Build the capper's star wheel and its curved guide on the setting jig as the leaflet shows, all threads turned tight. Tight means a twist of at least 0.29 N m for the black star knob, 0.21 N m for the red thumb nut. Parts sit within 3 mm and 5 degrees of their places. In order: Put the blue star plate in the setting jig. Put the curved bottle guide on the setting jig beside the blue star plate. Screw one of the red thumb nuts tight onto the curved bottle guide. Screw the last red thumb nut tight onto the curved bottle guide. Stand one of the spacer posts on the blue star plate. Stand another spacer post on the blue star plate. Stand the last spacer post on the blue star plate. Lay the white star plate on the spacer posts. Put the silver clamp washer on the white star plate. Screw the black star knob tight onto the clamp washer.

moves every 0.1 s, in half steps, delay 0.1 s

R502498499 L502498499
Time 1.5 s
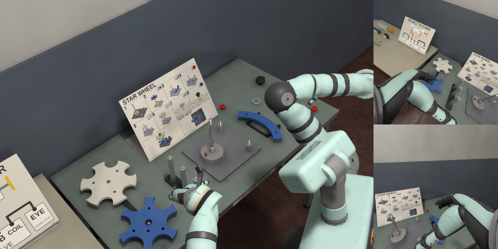C543 R587718519425566502498495600081t513490603i520589604m505590605e555684475 L485723427529557577592461494081t513510603i520411604m505411605e495706320

hold
Li501500500
L502496500m501500500
Li502500500m502500500
hold
hold
hold
hold
hold
hold
Ri501500500
Rm501500500
Ri502500500m502500500
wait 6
R504502499497500497500
R507508496491502494500
R511516490486504490500
R514522487479506486500
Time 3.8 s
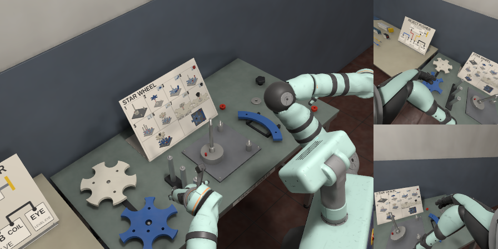C543 R588720518427568500498498600081t513490603i520589604m505590605e554684475 L485723427529557577592461494081t513510603i520411604m505411605e495706320

R519528482473508483500e481528526
R522530477468510480500e479534534
R526532470461512476500e477538535
R533532461455514472500e476542539
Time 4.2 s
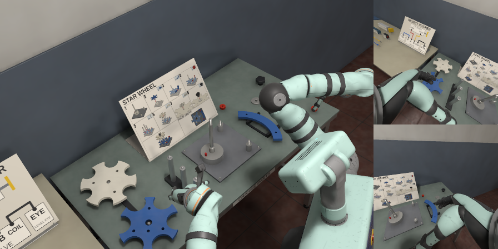C543 R591726514436576490506517598081t513490603i520589604m505590605e551689480 L485723427529557577592461494081t513510603i520411604m505411605e495707320

R535528451450518469500e475550541
R537522441445524465500e479556544
R536512431439530462500e479562544
R533500420434534461500e482568547
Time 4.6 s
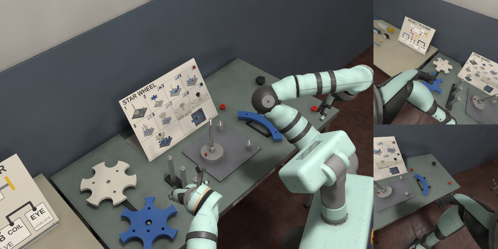C543 R599733503451581469527548583081t513490603i520589604m505590605e547699490 L485723427529557577592461494081t513510603i520411604m505411605e495706320

R523484411432540460500e485576550
R509466407428548457500e491584553
R489450406426556457500e497588553
R463438408426564457500e503594552
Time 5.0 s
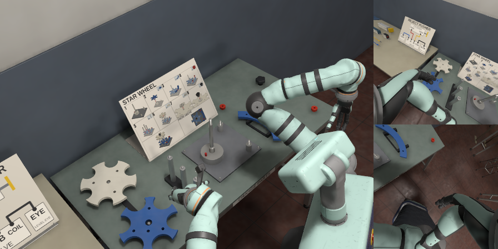C543 R604730483461572443566565538081t513490603i520589604m505590605e545715501 L485723427529557577592461494081t513510603i520411604m505411605e495707320

R434430417427572455500e513600553
R399424435427580455500e526604554
R364432459432588458500e548608562
R364458484454574472500e586590575
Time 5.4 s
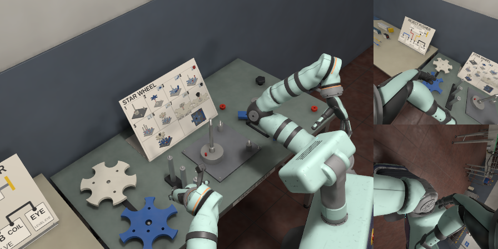C543 R584713463445552435583532455081t513490603i520589604m505590605e551741516 L485723427529557577592461494081t513510603i520411604m505411605e495706320

R414490497487538493500e621550584
R468506494507504504500e640506575
R489508485509488504500e646486560
R486510482504486501500e647468539
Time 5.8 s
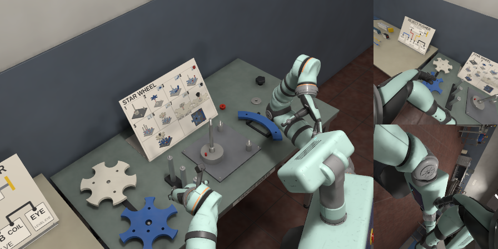C543 R567711463435552444573521435081t513490603i520589604m505590605e571745529 L485723428529557577592461494081t513510603i520411604m505411605e495707320

R474508481495490497500e643456522
R462502480479494495500e639448504 Le497502505
R450490477452494494500e618452491
R439470479428498498500e579472489
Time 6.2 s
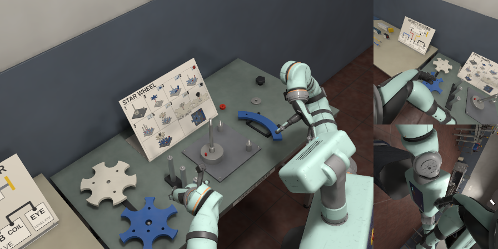C543 R561713458441551437579516440081t513490603i520589604m505590605e603736534 L485723428529557577592461494081t513510603i520411604m505411605e495707320

R421458493416514499500e544486490
R396458519415536495500e531494493
R375466547420556482500e515504498
R369474560429562463500e495516505
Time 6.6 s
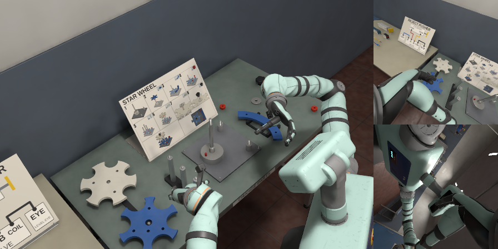C543 R543705458435511425572477434081t513490603i520589604m505590605e615731532 L485723428529557577592461494081t513510603i520411604m505411605e494707320

R382478557436556451500e475524508
R399484549438546443500e465532510
R409494543438538437500e456534512
R416508539436532434500
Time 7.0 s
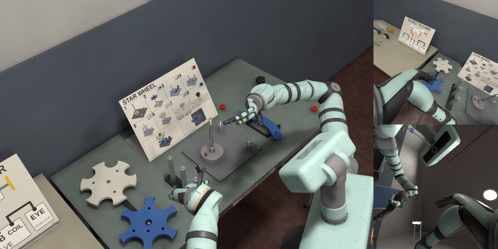C543 R516701471412509454525426437081t513490603i520589604m505590605e611735533 L485723428529557577592461494081t513510603i520411604m505411605e494707320

R426522531439528433500
R437538521442526434500
R448550512448524435500
R456558503453522434500
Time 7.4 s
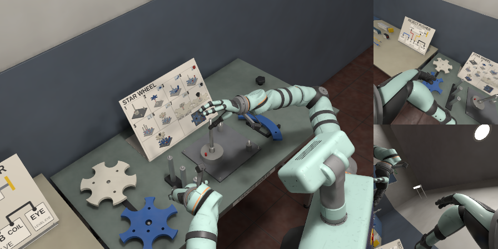C543 R498708479414536464470407477081t513490603i520589604m505590605e601742535 L485723428529557577592461494081t513510603i520411604m505411605e494707320

R466562496458520436500e450510496
R478564490464520439500e450512494
R487564484471520443500e452510494
R497562481477518445500e451508492
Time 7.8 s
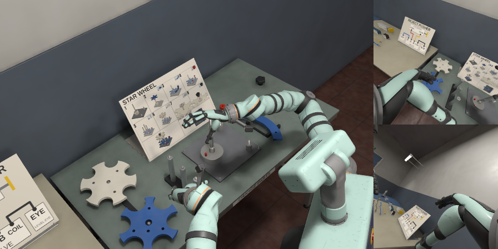C543 R491724480433562460429431512081t513490603i520589604m505590605e591745534 L485723428529557577592461494081t513510603i520411604m505411605e495706320

R503556480484518449500e451506490
R509552482491516454500e455502489
R515546483494514459500e458502487
R516540485499514463500e462502488
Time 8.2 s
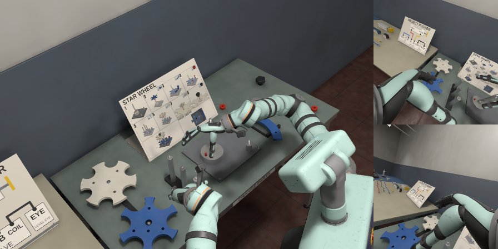C543 R492740476457580458411469532081t513490603i520589604m505590605e579747532 L485723428529557577592461494081t513510603i520411604m505411605e495707320

R517534488502512468500e464498487
R517528488505510472500e466500487
R517522490506510477500e470500488
R514516493507508481500e476498490
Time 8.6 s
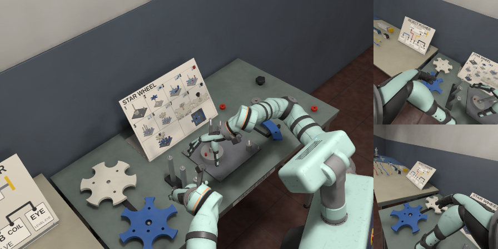C543 R495748474472588461409488539081t513490603i520589604m505590605e574746530 L485723427529557577592461494081t513510603i520411604m505411605e495707320

R514512495506506483500e478500490
R511510497505506487500e483500494
R509506496506504491500e485500494
R507502498506502493500e487502495
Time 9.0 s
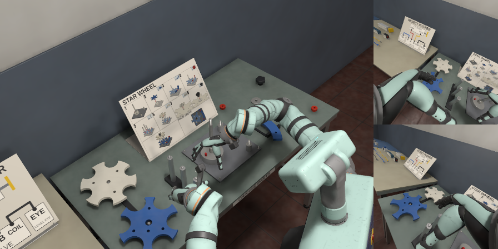C543 R498751473481592467410498544081t513490603i520589604m505590605e570746528 L485723427529557577592461494081t513510603i520411604m505411605e495706320

R506500500503502495500
hold
hold
R502498499
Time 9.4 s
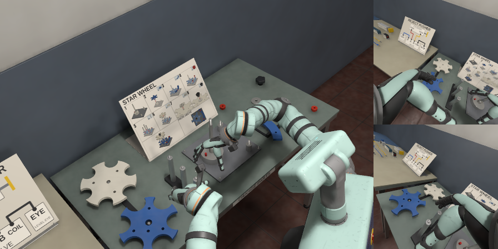C543 R499752473484594470411500545081t513490603i520589604m505590605e569745528 L485723427529557577592461494081t513510603i520411604m505411605e495707320

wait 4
R505494497
hold
hold
hold
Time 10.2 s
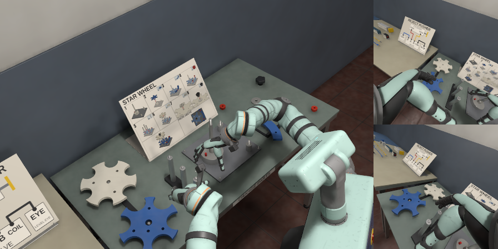C543 R499752472484594470411500545081t513490603i520589604m505590605e569745528 L485723427529557577592461494081t513510603i520411604m505411605e495707320

B501501499
B503506495
B506515488
B511524481
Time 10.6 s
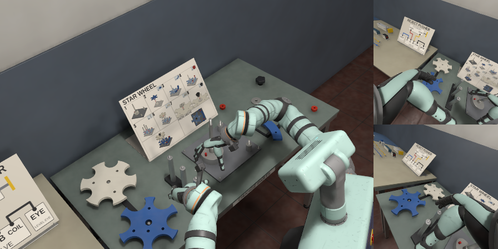C543 R499752473484594469411500546081t513490603i520589604m505590605e568745527 L485723428529558576592462493081t513510603i520411604m505411605e493707320

B515531475
B519538469
B522545463
B525550458
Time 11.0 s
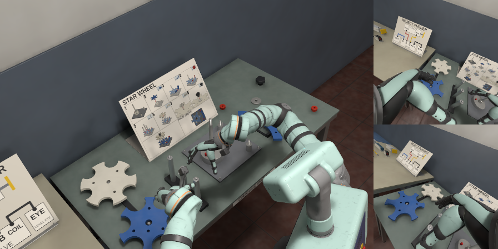C543 R492752470481594471416500554081t513490603i520589604m505590605e567745520 L474723427536557574591461486081t513510603i520411604m505411605e476707319

B527554455
B529557453
B530560451
B531561450
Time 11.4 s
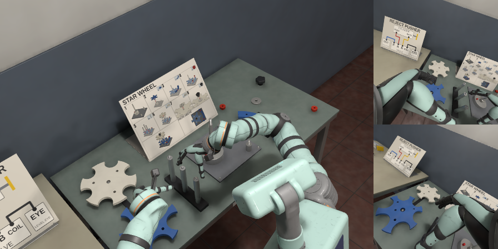C543 R482752468477594474424500565081t513490603i520589604m505590605e563745507 L458723427546557568588461473081t513510603i520411604m505411605e446707320

B530560451
B529558453
B528555455
R506496501 B526550458
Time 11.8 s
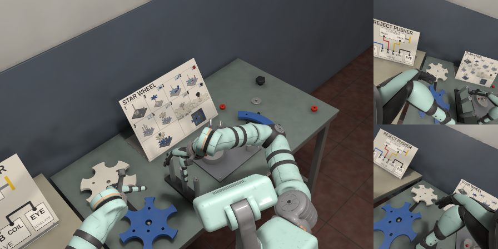C543 R470752466474594478435500576081t513490603i520589604m505590605e556745493 L440723430556557560583461460081t513510603i520411604m505411605e412707326

B523545462
B519540467
B515533473
B512525480
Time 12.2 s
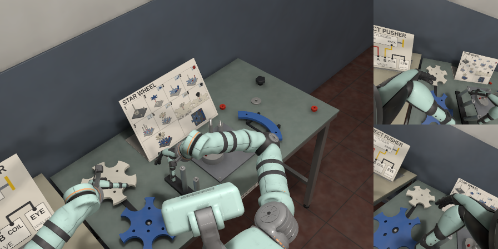C543 R461752467472594481444500583081t513490603i520589604m505590605e549745482 L427723435563557553578461450081t513510603i520411604m505411605e383706336

B508517487
B504508494
hold
hold
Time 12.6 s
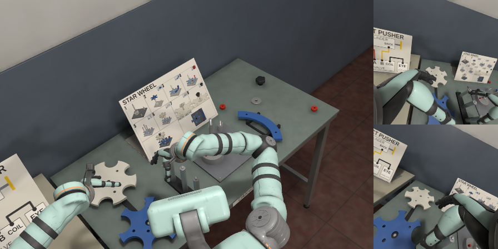C543 R459752468471594482446500584081t513490603i520589604m505590605e547745480 L424723436564557552576461448081t513510603i520411604m505411605e378706339

hold
hold
hold
hold
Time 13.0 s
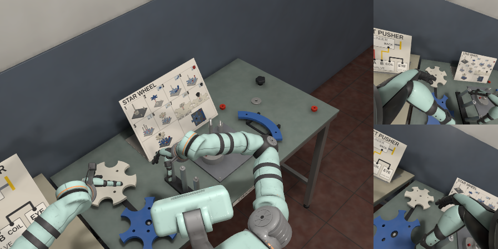C543 R459752468471594482446500584081t513490603i520589604m505590605e547745480 L425723436564557552576461448081t513510603i520411604m505411605e378707339

hold
hold
R477504486t500503501i500493501m500496500 L524504518503506505500t500497501i500506501m500504500
R454518476t500509501i500488501m500491500 L542518537507514512500t500491501i500512501m500509500
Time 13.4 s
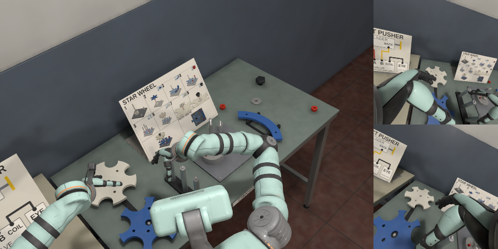C543 R459752468471594482446500584081t513490603i520589604m505590605e547745480 L425723436564557551576462448081t513510603i520411604m505411605e378707339

R460552480t500511501i500486501m500488500 L536554538510520517500t500489501i500514501m500512500
R482586489t500512500i500488500m500488500e486570497 L521588530512522519500t500488500i500511500m500512500
R509602498t500511500i500490500m500488500e519588490 L502606515512522517500t500489500i500510500m500512500
R528602505t500510500i500496500m500490500e543588484 L485610500511520515500t500490500i500504500m500507500
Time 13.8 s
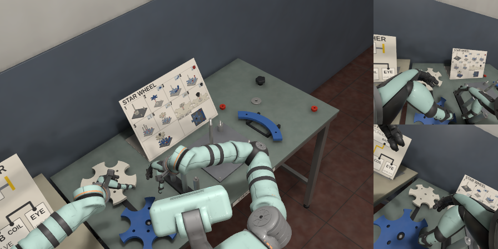C543 R452767464471594482446500584059t513502605i520572606m505576605e540752480 L431738444563562546571476435060t513498605i520427606m505424605e377710349

R535598509t500506500i500497500m500495500e553582478 L480610491509518515500t500494500i500504500m500505500
R531592508500502500500m500499500e550574475 L478612490509516515500i500501500m500501500
R523576506t500513499i500492499m500495499 L477614494509516515500t501487499i500507499m500507499
R514562503t500502500i500499500m500498500 L474612496507516514500t500497500i500502500m500502500
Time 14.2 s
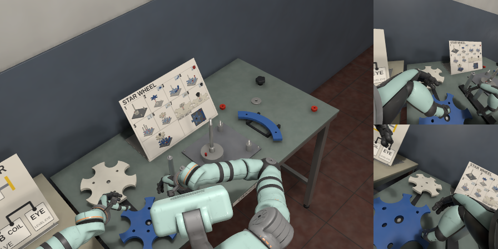C543 R458788466471594482447500585046t513510605i520568606m505569605e551770476 L426764443562566542564488424047t513490605i520432606m505430605e371724347

R506544501t500511499i500495500m500493499 L477608494507516512500t500487498i500507499m500507499
R504526499t500495500i500503500m500501500 L481602495507514512500t499505500i500498500m500499500
R503510497 L485586494506510510500i500497500e496554499
L491566496505506505500
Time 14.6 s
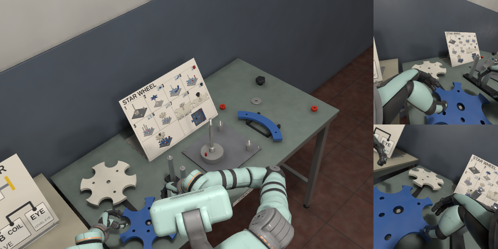C543 R460797467471594482447500585037t513516604i520565605m505565605e555777472 L421788442560570538555498416036t513483604i520436605m505435605e369740345

L497546497501502502500
Rt500499500 L499528498
R500498500 L500512498
hold
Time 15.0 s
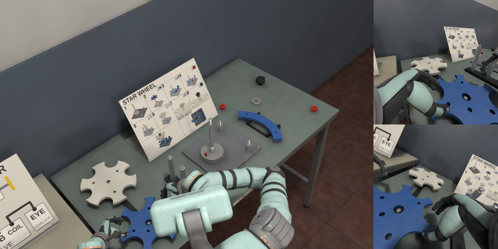C543 R460798467471594482447500585044t513511604i520567605m505567605e555777472 L420798442560571538553500415044t512489604i520432605m505433605e368748345

hold
L502496499
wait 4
L502496499
L502494499
hold
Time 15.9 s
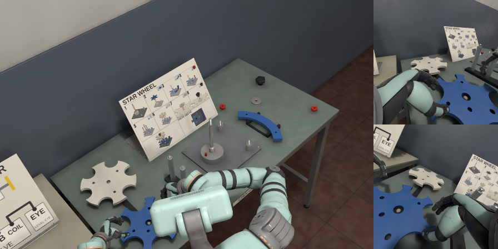C543 R460798467471594482447500585044t513511604i520567605m505567605e555777472 L420797442560571538553500415044t512489604i520432605m505433605e368748345

hold
hold
R502510499 L500510498
R502524499 L499526498502502500500
R500534498 L499536498
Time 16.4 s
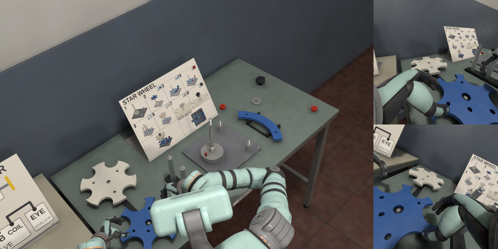C543 R460800467471594482447500585044t513511604i520567605m505567605e556779471 L420799442560571538553500415044t512489604i520432605m505433605e368750345

R501538496 L500540498
R503534497 L502536499
R502524499502500500500t500503500i500497500m500498500 L500526498t501496500i500503500m500502500
R500514498t500509500i500492500m500492500 L500516498t501491500i500508500m500508500
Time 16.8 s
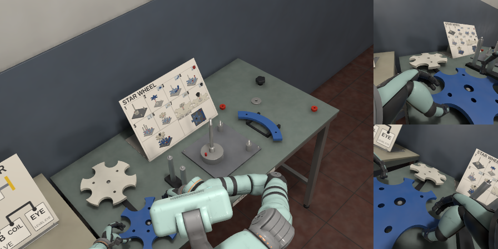C543 R460807467471594482447500585044t513511604i520567605m505567605e557783469 L420807442560570538553500415044t512489604i520432605m505433605e369756345

R500506498t500512500i500488500m500489500 L502508499t500487500i500512500m500511500
R500502498t500505500i500495500m500494500 Lt500495500i500506500m500506500
Rt500507498i500498499m500498499 Lt500493498i500502499m500502499
R502498499t502520494i499491498m500492497 Lt502480494i499508498m500508497
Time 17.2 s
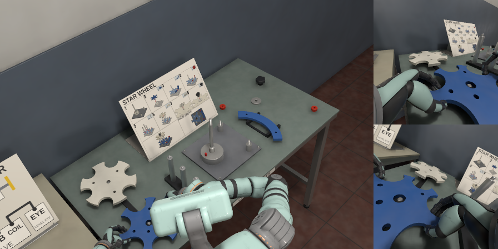C543 R460809467471594482447499585027t513519605i520559605m505559605e557785468 L420810442560570538553500415026t513480605i520442605m505441605e369758345

Rt503532487i498485495m499486494 Lt503469487i498514495m499514494
Ri498484495m499485494 Lt503471488i498514496m499516494
Rt503530487i498483495m499484494 Lt504470487i498515495m499518493
hold
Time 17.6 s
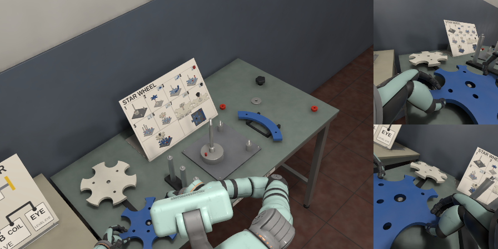C543 R460809467471594482447499585022t514523603i520557605m505559605e557785468 L420810442560570538553501415021t513476604i519444605m505440605e369758345

hold
Rt502527488 L500498498t503471487
Rt502526489
R500498498t501523491i499487496m500486495 L500494498t503473489i499513496
R500482498t501522491m500487495 L500478498
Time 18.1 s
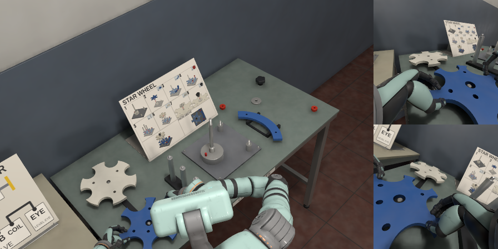C543 R460809467471594482447500585017t515527603i519556605m505557605e557784468 L420810442560570538553501415021t513476604i519444605m505441605e369758345

R500458498t501519493i499489497m500488496 L500456498m500516494e495462503
R500430498t500517494i499491498m499491497 L502430499t502479492i499506499m500514496e495442505
R503410497t500514495i499494498m499493497 L502410499t502481493i500500501m500514496e496428501
R503396497t499511497i499495499m499494498 L502396499t502485495i500497502m499512497
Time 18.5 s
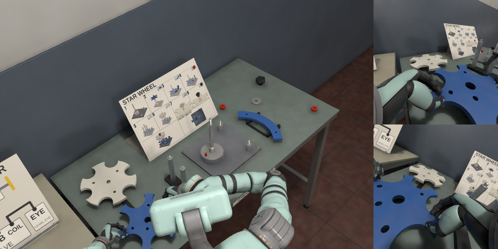C543 R460799467471594482447500585017t515525604i519554605m506556605e555776473 L420799442560571538553500415010t513471603i518456601m506441605e368747345

R500390498t499509498i500497499m500495499 L503390497t501491497i501495502m499510497
R500388498t499508498m500496499 L503388497t500494498i501494502m499508497
R501388496t499507498i500498499 L502388499t500497499i501495502m500507498
R502390499t499505498m500496498e480424514 L502390499t500499499i500495501m500505498
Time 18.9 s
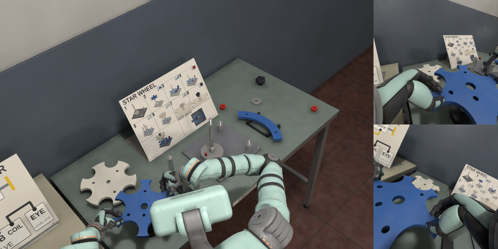C543 R460778467471594482447499585017t514525604i519553604m506557606e551763478 L420779442560571538553501415013t513472604i519452604m505441606e369734342

R502394499e479432509 L502394499t500499500m500504499
R500410498t500506498 L502410499502500500500t500499500i500497500
R500428498t501511497i500497500m499494498 L502428499t501497499i500499500
R500448498502500500500t501515495i500495499m499492497 L502448499t501494498i500501500m500504499
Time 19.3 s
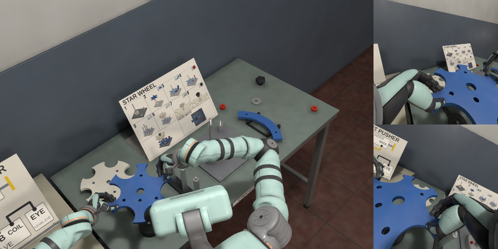C543 R460756467471594482447500585017t513525604i519552604m506557605e548747480 L420757442560571538553501415017t512475604i519447605m505443605e372722339

R502468499t501516495m499491497 L502468499t500503501i501499501m500501501
R502484499500500500500t499492502i501504501m500501501 L502484499m500500501
Rt499487504i501506502
hold
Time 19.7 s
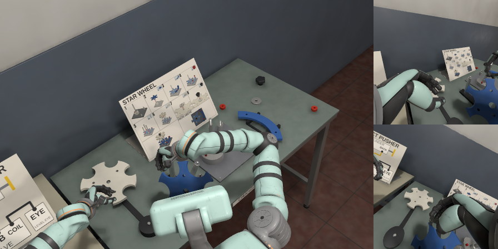C543 R460749467471594483447499585000t514537600i519549604m505550603e547741480 L420749442560570538553501415016t513474604i520446605m505446605e373719338

hold
hold
hold
hold
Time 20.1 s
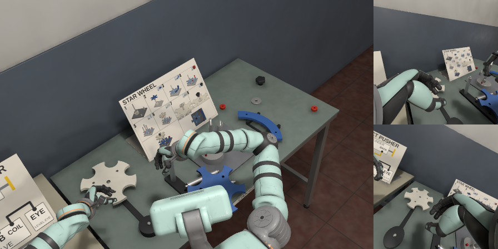C543 R460749467471594483447499585017t513525604i520554605m505554605e547741480 L420749442560570538553501415018t512476605i520445606m505446605e373719338

hold
hold
B499498497
B496492486
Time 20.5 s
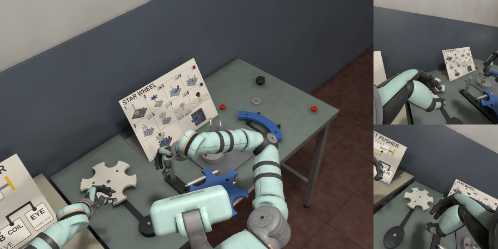C543 R460749467471594483447499585017t513524604i520554605m505554605e547741480 L420749442560570538553501415018t512476605i520445606m505446605e373719338

B491484469
B486476454
B482471443
B480469440
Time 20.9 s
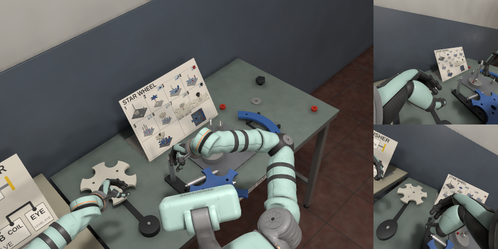C543 R476749471470594485454499589017t513524604i520554605m505554605e566741476 L435750449563570533545501411018t512476605i520445606m505446605e380718351

B482471443
B485475452
B490483467
B496492485
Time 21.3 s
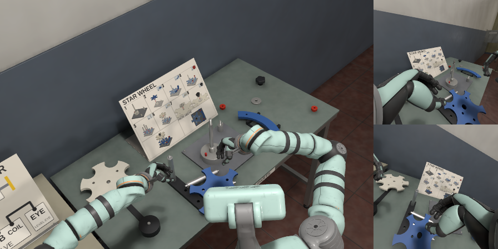C543 R514749474467594491470499595017t513524604i520554605m505554605e601741465 L470749460567571522529501404018t512476605i520445606m505446605e396719372

hold
hold
hold
hold
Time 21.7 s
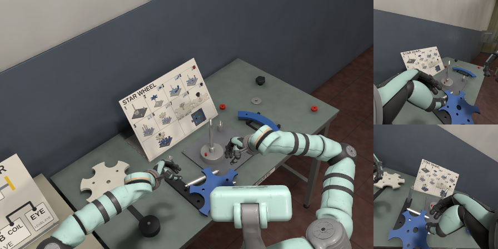C543 R517749474468594491473499596017t513524604i520554605m505554605e606741462 L472750462568570520527501404018t512476605i520445606m505446605e399719376

hold
hold
hold
hold
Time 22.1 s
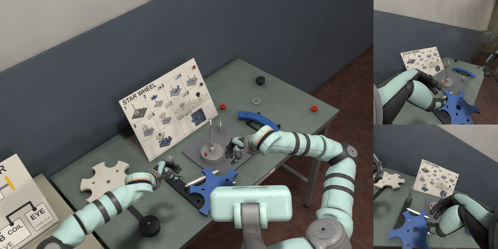C543 R519749474467594492473499596017t513524604i520554605m505554605e606741462 L474749461568570520527501404018t512476605i520445606m505446605e399719375

hold
R509524504501506502500t500497500i500503500m500504500 L511500523503510503500t500501500i500499500m500499500
R518552511503512503500t500491500i500509500m500509500 L522508551505518505500t500507500i500493500m500493500
R524578520505518505500t500487500i500513500m500513500 L528530569506524508500t500512500i500488500m500487500
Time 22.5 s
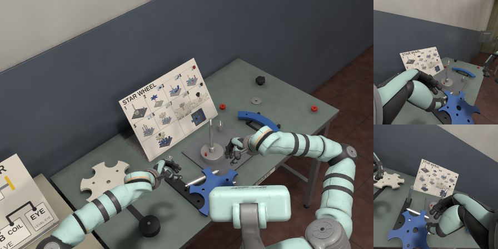C543 R518751474467594493474499597018t513524604i520555605m505555605e607743462 L474750463568571518524502403018t512476605i520445606m505446606e399719378

R527598525507522506500e532578481 L528550575508526508500t500512500i500489500
R529606526507524506500e531588477 L525572566509522506500
R529606524507524506500 L518586550507516504500
R528604521509524506500 L515594539505514503500
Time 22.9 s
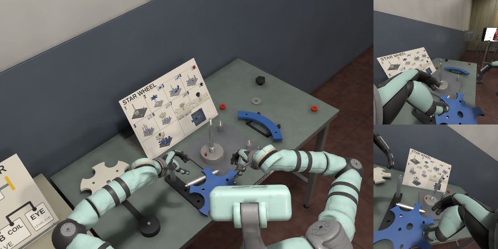C543 R524772481462593502490494599042t513512604i520567605m505567605e614758458 L480761479567574509506507400042t512488605i520434606m505433606e404727394

R524598518509522506500 L513598532505512503500
R519584513505516505500 L512596528505510503500
R514566510503510503500 L510588525503508503500
R507546504502506500500 L508572518503506503500
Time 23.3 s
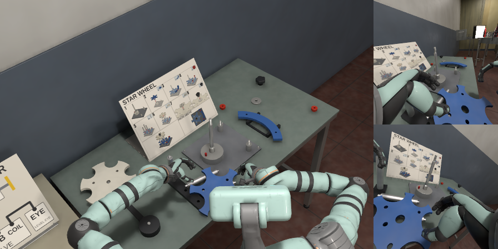C543 R529794485459590512506489599044t513511604i520568605m505567605e619773451 L483782487566575505495510401044t512489605i520433606m505433606e408741403

R500528500 L504556509e515538516
R499512498 L501538502502502500500e510526509
L500524498
L500510498
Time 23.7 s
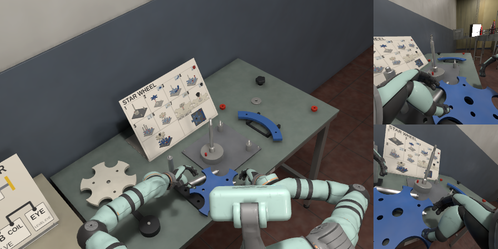C543 R530801486459590514508488599044t513511604i520568605m505567605e619778448 L484796490565576503491512401044t512489605i520433606m505433606e411750406

hold
hold
hold
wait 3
L501496494
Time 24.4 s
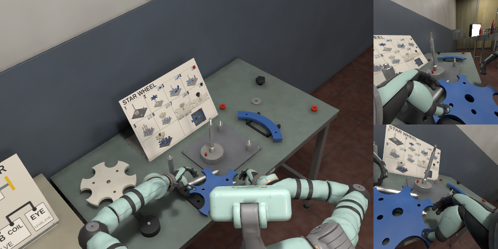C543 R530801486459590514508488599044t513511604i520568605m505567605e619778448 L484798490565576503491512401044t512489605i520433606m505433606e411751406

hold
hold
hold
R499510496502502500500 L500510498
R497526495501504502500 L500526498501502502500
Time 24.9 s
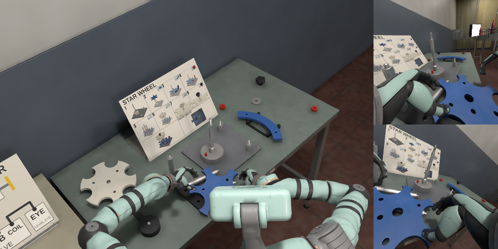C543 R530802486459590514509488599044t513511604i520568605m505567605e619778447 L484798490565576504491512401044t512489605i520433606m505433606e411752406

R497536495 L500536498
R499540498 L500538498
R500536498 L500534498
R499526498t500503500i500497500m500498500 L500526498500500500500t500496500i500503500m500503500
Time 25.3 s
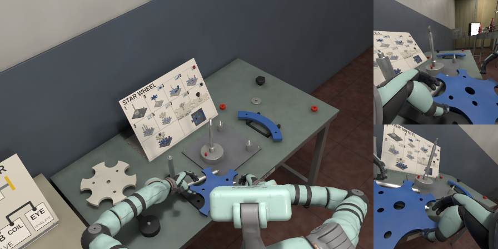C543 R530810486458590515510488599044t513511604i520568605m505567605e619784445 L484806490564577503490512401044t512489605i520433606m505433606e413758407

R499516498t500509500i500491500m500492500 L501514496t500491500i500509500m500509500
R500508498t500512500i500488500m500489500 L501506496t500487500i500512500m500512500
Rt500508500i500492500 Lt501491498i499504499m500504498
Rt500508499i499496499m500497499 Lt502481494i499508497m500508496
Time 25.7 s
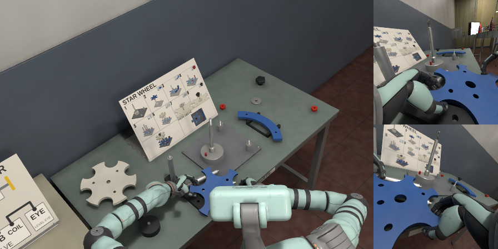C543 R529814486458590515510488599030t513518604i520560606m505561605e619785444 L484810490564576503490512401029t512482605i520440606m505440606e413760407

Rt501519494i498491497m500494497 Lt504469487i498514495m499515493
Rt503531488i498485495m500489495 Lt504469487i498517495m499518494
Rt503530487i498484495m500487495 Li498514496
Rt503531487i498482494m499485494 Lm499517493
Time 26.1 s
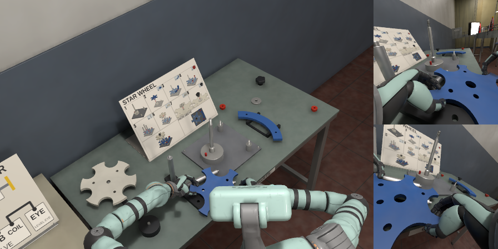C543 R529814486458590515510488599024t513522604i520559605m506558604e619785444 L484810490564576503490512401022t512477604i520444604m505441605e413760407

Ri498481494 L501498496
Lt503472488i498512496m500516493
Lt503473489m500515494
Lt503474490i499511497
R500494498t503530487i498483495m500486495 L500494498t503476491i499510497m499514495
R500480498 L500480498
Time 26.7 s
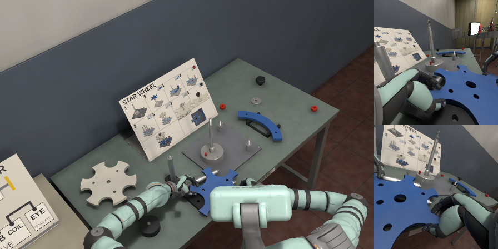C543 R529814486458590515510488599023t513522604i520558605m505558604e619785444 L484810490564576503490513401022t512477604i520445605m506441605e413760407

R500460498 L501462496t502477492
R500438498499500498500t502528489i499483495e494468523 L501442496498500500500t502478492i498509497
R501420496497500497500t502527489i499484495m499487494e492456531 L501424496495500497500m499513495
R499408498495500497500m499487495e487450534 L501414496495500497500t502479493i499508498
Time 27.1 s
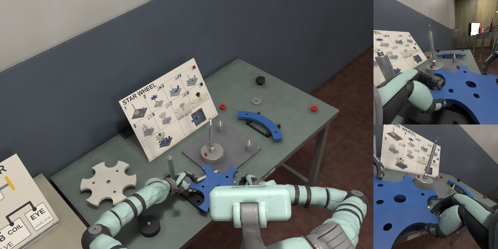C543 R530807486459590515510489599023t513522604i520558605m506558605e619781446 L483803490565576503490512401022t513477604i520445605m505441605e412755407

R499398498495500495500t501526490i498485495e484442537 L500408498495502497500
R499396498495500495500t501525491i498486496e482432539 L500402498493502496500t502478492m500514494
R500396498493498496500 L500404498493500496500
R500394498493498496500t501524491 L500402498495500497500t501479492
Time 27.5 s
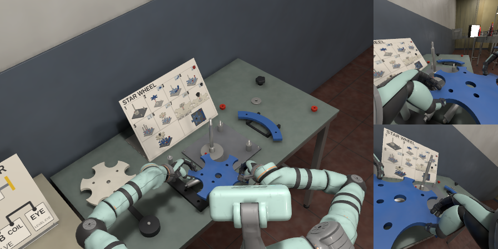C543 R530786486462592512510492599023t513522604i520557605m505558605e616768454 L483784490567575499490507401021t513477604i520445605m505441606e411745406

R500394498495500495500i499487496m500487494 L500404498495500497500
R499400498495500495500t501523492 L499408498495500495500t501480493e508458502
R499408498495500497500 L499416498495500495500e508464502
R499422498495498497500 L500430498497500497500
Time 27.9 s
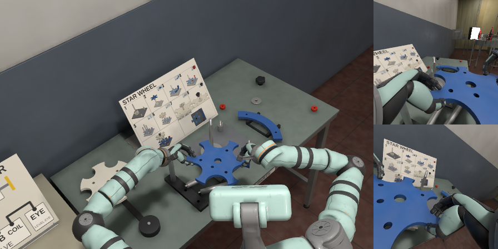C543 R530764486464593507510496599023t513523604i520557605m506558605e613750459 L483763490569572496491503400021t513477604i520445605m505441606e411735406

R499440498i498488497m499488495 L500444498496500499500
R500456498 L500458498
R500472498498500500500 L503474497t500481494m500513495
R500484498 L501486496500500498500
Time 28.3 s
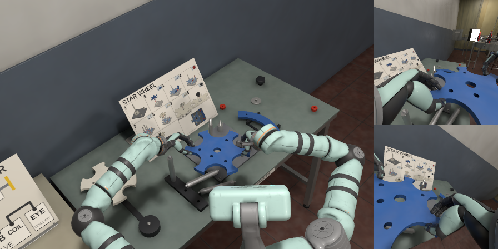C543 R530751486466594504509499600023t513522604i520557605m505558605e611740460 L483751490570571494491500400021t513477604i520445605m505441606e413730406

Rt501522492i499489497
R499496496
L500496498
hold
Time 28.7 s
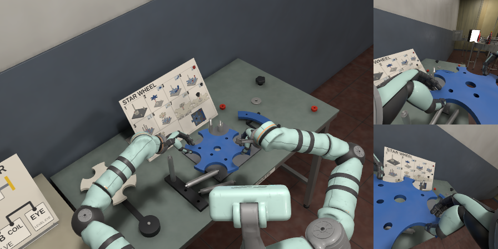C543 R530749486466594504510500600023t513522604i520557605m505558605e611739460 L483750490571570494491500400021t513477604i520445605m505441606e413730406

B507498497
B520496493
B533494489
B542491485
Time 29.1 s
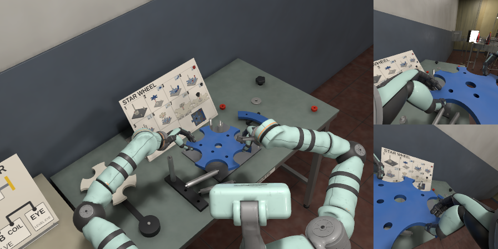C543 R531749492466594505512499599023t513522604i520557605m505558605e611739467 L485749498570571493489501401021t513477604i520445605m505441606e413730417

B548490483
B550490483
Lt499481494i499507498 B546490484
B539492486
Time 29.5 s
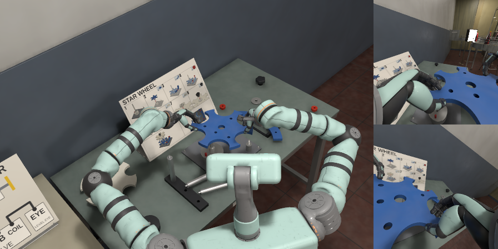C543 R535750514466594506516500599023t513522604i520557605m505558605e614739480 L490750521570570489484500401021t513477604i520445605m505441606e414730438

B528495490
B515497494
hold
hold
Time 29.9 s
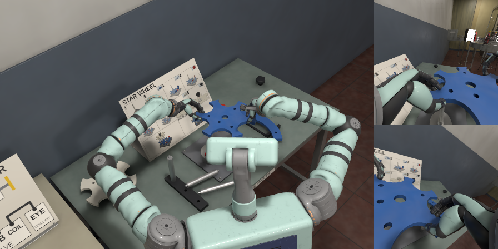C543 R539750524466594507519500598023t513522604i520557605m505558605e617738489 L493750532570570487482500402021t512477604i520445605m505441606e415729454

hold
hold
hold
Rt500521493
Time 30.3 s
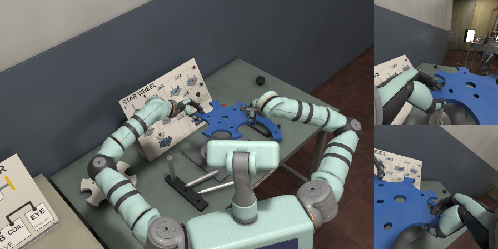C543 R539749523466594507519499598023t513522604i520557605m505558605e617739490 L493750531570570487482500402021t512477604i520445605m505441606e415729454

hold
hold
hold
R496496499i500490498 L498496500
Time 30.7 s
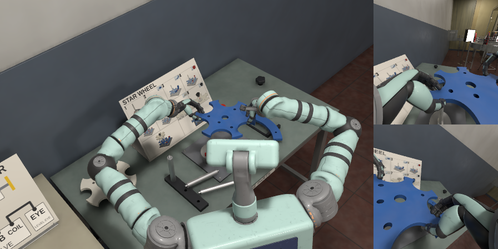C543 R539749523466594507519499598023t513522604i520557605m505558605e617739490 L493750531570570487482500402021t512477604i520445605m505441606e415729454

R482498508502504499500 L484498515502504499500
R467498514507508498500 L470500530506508500500
R451500521509510498500 L457502541509512498500
R445504523509512498500t500520493i499491497m499489495 L451504545509512498500
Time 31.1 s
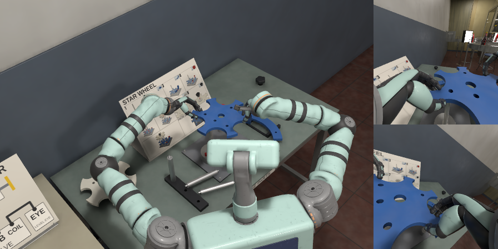C543 R534750526468594511523496597023t513522604i521557606m505558605e613738492 L489750536569571486477503403021t512477604i520445605m505441606e416732455

R451510521507510498500 L457510541509510498500
R464514513506508500500t500519494 L468514529509508498500
R482516506t500520494 L484514515504504499500
R494514499t501522492i499490497m500488494 L495512503502502500500
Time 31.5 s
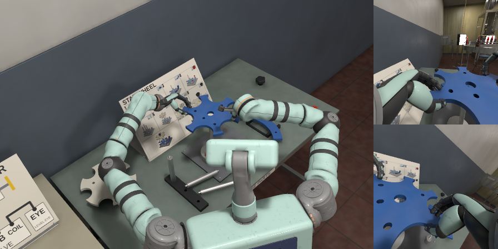C543 R524753531470594518530491595023t513522604i520557605m505558605e602737497 L480753545570570485470509405021t512477604i520445605m505441606e420740460

R501506496t501524491i499489497 L500506498
Rt501526491i499487497m500485494 L501500496
R501496496500500500500t501528489i498486496
Rm499484493
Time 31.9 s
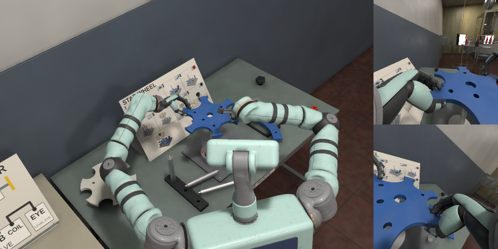C543 R524755531470593519530491595023t513522604i521557605m505558605e601739497 L480755545569570484470509405021t512477604i520445605m505441606e421741460

Rt501527490m499485493
Rt501525491i499487497m499485494
Rt501524491i499488497m500486494
Rt500524492
R500496498t500522492i499489497m500487494
R500500500t500521493i499490497 L500500498500500500500
R500508500498498500500m499488495e495522503 L500508500498498500500
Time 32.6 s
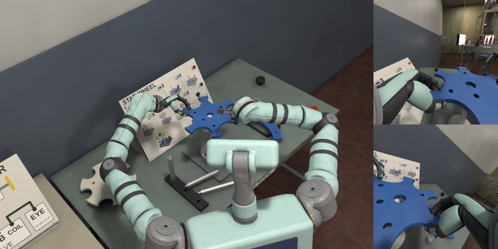C543 R524755531470593519531491595023t513522604i521557605m505558605e601739497 L480755545569570484470509405021t512477604i520445605m505441606e421741460

R500524500t500520494i499491498 L502524499
R500540498 L501540496
R501554496 L501554496
R501562496 L500562498t499482494i499506498m500514494
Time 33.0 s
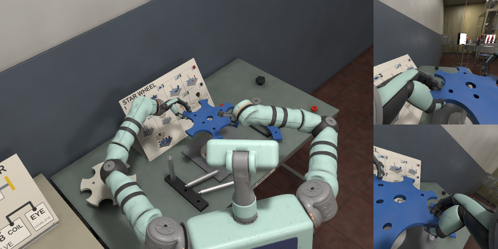C543 R524761531470594518530492595023t513521604i520557605m505558605e601744497 L480761545570570484471508405021t512477604i520445605m505441606e421744460

R500566498 L500566498e505534503
R500568498 L501568496
R501568496 L501566496
R501564496t500519494i499492498m500489495 L501564496t500480493
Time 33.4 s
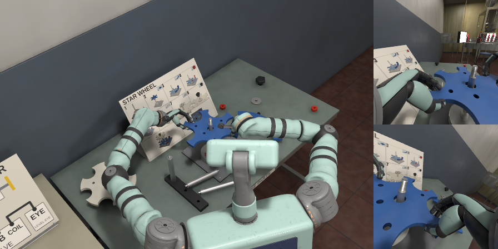C543 R524776532470594518530492595023t513521605i520557606m505558605e603755496 L480777545570570484471508405021t512477604i520445605m506441605e420752460

R501558496 L501560496
R501552496 L501552496
R501542496 L499540496
R500530498 L499532498
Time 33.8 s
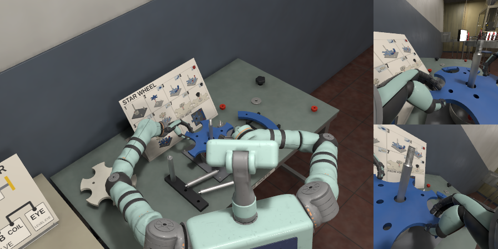C543 R524790531470594518530492595023t513521605i520557606m505558605e604764494 L480791545570570484470508405021t512477604i520445605m506441605e422761459

R500522498 L500522498
R501514496 L501512496
L501504496
hold
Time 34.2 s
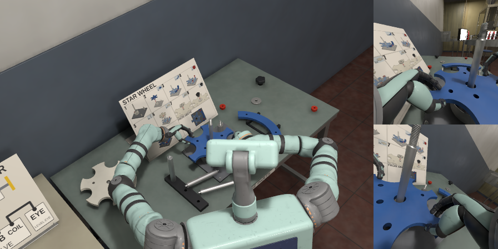C543 R524797532470594518530492595023t513521605i520557606m505558605e604768493 L480797545570570484470508405021t512477604i520445605m506441605e423764459

hold
R500496498
hold
hold
Lm499515493
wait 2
R501496496498500501500 L500496498500500502500
R501498496 L500498498498502501500t501479493i499507498
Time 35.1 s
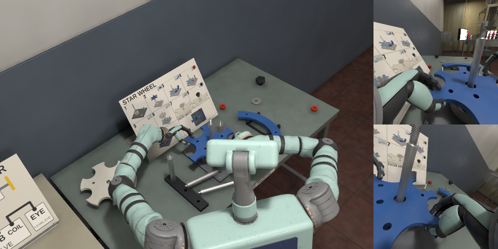C543 R524797532470594518530492595023t513521605i520557606m505558605e604768493 L480797545570570484470508405021t512477604i520445605m505441605e423765459

R500504498 L500502498
R500510498 L501508496
R501512496 L501510496
R501512496 L500512498
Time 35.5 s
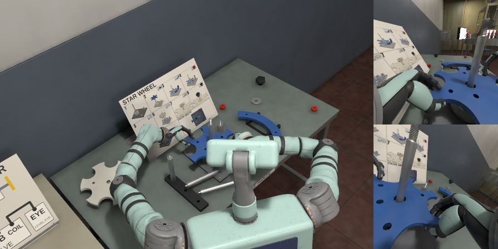C543 R524799532469594517530493595023t513521604i520557606m505558605e604769493 L480799545569570483470507405021t512477604i520445605m505441605e424765460

R500516498 L499516498
R500520498 L499520496
R501518496 L501518496
R501512496 L501512496
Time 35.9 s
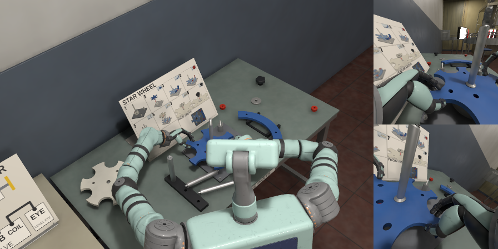C543 R524803532469594517530493595023t513521604i520557606m505558605e605771492 L480803545569570483469507405021t512477604i520445605m505441605e425768460

R500504498 L501504496
hold
hold
hold
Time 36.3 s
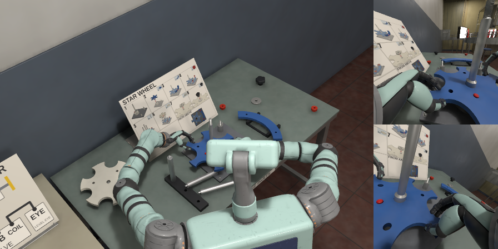C543 R524805532469594517530493595023t513521604i520557606m505558605e605772491 L480805545569570483470507405021t512477604i520445605m505441605e426769460

hold
R501498496t500510498i500496499m500494498 Lt500489497i500503499m500508497
Rt500501500i500499500m500499500 Lt501500500i500500501m500501500
Rt500499500i500501500m500501500 Lt500501500i500499500m500499500
R499498498t500499500i500502500m500502500 Lt500502500i500498500m500499500
Rt500498500i500503500m500502500 L500498498t500502500i500497500m500498500
Rt500497500i500503500m500502500 Lt500502500i500496500m500498500
Rt500496500i500505500m500503500 Lt500503500m500497500
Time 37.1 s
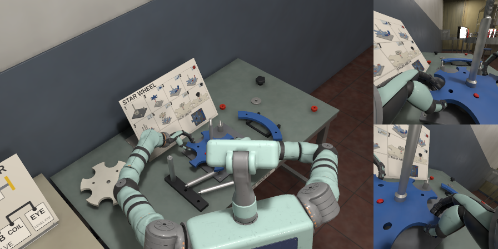C543 R524805531469594517530493595028t513519605i521559605m506560606e605772491 L480806545569570483469507405027t512480604i520443605m505439606e426769460

Rm500502500 Lm500499500
R500496498 Lt500503500i500498500
Ri499500500
R500480498t499500500 L501480496i500498500
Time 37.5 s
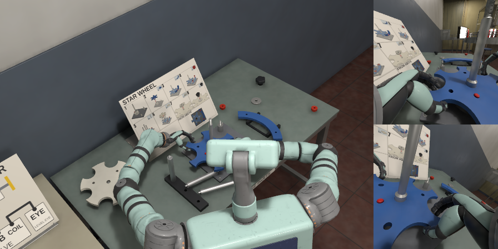C543 R524805531469594517530493595035t513516605i521564605m506563606e605773491 L480806546569570483470507405032t512483604i520440605m505437606e426769460

R500454498i500499500 L501454496e491470504
R511430499504500499500t500501500i500499500 L500430484505502505500e476454498
R526410502513500497500 L503412462511510513500e459448483
R546404507522498493500 L506408435520518519500e447444472
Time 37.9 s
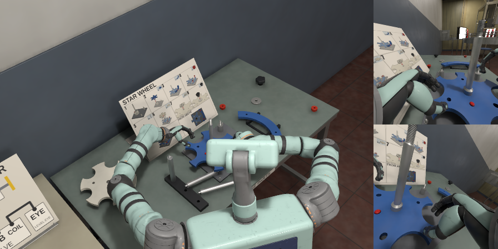C543 R527791532470593521530488595034t513516605i520562605m506563606e607765493 L480792542565574484466509406033t512484604i520438605m505437606e419760458

R565410512531496491500 L509420414528526528500e441442463
R579416516540496489500 L511428400533530533500
R584422519542496490500 L512436396532532535500
R586422520542496488500 L518436395532532535500t501506500i500494500m500495499
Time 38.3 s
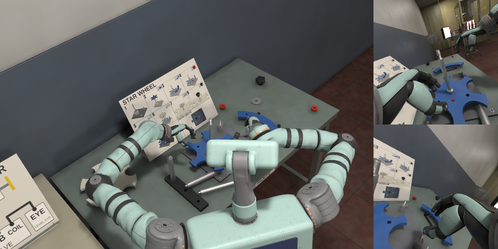C543 R541775536475587542526465590034t513516605i520562605m506563606e617758489 L481779525546588491448519417034t512484604i520438605m505437606e409749450

R586424520542496488500 L528440398534534535500t501509500i500490500m500491499
R582426519542496490500 L542448414531532533500
R578430518540496489500 L559462439524524527500t500505500m500495500
R570438516533496490500 L561478464518518519500
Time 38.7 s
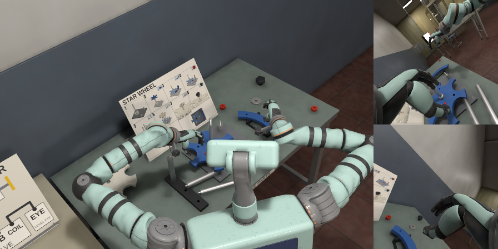C543 R560758541480572566519436575034t513516605i520562605m506563606e634748476 L488768505522597507426521436050t513491604i520429605m505429605e403737442

R558450515529496493500e532450446 L551488484510512511500
R541462510522498495500e519466464 L533494494505506505500
R526472504514500495500e512484478 L513496497
R515482500509500498500e505488487
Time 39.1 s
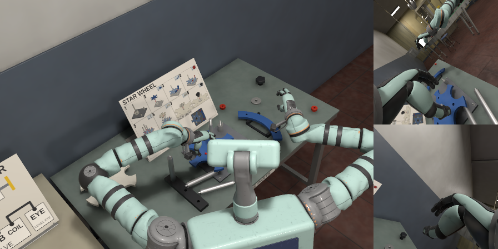C543 R571748545482559578513422562034t513516605i520562605m506563606e643738463 L497766503515598513420519443052t513493604i520428605m505428605e408733448

Re501496496 Le503500503
hold
hold
hold
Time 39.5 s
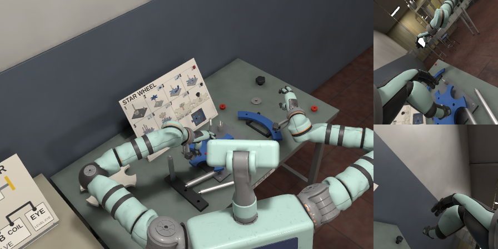C543 R572747545482557580513421560034t513516605i520562605m506563606e644735461 L497766503515598513420520443052t513493604i520428605m505428605e408732448

hold
hold
R498496500 L496498499
R498496500
hold
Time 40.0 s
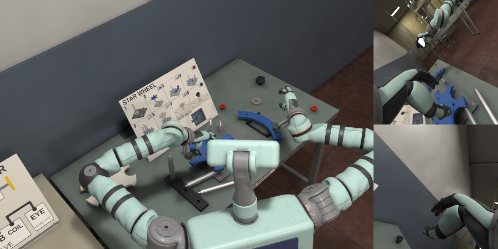C543 R572747545482557580513421560034t513516605i520562605m506563606e644736461 L497766503515598513420520443052t513493604i520428605m505428605e408733448

hold
hold
B501497502
B503491504
B505484507
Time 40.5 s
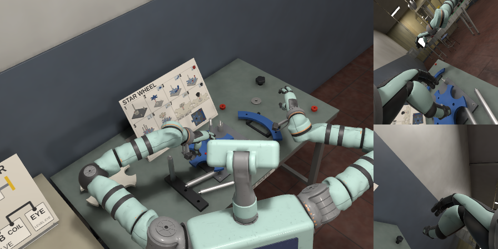C543 R572747546482557580513421560034t513516605i520562605m506563606e645736463 L497766503515598513421520443052t513493604i520428605m505428605e409733448

B506477510
B508471513
B510466516
B512460518
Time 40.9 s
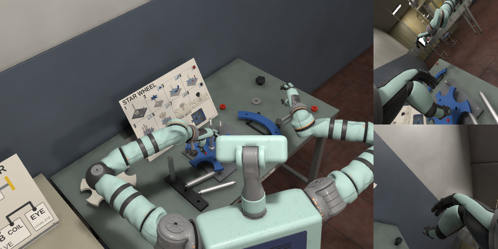C543 R576747552479557579511421560034t513516605i520562605m506563606e650736471 L502766507515598513422520440052t513493604i520428605m505428605e415733449

B514455521
B515450523
B516446524
B517442526
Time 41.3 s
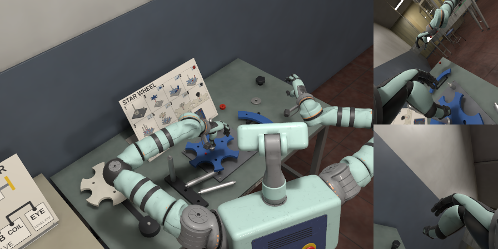C543 R583747565474557578507421561034t513516605i520562605m506563606e663736489 L512766516514598514426520436052t513493604i520428605m505428605e429733453

B519439528
B520436530
B520434530
B521433531
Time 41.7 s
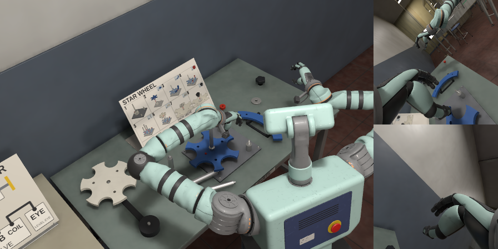C543 R592747584468557575502421561034t513516605i520562605m506563606e677736515 L526766528513598515432520429052t513493604i520428605m505428605e448733459

B521432531
B521432531
B521432531
B520434531
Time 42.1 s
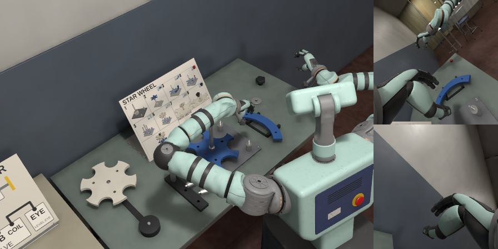C543 R600747606461557572496421561034t513516605i520562605m506563606e692736545 L539766544511598516439520423052t513493604i520428605m505428605e469733467

B520436530
B519437528
B518441527
B517445526
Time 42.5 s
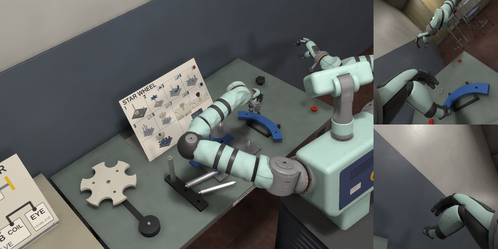C543 R606747630453557567490421560034t513516605i520562605m506563606e704736582 L552766563509598517447520417052t513493604i520428605m505428605e491733480

B515448523
L497498495 B514453521
B513458519
B511463517
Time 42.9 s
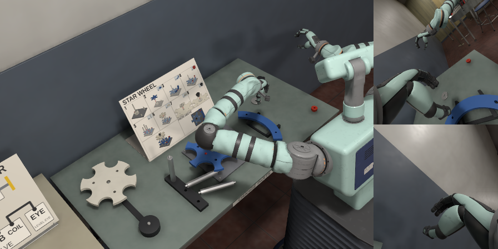C543 R609747647449557564486421559034t513516605i520562605m506563606e710736605 L560766576508598518453520414052t513493604i520428605m505428605e504733488

B509469514
B507476511
B505482509
B503488506
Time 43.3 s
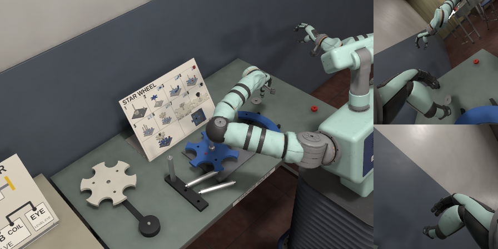C543 R610747656446557562484421559034t513516605i520562605m506563606e712736615 L563766584507598518456519412052t513493604i520428605m505428605e510733492

hold
hold
hold
hold
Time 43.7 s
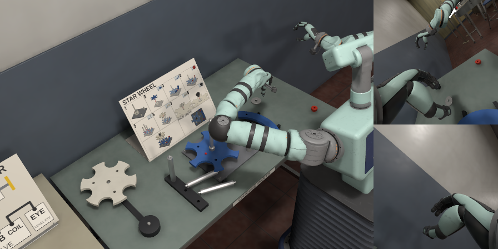C543 R610747658446557561483421559034t513516605i520562605m506563606e712736619 L564766585507598518457520412052t513493604i520428605m505428605e512733494

hold
L504520499503508511500
L505544497506516524500
L505566495510522535500
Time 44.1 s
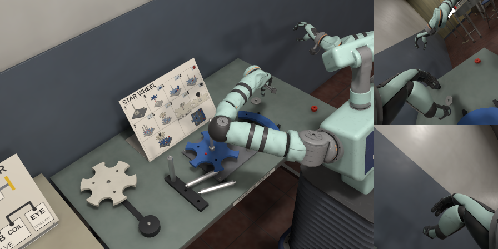C543 R610747658446557562483421559034t513516605i520562605m506563606e712736619 L564768585504598519455519413052t513493604i520428605m505428605e512734494

L508580494513526545500
L510586494513528545500
L510586494512526542500
L506576493510520533500
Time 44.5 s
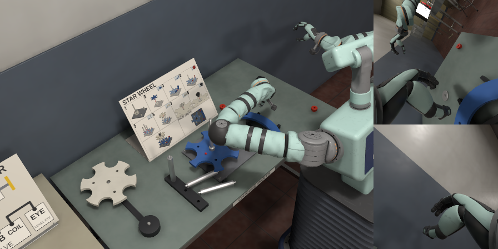C543 R610747658446557562483421559034t513516605i520562605m506563606e712736619 L564785585479593529435509425052t513493604i520428605m505428605e512742498

L503560495507514522500
L503542497503506511500
L501526496
L501512496500500500500
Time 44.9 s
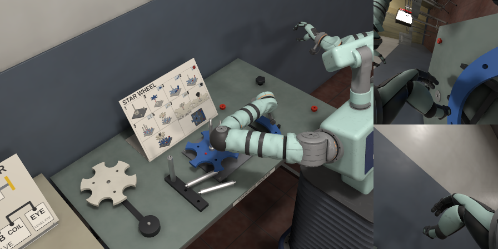C543 R610747658446557562483421559034t513516605i520562605m506563606e712736619 L565799584466587537426500433052t513493604i520428605m505428605e513752500

hold
hold
hold
hold
L501508496
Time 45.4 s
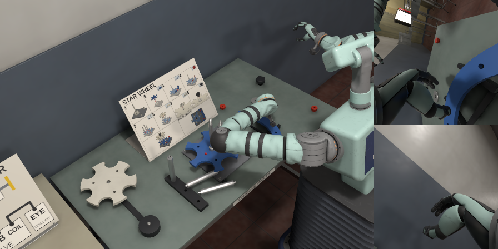C543 R610747658446557562483421559034t513516605i520562605m506563606e712736619 L565801584466587537426500433052t513493604i520428605m505428605e513753500

L502522492
L502532492
L501536496
L500534498
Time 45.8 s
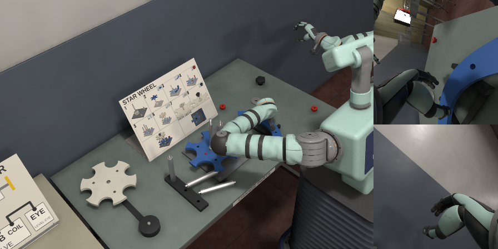C543 R610747658446557562483421559034t513516605i520562605m506563606e712736619 L565807584467587537426500433052t513493604i520428605m505428605e513757499

L500524498t500496500i500504500m500503500
L501514496t500490500i500509500m500508500
L501506496t500496500i500506500m500506500
Lt500490499i499504500
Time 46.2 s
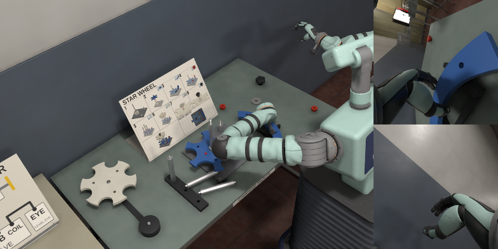C543 R610747658446557562483421559034t513516605i520562605m506563606e712736619 L565813584466587537426500433040t513486604i520435605m505434605e514762499

L500498498t501479496i499510499m500509498
Lt503468490i499516497m500514496
Lt503469489i499518496m500515495
Lt503467488i498519496m500517495
hold
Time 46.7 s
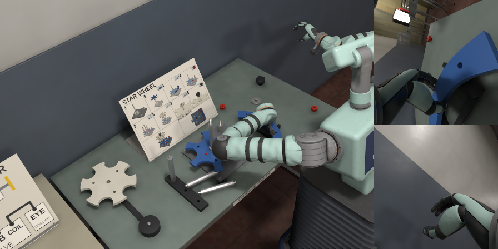C543 R610747658446557562483421559034t513516605i520562605m506563606e712736619 L565813584467587537426500433034t513482604i520436605m506436605e514762499

Lt503468488
Lt503470489i498518496m499515495
Lt503473491i499516497m499513496
Lt502476492i499514497m499511496
L500492498t502478494i499513498m500510497
L500470498t502480495i498512498
L497442495m500509498
L485420488t502481495i499511498
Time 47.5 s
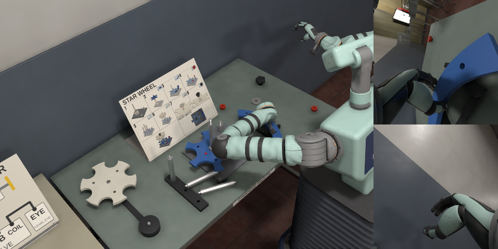C543 R609747658446557562483421559034t513516605i520562605m506563606e712736619 L565809584467587537426500433034t513483604i520436605m506437605e513757499

L468416480i499511498m499508498
L439440462t501480495
L410470446t501477494i498513497m499510497
L401488442t501476493
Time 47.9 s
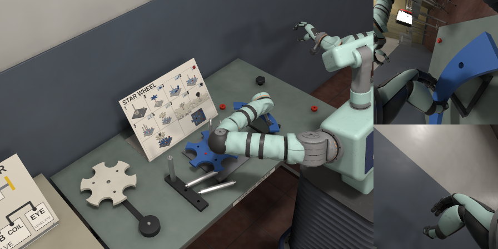C543 R610747658446557561483421559034t513516605i520562605m506563606e712736618 L558795579466587537426500433034t514483604i520436605m505436605e510747491

L407496445m500511497
L421500455t502475493i499514497
L439504464t502474492
L464510479
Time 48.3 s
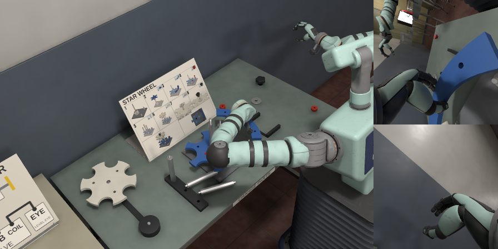C543 R609747658446557562483421559034t513516605i520562605m506563606e712736618 L538794568467587537426500433034t513483604i520436605m505437605e509740470

L484512490t502475492
L495508495500498502500
hold
Lt501476493i499513497
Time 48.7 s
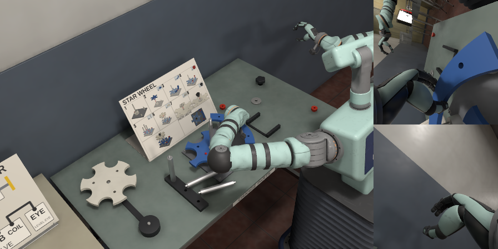C543 R609747658446557562483421559034t513516605i520562605m506563606e712736619 L532797565466587537426500433034t513483604i520436605m505437605e510740466

hold
hold
Lt502478494m500510497
Li499512498m500509497
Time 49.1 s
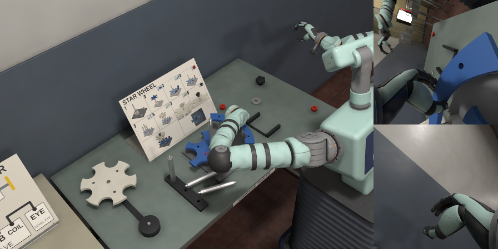C543 R609747658446557562483421559034t513516605i520562605m506563606e712736619 L533797565466587537426500432034t513483604i520436605m505437605e510740466

L504496499
Lt501479494
hold
hold
L504498499499500498500t502478494m499510497
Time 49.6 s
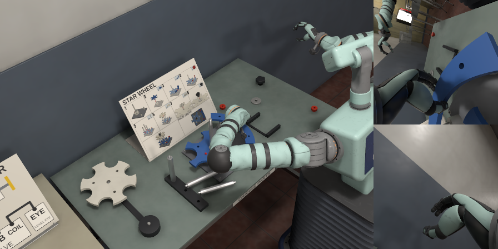C543 R609747658446557562483421559034t513516605i520562605m506563606e712736619 L533797565466587537426500432034t513483604i521436605m506436605e510741467

L507500498
L505504497
L502508499
L502510499
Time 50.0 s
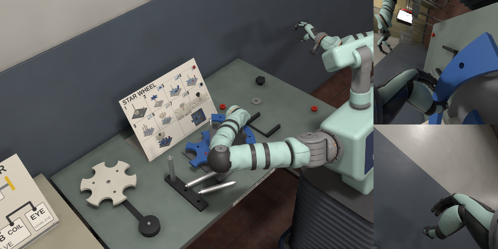C543 R609747658446557562483421559034t513516605i520562605m506563606e712736619 L534798565467587536426500432034t513483604i521436605m505436605e510741467

L502510499
L502508499
L501508496
hold
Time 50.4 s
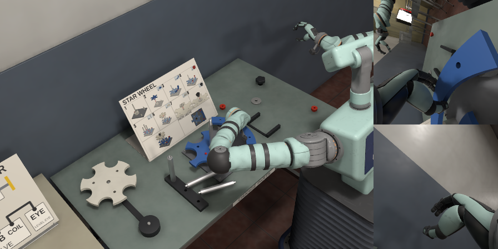C543 R609747658446557562483421559034t513516605i520562605m506563606e712736619 L534801565467587536426500432034t513483604i521436605m505436605e510743467

hold
L502496499
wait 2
L502488499
L502482499
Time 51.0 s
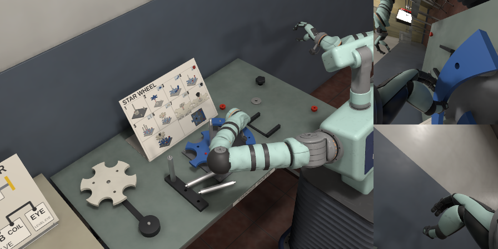C543 R609747658446557562483421559034t513516605i520562605m506563606e712736619 L534801565467587536426500432034t513483604i521436605m505436605e510743467

L502478499
L502480499
L500486498i498513497m500510497
hold
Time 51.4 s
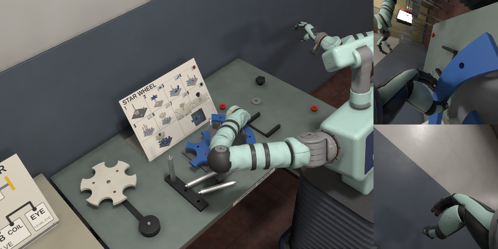C543 R609747658446557562483421559034t513516605i520562605m506563606e712736619 L534797565467587536426500433034t513483604i521436605m505437605e510741467

hold
Lt501477493
hold
hold
L500498498498502501500t502476493i499514497
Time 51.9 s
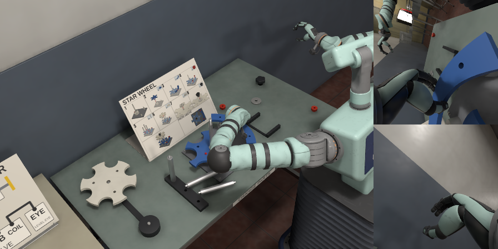C543 R609747658446557562483421559034t513516605i520562605m506563606e712736619 L534797565467587536426500433034t513483604i520436605m505437605e510741467

L499498498
L500504498498502500500
L500512498e499502506
L500516498e499504506
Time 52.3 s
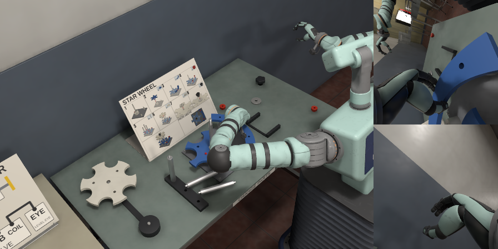C543 R609747658446557562483421559034t513516605i520562605m506563606e712736619 L533799565467588535425499434034t513483604i520436605m505437605e510741468

L502514499
hold
L500502498
hold
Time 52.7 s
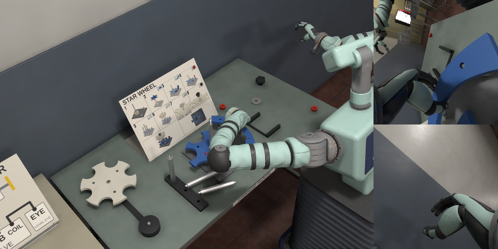C543 R609747658446557562483421559034t513516605i520562605m506563606e712736619 L533801565467588535425499434034t513483604i520436605m505437605e510742468

hold
hold
L500500498499498498500
L499506498
L500514498499500498500
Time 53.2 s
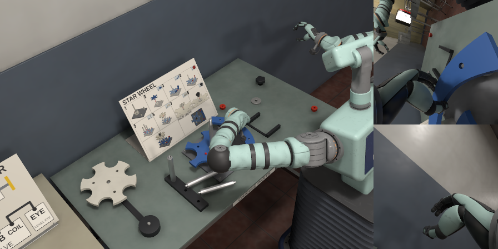C543 R609747658446557562483421559034t513516605i520562605m506563606e712736619 L533802565468588535426499433034t513483604i520436605m505437605e509742468

L502518499
L500516498
L500510498
hold
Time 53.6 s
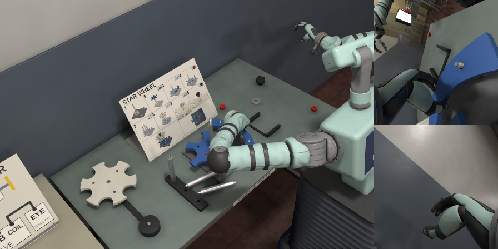C543 R609747658446557562483421559034t513516605i520562605m506563606e712736619 L533806565469589534426500433034t513483604i520436605m505437605e509744469

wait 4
Lt500488498i499507499m500505499
Lt500501500i500501500m500501500
Li500499500m500499500
L500500498t500501500i500498500m500498500
Lt500501500i500498500m500498500
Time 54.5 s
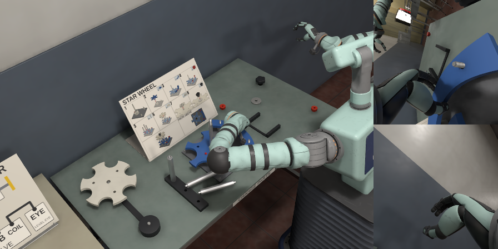C543 R610747658446557562483421559034t513516605i520562605m506563606e712736619 L533806565469589534426499433038t513485604i520435605m505435605e509745469

Lt500502500i500497500m500497500
Lt500503500i500497500m500497500
L502496499t500504500i500498500m500499500
Lt500503500i500501500
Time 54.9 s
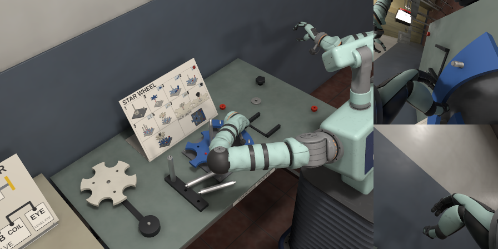C543 R609747658446557562483421559034t513516605i520562605m506563606e712736619 L533807565469589534426499433044t513488605i520431605m505432605e509745469

Lt500501500
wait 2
R495496480502488492500t500497500i500503500m500503500 L500472498
R487496462502474484500 L499442498
R481494446502462476500 L490418499502496499500
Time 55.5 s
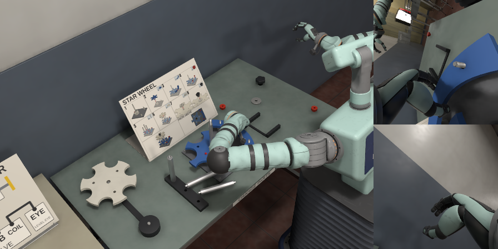C543 R608747655444559558476421557036t513515605i520564605m506564606e714733617 L533803565469589534426500433044t513489604i520433605m505432605e510741468

R475494436502454469500 L477402502507492498500
R471494429502450468500 L464398505509490496500
R471496427501448465500 L455398507510486494500
R476504430501446465500 L450398510512484495500
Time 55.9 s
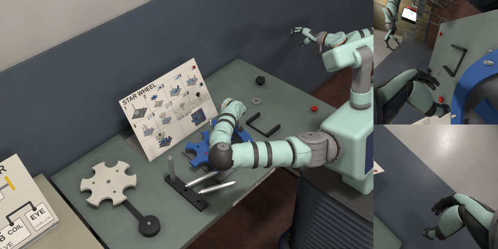C543 R603747643442570543446428544039t513514605i520565605m506566606e716729615 L528785566469588536429504429044t513489604i520433605m505432605e511735464

R484514432503444466500 L448398510512486495500
R502530436503444466500 L449398508512486495500
R517546442500446467500e499494498 L451398506512484495500e507474498
R534564449500448467500e505498495 L450398504512482495500e506474500
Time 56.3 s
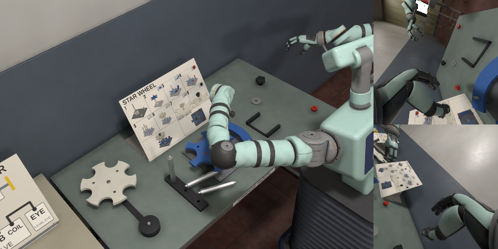C543 R600752628451584522416447514039t513514605i520565605m506566606e715726614 L517762568469586540438513423044t513489604i520433605m505432605e512729461

R547580452502448468500 L444402500514480493500e506478500
R551586455502448468500 L436414484521474491500
R552588457500450467500 L429428462525468490500
R552590457500450467500 L425452438530462487500
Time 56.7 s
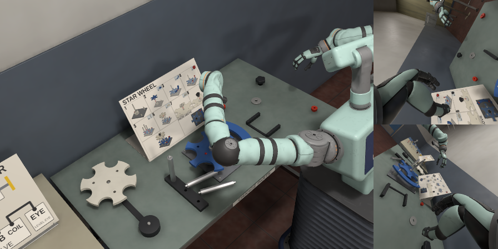C543 R611771616469595506407472475039t513514605i520565605m506566606e717726612 L502740567467583545455528415044t513489604i520433605m505432605e515724455

R552590457500450467500 L425476423533456486500
R552586459502454469500 L426490415533454484500
R548582465501460471500 L429498414533454484500
R535568474502470478500 L434500419533458486500
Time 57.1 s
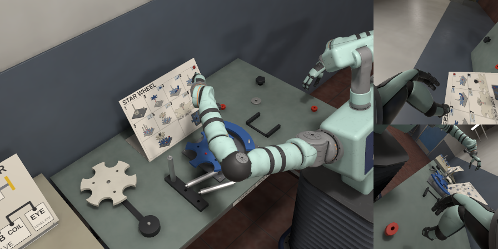C543 R621789608488599501416490447039t513514605i520565605m506566606e715730615 L487735553461576552484550415044t513489604i520433605m505433605e522723442

R523552483500480485500 L439500425530460487500
R513536491500488492500 L445500432524464487500
R505522495 L455498443521472491500
R502514499 L459496448519474490500
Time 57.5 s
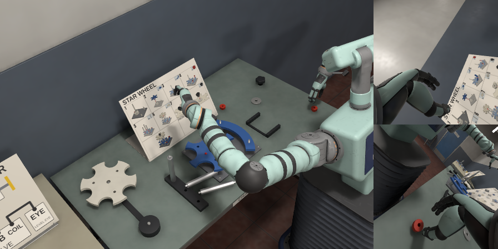C543 R627802604499600500426499433039t513514605i520565605m506566606e712736619 L472735536452569555515568428044t513489604i520433605m505433605e531720431

R502510499 L458496446521472491500
R502504499e495498505 L445496432526464488500
L435496422531458485500
L434498419533456486500
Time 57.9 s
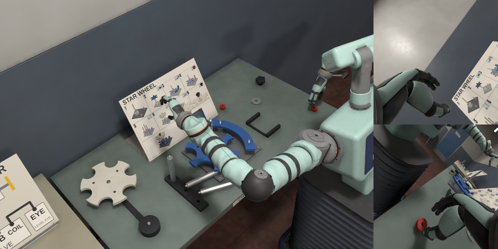C543 R627805604500600500426500433039t513514605i520565605m506566606e711737619 L460735521445563554539577450044t513489604i520433605m505433605e534726424

L440498427530460487500
L452496438523466489500
L463496451519474490500
L473496466512480493500
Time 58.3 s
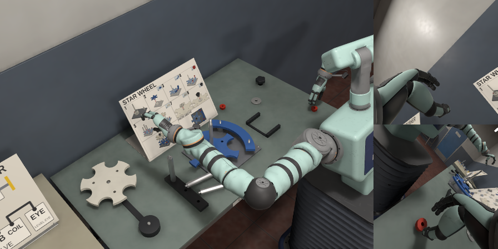C543 R627804604500600500426500433039t513514605i520565605m506566606e712737619 L448735508437558551555580477044t513489604i520433605m505433605e535729423

L485498480507488496500
L494496490504494499500
hold
L502496499
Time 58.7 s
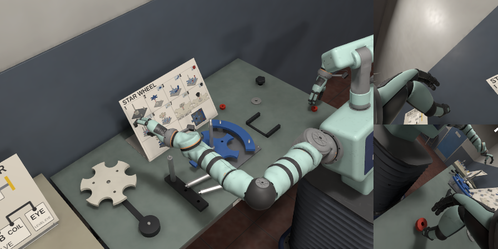C543 R627805604500600500426500433039t513514605i520565605m506566606e711737619 L443735503434557549560579488044t513489604i520433605m505433605e535729423

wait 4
R502498500
hold
hold
R505510503
R505524505
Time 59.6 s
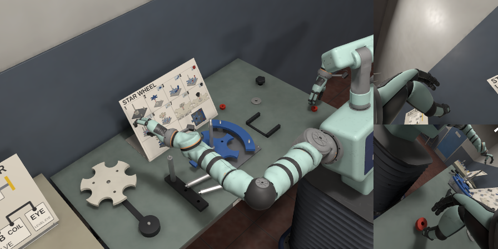C543 R627806605500600500426500433039t513514605i520565605m506566606e712737619 L443735502434557549560579488044t513489604i520433605m505433605e535729423

R503532503
R504536501
R502532499
R502522499t500504500i500497500m500496500
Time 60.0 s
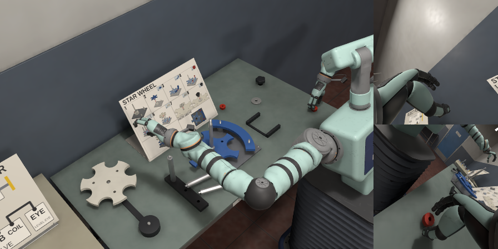C543 R628814605500600500426500433039t513514605i520565605m506566606e710742620 L443735503434557549560579488044t513489604i520433605m505433605e535729423

R502514499t500506500i500491500m500491500
R500506498t500506500i500490500m500494500
Rt500505500i500494500m500494500
R502498500t500505500i500496500m500495500
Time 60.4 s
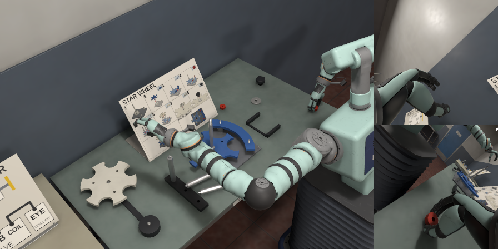C543 R628816605500600500426500433027t513519605i520557606m506559606e710743621 L443735503434557549560579488044t513489604i520433605m505433605e535729423

Rt500507498i499496499m500496498
Rt501520494i499490497m499491496
Rt503530488i498485494m499486493
Rt503527490i498487496m499487495
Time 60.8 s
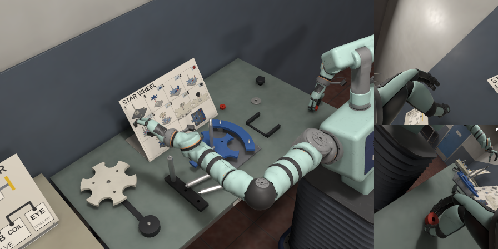C543 R628816605500600500426500433023t513521604i520556605m505557605e710743621 L443735503434557549560579488044t513489604i520433605m505433605e535729423

Rt503527490i498486495m500486494
hold
Rt503525491i498486496m500487495
Rt502522493i498488497m499488496
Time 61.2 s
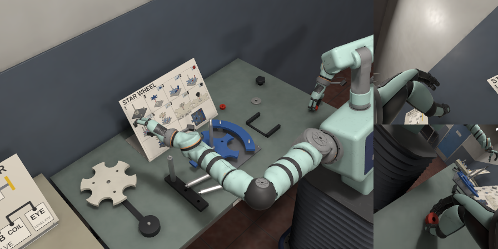C543 R628816605500600500426500433022t513521604i520555605m506556605e710743621 L443735503434557549560579488044t513489604i520433605m505433605e535729423

R500494498t502520494i498490497m499489496
R495476495t502518495m499490497
R485460486500498500500t502516495i499491497m499491497
R457458466500492500500t502515496i499492498m499492497
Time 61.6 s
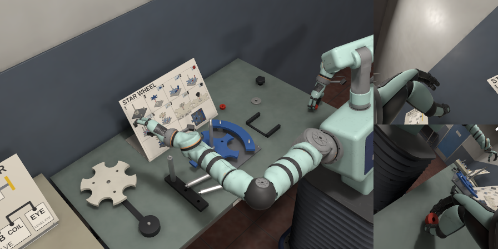C543 R627813604500600500426500433023t512521605i520555605m506556605e710742621 L443735503434557549560579488044t513489604i520433605m505433605e535729423

R430466449500488500500t502515496i499493498m500493497
R418474440500488500500
R413476437500488502500t502516495i499492497m500492497e399528532
R413476435500488502500t502518495i499491497 Le498502500
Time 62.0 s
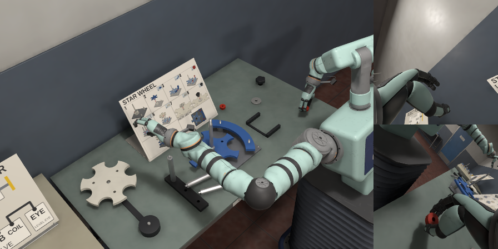C543 R608806592500600500433500426023t513520604i520555605m506556605e691748628 L443735503434557549560579488044t513489604i520433605m505433605e535729423

R415478435500486502500t502519495m499491497
R413480435500486502500t502522493i498489497m499489496
R411478434500488502500t502523493
R413478435500488502500
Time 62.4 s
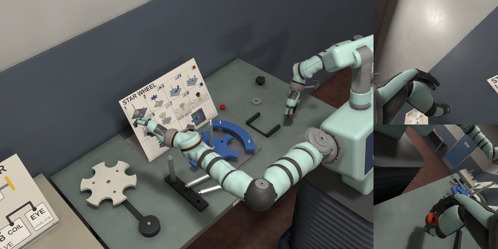C543 R589801577501600500441500419022t513521604i520555605m505556605e665751630 L443735502434557549560579488044t513489604i520433605m505433605e535730423

R413478437500486502500t502522493
R413478437500486502500
R413478435500488502500t502520494m500490497
R415478437500488502500t502519494i498490497m500491497
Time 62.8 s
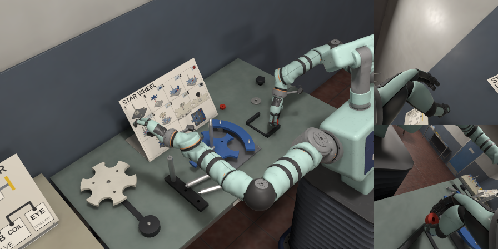C543 R569797563501600500449501414022t513521604i520555605m505556605e639751623 L443735502434557549560579488044t513489604i520433605m505433605e535730422

R415478437499488504500t502518495
R418480440499488504500i499491498
R425482446500488502500t501517495m500492497
R437486455500492502500
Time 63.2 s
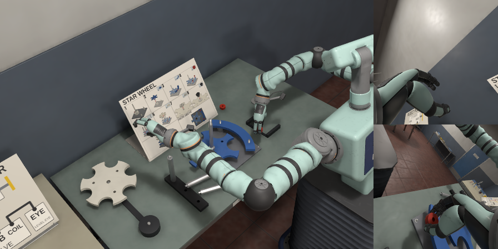C543 R552794551501600500457501410023t513521604i520555605m505556606e624750613 L443736502434557549560579488044t513489604i520433605m505433605e535730422

R453494465499494504500t501516496
R474506481499496504500t501515496i498492497m500493497
R491514494t501514496
R500510500i499493498
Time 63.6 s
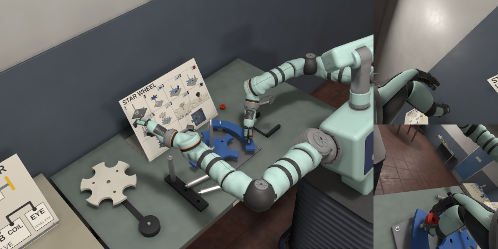C543 R543794545501600500461500408023t513520605i520555605m506556605e613751603 L443736502434557549560579488044t513489604i520433605m505433605e535730422

Rt502516496i499492498
Rt502521494i499490497m499491497
Rt502522493i498489497m499490497
Rm499490496
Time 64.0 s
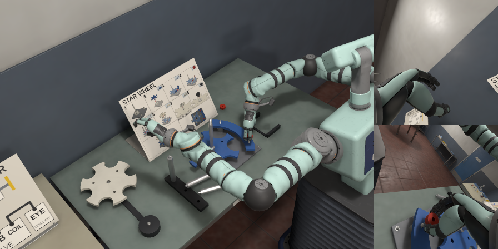C543 R543795545500600500461500408022t513521604i520555605m505556605e613752602 L443735502434557549560579488044t513489604i520433605m505433605e535730422

hold
Rt502520494m500490496
hold
Rt502518495i499490497m500491497
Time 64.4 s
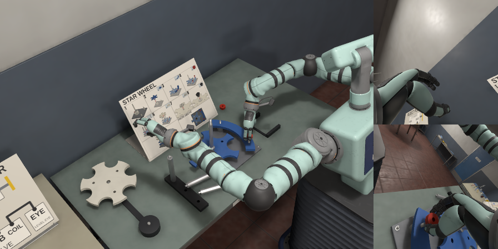C543 R543795545500600500461500408022t513521604i520555605m505556605e613752602 L443735502434557549560579488044t513489604i520433605m505433605e535730422

Rt501517495i499491497m500492497
R506496501t501516496
R507496506t501515496i499492498m500493498
R505502505
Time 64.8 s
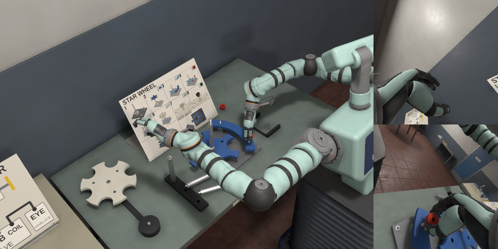C543 R543795545500600500461500408023t513520604i520555605m506556605e614752603 L443735502434557549560579488044t513489604i520433605m505433605e535730422

R504508501
R504512499e499502498
R504512499
R502508500
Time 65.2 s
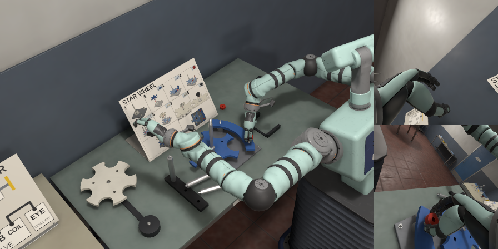C543 R543798546500600500461500408023t513520604i521555606m506556606e614753603 L443735502434557549560579488044t513489604i520433605m505433605e535730422

hold
hold
hold
Rt502516495i498492497
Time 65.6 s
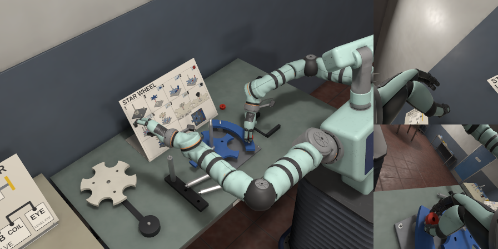C543 R543798546500600500461500408023t513520604i521555606m506556606e614753603 L443735502434557549560579488044t513489604i520433605m505433605e535730423

hold
Rt502518495i498492497m499492497
Rt503523493i498489497m499490496
Rt504527491i498487496m499488495
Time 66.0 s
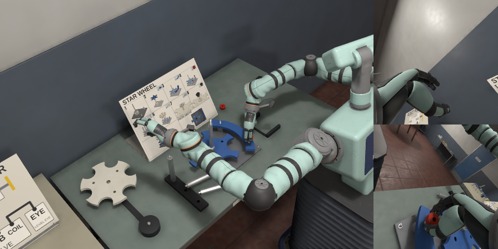C543 R543798546500600500461500408022t513520604i520555605m505556605e614753603 L443735502434557549560579488044t513489604i520433605m505433605e535730423

R502500500t504529490i498486496m499487495
R502494500t503528490
R502490500t502526491i498487496m500488496
R502486499t502523492i498488496m500489496
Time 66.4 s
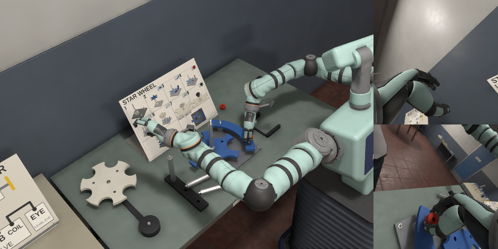C543 R543798546500600500461500408022t514521604i520555605m504556605e614753603 L443736502434557549560579488044t513489604i520433605m505433605e535730423

R504486499t501520494i499489497m500491497
Rt501517495i499491497m500492497
Rt501515496m500493497
Rt501513497i499492498m500494498
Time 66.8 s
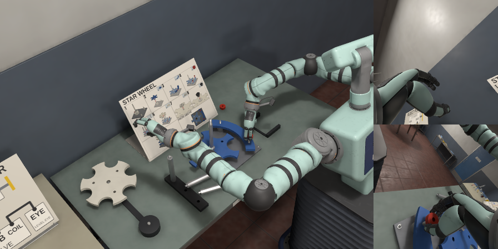C543 R543796546500600500461500408022t513521604i520555605m505556606e614752603 L443735502434557549560579488044t513489604i520433605m505433605e535730422

Ri499493498
hold
Rt501515496
Rt501516496i499492498m500493498
Rt501517495m500493497
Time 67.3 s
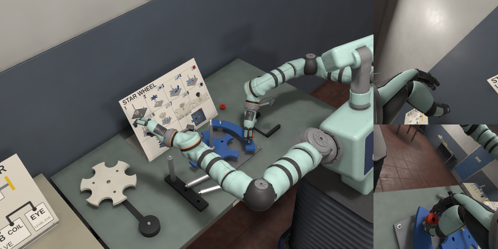C543 R543796546500600500461500408023t513520605i520555605m505556606e614752603 L443735502434557549560579488044t513489604i520433605m505433605e535730422

Rt501518495i498491497m500492497
hold
R500496498
R499498496t502519495i499490497
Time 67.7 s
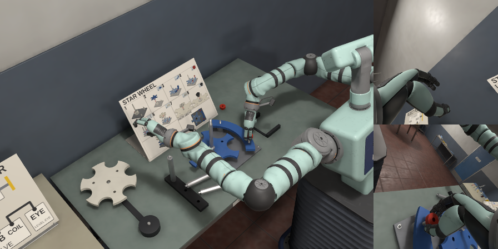C543 R543796546500600500461500408023t513520604i520555605m505556606e614752603 L443735502434557549560579488044t513489604i520433605m505433605e535730422

R501504496t502520494m500491497
R502508499
R504510501
R504510501
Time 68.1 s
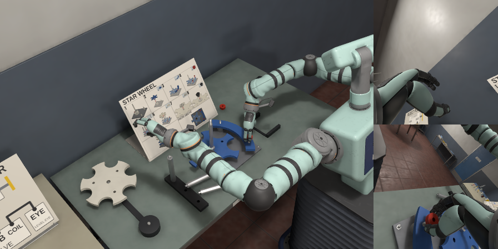C543 R543797545500600500461500408022t513521604i520555605m505556606e614753603 L443735502434557549560579488044t513489604i520433605m505433605e535730422

hold
Rt501519494
hold
Rt501518495
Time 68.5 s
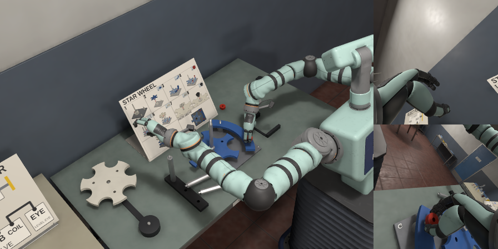C543 R543799545500600500461500408022t513521604i520555605m505556606e614754603 L443735503434557549560579488044t513489604i520433605m505433605e535730422

hold
hold
R502502500t502516496i499492498m500492497
R502506500m500493497
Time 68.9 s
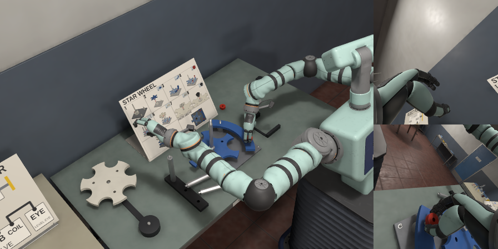C543 R543799545500600500461500408022t512520604i520555605m505556606e614754603 L443735502434557549560579488044t513489604i520433605m505433605e535730422

R504506499t502515496
R504504499500508500500t501511497i499494498m500495498
R502500500502550500500t500504500i500498500m500499500
R500500500502592500500t500501500i500501500m500500501
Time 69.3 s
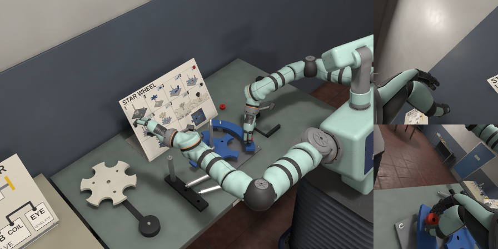C543 R543801545500600500454500411023t512520604i520554605m506556605e614754603 L443735503434557549560579488044t513489604i520433605m505433605e535730422

R502500500500604500500t501503500i499500500m499499500
R502498500500602502500t501508498i499497499m499496498
R501496502500606502500t502511498i499494499m499493497
R501496502500612502500
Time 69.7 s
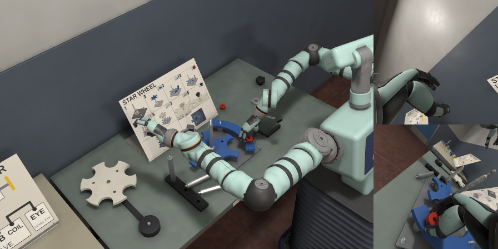C543 R543801545501600501405501469024t512520604i520556605m505557606e615740605 L443735502434557549560579488044t513489604i520433605m505433605e535730422

R502496500501614502500t501512497i499493498
R502496500502614500500
R501496502502582500500t501511497i499494498e464486437
R502494500501534502500t501511498e486516480
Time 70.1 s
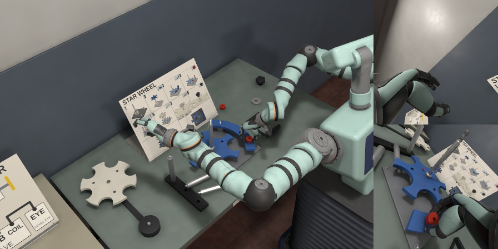C543 R542801546501600499413501549023t512520604i521555605m505556605e607732592 L443735502434557549560579488044t513489604i520433605m505433605e535730422

R503494503502510500500t501510498i499496499m500496499e496532501
R503496503502540500500t501504500i499498500m500498500
R504496501500580500500t500501500i500501500m500501500e470488431
R504496499500530500500t499500500i500501500m500502500
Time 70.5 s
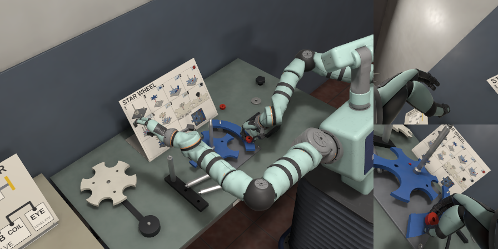C543 R542801546500600500431500572024t513518605i521555605m505555605e604735587 L443735503434557549560579488044t513489604i520433605m505433605e535730423

R507498498502442500500t500499500i500502500m500503500e521538555
R508498500500394500500t500498500i500502500m500503500
R506496501498384500500t500496500i500504500m500504500e553574592
R504496499500382500500t500498500
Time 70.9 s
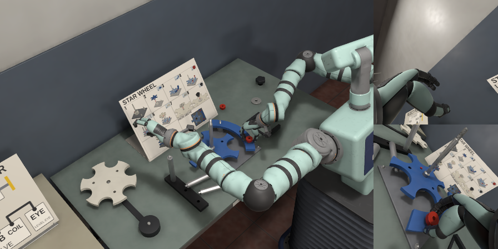C543 R543801546501600500407501537029t512517605i521559606m505559606e607740594 L443735503434557549560579488044t513489604i520433605m505433605e535730423

R503498497500382502500i500502499
R502496499498384501500
R502496500498386501500t501504500i499499500m501498500
R500496502498388501500t501507500i499496501m501494500
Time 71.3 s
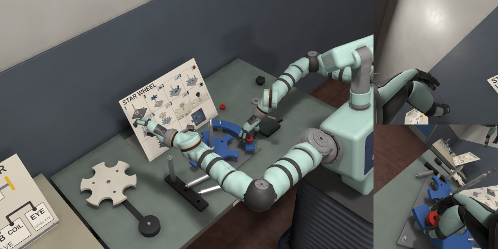C543 R543801546501600502412502452033t512516605i521561605m505562606e617751607 L443735502434557549560579488044t513489604i520433605m505433605e535730422

R500496500498386501500
R502496499498384500500t500502500i500499500m500499500
R502496499498386500500t500504499i500498499m500498499
R503496497498454501500t501509497i499496498m500496497
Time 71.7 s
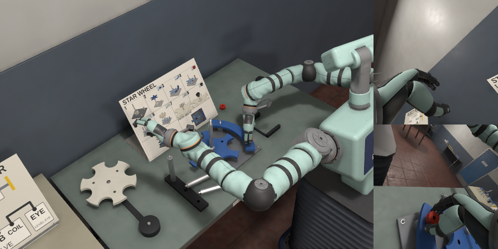C543 R543801546501600501480501402026t513521605i520560606m505559606e613758600 L443736502434557549560579488044t513489604i520433605m505433605e535730422

R504496499500548502500t501512496i499494498m500494497
R506496501502602500500
R506496501500616500500t501512497i499495499
R504496499500616502500i499494499m500494499e521448532
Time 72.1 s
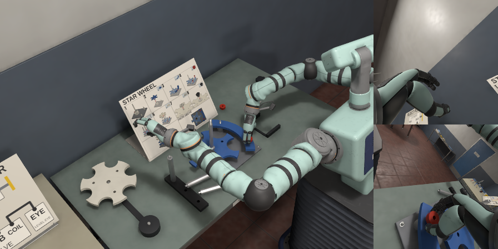C543 R543801546501600501446502416023t512523604i520559605m506558605e615757603 L443735503434557549560579488044t513489604i520433605m505433605e535730422

R503496497500612502500t502510498
R503496497500612502500
R502496499500614502500
R502496499500616502500
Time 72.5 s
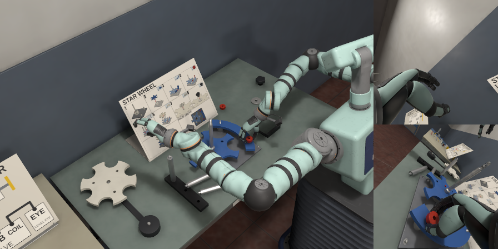C543 R543801546502600500401502486023t512522604i520558605m506558605e615746605 L443735502434557549560579488044t513489604i520433605m505433605e535730422

R502496499501618502500
R502494499501618502500t501505499i500497499m500498499
R502494499502616500500t499500500i500501500m500501500
R502494500504556501500t500499500e476490449
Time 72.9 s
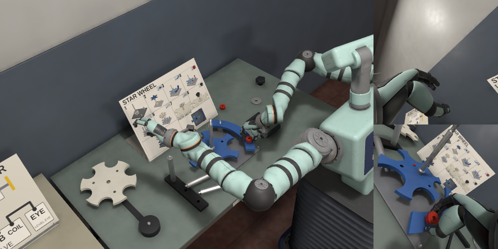C543 R543801546501600499427501568024t513521604i520558605m506558605e605737590 L443735502434557549560579488044t513489604i520433605m505433605e535730422

R502496500504462501500t500499500i500502500m500502500
R504496501500402500500t501498500i500503500m500502500
R505496503500386502500t500497500i500503500m500503500
R504498501500382502500i500501500
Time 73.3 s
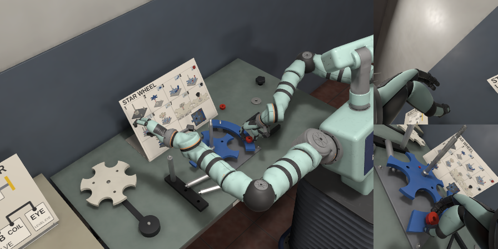C543 R543801546501600500409501542029t513519604i520561605m506561605e606741593 L443735503434557549560579488044t513489604i520433605m505433605e535730423

R502498499500382500500t500497500
R502496499498382501500i500501500e538544538
R502496500498384501500t500501500i500500501m500499500
R500496502498384501500t500505500i500496500m500495500
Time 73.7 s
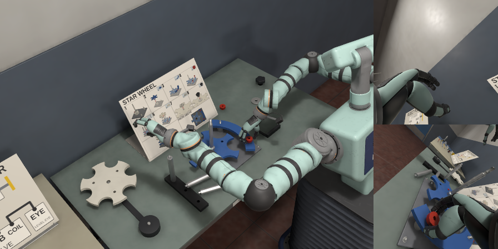C543 R543801546501600501411502455033t512517604i520562605m506563605e616751606 L443735502434557549560579488044t513489604i520433605m505433605e535730422

R500496500498384500500
R500496498498384500500t500505500i500494500m500495500
R502496499498384500500t500502499i499498499m500499499
R504496499498414501500t501506498i499497499m500498498
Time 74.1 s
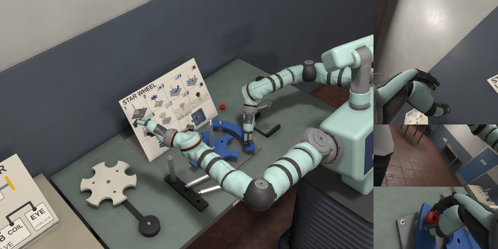C543 R543801546501600501478501402025t513521605i521559606m506559606e613759601 L443736502434557549560579488044t513489604i520433605m505433605e535730422

R505496497498462501500t501511497i499495499m500496498
R504496499500490500500
Rm500495499
Rt500511498i500495499
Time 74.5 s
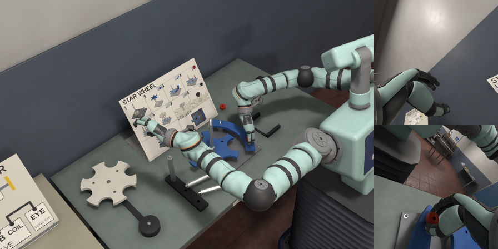C543 R543801546500600500507500400024t513522604i520558605m506559605e607759592 L443735503434557549560579488044t513489604i520433605m505433605e535730422

R502496499502532500500m500494499
R504496499502580500500
R504496501500608500500
R504498501500616502500
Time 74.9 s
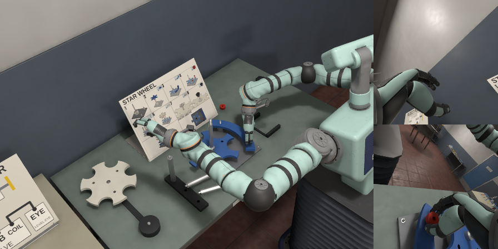C543 R543801546501600501457501410023t512522604i521557605m506558605e614758602 L443735503434557549560579488044t513489604i520433605m505433605e535730422

R504498501500614502500
R504496499498612501500e505454512
R502498499498612501500
R502498500500614502500
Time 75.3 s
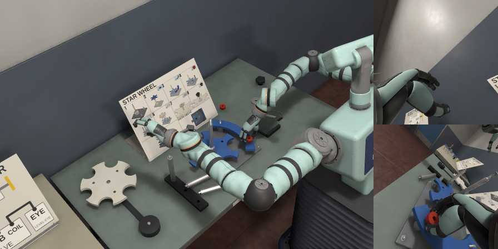C543 R543801546501600500407501464023t511522604i521557605m506559605e617750607 L443735502434557549560579488044t513489604i520433605m505433605e535730422

R502496500502616500500
R502496500502618500500
R502496500502618500500t501505499i499497499m500497499
R502496500504618501500t499500500i500499500m500500501e448446394
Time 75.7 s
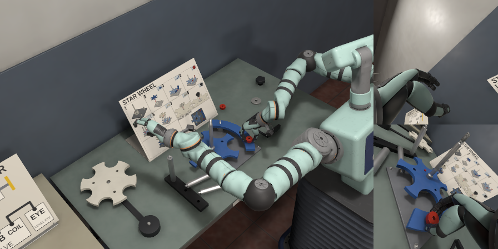C543 R543801545501600498413501549023t512522604i521558605m506558605e608742596 L443735502434557549560579488044t513489604i520433605m505433605e535730422

R502496500504564501500t500499500i500501500m500501500
R504496501504470501500t500499500i500502500m500502500
R503496503502406500500t501498500i500503500m500502499
R503496503500386500500t500497500i500503500m500503500
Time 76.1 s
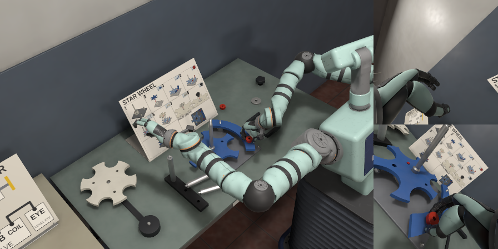C543 R543801545500600500422500562027t512520605i521559605m506560606e604736587 L443736502434557549560579488044t513489604i520433605m505433605e535730423

R504498501500384500500t500496500i500503500m500503500
R502498499500382500500m500502500
R502496500500384502500i499501500
R501496502498386501500t501499500
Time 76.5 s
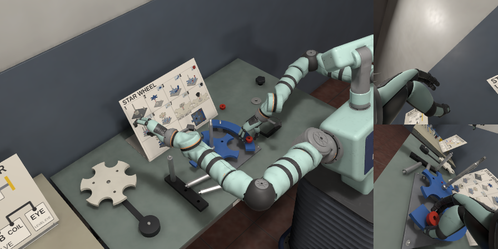C543 R543801546501600501405501468034t512516605i521562605m506563605e616749606 L443735502434557549560579488044t513489604i520433605m505433605e535730422

R500496502498388500500t501506500i499495500m500495500
R500496502498386500500
R500496500498384500500i500495500m500495500
R500496498498382500500t500501500i500499500m500499500
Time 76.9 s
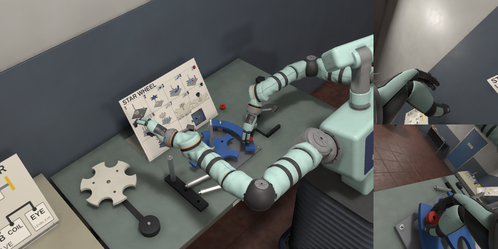C543 R543801546501600502453502412027t513521605i520560606m506560606e616755605 L443735503434557549560579488044t513489604i520433605m505433605e535730422

R505496497498428501500t500505499i500497499m499498499
R505496497500522502500t500510497i499495498m499496498
R504498501502592500500t500512497i499495499m500495498
R506496501500614500500t501513497i499494499m500495499
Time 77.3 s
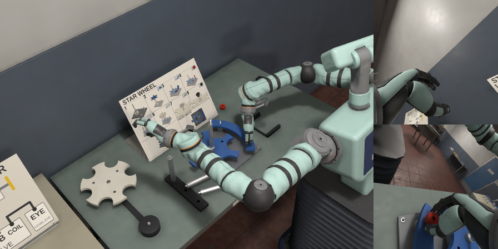C543 R543801546500600501461502408023t512522604i520558605m505558605e614757602 L443735503434557549560579488044t513489604i520433605m505433605e535730422

R504496499498614501500t502511497m500495499
R502496499500610502500m500494498
R502496499500606502500m500494498e490454491
R502496499500610502500
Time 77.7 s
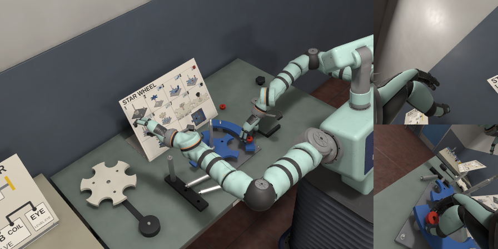C543 R543801546501600501405501468023t512522604i520558605m505558605e616745606 L443735502434557549560579488044t513489604i520433605m505433605e535730422

R502496499500616502500
R502496499501618502500
R502496500502602500500
R502496500504558501500e472496456
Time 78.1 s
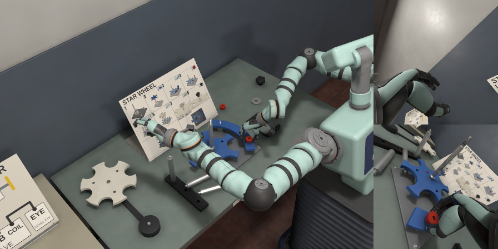C543 R543801546501600499409501541023t512522604i520558605m505558605e609739597 L443735502434557549560579488044t513489604i520433605m505433605e535730422

Re492530490
R501496502502522500500t502507499i499496499m500497499
R502496500500566500500t500501500i500499500m500499500
R502496499500564500500t499500500i500501500m500501500
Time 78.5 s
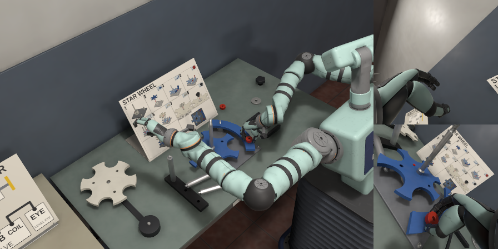C543 R543801546501600500425501566024t513521604i520558605m505557605e605740591 L443735503434557549560579488044t513489604i520433605m505433605e535730423

R502496499502486500500t499499500i500502500m500502500
R504496501500414500500t500499500i500503500m500503500
R505496503500386502500t500498500i500503500m500503500
R505496503500382502500t500497500e554568580
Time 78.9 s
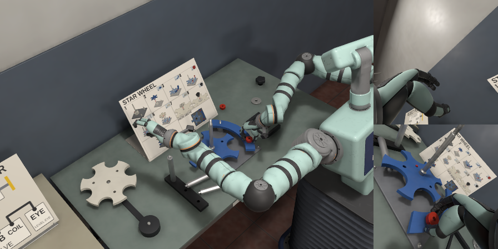C543 R543801546501600500407501537029t512520605i520561605m505561605e609745597 L443735503434557549560579488044t513489604i520433605m505433605e535730423

R502498500500382500500t500497500m500501500
R500498498500382502500i500501500
R500496498498384501500
R502494500498384501500t501506500i500495500m500496500
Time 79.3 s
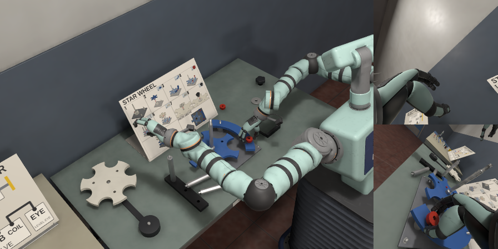C543 R543801546501600502408502461033t512517605i520562605m505562605e616752606 L443735502434557549560579488044t513489604i520433605m505433605e535730422

R501494502498382501500t501506500m500495500
R500496502498382501500i500495500
R500496498496384499500t500501500i499499500m500499500
R503496497498420500500t500505499i499496499m500498499
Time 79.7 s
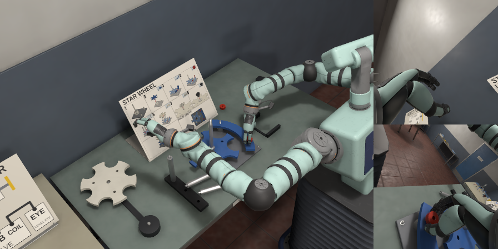C543 R543801546500600501472501404025t513521605i521560606m505559605e614759602 L443735503434557549560579488044t513489604i520433605m505433605e535730422

R505496497500510502500t500510497i499494498m500496498
R504496501502586500500t500512496
R506496501500614500500t500514497i500495499m500495499
R504496499500616502500t501512497i499494499e529462542
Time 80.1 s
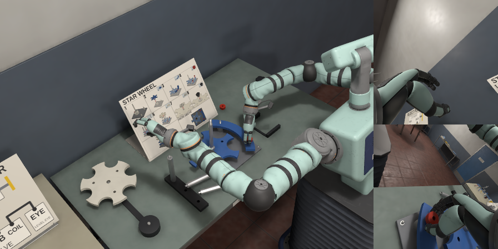C543 R543801546501600501454502411023t512523604i520558605m505559605e614759601 L443735503434557549560579488044t513489604i520433605m505433605e535730422

R502496499500614502500
R502496499500612502500m500493498
R502496499500614502500t502511497
R502496499500616502500
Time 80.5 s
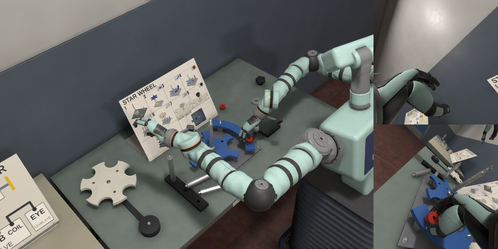C543 R543801546501600500402501478023t512523604i520558605m505558605e616749606 L443735502434557549560579488044t513489604i520433605m505433605e535730422

R502496500500616502500
R502496500502616500500t501507498i499496499m500496499
R502496500504618501500t500502500i500499500m500499500
R502496500504602501500t499500500i500501500m500501500
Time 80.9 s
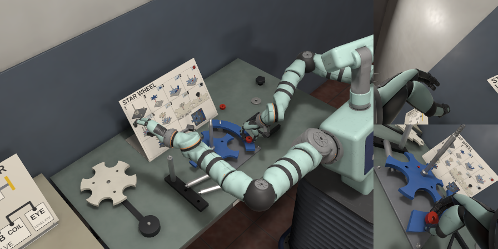C543 R543801546501600499421501562024t513522604i520558605m505558605e606741593 L443735502434557549560579488044t513489604i520433605m505433605e535730422

R502494500504558501500t499500500i500502500m500502500
R504494501t500499500i500503500m500503500
R504496501t501498500i500503500m500503500
Rt501498499m500503500
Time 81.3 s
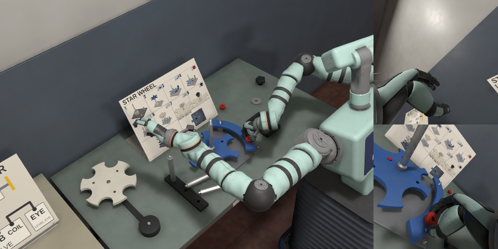C543 R543801546500600500449500586028t511519605i520560605m505560605e601734580 L443735502434557549560579488044t513489604i520433605m505433605e535730423

Rt501498499
R502498499500484500500i500501500
R502498499498440500500
R504498501498402500500t500499501
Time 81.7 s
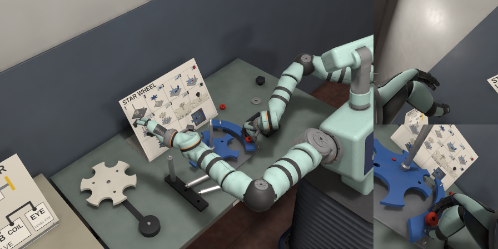C543 R543801545500600500440500580033t512517604i521562605m505562605e601735582 L443736502434557549560579488044t513489604i520433605m505433605e535730423

R505498503500386500500
R504498501500384500500
R502498500498384501500
R502498500498382501500
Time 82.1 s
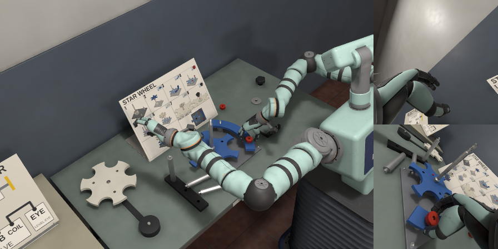C543 R543801546501600501400501507034t512516605i520563605m505563605e611746600 L443735503434557549560579488044t513489604i520433605m505433605e535730423

R502496500500386502500
R501496502498388501500t501504500i500496500m500497500
R502496500498386500500t501506500i499495500m500495500
R500496500498384500500i499495500
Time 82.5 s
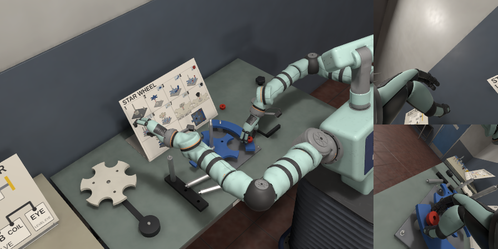C543 R543802546501600502430502429031t512518605i521561605m505561605e617753607 L443735502434557549560579488044t513489604i520433605m505433605e535730422

R500496498496384499500t500501500i500499500m500499500
R503496497496406501500t500504498i500497499m500499499
R504496499500492502500t500509498i500496499m500497499
R504496501502576500500t500512497i499495499m500496499
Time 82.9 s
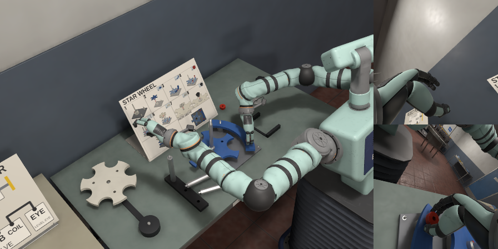C543 R543801546500600500493500400026t514520605i520558605m505559605e609759595 L443736502434557549560579488044t513489604i520433605m505433605e535730422

R504496501502610500500m500496499
R504496499500616502500t502512497i499494498m500494498
R502496499500614502500t502511497i499493498
R502496499498612501500
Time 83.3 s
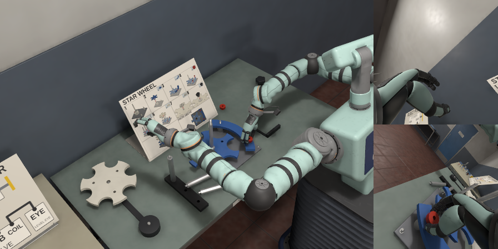C543 R543802546501600501423501436023t512523604i520558605m505559605e617753606 L443735502434557549560579488044t513489604i520433605m505433605e535730422

R502496499500612502500
R502494499500616502500
R502494499501618502500
R502496499501618502500t502508498i499495499m500496499
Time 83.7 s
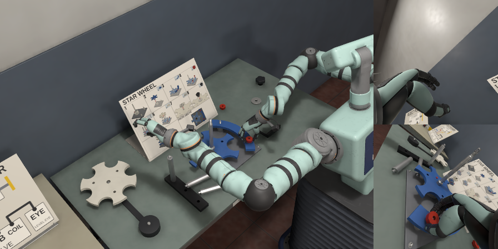C543 R543802546501600499402501518023t513522604i520558605m506558605e612743602 L443735502434557549560579488044t513489604i520433605m505433605e535730422

R502494500502618500500t501503500i500498500m500499500
R502494500504600501500t500499500i500501500m500501500e459472409
R502496500504518501500i500502500m500502500
R504496501502430500500t500499500i500502500m500502500
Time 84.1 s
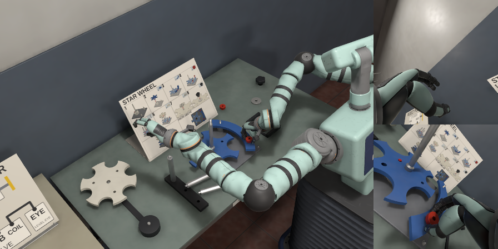C543 R543802545500600500439500579026t512521604i521558605m506559605e602734583 L443736502434557549560579488044t513489604i520433605m505433605e535730423

R505496503500392500500t500498500i500503500m500502500e548568595
R505496503500384500500m500502500
R504498501500382502500t500498500m500501500
R500498498500382502500t500498500
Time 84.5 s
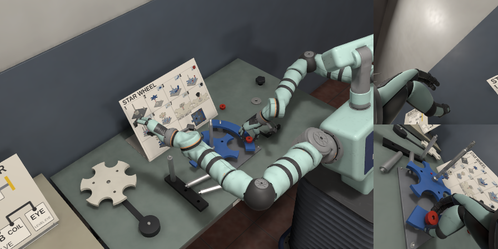C543 R543801546501600500401501512030t513519604i521561605m506562605e611745600 L443735503434557549560579488044t513489604i520433605m505433605e535730423

R500496498498386501500t500498500
R500496500498388500500t500503500i499499500m500498500e514540510
R501496502498386500500t500505500i499496500m500496500
R502496500498384500500m500496500
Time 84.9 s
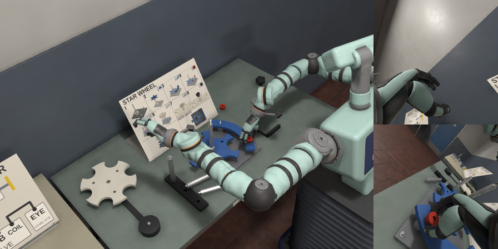C543 R543802546501600502427502432030t513519604i520561605m506561605e617753607 L443735502434557549560579488044t513489604i520433605m505433605e535730422

R500496498498384501500t500503500i500496500m500501500
R503496497496394501500i500499500m500499500
R505496497498472500500t500507498i500498499m500497499
R502498499502564500500t500512496i499496499m500494498
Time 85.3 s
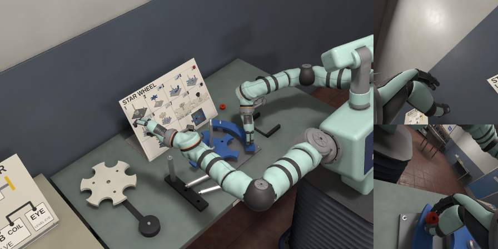C543 R543801546500600500490500401026t514520605i520559605m505559605e610760596 L443736502434557549560579488044t513489604i520433605m505433605e535730422

R504498501502608500500
R506496500500616502500t502512497i499495499m500495499
R504496499500614502500
R503496497498612501500t503510498m499494498
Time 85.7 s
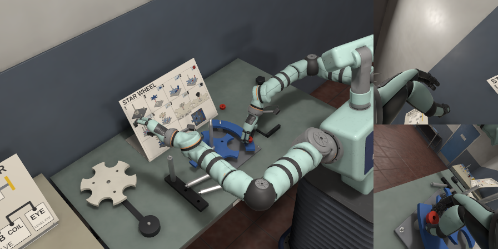C543 R543802546501600501426501433023t512523604i520559605m506559605e617755606 L443735503434557549560579488044t513489604i520433605m505433605e535730422

R503496497500612502500
R502496499500614500500
R502496499500616502500
R502496499501618502500t502509498m500496499
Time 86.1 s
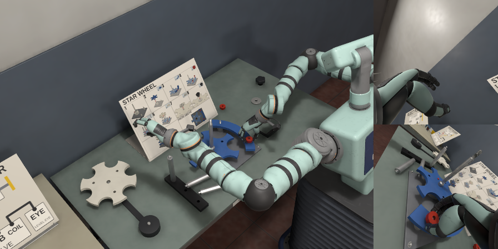C543 R543802546501600499401501513023t513523604i520559605m505558604e613744603 L443735502434557549560579488044t513489604i520433605m505433605e535730422

R500496500504618501500t500504499i500498500m500498500
R502496500504610499500t499500500i500501500m500501500
R502494500504536501500t500499500m500502500
R502494500502444500500t500499500i500502500m500502500
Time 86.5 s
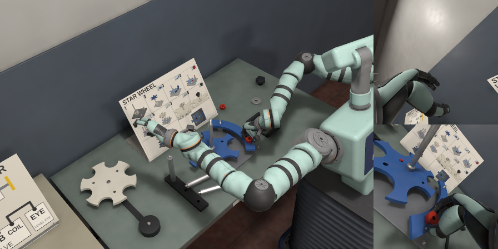C543 R543802545500600499439501579025t512521604i520560605m505559605e602735584 L443735502434557549560579489044t513489604i520433605m505433605e535730422

R503496503500398500500t501498500i500503500m500502500
R505498503500386500500i500502500m500502500
R504498501500382500500t500498500i499500500m500501500
R500496498500382502500t500497500i500499500
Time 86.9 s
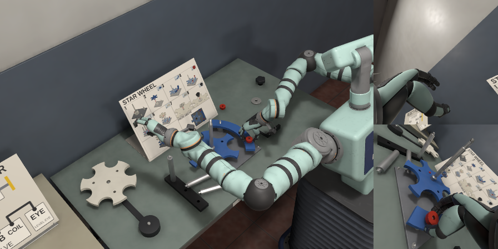C543 R543802546502600500401501516030t513519604i520562605m505562605e610743599 L443735503434557549560579488044t513489604i520433605m505433605e535730423

R500496500500384502500i501500500
R501496502500386502500t500501500i501500500m501500500
R500496502498388501500t500505500i500496500m501496500
R500496502498386500500
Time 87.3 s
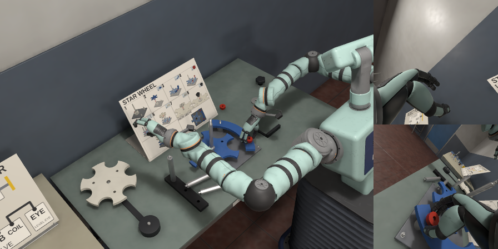C543 R543801546500600502424502435031t513518604i520561605m505562605e617751607 L443735502434557549560579488044t513489604i520433605m505433605e535730422

R502496499498382500500t500504500i500496500m500496500
R503496497498384500500t500501500i500499500m499500500
R503496497498418500500t500505499i500498500m500498500
R505496497498466500500t500510497i499496499m500496498
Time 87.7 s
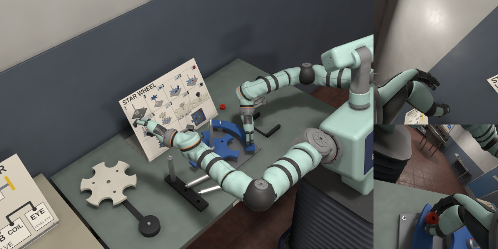C543 R543801546500600500499500400026t513521605i520559605m505559605e610758596 L443736502434557549560579488044t513489604i520433605m505433605e535730422

R504496499t500512497i499495499
R504498499502500500500t500513497i499494499m500494498
Rt500511498i500495499m500495499
R502496499502502500500t500508498i500497499m500496499
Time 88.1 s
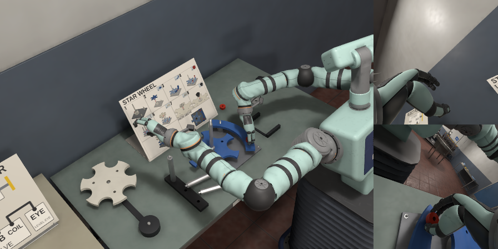C543 R543801546500600500507500400023t514522604i520557605m505558604e607758592 L443735503434557549560579488044t513489604i520433605m505433605e535730422

R502496499502536500500
R502498500502584500500m500497499
R504498501500610500500t500510498
R504496501500616502500t500511498m500496499
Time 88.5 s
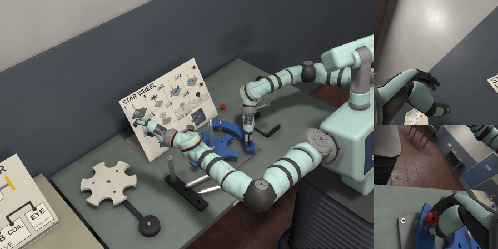C543 R543801546501600502465502406024t514522604i520557605m505558605e612758599 L443735502434557549560579488044t513489604i520433605m505433605e535730422

R502496500500612502500t501511497i499496499m500494498
R502498499498608501500t501511497i499495499
R502498499498608501500
R502496500500612502500
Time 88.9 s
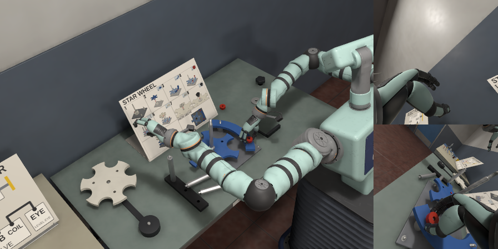C543 R543802546501600500407501464023t513522604i520558605m505559605e616746607 L443735502434557549560579488044t513489604i520433605m505433605e535730422

R502496500502616500500
R502496500502618500500
R502496500501590502500e459478434
R504496501502544500500e481514470
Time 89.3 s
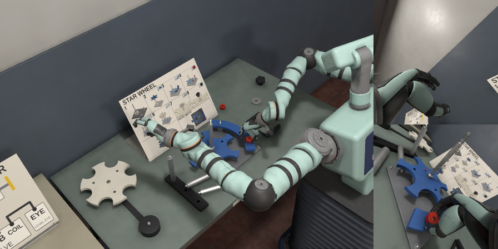C543 R543801545500600499411501546023t513522604i520558605m505559605e608738595 L443735502434557549560579488044t513489604i520433605m505433605e535730422

R503496503e497536497
R503496503502532500500t501505499i500498500m500497500e485506471
R503496503502578500500t499500500i500501500m500501500
R502496500502546500500t499499500
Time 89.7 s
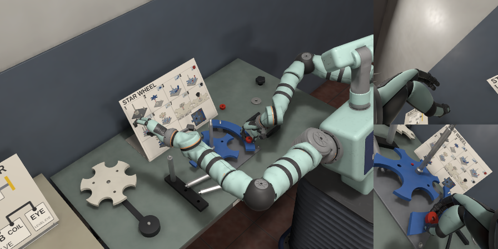C543 R543801546500600499428500570024t514521604i521558605m505558605e605740590 L443735503434557549560579488044t513489604i520433605m505433605e535730422

R500496498502458500500t499499500i500502500m500503500
R504498501500400500500t501499500i500502500m500503500
R505498503498384500500t500498500m500503500
R505496503500384500500t500498500m500501500
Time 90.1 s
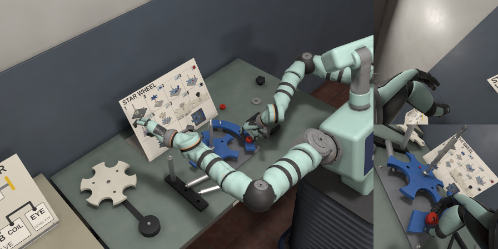C543 R543801546501600500405501531029t513519604i520560605m505562605e610745598 L443735503434557549560579488044t513489604i520433605m505433605e535730423

R502496499500382502500t500497500i500501500
R501498496498382501500e538544538
R502496500498382501500t500501500
R501496502498384501500t500505500i500495500m500496500
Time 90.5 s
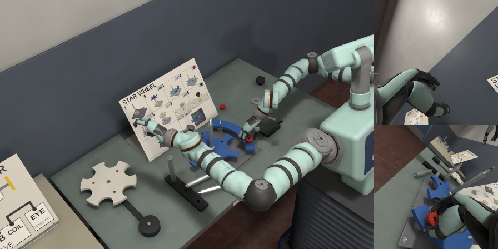C543 R543802546501600501410502456032t513517604i520561605m505562605e616752606 L443735502434557549560579488044t513489604i520433605m505433605e535730422

R500496502498384501500
R500496500498382500500t500504500m500496500
R502496499498384500500t500501500i499499500m500500499
R505496497498446501500t500505498i499497499m500498499
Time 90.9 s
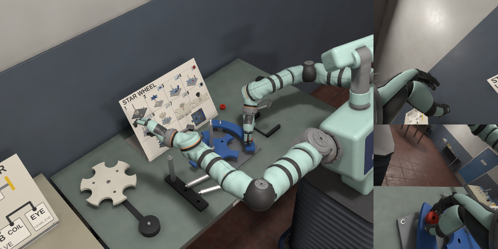C543 R543802546501600501479501402025t513521605i521559606m505559605e613759600 L443736502434557549560579488044t513489604i520433605m505433605e535730422

R504496499500540500500t500510497i499495499m500496499
R504496501502598500500t500512497i499495499m500496499
R504496501500616502500i499494499m500496499
R504496499500616502500t502511498m500495499e524456535
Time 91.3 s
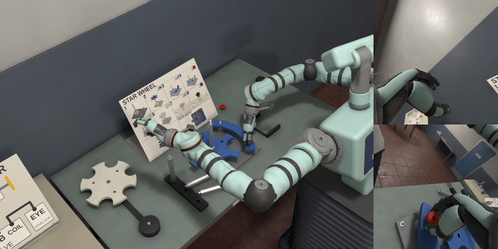C543 R543802546501600501448502415023t512523604i520558605m505559605e614758602 L443735503434557549560579488044t513489604i520433605m505433605e535730422

R502496499500612502500t502510498
R502496499500612502500
R502496499500614502500i499493498
R502496499500616502500
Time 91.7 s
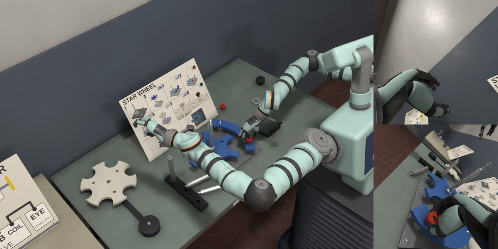C543 R543802546502600501401502484023t513523604i520558605m505558605e616748606 L443735502434557549560579488044t513489604i520433605m505433605e535730422

R502496499501618502500
R502496499501618502500t501505499i499497499m500498499
R502496500502618500500t499500500i500500501m500501500
R502494500504564501500t500499500i500501500
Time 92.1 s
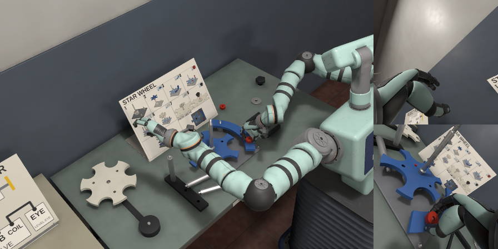C543 R543802546501600499426501567024t513522604i520558605m505558605e606740591 L443735502434557549560579488044t513489604i520433605m505433605e535730422

R502494500504468501500t500499500i500502500m500502500
R504496501500406500500t501499500i500503500m500503500
R505496503498386501500t500498500i500503500m500503500e550552589
R504498501500384502500t500497500i500503500
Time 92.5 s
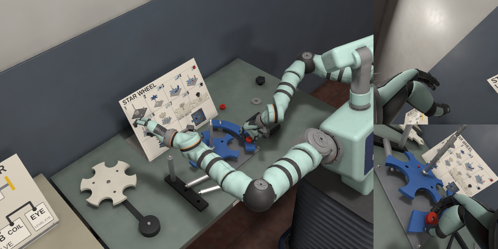C543 R543801546501600500410501544029t513520605i521561605m505561605e606741593 L443735503434557549560579488044t513489604i520433605m505433605e535729423

R502498499500382502500t500497500m500501500
R500496498500384502500
R500496500498386501500
R502496500498386500500t500506500i499495500m500496500
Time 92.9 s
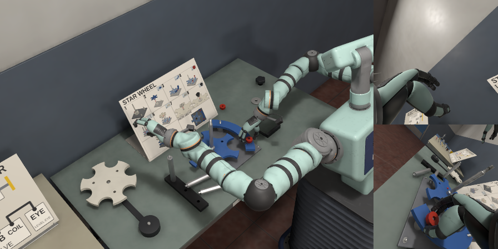C543 R543802546501600502409502458033t513517605i521563605m505562605e616749606 L443735502434557549560579488044t513489604i520433605m505433605e535730422

R501496502498386500500t500506500
R500496500498384500500i500495500m500496500
R501496496496384499500t500501500i500499500m500499500
R503496497496428501500t500505498i500496499m500498499
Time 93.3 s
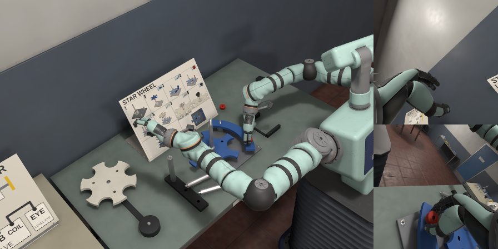C543 R543802546501600501474501403026t513522605i520560606m505559605e613757601 L443736502434557549560579488044t513489604i520433605m505433605e535730422

R504496499500520502500t500510497i499495499m500497499
R504496501502592500500t500512497i499495499m500496499
R504496501502614500500t501512497i499495499m500495499
R504496499500614502500i499494499e524448537
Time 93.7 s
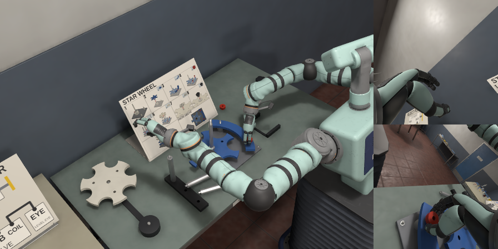C543 R543802546501600501451501413024t512523604i520559605m505559605e614758602 L443735503434557549560579488044t513489604i520433605m505433605e535730422

R503496497500610502500i499493498m500494498
R502496499500608502500
R502496499500612502500
R502494499500616502500
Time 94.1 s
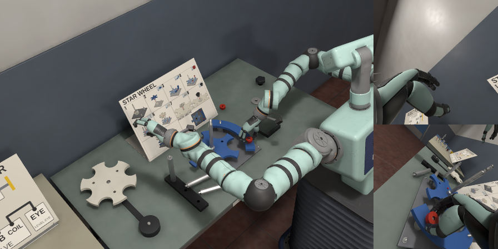C543 R543802546501600500402502478023t512523604i520558605m506558605e616746606 L443735502434557549560579488044t513489604i520433605m505433605e535730422

R502494499501616502500
R502494500501618502500t502507498i499496499m500497499
R502494500502618500500t500502500i500499500m500499500
R502494500504602501500t499500500i500501500m500501500e458474405
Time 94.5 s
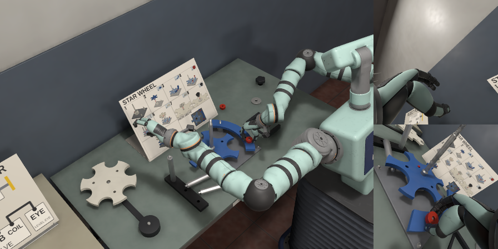C543 R543802546501600498421502562024t513522604i520558605m506558605e606737592 L443735502434557549560579488044t513489604i520433605m505433605e535730422

R502494500504558501500t499499500i500502500m500502500
Rt500499500i500502500m500503500
R504494501502502500500t501498500i500503500m500503500
Ri500502500m500501500
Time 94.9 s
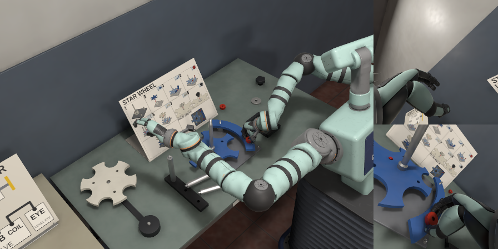C543 R543801546500600500449500586029t512519604i521561605m506561605e601733580 L443735503434557549560579488044t513489604i520433605m505433605e535730423

R502498499502486500500t500499500i500501500
R502500499500442500500
R502500500498402500500t500498500m500501500
R503500503498386500500
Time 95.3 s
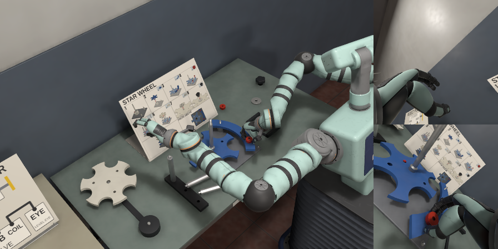C543 R543802545501600500426501567031t512519604i521562605m506561605e603735585 L443736502434557549560579488044t513489604i520433605m505433605e535730423

R503498503500382502500i499501500
R504498501500382502500t501499500
R502498499498384501500
R502496500498386501500
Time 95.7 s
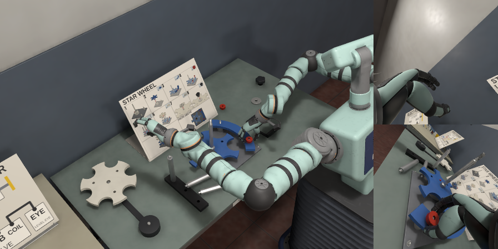C543 R543802545501600501403502474033t513517604i520563605m506563605e615749606 L443735503434557549560579488044t513489604i520433605m505433605e535730422

R501494502498388501500t500503500i500497500m500497500
R500496502498386500500t500505500i500496500m500496500
R500496500498384500500i500496500m500496500
R502496499496384499500t500504500i500496500m500496500
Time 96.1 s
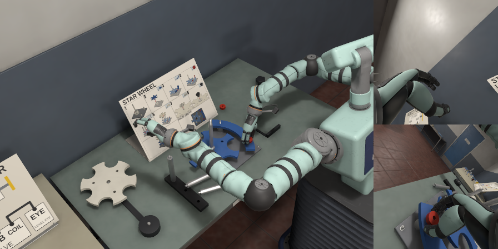C543 R543802546501600502448502415028t513520604i520560605m506560605e616754605 L443735502434557549560579488044t513489604i520433605m505433605e535730422

R502496499496406501500t500501500i500499500m500499500
R502496499500492502500t500506498i500498499m500498499
R504498499502576500500t500511497i500496499m500496498
R506498501502610500500
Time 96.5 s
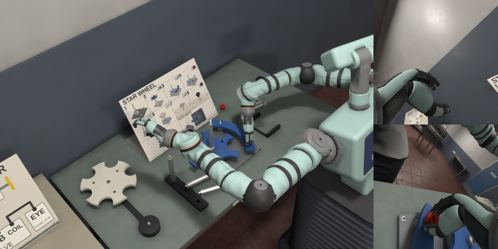C543 R543802546500600501477501403025t513521604i520559605m506558605e610759597 L443736502434557549560579488044t513489604i520433605m505433605e535730422

R504496499500616502500t502511498i499495499m500495499
R505496497498612501500i499494499
R505496497498606501500
R502496499500610502500
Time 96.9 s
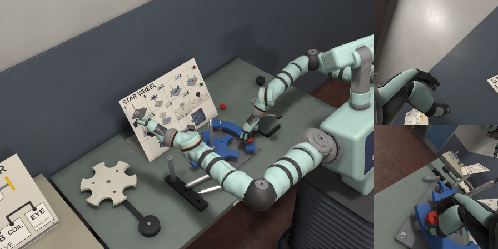C543 R543802546501600501412501453023t512523604i520559605m506559605e617748607 L443735502434557549560579488044t513489604i520433605m505433605e535730422

R502496499500616502500t503510498
R502496499501616502500
R502496499501612502500
R502496499501572502500e468490447
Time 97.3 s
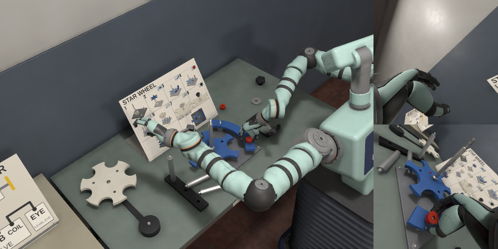C543 R543802546501600499407501536023t513522604i520558605m506558605e610739598 L443735502434557549560579488044t513489604i520433605m505433605e535730422

R502496499504526501500e488526483
R502496500502514500500t503508498i499496499m499496499e494530492
R502496500500550500500t501503500i500499500m500499500
R502496500502578500500t499500500i500501500m500501500
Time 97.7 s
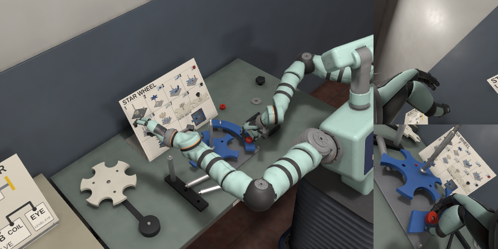C543 R543802546501600499427501568024t514521605i520558605m505557605e604740588 L443735503434557549560579488044t513489604i520433605m505433605e535730422

R500496498502514500500t499499500i500502500m501502500
R502496499500430500500t500499500i500502500m500503500
R505498503500390502500t501498500i500503500m500503500
R505496503500382502500t500497500m500503500
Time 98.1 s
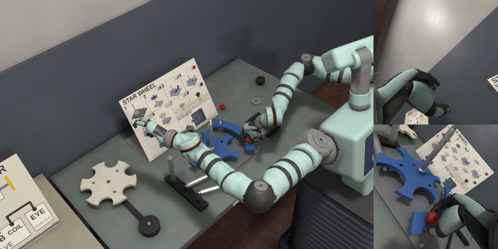C543 R543802545501600500416501554028t513520605i520560605m506561605e605741590 L443736502434557549560579488044t513489604i520433605m505433605e535730423

R504496501500382502500i500501500m500502500
R502496499500382502500t500497500
R500496498498382500500e531536531
R500496502498384500500t500505500i500497500m500497500
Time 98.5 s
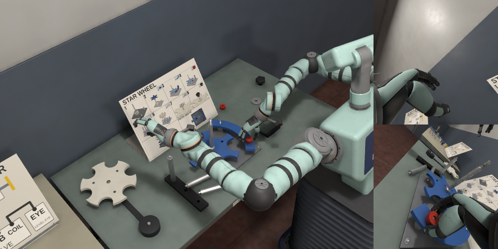C543 R543802546501600502405502467033t513517605i520562605m506563605e616751605 L443735502434557549560579488044t513489604i520433605m505433605e535730422

R500496502498384501500i500495500m500495500
R500496500498382501500m500495500
R502496499496382501500i499500500m500495500
R503496497496400501500t500505498i499497499m500499499
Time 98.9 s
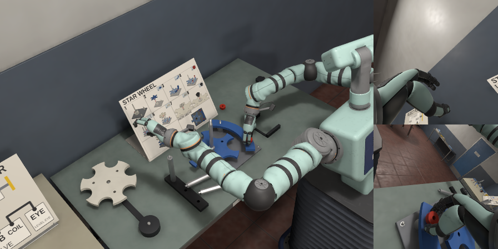C543 R543802546500600501466501406026t513521605i521559606m506559605e614759603 L443735503434557549560579488044t513489604i520433605m505433605e535730422

R505496497500482500500t501509498i499495499m500497499
R504496499502570500500t501514496i499494499m500496498
R506496501502610500500
R504496501500616502500i499494499
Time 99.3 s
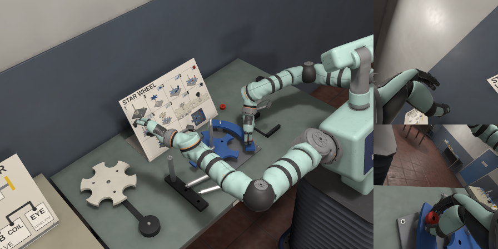C543 R543802546501600501460501409023t512522604i520558605m506558605e613760600 L443735503434557549560579488044t513489604i520433605m505433605e535730422

R502496499500614502500m500495498e516452527
R503496497498612501500
R502496499500614502500
R502496499500616502500
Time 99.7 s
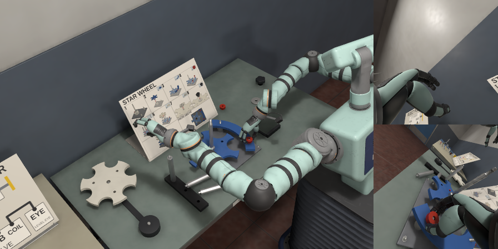C543 R543802546502600500404502471023t512523604i520558605m506559605e617750607 L443735502434557549560579488044t513489604i520433605m505433605e535730422

R502496499501618502500
R502496499501618502500t502509498i499495499m499496499
R500496500502616500500t501504500i500498500m500498500
R502494500504606501500t500499500i500501500m500501500
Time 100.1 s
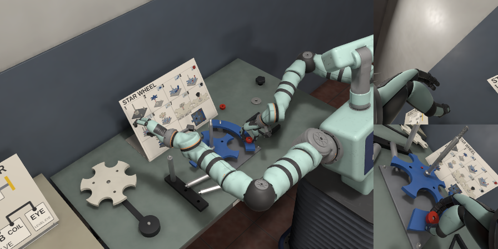C543 R543802546501600499418501557023t512523604i520558605m505558605e607742595 L443735502434557549560579488044t513489604i520433605m505433605e535730422

R502494500504528501500
R502496500502438500500t500499500i500502500m500503500
R505496503500394500500t500498500i500503500m500503500e544548587
R505496503500384500500t500497500i500504500m500503500
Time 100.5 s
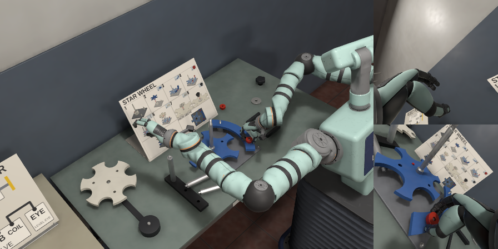C543 R543802546501600500411501546029t512520605i520561606m506561605e607742595 L443735503434557549560579488044t513489604i520433605m505433605e535730423

R504498501500382500500m500501500
R500498498500382502500t500497500i500501500
R500496498498384501500
R501496502498388501500t500503500i500497500
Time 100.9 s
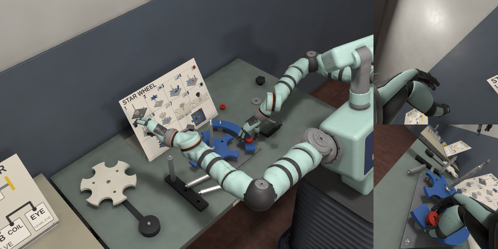C543 R543802546501600501405502469033t512517605i520563606m506563605e615749605 L443735502434557549560579488044t513489604i520433605m505433605e535730422

R500496502498388501500t501506500i500494500m500496501
R500496500498386500500i500494500
R502496499498384500500i500495500m500495500
R502496499498386500500i499497499m500499499
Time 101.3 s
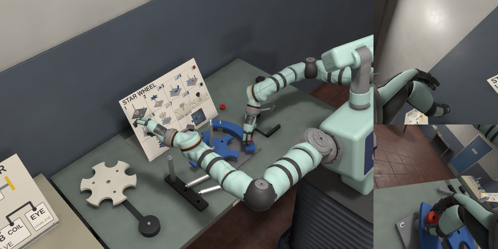C543 R543802546501600501461502408026t513521605i521560606m506560606e615757604 L443735503434557549560579488044t513489604i520433605m505433605e535730422

R503496497498422500500t500506498i499496498m500497498
R505496497498470500500t500511497i499494498m500496498
Rt499514496m500496499
R504496499502500500500t499512497i500496499
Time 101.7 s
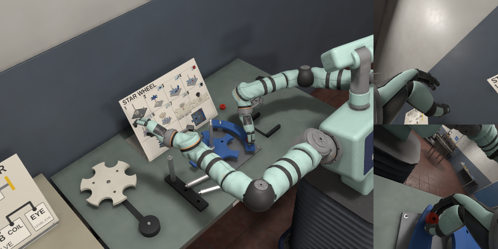C543 R543802546500600499506499400024t514521604i520557605m505558605e608759593 L443736502434557549560579488044t513489604i520433605m505433605e535730422

R502496499502504500500t499509498i500497500m500498500
R502496499502540500500m500497499
R502496500502586500500
R504496501500610500500t500510497
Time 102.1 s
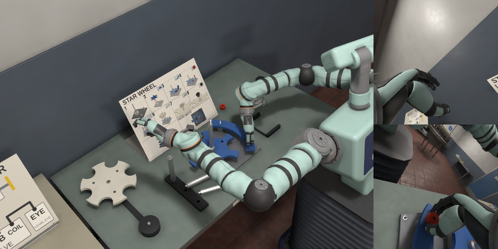C543 R543802546501600501484501401024t512522604i521557605m506559605e609759596 L443736502434557549560579488044t513489604i520433605m505433605e535730422

R504496501500616502500t501511497i499496499m500496499
R502496500500612502500t501512497i499495499m500495499
R502496499500608502500t502511497
R502496499500608502500
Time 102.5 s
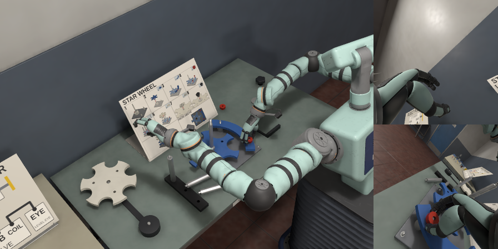C543 R543802546501600501415501447023t512523604i521558605m506559605e617750607 L443735502434557549560579488044t513489604i520433605m505433605e535730422

R502496500500614502500
R502496500500616500500
R500496502500618500500
R501496502502618500500t503505499i499497499m500497499
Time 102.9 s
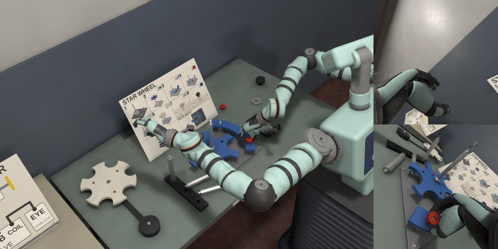C543 R543802546501600499405501530023t509523604i522558606m506559605e611741600 L443735502434557549560579488044t513489604i520433605m505433605e535730422

R502494499502616500500t502500500i500500499m500501500
R501494496502556500500t503499501i500501500m500503501e478492449
R501496496502462500500t503498500i500502500m500504500
R504498501500402500500t503498500i500502500m500504500
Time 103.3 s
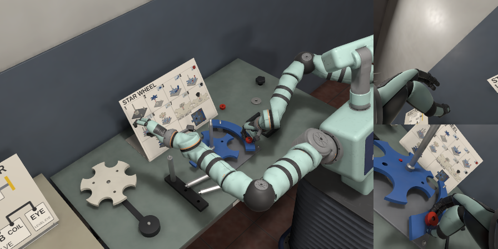C543 R543802545500600500433500574026t508521604i521559605m506560606e602735584 L443736502434557549560579489044t513489604i520433605m505433605e535730423

R505498503500386500500t503500500i499500500m500501500e553572594
R503498503500382500500t503501500m499499500
R502498500500382500500t503506499i498497499m499496499
R502496499498384500500t502510498i499494499m499494498
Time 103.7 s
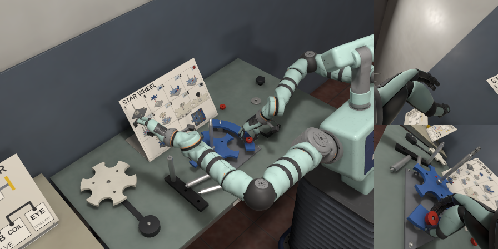C543 R543802546501600501400501498028t512521604i521560605m505561605e612747602 L443735503434557549560579488044t513489604i520433605m505433605e535730423

R502496499498386501500t501512498i499493499
R500494500495438503500m500495499
R500494500496530501500t498510497
R502496500498590500500t496511497
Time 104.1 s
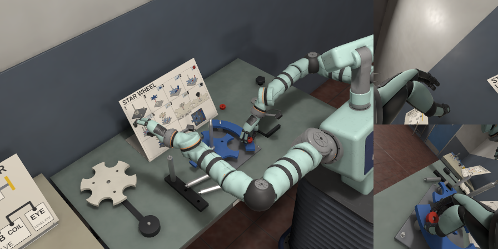C543 R543802546501600501416501446023t515523604i520558605m505559605e617752607 L443735503434557549560579488044t513489604i520433605m505433605e535730422

R502496500500612502500
R500496500500618502500
R500496500500618502500t503510497
R502496500500618500500t504505499i499497499m500498499
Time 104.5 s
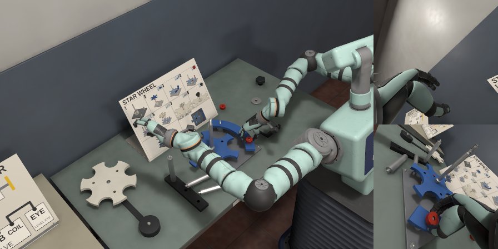C543 R543802546500600500404501526022t507523604i521558605m505559605e612745601 L443735502434557549560579488044t513489604i520433605m505433605e535730422

R502496499502616500500t503500500i501500500m500501500
R501496494502594500500t504499501i500501500m500504501
R501494494502550500500t505498501i500503500m500504501
Rt504498500i500503500m500504500
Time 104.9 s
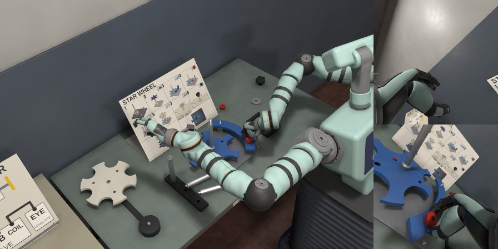C543 R543802546499600500447499585025t506521604i521558605m505559605e602736582 L443735502434557549560579488044t513489604i520433605m505433605e535730423

Rt503498500i500504500m500504500
R504498501t502498500m500502500
Rt502499500
R503498497m500499500
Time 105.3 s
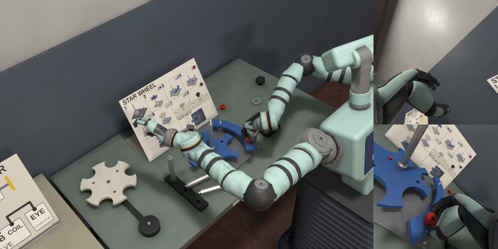C543 R543802546499600501449499586032t509518604i521563605m505563605e601735580 L443735503434557549560579488044t513489604i520433605m505433605e535730423

R505498497
Rt501499500
Rt501498500i499500500
Rt502498500
Rm500501500
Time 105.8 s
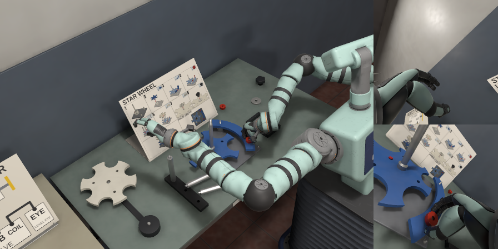C543 R543802546500600501449499586033t511517604i520563605m505562605e601735580 L443735502434557549560579488044t513489604i520433605m505433605e535730422

R502498499498496500500
R502498499498466500500
R502496499500430500500
R504496501500414500500
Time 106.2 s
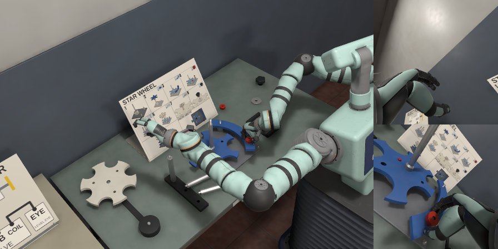C543 R543802545500600500434500575034t512516604i520563605m505563605e602736583 L443736502434557549560579488044t513489604i520433605m505433605e535730423

R504496501500410500500
R504498501500408502500
R502498500500408502500t500501500i500498500m500498500
R502498500498410500500t500507500i500492500m500493500
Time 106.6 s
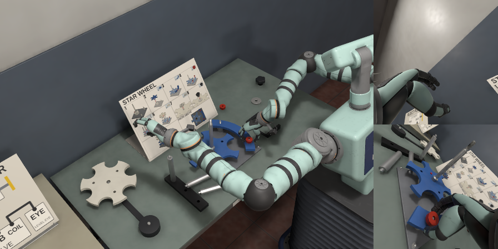C543 R543802546500600501401500516034t512516604i520563605m505563605e610745599 L443735503434557549560579488044t513489604i520433605m505433605e535730422

R502496500498414500500t500506500i500494500m500494500
R502494500498444501500t501507499i500497499m500498499
R502496500498480501500t502515496i499493498m500494497
Rt502526490i498488496m500489495
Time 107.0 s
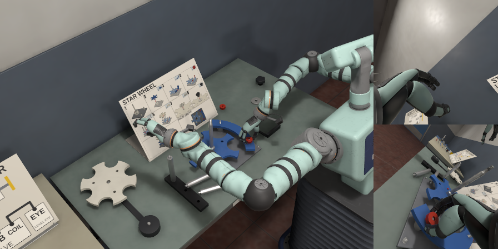C543 R543802546500600500406500466025t513521604i520559605m505559605e617750606 L443736503434557549560579488044t513489604i520433605m505433605e535730422

Rt502527490i498486496m500488496
Rt502528489i498484495m500486495
R502496499500504500500
R504496499500542500500
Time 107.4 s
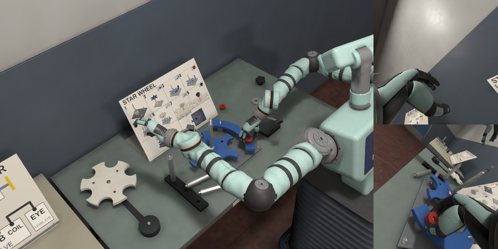C543 R543802546500600500406500466022t514523604i520557605m505558604e617751607 L443735502434557549560579488044t513489604i520433605m505433605e535730422

R504496499500584500500t502529488
R504496501500604500500
R504496501502606500500
R503496503501570502500t510527489m499484494
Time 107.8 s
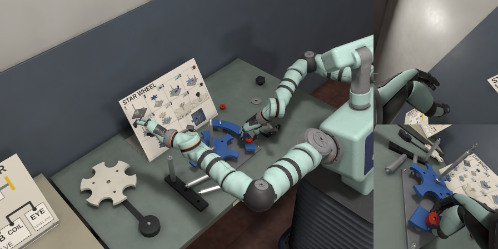C543 R543802545501600499404501527020t506525603i521556605m506559605e611746601 L443735502434557549560579489044t513489604i520433605m505433605e535730422

R503496505501526502500
Rt515527489m498483493
hold
Rt513522492i497490497m498486495
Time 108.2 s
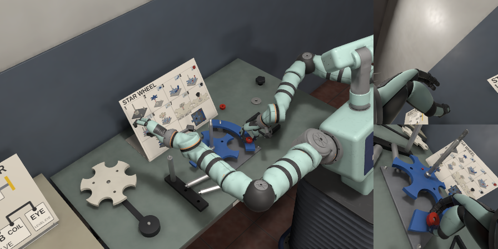C543 R543802545499600500411499546020t504525603i521555605m506559605e607743595 L443735502434557549560579488044t513489604i520433605m505433605e535730423

Rt505509498i499496499m500495499
Rt499500500i500501500m501501500
Rt499499500m501502500
Rt500499500i499501500m501502500
Rt500498500i499501500m501503500
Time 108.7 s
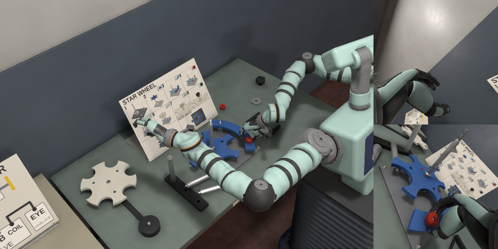C543 R543802545499600500411499546024t504523603i522558605m506560605e607743595 L443735502434557549560579488044t513489604i520433605m505433605e535730423

Rt501494500i499504500m500505500
Rt505493501i499505500m499503500
Rt506495501i499505500m499500500
Rt506498501i499501500m499498500
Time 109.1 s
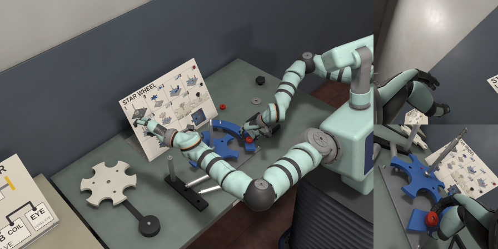C543 R543802546500600500412500547032t505518603i521561605m506564605e607743595 L443735503434557549560579488044t513489604i520433605m505433605e535730423

R504496499500496500500t504499500
R504496499500466500500t503500500
R502498500500432498500t502503500i500498500m500498500
R501498502500416500500t501508500i500493500m500493500e537528549
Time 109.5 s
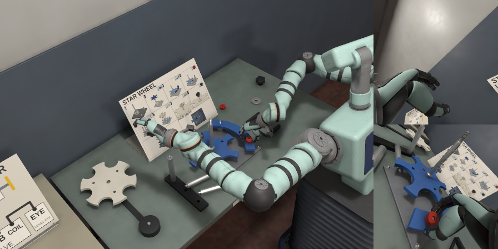C543 R543802545500600500405500530034t512516604i520562605m506562605e611746600 L443735502434557549560579488044t513489604i520433605m505433605e535730423

R503496503500416502500t501506500i500494500m500495500
R504496501500444502500t501507499i499497500m500497499
R502496499t501515496i499493498m499493497
Rt502526490i498487496m499488495
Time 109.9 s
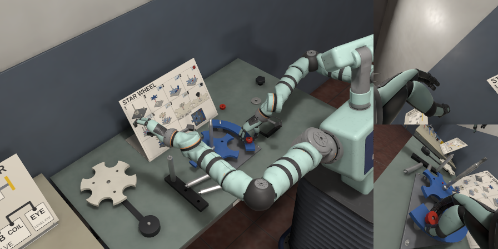C543 R543802546500600501401500483025t513521604i520559606m506559605e615749605 L443735503434557549560579488044t513489604i520433605m505433605e535730422

Rt502521493i499489497m500490497
Rt502521493m500491497
R502496499500504500500t503523491i499488496m500490496
R502496499500532500500t503526489i498486496m500488495
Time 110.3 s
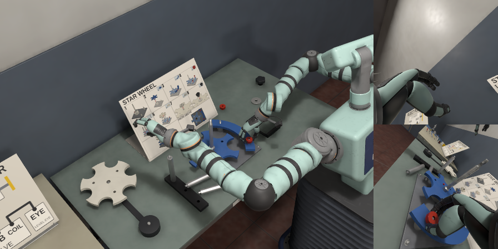C543 R543802546500600500402500482023t512523604i520558605m505558605e616749605 L443735502434557549560579488044t513489604i520433605m505433605e535730422

R503496497500568500500
R502496499500584500500
R502496500500584500500t508525490
R503496503501556502500
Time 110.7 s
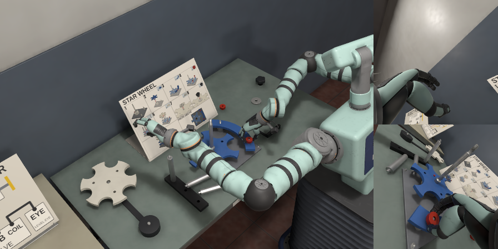C543 R543802545501600500403501524021t507524603i520557605m506559605e611745599 L443735502434557549560579488044t513489604i520433605m505433605e535730422

Rt513525490i498489496m498486494
hold
hold
Rt512520493i497491497m500488496
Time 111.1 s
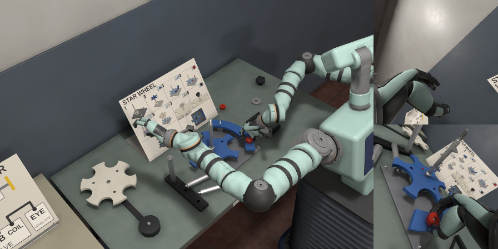C543 R543802545499600500411500546020t505525603i522556604m505559605e607743595 L443735502434557549560579488044t513489604i520433605m505433605e535730423

Rt504508498i498496499m500496499
Rt499500500i499500500m501500500
Rt499499500i500501500m500501500
Rt500498500i500501500m500502500
Rt500498500i500501500m500503500
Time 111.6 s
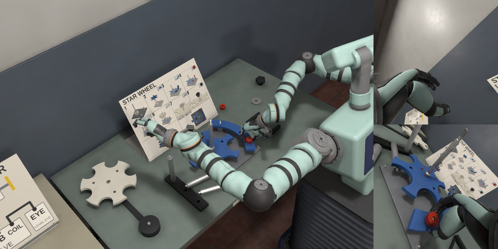C543 R543802546499600500411499546024t504523603i522558605m506560605e607743595 L443735503434557549560579488044t513489604i520433605m505433605e535730423

R502496499t500496500i500503500m500504500
Rt500497500m500501500
Rt501497500m500499500
Rt504497501i499501500m500499500
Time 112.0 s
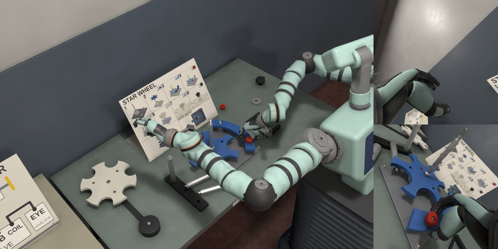C543 R543802546500600500411499546030t504520603i522561605m506563605e607742595 L443735502434557549560579488044t513489604i520433605m505433605e535730423

R504494499t506497501
R504474499t506498501i498501500
R503452503
R509444529t503499500
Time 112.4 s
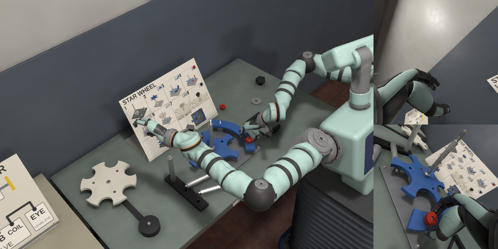C543 R543798546499600500411499546033t510517604i520562605m505562605e608739595 L443735503434557549560579488044t513489604i520433605m505433605e535730422

R515446562
R522464586t501500500
R524484601
R524492607500502498500
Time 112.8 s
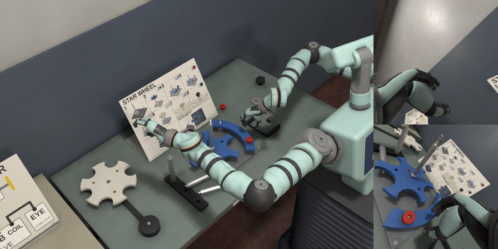C543 R546790557499600500411499546034t512516604i520562605m505562605e615735604 L443735502434557549560579488044t513489604i520433605m505433605e535730422

R524496607t500497500i500503500m500503500
R525498605
R525498605500500500500
R527496606
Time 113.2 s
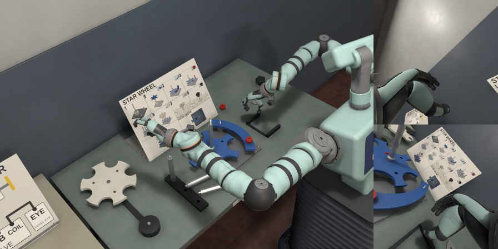C543 R551789581500600500412500547037t512515604i520564605m506564605e630738618 L443735502434557549560579488044t513489604i520433605m505433605e535730422

R527496606
R524496601
R521498590
R518498575
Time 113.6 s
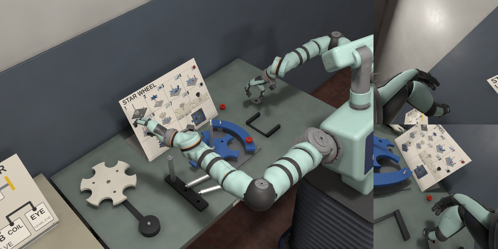C543 R556789605500600500412500547039t512514604i520565605m506565605e645740626 L443735503434557549560579488044t513489604i520433605m505433605e535730422

R516496560
R512496542
R508496527
R505498512
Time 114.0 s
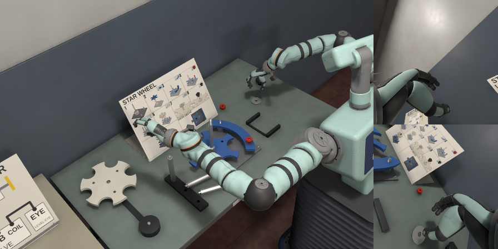C543 R559789618500600500412500547039t512514604i520565605m506565605e652742628 L443735502434557549560579488044t513489604i520433605m505433605e535730422

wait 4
R502496500
hold
hold
hold
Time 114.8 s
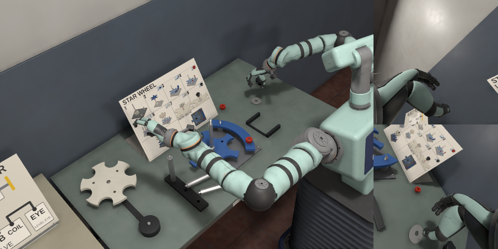C543 R559789620500600500412500547039t512514604i520565605m506565605e653742628 L443735502434557549560579488044t513489604i520433605m505433605e535730422

B500505500
B499516500
B498528500
B497538501
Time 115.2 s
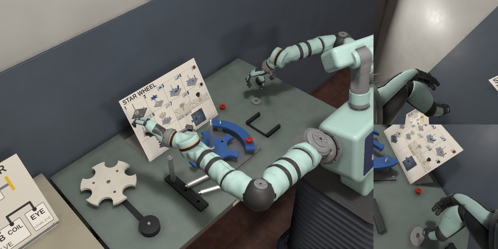C543 R557789618500600499412500547039t512514604i520565605m506565605e650742626 L441734501434557548560579488044t513489604i520433605m505433605e533730420

B496547501
B495555501
B495560500
B496563500
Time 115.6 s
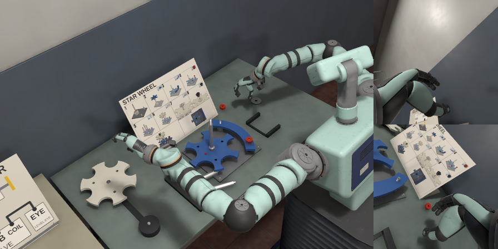C543 R541789601500600500411500547039t512514604i520565605m506565605e636742611 L425735483434557548560579488044t513489604i520433605m505433605e519730405

B496563501
B495561501
B495556501
B496550501
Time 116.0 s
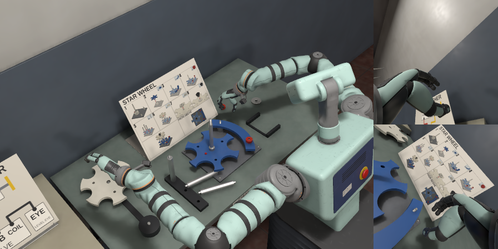C543 R521789580500600500411500546039t512514604i520565605m506565605e617742591 L405736462434557549560579489044t513489604i520433605m505433605e500730385

B497541500
B498530500
B499518500
B499507500
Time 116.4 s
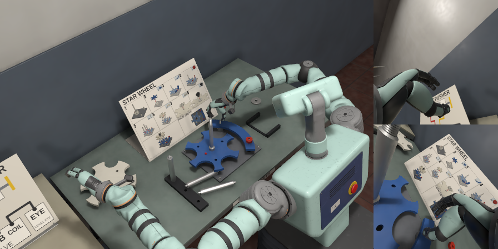C543 R509789568500600500411500546039t512514604i520565605m506565605e604742578 L394736450434557549560579489044t513489604i520433605m505433605e487730372

hold
R506496501
hold
hold
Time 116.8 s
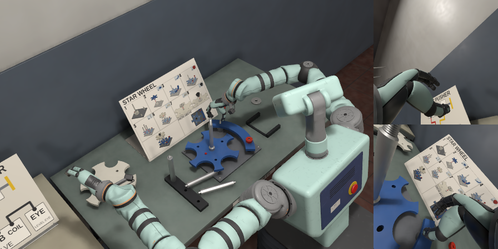C543 R510789569500600500411500546039t512514604i520565605m506565605e603742577 L395735451434557548560579488044t513489604i520433605m505433605e486730370

hold
hold
hold
hold
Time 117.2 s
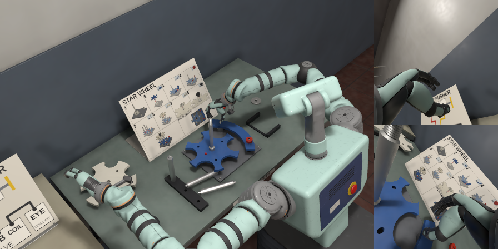C543 R509789568500600500411500546039t512514604i520565605m506565605e603742577 L394736450434557548560579489044t513489604i520433605m505433605e486730370

hold
R506496524500506500500
R512496552500512500500
R520498577500516500500
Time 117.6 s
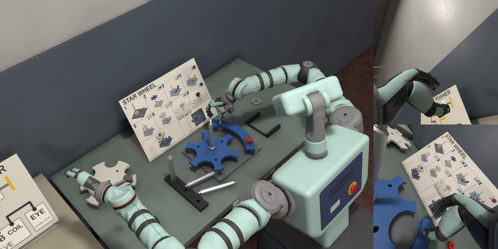C543 R510789572500600500413500549039t512514604i520565605m506565605e603742577 L394735450434557548560579489044t513489604i520433605m505433605e486730370

R524498595500518500500
R524496603500520500500
R524498607502524500500
R524500609502524500500
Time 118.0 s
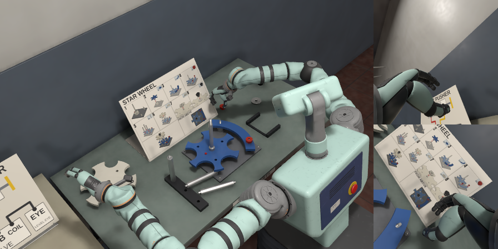C543 R515789596501600500423501563039t512514604i520565605m506565605e608743578 L394735450434557548560579489044t513489604i520433605m505433605e486730370

R523504605501522502500
R521520590501518502500
R518540568502514500500
R511552538502508500500
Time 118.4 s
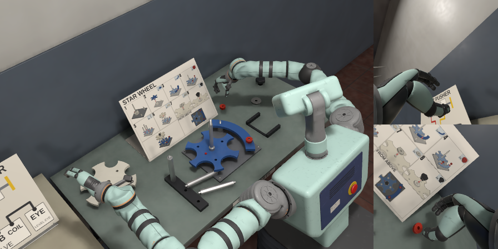C543 R519793615500600499431501572039t512513604i520565605m506565605e607745578 L394735450434557548560579489044t513489604i520433605m505433605e486730370

R503554511502504500500
R502542499
R503526497
R500510498
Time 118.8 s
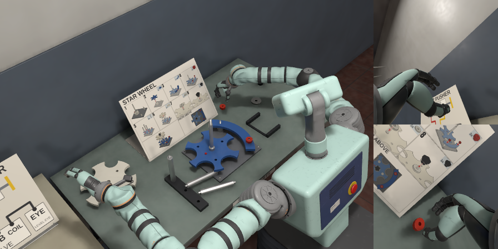C543 R519804618500600500433500574039t512513604i520565605m506565605e606752577 L394735450434557548560579489044t513489604i520433605m505433605e486730370

hold
R502498499
hold
hold
R502508499
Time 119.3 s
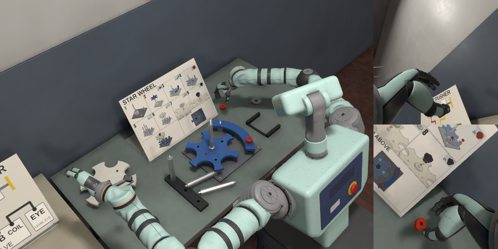C543 R519805618500600500433500574039t512513604i520565605m506565605e606752577 L394735450434557548560579489044t513489604i520433605m505433605e486730370

R503522497
R503532497
R502536499e491514496
R502532500
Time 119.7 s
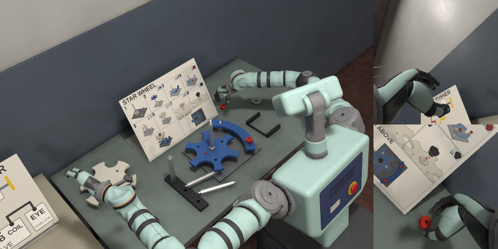C543 R519812617500600500433500574039t512513604i520565605m506565605e605755577 L394735450434557548560579489044t513489604i520433605m505433605e486730370

R502522499t500502500i500498500m500498500
R502514499t500508500i500492500m500492500
R504506499t500503500i500496500m500497500
R504500499t501509499i500496500m500496499
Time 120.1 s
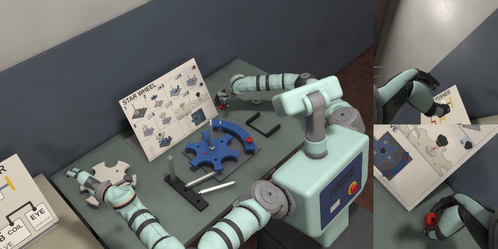C543 R519816617500600500433500574031t512517604i520561605m506561605e604757576 L394735450434557548560579489044t513489604i520433605m505433605e486730370

Rt500500501m500498500
Rt500503500i500496500m500496500
Rt500497501m500499501
Rt500498500i500496500m500502500
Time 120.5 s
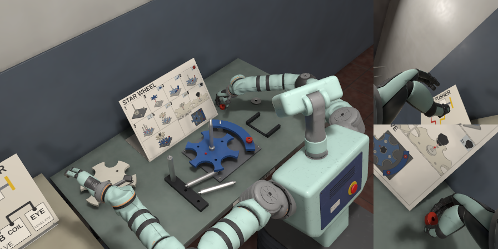C543 R519816617500600500433500574026t513519604i520558605m505558605e604757576 L394735450434557548560579489044t513489604i520433605m505433605e486730370

Rt501509498m500496499
Rt502523493i499493498m499490496
Ri499492497
Rt501515496m500493498
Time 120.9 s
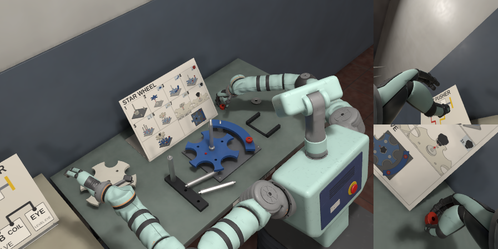C543 R519816617500600500433500574023t513522604i520557605m505557605e604757576 L394735450434557548560579489044t513489604i520433605m505433605e486730370

Rt501517495i498490497m500491497
R502492499t502521493i498488497m500489496
R501470496500496500500t502522493
R502442492500492500500t502524491i498487496m500488495
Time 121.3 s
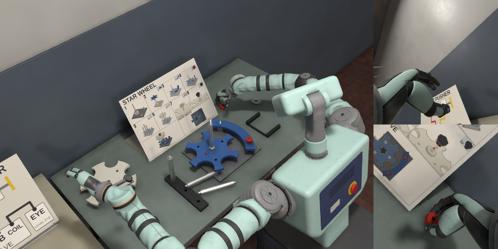C543 R519815617500600500433500574022t513522604i520557605m505557605e604757576 L394735450434557548560579489044t513489604i520433605m505433605e486730370

R501416480500482500500t502525491i498486496
R499400465500470500500t503526491m500487496
R498398452498458500500t503528489i498485495m499486494
R496406441498448500500
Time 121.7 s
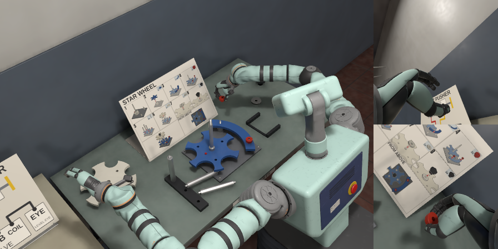C543 R518796612500600501421500561022t512522604i520556605m505556605e608749578 L394735450434557548560579489044t513489604i520433605m505433605e486730370

R494432433498442500500t503526491i498487496m500487495
R493462430498438500500t503524492m501489496
R491486428498436501500t502523492i499488496
R492500426498434501500t502522493m500490496
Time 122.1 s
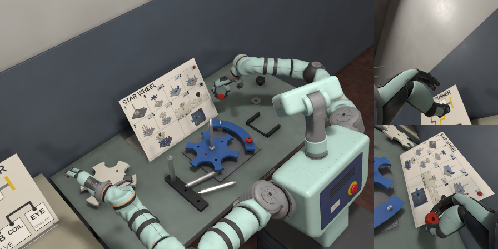C543 R517784597500600500402500521022t512522604i519556605m505556605e611745579 L394735450434557548560579489044t513489604i520433605m505433605e486730370

R493512428500436500500t502521493i499489497
R494524433500442500500t502520493i498490497
R496532443498450500500t502520494i498491497m499491496e479526495
R498534458498462500500t502519494
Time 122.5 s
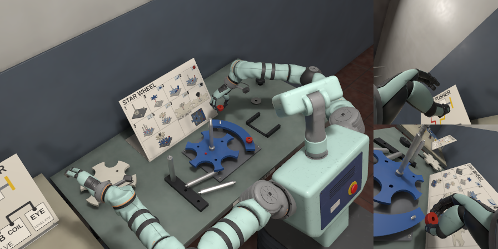C543 R515788582500600501403500476022t512522604i520556605m506556605e609750578 L394735450434557548560579489044t513489604i520433605m505433605e486730370

R500530475498478500500
R502524490t503520494i499490497
R503514497t503522493i499489497m500490496
hold
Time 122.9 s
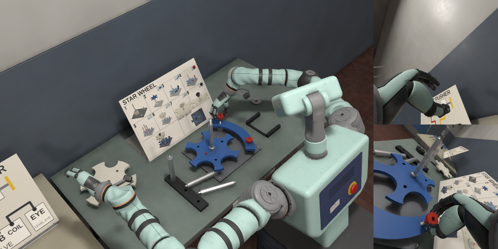C543 R514795578500600500407500462022t512522604i520556605m505556605e607754577 L394735450434557548560579489044t513489604i520433605m505433605e486730370

hold
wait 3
R502498500
R502504500
R504510501
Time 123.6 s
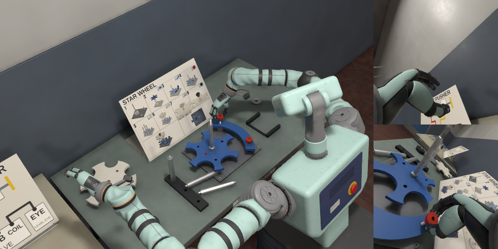C543 R514795578500600500407500463022t512522604i521556605m505556605e607755577 L394735450434557548560579489044t513489604i520433605m505433605e486730370

R504514499
R502512499
Rt502521494
hold
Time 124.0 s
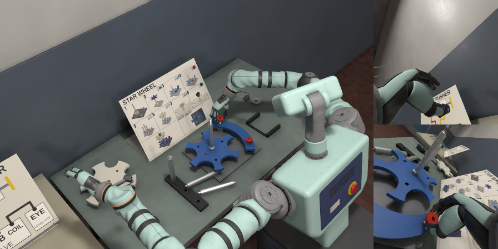C543 R514799578500600500407500463022t512522604i521556605m505556605e607757577 L394735450434557548560579489044t513489604i520433605m505433605e486730370

R502498499
hold
hold
hold
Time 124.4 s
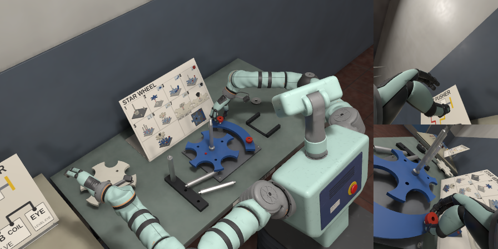C543 R514799578500600500407500463022t512522605i521556605m505556605e607757577 L394735450434557548560579489044t513489604i520433605m505433605e486730370

R504500501t502518494i498491497m500492497
R504504501t502516496i498492498m500493498
R502504499t502515496
R502504499500506502500t502513496i498494498m500494498
R504502501500540500500t502512497
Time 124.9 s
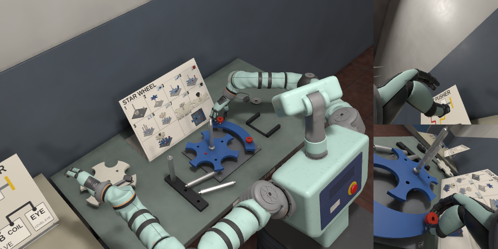C543 R514800578500600500407500463022t512521605i520556605m505557605e607757577 L394735450434557548560579489044t513489604i520433605m505433605e486730370

R504498501500574500500t502511497m500495498
R504498499502590500500
R504498499500594500500t501511497
R504498499500594502500
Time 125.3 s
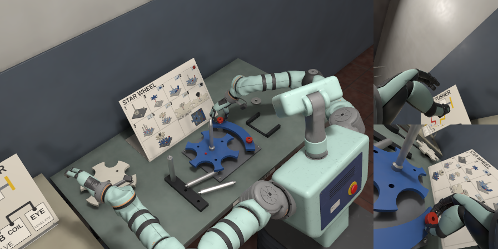C543 R514800578501600500402501518023t513522604i520557605m505557605e610751578 L394735450434557548560579489044t513489604i520433605m505433605e486730370

R502498499500594502500
R502498500500594500500
R502498500500596498500t501508498i499495499m500495499
R502498500502596499500t500503500i500498500m500499500
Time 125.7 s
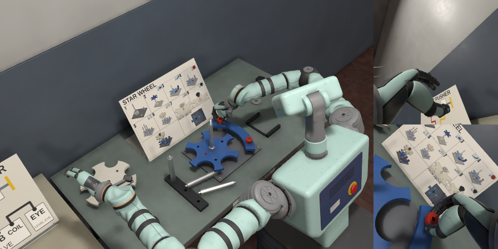C543 R514801578499600499431500572023t512521604i520557605m505557605e604749577 L394735450434557548560579489044t513489604i520433605m505433605e486730370

R504498499502580499500t499500500i500501500m500501500
R504498499502504500500t500499500i500502500m500502500
R504498501500426500500t501499500i500502500m500502500
R506498501500390498500t501498500i500503500m500502500
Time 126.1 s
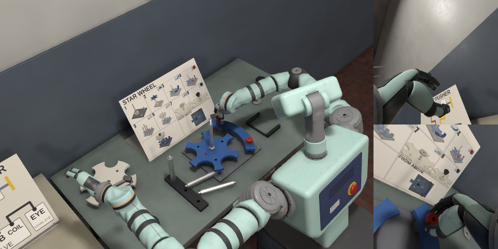C543 R514801578499600500467500594026t512520604i520558605m505558605e595747574 L394736450434557548560579489044t513489604i520433605m505433605e486730371

R506496501502384500500t500498500m500503500
R502496499500384502500m500502500
R502496500500386502500t500498500
R501496502500386502500
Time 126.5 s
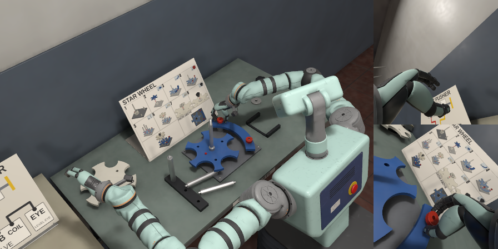C543 R514801577501600500407501538031t512518604i520561605m505561605e609752578 L394735450434557548560579489044t513489604i520433605m505433605e486730370

R501496502500386502500t500503500i500499500m500498500
R501496502500384502500t500505500i500496500m500496500
R502496500498382501500t500505500m500496500
R500496498498382501500t500501500i500501500m501500500
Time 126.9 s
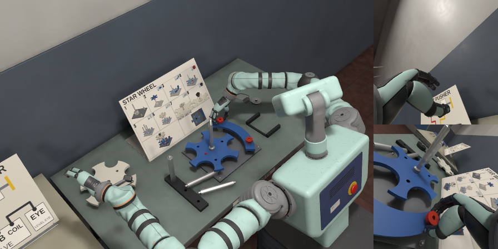C543 R514801578501600501411501454029t512519604i520561605m505560605e605758576 L394735450434557548560579489044t513489604i520433605m505433605e486730370

R501496496500394502500t501503499i500499499m500499499
R503496497500472500500t501508498i500497499m500497499e462504480
R504496499500564498500t501511497i500495499m500495498
R506496500502608499500m500496499
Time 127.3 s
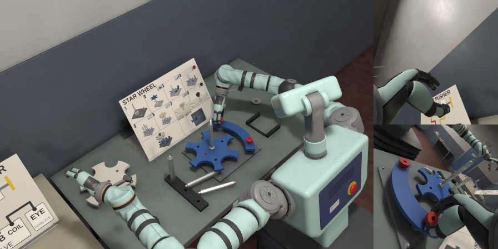C543 R514801578500600500447500415025t512521604i520559604m505558605e594760572 L393736450434557548560579489044t513489604i520433605m505433605e486730370

R507496498502618500500t502511498i499495500m500495499
R505496497500618502500
R503496497499618504500
R501496496499616504500i499494499e517474506
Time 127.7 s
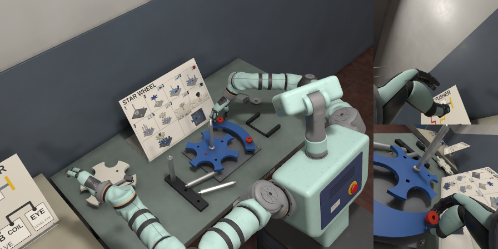C543 R514801578501600501403501476024t512523604i520559605m506559605e608758577 L394735450434557548560579489044t513489604i520433605m505433605e487730370

R501496496500616502500
R500496498500618502500
R500496498500618502500t503508498i499496499m500496499
R500496500501618502500t501503500i500499500m500499500
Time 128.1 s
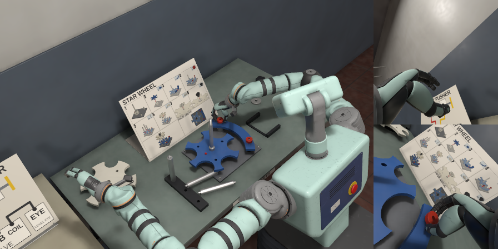C543 R514801578501600499420501560024t512522604i520559605m506558605e607753577 L394735450434557548560579489044t513489604i520433605m505433605e486730370

R500496500504606501500t499500500i500501500m500501500
R500496500502528500500t499500500i500502500m500502500
R502496500502438500500t500499500i500502500m500503500
R506496501502394500500t501498500i500503500m500503500
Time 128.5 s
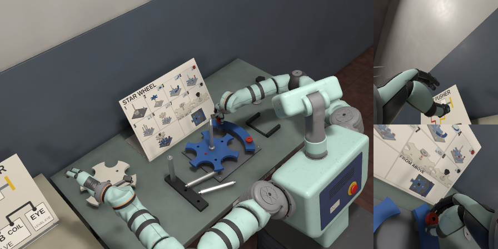C543 R514801578500600499468501595027t511520605i520559605m505559605e595750574 L394736450434557548560579489044t513489604i520433605m505433605e486730371

R506496501501384502500t500497499i500503500m500503500
R502496500500382502500t500497500i500502500m500501500
R502496500500382502500t501497500m500501500
R502496500500384502500
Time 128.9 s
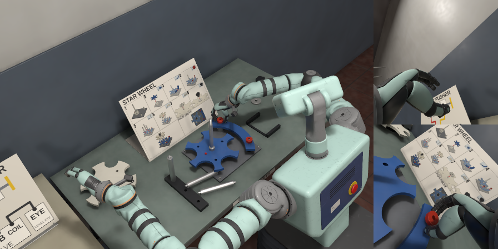C543 R514801578501600500408501539032t511518604i520563605m506562605e609755578 L394735450434557548560579489044t513489604i520433605m505433605e486730370

R500496502500386502500t501503500i500498500m500498500
R500496500498384501500t501506500i500495500m500495500
R500496498498382501500
R500496498498382501500t500504500i500495500m500495500
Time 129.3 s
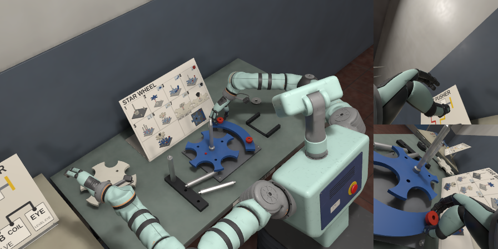C543 R514801578501600501412501453030t513519605i520561605m505561605e605759576 L394735450434557548560579489044t513489604i520433605m505433605e486730370

R502496499500388502500t500502499i500498499m500499499
R503494497500428500500t500506498i499497499m500498499
R505494497502474499500t501511497i499495499m500496498
hold
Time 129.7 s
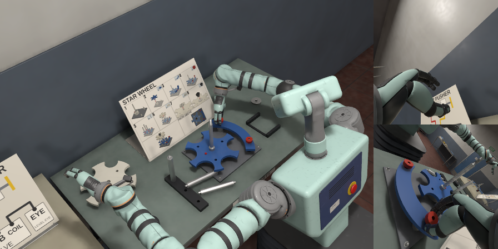C543 R514801578499600499469499405025t513521604i520559605m505558605e583757567 L394736450434557548560579489044t513489604i520433605m505433605e486730370

Rt500512497i500495499m500495499
R505496497500506500500i499494499
R502496499500546498500
R504496499500592498500i499495499
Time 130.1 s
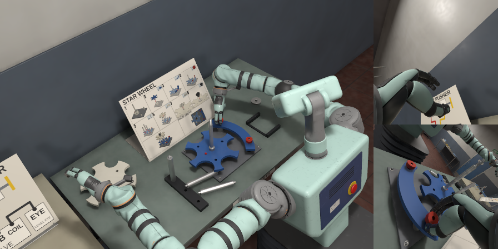C543 R514801578499600500468500405023t513522604i520558605m505558605e583757567 L394735450434557548560579489044t513489604i520433605m505433605e487730370

R506496500500612502500e610510544
R504496499500616502500
R502496499500618502500
R502496499500616502500
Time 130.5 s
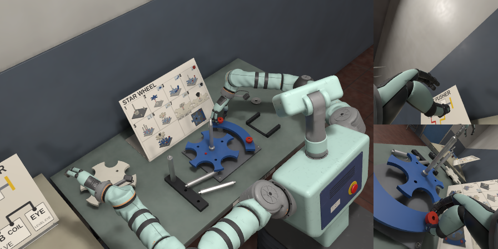C543 R514801578501600501411501455023t512522604i520558605m505558605e605758576 L394735450434557548560579489044t513489604i520433605m505433605e486730370

R502496499500616502500
R502496499500616502500
R502496500500616502500
R502496500501618502500t502508498i499496499
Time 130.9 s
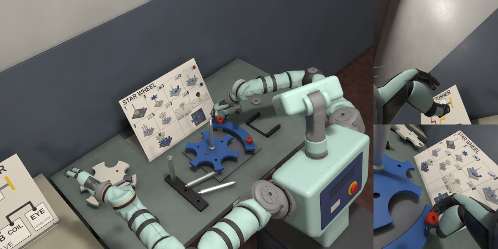C543 R514801578501600499409501540023t512523604i520558605m505558605e609751578 L394735450434557548560579489044t513489604i520433605m505433605e486729370

R502496500502618500500t501503500i500498500m500498500
R502496500502606499500t499500500i500501500m500501500
R502494500502528499500t499499500m500502500
R502496500502438499500t500499500i500502500m500503500
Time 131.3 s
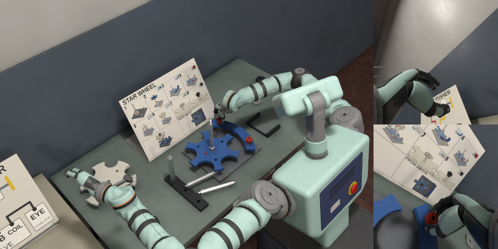C543 R514801577499600499472501596026t511521604i520559605m505559606e595748574 L394736450434557548560579489044t513489604i520433605m505433605e486729371

R506496501502394500500t500498500i500503500m500503500
R506496501502384500500t500497500i500503500m500503500
R503496503502382500500
R500496502500382502500m500501500
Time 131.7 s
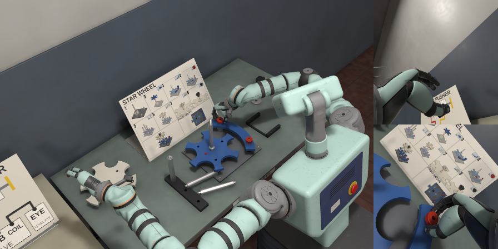C543 R515801578501600500419501559030t512519604i520562605m505562605e607751577 L395735450434557548560579489044t513489604i520433605m505433605e486730370

R500496502500382502500
R501496502500384502500t501503500i500497500m500497500
R502496500498384501500t501505500i500495500m500495500
R500496500498382501500t501505500i500495500m500495500
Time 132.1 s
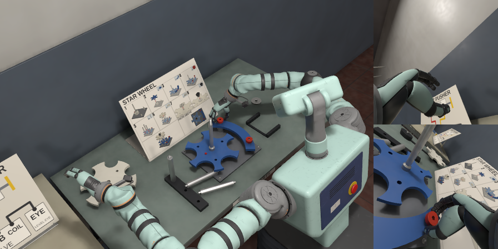C543 R514801578501600501407501464030t512519604i520561605m505562605e605758576 L394735450434557548560579489044t513489604i520433605m505433605e486729370

R500496498498382501500t501500500i500499500m500499500
R501496496500394500500t501503499i499497499m500498499
R503496497500472500500t500508498i499495499m500497498e461508482
R505496497500564498500t500512497i499494499m500495498
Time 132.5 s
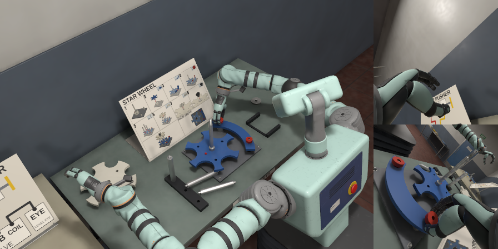C543 R514801578499600500457499410026t513521604i520560606m505559606e587757569 L394736450434557548560579489044t513489604i520433605m505433605e486730370

R506496500500608498500
R506496500500616500500t503512498i499494499m500495499
R504496499500616502500
R500498498500618502500t503510498i499493498m500493498
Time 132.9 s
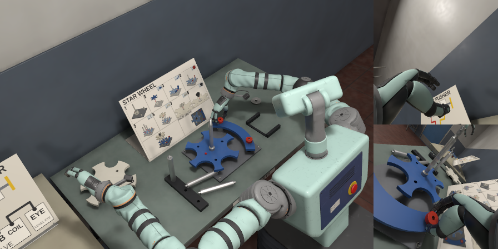C543 R514801578501600500406501465024t512523604i520559606m505559605e608759577 L394735450434557548560579489044t513489604i520433605m505433605e487730370

R500498498500618502500
R502496499500616502500
R502496499500616502500
R500498498501618502500t502509498i499495499m500496499
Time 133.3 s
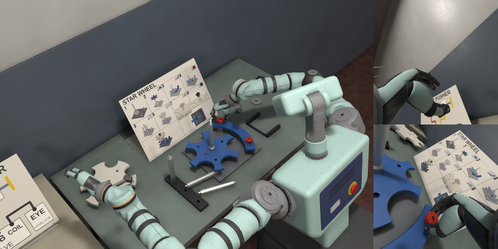C543 R514801578501600499409501540023t512522605i520558605m506558605e609754578 L394735450434557548560579489044t513489604i520433605m505433605e486730370

R500496498502618500500t501503500i500498500m500498500
R502496500502608500500t500499500i500501500m500501500
R502496500502528500500t500499500i500501500m500501500
R502496500502438499500t500499500i500502500m500502500
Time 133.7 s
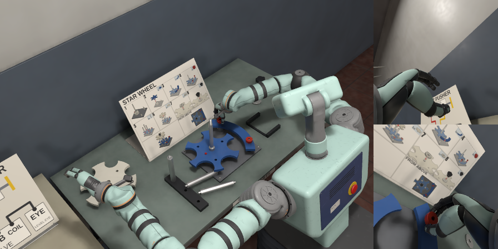C543 R514801578499600499471501596025t512521605i521558605m506558605e595750574 L394735450434557548560579489044t513489604i520433605m505433605e486730370

R504496501502394500500t500498500i500503500m500503500
R506496501501384502500t500497500i500504500m500503500
R504496501501382502500t500496500m500502500
R500498500500382500500i500501500
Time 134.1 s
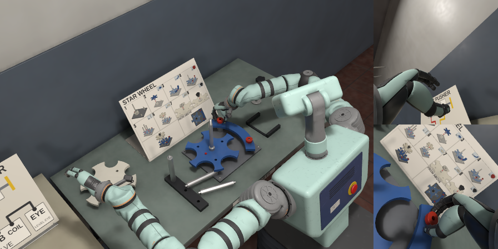C543 R515801578501600500413501549032t512518605i520562605m506562605e610755578 L395735450434557548560579489044t513489604i520433605m505433605e486730370

R500496502500384502500
R500496502500384502500t500504500i500498500m500498500
R502496500498384501500t501507500i500495500m500495500
R502496500498384501500
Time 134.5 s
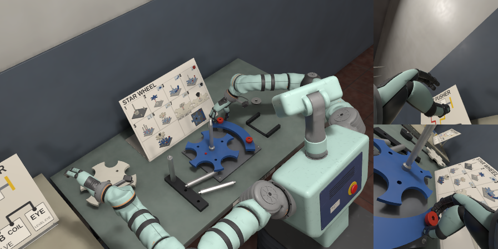C543 R514801578501600501404501474033t512516605i520562605m506562605e608758577 L394735450434557548560579489044t513489604i520433605m505433605e486730370

R500496498498382500500i500495500m500495500
R501496496500394500500t500503499i499498499m500499499
R503496497500474500500t500507498i499497499m500497499
R505496497500564498500t500512496i499496499m500496498
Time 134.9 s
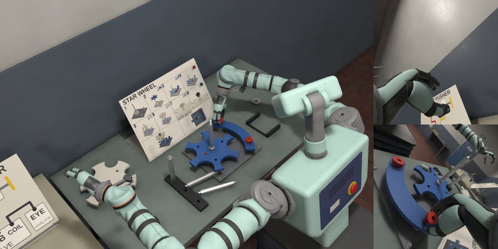C543 R514801578499600500457499410025t513521605i521559606m505558606e587758569 L394736450434557548560579489044t513489604i520433605m505433605e486730370

R506496500500606498500t500511497i499497500
R506496500500616500500t502511497i499496499
R502496499501618502500i499495499m499495498
R500496498501618502500
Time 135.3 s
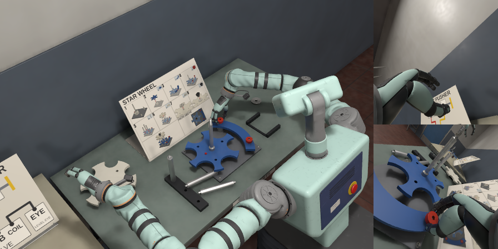C543 R514801578501600500411501454024t512523604i520560605m506559605e605760576 L395735450434557548560579489044t513489604i520433605m505433605e487730370

R501496496499616504500
R502496499499616504500
R502496499500616502500
R500496500500618502500t501509498i500496499m500497499
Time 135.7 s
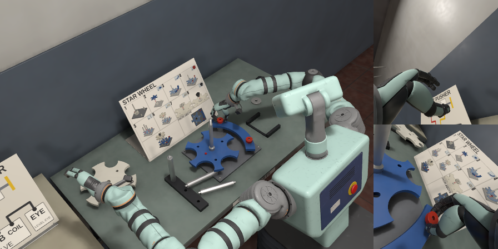C543 R514801578501600500409501540023t512523604i520559605m505558604e610753578 L394735450434557548560579489044t513489604i520433605m505433605e486730370

R500496500502618500500t500503500i500498500m500499500
R500494500502612499500t499500500i500501500m500501500e409470469
R502494500502572499500t500499500i499502500m500502500
R502494500502526499500t501499500i500503500m500502500
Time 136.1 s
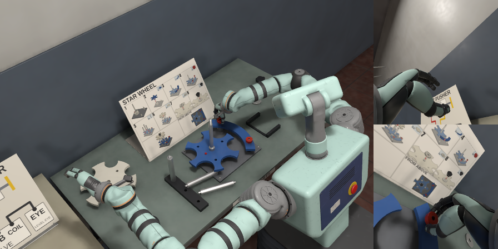C543 R514801578499600499478501598026t511521604i520559605m505559604e592747573 L394735450434557548560579489044t513489604i520433605m505433605e486730370

Rt502499500i500503500m500503500
Rt502499499m500502500
R502498500500496500500m500501500
R502498500500456500500
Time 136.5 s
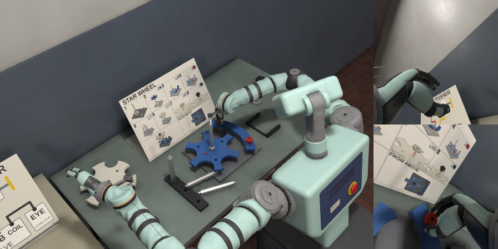C543 R514800578500600500484500599030t512519604i520562605m505561604e591747572 L394735450434557548560579489044t513489604i520433605m505433605e486730370

R502500499500410500500t501500500
R504500499500388500500
R506498501500382502500t500498500
R504496501500382502500m500501500
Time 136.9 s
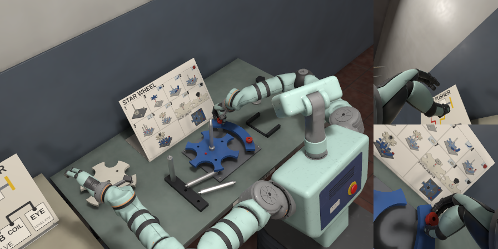C543 R514801578501600500434501575031t513518604i520563605m505561604e603751576 L394735450434557548560579489044t513489604i520433605m505433605e486730370

R502496500500384502500t500498501m501501501
R502496500500384502500
R501496502499382504500t500501500i500498500m501499500
R500496502497382503500t500505500i500495500m500495500
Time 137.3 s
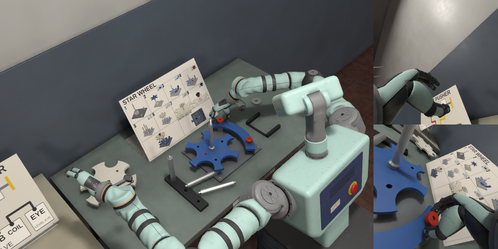C543 R514801578502600501401502485034t513516605i520563605m506562605e608757577 L394735450434557548560579489044t513489604i520433605m505433605e486730370

R500496498498382501500t500505500
R501496496498384501500t500504500i500495500m500495500
R503496497500394500500t500501500i500499500m500499500
R503496497500472500500t500504499i499497499m500498499e462506480
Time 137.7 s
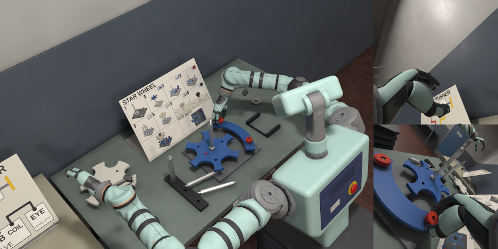C543 R514801578500600500440500420026t513521604i520560606m505558605e593759572 L394735450434557548560579489044t513489604i520433605m505433605e486730370

R504496499500562498500t501509498i499496499m500497499
R508496502500606500500t501512497i499495499m500496498
R506496500500616502500t502512497i499493498m500494498
R504496499500618502500t503510498
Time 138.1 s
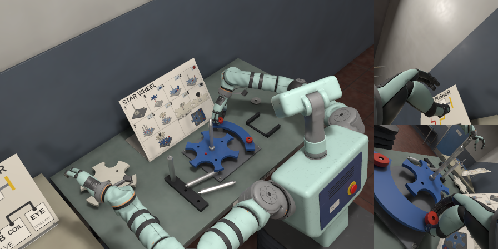C543 R514801578501600500423501436024t512522604i520559605m505558605e600761574 L394735450434557548560579489044t513489604i520433605m505433605e487730370

R503496497500618502500
R503496497500616502500i499492499
R503496497500616502500
R503496497500616502500
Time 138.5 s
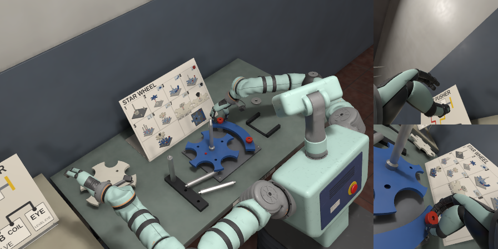C543 R514801578501600500402501520023t512522604i520558605m506557605e611756578 L394735450434557548560579489044t513489604i520433605m505433605e486730370

R500496498500616502500t502508498i499494499m499495499
R500496498502618500500t501503499i500498499m500498499
R500496498502608500500t499500500i500501500m500501500
R500496500502528500500t500499500i500502500m500502500
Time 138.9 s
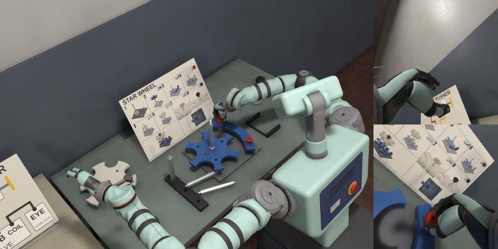C543 R514801578500600499453501588024t512521604i520558606m505557605e599752575 L394735450434557548560579489044t513489604i520433605m505433605e486730370

R502496500502438499500t501499500i500503500m500502500
R506496501502394499500t501498500i500503500m500503500
R506496501500384500500t500497500i500503500m500503500
R504496499500382502500
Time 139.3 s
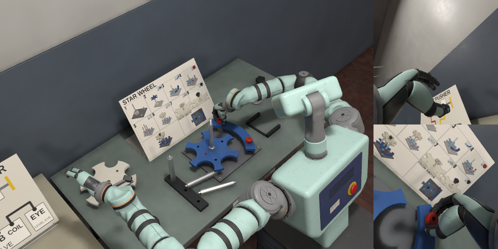C543 R514801578501600500434501575029t512519604i520561605m505560605e603754576 L394735450434557548560579489044t513489604i520433605m505433605e486730370

R502496500500382502500t500498500
R500496502500384502500t501499500m500501500
R500496502500384502500t501503500i500497500m500498500
R502496500498384501500t501505500i500495500m500495500
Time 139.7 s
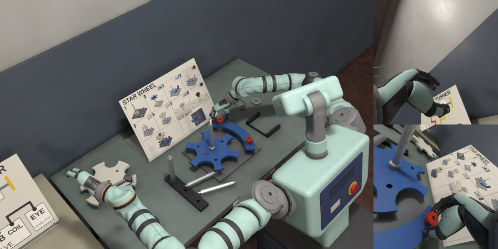C543 R514801578501600501401501485033t512517604i520563605m505562605e608759577 L394735450434557548560579489044t513489604i520433605m505433605e486730370

R502498499498384501500i500495500
R500496498498382501500t500504500i500499500m500498500
R500496498500394500500i500498499
R503496497500472500500t501507499i499495499m500497499
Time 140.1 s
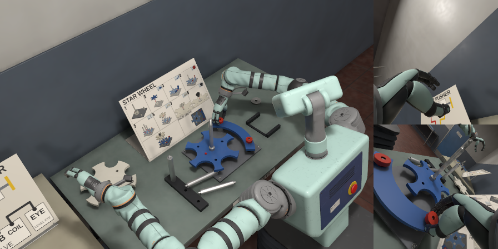C543 R514801578499600500449499414026t513521605i520560606m505559605e587759569 L394736450434557548560579489044t513489604i520433605m505433605e486730370

R505496497500564498500t501510497i499493498m500496498
R508496500500608498500t501511497i499495499
R506496500500616500500t502512497i499493499m500495499
R502496499500618502500m500494499
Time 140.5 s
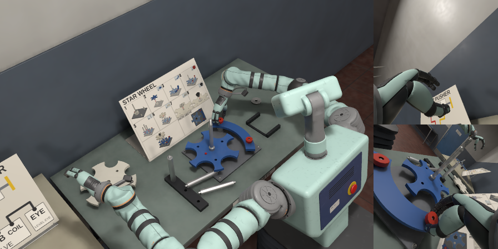C543 R514801578501600500423501436023t512522604i520559605m505558605e600761574 L394735450434557548560579489044t513489604i520433605m505433605e487730370

R502496499500618502500
R503496497500616502500i499492498
R503496497500616502500
R500496498500618502500
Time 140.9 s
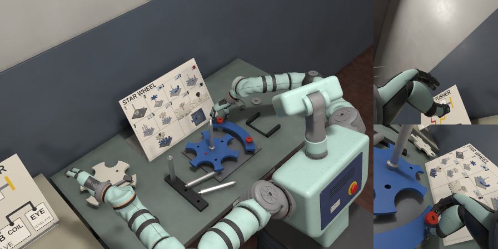C543 R514801578501600500402501519023t512522604i520558606m505558605e611755578 L394735450434557548560579489044t513489604i520433605m505433605e486730370

R500496498501618502500t502509498i499494499m500495499
R502496499502618500500t501504500i500498500m500499500
R500496500502608500500t499500500i500501500m500501500
R500496500504528501500t500499500i500501500m500502500
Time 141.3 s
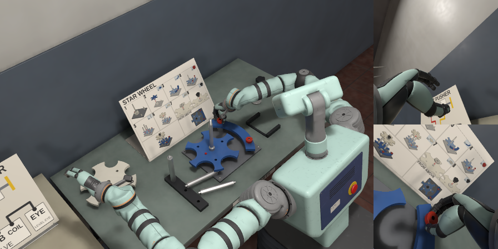C543 R514801578500600499462501593024t512521605i521559606m505558605e595750574 L394735450434557548560579489044t513489604i520433605m505433605e486730370

R502496500502438500500t500499500i500502500m500502500e544510515
R506496501500394500500t501498500i500503500m500503500
R506496501502384500500t500497500i500504500m500503500
R504496501501382502500
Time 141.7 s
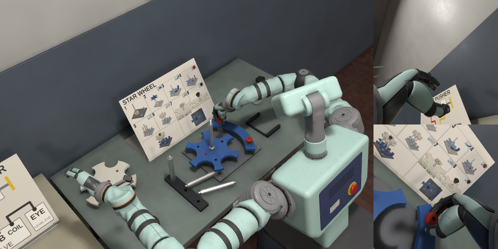C543 R514801578501600499434501575028t512520605i521560606m505560605e603752577 L394735450434557548560579489044t513489604i520433605m505433605e486730370

R500496500500384502500
R500496502498384501500t500498500
R501496502498384501500t501504500i499497500m500497500
R500496500498384501500t501506500i499494500m500495500
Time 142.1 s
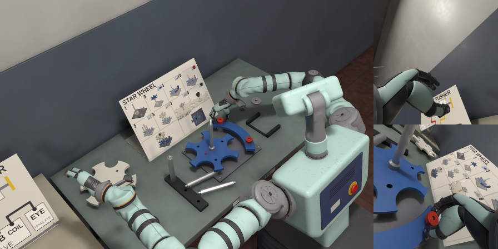C543 R515801578502600501400502496033t512517605i521563606m505563605e610755578 L394735450434557548560579489044t513489604i520433605m505433605e486730370

R500496500498384501500m500495500
R500496498498382501500t500501500i500499500m500499500
R501496496500388502500t500504499i500497499m500498499
R503496497502428500500t501509497i500495498m500496498
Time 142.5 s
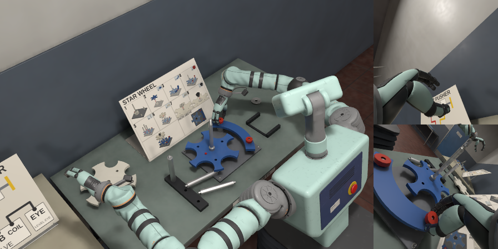C543 R514801578500600500441500419026t513521605i520560606m505559606e593759572 L394735450434557548560579489044t513489604i520433605m505433605e486730370

R505496497502474499500t501512497i499494499m500495498
hold
R505496497500500500500t500512497i499495499m500495499
hold
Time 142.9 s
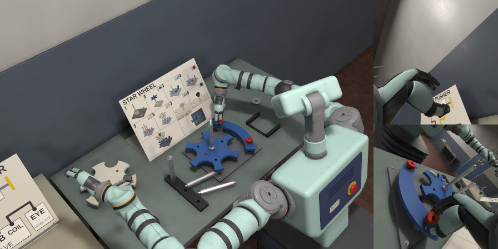C543 R514801578499600500469500405024t513522604i520559605m505558605e583757567 L394735450434557548560579489044t513489604i520433605m505433605e486730370

R505496497500506498500
R502496499500546498500i500495499
R502496499500590500500
R506496500502612500500
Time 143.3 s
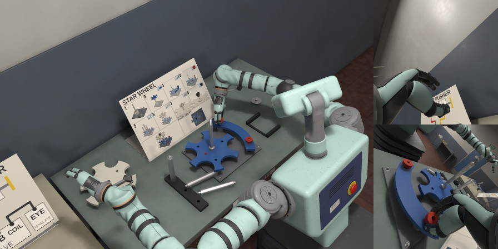C543 R514801578500600500456500410023t512522604i520558605m505558605e587758569 L394736450434557548560579489044t513489604i520433605m505433605e486730370

R504496499500618502500
R502496499499616504500
R502496499500616502500e544474513
R502496499500616502500
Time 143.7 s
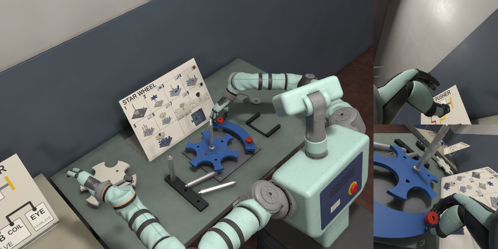C543 R514801578501600501403501476023t512523604i520558605m505558605e608757577 L394735450434557548560579489044t513489604i520433605m505433605e486730370

R502496499500616502500
R500496500500616502500
R500496500501618502500t503509498i499496499m500496498
R502496500502618500500t501504500i500499500m500498500
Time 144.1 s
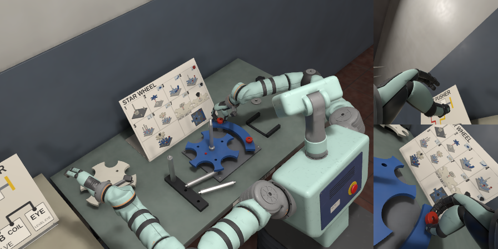C543 R514801578500600499420501560023t511523604i520558605m505558605e607752577 L394735450434557548560579489044t513489604i520433605m505433605e486730370

R501496502502606499500t500499500i500501500m500501500
R501494502502528499500i500501500m500502500
R502496500502438499500t500499499i500502500m500503500
R506496501502394500500t500499500i500503500m500503500
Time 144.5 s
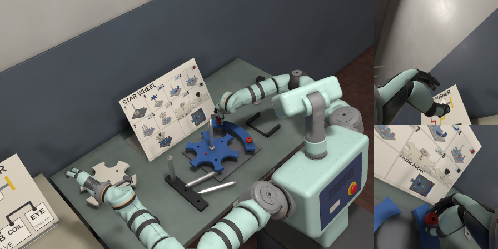C543 R514801577500600499461501592027t511520605i521559605m505560605e599751575 L394736450434557549560579489044t513489604i520433605m505433605e486730370

R506496501502384500500t500497500i500504500m500503500
R504496501500382500500t500497500i500502500
R501496502500382502500t501497500m500501500
R499496504500382502500
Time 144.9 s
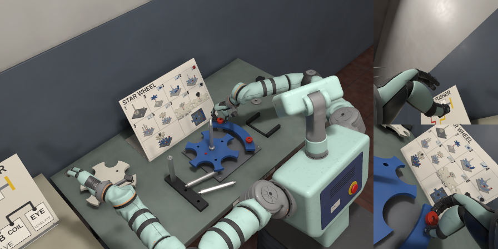C543 R515801577501600500408501539032t511518604i521563605m505563605e609754578 L394735450434557548560579489044t513489604i520433605m505433605e486730370

R500496502500384502500t501503500i499498500m500498500
R502496500500384502500t501505500i499495500m500495500
R502496500498382501500m500495500
R500496498498382501500t500504500i500495500m500495500
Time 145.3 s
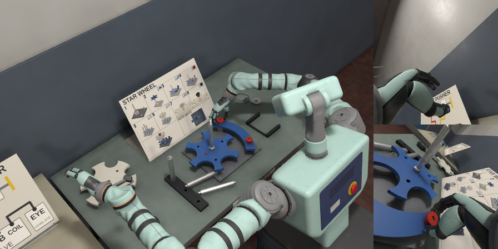C543 R514801578501600501411501454029t512519604i520561605m505561605e605759576 L394735450434557548560579489044t513489604i520433605m505433605e486730370

R501496496500392502500t500502499i500498499m500499499
R503496497500472500500t500506499i500497499m500498499e460504480
R504496499500564498500t501511497i499496499m500496498
R506496501500606498500i499496499
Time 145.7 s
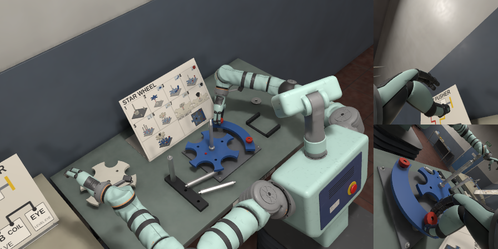C543 R514801578500600500454500411025t513520604i520559605m505558605e589760570 L393736450434557548560579489044t513489604i520433605m505433605e486730370

R506496500500616500500t502512498i499493499m500495499
R502496499500618502500t502510498
R503496497500616502500
R503496497500616502500t503510497
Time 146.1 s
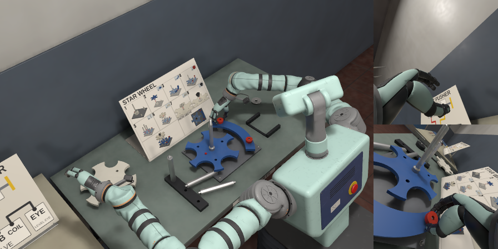C543 R514801578501600500403501476023t512523604i520559605m505558605e608760576 L394735450434557548560579489044t513489604i520433605m505433605e487730370

R502498499500616502500
R502496499500616502500
R500496498500618502500t502508498i499494499
R500496500502618500500t500503500i500498500m500498500
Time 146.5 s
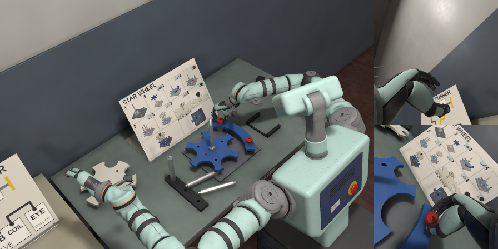C543 R514801578500600499419501559023t512522604i520559605m505558605e607755577 L394735450434557548560579489044t513489604i520433605m505433605e486730370

R500496500502608499500t499500500i500501500m500501500
R500496500502528499500t500499500i500502500m500502500
R502496500502438500500t501499500i500503500m500503500
R506496501502394500500t501499500i500503500m500503500
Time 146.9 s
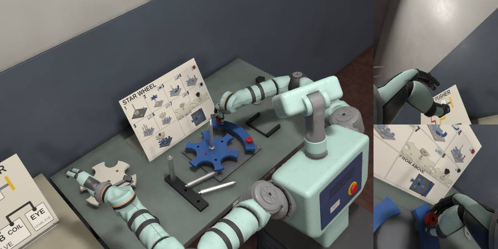C543 R514801578500600499468501595026t511520605i520559606m505559605e596752574 L394736450434557548560579489044t513489604i520433605m505433605e486730370

R506496501502384500500t500497500i500503500m500504500
R504496501500382500500m500502500
R502496500500382502500t500497500
R500496502500384502500t501498500
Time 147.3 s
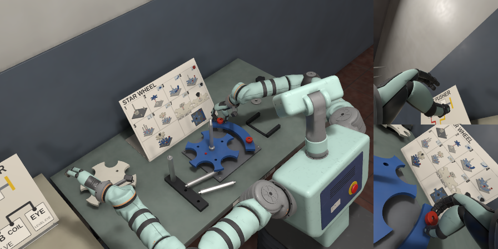C543 R515801578501600500408501539032t512518605i520563606m505562605e610756577 L394735450434557548560579489044t513489604i520433605m505433605e486730370

R500496502500384502500t501503500i500497500m500498500
R502498500498384501500t501506500i500494500m500495500
R502496500498384501500i500494500m500495500
R500496498498382501500t500504500i500499500m500495500
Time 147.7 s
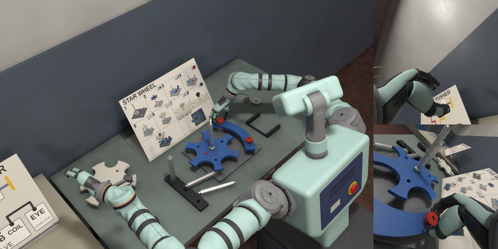C543 R514801578500600501417501444027t513520605i520560606m505560605e600761574 L394735450434557548560579489044t513489604i520433605m505433605e486730370

R501496496500394500500t500502499i499497499m500498499
R503496497502474500500t500507498i499495498m500497498
R505496497500564498500t501511497i499493498m500497498
R508496500500606498500i499495499m500497499
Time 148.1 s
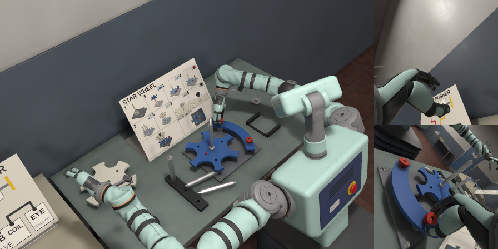C543 R514801578499600500454500411025t513521604i520559605m505558605e589759570 L393736450434557548560579489044t513489604i520433605m505433605e486730370

R506496501500616500500t502512497i499495499m500496499
R502496499500618502500i499494499m500495499
R503496497500618502500t503509498i499493499
R503496497500616502500t502510498
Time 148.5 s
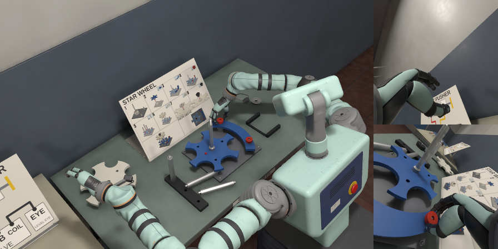C543 R514801578501600501403501475023t512523604i520559605m505558605e608759577 L394735450434557548560579489044t513489604i520433605m505433605e487730370

R500496498499616504500
R500496498499618504500
R502496499500618502500t502508498i500495499m500496499
R500496498502618500500t501503499i500498499m500499499
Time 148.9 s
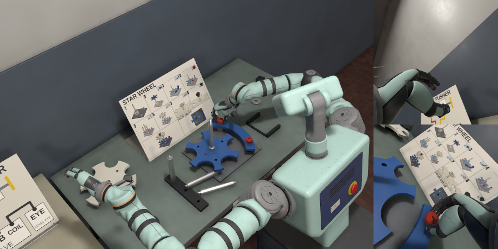C543 R514801578500600499419501559023t512522604i520558605m505558605e607754577 L394735450434557548560579489044t513489604i520433605m505433605e486730370

R500496500502614499500t499500500i500501500m500501500
R502494500504574501500t500499500i499502500m500502500
R502494500504528501500t501499500i500503500m500502500
Rt502499500i500503500m500503500
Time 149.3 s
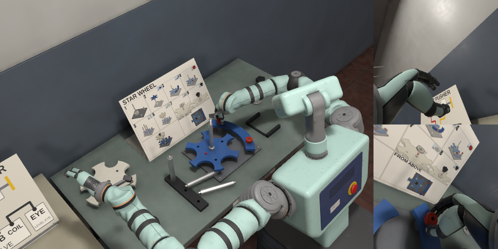C543 R514801578499600500482500598026t510520604i520559605m505559605e592750573 L394736450434557548560579489044t513489604i520433605m505433605e486730370

Rt501498500i500503500m500503500
R500496498500494500500t501498500m500502500
R500498498500456500500
R502500500500410500500t501498500e568520525
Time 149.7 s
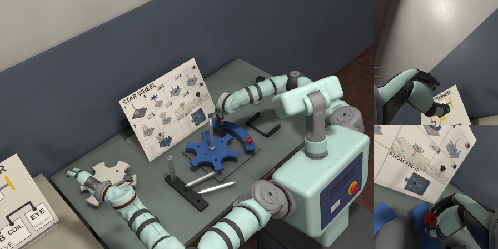C543 R514801578500600500482500598032t511518604i520563605m506562605e592750573 L394735450434557548560579489044t513489604i520433605m505433605e486730370

R506500501500388500500
R506498500500384502500
R504496499500382502500
R502496500500382502500
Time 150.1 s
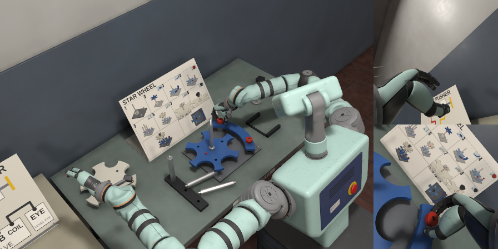C543 R514802578501600500419501558034t512516604i520563605m505562605e607754577 L394735450434557548560579489044t513489604i520433605m505433605e486730370

R501496502500384502500
R501496502499384504500t500502500i500498500m500499500
R501496502498384501500t500505500i500495500m500496500
R500496500498384501500
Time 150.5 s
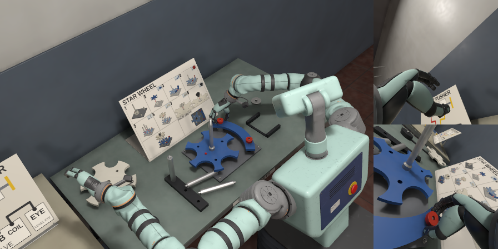C543 R514802578501600501403501474033t512516604i520563605m505562605e609758577 L394735450434557548560579489044t513489604i520433605m505433605e486730370

R500496498498382501500t500505500i500500499m500496501
R503496497500392500500t500501500i500499500m499500500
R503496497500472500500t501504499i500496499m500499499
R505496497500564498500t501509497i499494499m500497498
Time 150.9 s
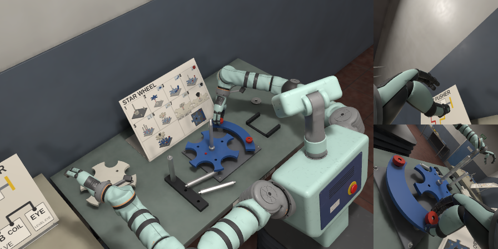C543 R514802578499600500457500410026t513521605i520561605m505559606e587759569 L394736450434557548560579489044t513489604i520433605m505433605e486730370

R508496500500608498500
R506496500500618502500t502510497i499495499m500497499
R502496499500618502500t503508498m500496499
R502496499500616502500i499493499
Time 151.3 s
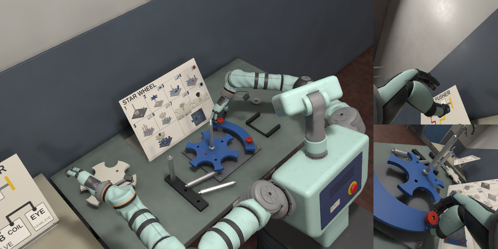C543 R514802578501600501411501455024t512523603i520560605m505559604e605760576 L394735450434557548560579489044t513489604i520433605m505433605e487730370

R501496496500614502500t502509499m500495499
R501496496499612504500t502509498
R502496499499614504500m500496499
R502496499500618502500t502508498i499495499m500497499
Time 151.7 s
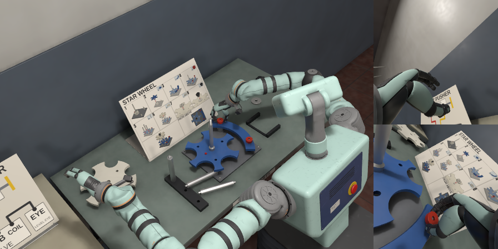C543 R514802578501600499412501548023t512522604i520559605m505558604e607752578 L394735450434557548560579489044t513489604i520433605m505433605e486730370

R500496498502618500500t501503500i500498500m500499500e417476477
R500496500502610500500t499500500i500500499m500501500
R500494500502538500500t500499500i500501500
R502496500502446499500t500499500i500502500m500502500
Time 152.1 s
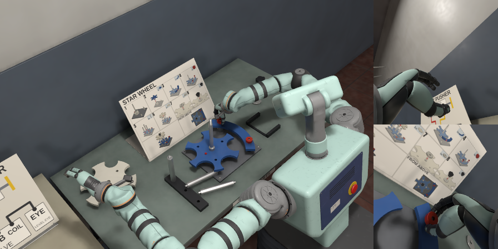C543 R514802578499600499472501596026t511521604i520559605m505558605e595749574 L394736450434557548560579489044t513489604i520433605m505433605e486730370

R506496501502398500500t501498500i500503500m500503500
R506496501501384502500t500498500i500502500
R502496500500384502500
R500496500500388502500t501498500
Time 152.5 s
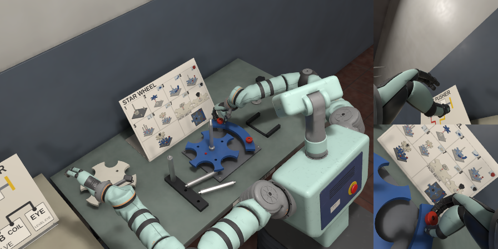C543 R514801578501600500420501560030t512519604i520562605m505561605e607752577 L394735450434557548560579489044t513489604i520433605m505433605e486730370

R502496500500386502500t501498500m500501500
R501496502500386502500t501501500m500500501
R500496502500384502500t501505500i500496500m500496500
R502498500498384501500
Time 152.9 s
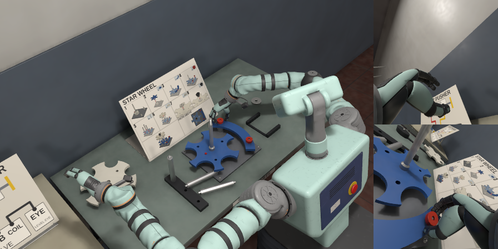C543 R514801578501600501402501478032t512517604i520562605m505562605e609756577 L394735450434557548560579489044t513489604i520433605m505433605e486730370

R502498499498384500500t500504500i500496500m500495500
R501496496500386500500t500501500i500499500m500499500
R503496497500454500500t500505499i500497499m500498499e441502473
R505496497500548498500t501510497i499495499m500496498
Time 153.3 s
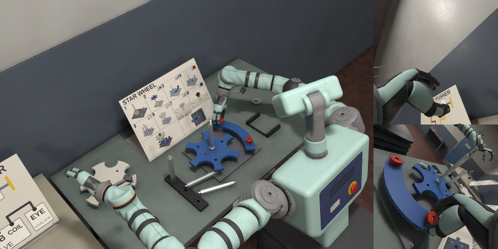C543 R514801578499600500455500411026t513521605i520560605m505559605e588758570 L394736450434557548560579489044t513489604i520433605m505433605e486730370

R506496500500602498500t500512497
R506496500500616500500t502512497i499495499m500495499
R504496499500618502500i499494499
R502496499500618502500t503510498i499493499
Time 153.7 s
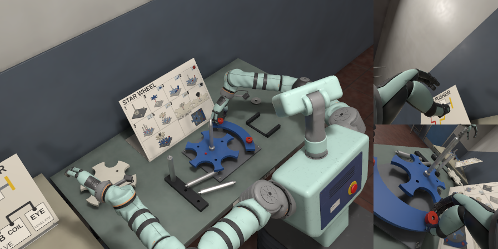C543 R514802578501600501413501451023t512523604i520559605m505558605e604761575 L394735450434557548560579489044t513489604i520433605m505433605e487730370

R503496497500616502500m500494498
R501496496500616502500
R500498498500618502500e464490495
R500496498501618502500t503510498i500494499
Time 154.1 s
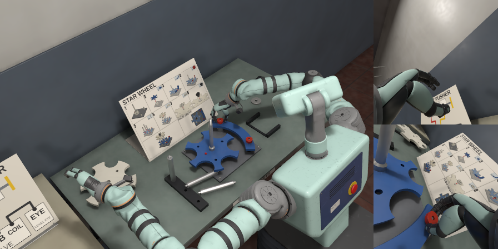C543 R514802578501600499407502536023t512522604i520559605m505558605e610754578 L394735450434557548560579489044t513489604i520433605m505433605e486730370

R500496498501618502500t501505499i500498499m500498499
R500496498502614500500t499500500i500501500m500501500
R500496500504548501500t500499500i499502500m500502500
R502496500504452501500t500499500i499502500m500502500
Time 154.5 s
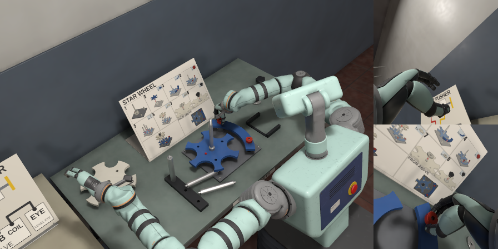C543 R514802578500600498469501595025t512521605i520559605m506558605e595752574 L394735450434557548560579489044t513489604i520433605m505433605e486730370

R504496501500400500500t501499500i500503500m500503500
R506496501500386500500t501497499i500504500m500503500
R504496501502382500500i500502500
R502498500500382502500t500497500
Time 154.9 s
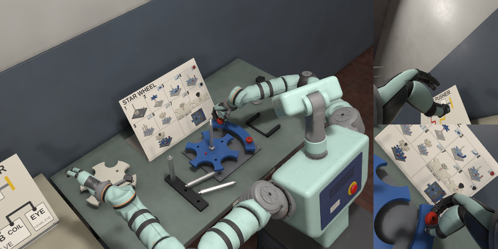C543 R515802578501600500415501553031t512518604i520563605m506562605e609756578 L394735450434557548560579489044t513489604i520433605m505433605e486730370

R500498500500384502500
R500496502500384502500t500500501i501499500
R502494500498384501500t501505500i501495500m500496500
R502496499498384501500
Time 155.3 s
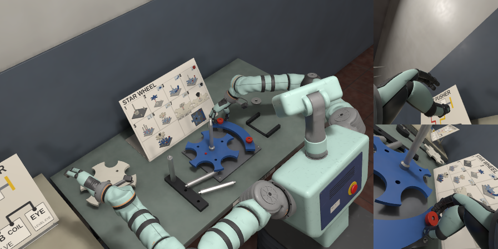C543 R514802578501600501402502478034t512516605i520563605m506562605e609759577 L394735450434557548560579489044t513489604i520433605m505433605e486730370

R500496498498382501500t500506500i500495500m500496501
R500496498498384500500t500502500i499499500m499500500
R503496497500418500500t500505499i499497499m500499499
R505496497502466500500t501509497i499495498m500497498
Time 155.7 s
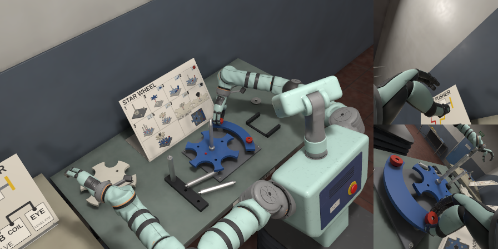C543 R514801578500600500456499410026t513521605i520560606m505559606e587759569 L394735450434557548560579489044t513489604i520433605m505433605e486730370

R505496497t500511497m500496499
Ri500495499m500495499
R502496499500502498500t499507499i500496500m500497500
R502496499500536498500
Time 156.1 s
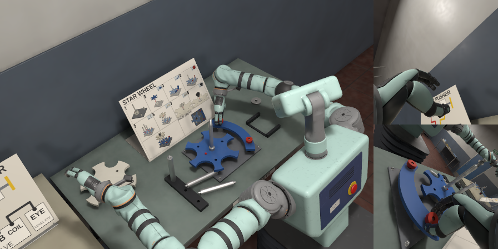C543 R514802578499600500469500405024t514522604i520558605m505559605e582758567 L394735450434557548560579489044t513489604i520433605m505433605e487730370

R504496499500584500500m500497499
R506496500500610502500t500509498
R504496499500616502500t501510497m500497499e599496533
R502496500500616502500t502511497i499496499m500496499
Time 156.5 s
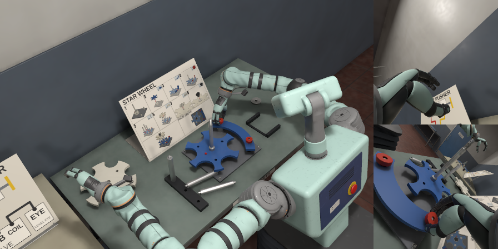C543 R514801578501600501426501433024t512522604i521558605m505558605e599761574 L394735450434557548560579489044t513489604i520433605m505433605e487730370

R502496499500616502500t502511497i499495499m500495499
R502496499499616504500
R502498499499616504500m500495498
R502496499500616502500
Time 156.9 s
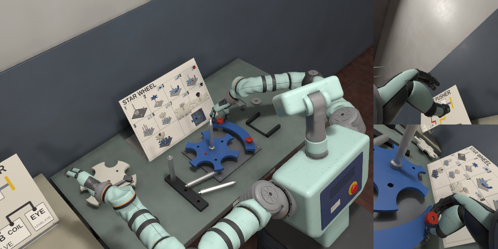C543 R514802578501600501401501515023t512523604i521558605m505558605e611754578 L394735450434557548560579489044t513489604i520433605m505433605e486730370

R500496500500618502500t503509498
R501496502500618500500t502504499i499498499m500498499
R502496500500614500500t502500500i500501500m500501500
R499494498502546499500t504499500i500501500m500503501
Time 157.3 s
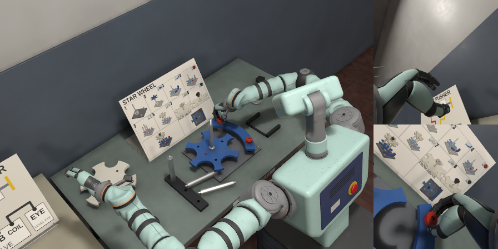C543 R515802578499600499449501586022t507523604i521558605m505557604e600750576 L394735450434557548560579489044t513489604i520433605m505433605e486730370

R497494495502452499500t505498500i500503500m500504501
R502498499500400498500t503499500i500503500m500504501
R508498502500384500500t502497500i500504500m500504500
R506498501500382502500
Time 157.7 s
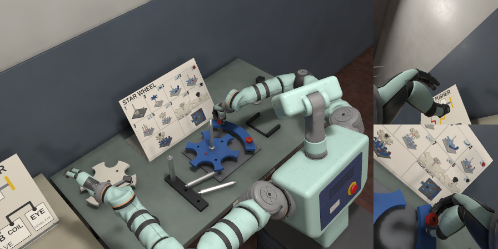C543 R514801577500600500437500578028t511520604i521560605m506561605e602752576 L394736450434557548560579489044t513489604i520433605m505433605e486730370

R504496501500382502500t502500501i499499500m500499500
R501496502500384502500t502504501i499495500m500496500
R500496502500384502500
R500496500498382501500t500504500i500495500m500495500
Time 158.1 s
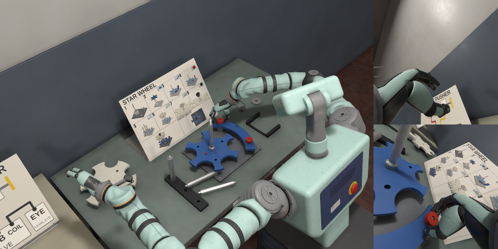C543 R514802578501600501400501500030t512519605i520561605m506561605e611755578 L394735450434557548560579489044t513489604i520433605m505433605e486730370

R502496500498386501500t500502499i500499500m499500500
R502496499498454501500t500506498i500497499m500499499
R503496497500548500500t500510497i499494498m500497498
R504496499500602500500t500513497m500495499
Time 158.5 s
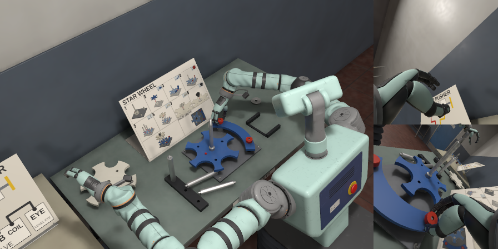C543 R514802578500600500421500438026t513521604i520559605m505559605e601759575 L394736450434557548560579489044t513489604i520433605m505433605e486730370

R504496499500616502500t502512497m500496499
R503496497500614502500t505511498i499494499
R501496496500612502500t508509498m500496499
R501496496500614502500t510509499i498493499
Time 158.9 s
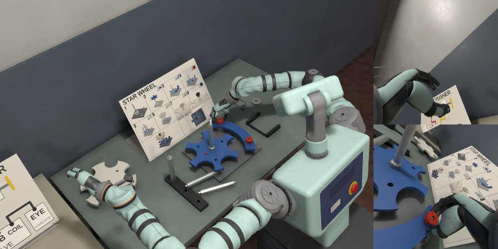C543 R514802578501600500401501514022t506524603i521559605m505558605e611753578 L394735450434557548560579489044t513489604i520433605m505433605e486730370

R500494494500616502500
R499494496502618500500t505504499i499497499m500499499
R497496495502618500500t499500500i501500500m500501500
R497494495502586499500t501498500i501502500m500503501
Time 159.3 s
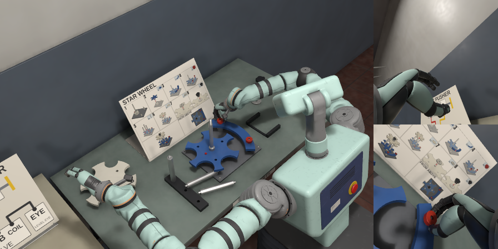C543 R515802578499600498457501590020t505525603i520558605m505556604e596748574 L395735450434557548560579489044t513489604i520433605m505433605e486730370

R497494497502538499500t501498500i500503500m500503501
R500494500502510499500t502498500i500503500m500503500
R504496501t502498500i500504500m500504500
Rt501498500i500501500
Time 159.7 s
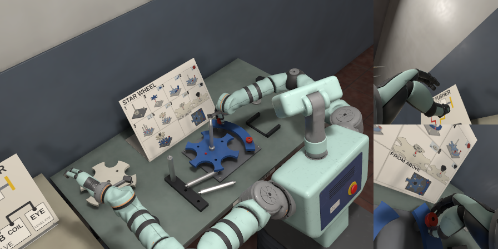C543 R514801578500600500484500599027t505521603i521561605m505560605e591746572 L394736450434557548560579489044t513489604i520433605m505433605e486730370

Rm500501500
R502498499500470500500m500499500
R502498499500422500500t502498500m500499500e560518523
R504496501500392500500t504497501m500500501
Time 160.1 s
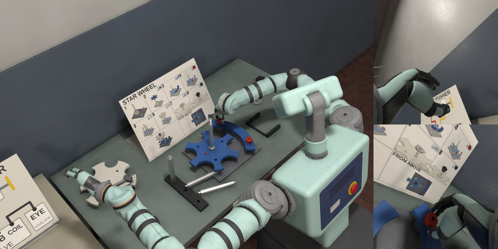C543 R514801578500600500475500597030t505520603i521562605m505562605e593747573 L394736450434557548560579489044t513489604i520433605m505433605e486730370

R506496501500384502500t505497501m500501500
R504496499500386502500t505498501i499500500m500501500
R502496500500388502500
R501496502500388502500t502505500i500495500m500494500
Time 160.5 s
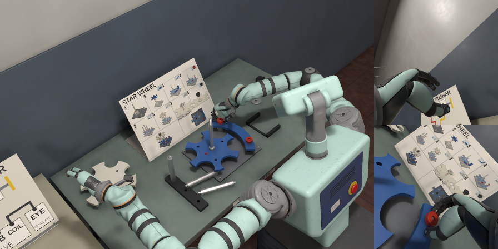C543 R514802578501600500412501547033t510517604i520562605m505562605e608751578 L394735450434557548560579489044t513489604i520433605m505433605e486730370

R501496502500386502500i500490500m500490500
R500494500499410504500t501505500i500495500m500496500
R500496498497456503500t501504500i500501500m500501500
Rt501507499i499496499m500497499
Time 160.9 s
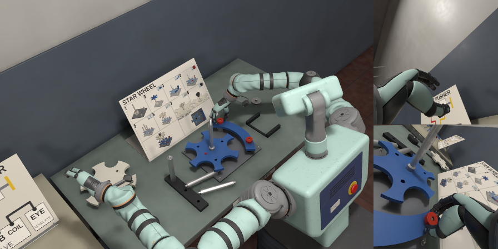C543 R514801578500600500406500467025t513519605i520558606m505557605e608757577 L394736450434557548560579489044t513489604i520433605m505433605e486730370

Rt501519494i499490497m500491497
Rt502528489i498483495m499485494
Rt503530487i498483494m499484493
R504496499500524500500t503530487i497482494m499484493
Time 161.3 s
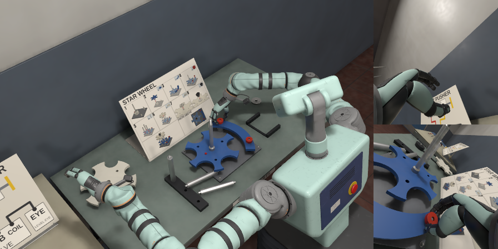C543 R514801578500600500406500466022t512522604i520557605m505557605e607757577 L394735450434557548560579489044t513489604i520433605m505433605e486730370

R504496501500570500500
R504496501500600500500
R504496499500608500500t508530488
R502496500500586502500
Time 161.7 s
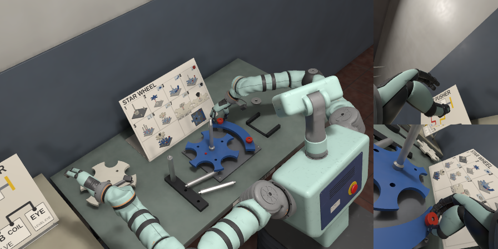C543 R514802578501600500400501509020t506524603i521556605m504556605e611752578 L394735450434557548560579489044t513489604i520433605m505433605e486730370

R501494502501542502500t515528489m501483493
R503494503502512500500
Rt518527489i497486495m500485493
Rt519527490m498485494
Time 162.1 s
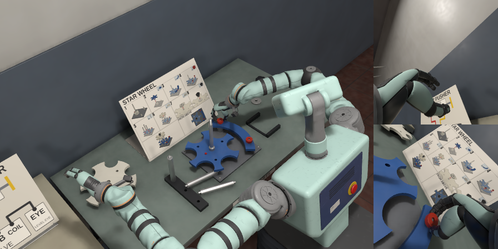C543 R514802578499600500411499546019t503524603i521555605m507556605e609749578 L394735450434557548560579489044t513489604i520433605m505433605e486730370

Rt510514497i498493498m499493497
Rt498500500i500499500m500501501
Ri500500499m501503501
Rt497499499i500500499m501503500
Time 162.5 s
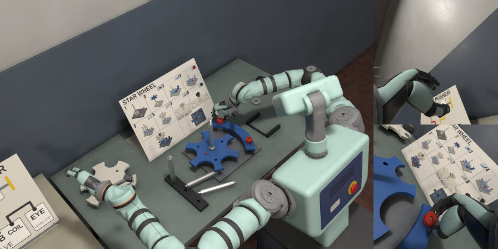C543 R514801578499600500412499547021t504522604i521557605m506556605e609749578 L394735450434557548560579489044t513489604i520433605m505433605e486730370

Rt499499499i500501499m501502499
Rt500497499i500502500m500503499
Rt505492501i499506501m500506500
Rt507494502m499505501
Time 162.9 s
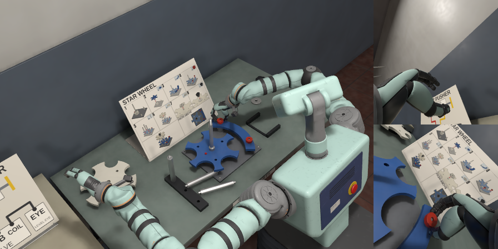C543 R514801578500600500412500547025t502521603i521558605m507559605e609749578 L394735450434557548560579489044t513489604i520433605m505433605e486730370

Rt508497501i499503500m499502500
Rt506500501m499500500
R504498499500480500500
R504498499500444500500
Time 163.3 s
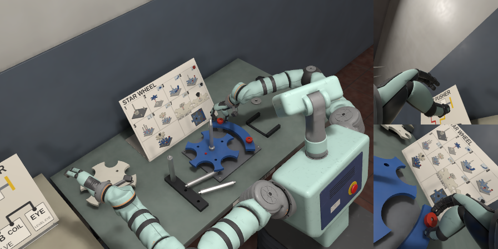C543 R514801578500600500412500547034t510516604i520563605m506563605e609749578 L394735450434557548560579489044t513489604i520433605m505433605e486730370

R504498501500420500500t501506500i500495500m500495500
R502498500500414500500t501511500i500490500m500489500
R502496500500432502500t501508499i499497500m500497500
R502496499499468504500t502517495i499494498m500494497
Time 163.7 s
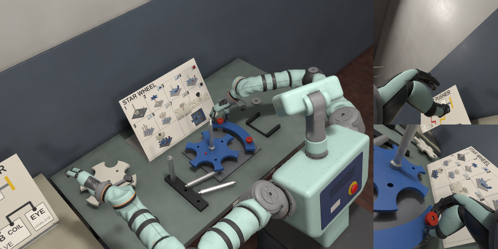C543 R514801578500600500401500490025t512521605i520558606m505558606e610753578 L394735450434557548560579489044t513489604i520433605m505433605e486730370

R502496499500492502500t502527489i498488496m499490495
Rt502529488i499486496m499488495
Rt502529487i498483495m499486494
R501496496500500500500t502529488m500486495
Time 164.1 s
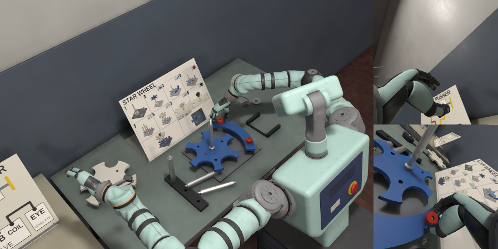C543 R514802578499600500402499482022t513524604i520559605m504557604e610754578 L394735450434557548560579489044t513489604i520433605m505433605e486730370

R500496498500520500500
R502496499500556498500
R502496499500580498500
R502496500500586500500
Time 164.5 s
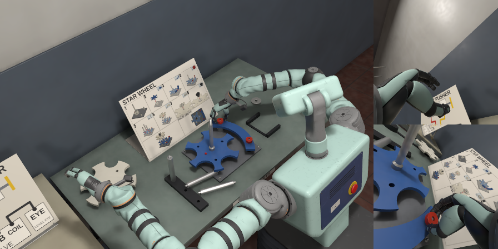C543 R514802578501600500400501509021t508524604i520557605m505558605e611751578 L394735450434557548560579489044t513489604i520433605m505433605e486730370

R502496500500568502500t510529488i498486496m499485494
R501494502500534502500
R503494503t516528488
hold
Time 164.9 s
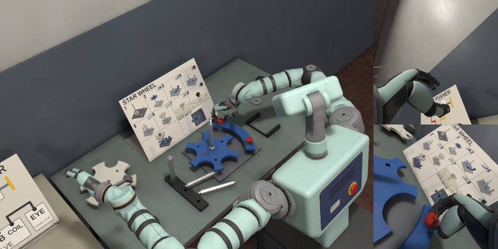C543 R514802578500600500411500546018t502525603i522555605m504556605e609748578 L394736450434557548560579489044t513489604i520433605m505433605e486730370

Rt518528489m500487494
Rt510514496i498494498m500493497
Rt499500500i500499500m500499500
Rt499499500i500501500m500501500
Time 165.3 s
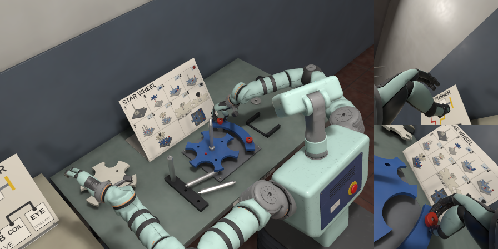C543 R514802578500600500411500546020t503524603i523556605m505557605e609748578 L394735450434557548560579489044t513489604i520433605m505433605e486730370

Rt500499500i499502500m500501500
Rt500499500i499502500m500502500
Rt500498500i500502500m500503500
Rt504493501i499505500m500505500
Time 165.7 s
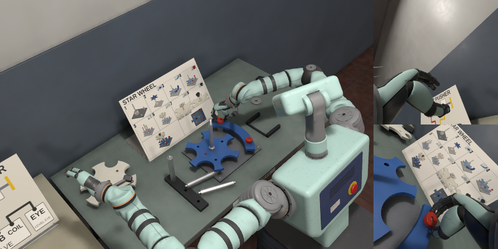C543 R514801578500600500411500546024t502522603i522558605m505559605e609747578 L394735450434557548560579489044t513489604i520433605m505433605e486730370

Rt507494501m500503500
Rt508496501i498502500
Rt506499501m501500500
R502484499t504500500
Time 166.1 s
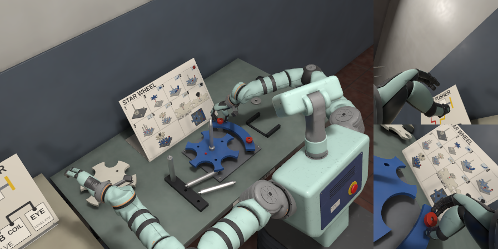C543 R514801578500600500411500546033t509517604i521562605m505562605e609747578 L394735450434557548560579489044t513489604i520433605m505433605e486730370

R502460499
R521442499
R552438499t501500500
R582448500
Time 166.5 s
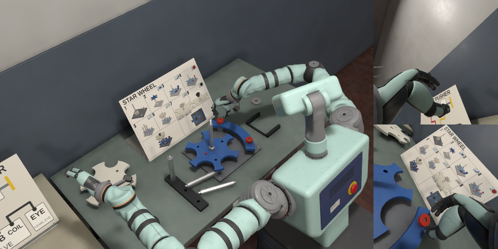C543 R517792578500600500411500546033t512517604i520562605m506562605e611743578 L394736450434557548560579489044t513489604i520433605m505433605e486730370

R603466501
R611480495
R608486482
R587486464t500497500i500503500m500503500
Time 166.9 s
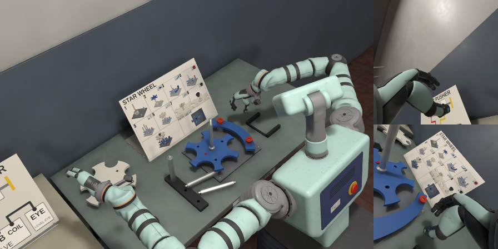C543 R539786577499600500411499546033t512517604i520562605m506562605e631737578 L394735450434557548560579489044t513489604i520433605m505433605e486730370

R560490449
R534496447
R514498452
R504498468
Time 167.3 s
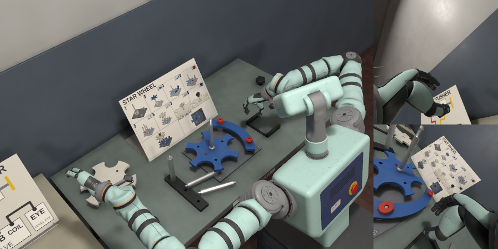C543 R550784567499600500412499547038t512514604i520565605m506565605e643733576 L394735450434557548560579489044t513489604i520433605m505433605e486729370

R501498486
hold
R502498499500500500500
hold
hold
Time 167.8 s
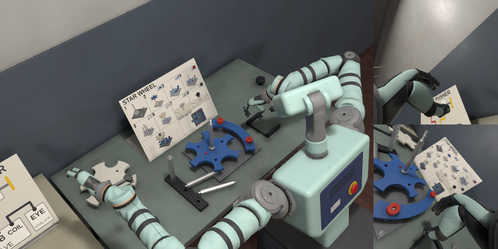C543 R550785564500600500412500547038t512514604i520565605m506565605e642733576 L394735450434557548560579489044t513489604i520433605m505433605e486729370

B498503499
B493512497
B487523495
B481534492
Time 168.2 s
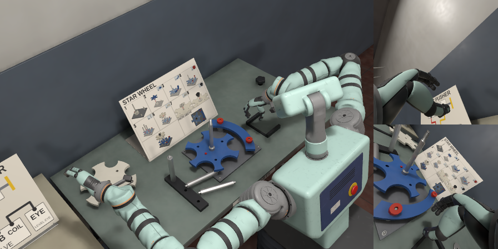C543 R550785560499600499412500547038t512514604i520565605m506565605e641733570 L393735448434557549560579488044t513489604i520433605m505433605e484730366

B476544490
R498494491 B472549488
B471551488
B472550488
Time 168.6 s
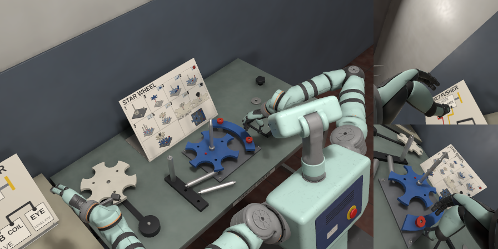C543 R546784540500600500413500550038t512514604i520565605m506565605e638733552 L386735432436557551560579487044t513489604i520433605m505433605e476730352

B474546489
B478539491
B484529493
B490517496
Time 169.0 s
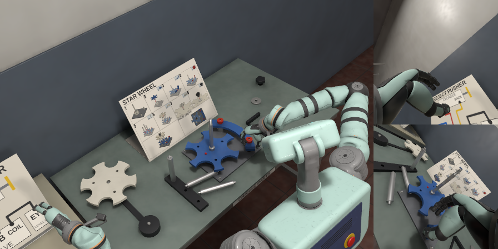C543 R541784519500600501415500553038t512514604i520565605m506565605e634733526 L377736417438557553559579485044t513489604i520433605m505433605e464729332

hold
hold
hold
hold
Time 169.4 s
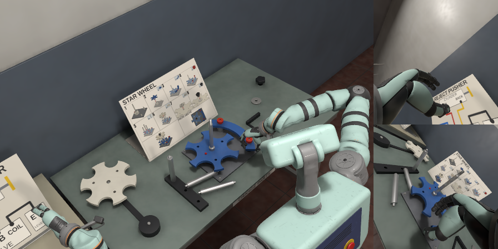C543 R541785519500600500415500553038t512514604i520565605m506565605e634733524 L378735418438557553559579484044t513489604i520433605m505433605e463729331

hold
hold
hold
hold
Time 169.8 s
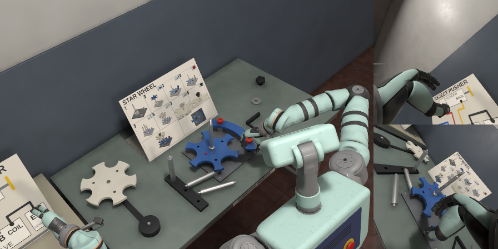C543 R541784518500600500415500553038t512514604i520565605m506565605e634733524 L377735416438557553559579484044t513489604i520433605m505433605e463729330

R481498487501512502500
R454498468503526503500
R432502452503540503500
R415510444505548503500
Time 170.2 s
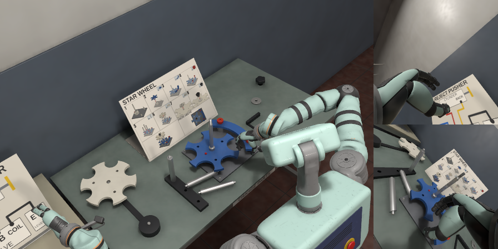C543 R532785513498600501426498568038t512514604i520565605m506565605e618734528 L378735417437557553559579484044t513489604i520433605m505433605e463729331

R410520438507550504500
R412532439507550504500
R421546445507546506500
R432552452507540506500
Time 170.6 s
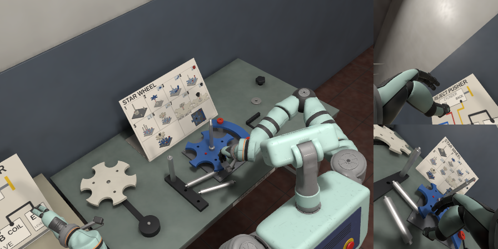C543 R514791502498600506452493588038t512514604i520565605m506565605e588733525 L377736417438557553559579484044t513489604i520433605m505433605e463729331

R449552464505530503500
R469548478503520503500
R486538490
R498524500
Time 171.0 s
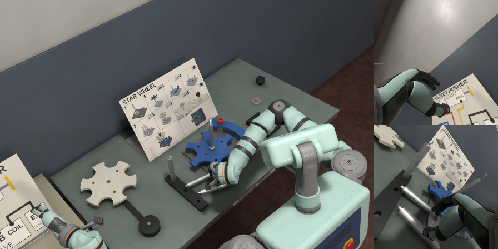C543 R504803495497599510471489595038t512514604i520565605m506565605e566737515 L377736417438557553559579484044t513489604i520433605m505433605e463729330

R503510503
R504502501
hold
hold
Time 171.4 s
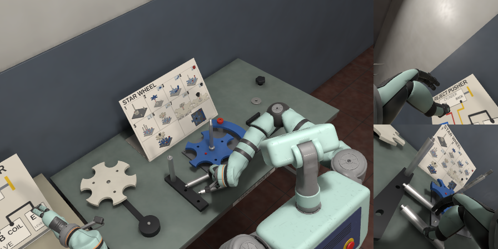C543 R504806495497599510471489595038t512514604i520565605m506565605e565739515 L377735417438557553559579484044t513489604i520433605m505433605e463730330

hold
hold
R502510500500502500500
R500522500
R500530500
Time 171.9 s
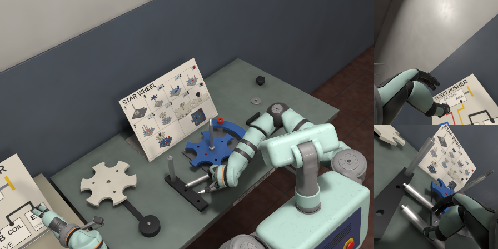C543 R503807495497599510472489595038t512514604i520565605m506565605e565740514 L377735417438557553559579484044t513489604i520433605m505433605e463729330

R501534502
R501530502
R501522502t500503500i500497500m500497500
R502514500t500509500i500492500m500492500
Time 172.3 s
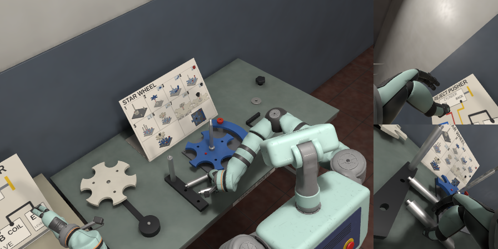C543 R503814496497599510472489595038t512514604i520565605m506565605e564746514 L377735417438557553559579484044t513489604i520433605m505433605e463730330

R502506500t500512500i500488500m500488500
Rt501505500i500498500m500498500
Rt502515496i499493498m499493497
Rt503525490i498489496m499489495
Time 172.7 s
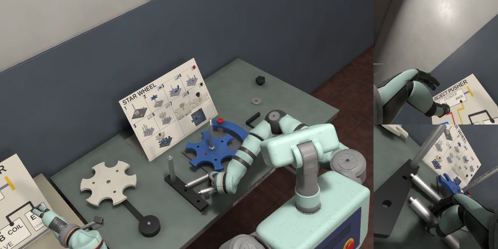C543 R503817496497599510472489595020t512523604i520556605m506556605e564747514 L377735417438557553559579484044t513489604i520433605m505433605e463730330

Rt504531485i498484494m499485493
Rt503528487
Rt503528487i498483495m499485494
hold
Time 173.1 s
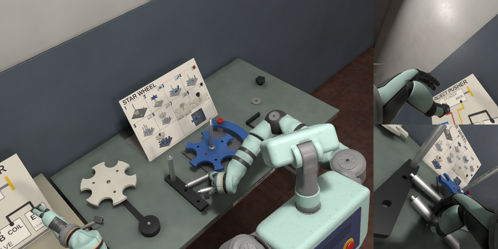C543 R503817496497599510472489595015t513527603i520555605m505555604e564748514 L377735417438557553559579484044t513489604i520433605m505433605e463730330

hold
Rt503527487i498485494m500487494
Rt502525489i498487495m501488495
Rt502523491i499488496m501489496
Rt501521491m500490496
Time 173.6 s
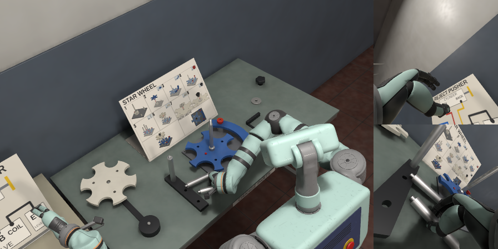C543 R503817496497599510472489595015t513527604i519555605m505554604e564747514 L377735417438557553559579484044t513489604i520433605m505433605e463730330

R504494499t501520492i499489496
R505472495t501519493i498490497m499491496
R508444494
R511416497497498503500
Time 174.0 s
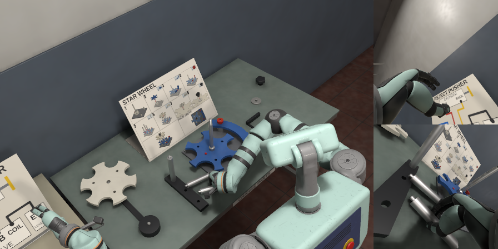C543 R503814496497599510472489595016t513526604i520555605m505555605e564746514 L377735417438557553559579484044t513489604i520433605m505433605e463730330

R512396501496498507500
R512388509493498511500
R510386519493496513500t502521492i499489497m500490496e556450524
R511384523492496515500
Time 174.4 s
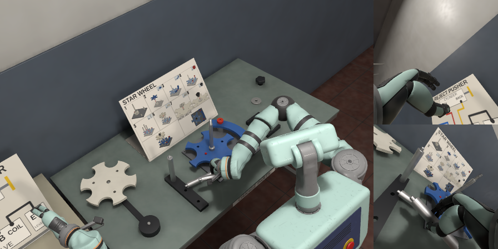C543 R505794496491599507471491595016t513526604i519555605m505555605e570732517 L377735417438557553559579484044t513489604i520433605m505433605e463730330

R510384525489496518500
R510386525489494518500
R510386527491494518500
R509388529489496520500t501520492i499490496m499491496
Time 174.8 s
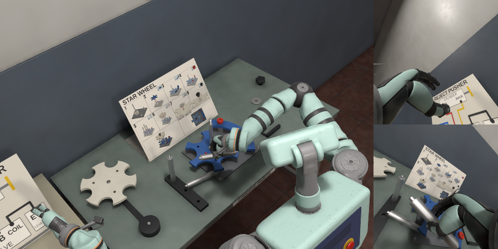C543 R506769501479598499468494595016t513526604i520554605m506555605e585722521 L377735417438557553559579484044t513489604i520433605m505433605e463730330

R512392534486494523500e561496513
R516406550481490534500t501519493i499491497
R521428565477488544500
R522458576473488551500t503521492i499490497m500490496
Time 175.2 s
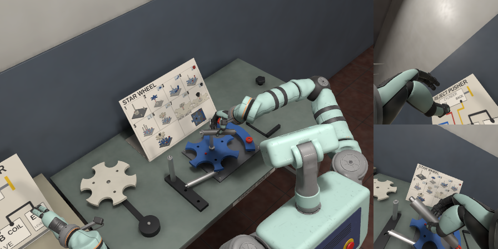C543 R507746509461591486464498593016t512526604i520554605m505555605e600721525 L377736416438557553559579484044t513489604i520433605m505433605e463730330

R522484578472486553500
R522504576472486553500
R520520575470486554500
R518544575470486554500
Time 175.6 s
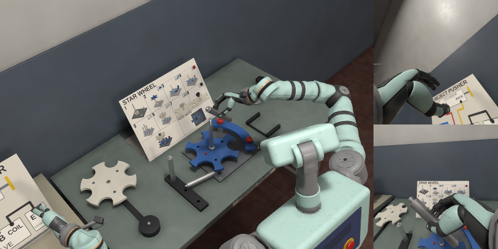C543 R511741527430560461453502588016t512526604i521554605m506555605e625742527 L377735417438557553559579484044t513489604i520433605m505433605e463730330

R517570572473486551500
R515592562477488544500
R510606550478492538500
R508606541482494531500
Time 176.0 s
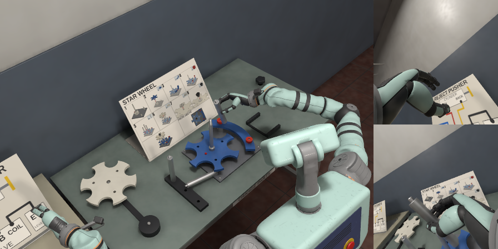C543 R514756541420525445443500582016t512526604i521554605m506555605e630768523 L377735417438557553559579484044t513489604i520433605m505433605e463730330

R508600535485496525500
R506584524488496522500
R504566516492496516500
R502544507496498509500
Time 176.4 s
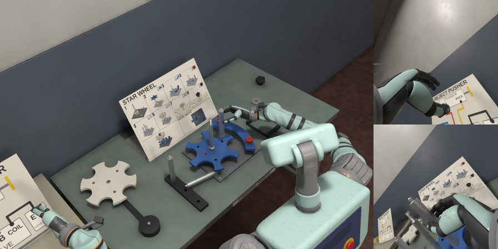C543 R515776549420504441441498580016t512526604i521554605m506555605e623792513 L377735417438557553559579484044t513489604i520433605m505433605e463730330

R502526500t504520492i498490497
R502510499
hold
hold
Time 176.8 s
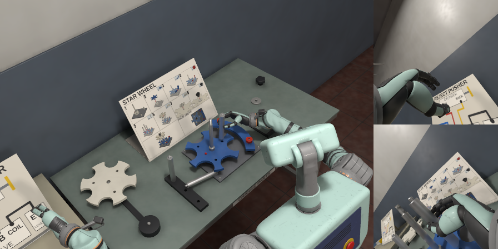C543 R516781549420501440440497580016t512526604i520554605m506555605e621795511 L377735417438557553559579484044t513489604i520433605m505433605e463730330

hold
hold
R500498500497500497500
R500500500493500496500
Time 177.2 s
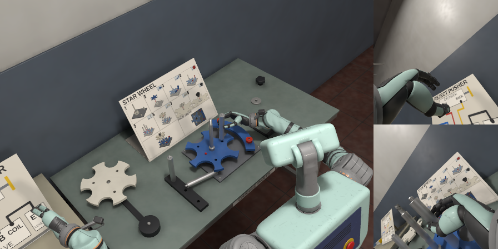C543 R515781549420501440440498580016t513526604i520554605m506555605e621795511 L377735417438557553559579484044t513489604i520433605m505433605e463730330

R500500500493500496500
R500498500495500497500
hold
hold
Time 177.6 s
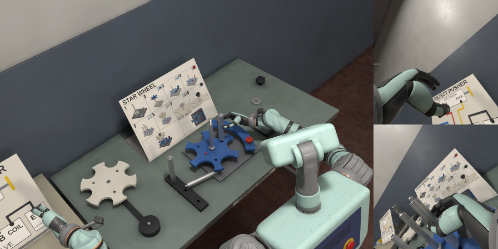C543 R515782550420501440440504580016t513526604i520554605m506555605e622793512 L377735417438557553559579484044t513489604i520433605m505433605e463730330

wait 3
R504496499
R507498498
R505502497
R502506499
R502508500
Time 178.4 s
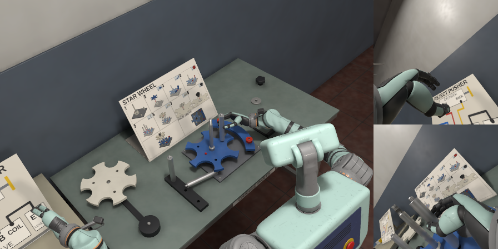C543 R515783549420501440440504580016t513526604i520554605m506555605e622794512 L377735417438557553559579484044t513489604i520433605m505433605e463730330

R502508500
R502504499
hold
hold
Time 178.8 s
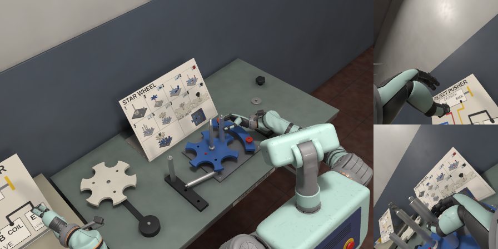C543 R515785550420501440440504580016t513526604i520554605m506555605e621795511 L377735417438557553559579484044t513489604i520433605m505433605e463730330

hold
hold
R502502499
R502506499t504520493
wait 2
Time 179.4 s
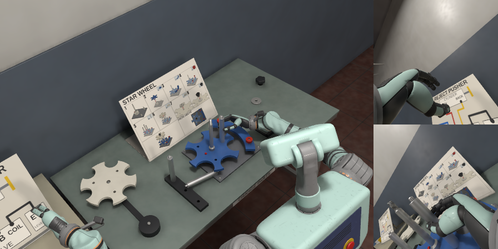C543 R515786550420501440440503580016t513526604i520554605m506555605e621795511 L377735417438557553559579484044t513489604i520433605m505433605e463730330

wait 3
Rt502510497i499495498m499495498
Rt500500499i500499500m500499500
Rt500499500i500501500m500501500
Rt500499500i500502500m500502500
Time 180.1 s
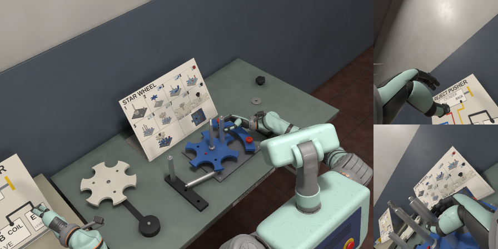C543 R515786550420501440440503580018t513524604i520555605m506555605e621795511 L377735417438557553559579484044t513489604i520433605m505433605e463730330

Rt500499500i500503500m500503500
Rt500498500i500503500m500503500
Rt501497500i500503500m500503500
Ri500501500m500501500
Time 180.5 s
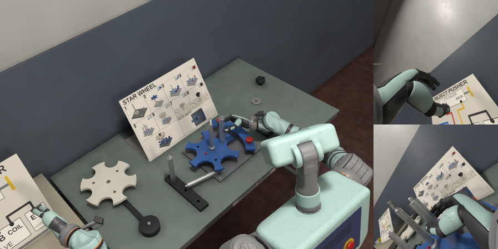C543 R515786550420501440440503580023t512522604i520558605m506558605e621795511 L377735417438557553559579484044t513489604i520433605m505433605e463730330

Rt500497500
Ri500501500
Rm500501500
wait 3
R523498514 L515496522498502500500t500497500i499501500m500501500
R545492534502500499500 L529496549494506499500t500490499i499505499m500505499
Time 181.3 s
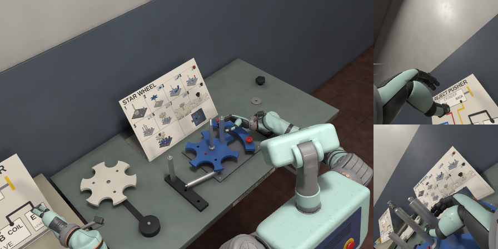C543 R515786550420501440440504580028t513519604i520560605m506560605e621795511 L377735417438557553559579484044t513489604i520433605m505433605e463730330

R555466551512508495500 L543494573490508498500t500496500i500502500m500502500
R556438557521516489500 L554496588489510495500t500489498i500506499m500506499
R545416557531522483500 L564502590487512495500t500504500i500499500m500499500
R534400554536526480500 L569510586486512497500
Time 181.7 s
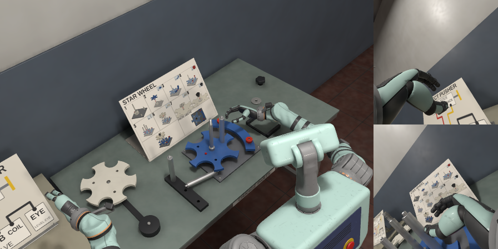C543 R526780560417510446445499584028t513519604i520560605m506560605e628789514 L386736432442562553560576476033t513482604i520436605m505436605e459726337

R528392552538526479500 L575524577487512495500
R527394548541528477500 L581534570487512495500m500499501
R530404535545532476500 L586540561487512495500
R534418519546532474500 L588546551487510495500e483480543
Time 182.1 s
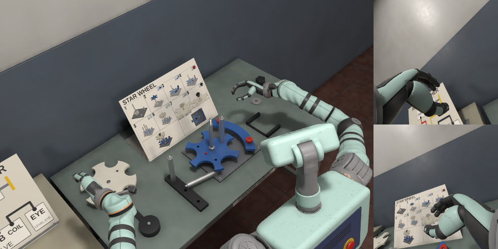C543 R533756574412540475464478591028t513519604i520560605m506560605e639761522 L405743451450570550560570462039t513486604i520435605m505435605e454721348

R538438497546532472500e539432491 L589548547487510495500e483478549
R541460477548532473500e537472485 L591548548489512495500e483480558
R541480461548534473500 L589550549487512495500
R539490450548534475500 L589550549487512495500
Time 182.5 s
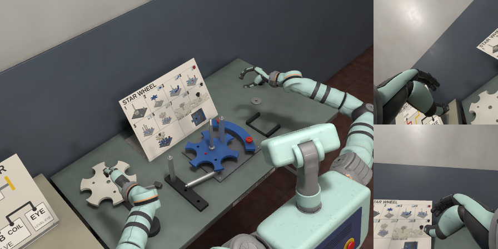C543 R541746574419558508477455586028t513519604i520560605m506560605e646752520 L422753461455576548559565452039t513487604i520435605m505435606e451718356

R538494448545532476500 L589550549487512495500
R536496449543530478500 L587550547487510495500e489484592
R529498458536524480500 L589550547487510495500e495488602
R525500467527520484500 L589550549489512495500e500496605
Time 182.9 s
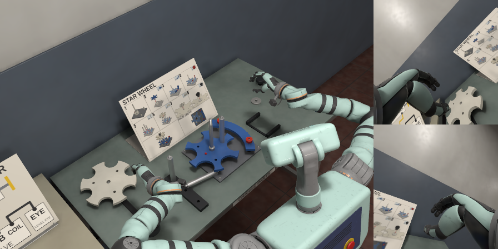C543 R549745565437561548486431571028t513519604i520560605m506560605e652754516 L442765472462582543556558441039t513487604i520435605m505435606e448714374

R518500478519514488500 L589550549489512495500e506502607
R512498485512508493500 L589548549487512495500e516502609
R506498491505504495500 L589550547487512495500
L589550547487512495500
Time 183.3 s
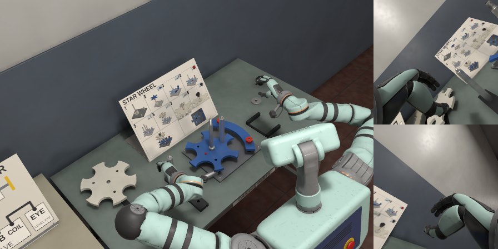C543 R553745560448557564486421560028t513519604i520560605m506560605e653755515 L461777483468587538553550431039t513487604i520435605m505435606e449714397

L589550549489510495500e534524603
L587550547489510495500e543520598
L584548544489512495500
L574546541491510496500
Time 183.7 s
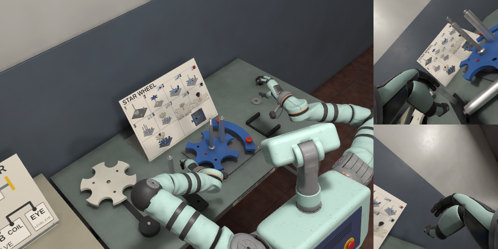C543 R554745560449558564486421560028t513519604i520560605m506560605e652755515 L481789494474591532549541423039t513487604i520435605m505435606e457718420

L553544534493508496500
L533540525495506497500
L513532514
L499522506e507516512
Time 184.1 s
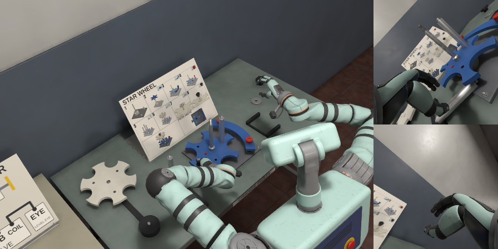C543 R554745560449558564486421560028t513519604i520560605m506560605e652755515 L494800503478594527545534417039t513487604i520435605m505435606e464726433

L496510501e503506505
hold
hold
hold
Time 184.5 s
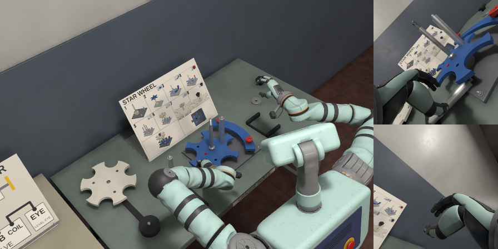C543 R554745560449558564486421560028t513519604i520560605m506560605e652755515 L494803504478594527545534417039t513487604i520435605m505435606e465728434

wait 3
R498498493 L499496496
L497496495
hold
hold
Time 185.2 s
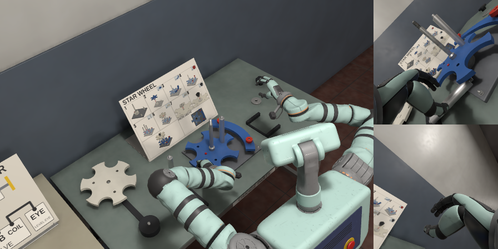C543 R553745560449558564486421560028t513519604i520560605m506560605e652756516 L494803504479594527545534417039t513487604i520435605m505435606e465728434

hold
L495508497
L488520497
L485530502
L488534507
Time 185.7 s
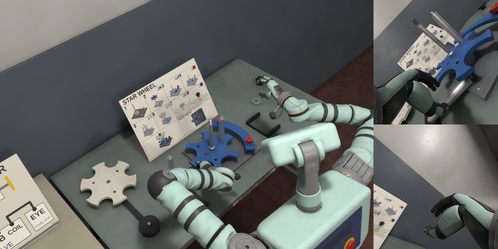C543 R554745560449558564486421560028t513519604i520560605m506560605e652756516 L492805504479594527545534417039t513487604i520435605m505435606e464730434

L492530506
L495522503t500497501i500502501m500503500
L498512501t500492501i500508501m500509500
L498504500t500488500i500511500m500512500
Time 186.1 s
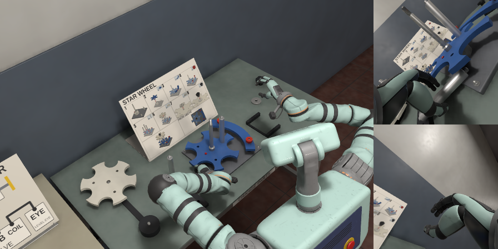C543 R553745560449558564486421560028t513519604i520560605m506560605e652756516 L490813505478594527545534417039t513486604i520435605m505435606e464736435

Lt500496499i500502499m500503499
L500498498t501485496i499508498m500508497
L500498498t500497500i500504500m500503500
Lt500503501i500503501m500501501
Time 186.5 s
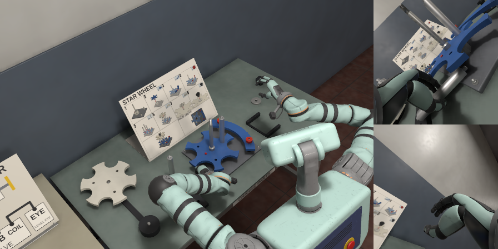C543 R553745560449558564486421560028t513519604i520560605m506560605e652756516 L490814506478594527545534417021t513477604i520443605m505444605e464736435

Lt500494498i500502499m500503498
Lt502479492i499508497m499509495
Lt503469486i498512495m499513493
Li498513495m499513494
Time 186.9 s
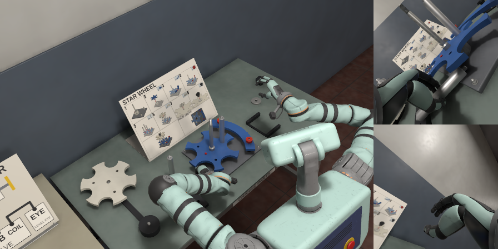C543 R553745560449558564486421560028t513519604i520560605m506560605e652756516 L490814506479594527545534417017t513475604i520446605m505446604e464737435

Lt503472487
Lt503471487i499516495m500515494
hold
Lt503472487i499515495
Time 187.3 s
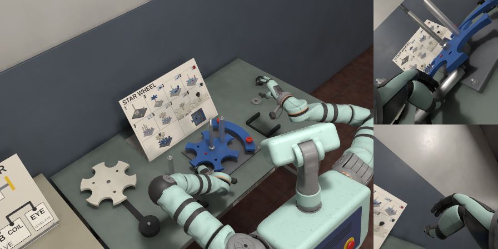C543 R553745560449558564486421560028t513519604i520560605m506560605e652756516 L490814506479594527545534417015t513474603i520446605m505446604e464737435

L499496496t502475489i498513495m499513494
L490490491t502478491i498511496m499512495e497490495
L479486484t502480493i498510497m499510496e491486487
L472488479t502481493i498509497e483490479
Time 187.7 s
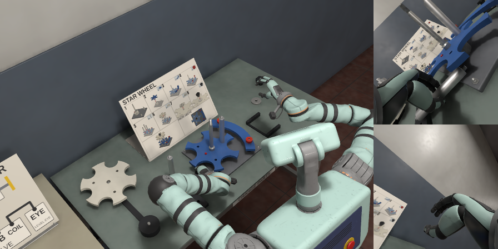C543 R553745560449558564486421560028t513519604i520560605m506560605e652756516 L489813505478594527545534417015t513474604i520446605m505446605e463736434

L467490475t502481493m500509496e478492474
L465480475t502482493i499508497e477484469
L469466476500498500500t501481493i499509497e479474468
L479442478e486458467
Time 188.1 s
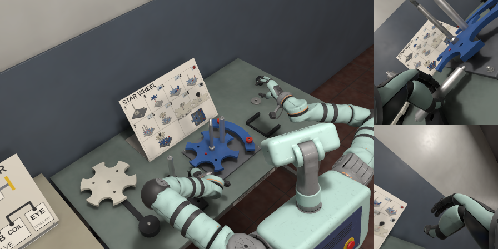C543 R553745560449558564486421560028t513519604i520560605m506560605e652756516 L482811501479594527545534417016t513474604i519446605m505446604e459732428

L490424481t502479492i499510497m499510496e493446469
L496426484t502478492m499511496e499446473
L497436487i499511497e500454475
L498452491
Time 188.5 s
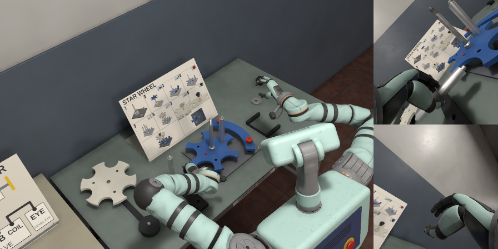C543 R553745560449558564486421560028t513519604i520560605m506560605e652756516 L479797497478594527545534418016t513474604i520446605m505446604e456722421

R499496498 L498468493
L499484496t501480492i499510497m500510496
Lt501481493i499509497m500509496
hold
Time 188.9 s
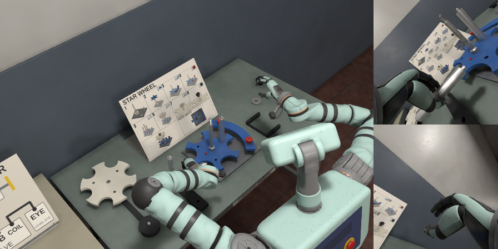C543 R553745560449558564486421560028t513519604i520560605m506560605e652756516 L479790496478594527545534418016t513474604i520446605m505446605e456717418

Lt501482494i498508497m500508497
Lt501483494
hold
Lt501482494
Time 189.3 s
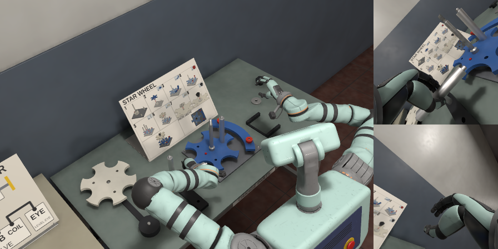C543 R553745560449558564486421560028t513519604i520560605m506560605e652756516 L479790496478594527545534418016t513475604i519446605m506446605e456717418

Lt501481493m499509496e478538488
Lt502480492i499509497e460578478
Le464590479
Lt502479492i499510497m499510496e470594478
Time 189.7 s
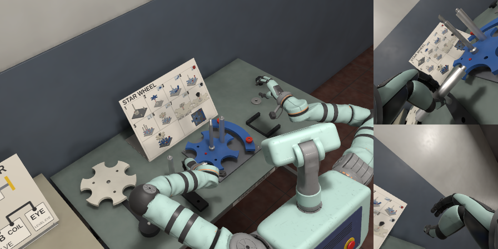C543 R553745560449558564486421560028t513519604i520560605m506560605e652756516 L479790496478594526545534417016t513474604i519446605m505446605e450729415

Lt502478492e478598480
Lt502478491i499511496e486600482
Le494602484
Lt501479492i499510497e503606486
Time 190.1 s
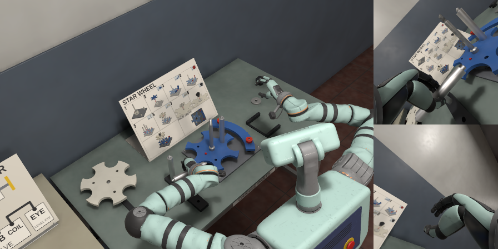C543 R553745560449558564486421560028t513519604i520560605m506560605e652756516 L479790496478594526545534417016t513474604i519446605m505446605e447745411

Le514608487
L500496498e525608492
L500496498e524582494
L499498498e513538497
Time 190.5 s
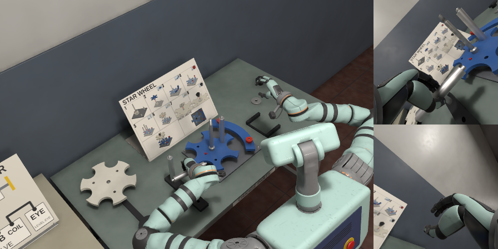C543 R553745560449558564486421560028t513519604i520560605m506560605e652756516 L479790496479594526545533417016t513474604i519446605m505446605e450768409

hold
Lt501480493
hold
L503492497502500499500
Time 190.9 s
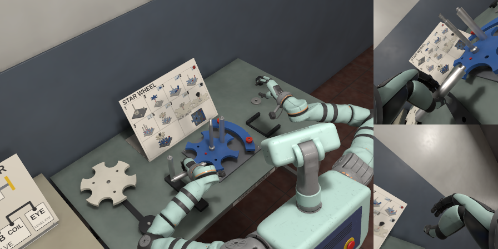C543 R553745560449558564486421560028t513519604i520560605m506560605e652756516 L479790496478594527545534418016t513474604i519446605m505446605e452773408

L516480496505504487500
L529466493509506473500
L542452490512510460500t501481492i500509497m500509496
L552444490517512449500t501481493
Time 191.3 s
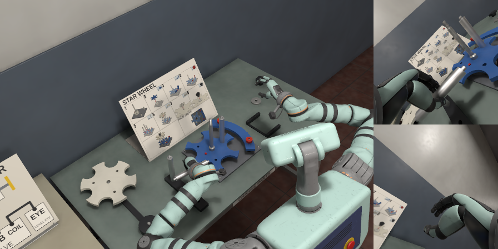C543 R553745560449558564486421560028t513519604i520560605m506560605e652756516 L484786495493595532547531418016t513474604i519446605m505446605e451773407

L556438491519514443500
L555440493519514443500
L551452503519514441500t502480492
L544466515519514441500
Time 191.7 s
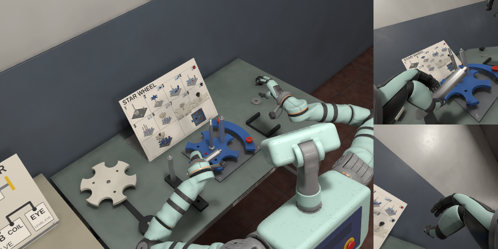C543 R553745560449558564486421560028t513519604i520560605m506560605e652756516 L495775495530586541550523416016t512475604i520446605m505446605e451774405

L532486529519514441500
L520504542519514441500
L511524556520514439500
L506538567519514441500t503479492i498509497m499511496
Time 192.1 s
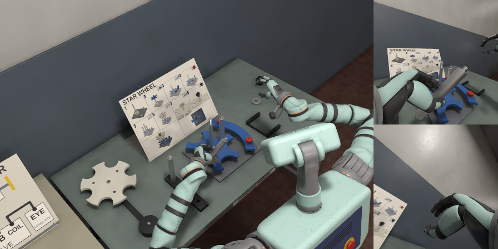C543 R553745560449558564486421560028t513519604i520560605m506560605e652756516 L504771501567558546549512413016t512474604i520446605m505446605e456786404

L501542570519512443500i498510497
L500542566518510447500
L500538556515506456500
L499532543511504466500
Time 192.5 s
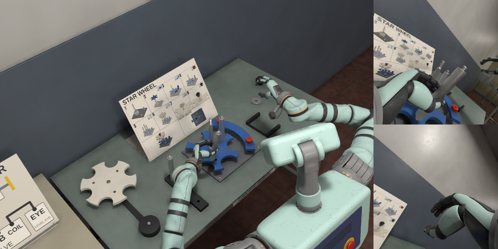C543 R553745560449558564486421560028t513519604i520560605m506560605e652756516 L505778517589518542542504409016t512474604i520446605m505446605e467797408

L500528523507502479500
L502522509504500491500
L502510500
Lt503480493i499509497m500510496
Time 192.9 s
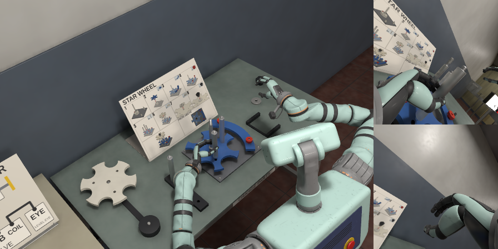C543 R553745560449558564486421560028t513519604i520560605m506560605e652756516 L506784523592500540540502408016t512474604i520446605m505446605e476802412

hold
hold
hold
L499496496
L497498495
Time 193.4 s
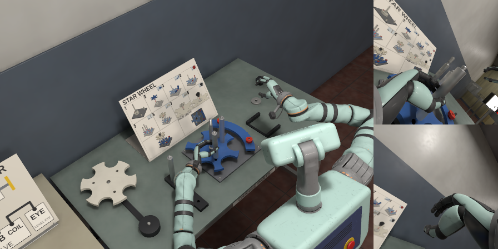C543 R553745560449558564486421560028t513519604i520560605m506560605e652756516 L506785523591500541541502409016t513474604i520446605m505446605e477803412

L497504495t503481493m500509496
L499510496
L501510496
L501508496
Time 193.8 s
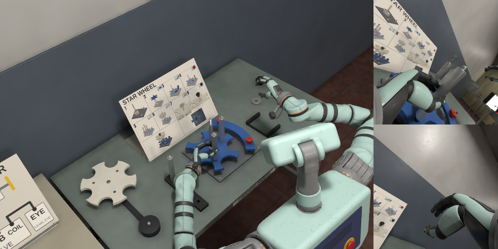C543 R553745560449558564486421560028t513519604i520560605m506560605e652756516 L505787523591500541541502409016t513474604i520446605m506446605e477803412

hold
L500498498
hold
hold
hold
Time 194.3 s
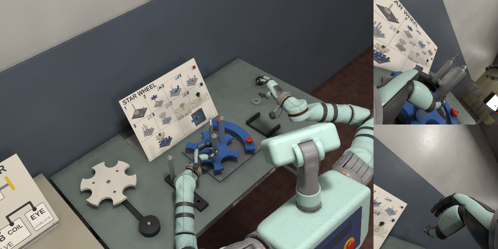C543 R553745560449558564486421560028t513519604i520560605m506560605e652756516 L505788523591500541541502409016t513474604i520446605m506446605e478804412

L501502496
L501506496
hold
L499498498
hold
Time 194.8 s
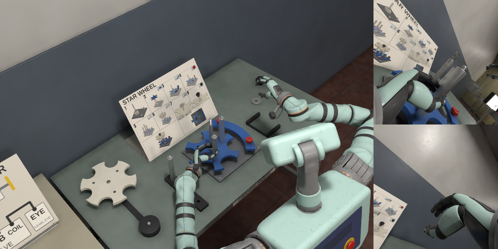C543 R553745560449558564486421560028t513519604i520560605m506560605e652756516 L505790523591500541541502409016t513474604i520446605m506446605e479805411

hold
hold
L501498496t501490497i499504499m499505498
Lt499500500i500501500m500501500
Lt500501500i500499500m500499500
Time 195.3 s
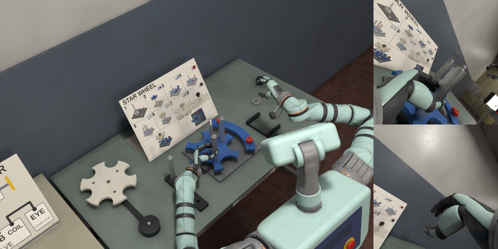C543 R553745560449558564486421560028t513519604i520560605m506560605e652756516 L505790523591500541541502409017t513475604i520446605m506446605e479805411

Lt500501500i500499500m500499500
Lt500501500i500498500m500498500
Lt500502500i500497500m500497500
Lt500504500i500496500m500496500
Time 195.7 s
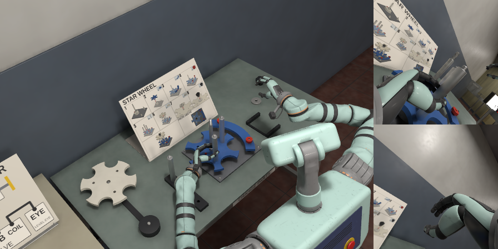C543 R553745560449558564486421560028t513519604i520560605m506560605e652756516 L505790523591500541541502409020t513477604i520444605m506444605e479805411

Li500498500m500498500
Lm500499500
Lm500499500
Li500499500
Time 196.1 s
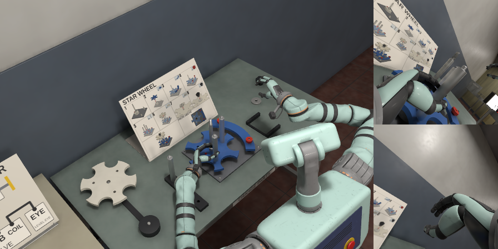C543 R553745560449558564486421560028t513519604i520560605m506560605e652756516 L505790523591500541541502409028t513481604i520441605m506440605e479805411

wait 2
L475496485
L452496469
L455496441500498500500
L471496412500496500500
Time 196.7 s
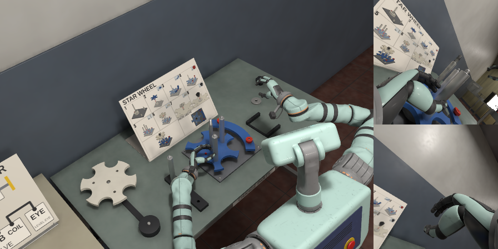C543 R553745560449558564486421560028t513519604i520560605m506560605e652756516 L500790520591500541541502409028t513481604i520440605m506440605e477805409

L486496393500494500500
L493494387500494500500t499501500
L470494400500492500500
L434498419498488500500t500503500i500498500m500498500
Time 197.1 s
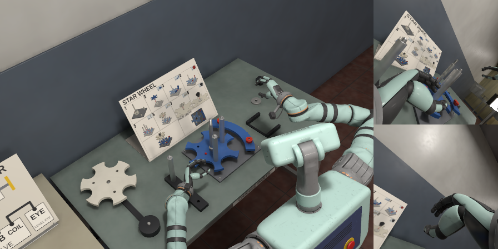C543 R553745560449558564486421560028t513519604i520560605m506560605e652756516 L496790499589501545545501411028t513481604i520440605m506440605e471808386

L407500445498488500500
L394500471500488500500
L389502499500490500500
L392504518500490500500
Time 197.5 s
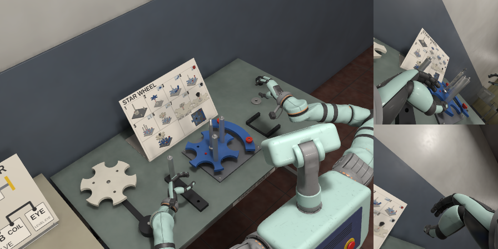C543 R553745560449558564486421560028t513519604i520560605m506560605e652756516 L477790487584502554554500416033t513483604i520438605m506438605e469806373

L401504533500492500500
L412504540500492500500
L436504542
L464504538498494500500
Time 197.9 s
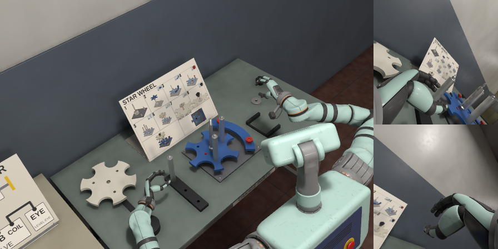C543 R553745560449558564486421560028t513519604i520560605m506560605e652756516 L453792494581501559559500419033t513484604i520438605m506438605e465802387

L493500529
L512498517
L511496507
hold
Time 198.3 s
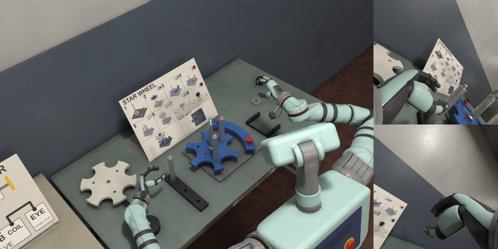C543 R553745560449558564486421560028t513519604i520560605m506560605e652756516 L451793500580502560560499420033t513484604i520438605m506438605e465801391

hold
hold
hold
L511498507502500500500
L521498514
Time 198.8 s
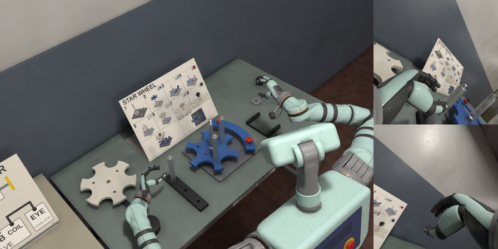C543 R553745560449558564486421560028t513519604i520560605m506560605e652756516 L451793500580502560560499420033t513484604i520438605m506438605e465801391

L530498520
L532498520
L529498518
L521498514t500497500i500503500m500503500
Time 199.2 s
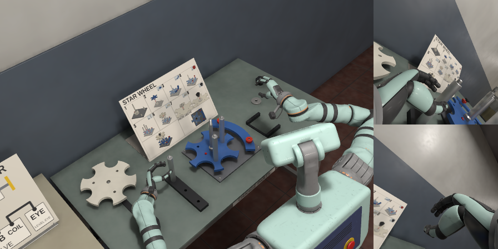C543 R553745560449558564486421560028t513519604i520560605m506560605e652756516 L458793505580501560560500420033t513484604i520438605m506438605e467803393

L515496508t500495500i500505500m500505500
L507496504
Lt500496500i500505500m500505500
Lt500497500i500505500m500505500
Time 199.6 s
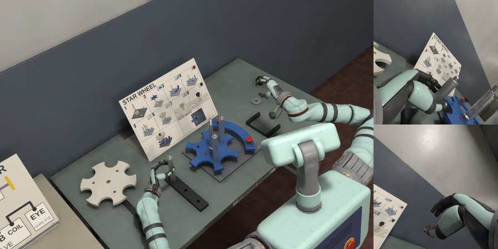C543 R553745560449558564486421560028t513519604i520560605m506560605e652756516 L460793507580501560560500420024t513479604i520443605m506443605e468803395

Lt500497500i500505500
Lt499497500
Lt500494499i500503499m499503499
Lt502481494i499508497m499509496
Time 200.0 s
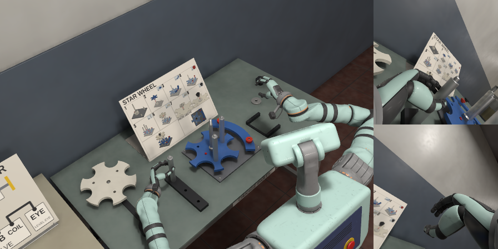C543 R553745560449558564486421560028t513519604i520560605m506560605e652756516 L460793507580501560560500420019t513478605i520447606m506446606e468803395

Lt503471488i498514495m499514493
Lt503473489i498513495
Li498514495
Lt502475490i498513495m499513494
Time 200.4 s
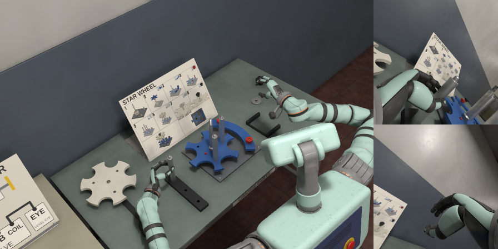C543 R553745560449558564486421560028t513519604i520560605m506560605e652756516 L460793507580501560560500420016t513475604i520447605m505447605e468803395

L502492499t502478491i498512496m499512495
L502470499t502480493i498511497m499510496
L505444503t502482494i498509497m500509497
L515422516500502500500t502483495
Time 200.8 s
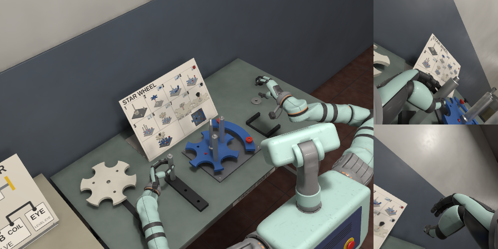C543 R553745560449558564486421560028t513519604i520560605m506560605e652756516 L460789508580501560560500420016t513476604i521448605m505447605e467802395

L527410532500504500500t502485495i498508497m500508497
L539412549500506500500t502486496i499506498m499507497
L550426564500506500500t502487497m499506498
L559454577500506500500t502486496
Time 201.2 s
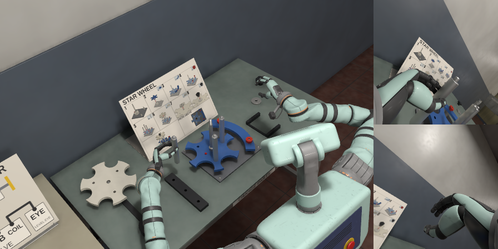C543 R553745560449558564486421560028t513519604i520560605m506560605e652756516 L467771517582502557557500418017t513477604i520448605m505447605e460793401

L563480584500508500500t502484495i499507498m500507497
L562504582500508500500
L558520574500506500500
L547530557500504500500
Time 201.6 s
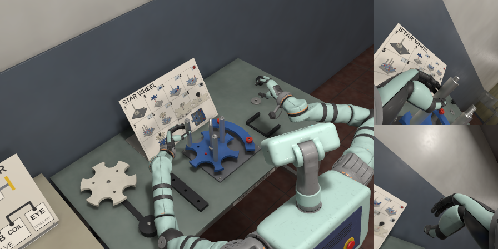C543 R553745560449558564486421560028t513519604i520560605m506560605e652756516 L482770537586502552552500414017t513476604i520448605m506447605e469787423

L535534540500504500500t502484495
L520532519
L507522504
L500510498
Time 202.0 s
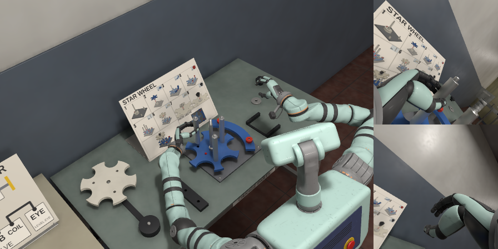C543 R553745560449558564486421560028t513519604i520560605m506560605e652756516 L487777543587501550550500413017t513476604i520448605m506447605e475787429

hold
hold
L501496496
hold
hold
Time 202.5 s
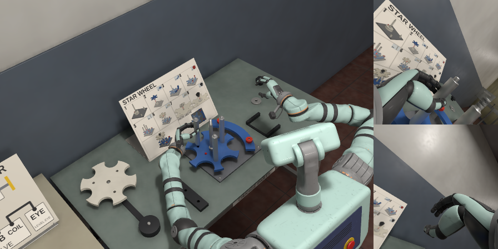C543 R553745560449558564486421560028t513519604i520560605m506560605e652756516 L487778543587502550550500413017t513476604i520448605m506447605e476788429

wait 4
L501496494
L500498494
L500504494
L501510496
L501510496
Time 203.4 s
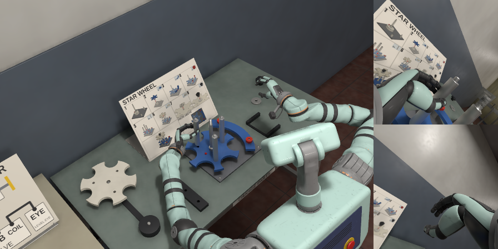C543 R553745560449558564486421560028t513519604i520560605m506560605e652756516 L487779543587502550550500413017t513476604i520448605m506447605e476788429

L501508496
L499504496
hold
hold
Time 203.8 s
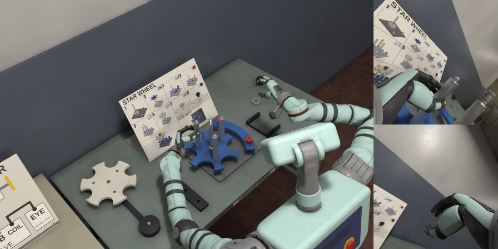C543 R553745560449558564486421560028t513519604i520560605m506560605e652756516 L487781543587501550550500413017t513476604i520448605m506447605e478789429

hold
hold
L501502496
L501506496
L501504496
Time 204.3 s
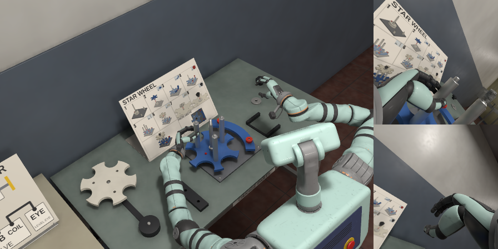C543 R553745560449558564486421560028t513519604i520560605m506560605e652756516 L487782543587502550550500413017t513476604i520448605m506447605e478790429

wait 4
Lt501492498i499504499m500504499
Lt499500500i500501500m500501500
Lt500501500i500499500m500499500
Lt500501500i500498500m500498500
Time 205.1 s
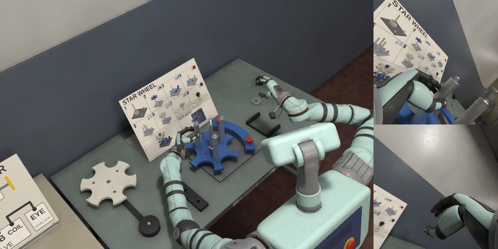C543 R553745560449558564486421560028t513519604i520560605m506560605e652756516 L487783543587502550550500413018t513477604i520447605m506447605e478790429

Lt500501500i500497500m500497500
Lt500502500i500497500m500497500
Lt500504500i500497500m500497500
Lt500502500i500497500m500497500
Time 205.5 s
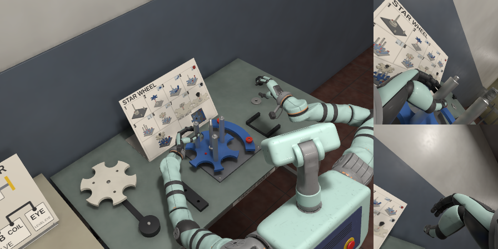C543 R553745560449558564486421560028t513519604i520560605m506560605e652756516 L487783543587502550550500413023t513479605i520444605m506444606e478790429

hold
Li500498500
L488496489m499499500
L467496477
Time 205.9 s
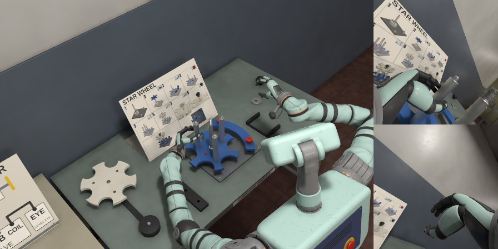C543 R553745560449558564486421560028t513519604i520560605m506560605e652756516 L487783542587502550550500413028t513481605i520441605m506441606e478790429

L452478469494496509500
L454446468482490522500
L470426474473486532500
L489420485468484537500
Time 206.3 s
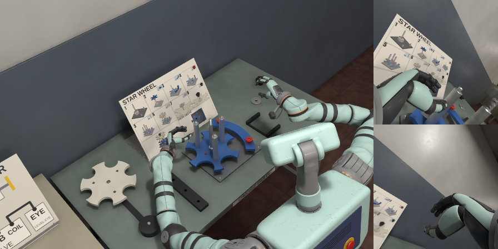C543 R553745560449558564486421560028t513519604i520560605m506560605e652756516 L477777537583516554555498416028t513481605i520440605m505440606e468786423

L500424494470484536500
L501436496476486529500
L500452498482490520500t500505500i500495500m500495500
L500466498488492515500t500511500i500489500m500489500
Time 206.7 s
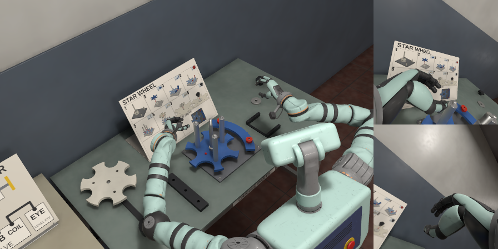C543 R553745560449558564486421560028t513519604i520560605m506560605e652756516 L476762536568548556565496424030t513482605i520440605m505440606e456762422

L501478496492496508500t500514500i500486500m500486500
hold
L501496496500500500500
hold
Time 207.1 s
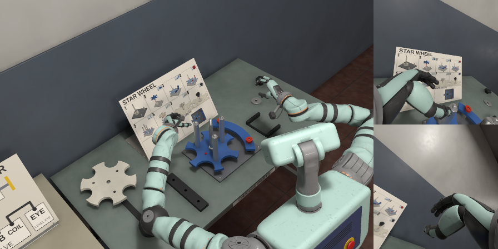C543 R553745560449558564486421560028t513519604i520560605m506560605e652756516 L476760536565552555567496426055t513494605i520427605m505427606e455759423

hold
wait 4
B501502501
B504508503
L499498498 B507517506
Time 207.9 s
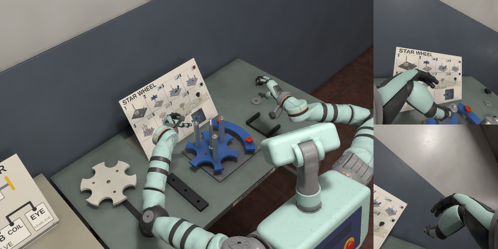C543 R553745560449558564486421560028t513519604i520560605m506560605e650756516 L476760536564552556567496426058t513496605i520426605m505426606e454759422

B511527509
B515535512
B518542514
B520548516
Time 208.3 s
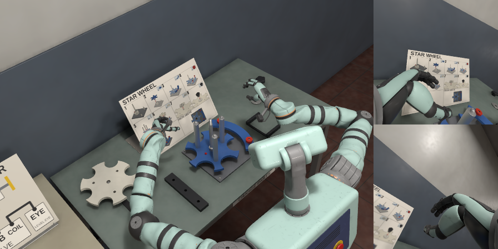C543 R537745556448558563484421559028t513519604i520560605m506560605e636756515 L461760530563552557569496428058t513496605i520426605m505426606e443759417

B522554518
B524558520
B525560521
B526561521
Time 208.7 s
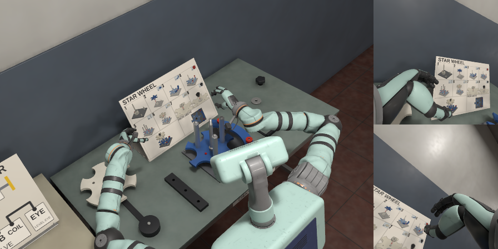C543 R504745547444558560481421558028t513519604i520560605m506560605e606756511 L430760517560552561573496432058t513496605i520426605m505426606e418759402

B526562521
B525560520
B523557519
B522553518
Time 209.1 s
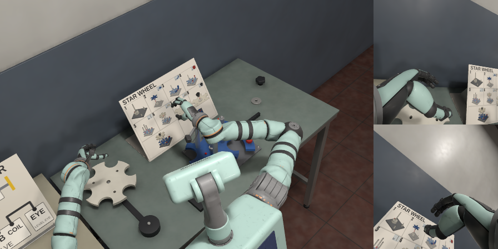C543 R466745534441558556477421557028t513519604i520560605m506560605e571756504 L394760499556552564577496436058t513496605i520426605m505426606e390759384

B520547516
B517540514
B514533511
B510525508
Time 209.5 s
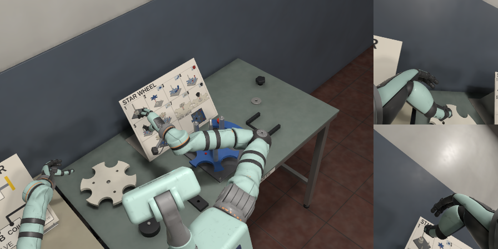C543 R435745520438558553474421556028t513519604i520560605m506560605e539756496 L364760482553552567580496441058t513496605i520426605m505426606e365759366

B506515506
B503506503
hold
hold
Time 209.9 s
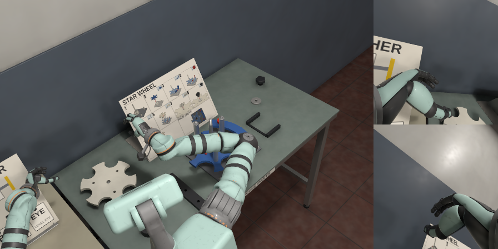C543 R427745516437558552473421555028t513519604i520560605m506560605e534756495 L357760477551552568581496442058t513496605i520426605m505426606e361759363

hold
hold
hold
hold
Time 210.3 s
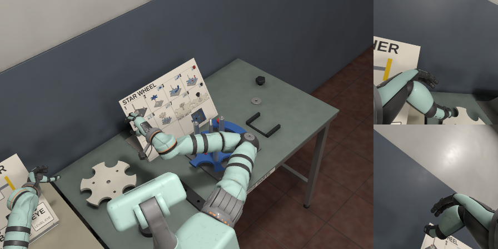C543 R428745517437558552474421555028t513519604i520560605m506560605e534756495 L358760478551552568581496442058t513496605i520426605m505426606e361759363

hold
hold
hold
R489516501491492494500t500497500i500503500m500503500 L516514500495498503500
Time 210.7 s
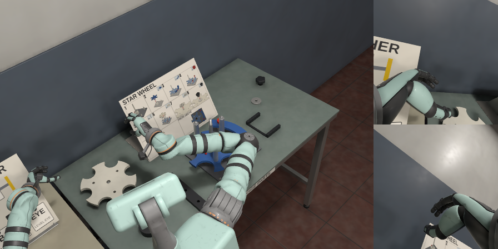C543 R428745517437558552474421555028t513519604i520560605m506560605e534756495 L358760478551552568581496442058t513496605i520426605m505426606e361759363

R480538507479482484500t500491500i500508500m500508500 L534534504490496508500
R472556514470474478500t500486500i500514500m500513500 L549552510486494513500
R465570518463468474500 L560564515482492514500
R460578519460466471500 L566572517480490515500
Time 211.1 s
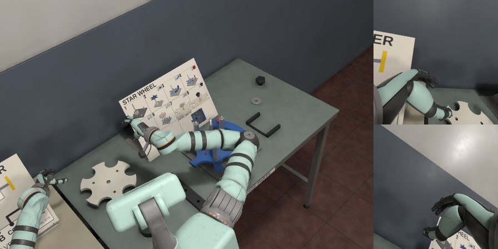C543 R423756519439573531455436563048t513509604i520570605m506570605e533752495 L366770480545561565583497445058t513496605i520426605m505426606e364762367

R460578521458464469500 L566574515480490515500
R458578520458464471500 L563572514482492514500
R456578520458466471500 L555566512484494513500
R456578518462466472500 L540558506487494509500
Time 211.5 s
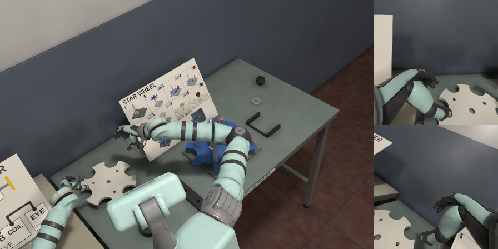C543 R415773522452588496431465563056t513505604i520574605m506574605e525751498 L378785483534573559587499451058t513496605i520426605m505426606e369766373

R457576514465468477500 L526546502492496506500
R467568508471474482500 L513534499
R479556503483484487500 L503522497498500501500
R490540499492492492500 L501508496
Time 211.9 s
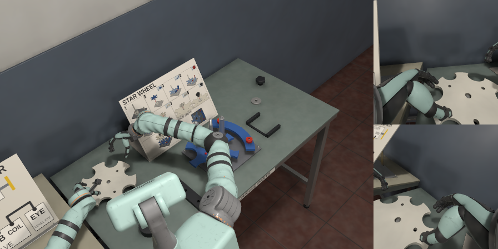C543 R407791525474589462413496550057t513505604i520574605m506574605e506759499 L384797485529578555588500453058t513496605i520426605m505426606e373771377

R499524498499498498500
R503510497
hold
hold
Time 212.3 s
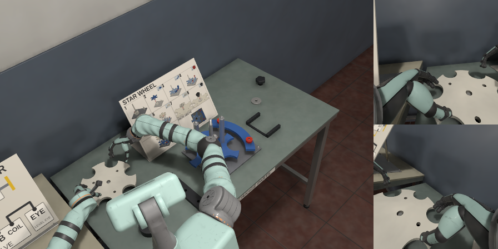C543 R406798526478588458411500547057t513505604i520574605m506574605e501762499 L384798484529579554588500453058t513496605i520426605m505426606e373772377

hold
hold
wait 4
R502508499 L499510498e500500500
R502522499 L499524498
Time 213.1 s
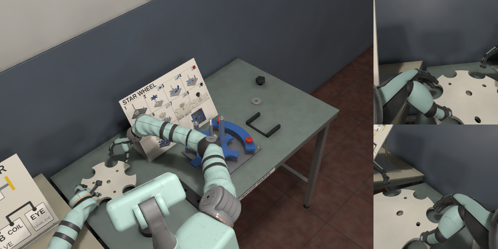C543 R406798526478588458412500547057t513505604i520574605m506574605e501762499 L384798484529579554588500453058t513496605i520426605m505426606e373772377

R500534498 L499534496
R500540498 L501540496
R501534496 L501536496
R501524496t500505500i500496500m499497500 L501524496t500497500i500502500m500503500
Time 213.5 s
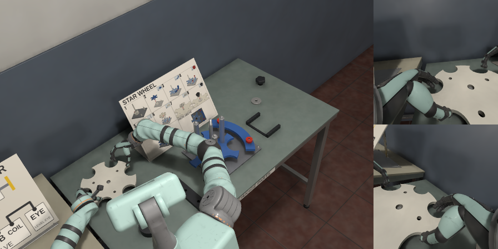C543 R406807526478588458412500547057t513505604i520574605m506574605e500767497 L384807484529579554588500453058t513496605i520426605m505426606e375776376

R503514497t500507500i500491500m499492500 L501516496t500492500i500508500m500508500
R501506496i500488500m500489500 L500506498t500488500i500512500m500512500
Rt500506500i500494500m500495500 L500500498t500497500i499501500m500502500
Rt500501500i499500500m500501500 Lt500487498i499504499m500505498
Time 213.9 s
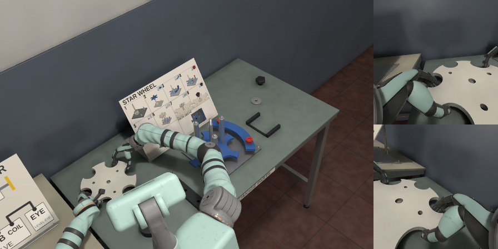C543 R406810526478588458412500547045t513510604i520567605m505567605e500768497 L384810484529579554588500453045t513490605i521432606m505432606e376777376

Rt501515499i499495500m500496499 Lt502474494i499510498m500510496
Rt502528494i499488498m500489497 Lt503466490i499516497m500516495
Rt503536490i499483497m499483495 Lt503468491
Rt503534490i499482496m499484495 Lt503466489i498519497m499519495
Rt503535489i498480496m499482495
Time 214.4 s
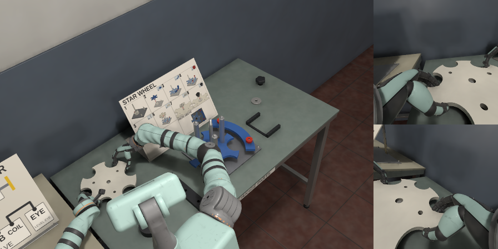C543 R406810526478588458412500547041t513513604i520566605m505566605e500768497 L384811484529579554588500453041t513487604i519433605m505433605e376777376

hold
Ri498481496 Lt503467489i499517496
Rt503533490i499482496m499484495 Lt503469490i500516497m500517495
R500494498t502530492i499484497m499485496 L501494496t502472492i500514497m500516495
R500478498t502528493i499485497m500486496 L501476496t502473493i499514498m499515496
R501454496t502526494i499486498m500487497 L500454498t502474493i499513498m499514496
R503428497t502525494i499487498m500488496 L501428496t502475494i499512498e486462505
R503408495t502523495m499488497 L501410494t502476494e483452508
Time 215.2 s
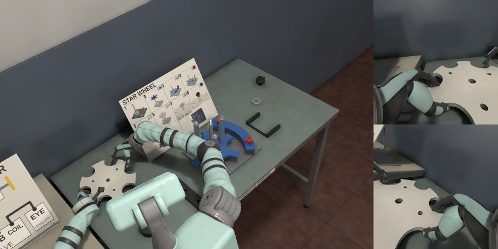C543 R406806526478588458412500547041t513512605i520566605m506566605e501766498 L384806485529579554588500453041t513487604i520434605m505433605e375775377

R501394496i499488498 L501396496e487448511
R501390496 L501390496e491444512
R500388498t501524495i499487498 L501388496e493440513
R501388496t502525494i498486498m500487496 L501390496t502474493i499513498e495440513
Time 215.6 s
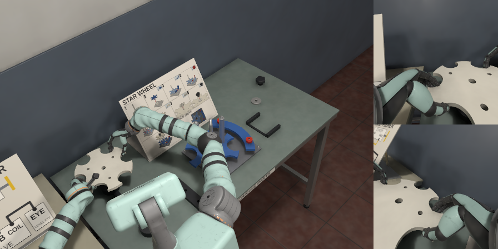C543 R406785526478588459412500547041t513512605i520566605m505566606e502756500 L384785484529579554588500453041t513487604i520434605m505433605e371764378

R501390496t502527494 L499392496e499442514
R501396496t502527493 L499396496e501442513
R501412496t502528493i499485497m499486496 L501410496
R501428496 L501428496
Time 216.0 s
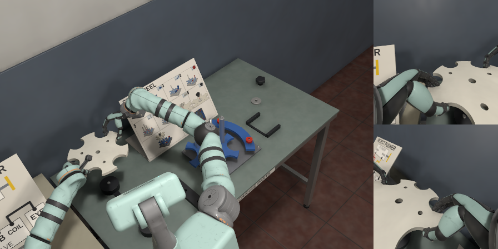C543 R406762526478588458412500547041t513512605i520566605m506566606e499745500 L384762484529579554588500453041t513487604i520434605m505433605e371751381

R501448496 L499448496
R501466496 L499466496
R501482496t502527493 L501480496
hold
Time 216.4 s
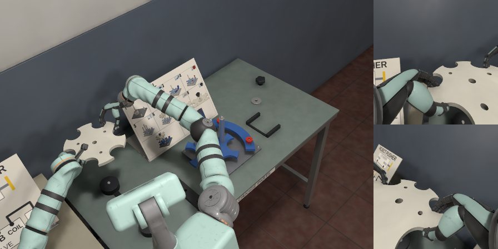C543 R406751526478588458412500547041t513512605i520565605m505566606e496739500 L384751484529579554588500453041t513487604i520434605m505433605e371744382

hold
Rt502526494i499488498
hold
hold
Rt502525494m500487496
hold
Rt502524494
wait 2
B500498499
B498491496
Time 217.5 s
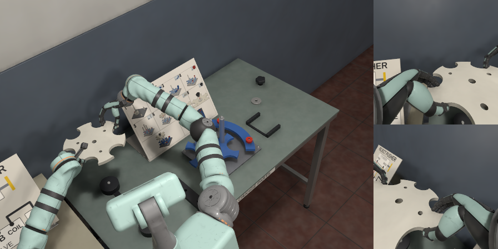C543 R406750526478588458412500547041t513512604i521565605m505566606e496739500 L384750484529579554588500453041t513487604i520434605m505433605e371743382

B496481492
B494471488
R511498505500500500500 B492462484
B490454480
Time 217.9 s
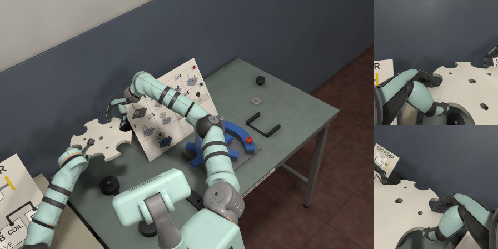C543 R415750532477588459413500549041t513512604i521565605m505566606e506739504 L392750491530579554587500451041t513487604i520434605m505433605e378743390

B489448477
R505496497 B488442475
B487438474
Lt501473493 B486436473
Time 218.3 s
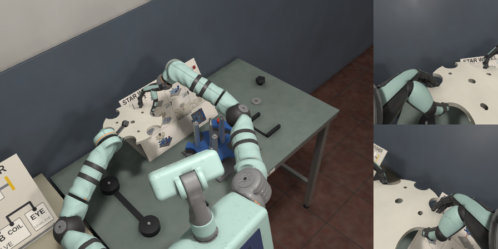C543 R450750554474588461417500556041t513512604i521565605m505566606e542739520 L424750514534579551583500445041t513487604i520434605m505433605e405743418

B486435472
B486436472
B486438473
L496496493 B487442475
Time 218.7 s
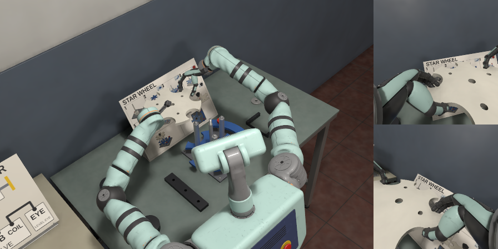C543 R486750572471588463421500562040t513512604i521565605m505566606e570739530 L456750535538579548579500438041t513487604i520434605m505433605e426743436

B489447477
B490453480
B492461484
B494471487
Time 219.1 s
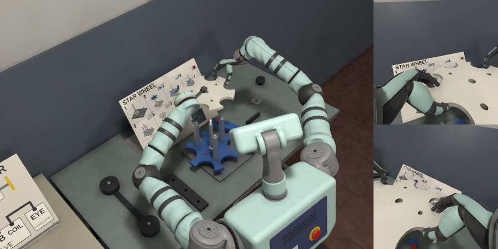C543 R520750586468588465426500567041t513512604i521565605m505566606e600739538 L488750551541579545574500433041t513487604i520434605m505433605e450744455

B496480491
B498490496
hold
hold
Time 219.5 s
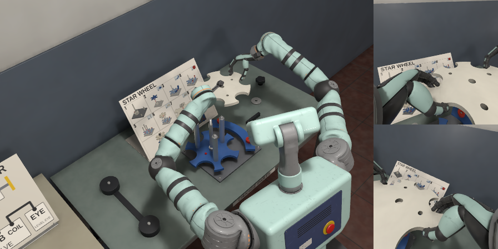C543 R534750591467588466428500569041t513512604i521565605m505566606e612739541 L501750557542579544572500431041t513487604i520434605m505433605e460744461

hold
hold
R506496493 L503496495
R495496470 L492496473
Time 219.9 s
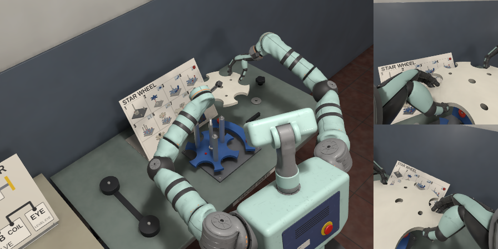C543 R533750590468588466428500569041t513512604i521565605m505566606e613739541 L500750556543579544572500431041t513487604i520434605m505433605e460744462

R481494444502502500500 L478496447502502500500
R471492418502504500500 L466496421502506500500
R469494401502504500500 L461494408502506500500
R470494398502504500500 L462496404501506502500
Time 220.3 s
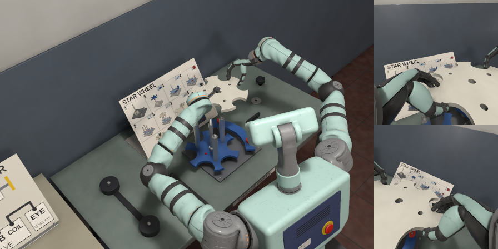C543 R529750580466588468429499571040t513513604i521565605m505566606e618739540 L496751547543578545571501430041t513487604i520434605m505433605e452746455

R471498402502504500500 L463500408501506502500t501474494
R475504417500504500500 L468508422500506502500
R481512435500504500500 L476514438t502476494i499509498
R489516460 L485518463500504500500t502477495i499509499m500514496
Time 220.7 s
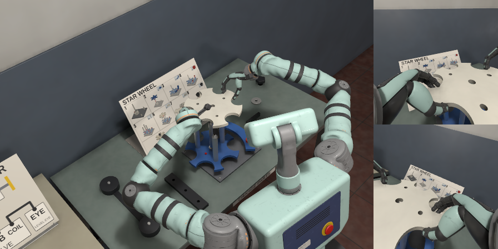C543 R523751559465589471432497574040t513513604i520565605m505566606e623737538 L488751528544578545568503427040t512486604i520435605m505433606e440748439

R497518481 L494518482t502478495
R500510494 L498510491
L501502496498500501500
hold
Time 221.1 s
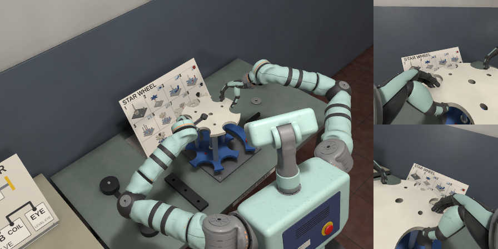C543 R521755554464589471433497574040t513513604i520565605m505566606e623738538 L486755523545578544567503426040t513486604i520435605m505433606e437751434

R501494496
hold
hold
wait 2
R502496499 L500496498
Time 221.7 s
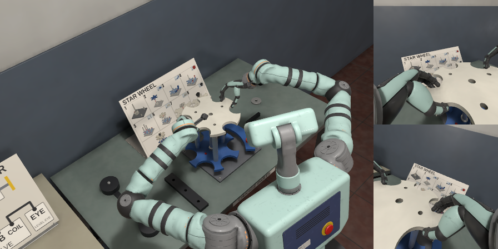C543 R521755554465589471433498574040t513513604i520565605m505566606e623738538 L486756523544578544567503426040t513486604i520435605m505433606e437751434

hold
L500496498
hold
hold
R497498497503498505500 L498498493501500502500
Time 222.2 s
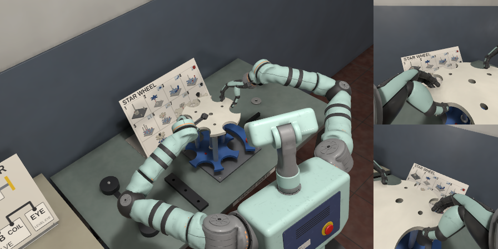C543 R521755555465589471433498574040t513513604i520565605m505566606e623738538 L486756523544578544567503426040t513486604i520435605m505433606e437751434

R495500497504498507500 L496500493503498505500
R497506495 L498504493
R501510496502500500500t501522495i498492499 L501508496501500502500
R500510498t501521496 L501510496
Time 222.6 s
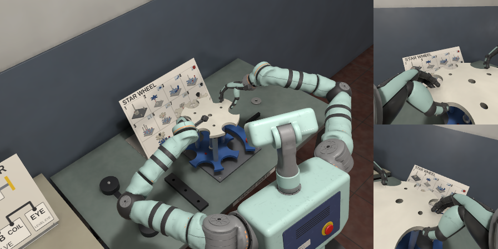C543 R520757554462588472432494573039t513513604i520563605m505567606e624740538 L485757523542579545568506427040t513486604i520436605m505433606e437752433

R500510498t501520496m500487496 L501510496
R500514498i499493499 L500514498t501477495m500515496
R500518498t502519496m500488496 L501518496
R501516496t502520496 L499516496
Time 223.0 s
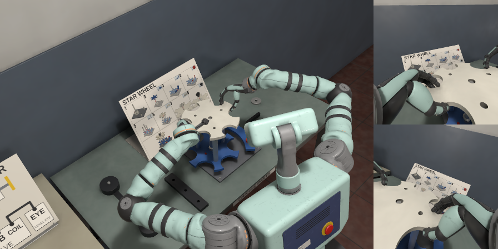C543 R520760555462588472432494573039t513513604i520563605m506567606e624741538 L486761523542579545568506426040t513486604i520435605m505432606e437754433

R501512496t502521496i499492499m499487496 L499510496
Rt502522495 L501504496
Rm500486495
hold
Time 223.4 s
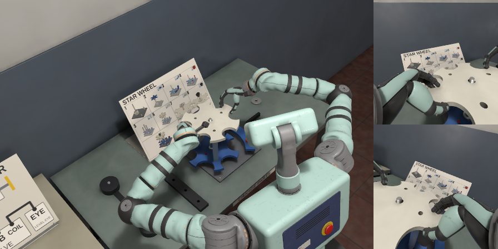C543 R520763554462588472432494573039t513513604i520563605m505567606e625743538 L485764523542579545568506427040t513486605i520435605m505432606e437757432

hold
hold
R501496496504500501500 L499496496503500503500t501479495
R501496494505502503500 L499496496505500503500
R503500495 L501502494503500503500
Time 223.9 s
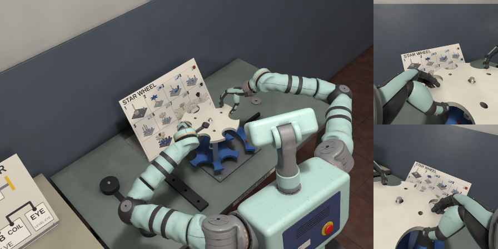C543 R520763554461588474432492573039t513513604i520563605m506567606e625743538 L485764523541578546567508427040t513486605i520436605m505432606e437757432

R503506497502500500500 L501508496
R500510498 L500510498
R500510498 L499508498
R501508496 L499508496
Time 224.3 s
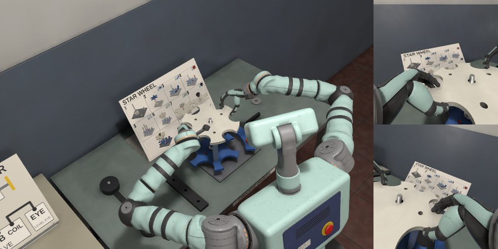C543 R520765554460588475433490573039t513513604i520563605m506567606e626744538 L485766523541578547567509427040t513486605i520436605m505432606e437759431

R501508496 L501508496
R500504498 L501504496
hold
hold
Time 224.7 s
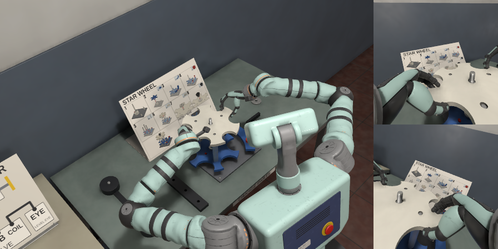C543 R520767554460588475433490573039t513513604i520563605m506567606e626745537 L485768522541578547567509427040t513486605i520436605m505432606e437761431

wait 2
Rt501511498i500496499m499493498 L500498498500500500500t500489498i499505499m500508498
Rt500501500i499500500m500499500 Lt499500500i499500500m500501500
Rt500499500i500501500m500501500 Lt500501500i500499500m500499500
Rt500499500i500502500m500501500 Lt500501500i500498500m500498500
Rt500498500i500503500m500502500 Lt500502500i500497500m500498500
Rt500497500i500504500m500502500 Lt500503500i500496500m500498500
Rt500496500i500505500m500504500 Lt500503500i500495500m500497500
Ri500505500m500502500 Li500495500m500498500
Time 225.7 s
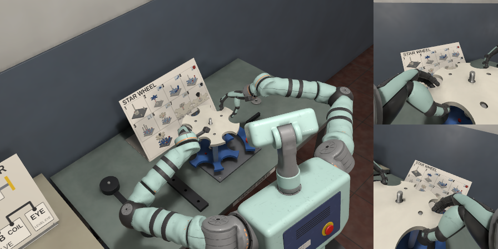C543 R520767554460588475433491574048t513509604i520567605m506571606e626745538 L485768522541578547567509427048t513490605i520431605m505428606e437761431

Ri500502500m500500499 Lt500502500i500498500m500501500
R501496496t500501500i500501500 Li500501500m500502499
R501482496t500501500m500498499 L501482496m501502499
R501458496 L501456496t499500500
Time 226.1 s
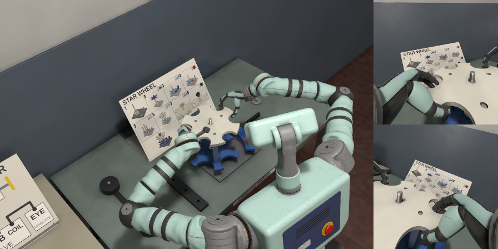C543 R520767554460588475433491574050t513508604i520570605m506571605e626745537 L485768522541578547567509427050t513492605i520430605m505429606e437761431

R508438508503494497500t500501500 L491434487501498502500m501501500
R518428527511486490500 L477418469504496507500
R531448549518476484500m499500500 L460420447505492514500t500499500
R543488567524464477500 L446432429506488518500
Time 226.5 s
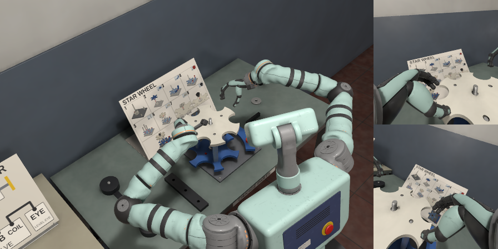C543 R523755559467591477427490568049t513509604i520570605m506570605e625740538 L482753518536579550569513429049t513492605i520431605m506430605e435752430

R544532571526464478500 L436446420505486520500
R536566561523470481500 L432452417505486522500
R531586549518476484500t500495500i500505500m500505500 L432454417504486524500
R525596539516480485500 L430456416507486522500
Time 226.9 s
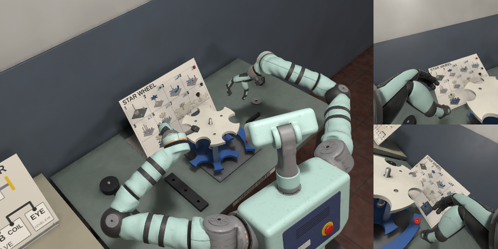C543 R533765574486598487411493546049t513509604i520570605m505570605e623743538 L467742501518581556572528437048t513491605i520431605m506430605e430741412

R522596534516482487500 L426460417507486522500
R521590530513484489500 L421466422506484524500
R518580525511486490500 L412474430506482524500
R515564520508488494500 L404482439506482524500
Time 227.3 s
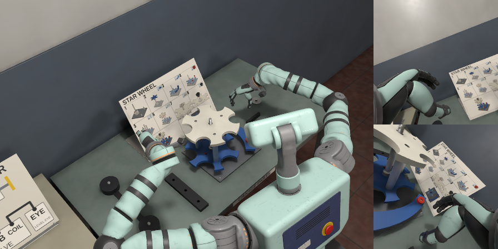C543 R538788583496600496405498531058t513504604i520574605m505575605e623755538 L446733483495578562573546449048t513491605i520431605m506430605e433731379

R513546516507492496500 L400488446506484526500
R508530510505496495500 L399494452506484526500
R505516505503498497500 L400498454506484524500
L396500453506484524500
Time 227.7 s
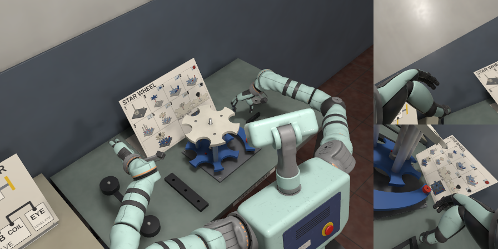C543 R540796585500600500404500527058t513504604i520574605m505575605e622758538 L426732473475573564569560459048t513491605i520431605m506430605e447714362

L396500455508484525500
L401502459509486523500
L413502461507486520500
L432500468504488516500
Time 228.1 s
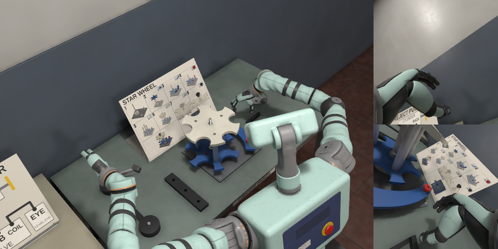C543 R540796586500600500404500527058t513504604i520574605m505575605e622758538 L401732463454562564560574470048t513491605i520431605m506430605e453710357

L450498477503490513500
L467498485504494509500
L482498491503496505500
hold
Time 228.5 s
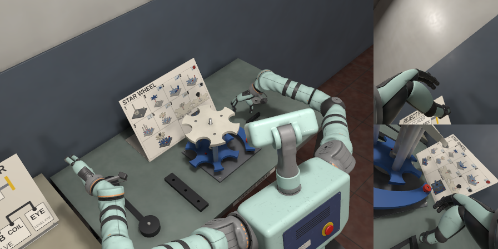C543 R540796586500600500404500527058t513504604i520574605m505575605e622758538 L392732460448558563556579474048t513491605i520431605m506430605e452711357

hold
hold
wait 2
R504498499 L502496499
hold
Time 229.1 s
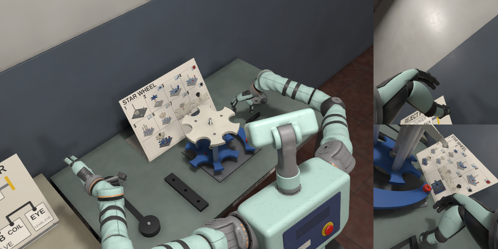C543 R540796586500600500404500527058t513504604i520574605m505575605e622758538 L392732460447557562556579475048t513491605i520431605m506430605e452712358

hold
hold
B500497501
B502488503
B504476507
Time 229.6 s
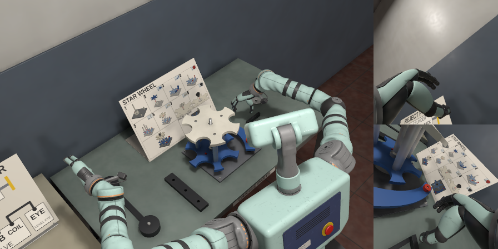C543 R540796586500600500404500527058t513504604i520574605m505575605e623758540 L392733460447557562556579475048t513491605i520431605m506430605e454712359

B506464511
B508454514
B509446516
B510441517
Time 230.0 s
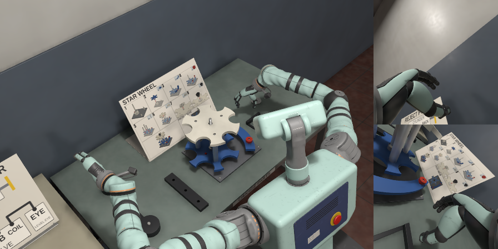C543 R546796595500600500403500524058t513504604i520574605m505575605e629759550 L402732465445557561557579477048t513491605i520431605m506430605e465712365

B510439518
B510440518
B510443517
B509449516
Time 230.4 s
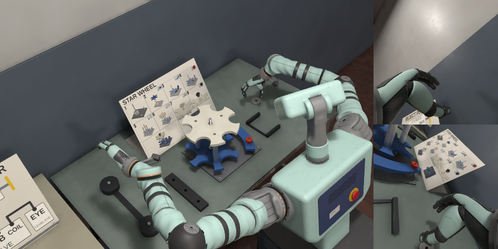C543 R555796613500600500402500518058t513504604i520574605m505575605e640758572 L419732475442557558558579480048t513491605i520431605m506430605e487712378

R499496498 B507458513
L498500493 B505468509
B503480506
hold
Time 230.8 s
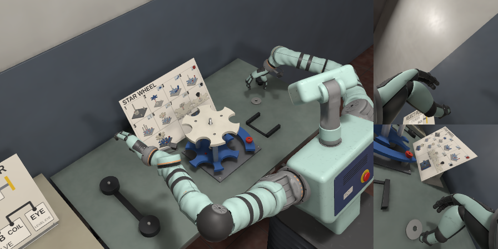C543 R562797627500600500401500514058t513504604i520574605m505575605e648758589 L431732484439557555558579482048t513491605i520431605m506430605e502712388

hold
hold
hold
hold
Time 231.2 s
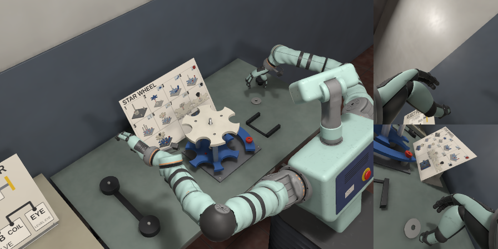C543 R561796627500600500401500514058t513504604i520574605m505575605e648758591 L431732483439557555559579483048t513491605i520431605m506430605e504712389

hold
hold
hold
R501500496
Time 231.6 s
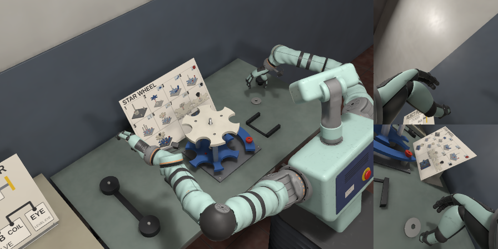C543 R562796627500600500401500514058t513504604i520574605m505575605e648758590 L431732484439557555559579482048t513491605i520431605m506430605e504712389

R500516498
R502532500
R502536500
R502534499
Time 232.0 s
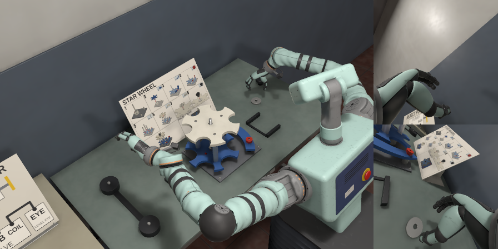C543 R561801627500600500401500514058t513504604i520574605m505575605e648761590 L431732483439557555559579482048t513491605i520431605m506430605e504712389

R500524498
R500514498
R502506499
hold
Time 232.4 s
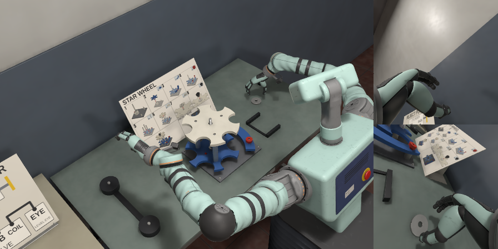C543 R561807627500600500401500514058t513504604i520574605m505575605e648764589 L431732483439557555559579482048t513491605i520431605m506430605e504712389

hold
hold
hold
R502508499
R503522497
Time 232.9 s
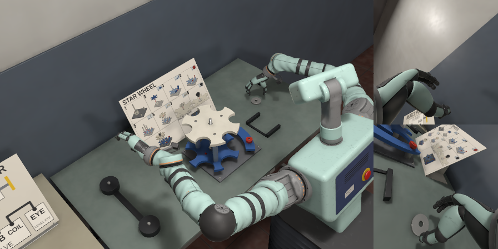C543 R561807627500600500401500514058t513504604i520574605m505575605e648764589 L431732483439557555559579482048t513491605i520431605m506430605e504712389

R503532497
R502536499
R500530498
R502522499t500504500i500497500m500497500
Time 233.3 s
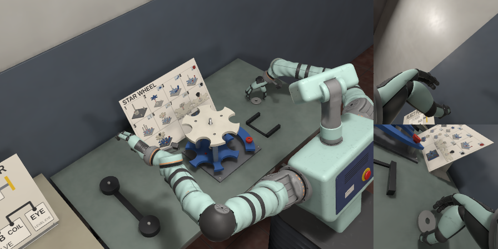C543 R561815627500600500401500514058t513504604i520574605m505575605e648767589 L431732483439557555559579482048t513491605i520431605m506430605e504712389

R502514499t500506500i500495500m500492500
R500506498t500506500i500495500m500493500
Rt500505500i500495500
Rt500505500i500495500m500495500
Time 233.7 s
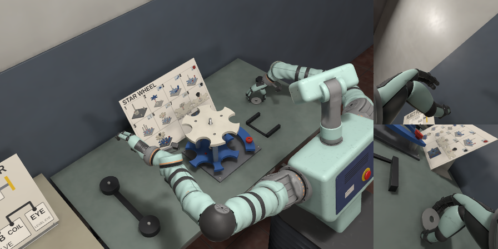C543 R561818627500600500401500514048t513508604i520570605m505569605e647769588 L431732483439557555559579482048t513491605i520431605m506430605e504712389

Rt500505500i500495500m500501500
Rt500506500i500498500m500498500
Rt501520497i499492499m500492498
Rt502532492i498485497m500485496
Rt503535490i498483497m500484496
Rt503535489i498481496m500483495
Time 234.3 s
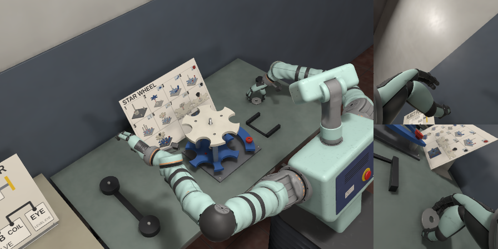C543 R561818627500600500401500514042t513512604i520567605m505566605e647769588 L431732483439557555559579482048t513491605i520431605m506430605e504712389

Rt503532491i499483497m500484496
Rt502528493i499485498m500486497
R500496498t502522496i499488499m500490498
R499474496500498500500t501516497i499491499m500492498
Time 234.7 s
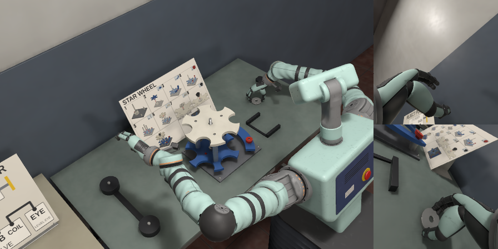C543 R561818627500600500401500514042t513512605i521566605m505566605e647769588 L431732483439557555559579482048t513491605i520431605m506430605e504712389

R495448488t501511499i499494499m500495499
R483428469500496500500t500506499i499496499m500497499
R471416451500494500500t501507499
R463412441500494500500t501512499i499494500m500495499
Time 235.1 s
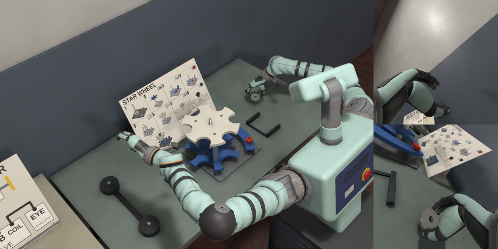C543 R558806622500600500401500511044t513510604i520567605m505566605e647765589 L431732483439557555559579482048t513491605i520431605m506430605e504712389

R462412439500494500500t501519497i499491499m500492498
R460412436500492500500t502528494i498486498m500487497
R460412436500492500500t502529493i498485497m500486496
R460412436498492501500t502528493
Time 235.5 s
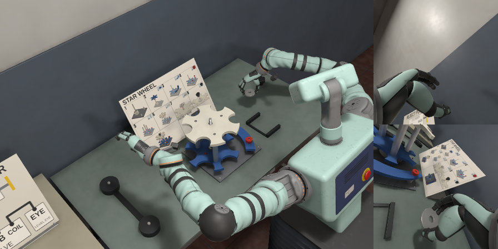C543 R549787609500600501400500506042t513512604i520567605m505566605e644756591 L431732483439557555559579482048t513491605i520431605m506430605e504712389

R460412436498492501500t502526494i499486498m500488497
R460414436500494500500t502524495i499487498m500489497
R461414434500494500500t501522496i499489499m500490498
R457418432500492500500t501519496i499490498m500491498
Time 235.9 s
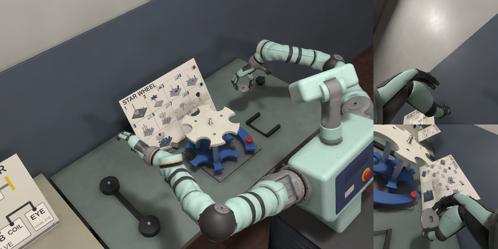C543 R539766593500600501400500501042t513512605i520567605m505566605e632744592 L431732483439557555559579482048t513491605i520431605m506430605e504712389

R455426427500490500500t501517498i499491499m500492499
R450440419498490501500t501515498i499492499m500493499
R445456414498490501500
R444472412500490500500t501515498
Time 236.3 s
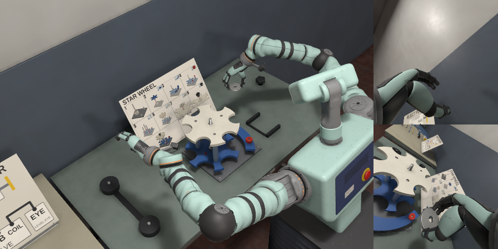C543 R529755578500600500400500494043t513511605i521567605m505566605e622738590 L431732483439557555559579482048t513491605i520431605m506430605e504712389

R443484407500490500500t501516498
R442494405500490502500
R441496407500490502500t501518497i499490499m500492498
R446498412500490502500t501519497m500491498
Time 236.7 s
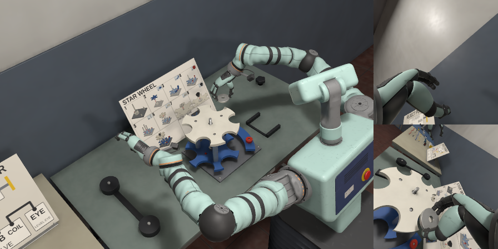C543 R515752558501600500401501487043t513511605i521567605m505566605e605733584 L431732483439557555559579482048t513491605i520431605m506430605e504712389

R450500419500490502500
R459502432500492502500
R470506447500494502500
R485510471
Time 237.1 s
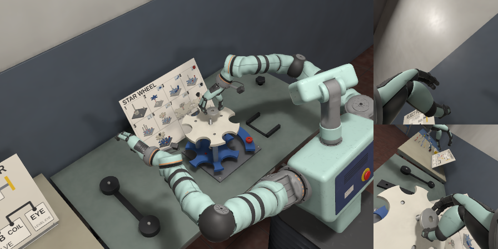C543 R504753541501600500402501480042t513511605i521567606m505566605e591732575 L431732483439557555559579482048t513491605i520431605m506430605e504712389

R496514491
R502510499
hold
hold
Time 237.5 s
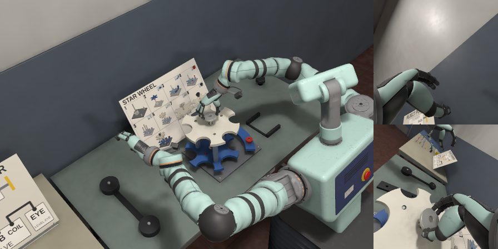C543 R502756538500600500402500479042t513511605i521566606m505566605e589734574 L431732483439557555559579482048t513491605i520431605m506430605e504712389

hold
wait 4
R503496503
R503496505t502518497i498490499
R503504505
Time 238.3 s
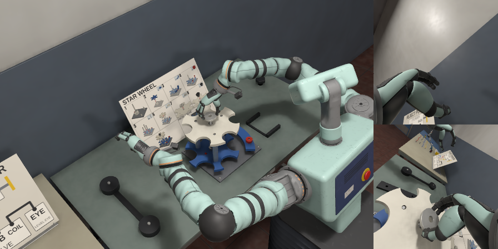C543 R502756539500600500402500479042t513511605i521566606m505566605e589734574 L431732483439557555559579482048t513491605i520431605m506430605e504712389

R504510501
R504512499
R504510501
R504504501
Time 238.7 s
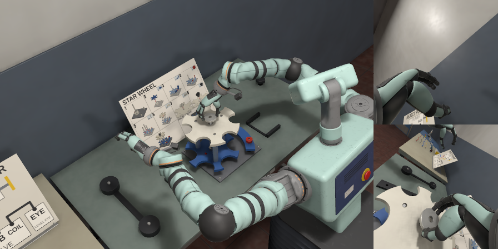C543 R502759539500600500402500479042t514511605i520567606m505566605e589735574 L431732483439557555559579482048t513491605i520431605m506430605e504712389

hold
hold
hold
hold
R502512499
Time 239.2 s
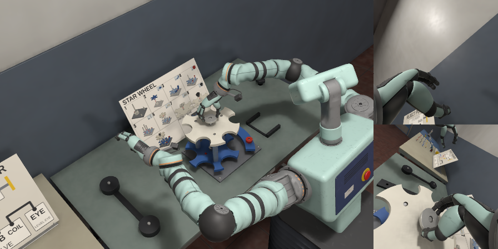C543 R503760539500600500402500479042t514511605i520567606m505566605e589736574 L431732483439557555559579482048t513491605i520431605m506430605e504712389

R502524499
R504524499
R504516501
Rt500519497
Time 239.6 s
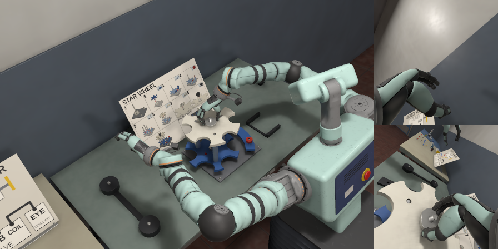C543 R502765539500600500402500479042t514511605i520567606m505566605e590739575 L431732483439557555559579482048t513491605i520431605m506430605e504712389

R504498499
hold
hold
hold
R502498500t500509499i500495499m500496499
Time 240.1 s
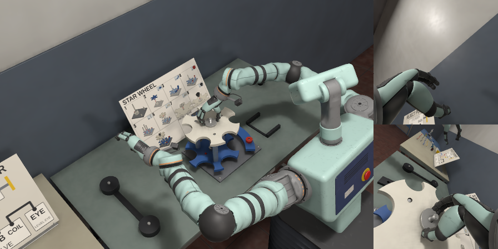C543 R503765539500600500402500479042t513511605i520567606m505566605e590739575 L431732483439557555559579482048t513491605i520431605m506430605e504712389

Rt501500500i500500501m500499500
Rt500499500i500501500m500501500
Rt500499500i500502500m500502500
Rt500499500i500502500m500502500
Rt500498500i500503500m500503500
Rt499496500i499505500m500506500
Rt499498500i499505499
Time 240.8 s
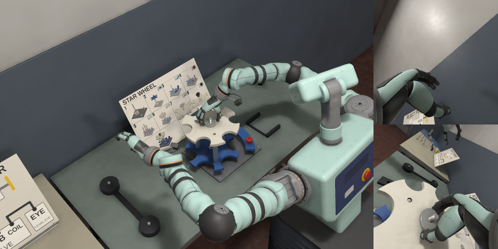C543 R502765539500600500402500479048t514508605i520569606m505568605e590739575 L431732483439557555559579482048t513491605i520431605m506430605e504712389

Ri500504499
Ri500501500
Ri500499500
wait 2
R504470499
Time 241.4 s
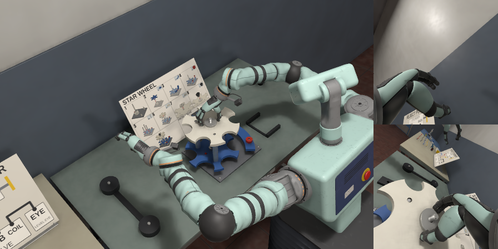C543 R502765539500600500402500479054t513506605i520573605m505573605e590739575 L431732483439557555559579482048t513491605i520431605m506430605e504712389

R507444504
R521440532500510500500m500499500
R540450564500522500500
R553468586500530500500
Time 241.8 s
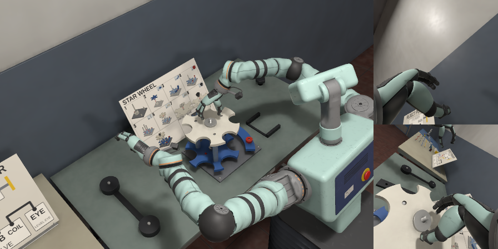C543 R504757542500600500402500482054t513506605i520572605m505573605e591734576 L431732483439557555559579482048t513491605i520431605m506430605e504712389

R558486597500534500500
R557496599500534500500
R557496599500534500500t500498500i500502500m500502500
R558496597500536500500
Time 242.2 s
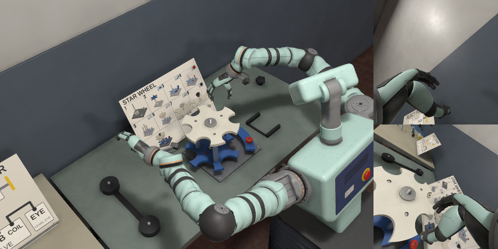C543 R516753563500600500400500507054t513506605i520572605m505572605e606731584 L431732483439557555559579482048t513491605i520431605m506430605e504712389

R558498597500534498500
R557498599500534498500
R559502600500536500500
R558510597502534500500
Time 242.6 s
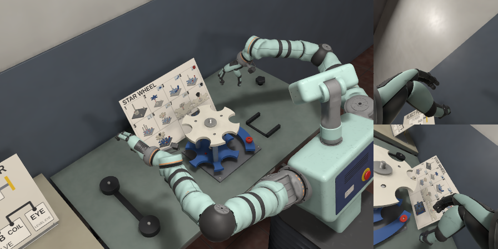C543 R529753587500600499407500536057t513504605i520574605m505574605e624730590 L431732483439557555559579482048t513491605i520431605m506430605e504712389

R556520597502534499500
R555532594500534498500
R554540590500532500500
R552548587502530500500
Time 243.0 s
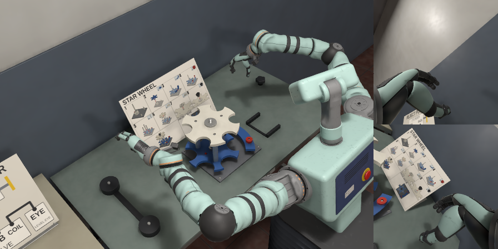C543 R541759609500600499419500559057t513504605i520574605m505574605e634733591 L431732483439557555559579482048t513491605i520431605m506430605e504712389

R551554585502530500500
R549556583500530500500
R549556585500530500500
R549556583502530500500
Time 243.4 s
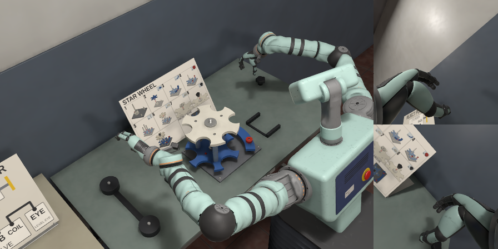C543 R551770626500600499433500574057t513504605i520574605m505574605e639737592 L431732483439557555559579482048t513491605i520431605m506430605e504712389

R549556583502530500500
R549556583502530500500
R547556582502530500500
R544554577502528500500
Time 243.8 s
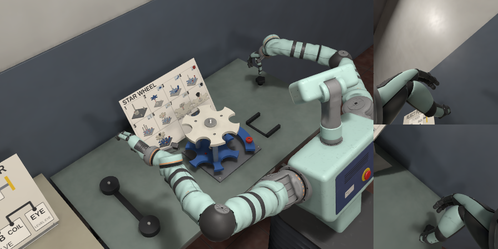C543 R562783645500600499452500588057t513504605i520574605m505574605e641743592 L431732483439557555559579482048t513491605i520431605m506430605e504712389

R540552570502524500500
R530550553502518500500
R520544534502514499500
R511534515
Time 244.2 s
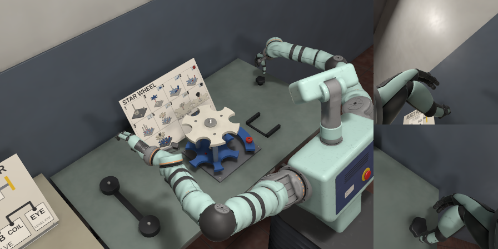C543 R571797661500600499470500595057t513504605i520574605m505574605e636750592 L431732483439557555559579482048t513491605i520431605m506430605e504712389

R501524502
R500510498
hold
hold
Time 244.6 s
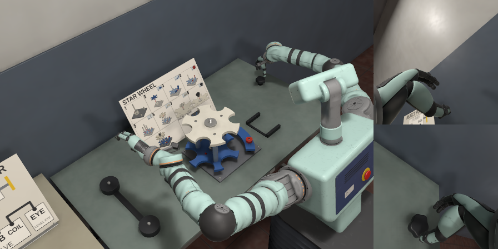C543 R572802663500600500471500596057t513504605i520574605m505574605e636752592 L431732483439557555559579482048t513491605i520431605m506430605e504712389

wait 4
R501496496
hold
hold
R500498498
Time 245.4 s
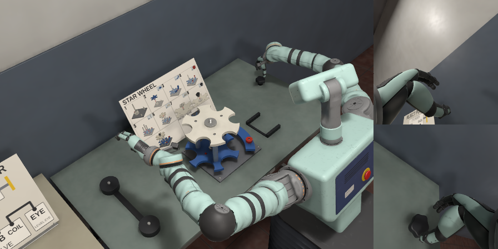C543 R571802662500600500471500596057t513504605i520574605m505574605e636752592 L431732483439557555559579482048t513491605i520431605m506430605e504712389

hold
R500498498500502502500
R500508494500508502500
R498520491500514500500
R498530493500512500500
R501536496
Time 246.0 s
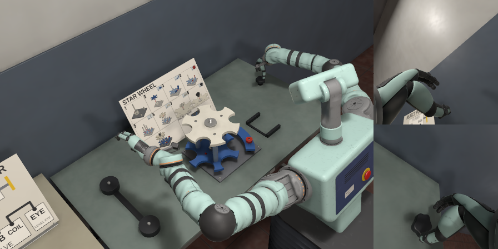C543 R571805662500600500478500598057t513504605i520574605m505574605e634754592 L431732483439557555559579482048t513491605i520431605m506430605e504712389

R502532499
R502522499t500501500i500497500m500497500
R502514499t500507500i500491500m500492500
R502506499500500500500t500510500i500489500m500489500
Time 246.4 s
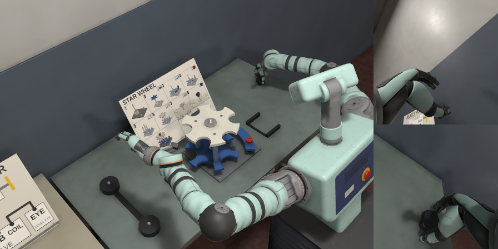C543 R571812661499600500479500598056t513505605i520573605m505573605e633757591 L431732483439557555559579482048t513491605i520431605m506430605e504712389

Rt500510500i500495500m500495500
Rt500503500i500496500m500495500
Rt501510498i500495499m500494498
Rt502523495i499488498m500488496
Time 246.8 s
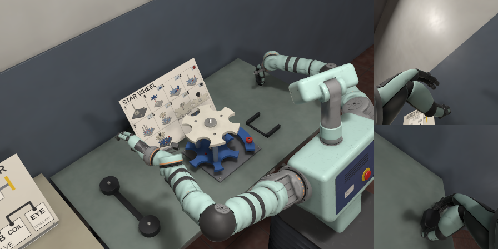C543 R571813661500600500479500598043t513510605i520566605m505566606e633758591 L431732483439557555559579482048t513491605i520431605m506430605e504712389

Rt503535489i498483496m500484494
Rt502533490
Rt502534490i498482496m499482495
Rt502531491i499483496m499483495
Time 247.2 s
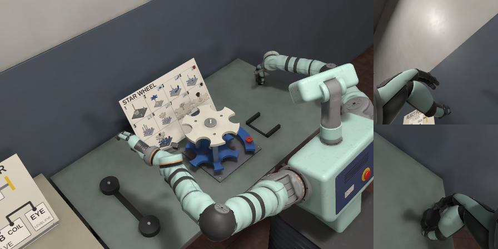C543 R571813662500600500479500598039t513513604i520564605m505565605e633758591 L431732483439557555559579482048t513491605i520431605m506430605e504712389

Rt501527493i499485497m500485496
Rt501522495i499488498m500488497
R501492496t500515497i499492499m500491498
R498472491500498500500t500512498i499494499m500493498
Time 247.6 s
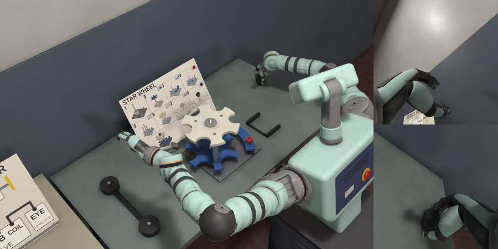C543 R571813661500600500479500598040t513512605i520564605m505564605e633758591 L431732483439557555559579482048t513491605i520431605m506430605e504712389

R494448484500494500500t500511499m500494499e507472504
R483432463500488500500
R470422439500482500500t500518497i499492499m500491498
R463420427500478500500t501523495i499490498m500489497
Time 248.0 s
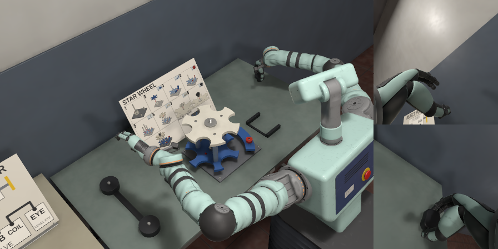C543 R567802656500600500473500596041t513511605i520563605m505564605e636752592 L431732483439557555559579482048t513491605i520431605m506430605e504712389

R460420422498474500500t501525495i499489498
R458422419498474500500t501524495m500488497
R458422421498474501500t501523495
R458422421498474501500t501522496i498490498m500489497
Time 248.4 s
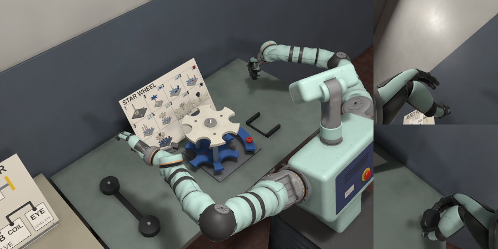C543 R557783637499600500453499588040t513512604i521563605m505564605e640743592 L431732483439557555559579482048t513491605i520431605m506430605e504712389

R458422419498474500500t501521496
R458422419498474500500t501520496m500490497
R458420421498474500500t501519497i499491499e474462496
R458422421500474500500t501518497
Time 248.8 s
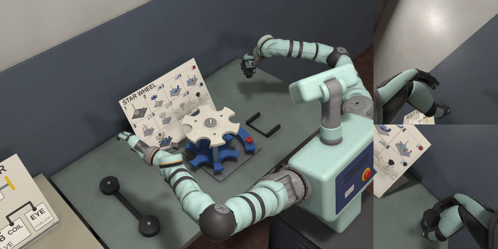C543 R549768622500600500439500579040t513511604i520563605m505564605e637738592 L431732483439557555559579482048t513491605i520431605m506430605e504712389

R457424419500474500500m500491498
R456430415498472500500
R455438410498470500500t501517497i499492498
R451454407500470502500
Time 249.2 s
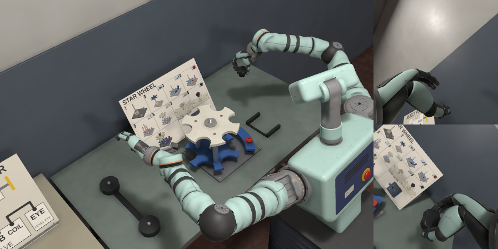C543 R539753603500600500424500565040t513511604i520563606m505564606e630730590 L431732483439557555559579482048t513491605i520431605m506430605e504712389

R450468403500468502500t501516498
R449480400500468500500t501518497
R447490400498468500500t501520496i499491498m500490497
R447496400498466501500t501521496i499490499
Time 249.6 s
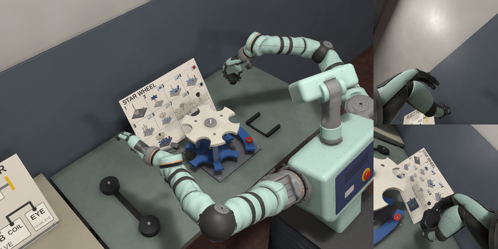C543 R527747582500600500410500544040t513511604i520563605m505564606e619726588 L431732483439557555559579482048t513491605i520431605m506430605e504712389

R447496398500466502500t501522496
R447496398500468502500
R449496400500468502500
R452496403500468502500t501519497i498491498
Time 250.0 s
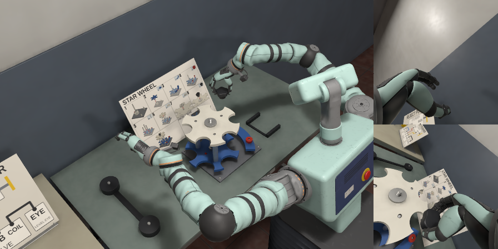C543 R513747557500600500402500517040t513511604i520563606m505564605e601726580 L431732483439557555559579482048t513491605i520431605m506430605e504712389

R455500410500470500500
R463502427500476500500t501518497i499492498m500491497
R473504444500482502500
R486512467500490502500t501520497i499491499
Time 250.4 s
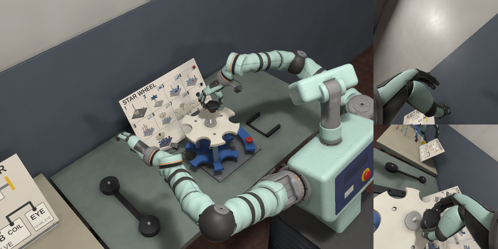C543 R504748541501600500400501500040t513511604i520563605m505564605e591727574 L431732483439557555559579482048t513491605i520431605m506430605e504712389

R497516487498496501500t501521496i499490498m500490497
R502510499t501522496
hold
Rt501521496
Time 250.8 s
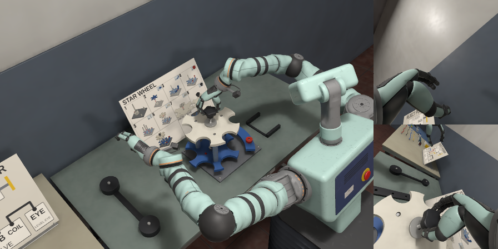C543 R502751538500600499400500496040t513511605i520563605m505564605e589729572 L431732483439557555559579482048t513491605i520431605m506430605e504712389

R504496499
hold
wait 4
R506496501
hold
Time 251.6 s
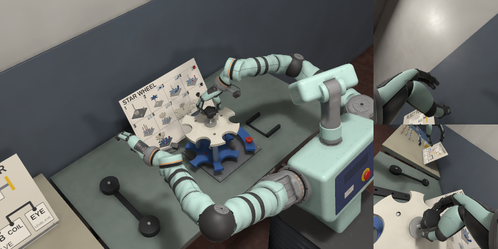C543 R503751538500600499400500497040t513511604i520563605m505564605e589729573 L431732483439557555559579482048t513491605i520431605m506430605e504712389

hold
hold
R502500500
R502502500
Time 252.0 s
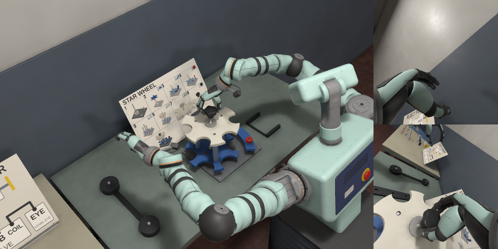C543 R503751538500600499400500497040t513511604i520563605m505564605e589729573 L431732483439557555559579482048t513491605i520431605m506430605e504712389

R502506500
R502510499
R502512499
R504512501
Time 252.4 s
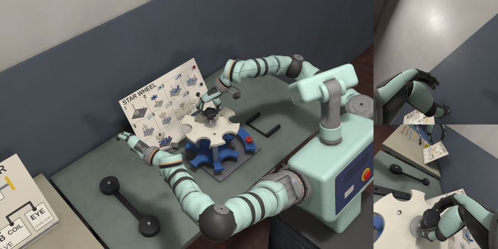C543 R503754538500600499400500496040t513511604i520563605m505564605e589731573 L431732483439557555559579482048t513491605i520431605m506430605e504712389

hold
hold
hold
Rt502522496
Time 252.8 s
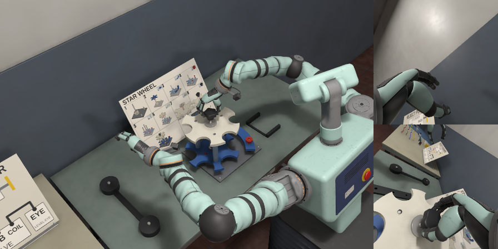C543 R503754539499600499400499497040t513511604i520563605m505564605e589731573 L431732483439557555559579482048t513491605i520431605m506430605e504712389

hold
hold
R502498499
R502492499
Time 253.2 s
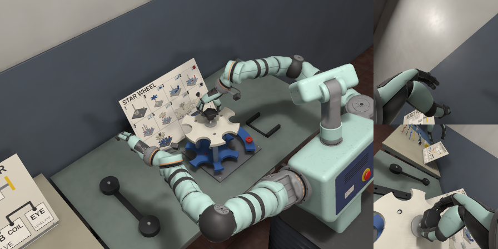C543 R503754539500600499400499497039t513511605i520563605m505564605e589731573 L431732483439557555559579482048t513491605i520431605m506430605e503712389

R502488500
R504484501
R504486499
hold
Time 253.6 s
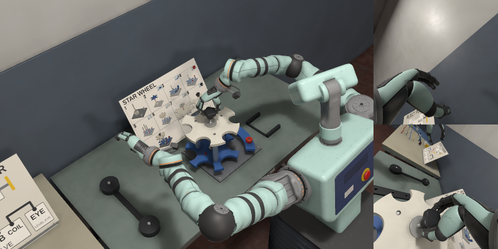C543 R502752539500600499400500497040t513511605i520563605m505564605e589730573 L431732483439557555559579482048t513491605i520431605m506430605e504712389

R504496499
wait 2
R502498499
hold
R502502499
R502508499
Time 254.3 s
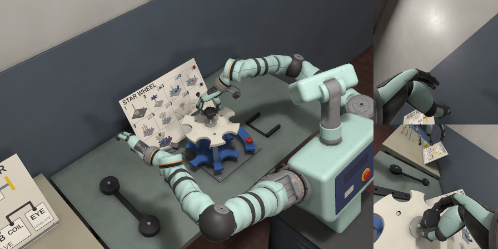C543 R502752538500600499400500497040t513511605i520563605m505564605e589730573 L431732483439557555559579482048t513491605i520431605m506430605e504712389

R502512500
R504512501
hold
hold
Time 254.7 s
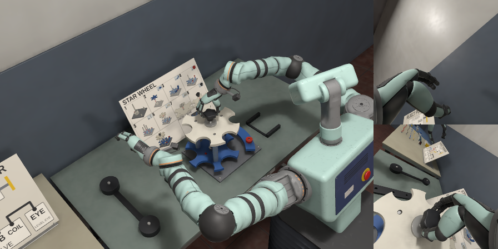C543 R502755538500600499400500496040t513511605i520563605m505564605e589732573 L431732483439557555559579482048t513491605i520431605m506430605e504712389

R502496499
hold
hold
Ri498489498
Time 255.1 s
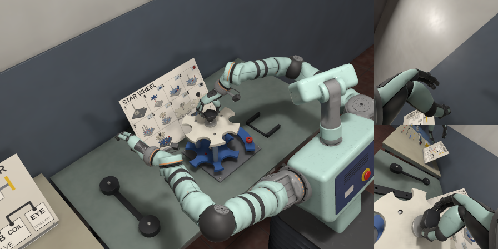C543 R502755538500600499400500496040t513511605i520563605m505564605e589732573 L431732483439557555559579482048t513491605i520431605m506430605e504712389

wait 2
R504502501t501520496i498490498m501491498
R504506501t501519497i498491499
R504506501t500518497m500492498
R502504499502506500500t500517497i499491498
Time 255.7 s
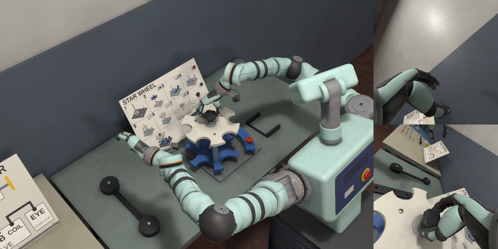C543 R502757538500600499400500496040t513511605i520564605m506564605e589732573 L431732483439557555559579482048t513491605i520431605m506430605e504712389

R502500500502540500500t500516497i499491498m500492498
R501500502500576500500t500516498
R501498502500592500500
R501498502500594500500i498492499m500493499
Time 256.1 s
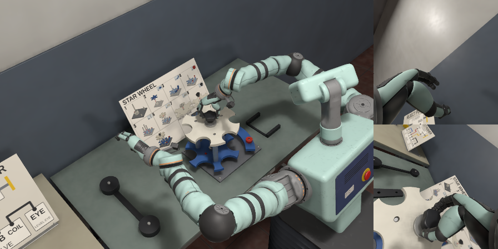C543 R502757538500600500406500535040t513511604i520563605m506564605e588727571 L431732483439557555559579482048t513491605i520431605m506430605e504712389

R503498503500594500500t501516498
R503500503500594500500t501512499i499495499m500495499
R503500503502594500500t500504500i500498500m500498500
R503498503502580500500t499500500i500501500m500501500
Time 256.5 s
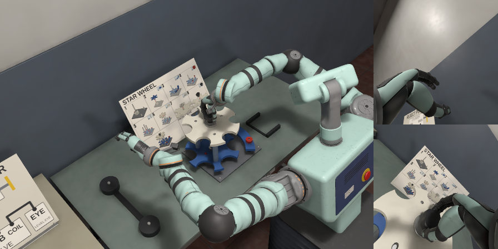C543 R502757539500600499452501588041t513510605i520563605m506564605e581713557 L431732483439557555559579482048t513491605i520431605m506430605e503712389

R506498501500506500500t500499500m500502500
R509500498500426500500t500499500i500502500m500502500e528538577
R510498501500390502500t500498500i500503500m500502500
R508494502500382502500t500495500i500507500m500506500
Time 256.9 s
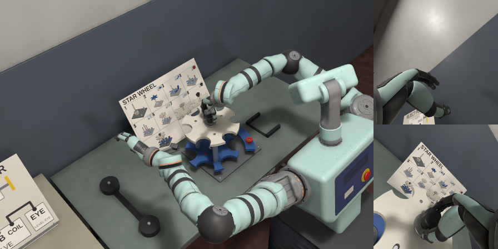C543 R502758539501600500441500581045t512508605i520566605m506566605e580712556 L431732483439557555559579482048t513491605i520431605m506430605e503712389

R502496499500382500500t500496500i500507500m500506500
R501496496500382500500t500498500
R500496498500382502500i500502500
R502496500498382501500t500502500i500497500m499497500
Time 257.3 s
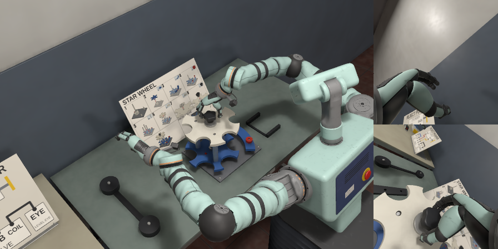C543 R503757539501600501400501505055t512505605i520573605m506572605e588729572 L431732483439557555559579482048t513491605i520431605m506430605e503711389

R503496503498384501500t500505500i500495500m499495500
R501496502498384501500i500495500m500495500
R502496500498384501500t500504500i500496500
R503498497500400502500t500504500i500499500m501500500
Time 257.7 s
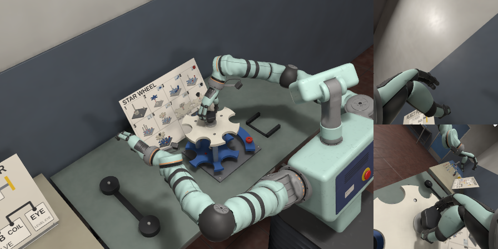C543 R503757539501600500434501425047t512509605i520569605m505568605e584740570 L431732483439558555559579482048t513491605i520431605m506430605e503711389

R505496497500482502500i500498500m500498500
R506496500500570500500t501507499i500497500m500496499
R507496504500610500500t501513498i499493499m499492498e551508558
R506496501500618502500e543484542
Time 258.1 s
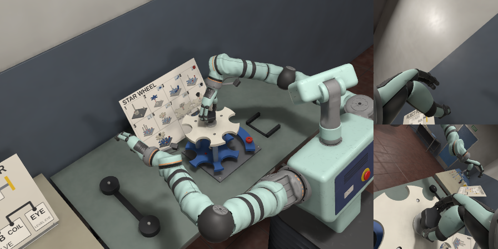C543 R503757539501600501429501429042t512512604i520568605m506567605e582740568 L431732483439557555559579482048t513491605i520431605m506430605e504711389

R502496499500618502500i499491499m500492498
R503496497500616502500t501507499i500493499m500494499
R503496497500616502500t501506500i500495500m500496500
R502496499500616502500t502505500i500497500m500497500
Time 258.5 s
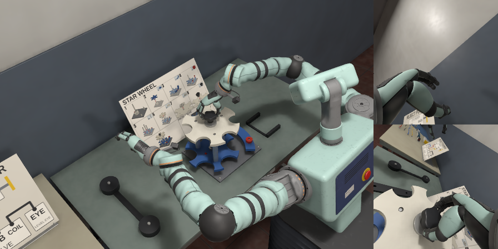C543 R503758539501600500401501511041t511513604i520566605m505565605e589732573 L431732483439557555559579482048t513491605i520431605m506430605e504711389

R502496499500616502500t503504500i499498500m500498500
R502496499502618500500t502503500i499499500m500499500
R502496499502618500500t501501500i500499500
R502496500502600500500t499500500i500501500m500501500
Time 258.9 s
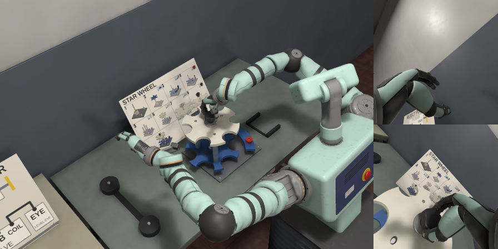C543 R503758539500600499446501584042t511511604i520566605m505565605e583714560 L431732483439557555559579482048t513491605i520431605m506430605e503712389

R502496500502518500500t500499500m500502500
R502496499502430500500t501499500i500503500m500503500
R506496501500392500500t501498500i500503500m500503500
R505496503500384500500t501496500i500505500m500505500
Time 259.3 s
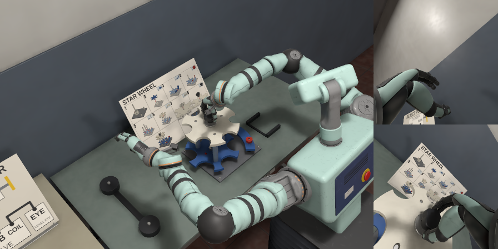C543 R502757539500600500440500580046t510510604i520568605m505568605e581711556 L431733483440557555559579482048t513491605i520431605m506430605e503712389

R504496501500384502500
R503496497500384502500t501498500
R500498498500382500500t501499500e509590531
R502498500500382500500t501504500i500497500m500497500
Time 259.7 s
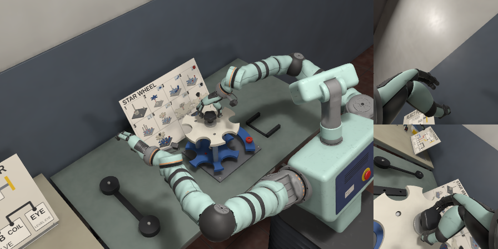C543 R503757539501600501400500505053t511506604i520572605m505572605e589728572 L431732483439557555559579482048t513491605i520431605m506430605e504712389

R501498502498384500500t501506500i500495500m500495500
R502496500498384500500i500495500m500495500
R502498499498384501500t501502500i500499500m500499500
R503498497500400502500t501505500i500498500m500499500
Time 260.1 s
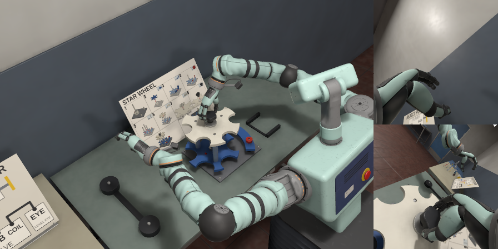C543 R503757539501600501434501425045t512511604i520569605m505568605e584740570 L431732483439557555559579482048t513491605i520431605m506430605e504712389

R505496497500482500500t501509499i500495500m500496499
R506496500502570500500t501512499i499493500m500495499
R508496502502608500500m500496499
R506496500500616502500t502513498i499492499m500493499
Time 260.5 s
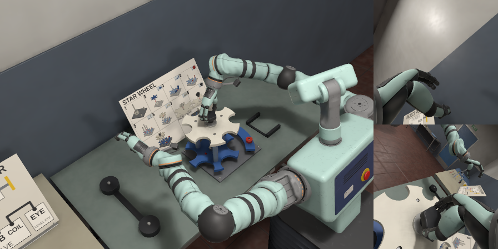C543 R503757539501600501429501429042t512513604i520568606m505567605e582740568 L431732483439557555559579482048t513491605i520431605m506430605e504711389

R502496499500618502500t502509499i500492499m500493499e530460522
R503498497500618502500t502508499i500493499m500494499
R503496497500618502500t503506499i499495499m500496499
R502496499500618502500t503505500i499496500m500497500
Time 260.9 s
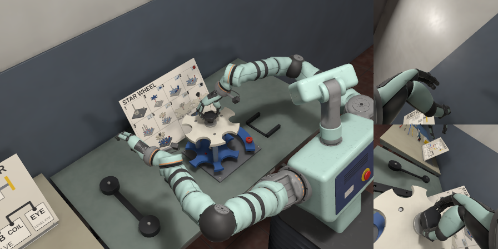C543 R503757539501600500401501511041t511513604i521567605m505567605e589731573 L431732483439557555559579482048t513491605i520431605m506430605e504712389

R502496499500616502500t504504500i499498500m500498500
R502496499501616502500t502503500m500499500
R502496499502618500500t501502500i500499500
R502496500502610500500t499500500i500501500m500501500
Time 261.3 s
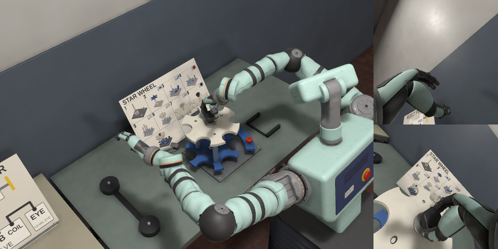C543 R503758539500600499445501584043t512512605i520567605m505567605e583713560 L431732483439557555559579482048t513491605i520431605m506430605e504712389

R502494500504570501500t499499500m500501500
Rt500499500i500503500m500502500
Rt501498500i500503500m500503500
Rt501495500i500504500m500504500
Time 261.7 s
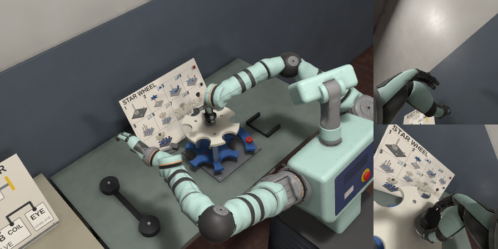C543 R503757539500600500484500599046t511509605i520569605m506568605e576707544 L431732483439557555559579482048t513491605i520431605m506430605e504712389

Rt502496500i500503500m500504500
R502496499500492500500t502497500
R502498499500452500500t501499500
R504498499500408500500
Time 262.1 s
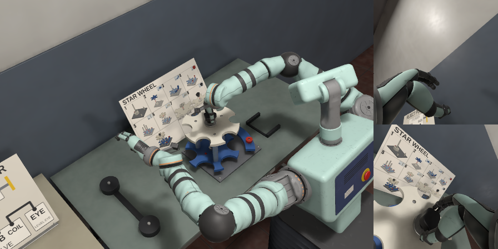C543 R503757539500600500476500597054t513505605i520572605m506572605e577707545 L431732483439557555559579482048t513491605i520431605m506430605e504712389

R506498501500388502500t500501500
R505496503498382501500
R503496503498382500500
R502498500500384500500
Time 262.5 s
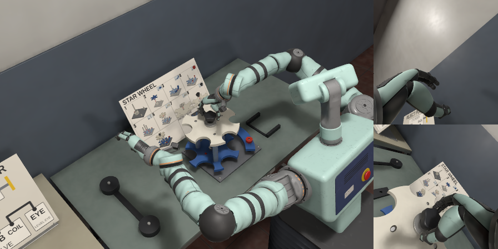C543 R503757539501600500412501547054t513506605i520572605m505572605e586718566 L431732483439557555559579482048t513491605i520431605m506430605e504712389

R500498498500384502500
R502496500498384501500t500502500i500497500m500497500
R504498501498384501500t500505500i500495500m500495500
R504498501498384501500i500495500m500495500
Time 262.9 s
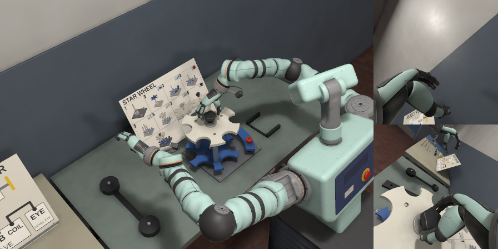C543 R503757539501600501408501461052t513507605i520571605m505571605e589735574 L431732483439557555559579482048t513491605i520431605m506430605e504712389

R502498500500384500500t500504500m500496500
R502498499500400500500t500501500i500499500m500499500
R505498497500482500500t500505500i500496500m500497500
R506496500502570500500t500510499i500494500m500495499
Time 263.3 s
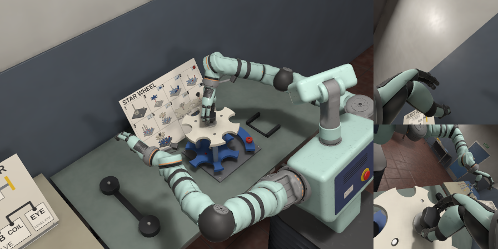C543 R502757539501600500453501412044t513511605i520568605m505567605e579739565 L430733483440558555559579482048t513491605i520431605m506430605e504712389

R507496504500610502500t501512498i499494499m500495498e554504557
R506496501500616502500t502513498i499492499m500493499e545482540
R505496497500616502500t502508499i499493499m500494499
R503496497500618502500t502504500i499494500m500495500
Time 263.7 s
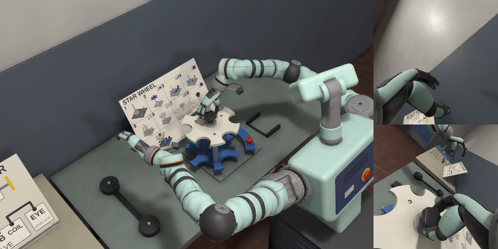C543 R503758539501600501406501467040t512514604i520567605m505567605e588737573 L431732483439557555559579482048t513491605i520431605m506430605e504712389

R503496497500618502500t502503500i499495500m500497500
R502496499500618502500t502503500i499496500
R502496499500616502500t502502500i500497500m500498500
R502496499501618502500t502502500i500498500m500499500
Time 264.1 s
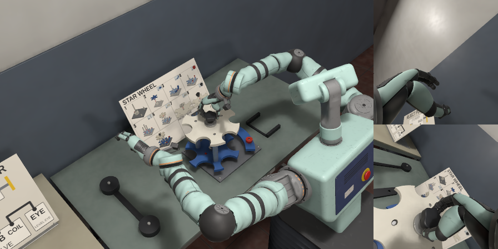C543 R503758539501600499415501552041t512512605i520566606m505565605e587721569 L431732483439557555559579482048t513491605i520431605m506430605e504712389

R502496499502618500500t501501500i500499500
R502494500502602500500t500501500i500501500m500501500
R500494500504520501500t500499500i500502500m500502500
R502496500502430500500t501499500i500503500m500503500
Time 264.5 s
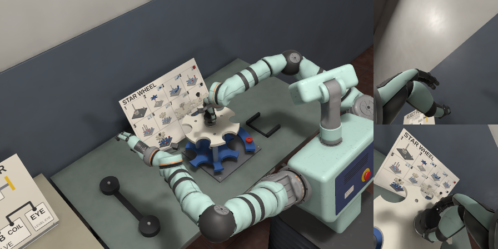C543 R502757539501600500467500594044t511511605i520567606m505567606e579708549 L430733483439557555559579483048t513491605i520431605m506430605e504712389

R505498503500392502500t501498500i500503500m500502500
R505496503500386502500t500495500i500505500m500505500
R504496501500384502500t500496500
R503496497500384502500t501497500
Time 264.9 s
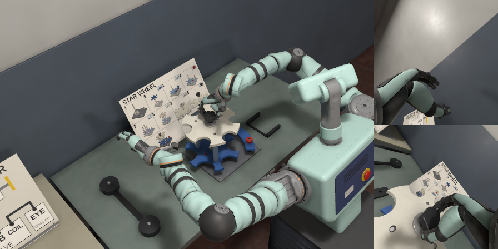C543 R503757539501600500412501547051t512507605i520571606m505571606e586717566 L431732484439557555559579482048t513491605i520431605m506430605e504712389

R500496498500384502500t501499500
R502498500500384500500t501503500i500498500m500497500
R502498500498384500500t500505500i500496500m500495500
R502498500498384500500m500495500
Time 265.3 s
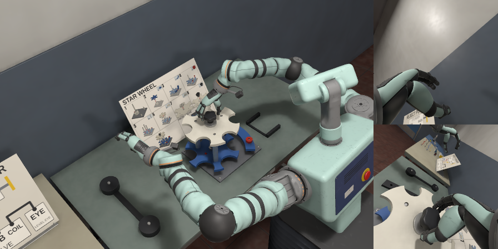C543 R503757539501600501408501461052t513507605i520572606m505572606e589734574 L431732483439557555559579482048t513491605i520431605m506430605e504712389

R502498500500384500500t500505500i500496500m500496500
R502498499500398502500t500502500i500499500m500498500
R505498497500482502500t500506500i499497500m500496499
R507498498500570500500t501510499i499495500m500495499
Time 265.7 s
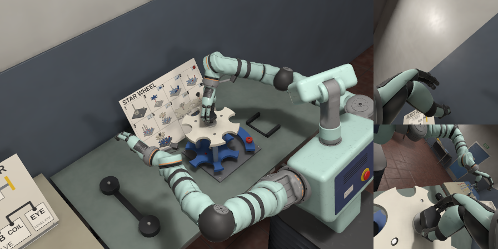C543 R502757539500600500458500409045t513511605i520569606m505568606e578738564 L430733483439558555559579482048t513491605i520431605m506430605e504712389

R508496502500608500500t501512498i499494499m500495498e552502554
R506496500500616500500t502513498i500493499m500493499e544478538
R503496497500618502500t502508499i500493499m500494499
R503496497500618502500t502505500i500495500m500495500
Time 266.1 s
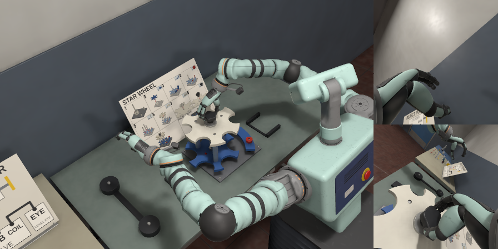C543 R503758539501600500406501467040t511515604i520568605m505566605e588737573 L431732483439557555559579482048t513491605i520431605m506430605e504712389

R503496497500618502500t502504500i499497500m500497500
R503496497500616502500t503503500
R502496499501618502500t503503500i499498500m500498500
R500496498502618500500t503502500i500499500m500499500
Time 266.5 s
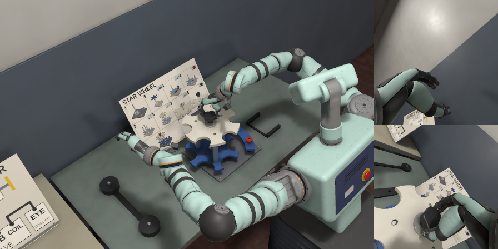C543 R503758539500600499421501561041t511512605i520567605m505565605e586715564 L431732483439557555559579482048t513491605i520431605m506430605e504712389

R500496498502618500500t501501500
R502494500502602500500t500501500i500501500m500501500
R502494500503518503500t500499500i500502500m500502500
R502494500501432502500i500503500m500502500
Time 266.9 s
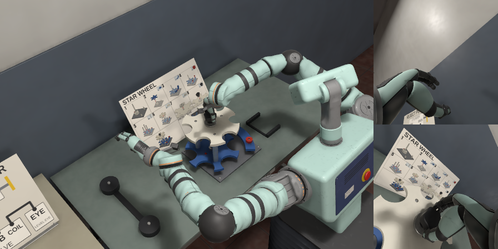C543 R503757539500600499472501596043t510511605i520567606m505566606e578707548 L431732483439557555559579482048t513491605i520431605m506430605e503712389

R505496503500392500500t500498500i500503500m500502500
R505496503500384500500t500495500i500505500m500505500
R504496501500384502500t501495500i500503500
R500496498500384502500t501497500i500502500
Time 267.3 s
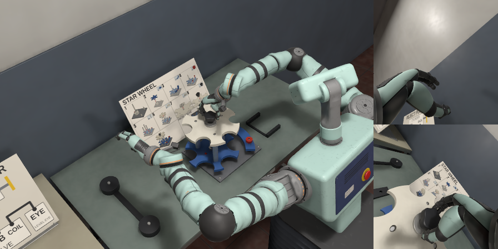C543 R503757539501600500412501547051t511508605i520571606m505571606e586716565 L431732484439557555559579482048t513491605i520431605m506430605e504712389

R500498498500384502500
R502498500500384502500t501503500i500498500m501497500
R504498501498384500500t501505500i500496500m501495500
R502498500498384500500
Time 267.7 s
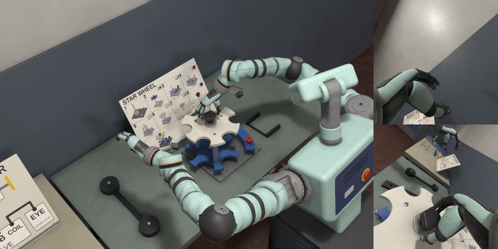C543 R503757539500600501408501461052t512507605i520571606m505571606e589734574 L431732483439557555559579482048t513491605i520431605m506430605e504712389

R500498498498384500500t501504500i500496500m500496500
R503498497500392500500t500502500i500499500m500499500
R505498497500432502500t500505500i500497500m500497499
Rt501510499i500495500m500495499
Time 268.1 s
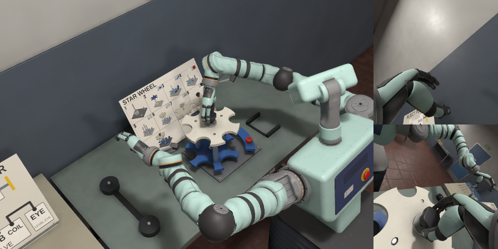C543 R502757539500600499468499405045t513511605i520569606m506568606e576737561 L430733483439558555559579482048t513491605i520431605m506430605e504712389

R506496500502496500500t501512498i500495499m500494498
R504496499502500500500t501514498i500492499m500492499
R504496499502510500500t501511498
R504498499502552499500t500509499i499494500m500494499
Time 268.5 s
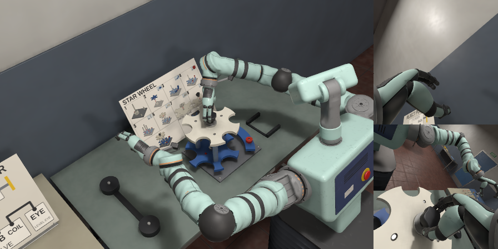C543 R502757539500600500467500406041t512513604i521567605m506566605e576737561 L431732483439557555559579482048t513491605i520431605m506430605e504712389

R504500501500594500500t501507499i499496500m500495499
R506500501500612502500t501505500i499498500m500497500
R506500501500616502500t501504500m500498500e549478543
R504500499498618501500t501503500i500498500
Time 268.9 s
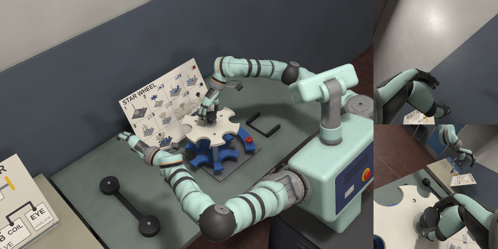C543 R503758539501600501415501447042t512512605i520567606m506567605e586738572 L431732483439557555559579482048t513491605i520431605m506430605e504712389

R502500499498616501500
R502498499500616502500
R502498499500618500500t502505500
R502498500500618500500i499498500
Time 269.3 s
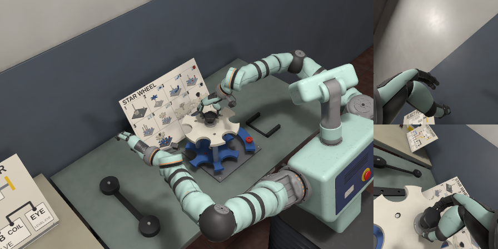C543 R503758539501600499405501532043t512511605i521567606m506566605e589724572 L431732483439557555559579482048t513491605i520431605m506430605e504712389

R502498500502618500500t502504500
R504496501504618501500t500501500i500499500m500499500
R504494501504602501500t500499500i500501500m500501500
R504494501502520500500t500499500i500502500m500502500
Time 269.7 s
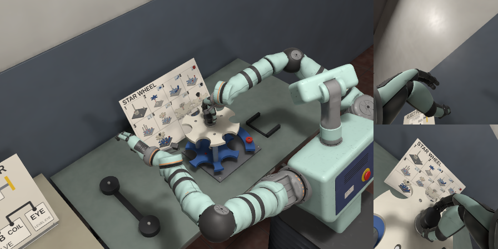C543 R503758539500600499464501593043t512511605i520567606m506566606e580708553 L431732483439557555559579482048t513491605i520431605m506430605e504712389

R504496501502430500500t500498500i500503500m500503500
R505496503500390502500t500497500i500503500m500503500
R505496503500384502500t500495500i500505500m500505500
R504496501500384500500t500497500
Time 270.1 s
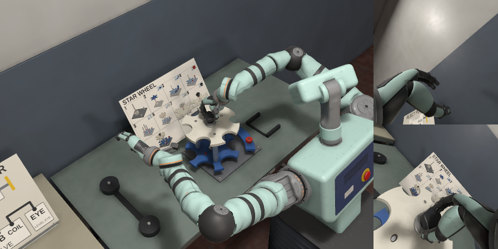C543 R503758539500600500424501565049t512508605i520570606m506570606e584712560 L431732483439557555559579482048t513491605i520431605m506430605e504712389

R500496498500384500500i500502500
R500498498500382502500
R502498500500382502500t500502500i500499500m500497500
R503498503498384501500t500504500i500496500m500495500
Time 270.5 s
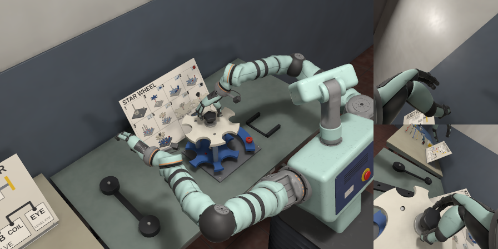C543 R503758539501600501402501482054t512506605i520573606m506573606e590729574 L431732483439557555559579482048t513491605i520431605m506430605e504712389

R504498501498384500500
R502498500500384500500t500504500i500496500m500496500
R500498498500400502500t500499500i499500500m500499500
R503498497500482502500t501503499i499499499m500497499
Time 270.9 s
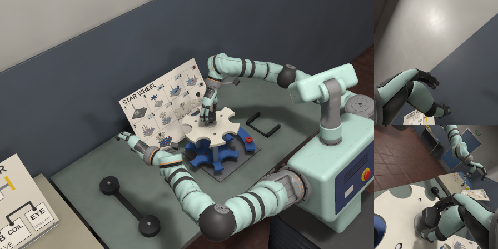C543 R502758539500600500450500413046t512510605i520570606m506569606e582738568 L431732483439558555559579482048t513491605i520431605m506430605e504712389

R506496500500570500500t501508499i499497500m500496499
R510496502500610500500t501514498i500493499m499492498
R508496500500616500500e546474538
R503496497500618502500t502511498i500492499m500491498
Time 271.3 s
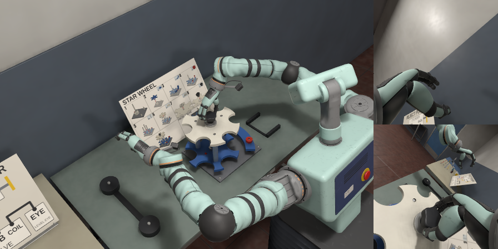C543 R503758539501600501410501456041t512514604i520568605m505567605e588736574 L431732483439557555559579482048t513491605i520431605m506430605e504712389

R501496496500618502500t502508499m500492499
R503496497500616502500t502507500i499495500m500495500
R503496497500618502500t502506500i499497500m500496500
R502496499501618502500t503505500i500499500m500497500
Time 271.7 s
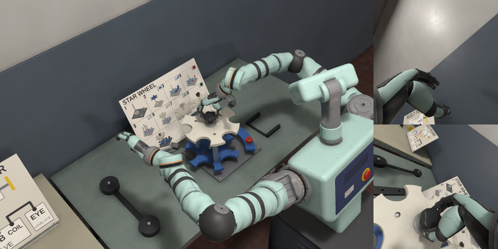C543 R503758539501600500405501532041t511512604i520567605m505565605e589723571 L431732483439557555559579482048t513491605i520431605m506430605e504712389

R502496499501618502500t502503500i500499500m500498500
R502496499501618502500t501501500m500499500
R500496500504602501500t500501500i500501500m500501500
R500496500504520501500t500499500m500502500
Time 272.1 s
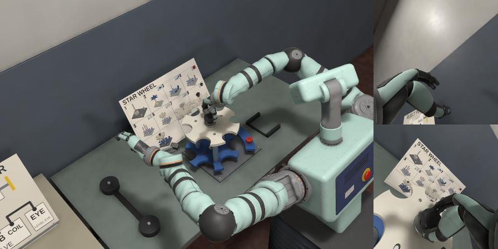C543 R503758539501600499463501593043t511511604i520567605m505565605e581708553 L431732483439557555559579482048t513491605i520431605m506430605e503712389

R502496500501432502500t501499500i500503500m500502500
R507498504500392502500t501498500i500503500m500502500
R507496504500384502500t501495500i500505500m500505500
R504496501500384502500t501496500
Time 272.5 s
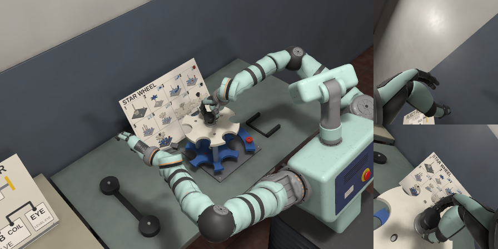C543 R503758539501600500424501565047t511509604i520570605m505568606e584711560 L431732483439558555559579482048t513491605i520431605m506430605e503712389

R500496498500384502500i500502500
R500498498500384500500t501499500
R502498500500384500500t501504500i500497500m500497500
R502498500498384501500t501506500i500495500m500495500
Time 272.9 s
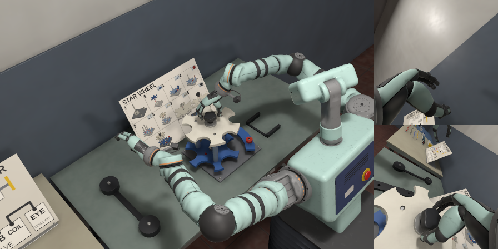C543 R503758539501600502402501482054t512506604i520572605m505573606e590729574 L431732483439557555559579482048t513491605i520431605m506430605e504712389

R502498500498384500500i500495500m500495500
R502498500498384500500t500502500i500499500m500499499
R502498499498400501500t500505500i500497500m500498499
R505498497500482502500t501510499i500494500m500495499
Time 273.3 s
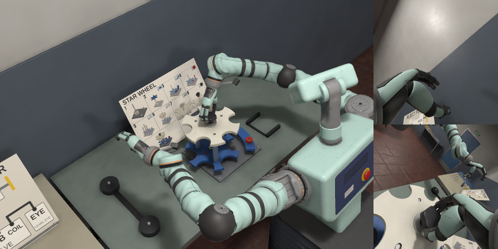C543 R502758539500600500450500413046t513511604i520570605m505569605e582738568 L431732483439558555559579482048t513491605i520431605m506430605e504712389

R506498500502570500500t501513498i500493499m500494499
R508496500502610500500
R506496500500616500500t502513498i499493499m500493499
R505496497498616501500t503509499i499493500m500494499e531450518
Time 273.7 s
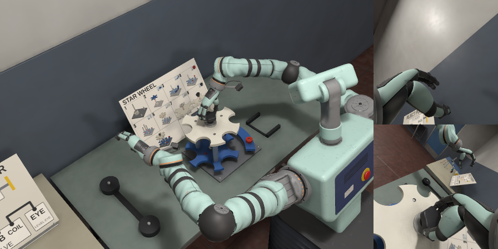C543 R503758539501600501410501456041t511514604i521568605m505567605e589734574 L431732483439557555559579482048t513491605i520431605m506430605e504712389

R503496497500618502500t503507500i499494500m500495500
R503496497500618502500t503505500i499495500m500496500
R503496497500616502500t504505500i499497500m500497500
R503496497502616500500t504504500i499498500m500498500
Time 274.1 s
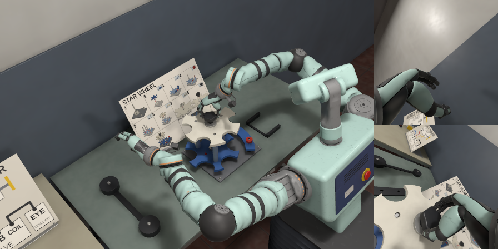C543 R503758539501600499409501542042t511512605i520567605m505566605e588718568 L431732483439557555559579482048t513491605i520431605m506430605e504712389

R500496498502618500500t503503500m500499500
R500496500502618500500t500501500i500499500
R502496500504610501500t499500500i501501500m500501500
R502494500503570503500t499500500i501502500m500502500
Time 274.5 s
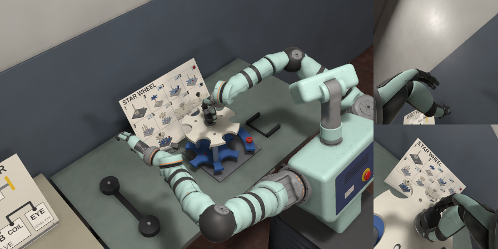C543 R503758539501600499464501593043t511511605i520567605m505566605e581707552 L431732483439557555559579482048t513491605i520431605m506430605e504712389

Rt500499500i500503500m500503500
Rt501498500i500503500m500503500
Rt501495500i500505500m500505500
Rt502496500i500503500
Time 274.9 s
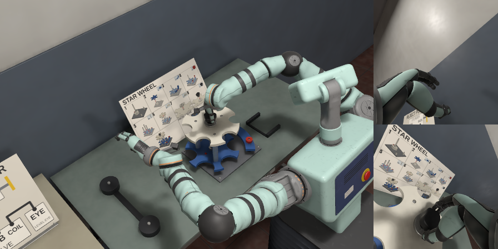C543 R503758539500600500484500599049t510508605i520570605m505569605e577705543 L431732483439557555559579482048t513491605i520431605m506430605e503712389

R502496499500492500500t502497500
R502500499500452500500t502499500
R504502499500408500500t501500500
R506498501500388500500t500501500
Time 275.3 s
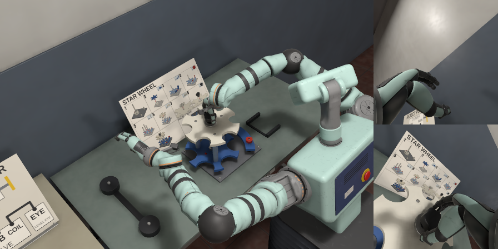C543 R502758539500600500459500591055t512505605i520572605m505573605e579706547 L431732483439557555559579482048t513491605i520431605m506430605e504712389

R505496503500384500500t500501500
R504496501500382502500
R502496500500382502500
R502496500500384500500
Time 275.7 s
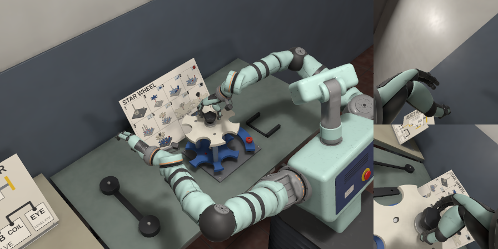C543 R503758539501600501404500526054t513506605i520572605m505573605e589719569 L431732483439557555559579482048t513491605i520431605m506430605e504712389

R501498502498384500500t500502500i500497500m500497500
R501498502498382501500t500504500i500495500m500495500
R502498500498384501500t500504500
R502498500498384500500t500504500i500496500m500496500
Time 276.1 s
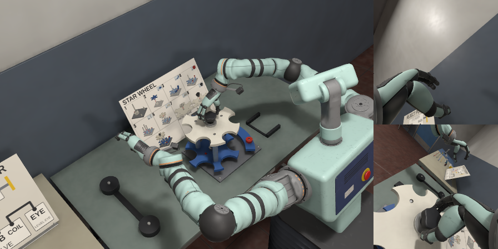C543 R503758539500600501419501442049t513508605i520569605m505570605e588735573 L431732483439557555559579482048t513491605i520431605m506430605e504712389

R502498499500400500500t500501500i500499500m500499500
R505496497500482502500t500504500i499497500m501498500
R506496500500570500500t500509499i499494499m500496499
R510496502500610500500t501514498i499492499m500493498
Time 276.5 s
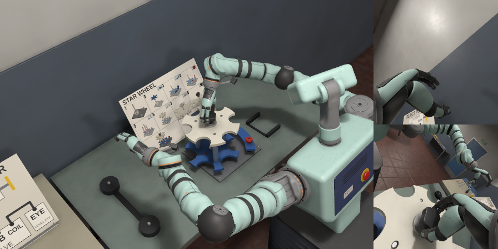C543 R502758539500600500445501416044t513511605i520567605m505567605e580738566 L430733483440558555559579482048t513491605i520431605m506430605e504712389

R506496501500618502500
R502496499500618502500t502509499m500493499
R503496497500618502500t502506500i499493500m500495500e510432492
R503496497500616502500t502504500i500495500m500497500
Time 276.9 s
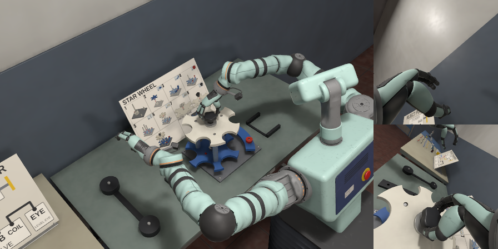C543 R503758539501600500401501489040t512514604i520567605m505566605e590730574 L431732483439557555559579482048t513491605i520431605m506430605e504712389

R502496499500616502500t502503500i500496500
R502496499501618502500t503503500i500497500m500499500
R502496499502618500500t502502500i499498500
R502496499502618500500t501501500i500499500
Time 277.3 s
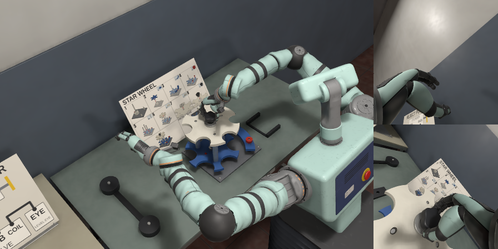C543 R503758539501600499436501577042t511511605i520566606m505565605e583709558 L431732483439557555559579482048t513491605i520431605m506430605e504712389

R502496499503602503500t500501500i500501500m500501500
R502496500503520503500t500499500i500502500m500502500
R502496500502432500500i500503500m500502500
R505496503500392500500t500498500i500503500m500502500
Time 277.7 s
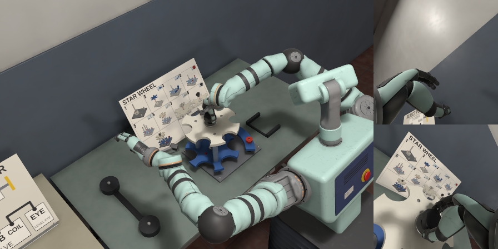C543 R502758538501600500459500591044t511510605i520567606m505568606e579705548 L430733483440557555559579482048t513491605i520431605m506430605e503712389

R505496503500384502500t500495500i500505500m500505500
R504496501500384502500t501495500
R502496499500384502500t501497500
R500498498500384502500
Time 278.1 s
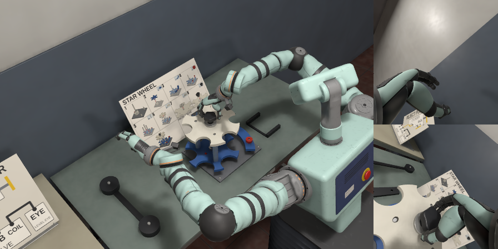C543 R503758539501600501404501526053t512506605i520572606m505572606e589719569 L431732483439557555559579482048t513491605i520431605m506430605e504712389

R502498500498384500500t501503500i500498500m500497500
R502498500498384500500t501505500i500496500m500495500
R502498500498384500500
R502498500498382500500t500504500i500496500m500496500
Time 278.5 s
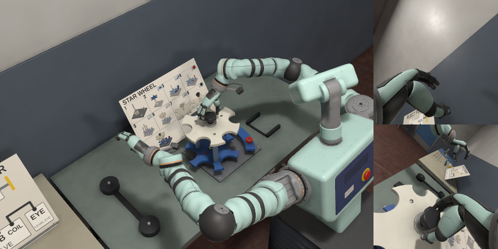C543 R503758539501600501426501433047t513509605i520570606m505569606e586737571 L431732483439557555559579482048t513491605i520431605m506430605e504712389

R502498499500398502500i500499500m500498500
R503498497500482502500t500506499i499496499m501496499
R507496498500572500500t501511499i499494500m501495499
R510496502502610500500t501512498i499495499m500495498
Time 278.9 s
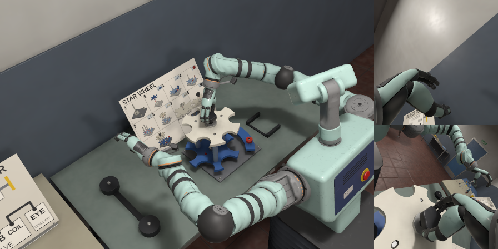C543 R502758539500600500437501422041t511513604i520567605m505566605e583738569 L430733483440557555559579482048t513491605i520431605m506430605e504712389

R508496500500616502500t502513498i500493499m500493498
R503496497500618502500t502508499i500493499m500493499
R501496496500618502500t502504500i500494500m500495500
R503496497500616502500t503503500i499496500
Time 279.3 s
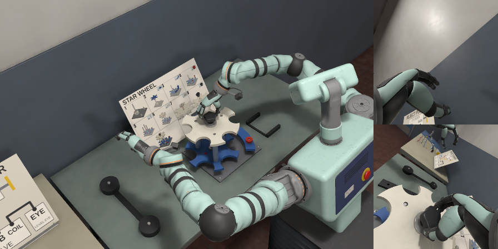C543 R503758539501600501401501489040t511514604i520567605m505566605e591730574 L431732483439557555559579482048t513491605i520431605m506430605e504712389

R503496497500616502500t503503500i499498500m500498500
R503496497500618502500
R502496499501618502500t503502500i500499500m500499500
R500496498502618500500t501501500
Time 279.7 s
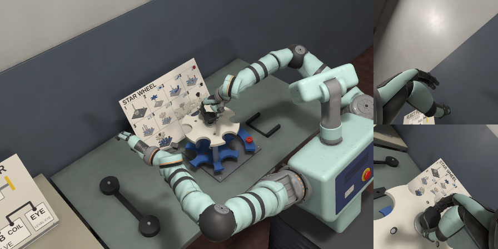C543 R503758539500600499428501570041t511512604i520567605m505565605e587712563 L431732483439557555559579482048t513491605i520431605m506430605e504712389

R500496500502602500500t500501500i500501500m500501500
R502494500504520501500t500499500i500502500m500502500
R502496500502432500500t501499500i500503500m500502500
R505496503500392502500t501498500i500503500m500502500
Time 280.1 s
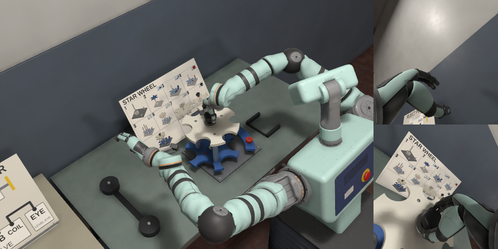C543 R502758538501600500450501586045t511511604i520568605m505568606e582706553 L430733483440557555559579482048t513491605i520431605m506430605e503712389

R507496504500384502500t500495500i500505500m500505500
R504496501500384502500t501496500i500503500
R500496498500384502500i500502500
R500498498500384500500
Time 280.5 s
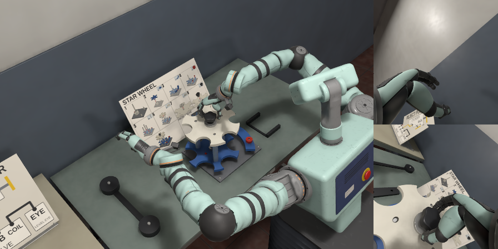C543 R503758539500600500401500515053t511506604i520572605m505573606e590722572 L431732483439557555559579482048t513491605i520431605m506430605e504712389

R502498500500384500500t501504500i500497500m500497500
R501498502498384501500t501506500i500495500m500495500
R502498500498384500500i500495500m500495500
R502498499498382500500t501502500i500499500m500499500
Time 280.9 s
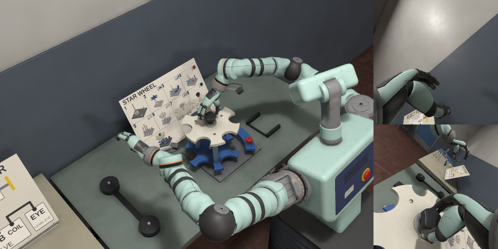C543 R503758539500600501418501442047t512510604i520569605m505569606e589734574 L431732483439557555559579482048t513491605i520431605m506430605e504712389

R502498499498390500500t501505500i500497500m500498499
R505498497500432502500t501509499i500495500m500496499
Rt501512499i500493500m500494499
Rt500512498
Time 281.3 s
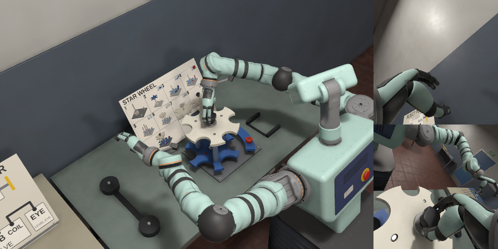C543 R502758539500600499470499405043t514512604i520568605m505567605e577736561 L430733483439557555559579482048t513491605i520431605m506430605e504712389

Rt500514498i499493499m500494499
R502498499502508500500t500511498
R502496499502550499500t499509499i500494499m500495499
R504496501500594498500t499507499i500496499m500496499
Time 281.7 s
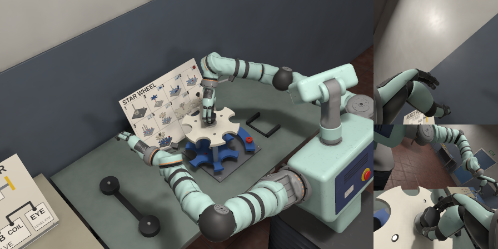C543 R502758539500600500462500407041t513513604i520567605m505566605e577736562 L431732483439557555559579482048t513491605i520431605m506430605e504712389

R506498501500612502500t499506500i499497500m500498500
R504498501500616502500t500505500i499498500
R502496500500618502500t501504500m500498500
R502498499500618502500
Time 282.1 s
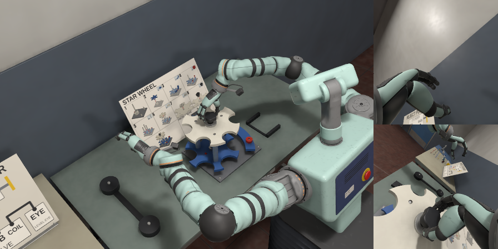C543 R503758539501600501406501467042t512512605i520568605m505567605e589733574 L431732483439557555559579482048t513491605i520431605m506430605e504712389

R502498499500616502500t501506499
R502496500500616502500t501507499i499497500
R502496500500616502500
R502496500500616500500t501506500
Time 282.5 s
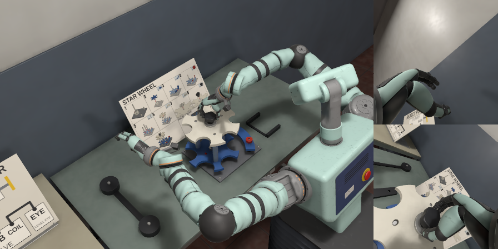C543 R503758539500600499421500562042t512512604i520567605m505566605e587711562 L431732483439557555559579482048t513491605i520431605m506430605e503712389

R502496500502618500500t500502500i500499500m500499500
R502496500502602500500t500499500i500501500m500501500
R502496500502518500500i500502500m500502500
R504496501500430498500t501499500i500503500m500503500
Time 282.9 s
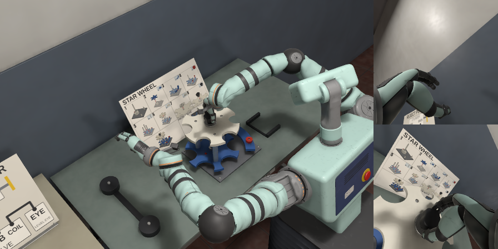C543 R502758539500600500467500594045t512510605i520567605m505567605e580704547 L430733483439557555559579482048t513491605i520431605m506430605e503712390

R508498502500392500500t501498500i500504500m500503500
R508496502500384502500t500496500i500504500m500505500
R504496499500382500500i500503500
R500496498500380500500
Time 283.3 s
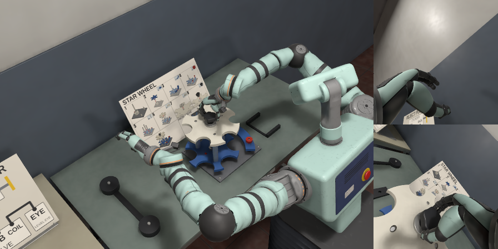C543 R503758539500600500412500548051t513507605i520571605m505571605e587712564 L431732484439557555559579482048t513491605i520431605m506430605e503712389

R500498498498382500500t500499500
R502498500498384500500t500503500i500497500m500497500
R501498502498382500500t500505500i500495500m500495500
R502498500498382501500
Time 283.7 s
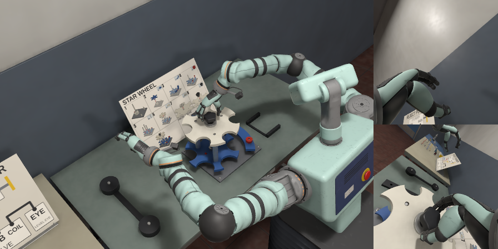C543 R503758539501600502408502462052t513507605i520571605m505571605e591729574 L431732483439557555559579482048t513491605i520431605m506430605e504712389

R502498499498384501500t500504500i500496500m500496500
R505498497498400500500i500498500m500499500
R505496497500482500500t500506500i500496500m500498500
R504496499502570500500t501511499i499494500m500495499
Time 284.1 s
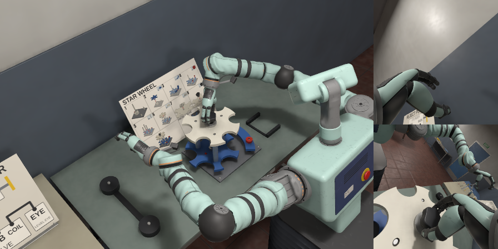C543 R502758539500600500458500409044t513511605i520568605m505568605e579736565 L430733483439558555559579482048t513491605i520431605m506430605e504712389

R508496502500608500500t501512499
R508496500500616502500t503513498i499492499m500493499
R505496497500618502500t503508499i500493499m500495499
R503496497500618502500t502504499i500494499m500496499
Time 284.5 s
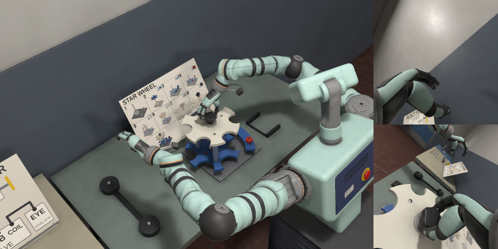C543 R503758539501600501406501467040t511515604i520568606m505566605e589732574 L431732483439557555559579482048t513491605i520431605m506430605e504712389

R503496497500616502500t502503500m500497500
R503496497499616504500t503503500i499496500m500498500
R503496497500618502500t503503500i499497500m500499500
R502496499502618500500t503502500i499498500
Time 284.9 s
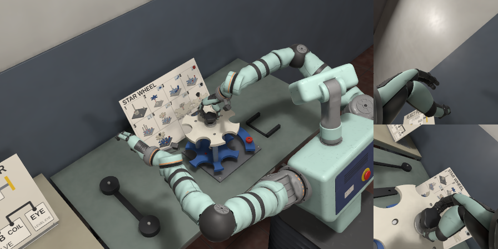C543 R503759539501600499415501552041t511512605i520566605m505565605e589714567 L431732483439557555559579482048t513491605i520431605m506430605e504712389

R500496498502618500500t501501500i500499500m500499500
R500494498503602503500t499500500i501501500m500501500
R500494500503520503500t500499500i501502500m500502500
R502496500502432500500t501499500i500503500m500502500
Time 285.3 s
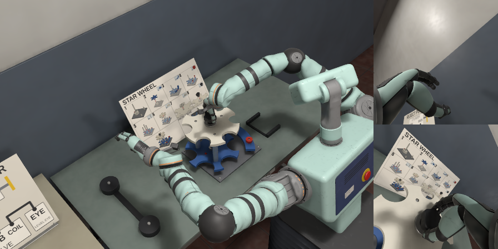C543 R503758538500600500471500596043t510511604i521567605m505567605e579703545 L431732483439557555559579482048t513491605i520431605m506430605e503712389

R507498504500392500500t501498500i500503500m500502500
R507496504500384502500t500495500i500505500m500505500
R504496501500382502500t501496500
R500496498500384500500i499502500
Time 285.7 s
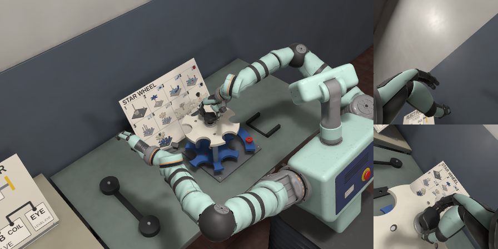C543 R503758539501600500407500537052t511507605i521572606m505572605e589715568 L431732483439557555559579482048t513491605i520431605m506430605e504712389

R500496498500384500500
R502498500498384501500t501503500i499498500m501497500
R501498502498384501500t501505500i500496500m501495500
R502498500498384501500i500496500
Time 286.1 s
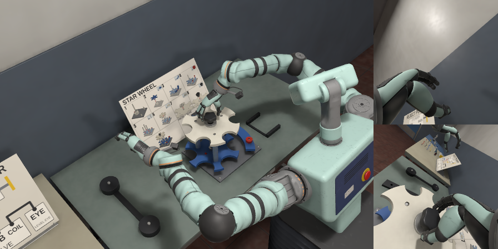C543 R503758539501600501408501461052t512507605i520572605m505571605e591729574 L431732483439557555559579482048t513491605i520431605m506430605e504712389

R502498499498384500500t501504500i500495500m500496500
R502498499500398500500i500499500m500498500
R503498497500482500500t501507499i500496499m500496499
R507498498502572500500t501511499i500494500m500494499
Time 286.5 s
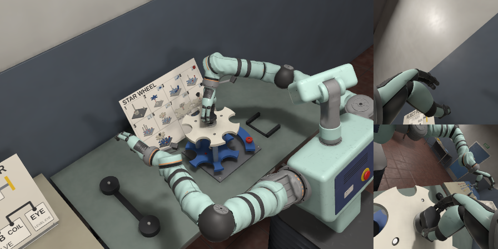C543 R502758539500600500458500409044t513511605i520569606m505568605e579736564 L430733483439558555559579482048t513491605i520431605m506430605e504712389

R510496502502608500500t501512499i500495500m500495499
R508496500500616502500t502513498i499493499m500494499
R503496497500618502500t503508499i499493499m500494499
R503496495500616502500t503504499i499495499m500495499
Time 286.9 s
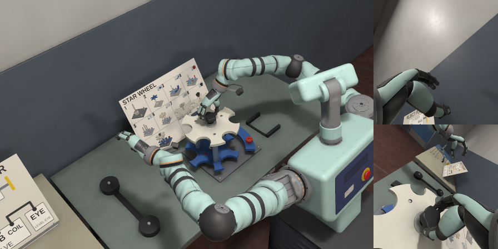C543 R503758539501600501406501467040t511515604i520568605m506567605e590731574 L431732483439557555559579482048t513491605i520431605m506430605e504712389

R503496497500616502500t503503500i500497500m500497500
R503496497500616502500t503503500m500498500
R503496497501618502500t503503500i500498500m500499500
R500496498501618502500t502502500i500499500
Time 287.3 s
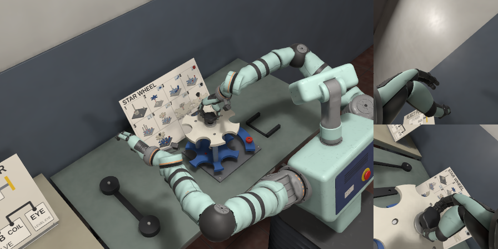C543 R503759539501600499421501561041t511512604i520567605m505566605e587709562 L431732483439557555559579482048t513491605i520431605m506430605e504712389

R500496498501618502500t501501500m500499500
R500496500504610501500t500501500i500501500m500501500
R502494500504568501500t501500500i500502500m500501500
Rt501499500i500503500m500502500
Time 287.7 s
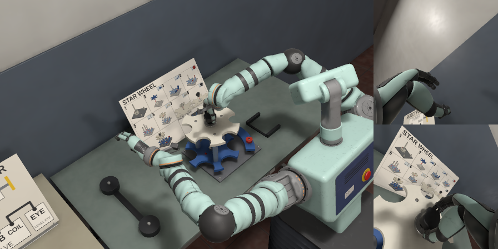C543 R503759539500600499479501598044t509511604i520567605m505567605e579703544 L431732483439557555559579482048t513491605i520431605m506430605e503712389

R503496503502506500500t501498500i500503500m500502500
Rt501495500i500505500m500505500
Rt502496500i500503500m500505500
R502496499t502497500
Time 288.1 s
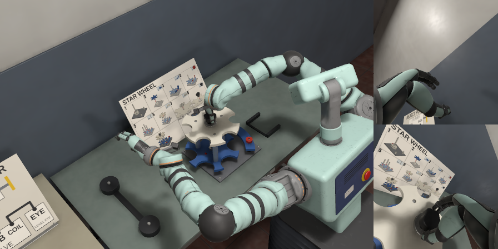C543 R503758539500600500484500599051t511507604i520572605m506570605e577703540 L431732483439557555559579482048t513491605i520431605m506430605e503712389

R502496499500492502500t501499500
R504498501500450500500
R506502501500406500500
R506500501500388500500
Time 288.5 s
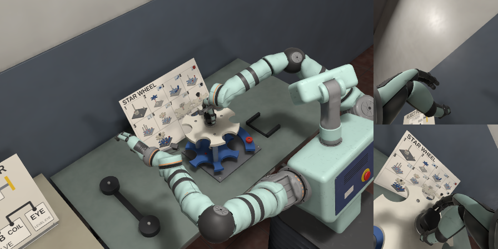C543 R502759539500600500459500591054t512505604i520572605m506573605e579703545 L431732483439557555559579482048t513491605i520431605m506430605e504712389

R504496501500384500500
R502496500498382501500
R502498500498382501500
R502498500500384500500
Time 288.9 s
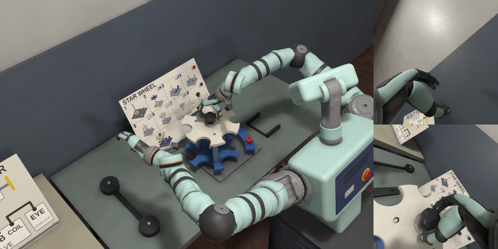C543 R503759539501600501401501515055t512505604i520572605m505573605e591720571 L431732483439557555559579482048t513491605i520431605m506430605e504712389

R504496501500384500500t500504500i500497500m500497500
R503498503498384501500t500506500i500495500m500495500
R502498500498384501500i500495500m500495500
R502498500498384500500t500501500i499499500m500499500
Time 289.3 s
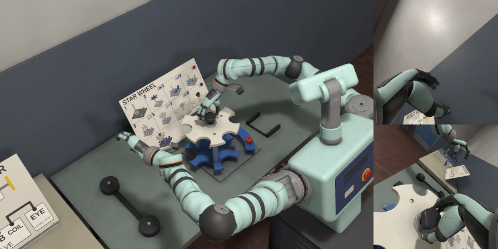C543 R503759539500600501419501442048t512509604i521569605m505569605e589732574 L431732483439557555559579482048t513491605i520431605m506430605e504712389

R502498499498400500500t501504500i499498500m500499500
R503498497500482500500t501509500i499495500m500496499e480516481
R506498500502570500500t501513499i500492500m500494499
R508496502501608502500
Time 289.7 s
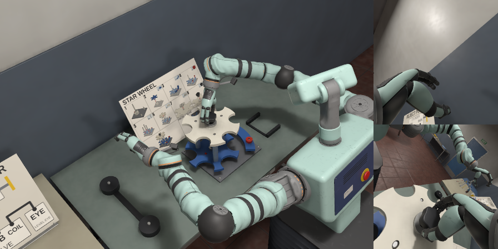C543 R502759539501600501437501422041t512513605i520567605m505567605e583738569 L430733483440558555559579482048t513491605i520431605m506430605e504712389

R506496500500616502500t502513498i500492499m500493499
R505496497498618501500t503508499i499493499m500495499
R503496497500618502500t505504499i498494499m500496499
R503496497500618502500t508503500i498496500m500498500
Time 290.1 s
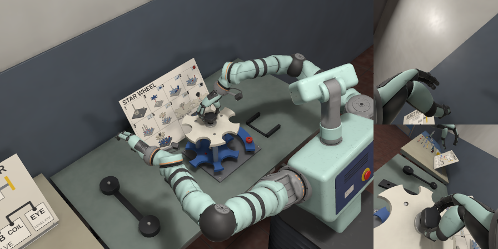C543 R503759539501600500401501488039t508514604i521567605m506566605e590730574 L431732483439557555559579482048t513491605i520431605m506430605e504712389

R503496497500618502500t508503500i498497500
R503496497500618502500t507504500m499499500
R502496500502618500500t502503500i500499500
R502494500502618500500t500501500i500499500m500500499
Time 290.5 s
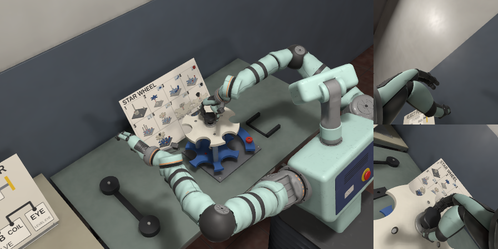C543 R503759539501600499436501577043t512511604i520567606m505567605e584709558 L431732483439557555559579482048t513491605i520431605m506430605e504712389

R504494501504612501500t498500500i500501500m501500500
R504492501504570501500t499499500m501502500
Rt501499500i500503500m500503500
R503496503502504500500t500498500i500503500m500503500
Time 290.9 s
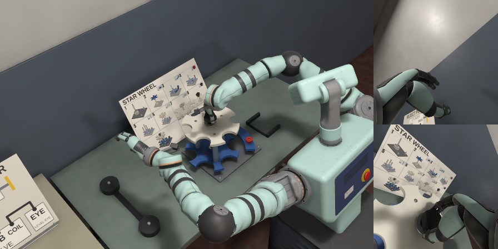C543 R503759539500600500484500599046t510510604i520568606m506568605e577704542 L431733483439557555559579482048t513491605i520431605m506430605e504712389

Rt501496500i500505500m500504500
Rt501496500
R504498499500494500500t502497500
R504498499500460500500t502499500
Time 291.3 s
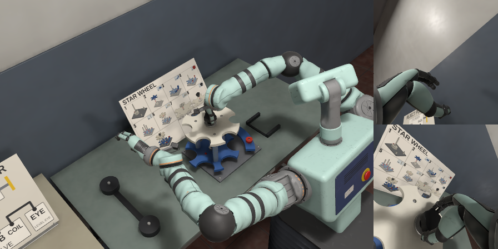C543 R503759539500600500482500598054t511506604i520573606m506572605e577704542 L431732483439557555559579482048t513491605i520431605m506430605e504712389

R504498501500424500500t501500500
R503496503500408502500
R504496501500404502500
R504496499500404500500
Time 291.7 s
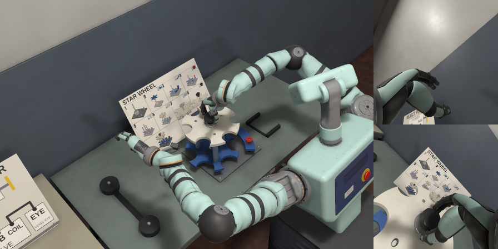C543 R503759539500600500433500574054t512506604i520573606m506572605e583708556 L431732483439557555559579482048t513491605i520431605m506430605e504712389

R502496499500404500500t500504500i500498500m499497500
R502498500498404500500t500509500i500493500m499492500
R503498503498410501500t500511500i500489500m500490500
R503496503498444501500t500506500i500498500m500498500
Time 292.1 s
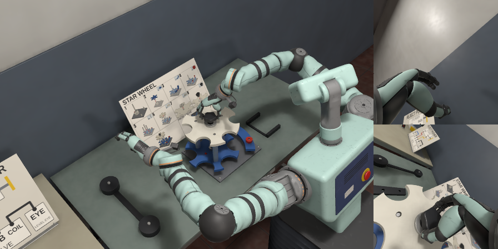C543 R503759539501600501401500511045t513511604i520569606m505567605e590721571 L431732483439557555559579482048t513491605i520431605m506430605e504712389

Rt500513498i499497499m500496498
R502498499t500522496i499492499m500492498
R502498499500500502500t500523495i499490499m500491498
Rt501524494i499488498m500489497
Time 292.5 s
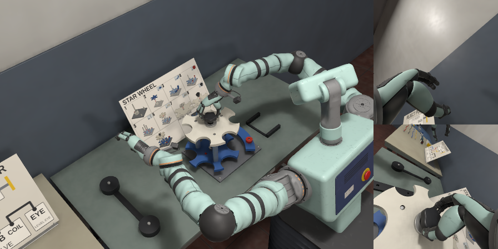C543 R503759539500600500400500495041t513513604i520567605m505566605e591727574 L431732483439557555559579482048t513491605i520431605m506430605e504712389

R502496499500504500500i499488498m500488497
R500498498500530500500
R500498498500556500500t502520496i499490499m500490498
R502496500500568500500t504523495i499490499m500490498
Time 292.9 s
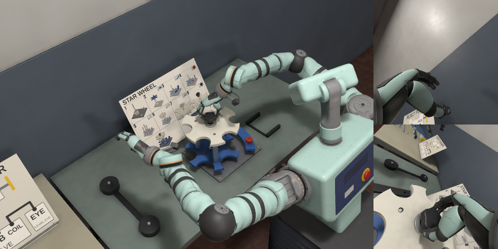C543 R503759539500600500401500516040t507513604i521566605m506565605e591722572 L431732483439557555559579482048t513491605i520431605m506430605e504712389

R501496502500568500500t509525494m499488497
R503496503500544500500
Rt512525494i497491498
hold
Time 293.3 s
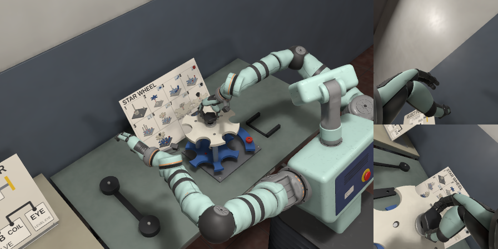C543 R503759538500600500411500546039t506513604i522564605m506566605e588716567 L431732483439557555559579482048t513491605i520431605m506430605e503712389

Rt514524495
Rt510518497i498494499m499491498
Rt503506500i499498500m499497500
Rt499500500i500501500m500501500
Rt499499500m500501500
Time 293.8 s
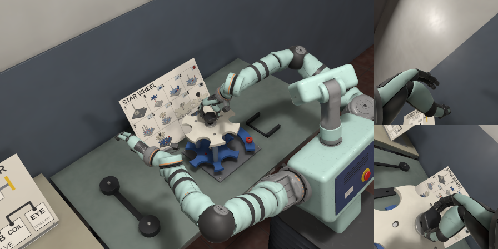C543 R503759538500600500411500546040t508513604i522565605m506566605e588716567 L431732483439557555559579482048t513491605i520431605m506430605e504712389

R503498503t499499500i500501500m500502500
Rt499498500i500502500m500502500
Rt500495500i499505500m500505500
Rt503493500i499506500m500505500
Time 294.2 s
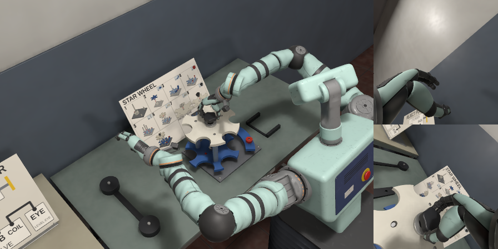C543 R503759539500600500412500547046t507510604i523568605m506569606e588716567 L431732483439557555559579482048t513491605i520431605m506430605e504712389

Rt504496500i498504500m499503500
Rt504499500
R504496499500492502500t503503500i499497500m499497500
R504498499500452500500t502509500i499491500m500491500
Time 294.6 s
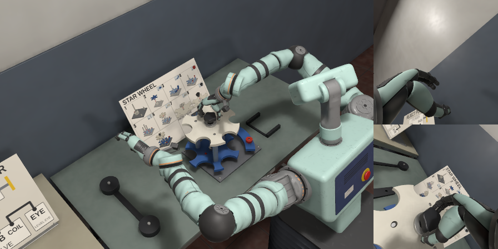C543 R503759539500600500411500546055t511505604i521572605m506572606e589716568 L431732483439557555559579482048t513491605i520431605m506430605e504712389

R504498501500418500500t502502500i499499500m500498500
R503496503500438502500t501508500i499497500m500497499
Rt501515498i499493499m500494498
R502496499t502524495i499488498m499489497
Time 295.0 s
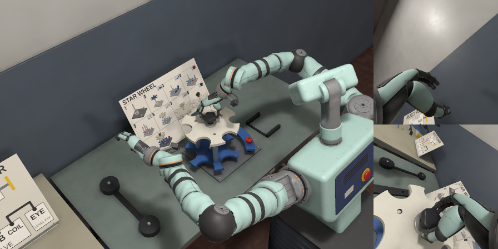C543 R503759539500600500400500507045t513510604i520568605m506568605e591724573 L431732483439558555559579482048t513491605i520431605m506430605e504712389

Rt502522495i499488498
Rt502523495i499487498m500490498
R502496499500508500500m500490498
R502496499500548500500
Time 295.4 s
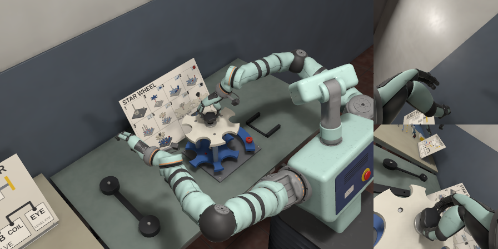C543 R503759539500600500400500506039t512514604i519566605m505565604e591725573 L431732483439557555559579482048t513491605i520431605m506430605e504712389

R502496499500582500500
R502496500500562500500t507523494
Rt513523495m499489497
Rt517523495i497490498
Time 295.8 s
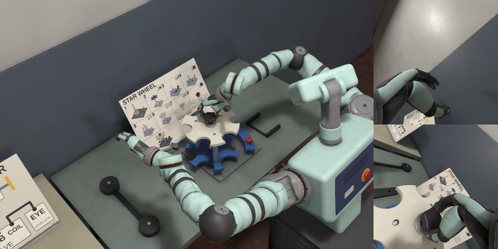C543 R503759539500600500410500544038t502514603i521564605m506565605e588716568 L431732483439557555559579483048t513491605i520431605m506430605e504712389

Rt519522496
R504496501502504500500t513517498i498493499m499492498
Rt503506500i499497500m500497500
Rt498500499i499500500m500501500
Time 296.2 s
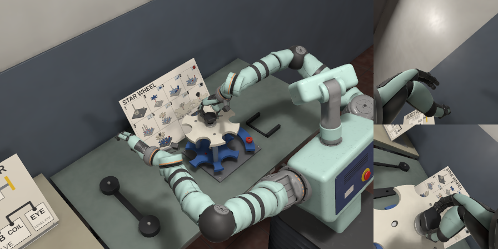C543 R503759539500600500411500546039t505514604i522565605m505565605e588716567 L431732483439557555559579482048t513491605i520431605m506430605e504712389

Rt498499500i500501500m500502500
R504496501t499499500i500502500m500502500
Rt500498500i500502500m500503500
Rt502494500i499505500m500505500
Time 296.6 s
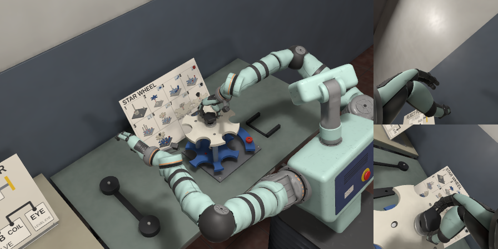C543 R503759539500600501412499547042t502512603i522567605m506567605e588716567 L431732483439557555559579482048t513491605i520431605m506430605e504712389

Rt506495501m500503500
Rt508497501i499502500
Rt507500501i499500500
Rt505501500
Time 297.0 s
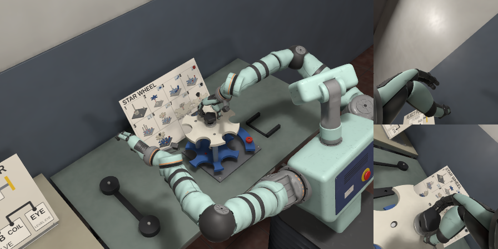C543 R503759539500600501412500547051t507507604i521571605m506571605e588715567 L431732483439557555559579482048t513491605i520431605m506430605e504712389

hold
Rt502501500
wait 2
R504470499
R507444504500500502500
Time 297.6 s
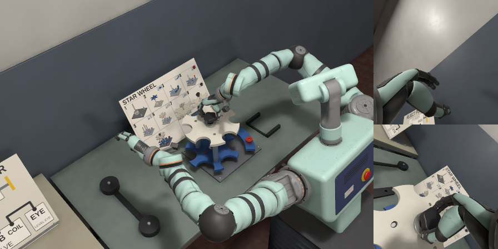C543 R503759539500600501412500547050t512508604i520570605m506571605e588715567 L431732483439557555559579482048t513491605i520431605m506430605e504712389

R526440529504506509500
R547450559510512517500
R560468581513514522500
R567486593514516524500
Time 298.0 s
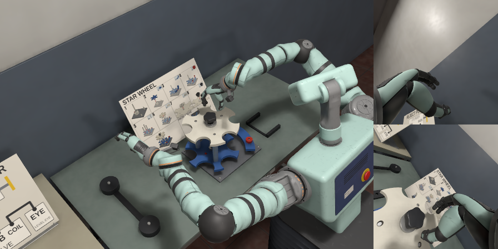C543 R509747548491599506415489552050t512508604i520570605m506571605e601710573 L431732483439557555559579482048t513491605i520431605m506430605e504712389

R569494596514518524500
R567498593514518524500
R568498591514518524500
R570498592514518524500
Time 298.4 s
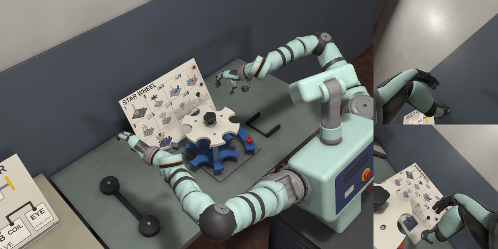C543 R521746567475595517425470559050t512508604i520570605m506571605e616712582 L431732483439557555559579482048t513491605i520431605m506430605e504712389

R569498594516518525500
R567500593516518525500
R567500593514518524500
R567500593514518524500
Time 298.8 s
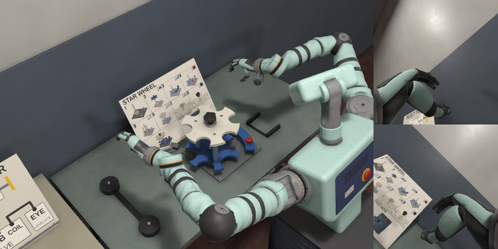C543 R535745588461586532441450563050t512508604i520570605m506571605e636719588 L431732483439557555559579482048t513491605i520431605m506430605e504712389

R570498592516518525500
R573498587516516525500
R580500576514516524500e578516485
R588500561514516524500
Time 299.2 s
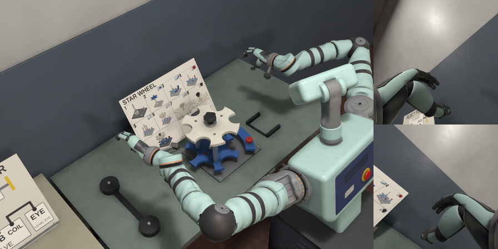C543 R550745609450573547460433563050t512508604i520570605m506571605e655725587 L431732483439557555559579482048t513491605i520431605m506430605e504712389

R587500539512514519500
R580500520509512515500
R562498507507508512500
R543498501504506507500
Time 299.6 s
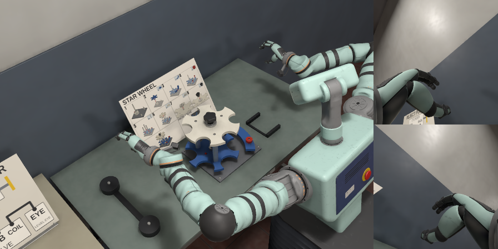C543 R570745619445560559479422559050t512508604i520570605m506571605e674726580 L431732483439557555559579482048t513491605i520431605m506430605e503712389

R523498500
hold
hold
hold
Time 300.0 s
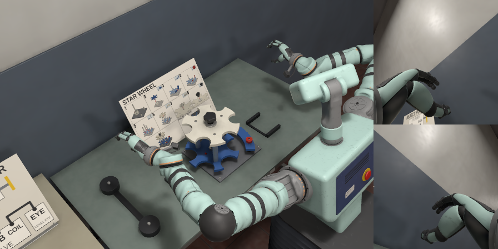C543 R574745619445558560482421559050t512508604i520570605m506571605e676726579 L431732483439557555559579482048t513491605i520431605m506430605e503712389

hold
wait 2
R501496496
hold
hold
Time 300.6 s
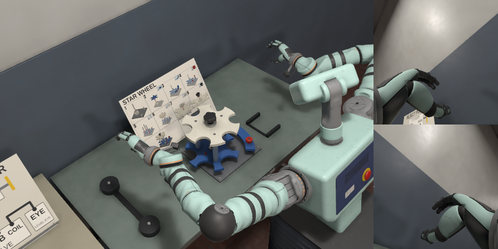C543 R574745619445558561482421559050t512508604i520570605m506571605e676726579 L431732483439557555559579482048t513491605i520431605m506430605e503712389

hold
hold
hold
hold
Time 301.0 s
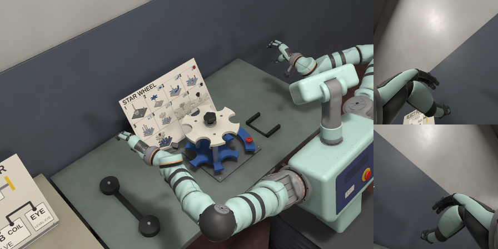C543 R574745619445558560482421559050t512508604i520570605m506571605e676726579 L431732483439557555559579482048t513491605i520431605m506430605e503712389

hold
hold
hold
hold
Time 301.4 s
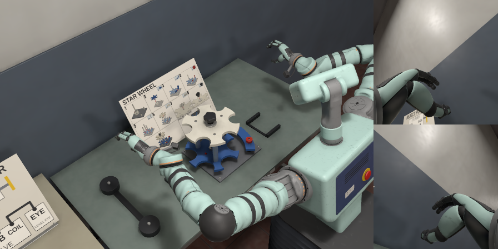C543 R574745619445558560482421559050t512508604i520570605m506571605e676726579 L431732483439557555559579482048t513491605i520431605m506430605e503712389

done
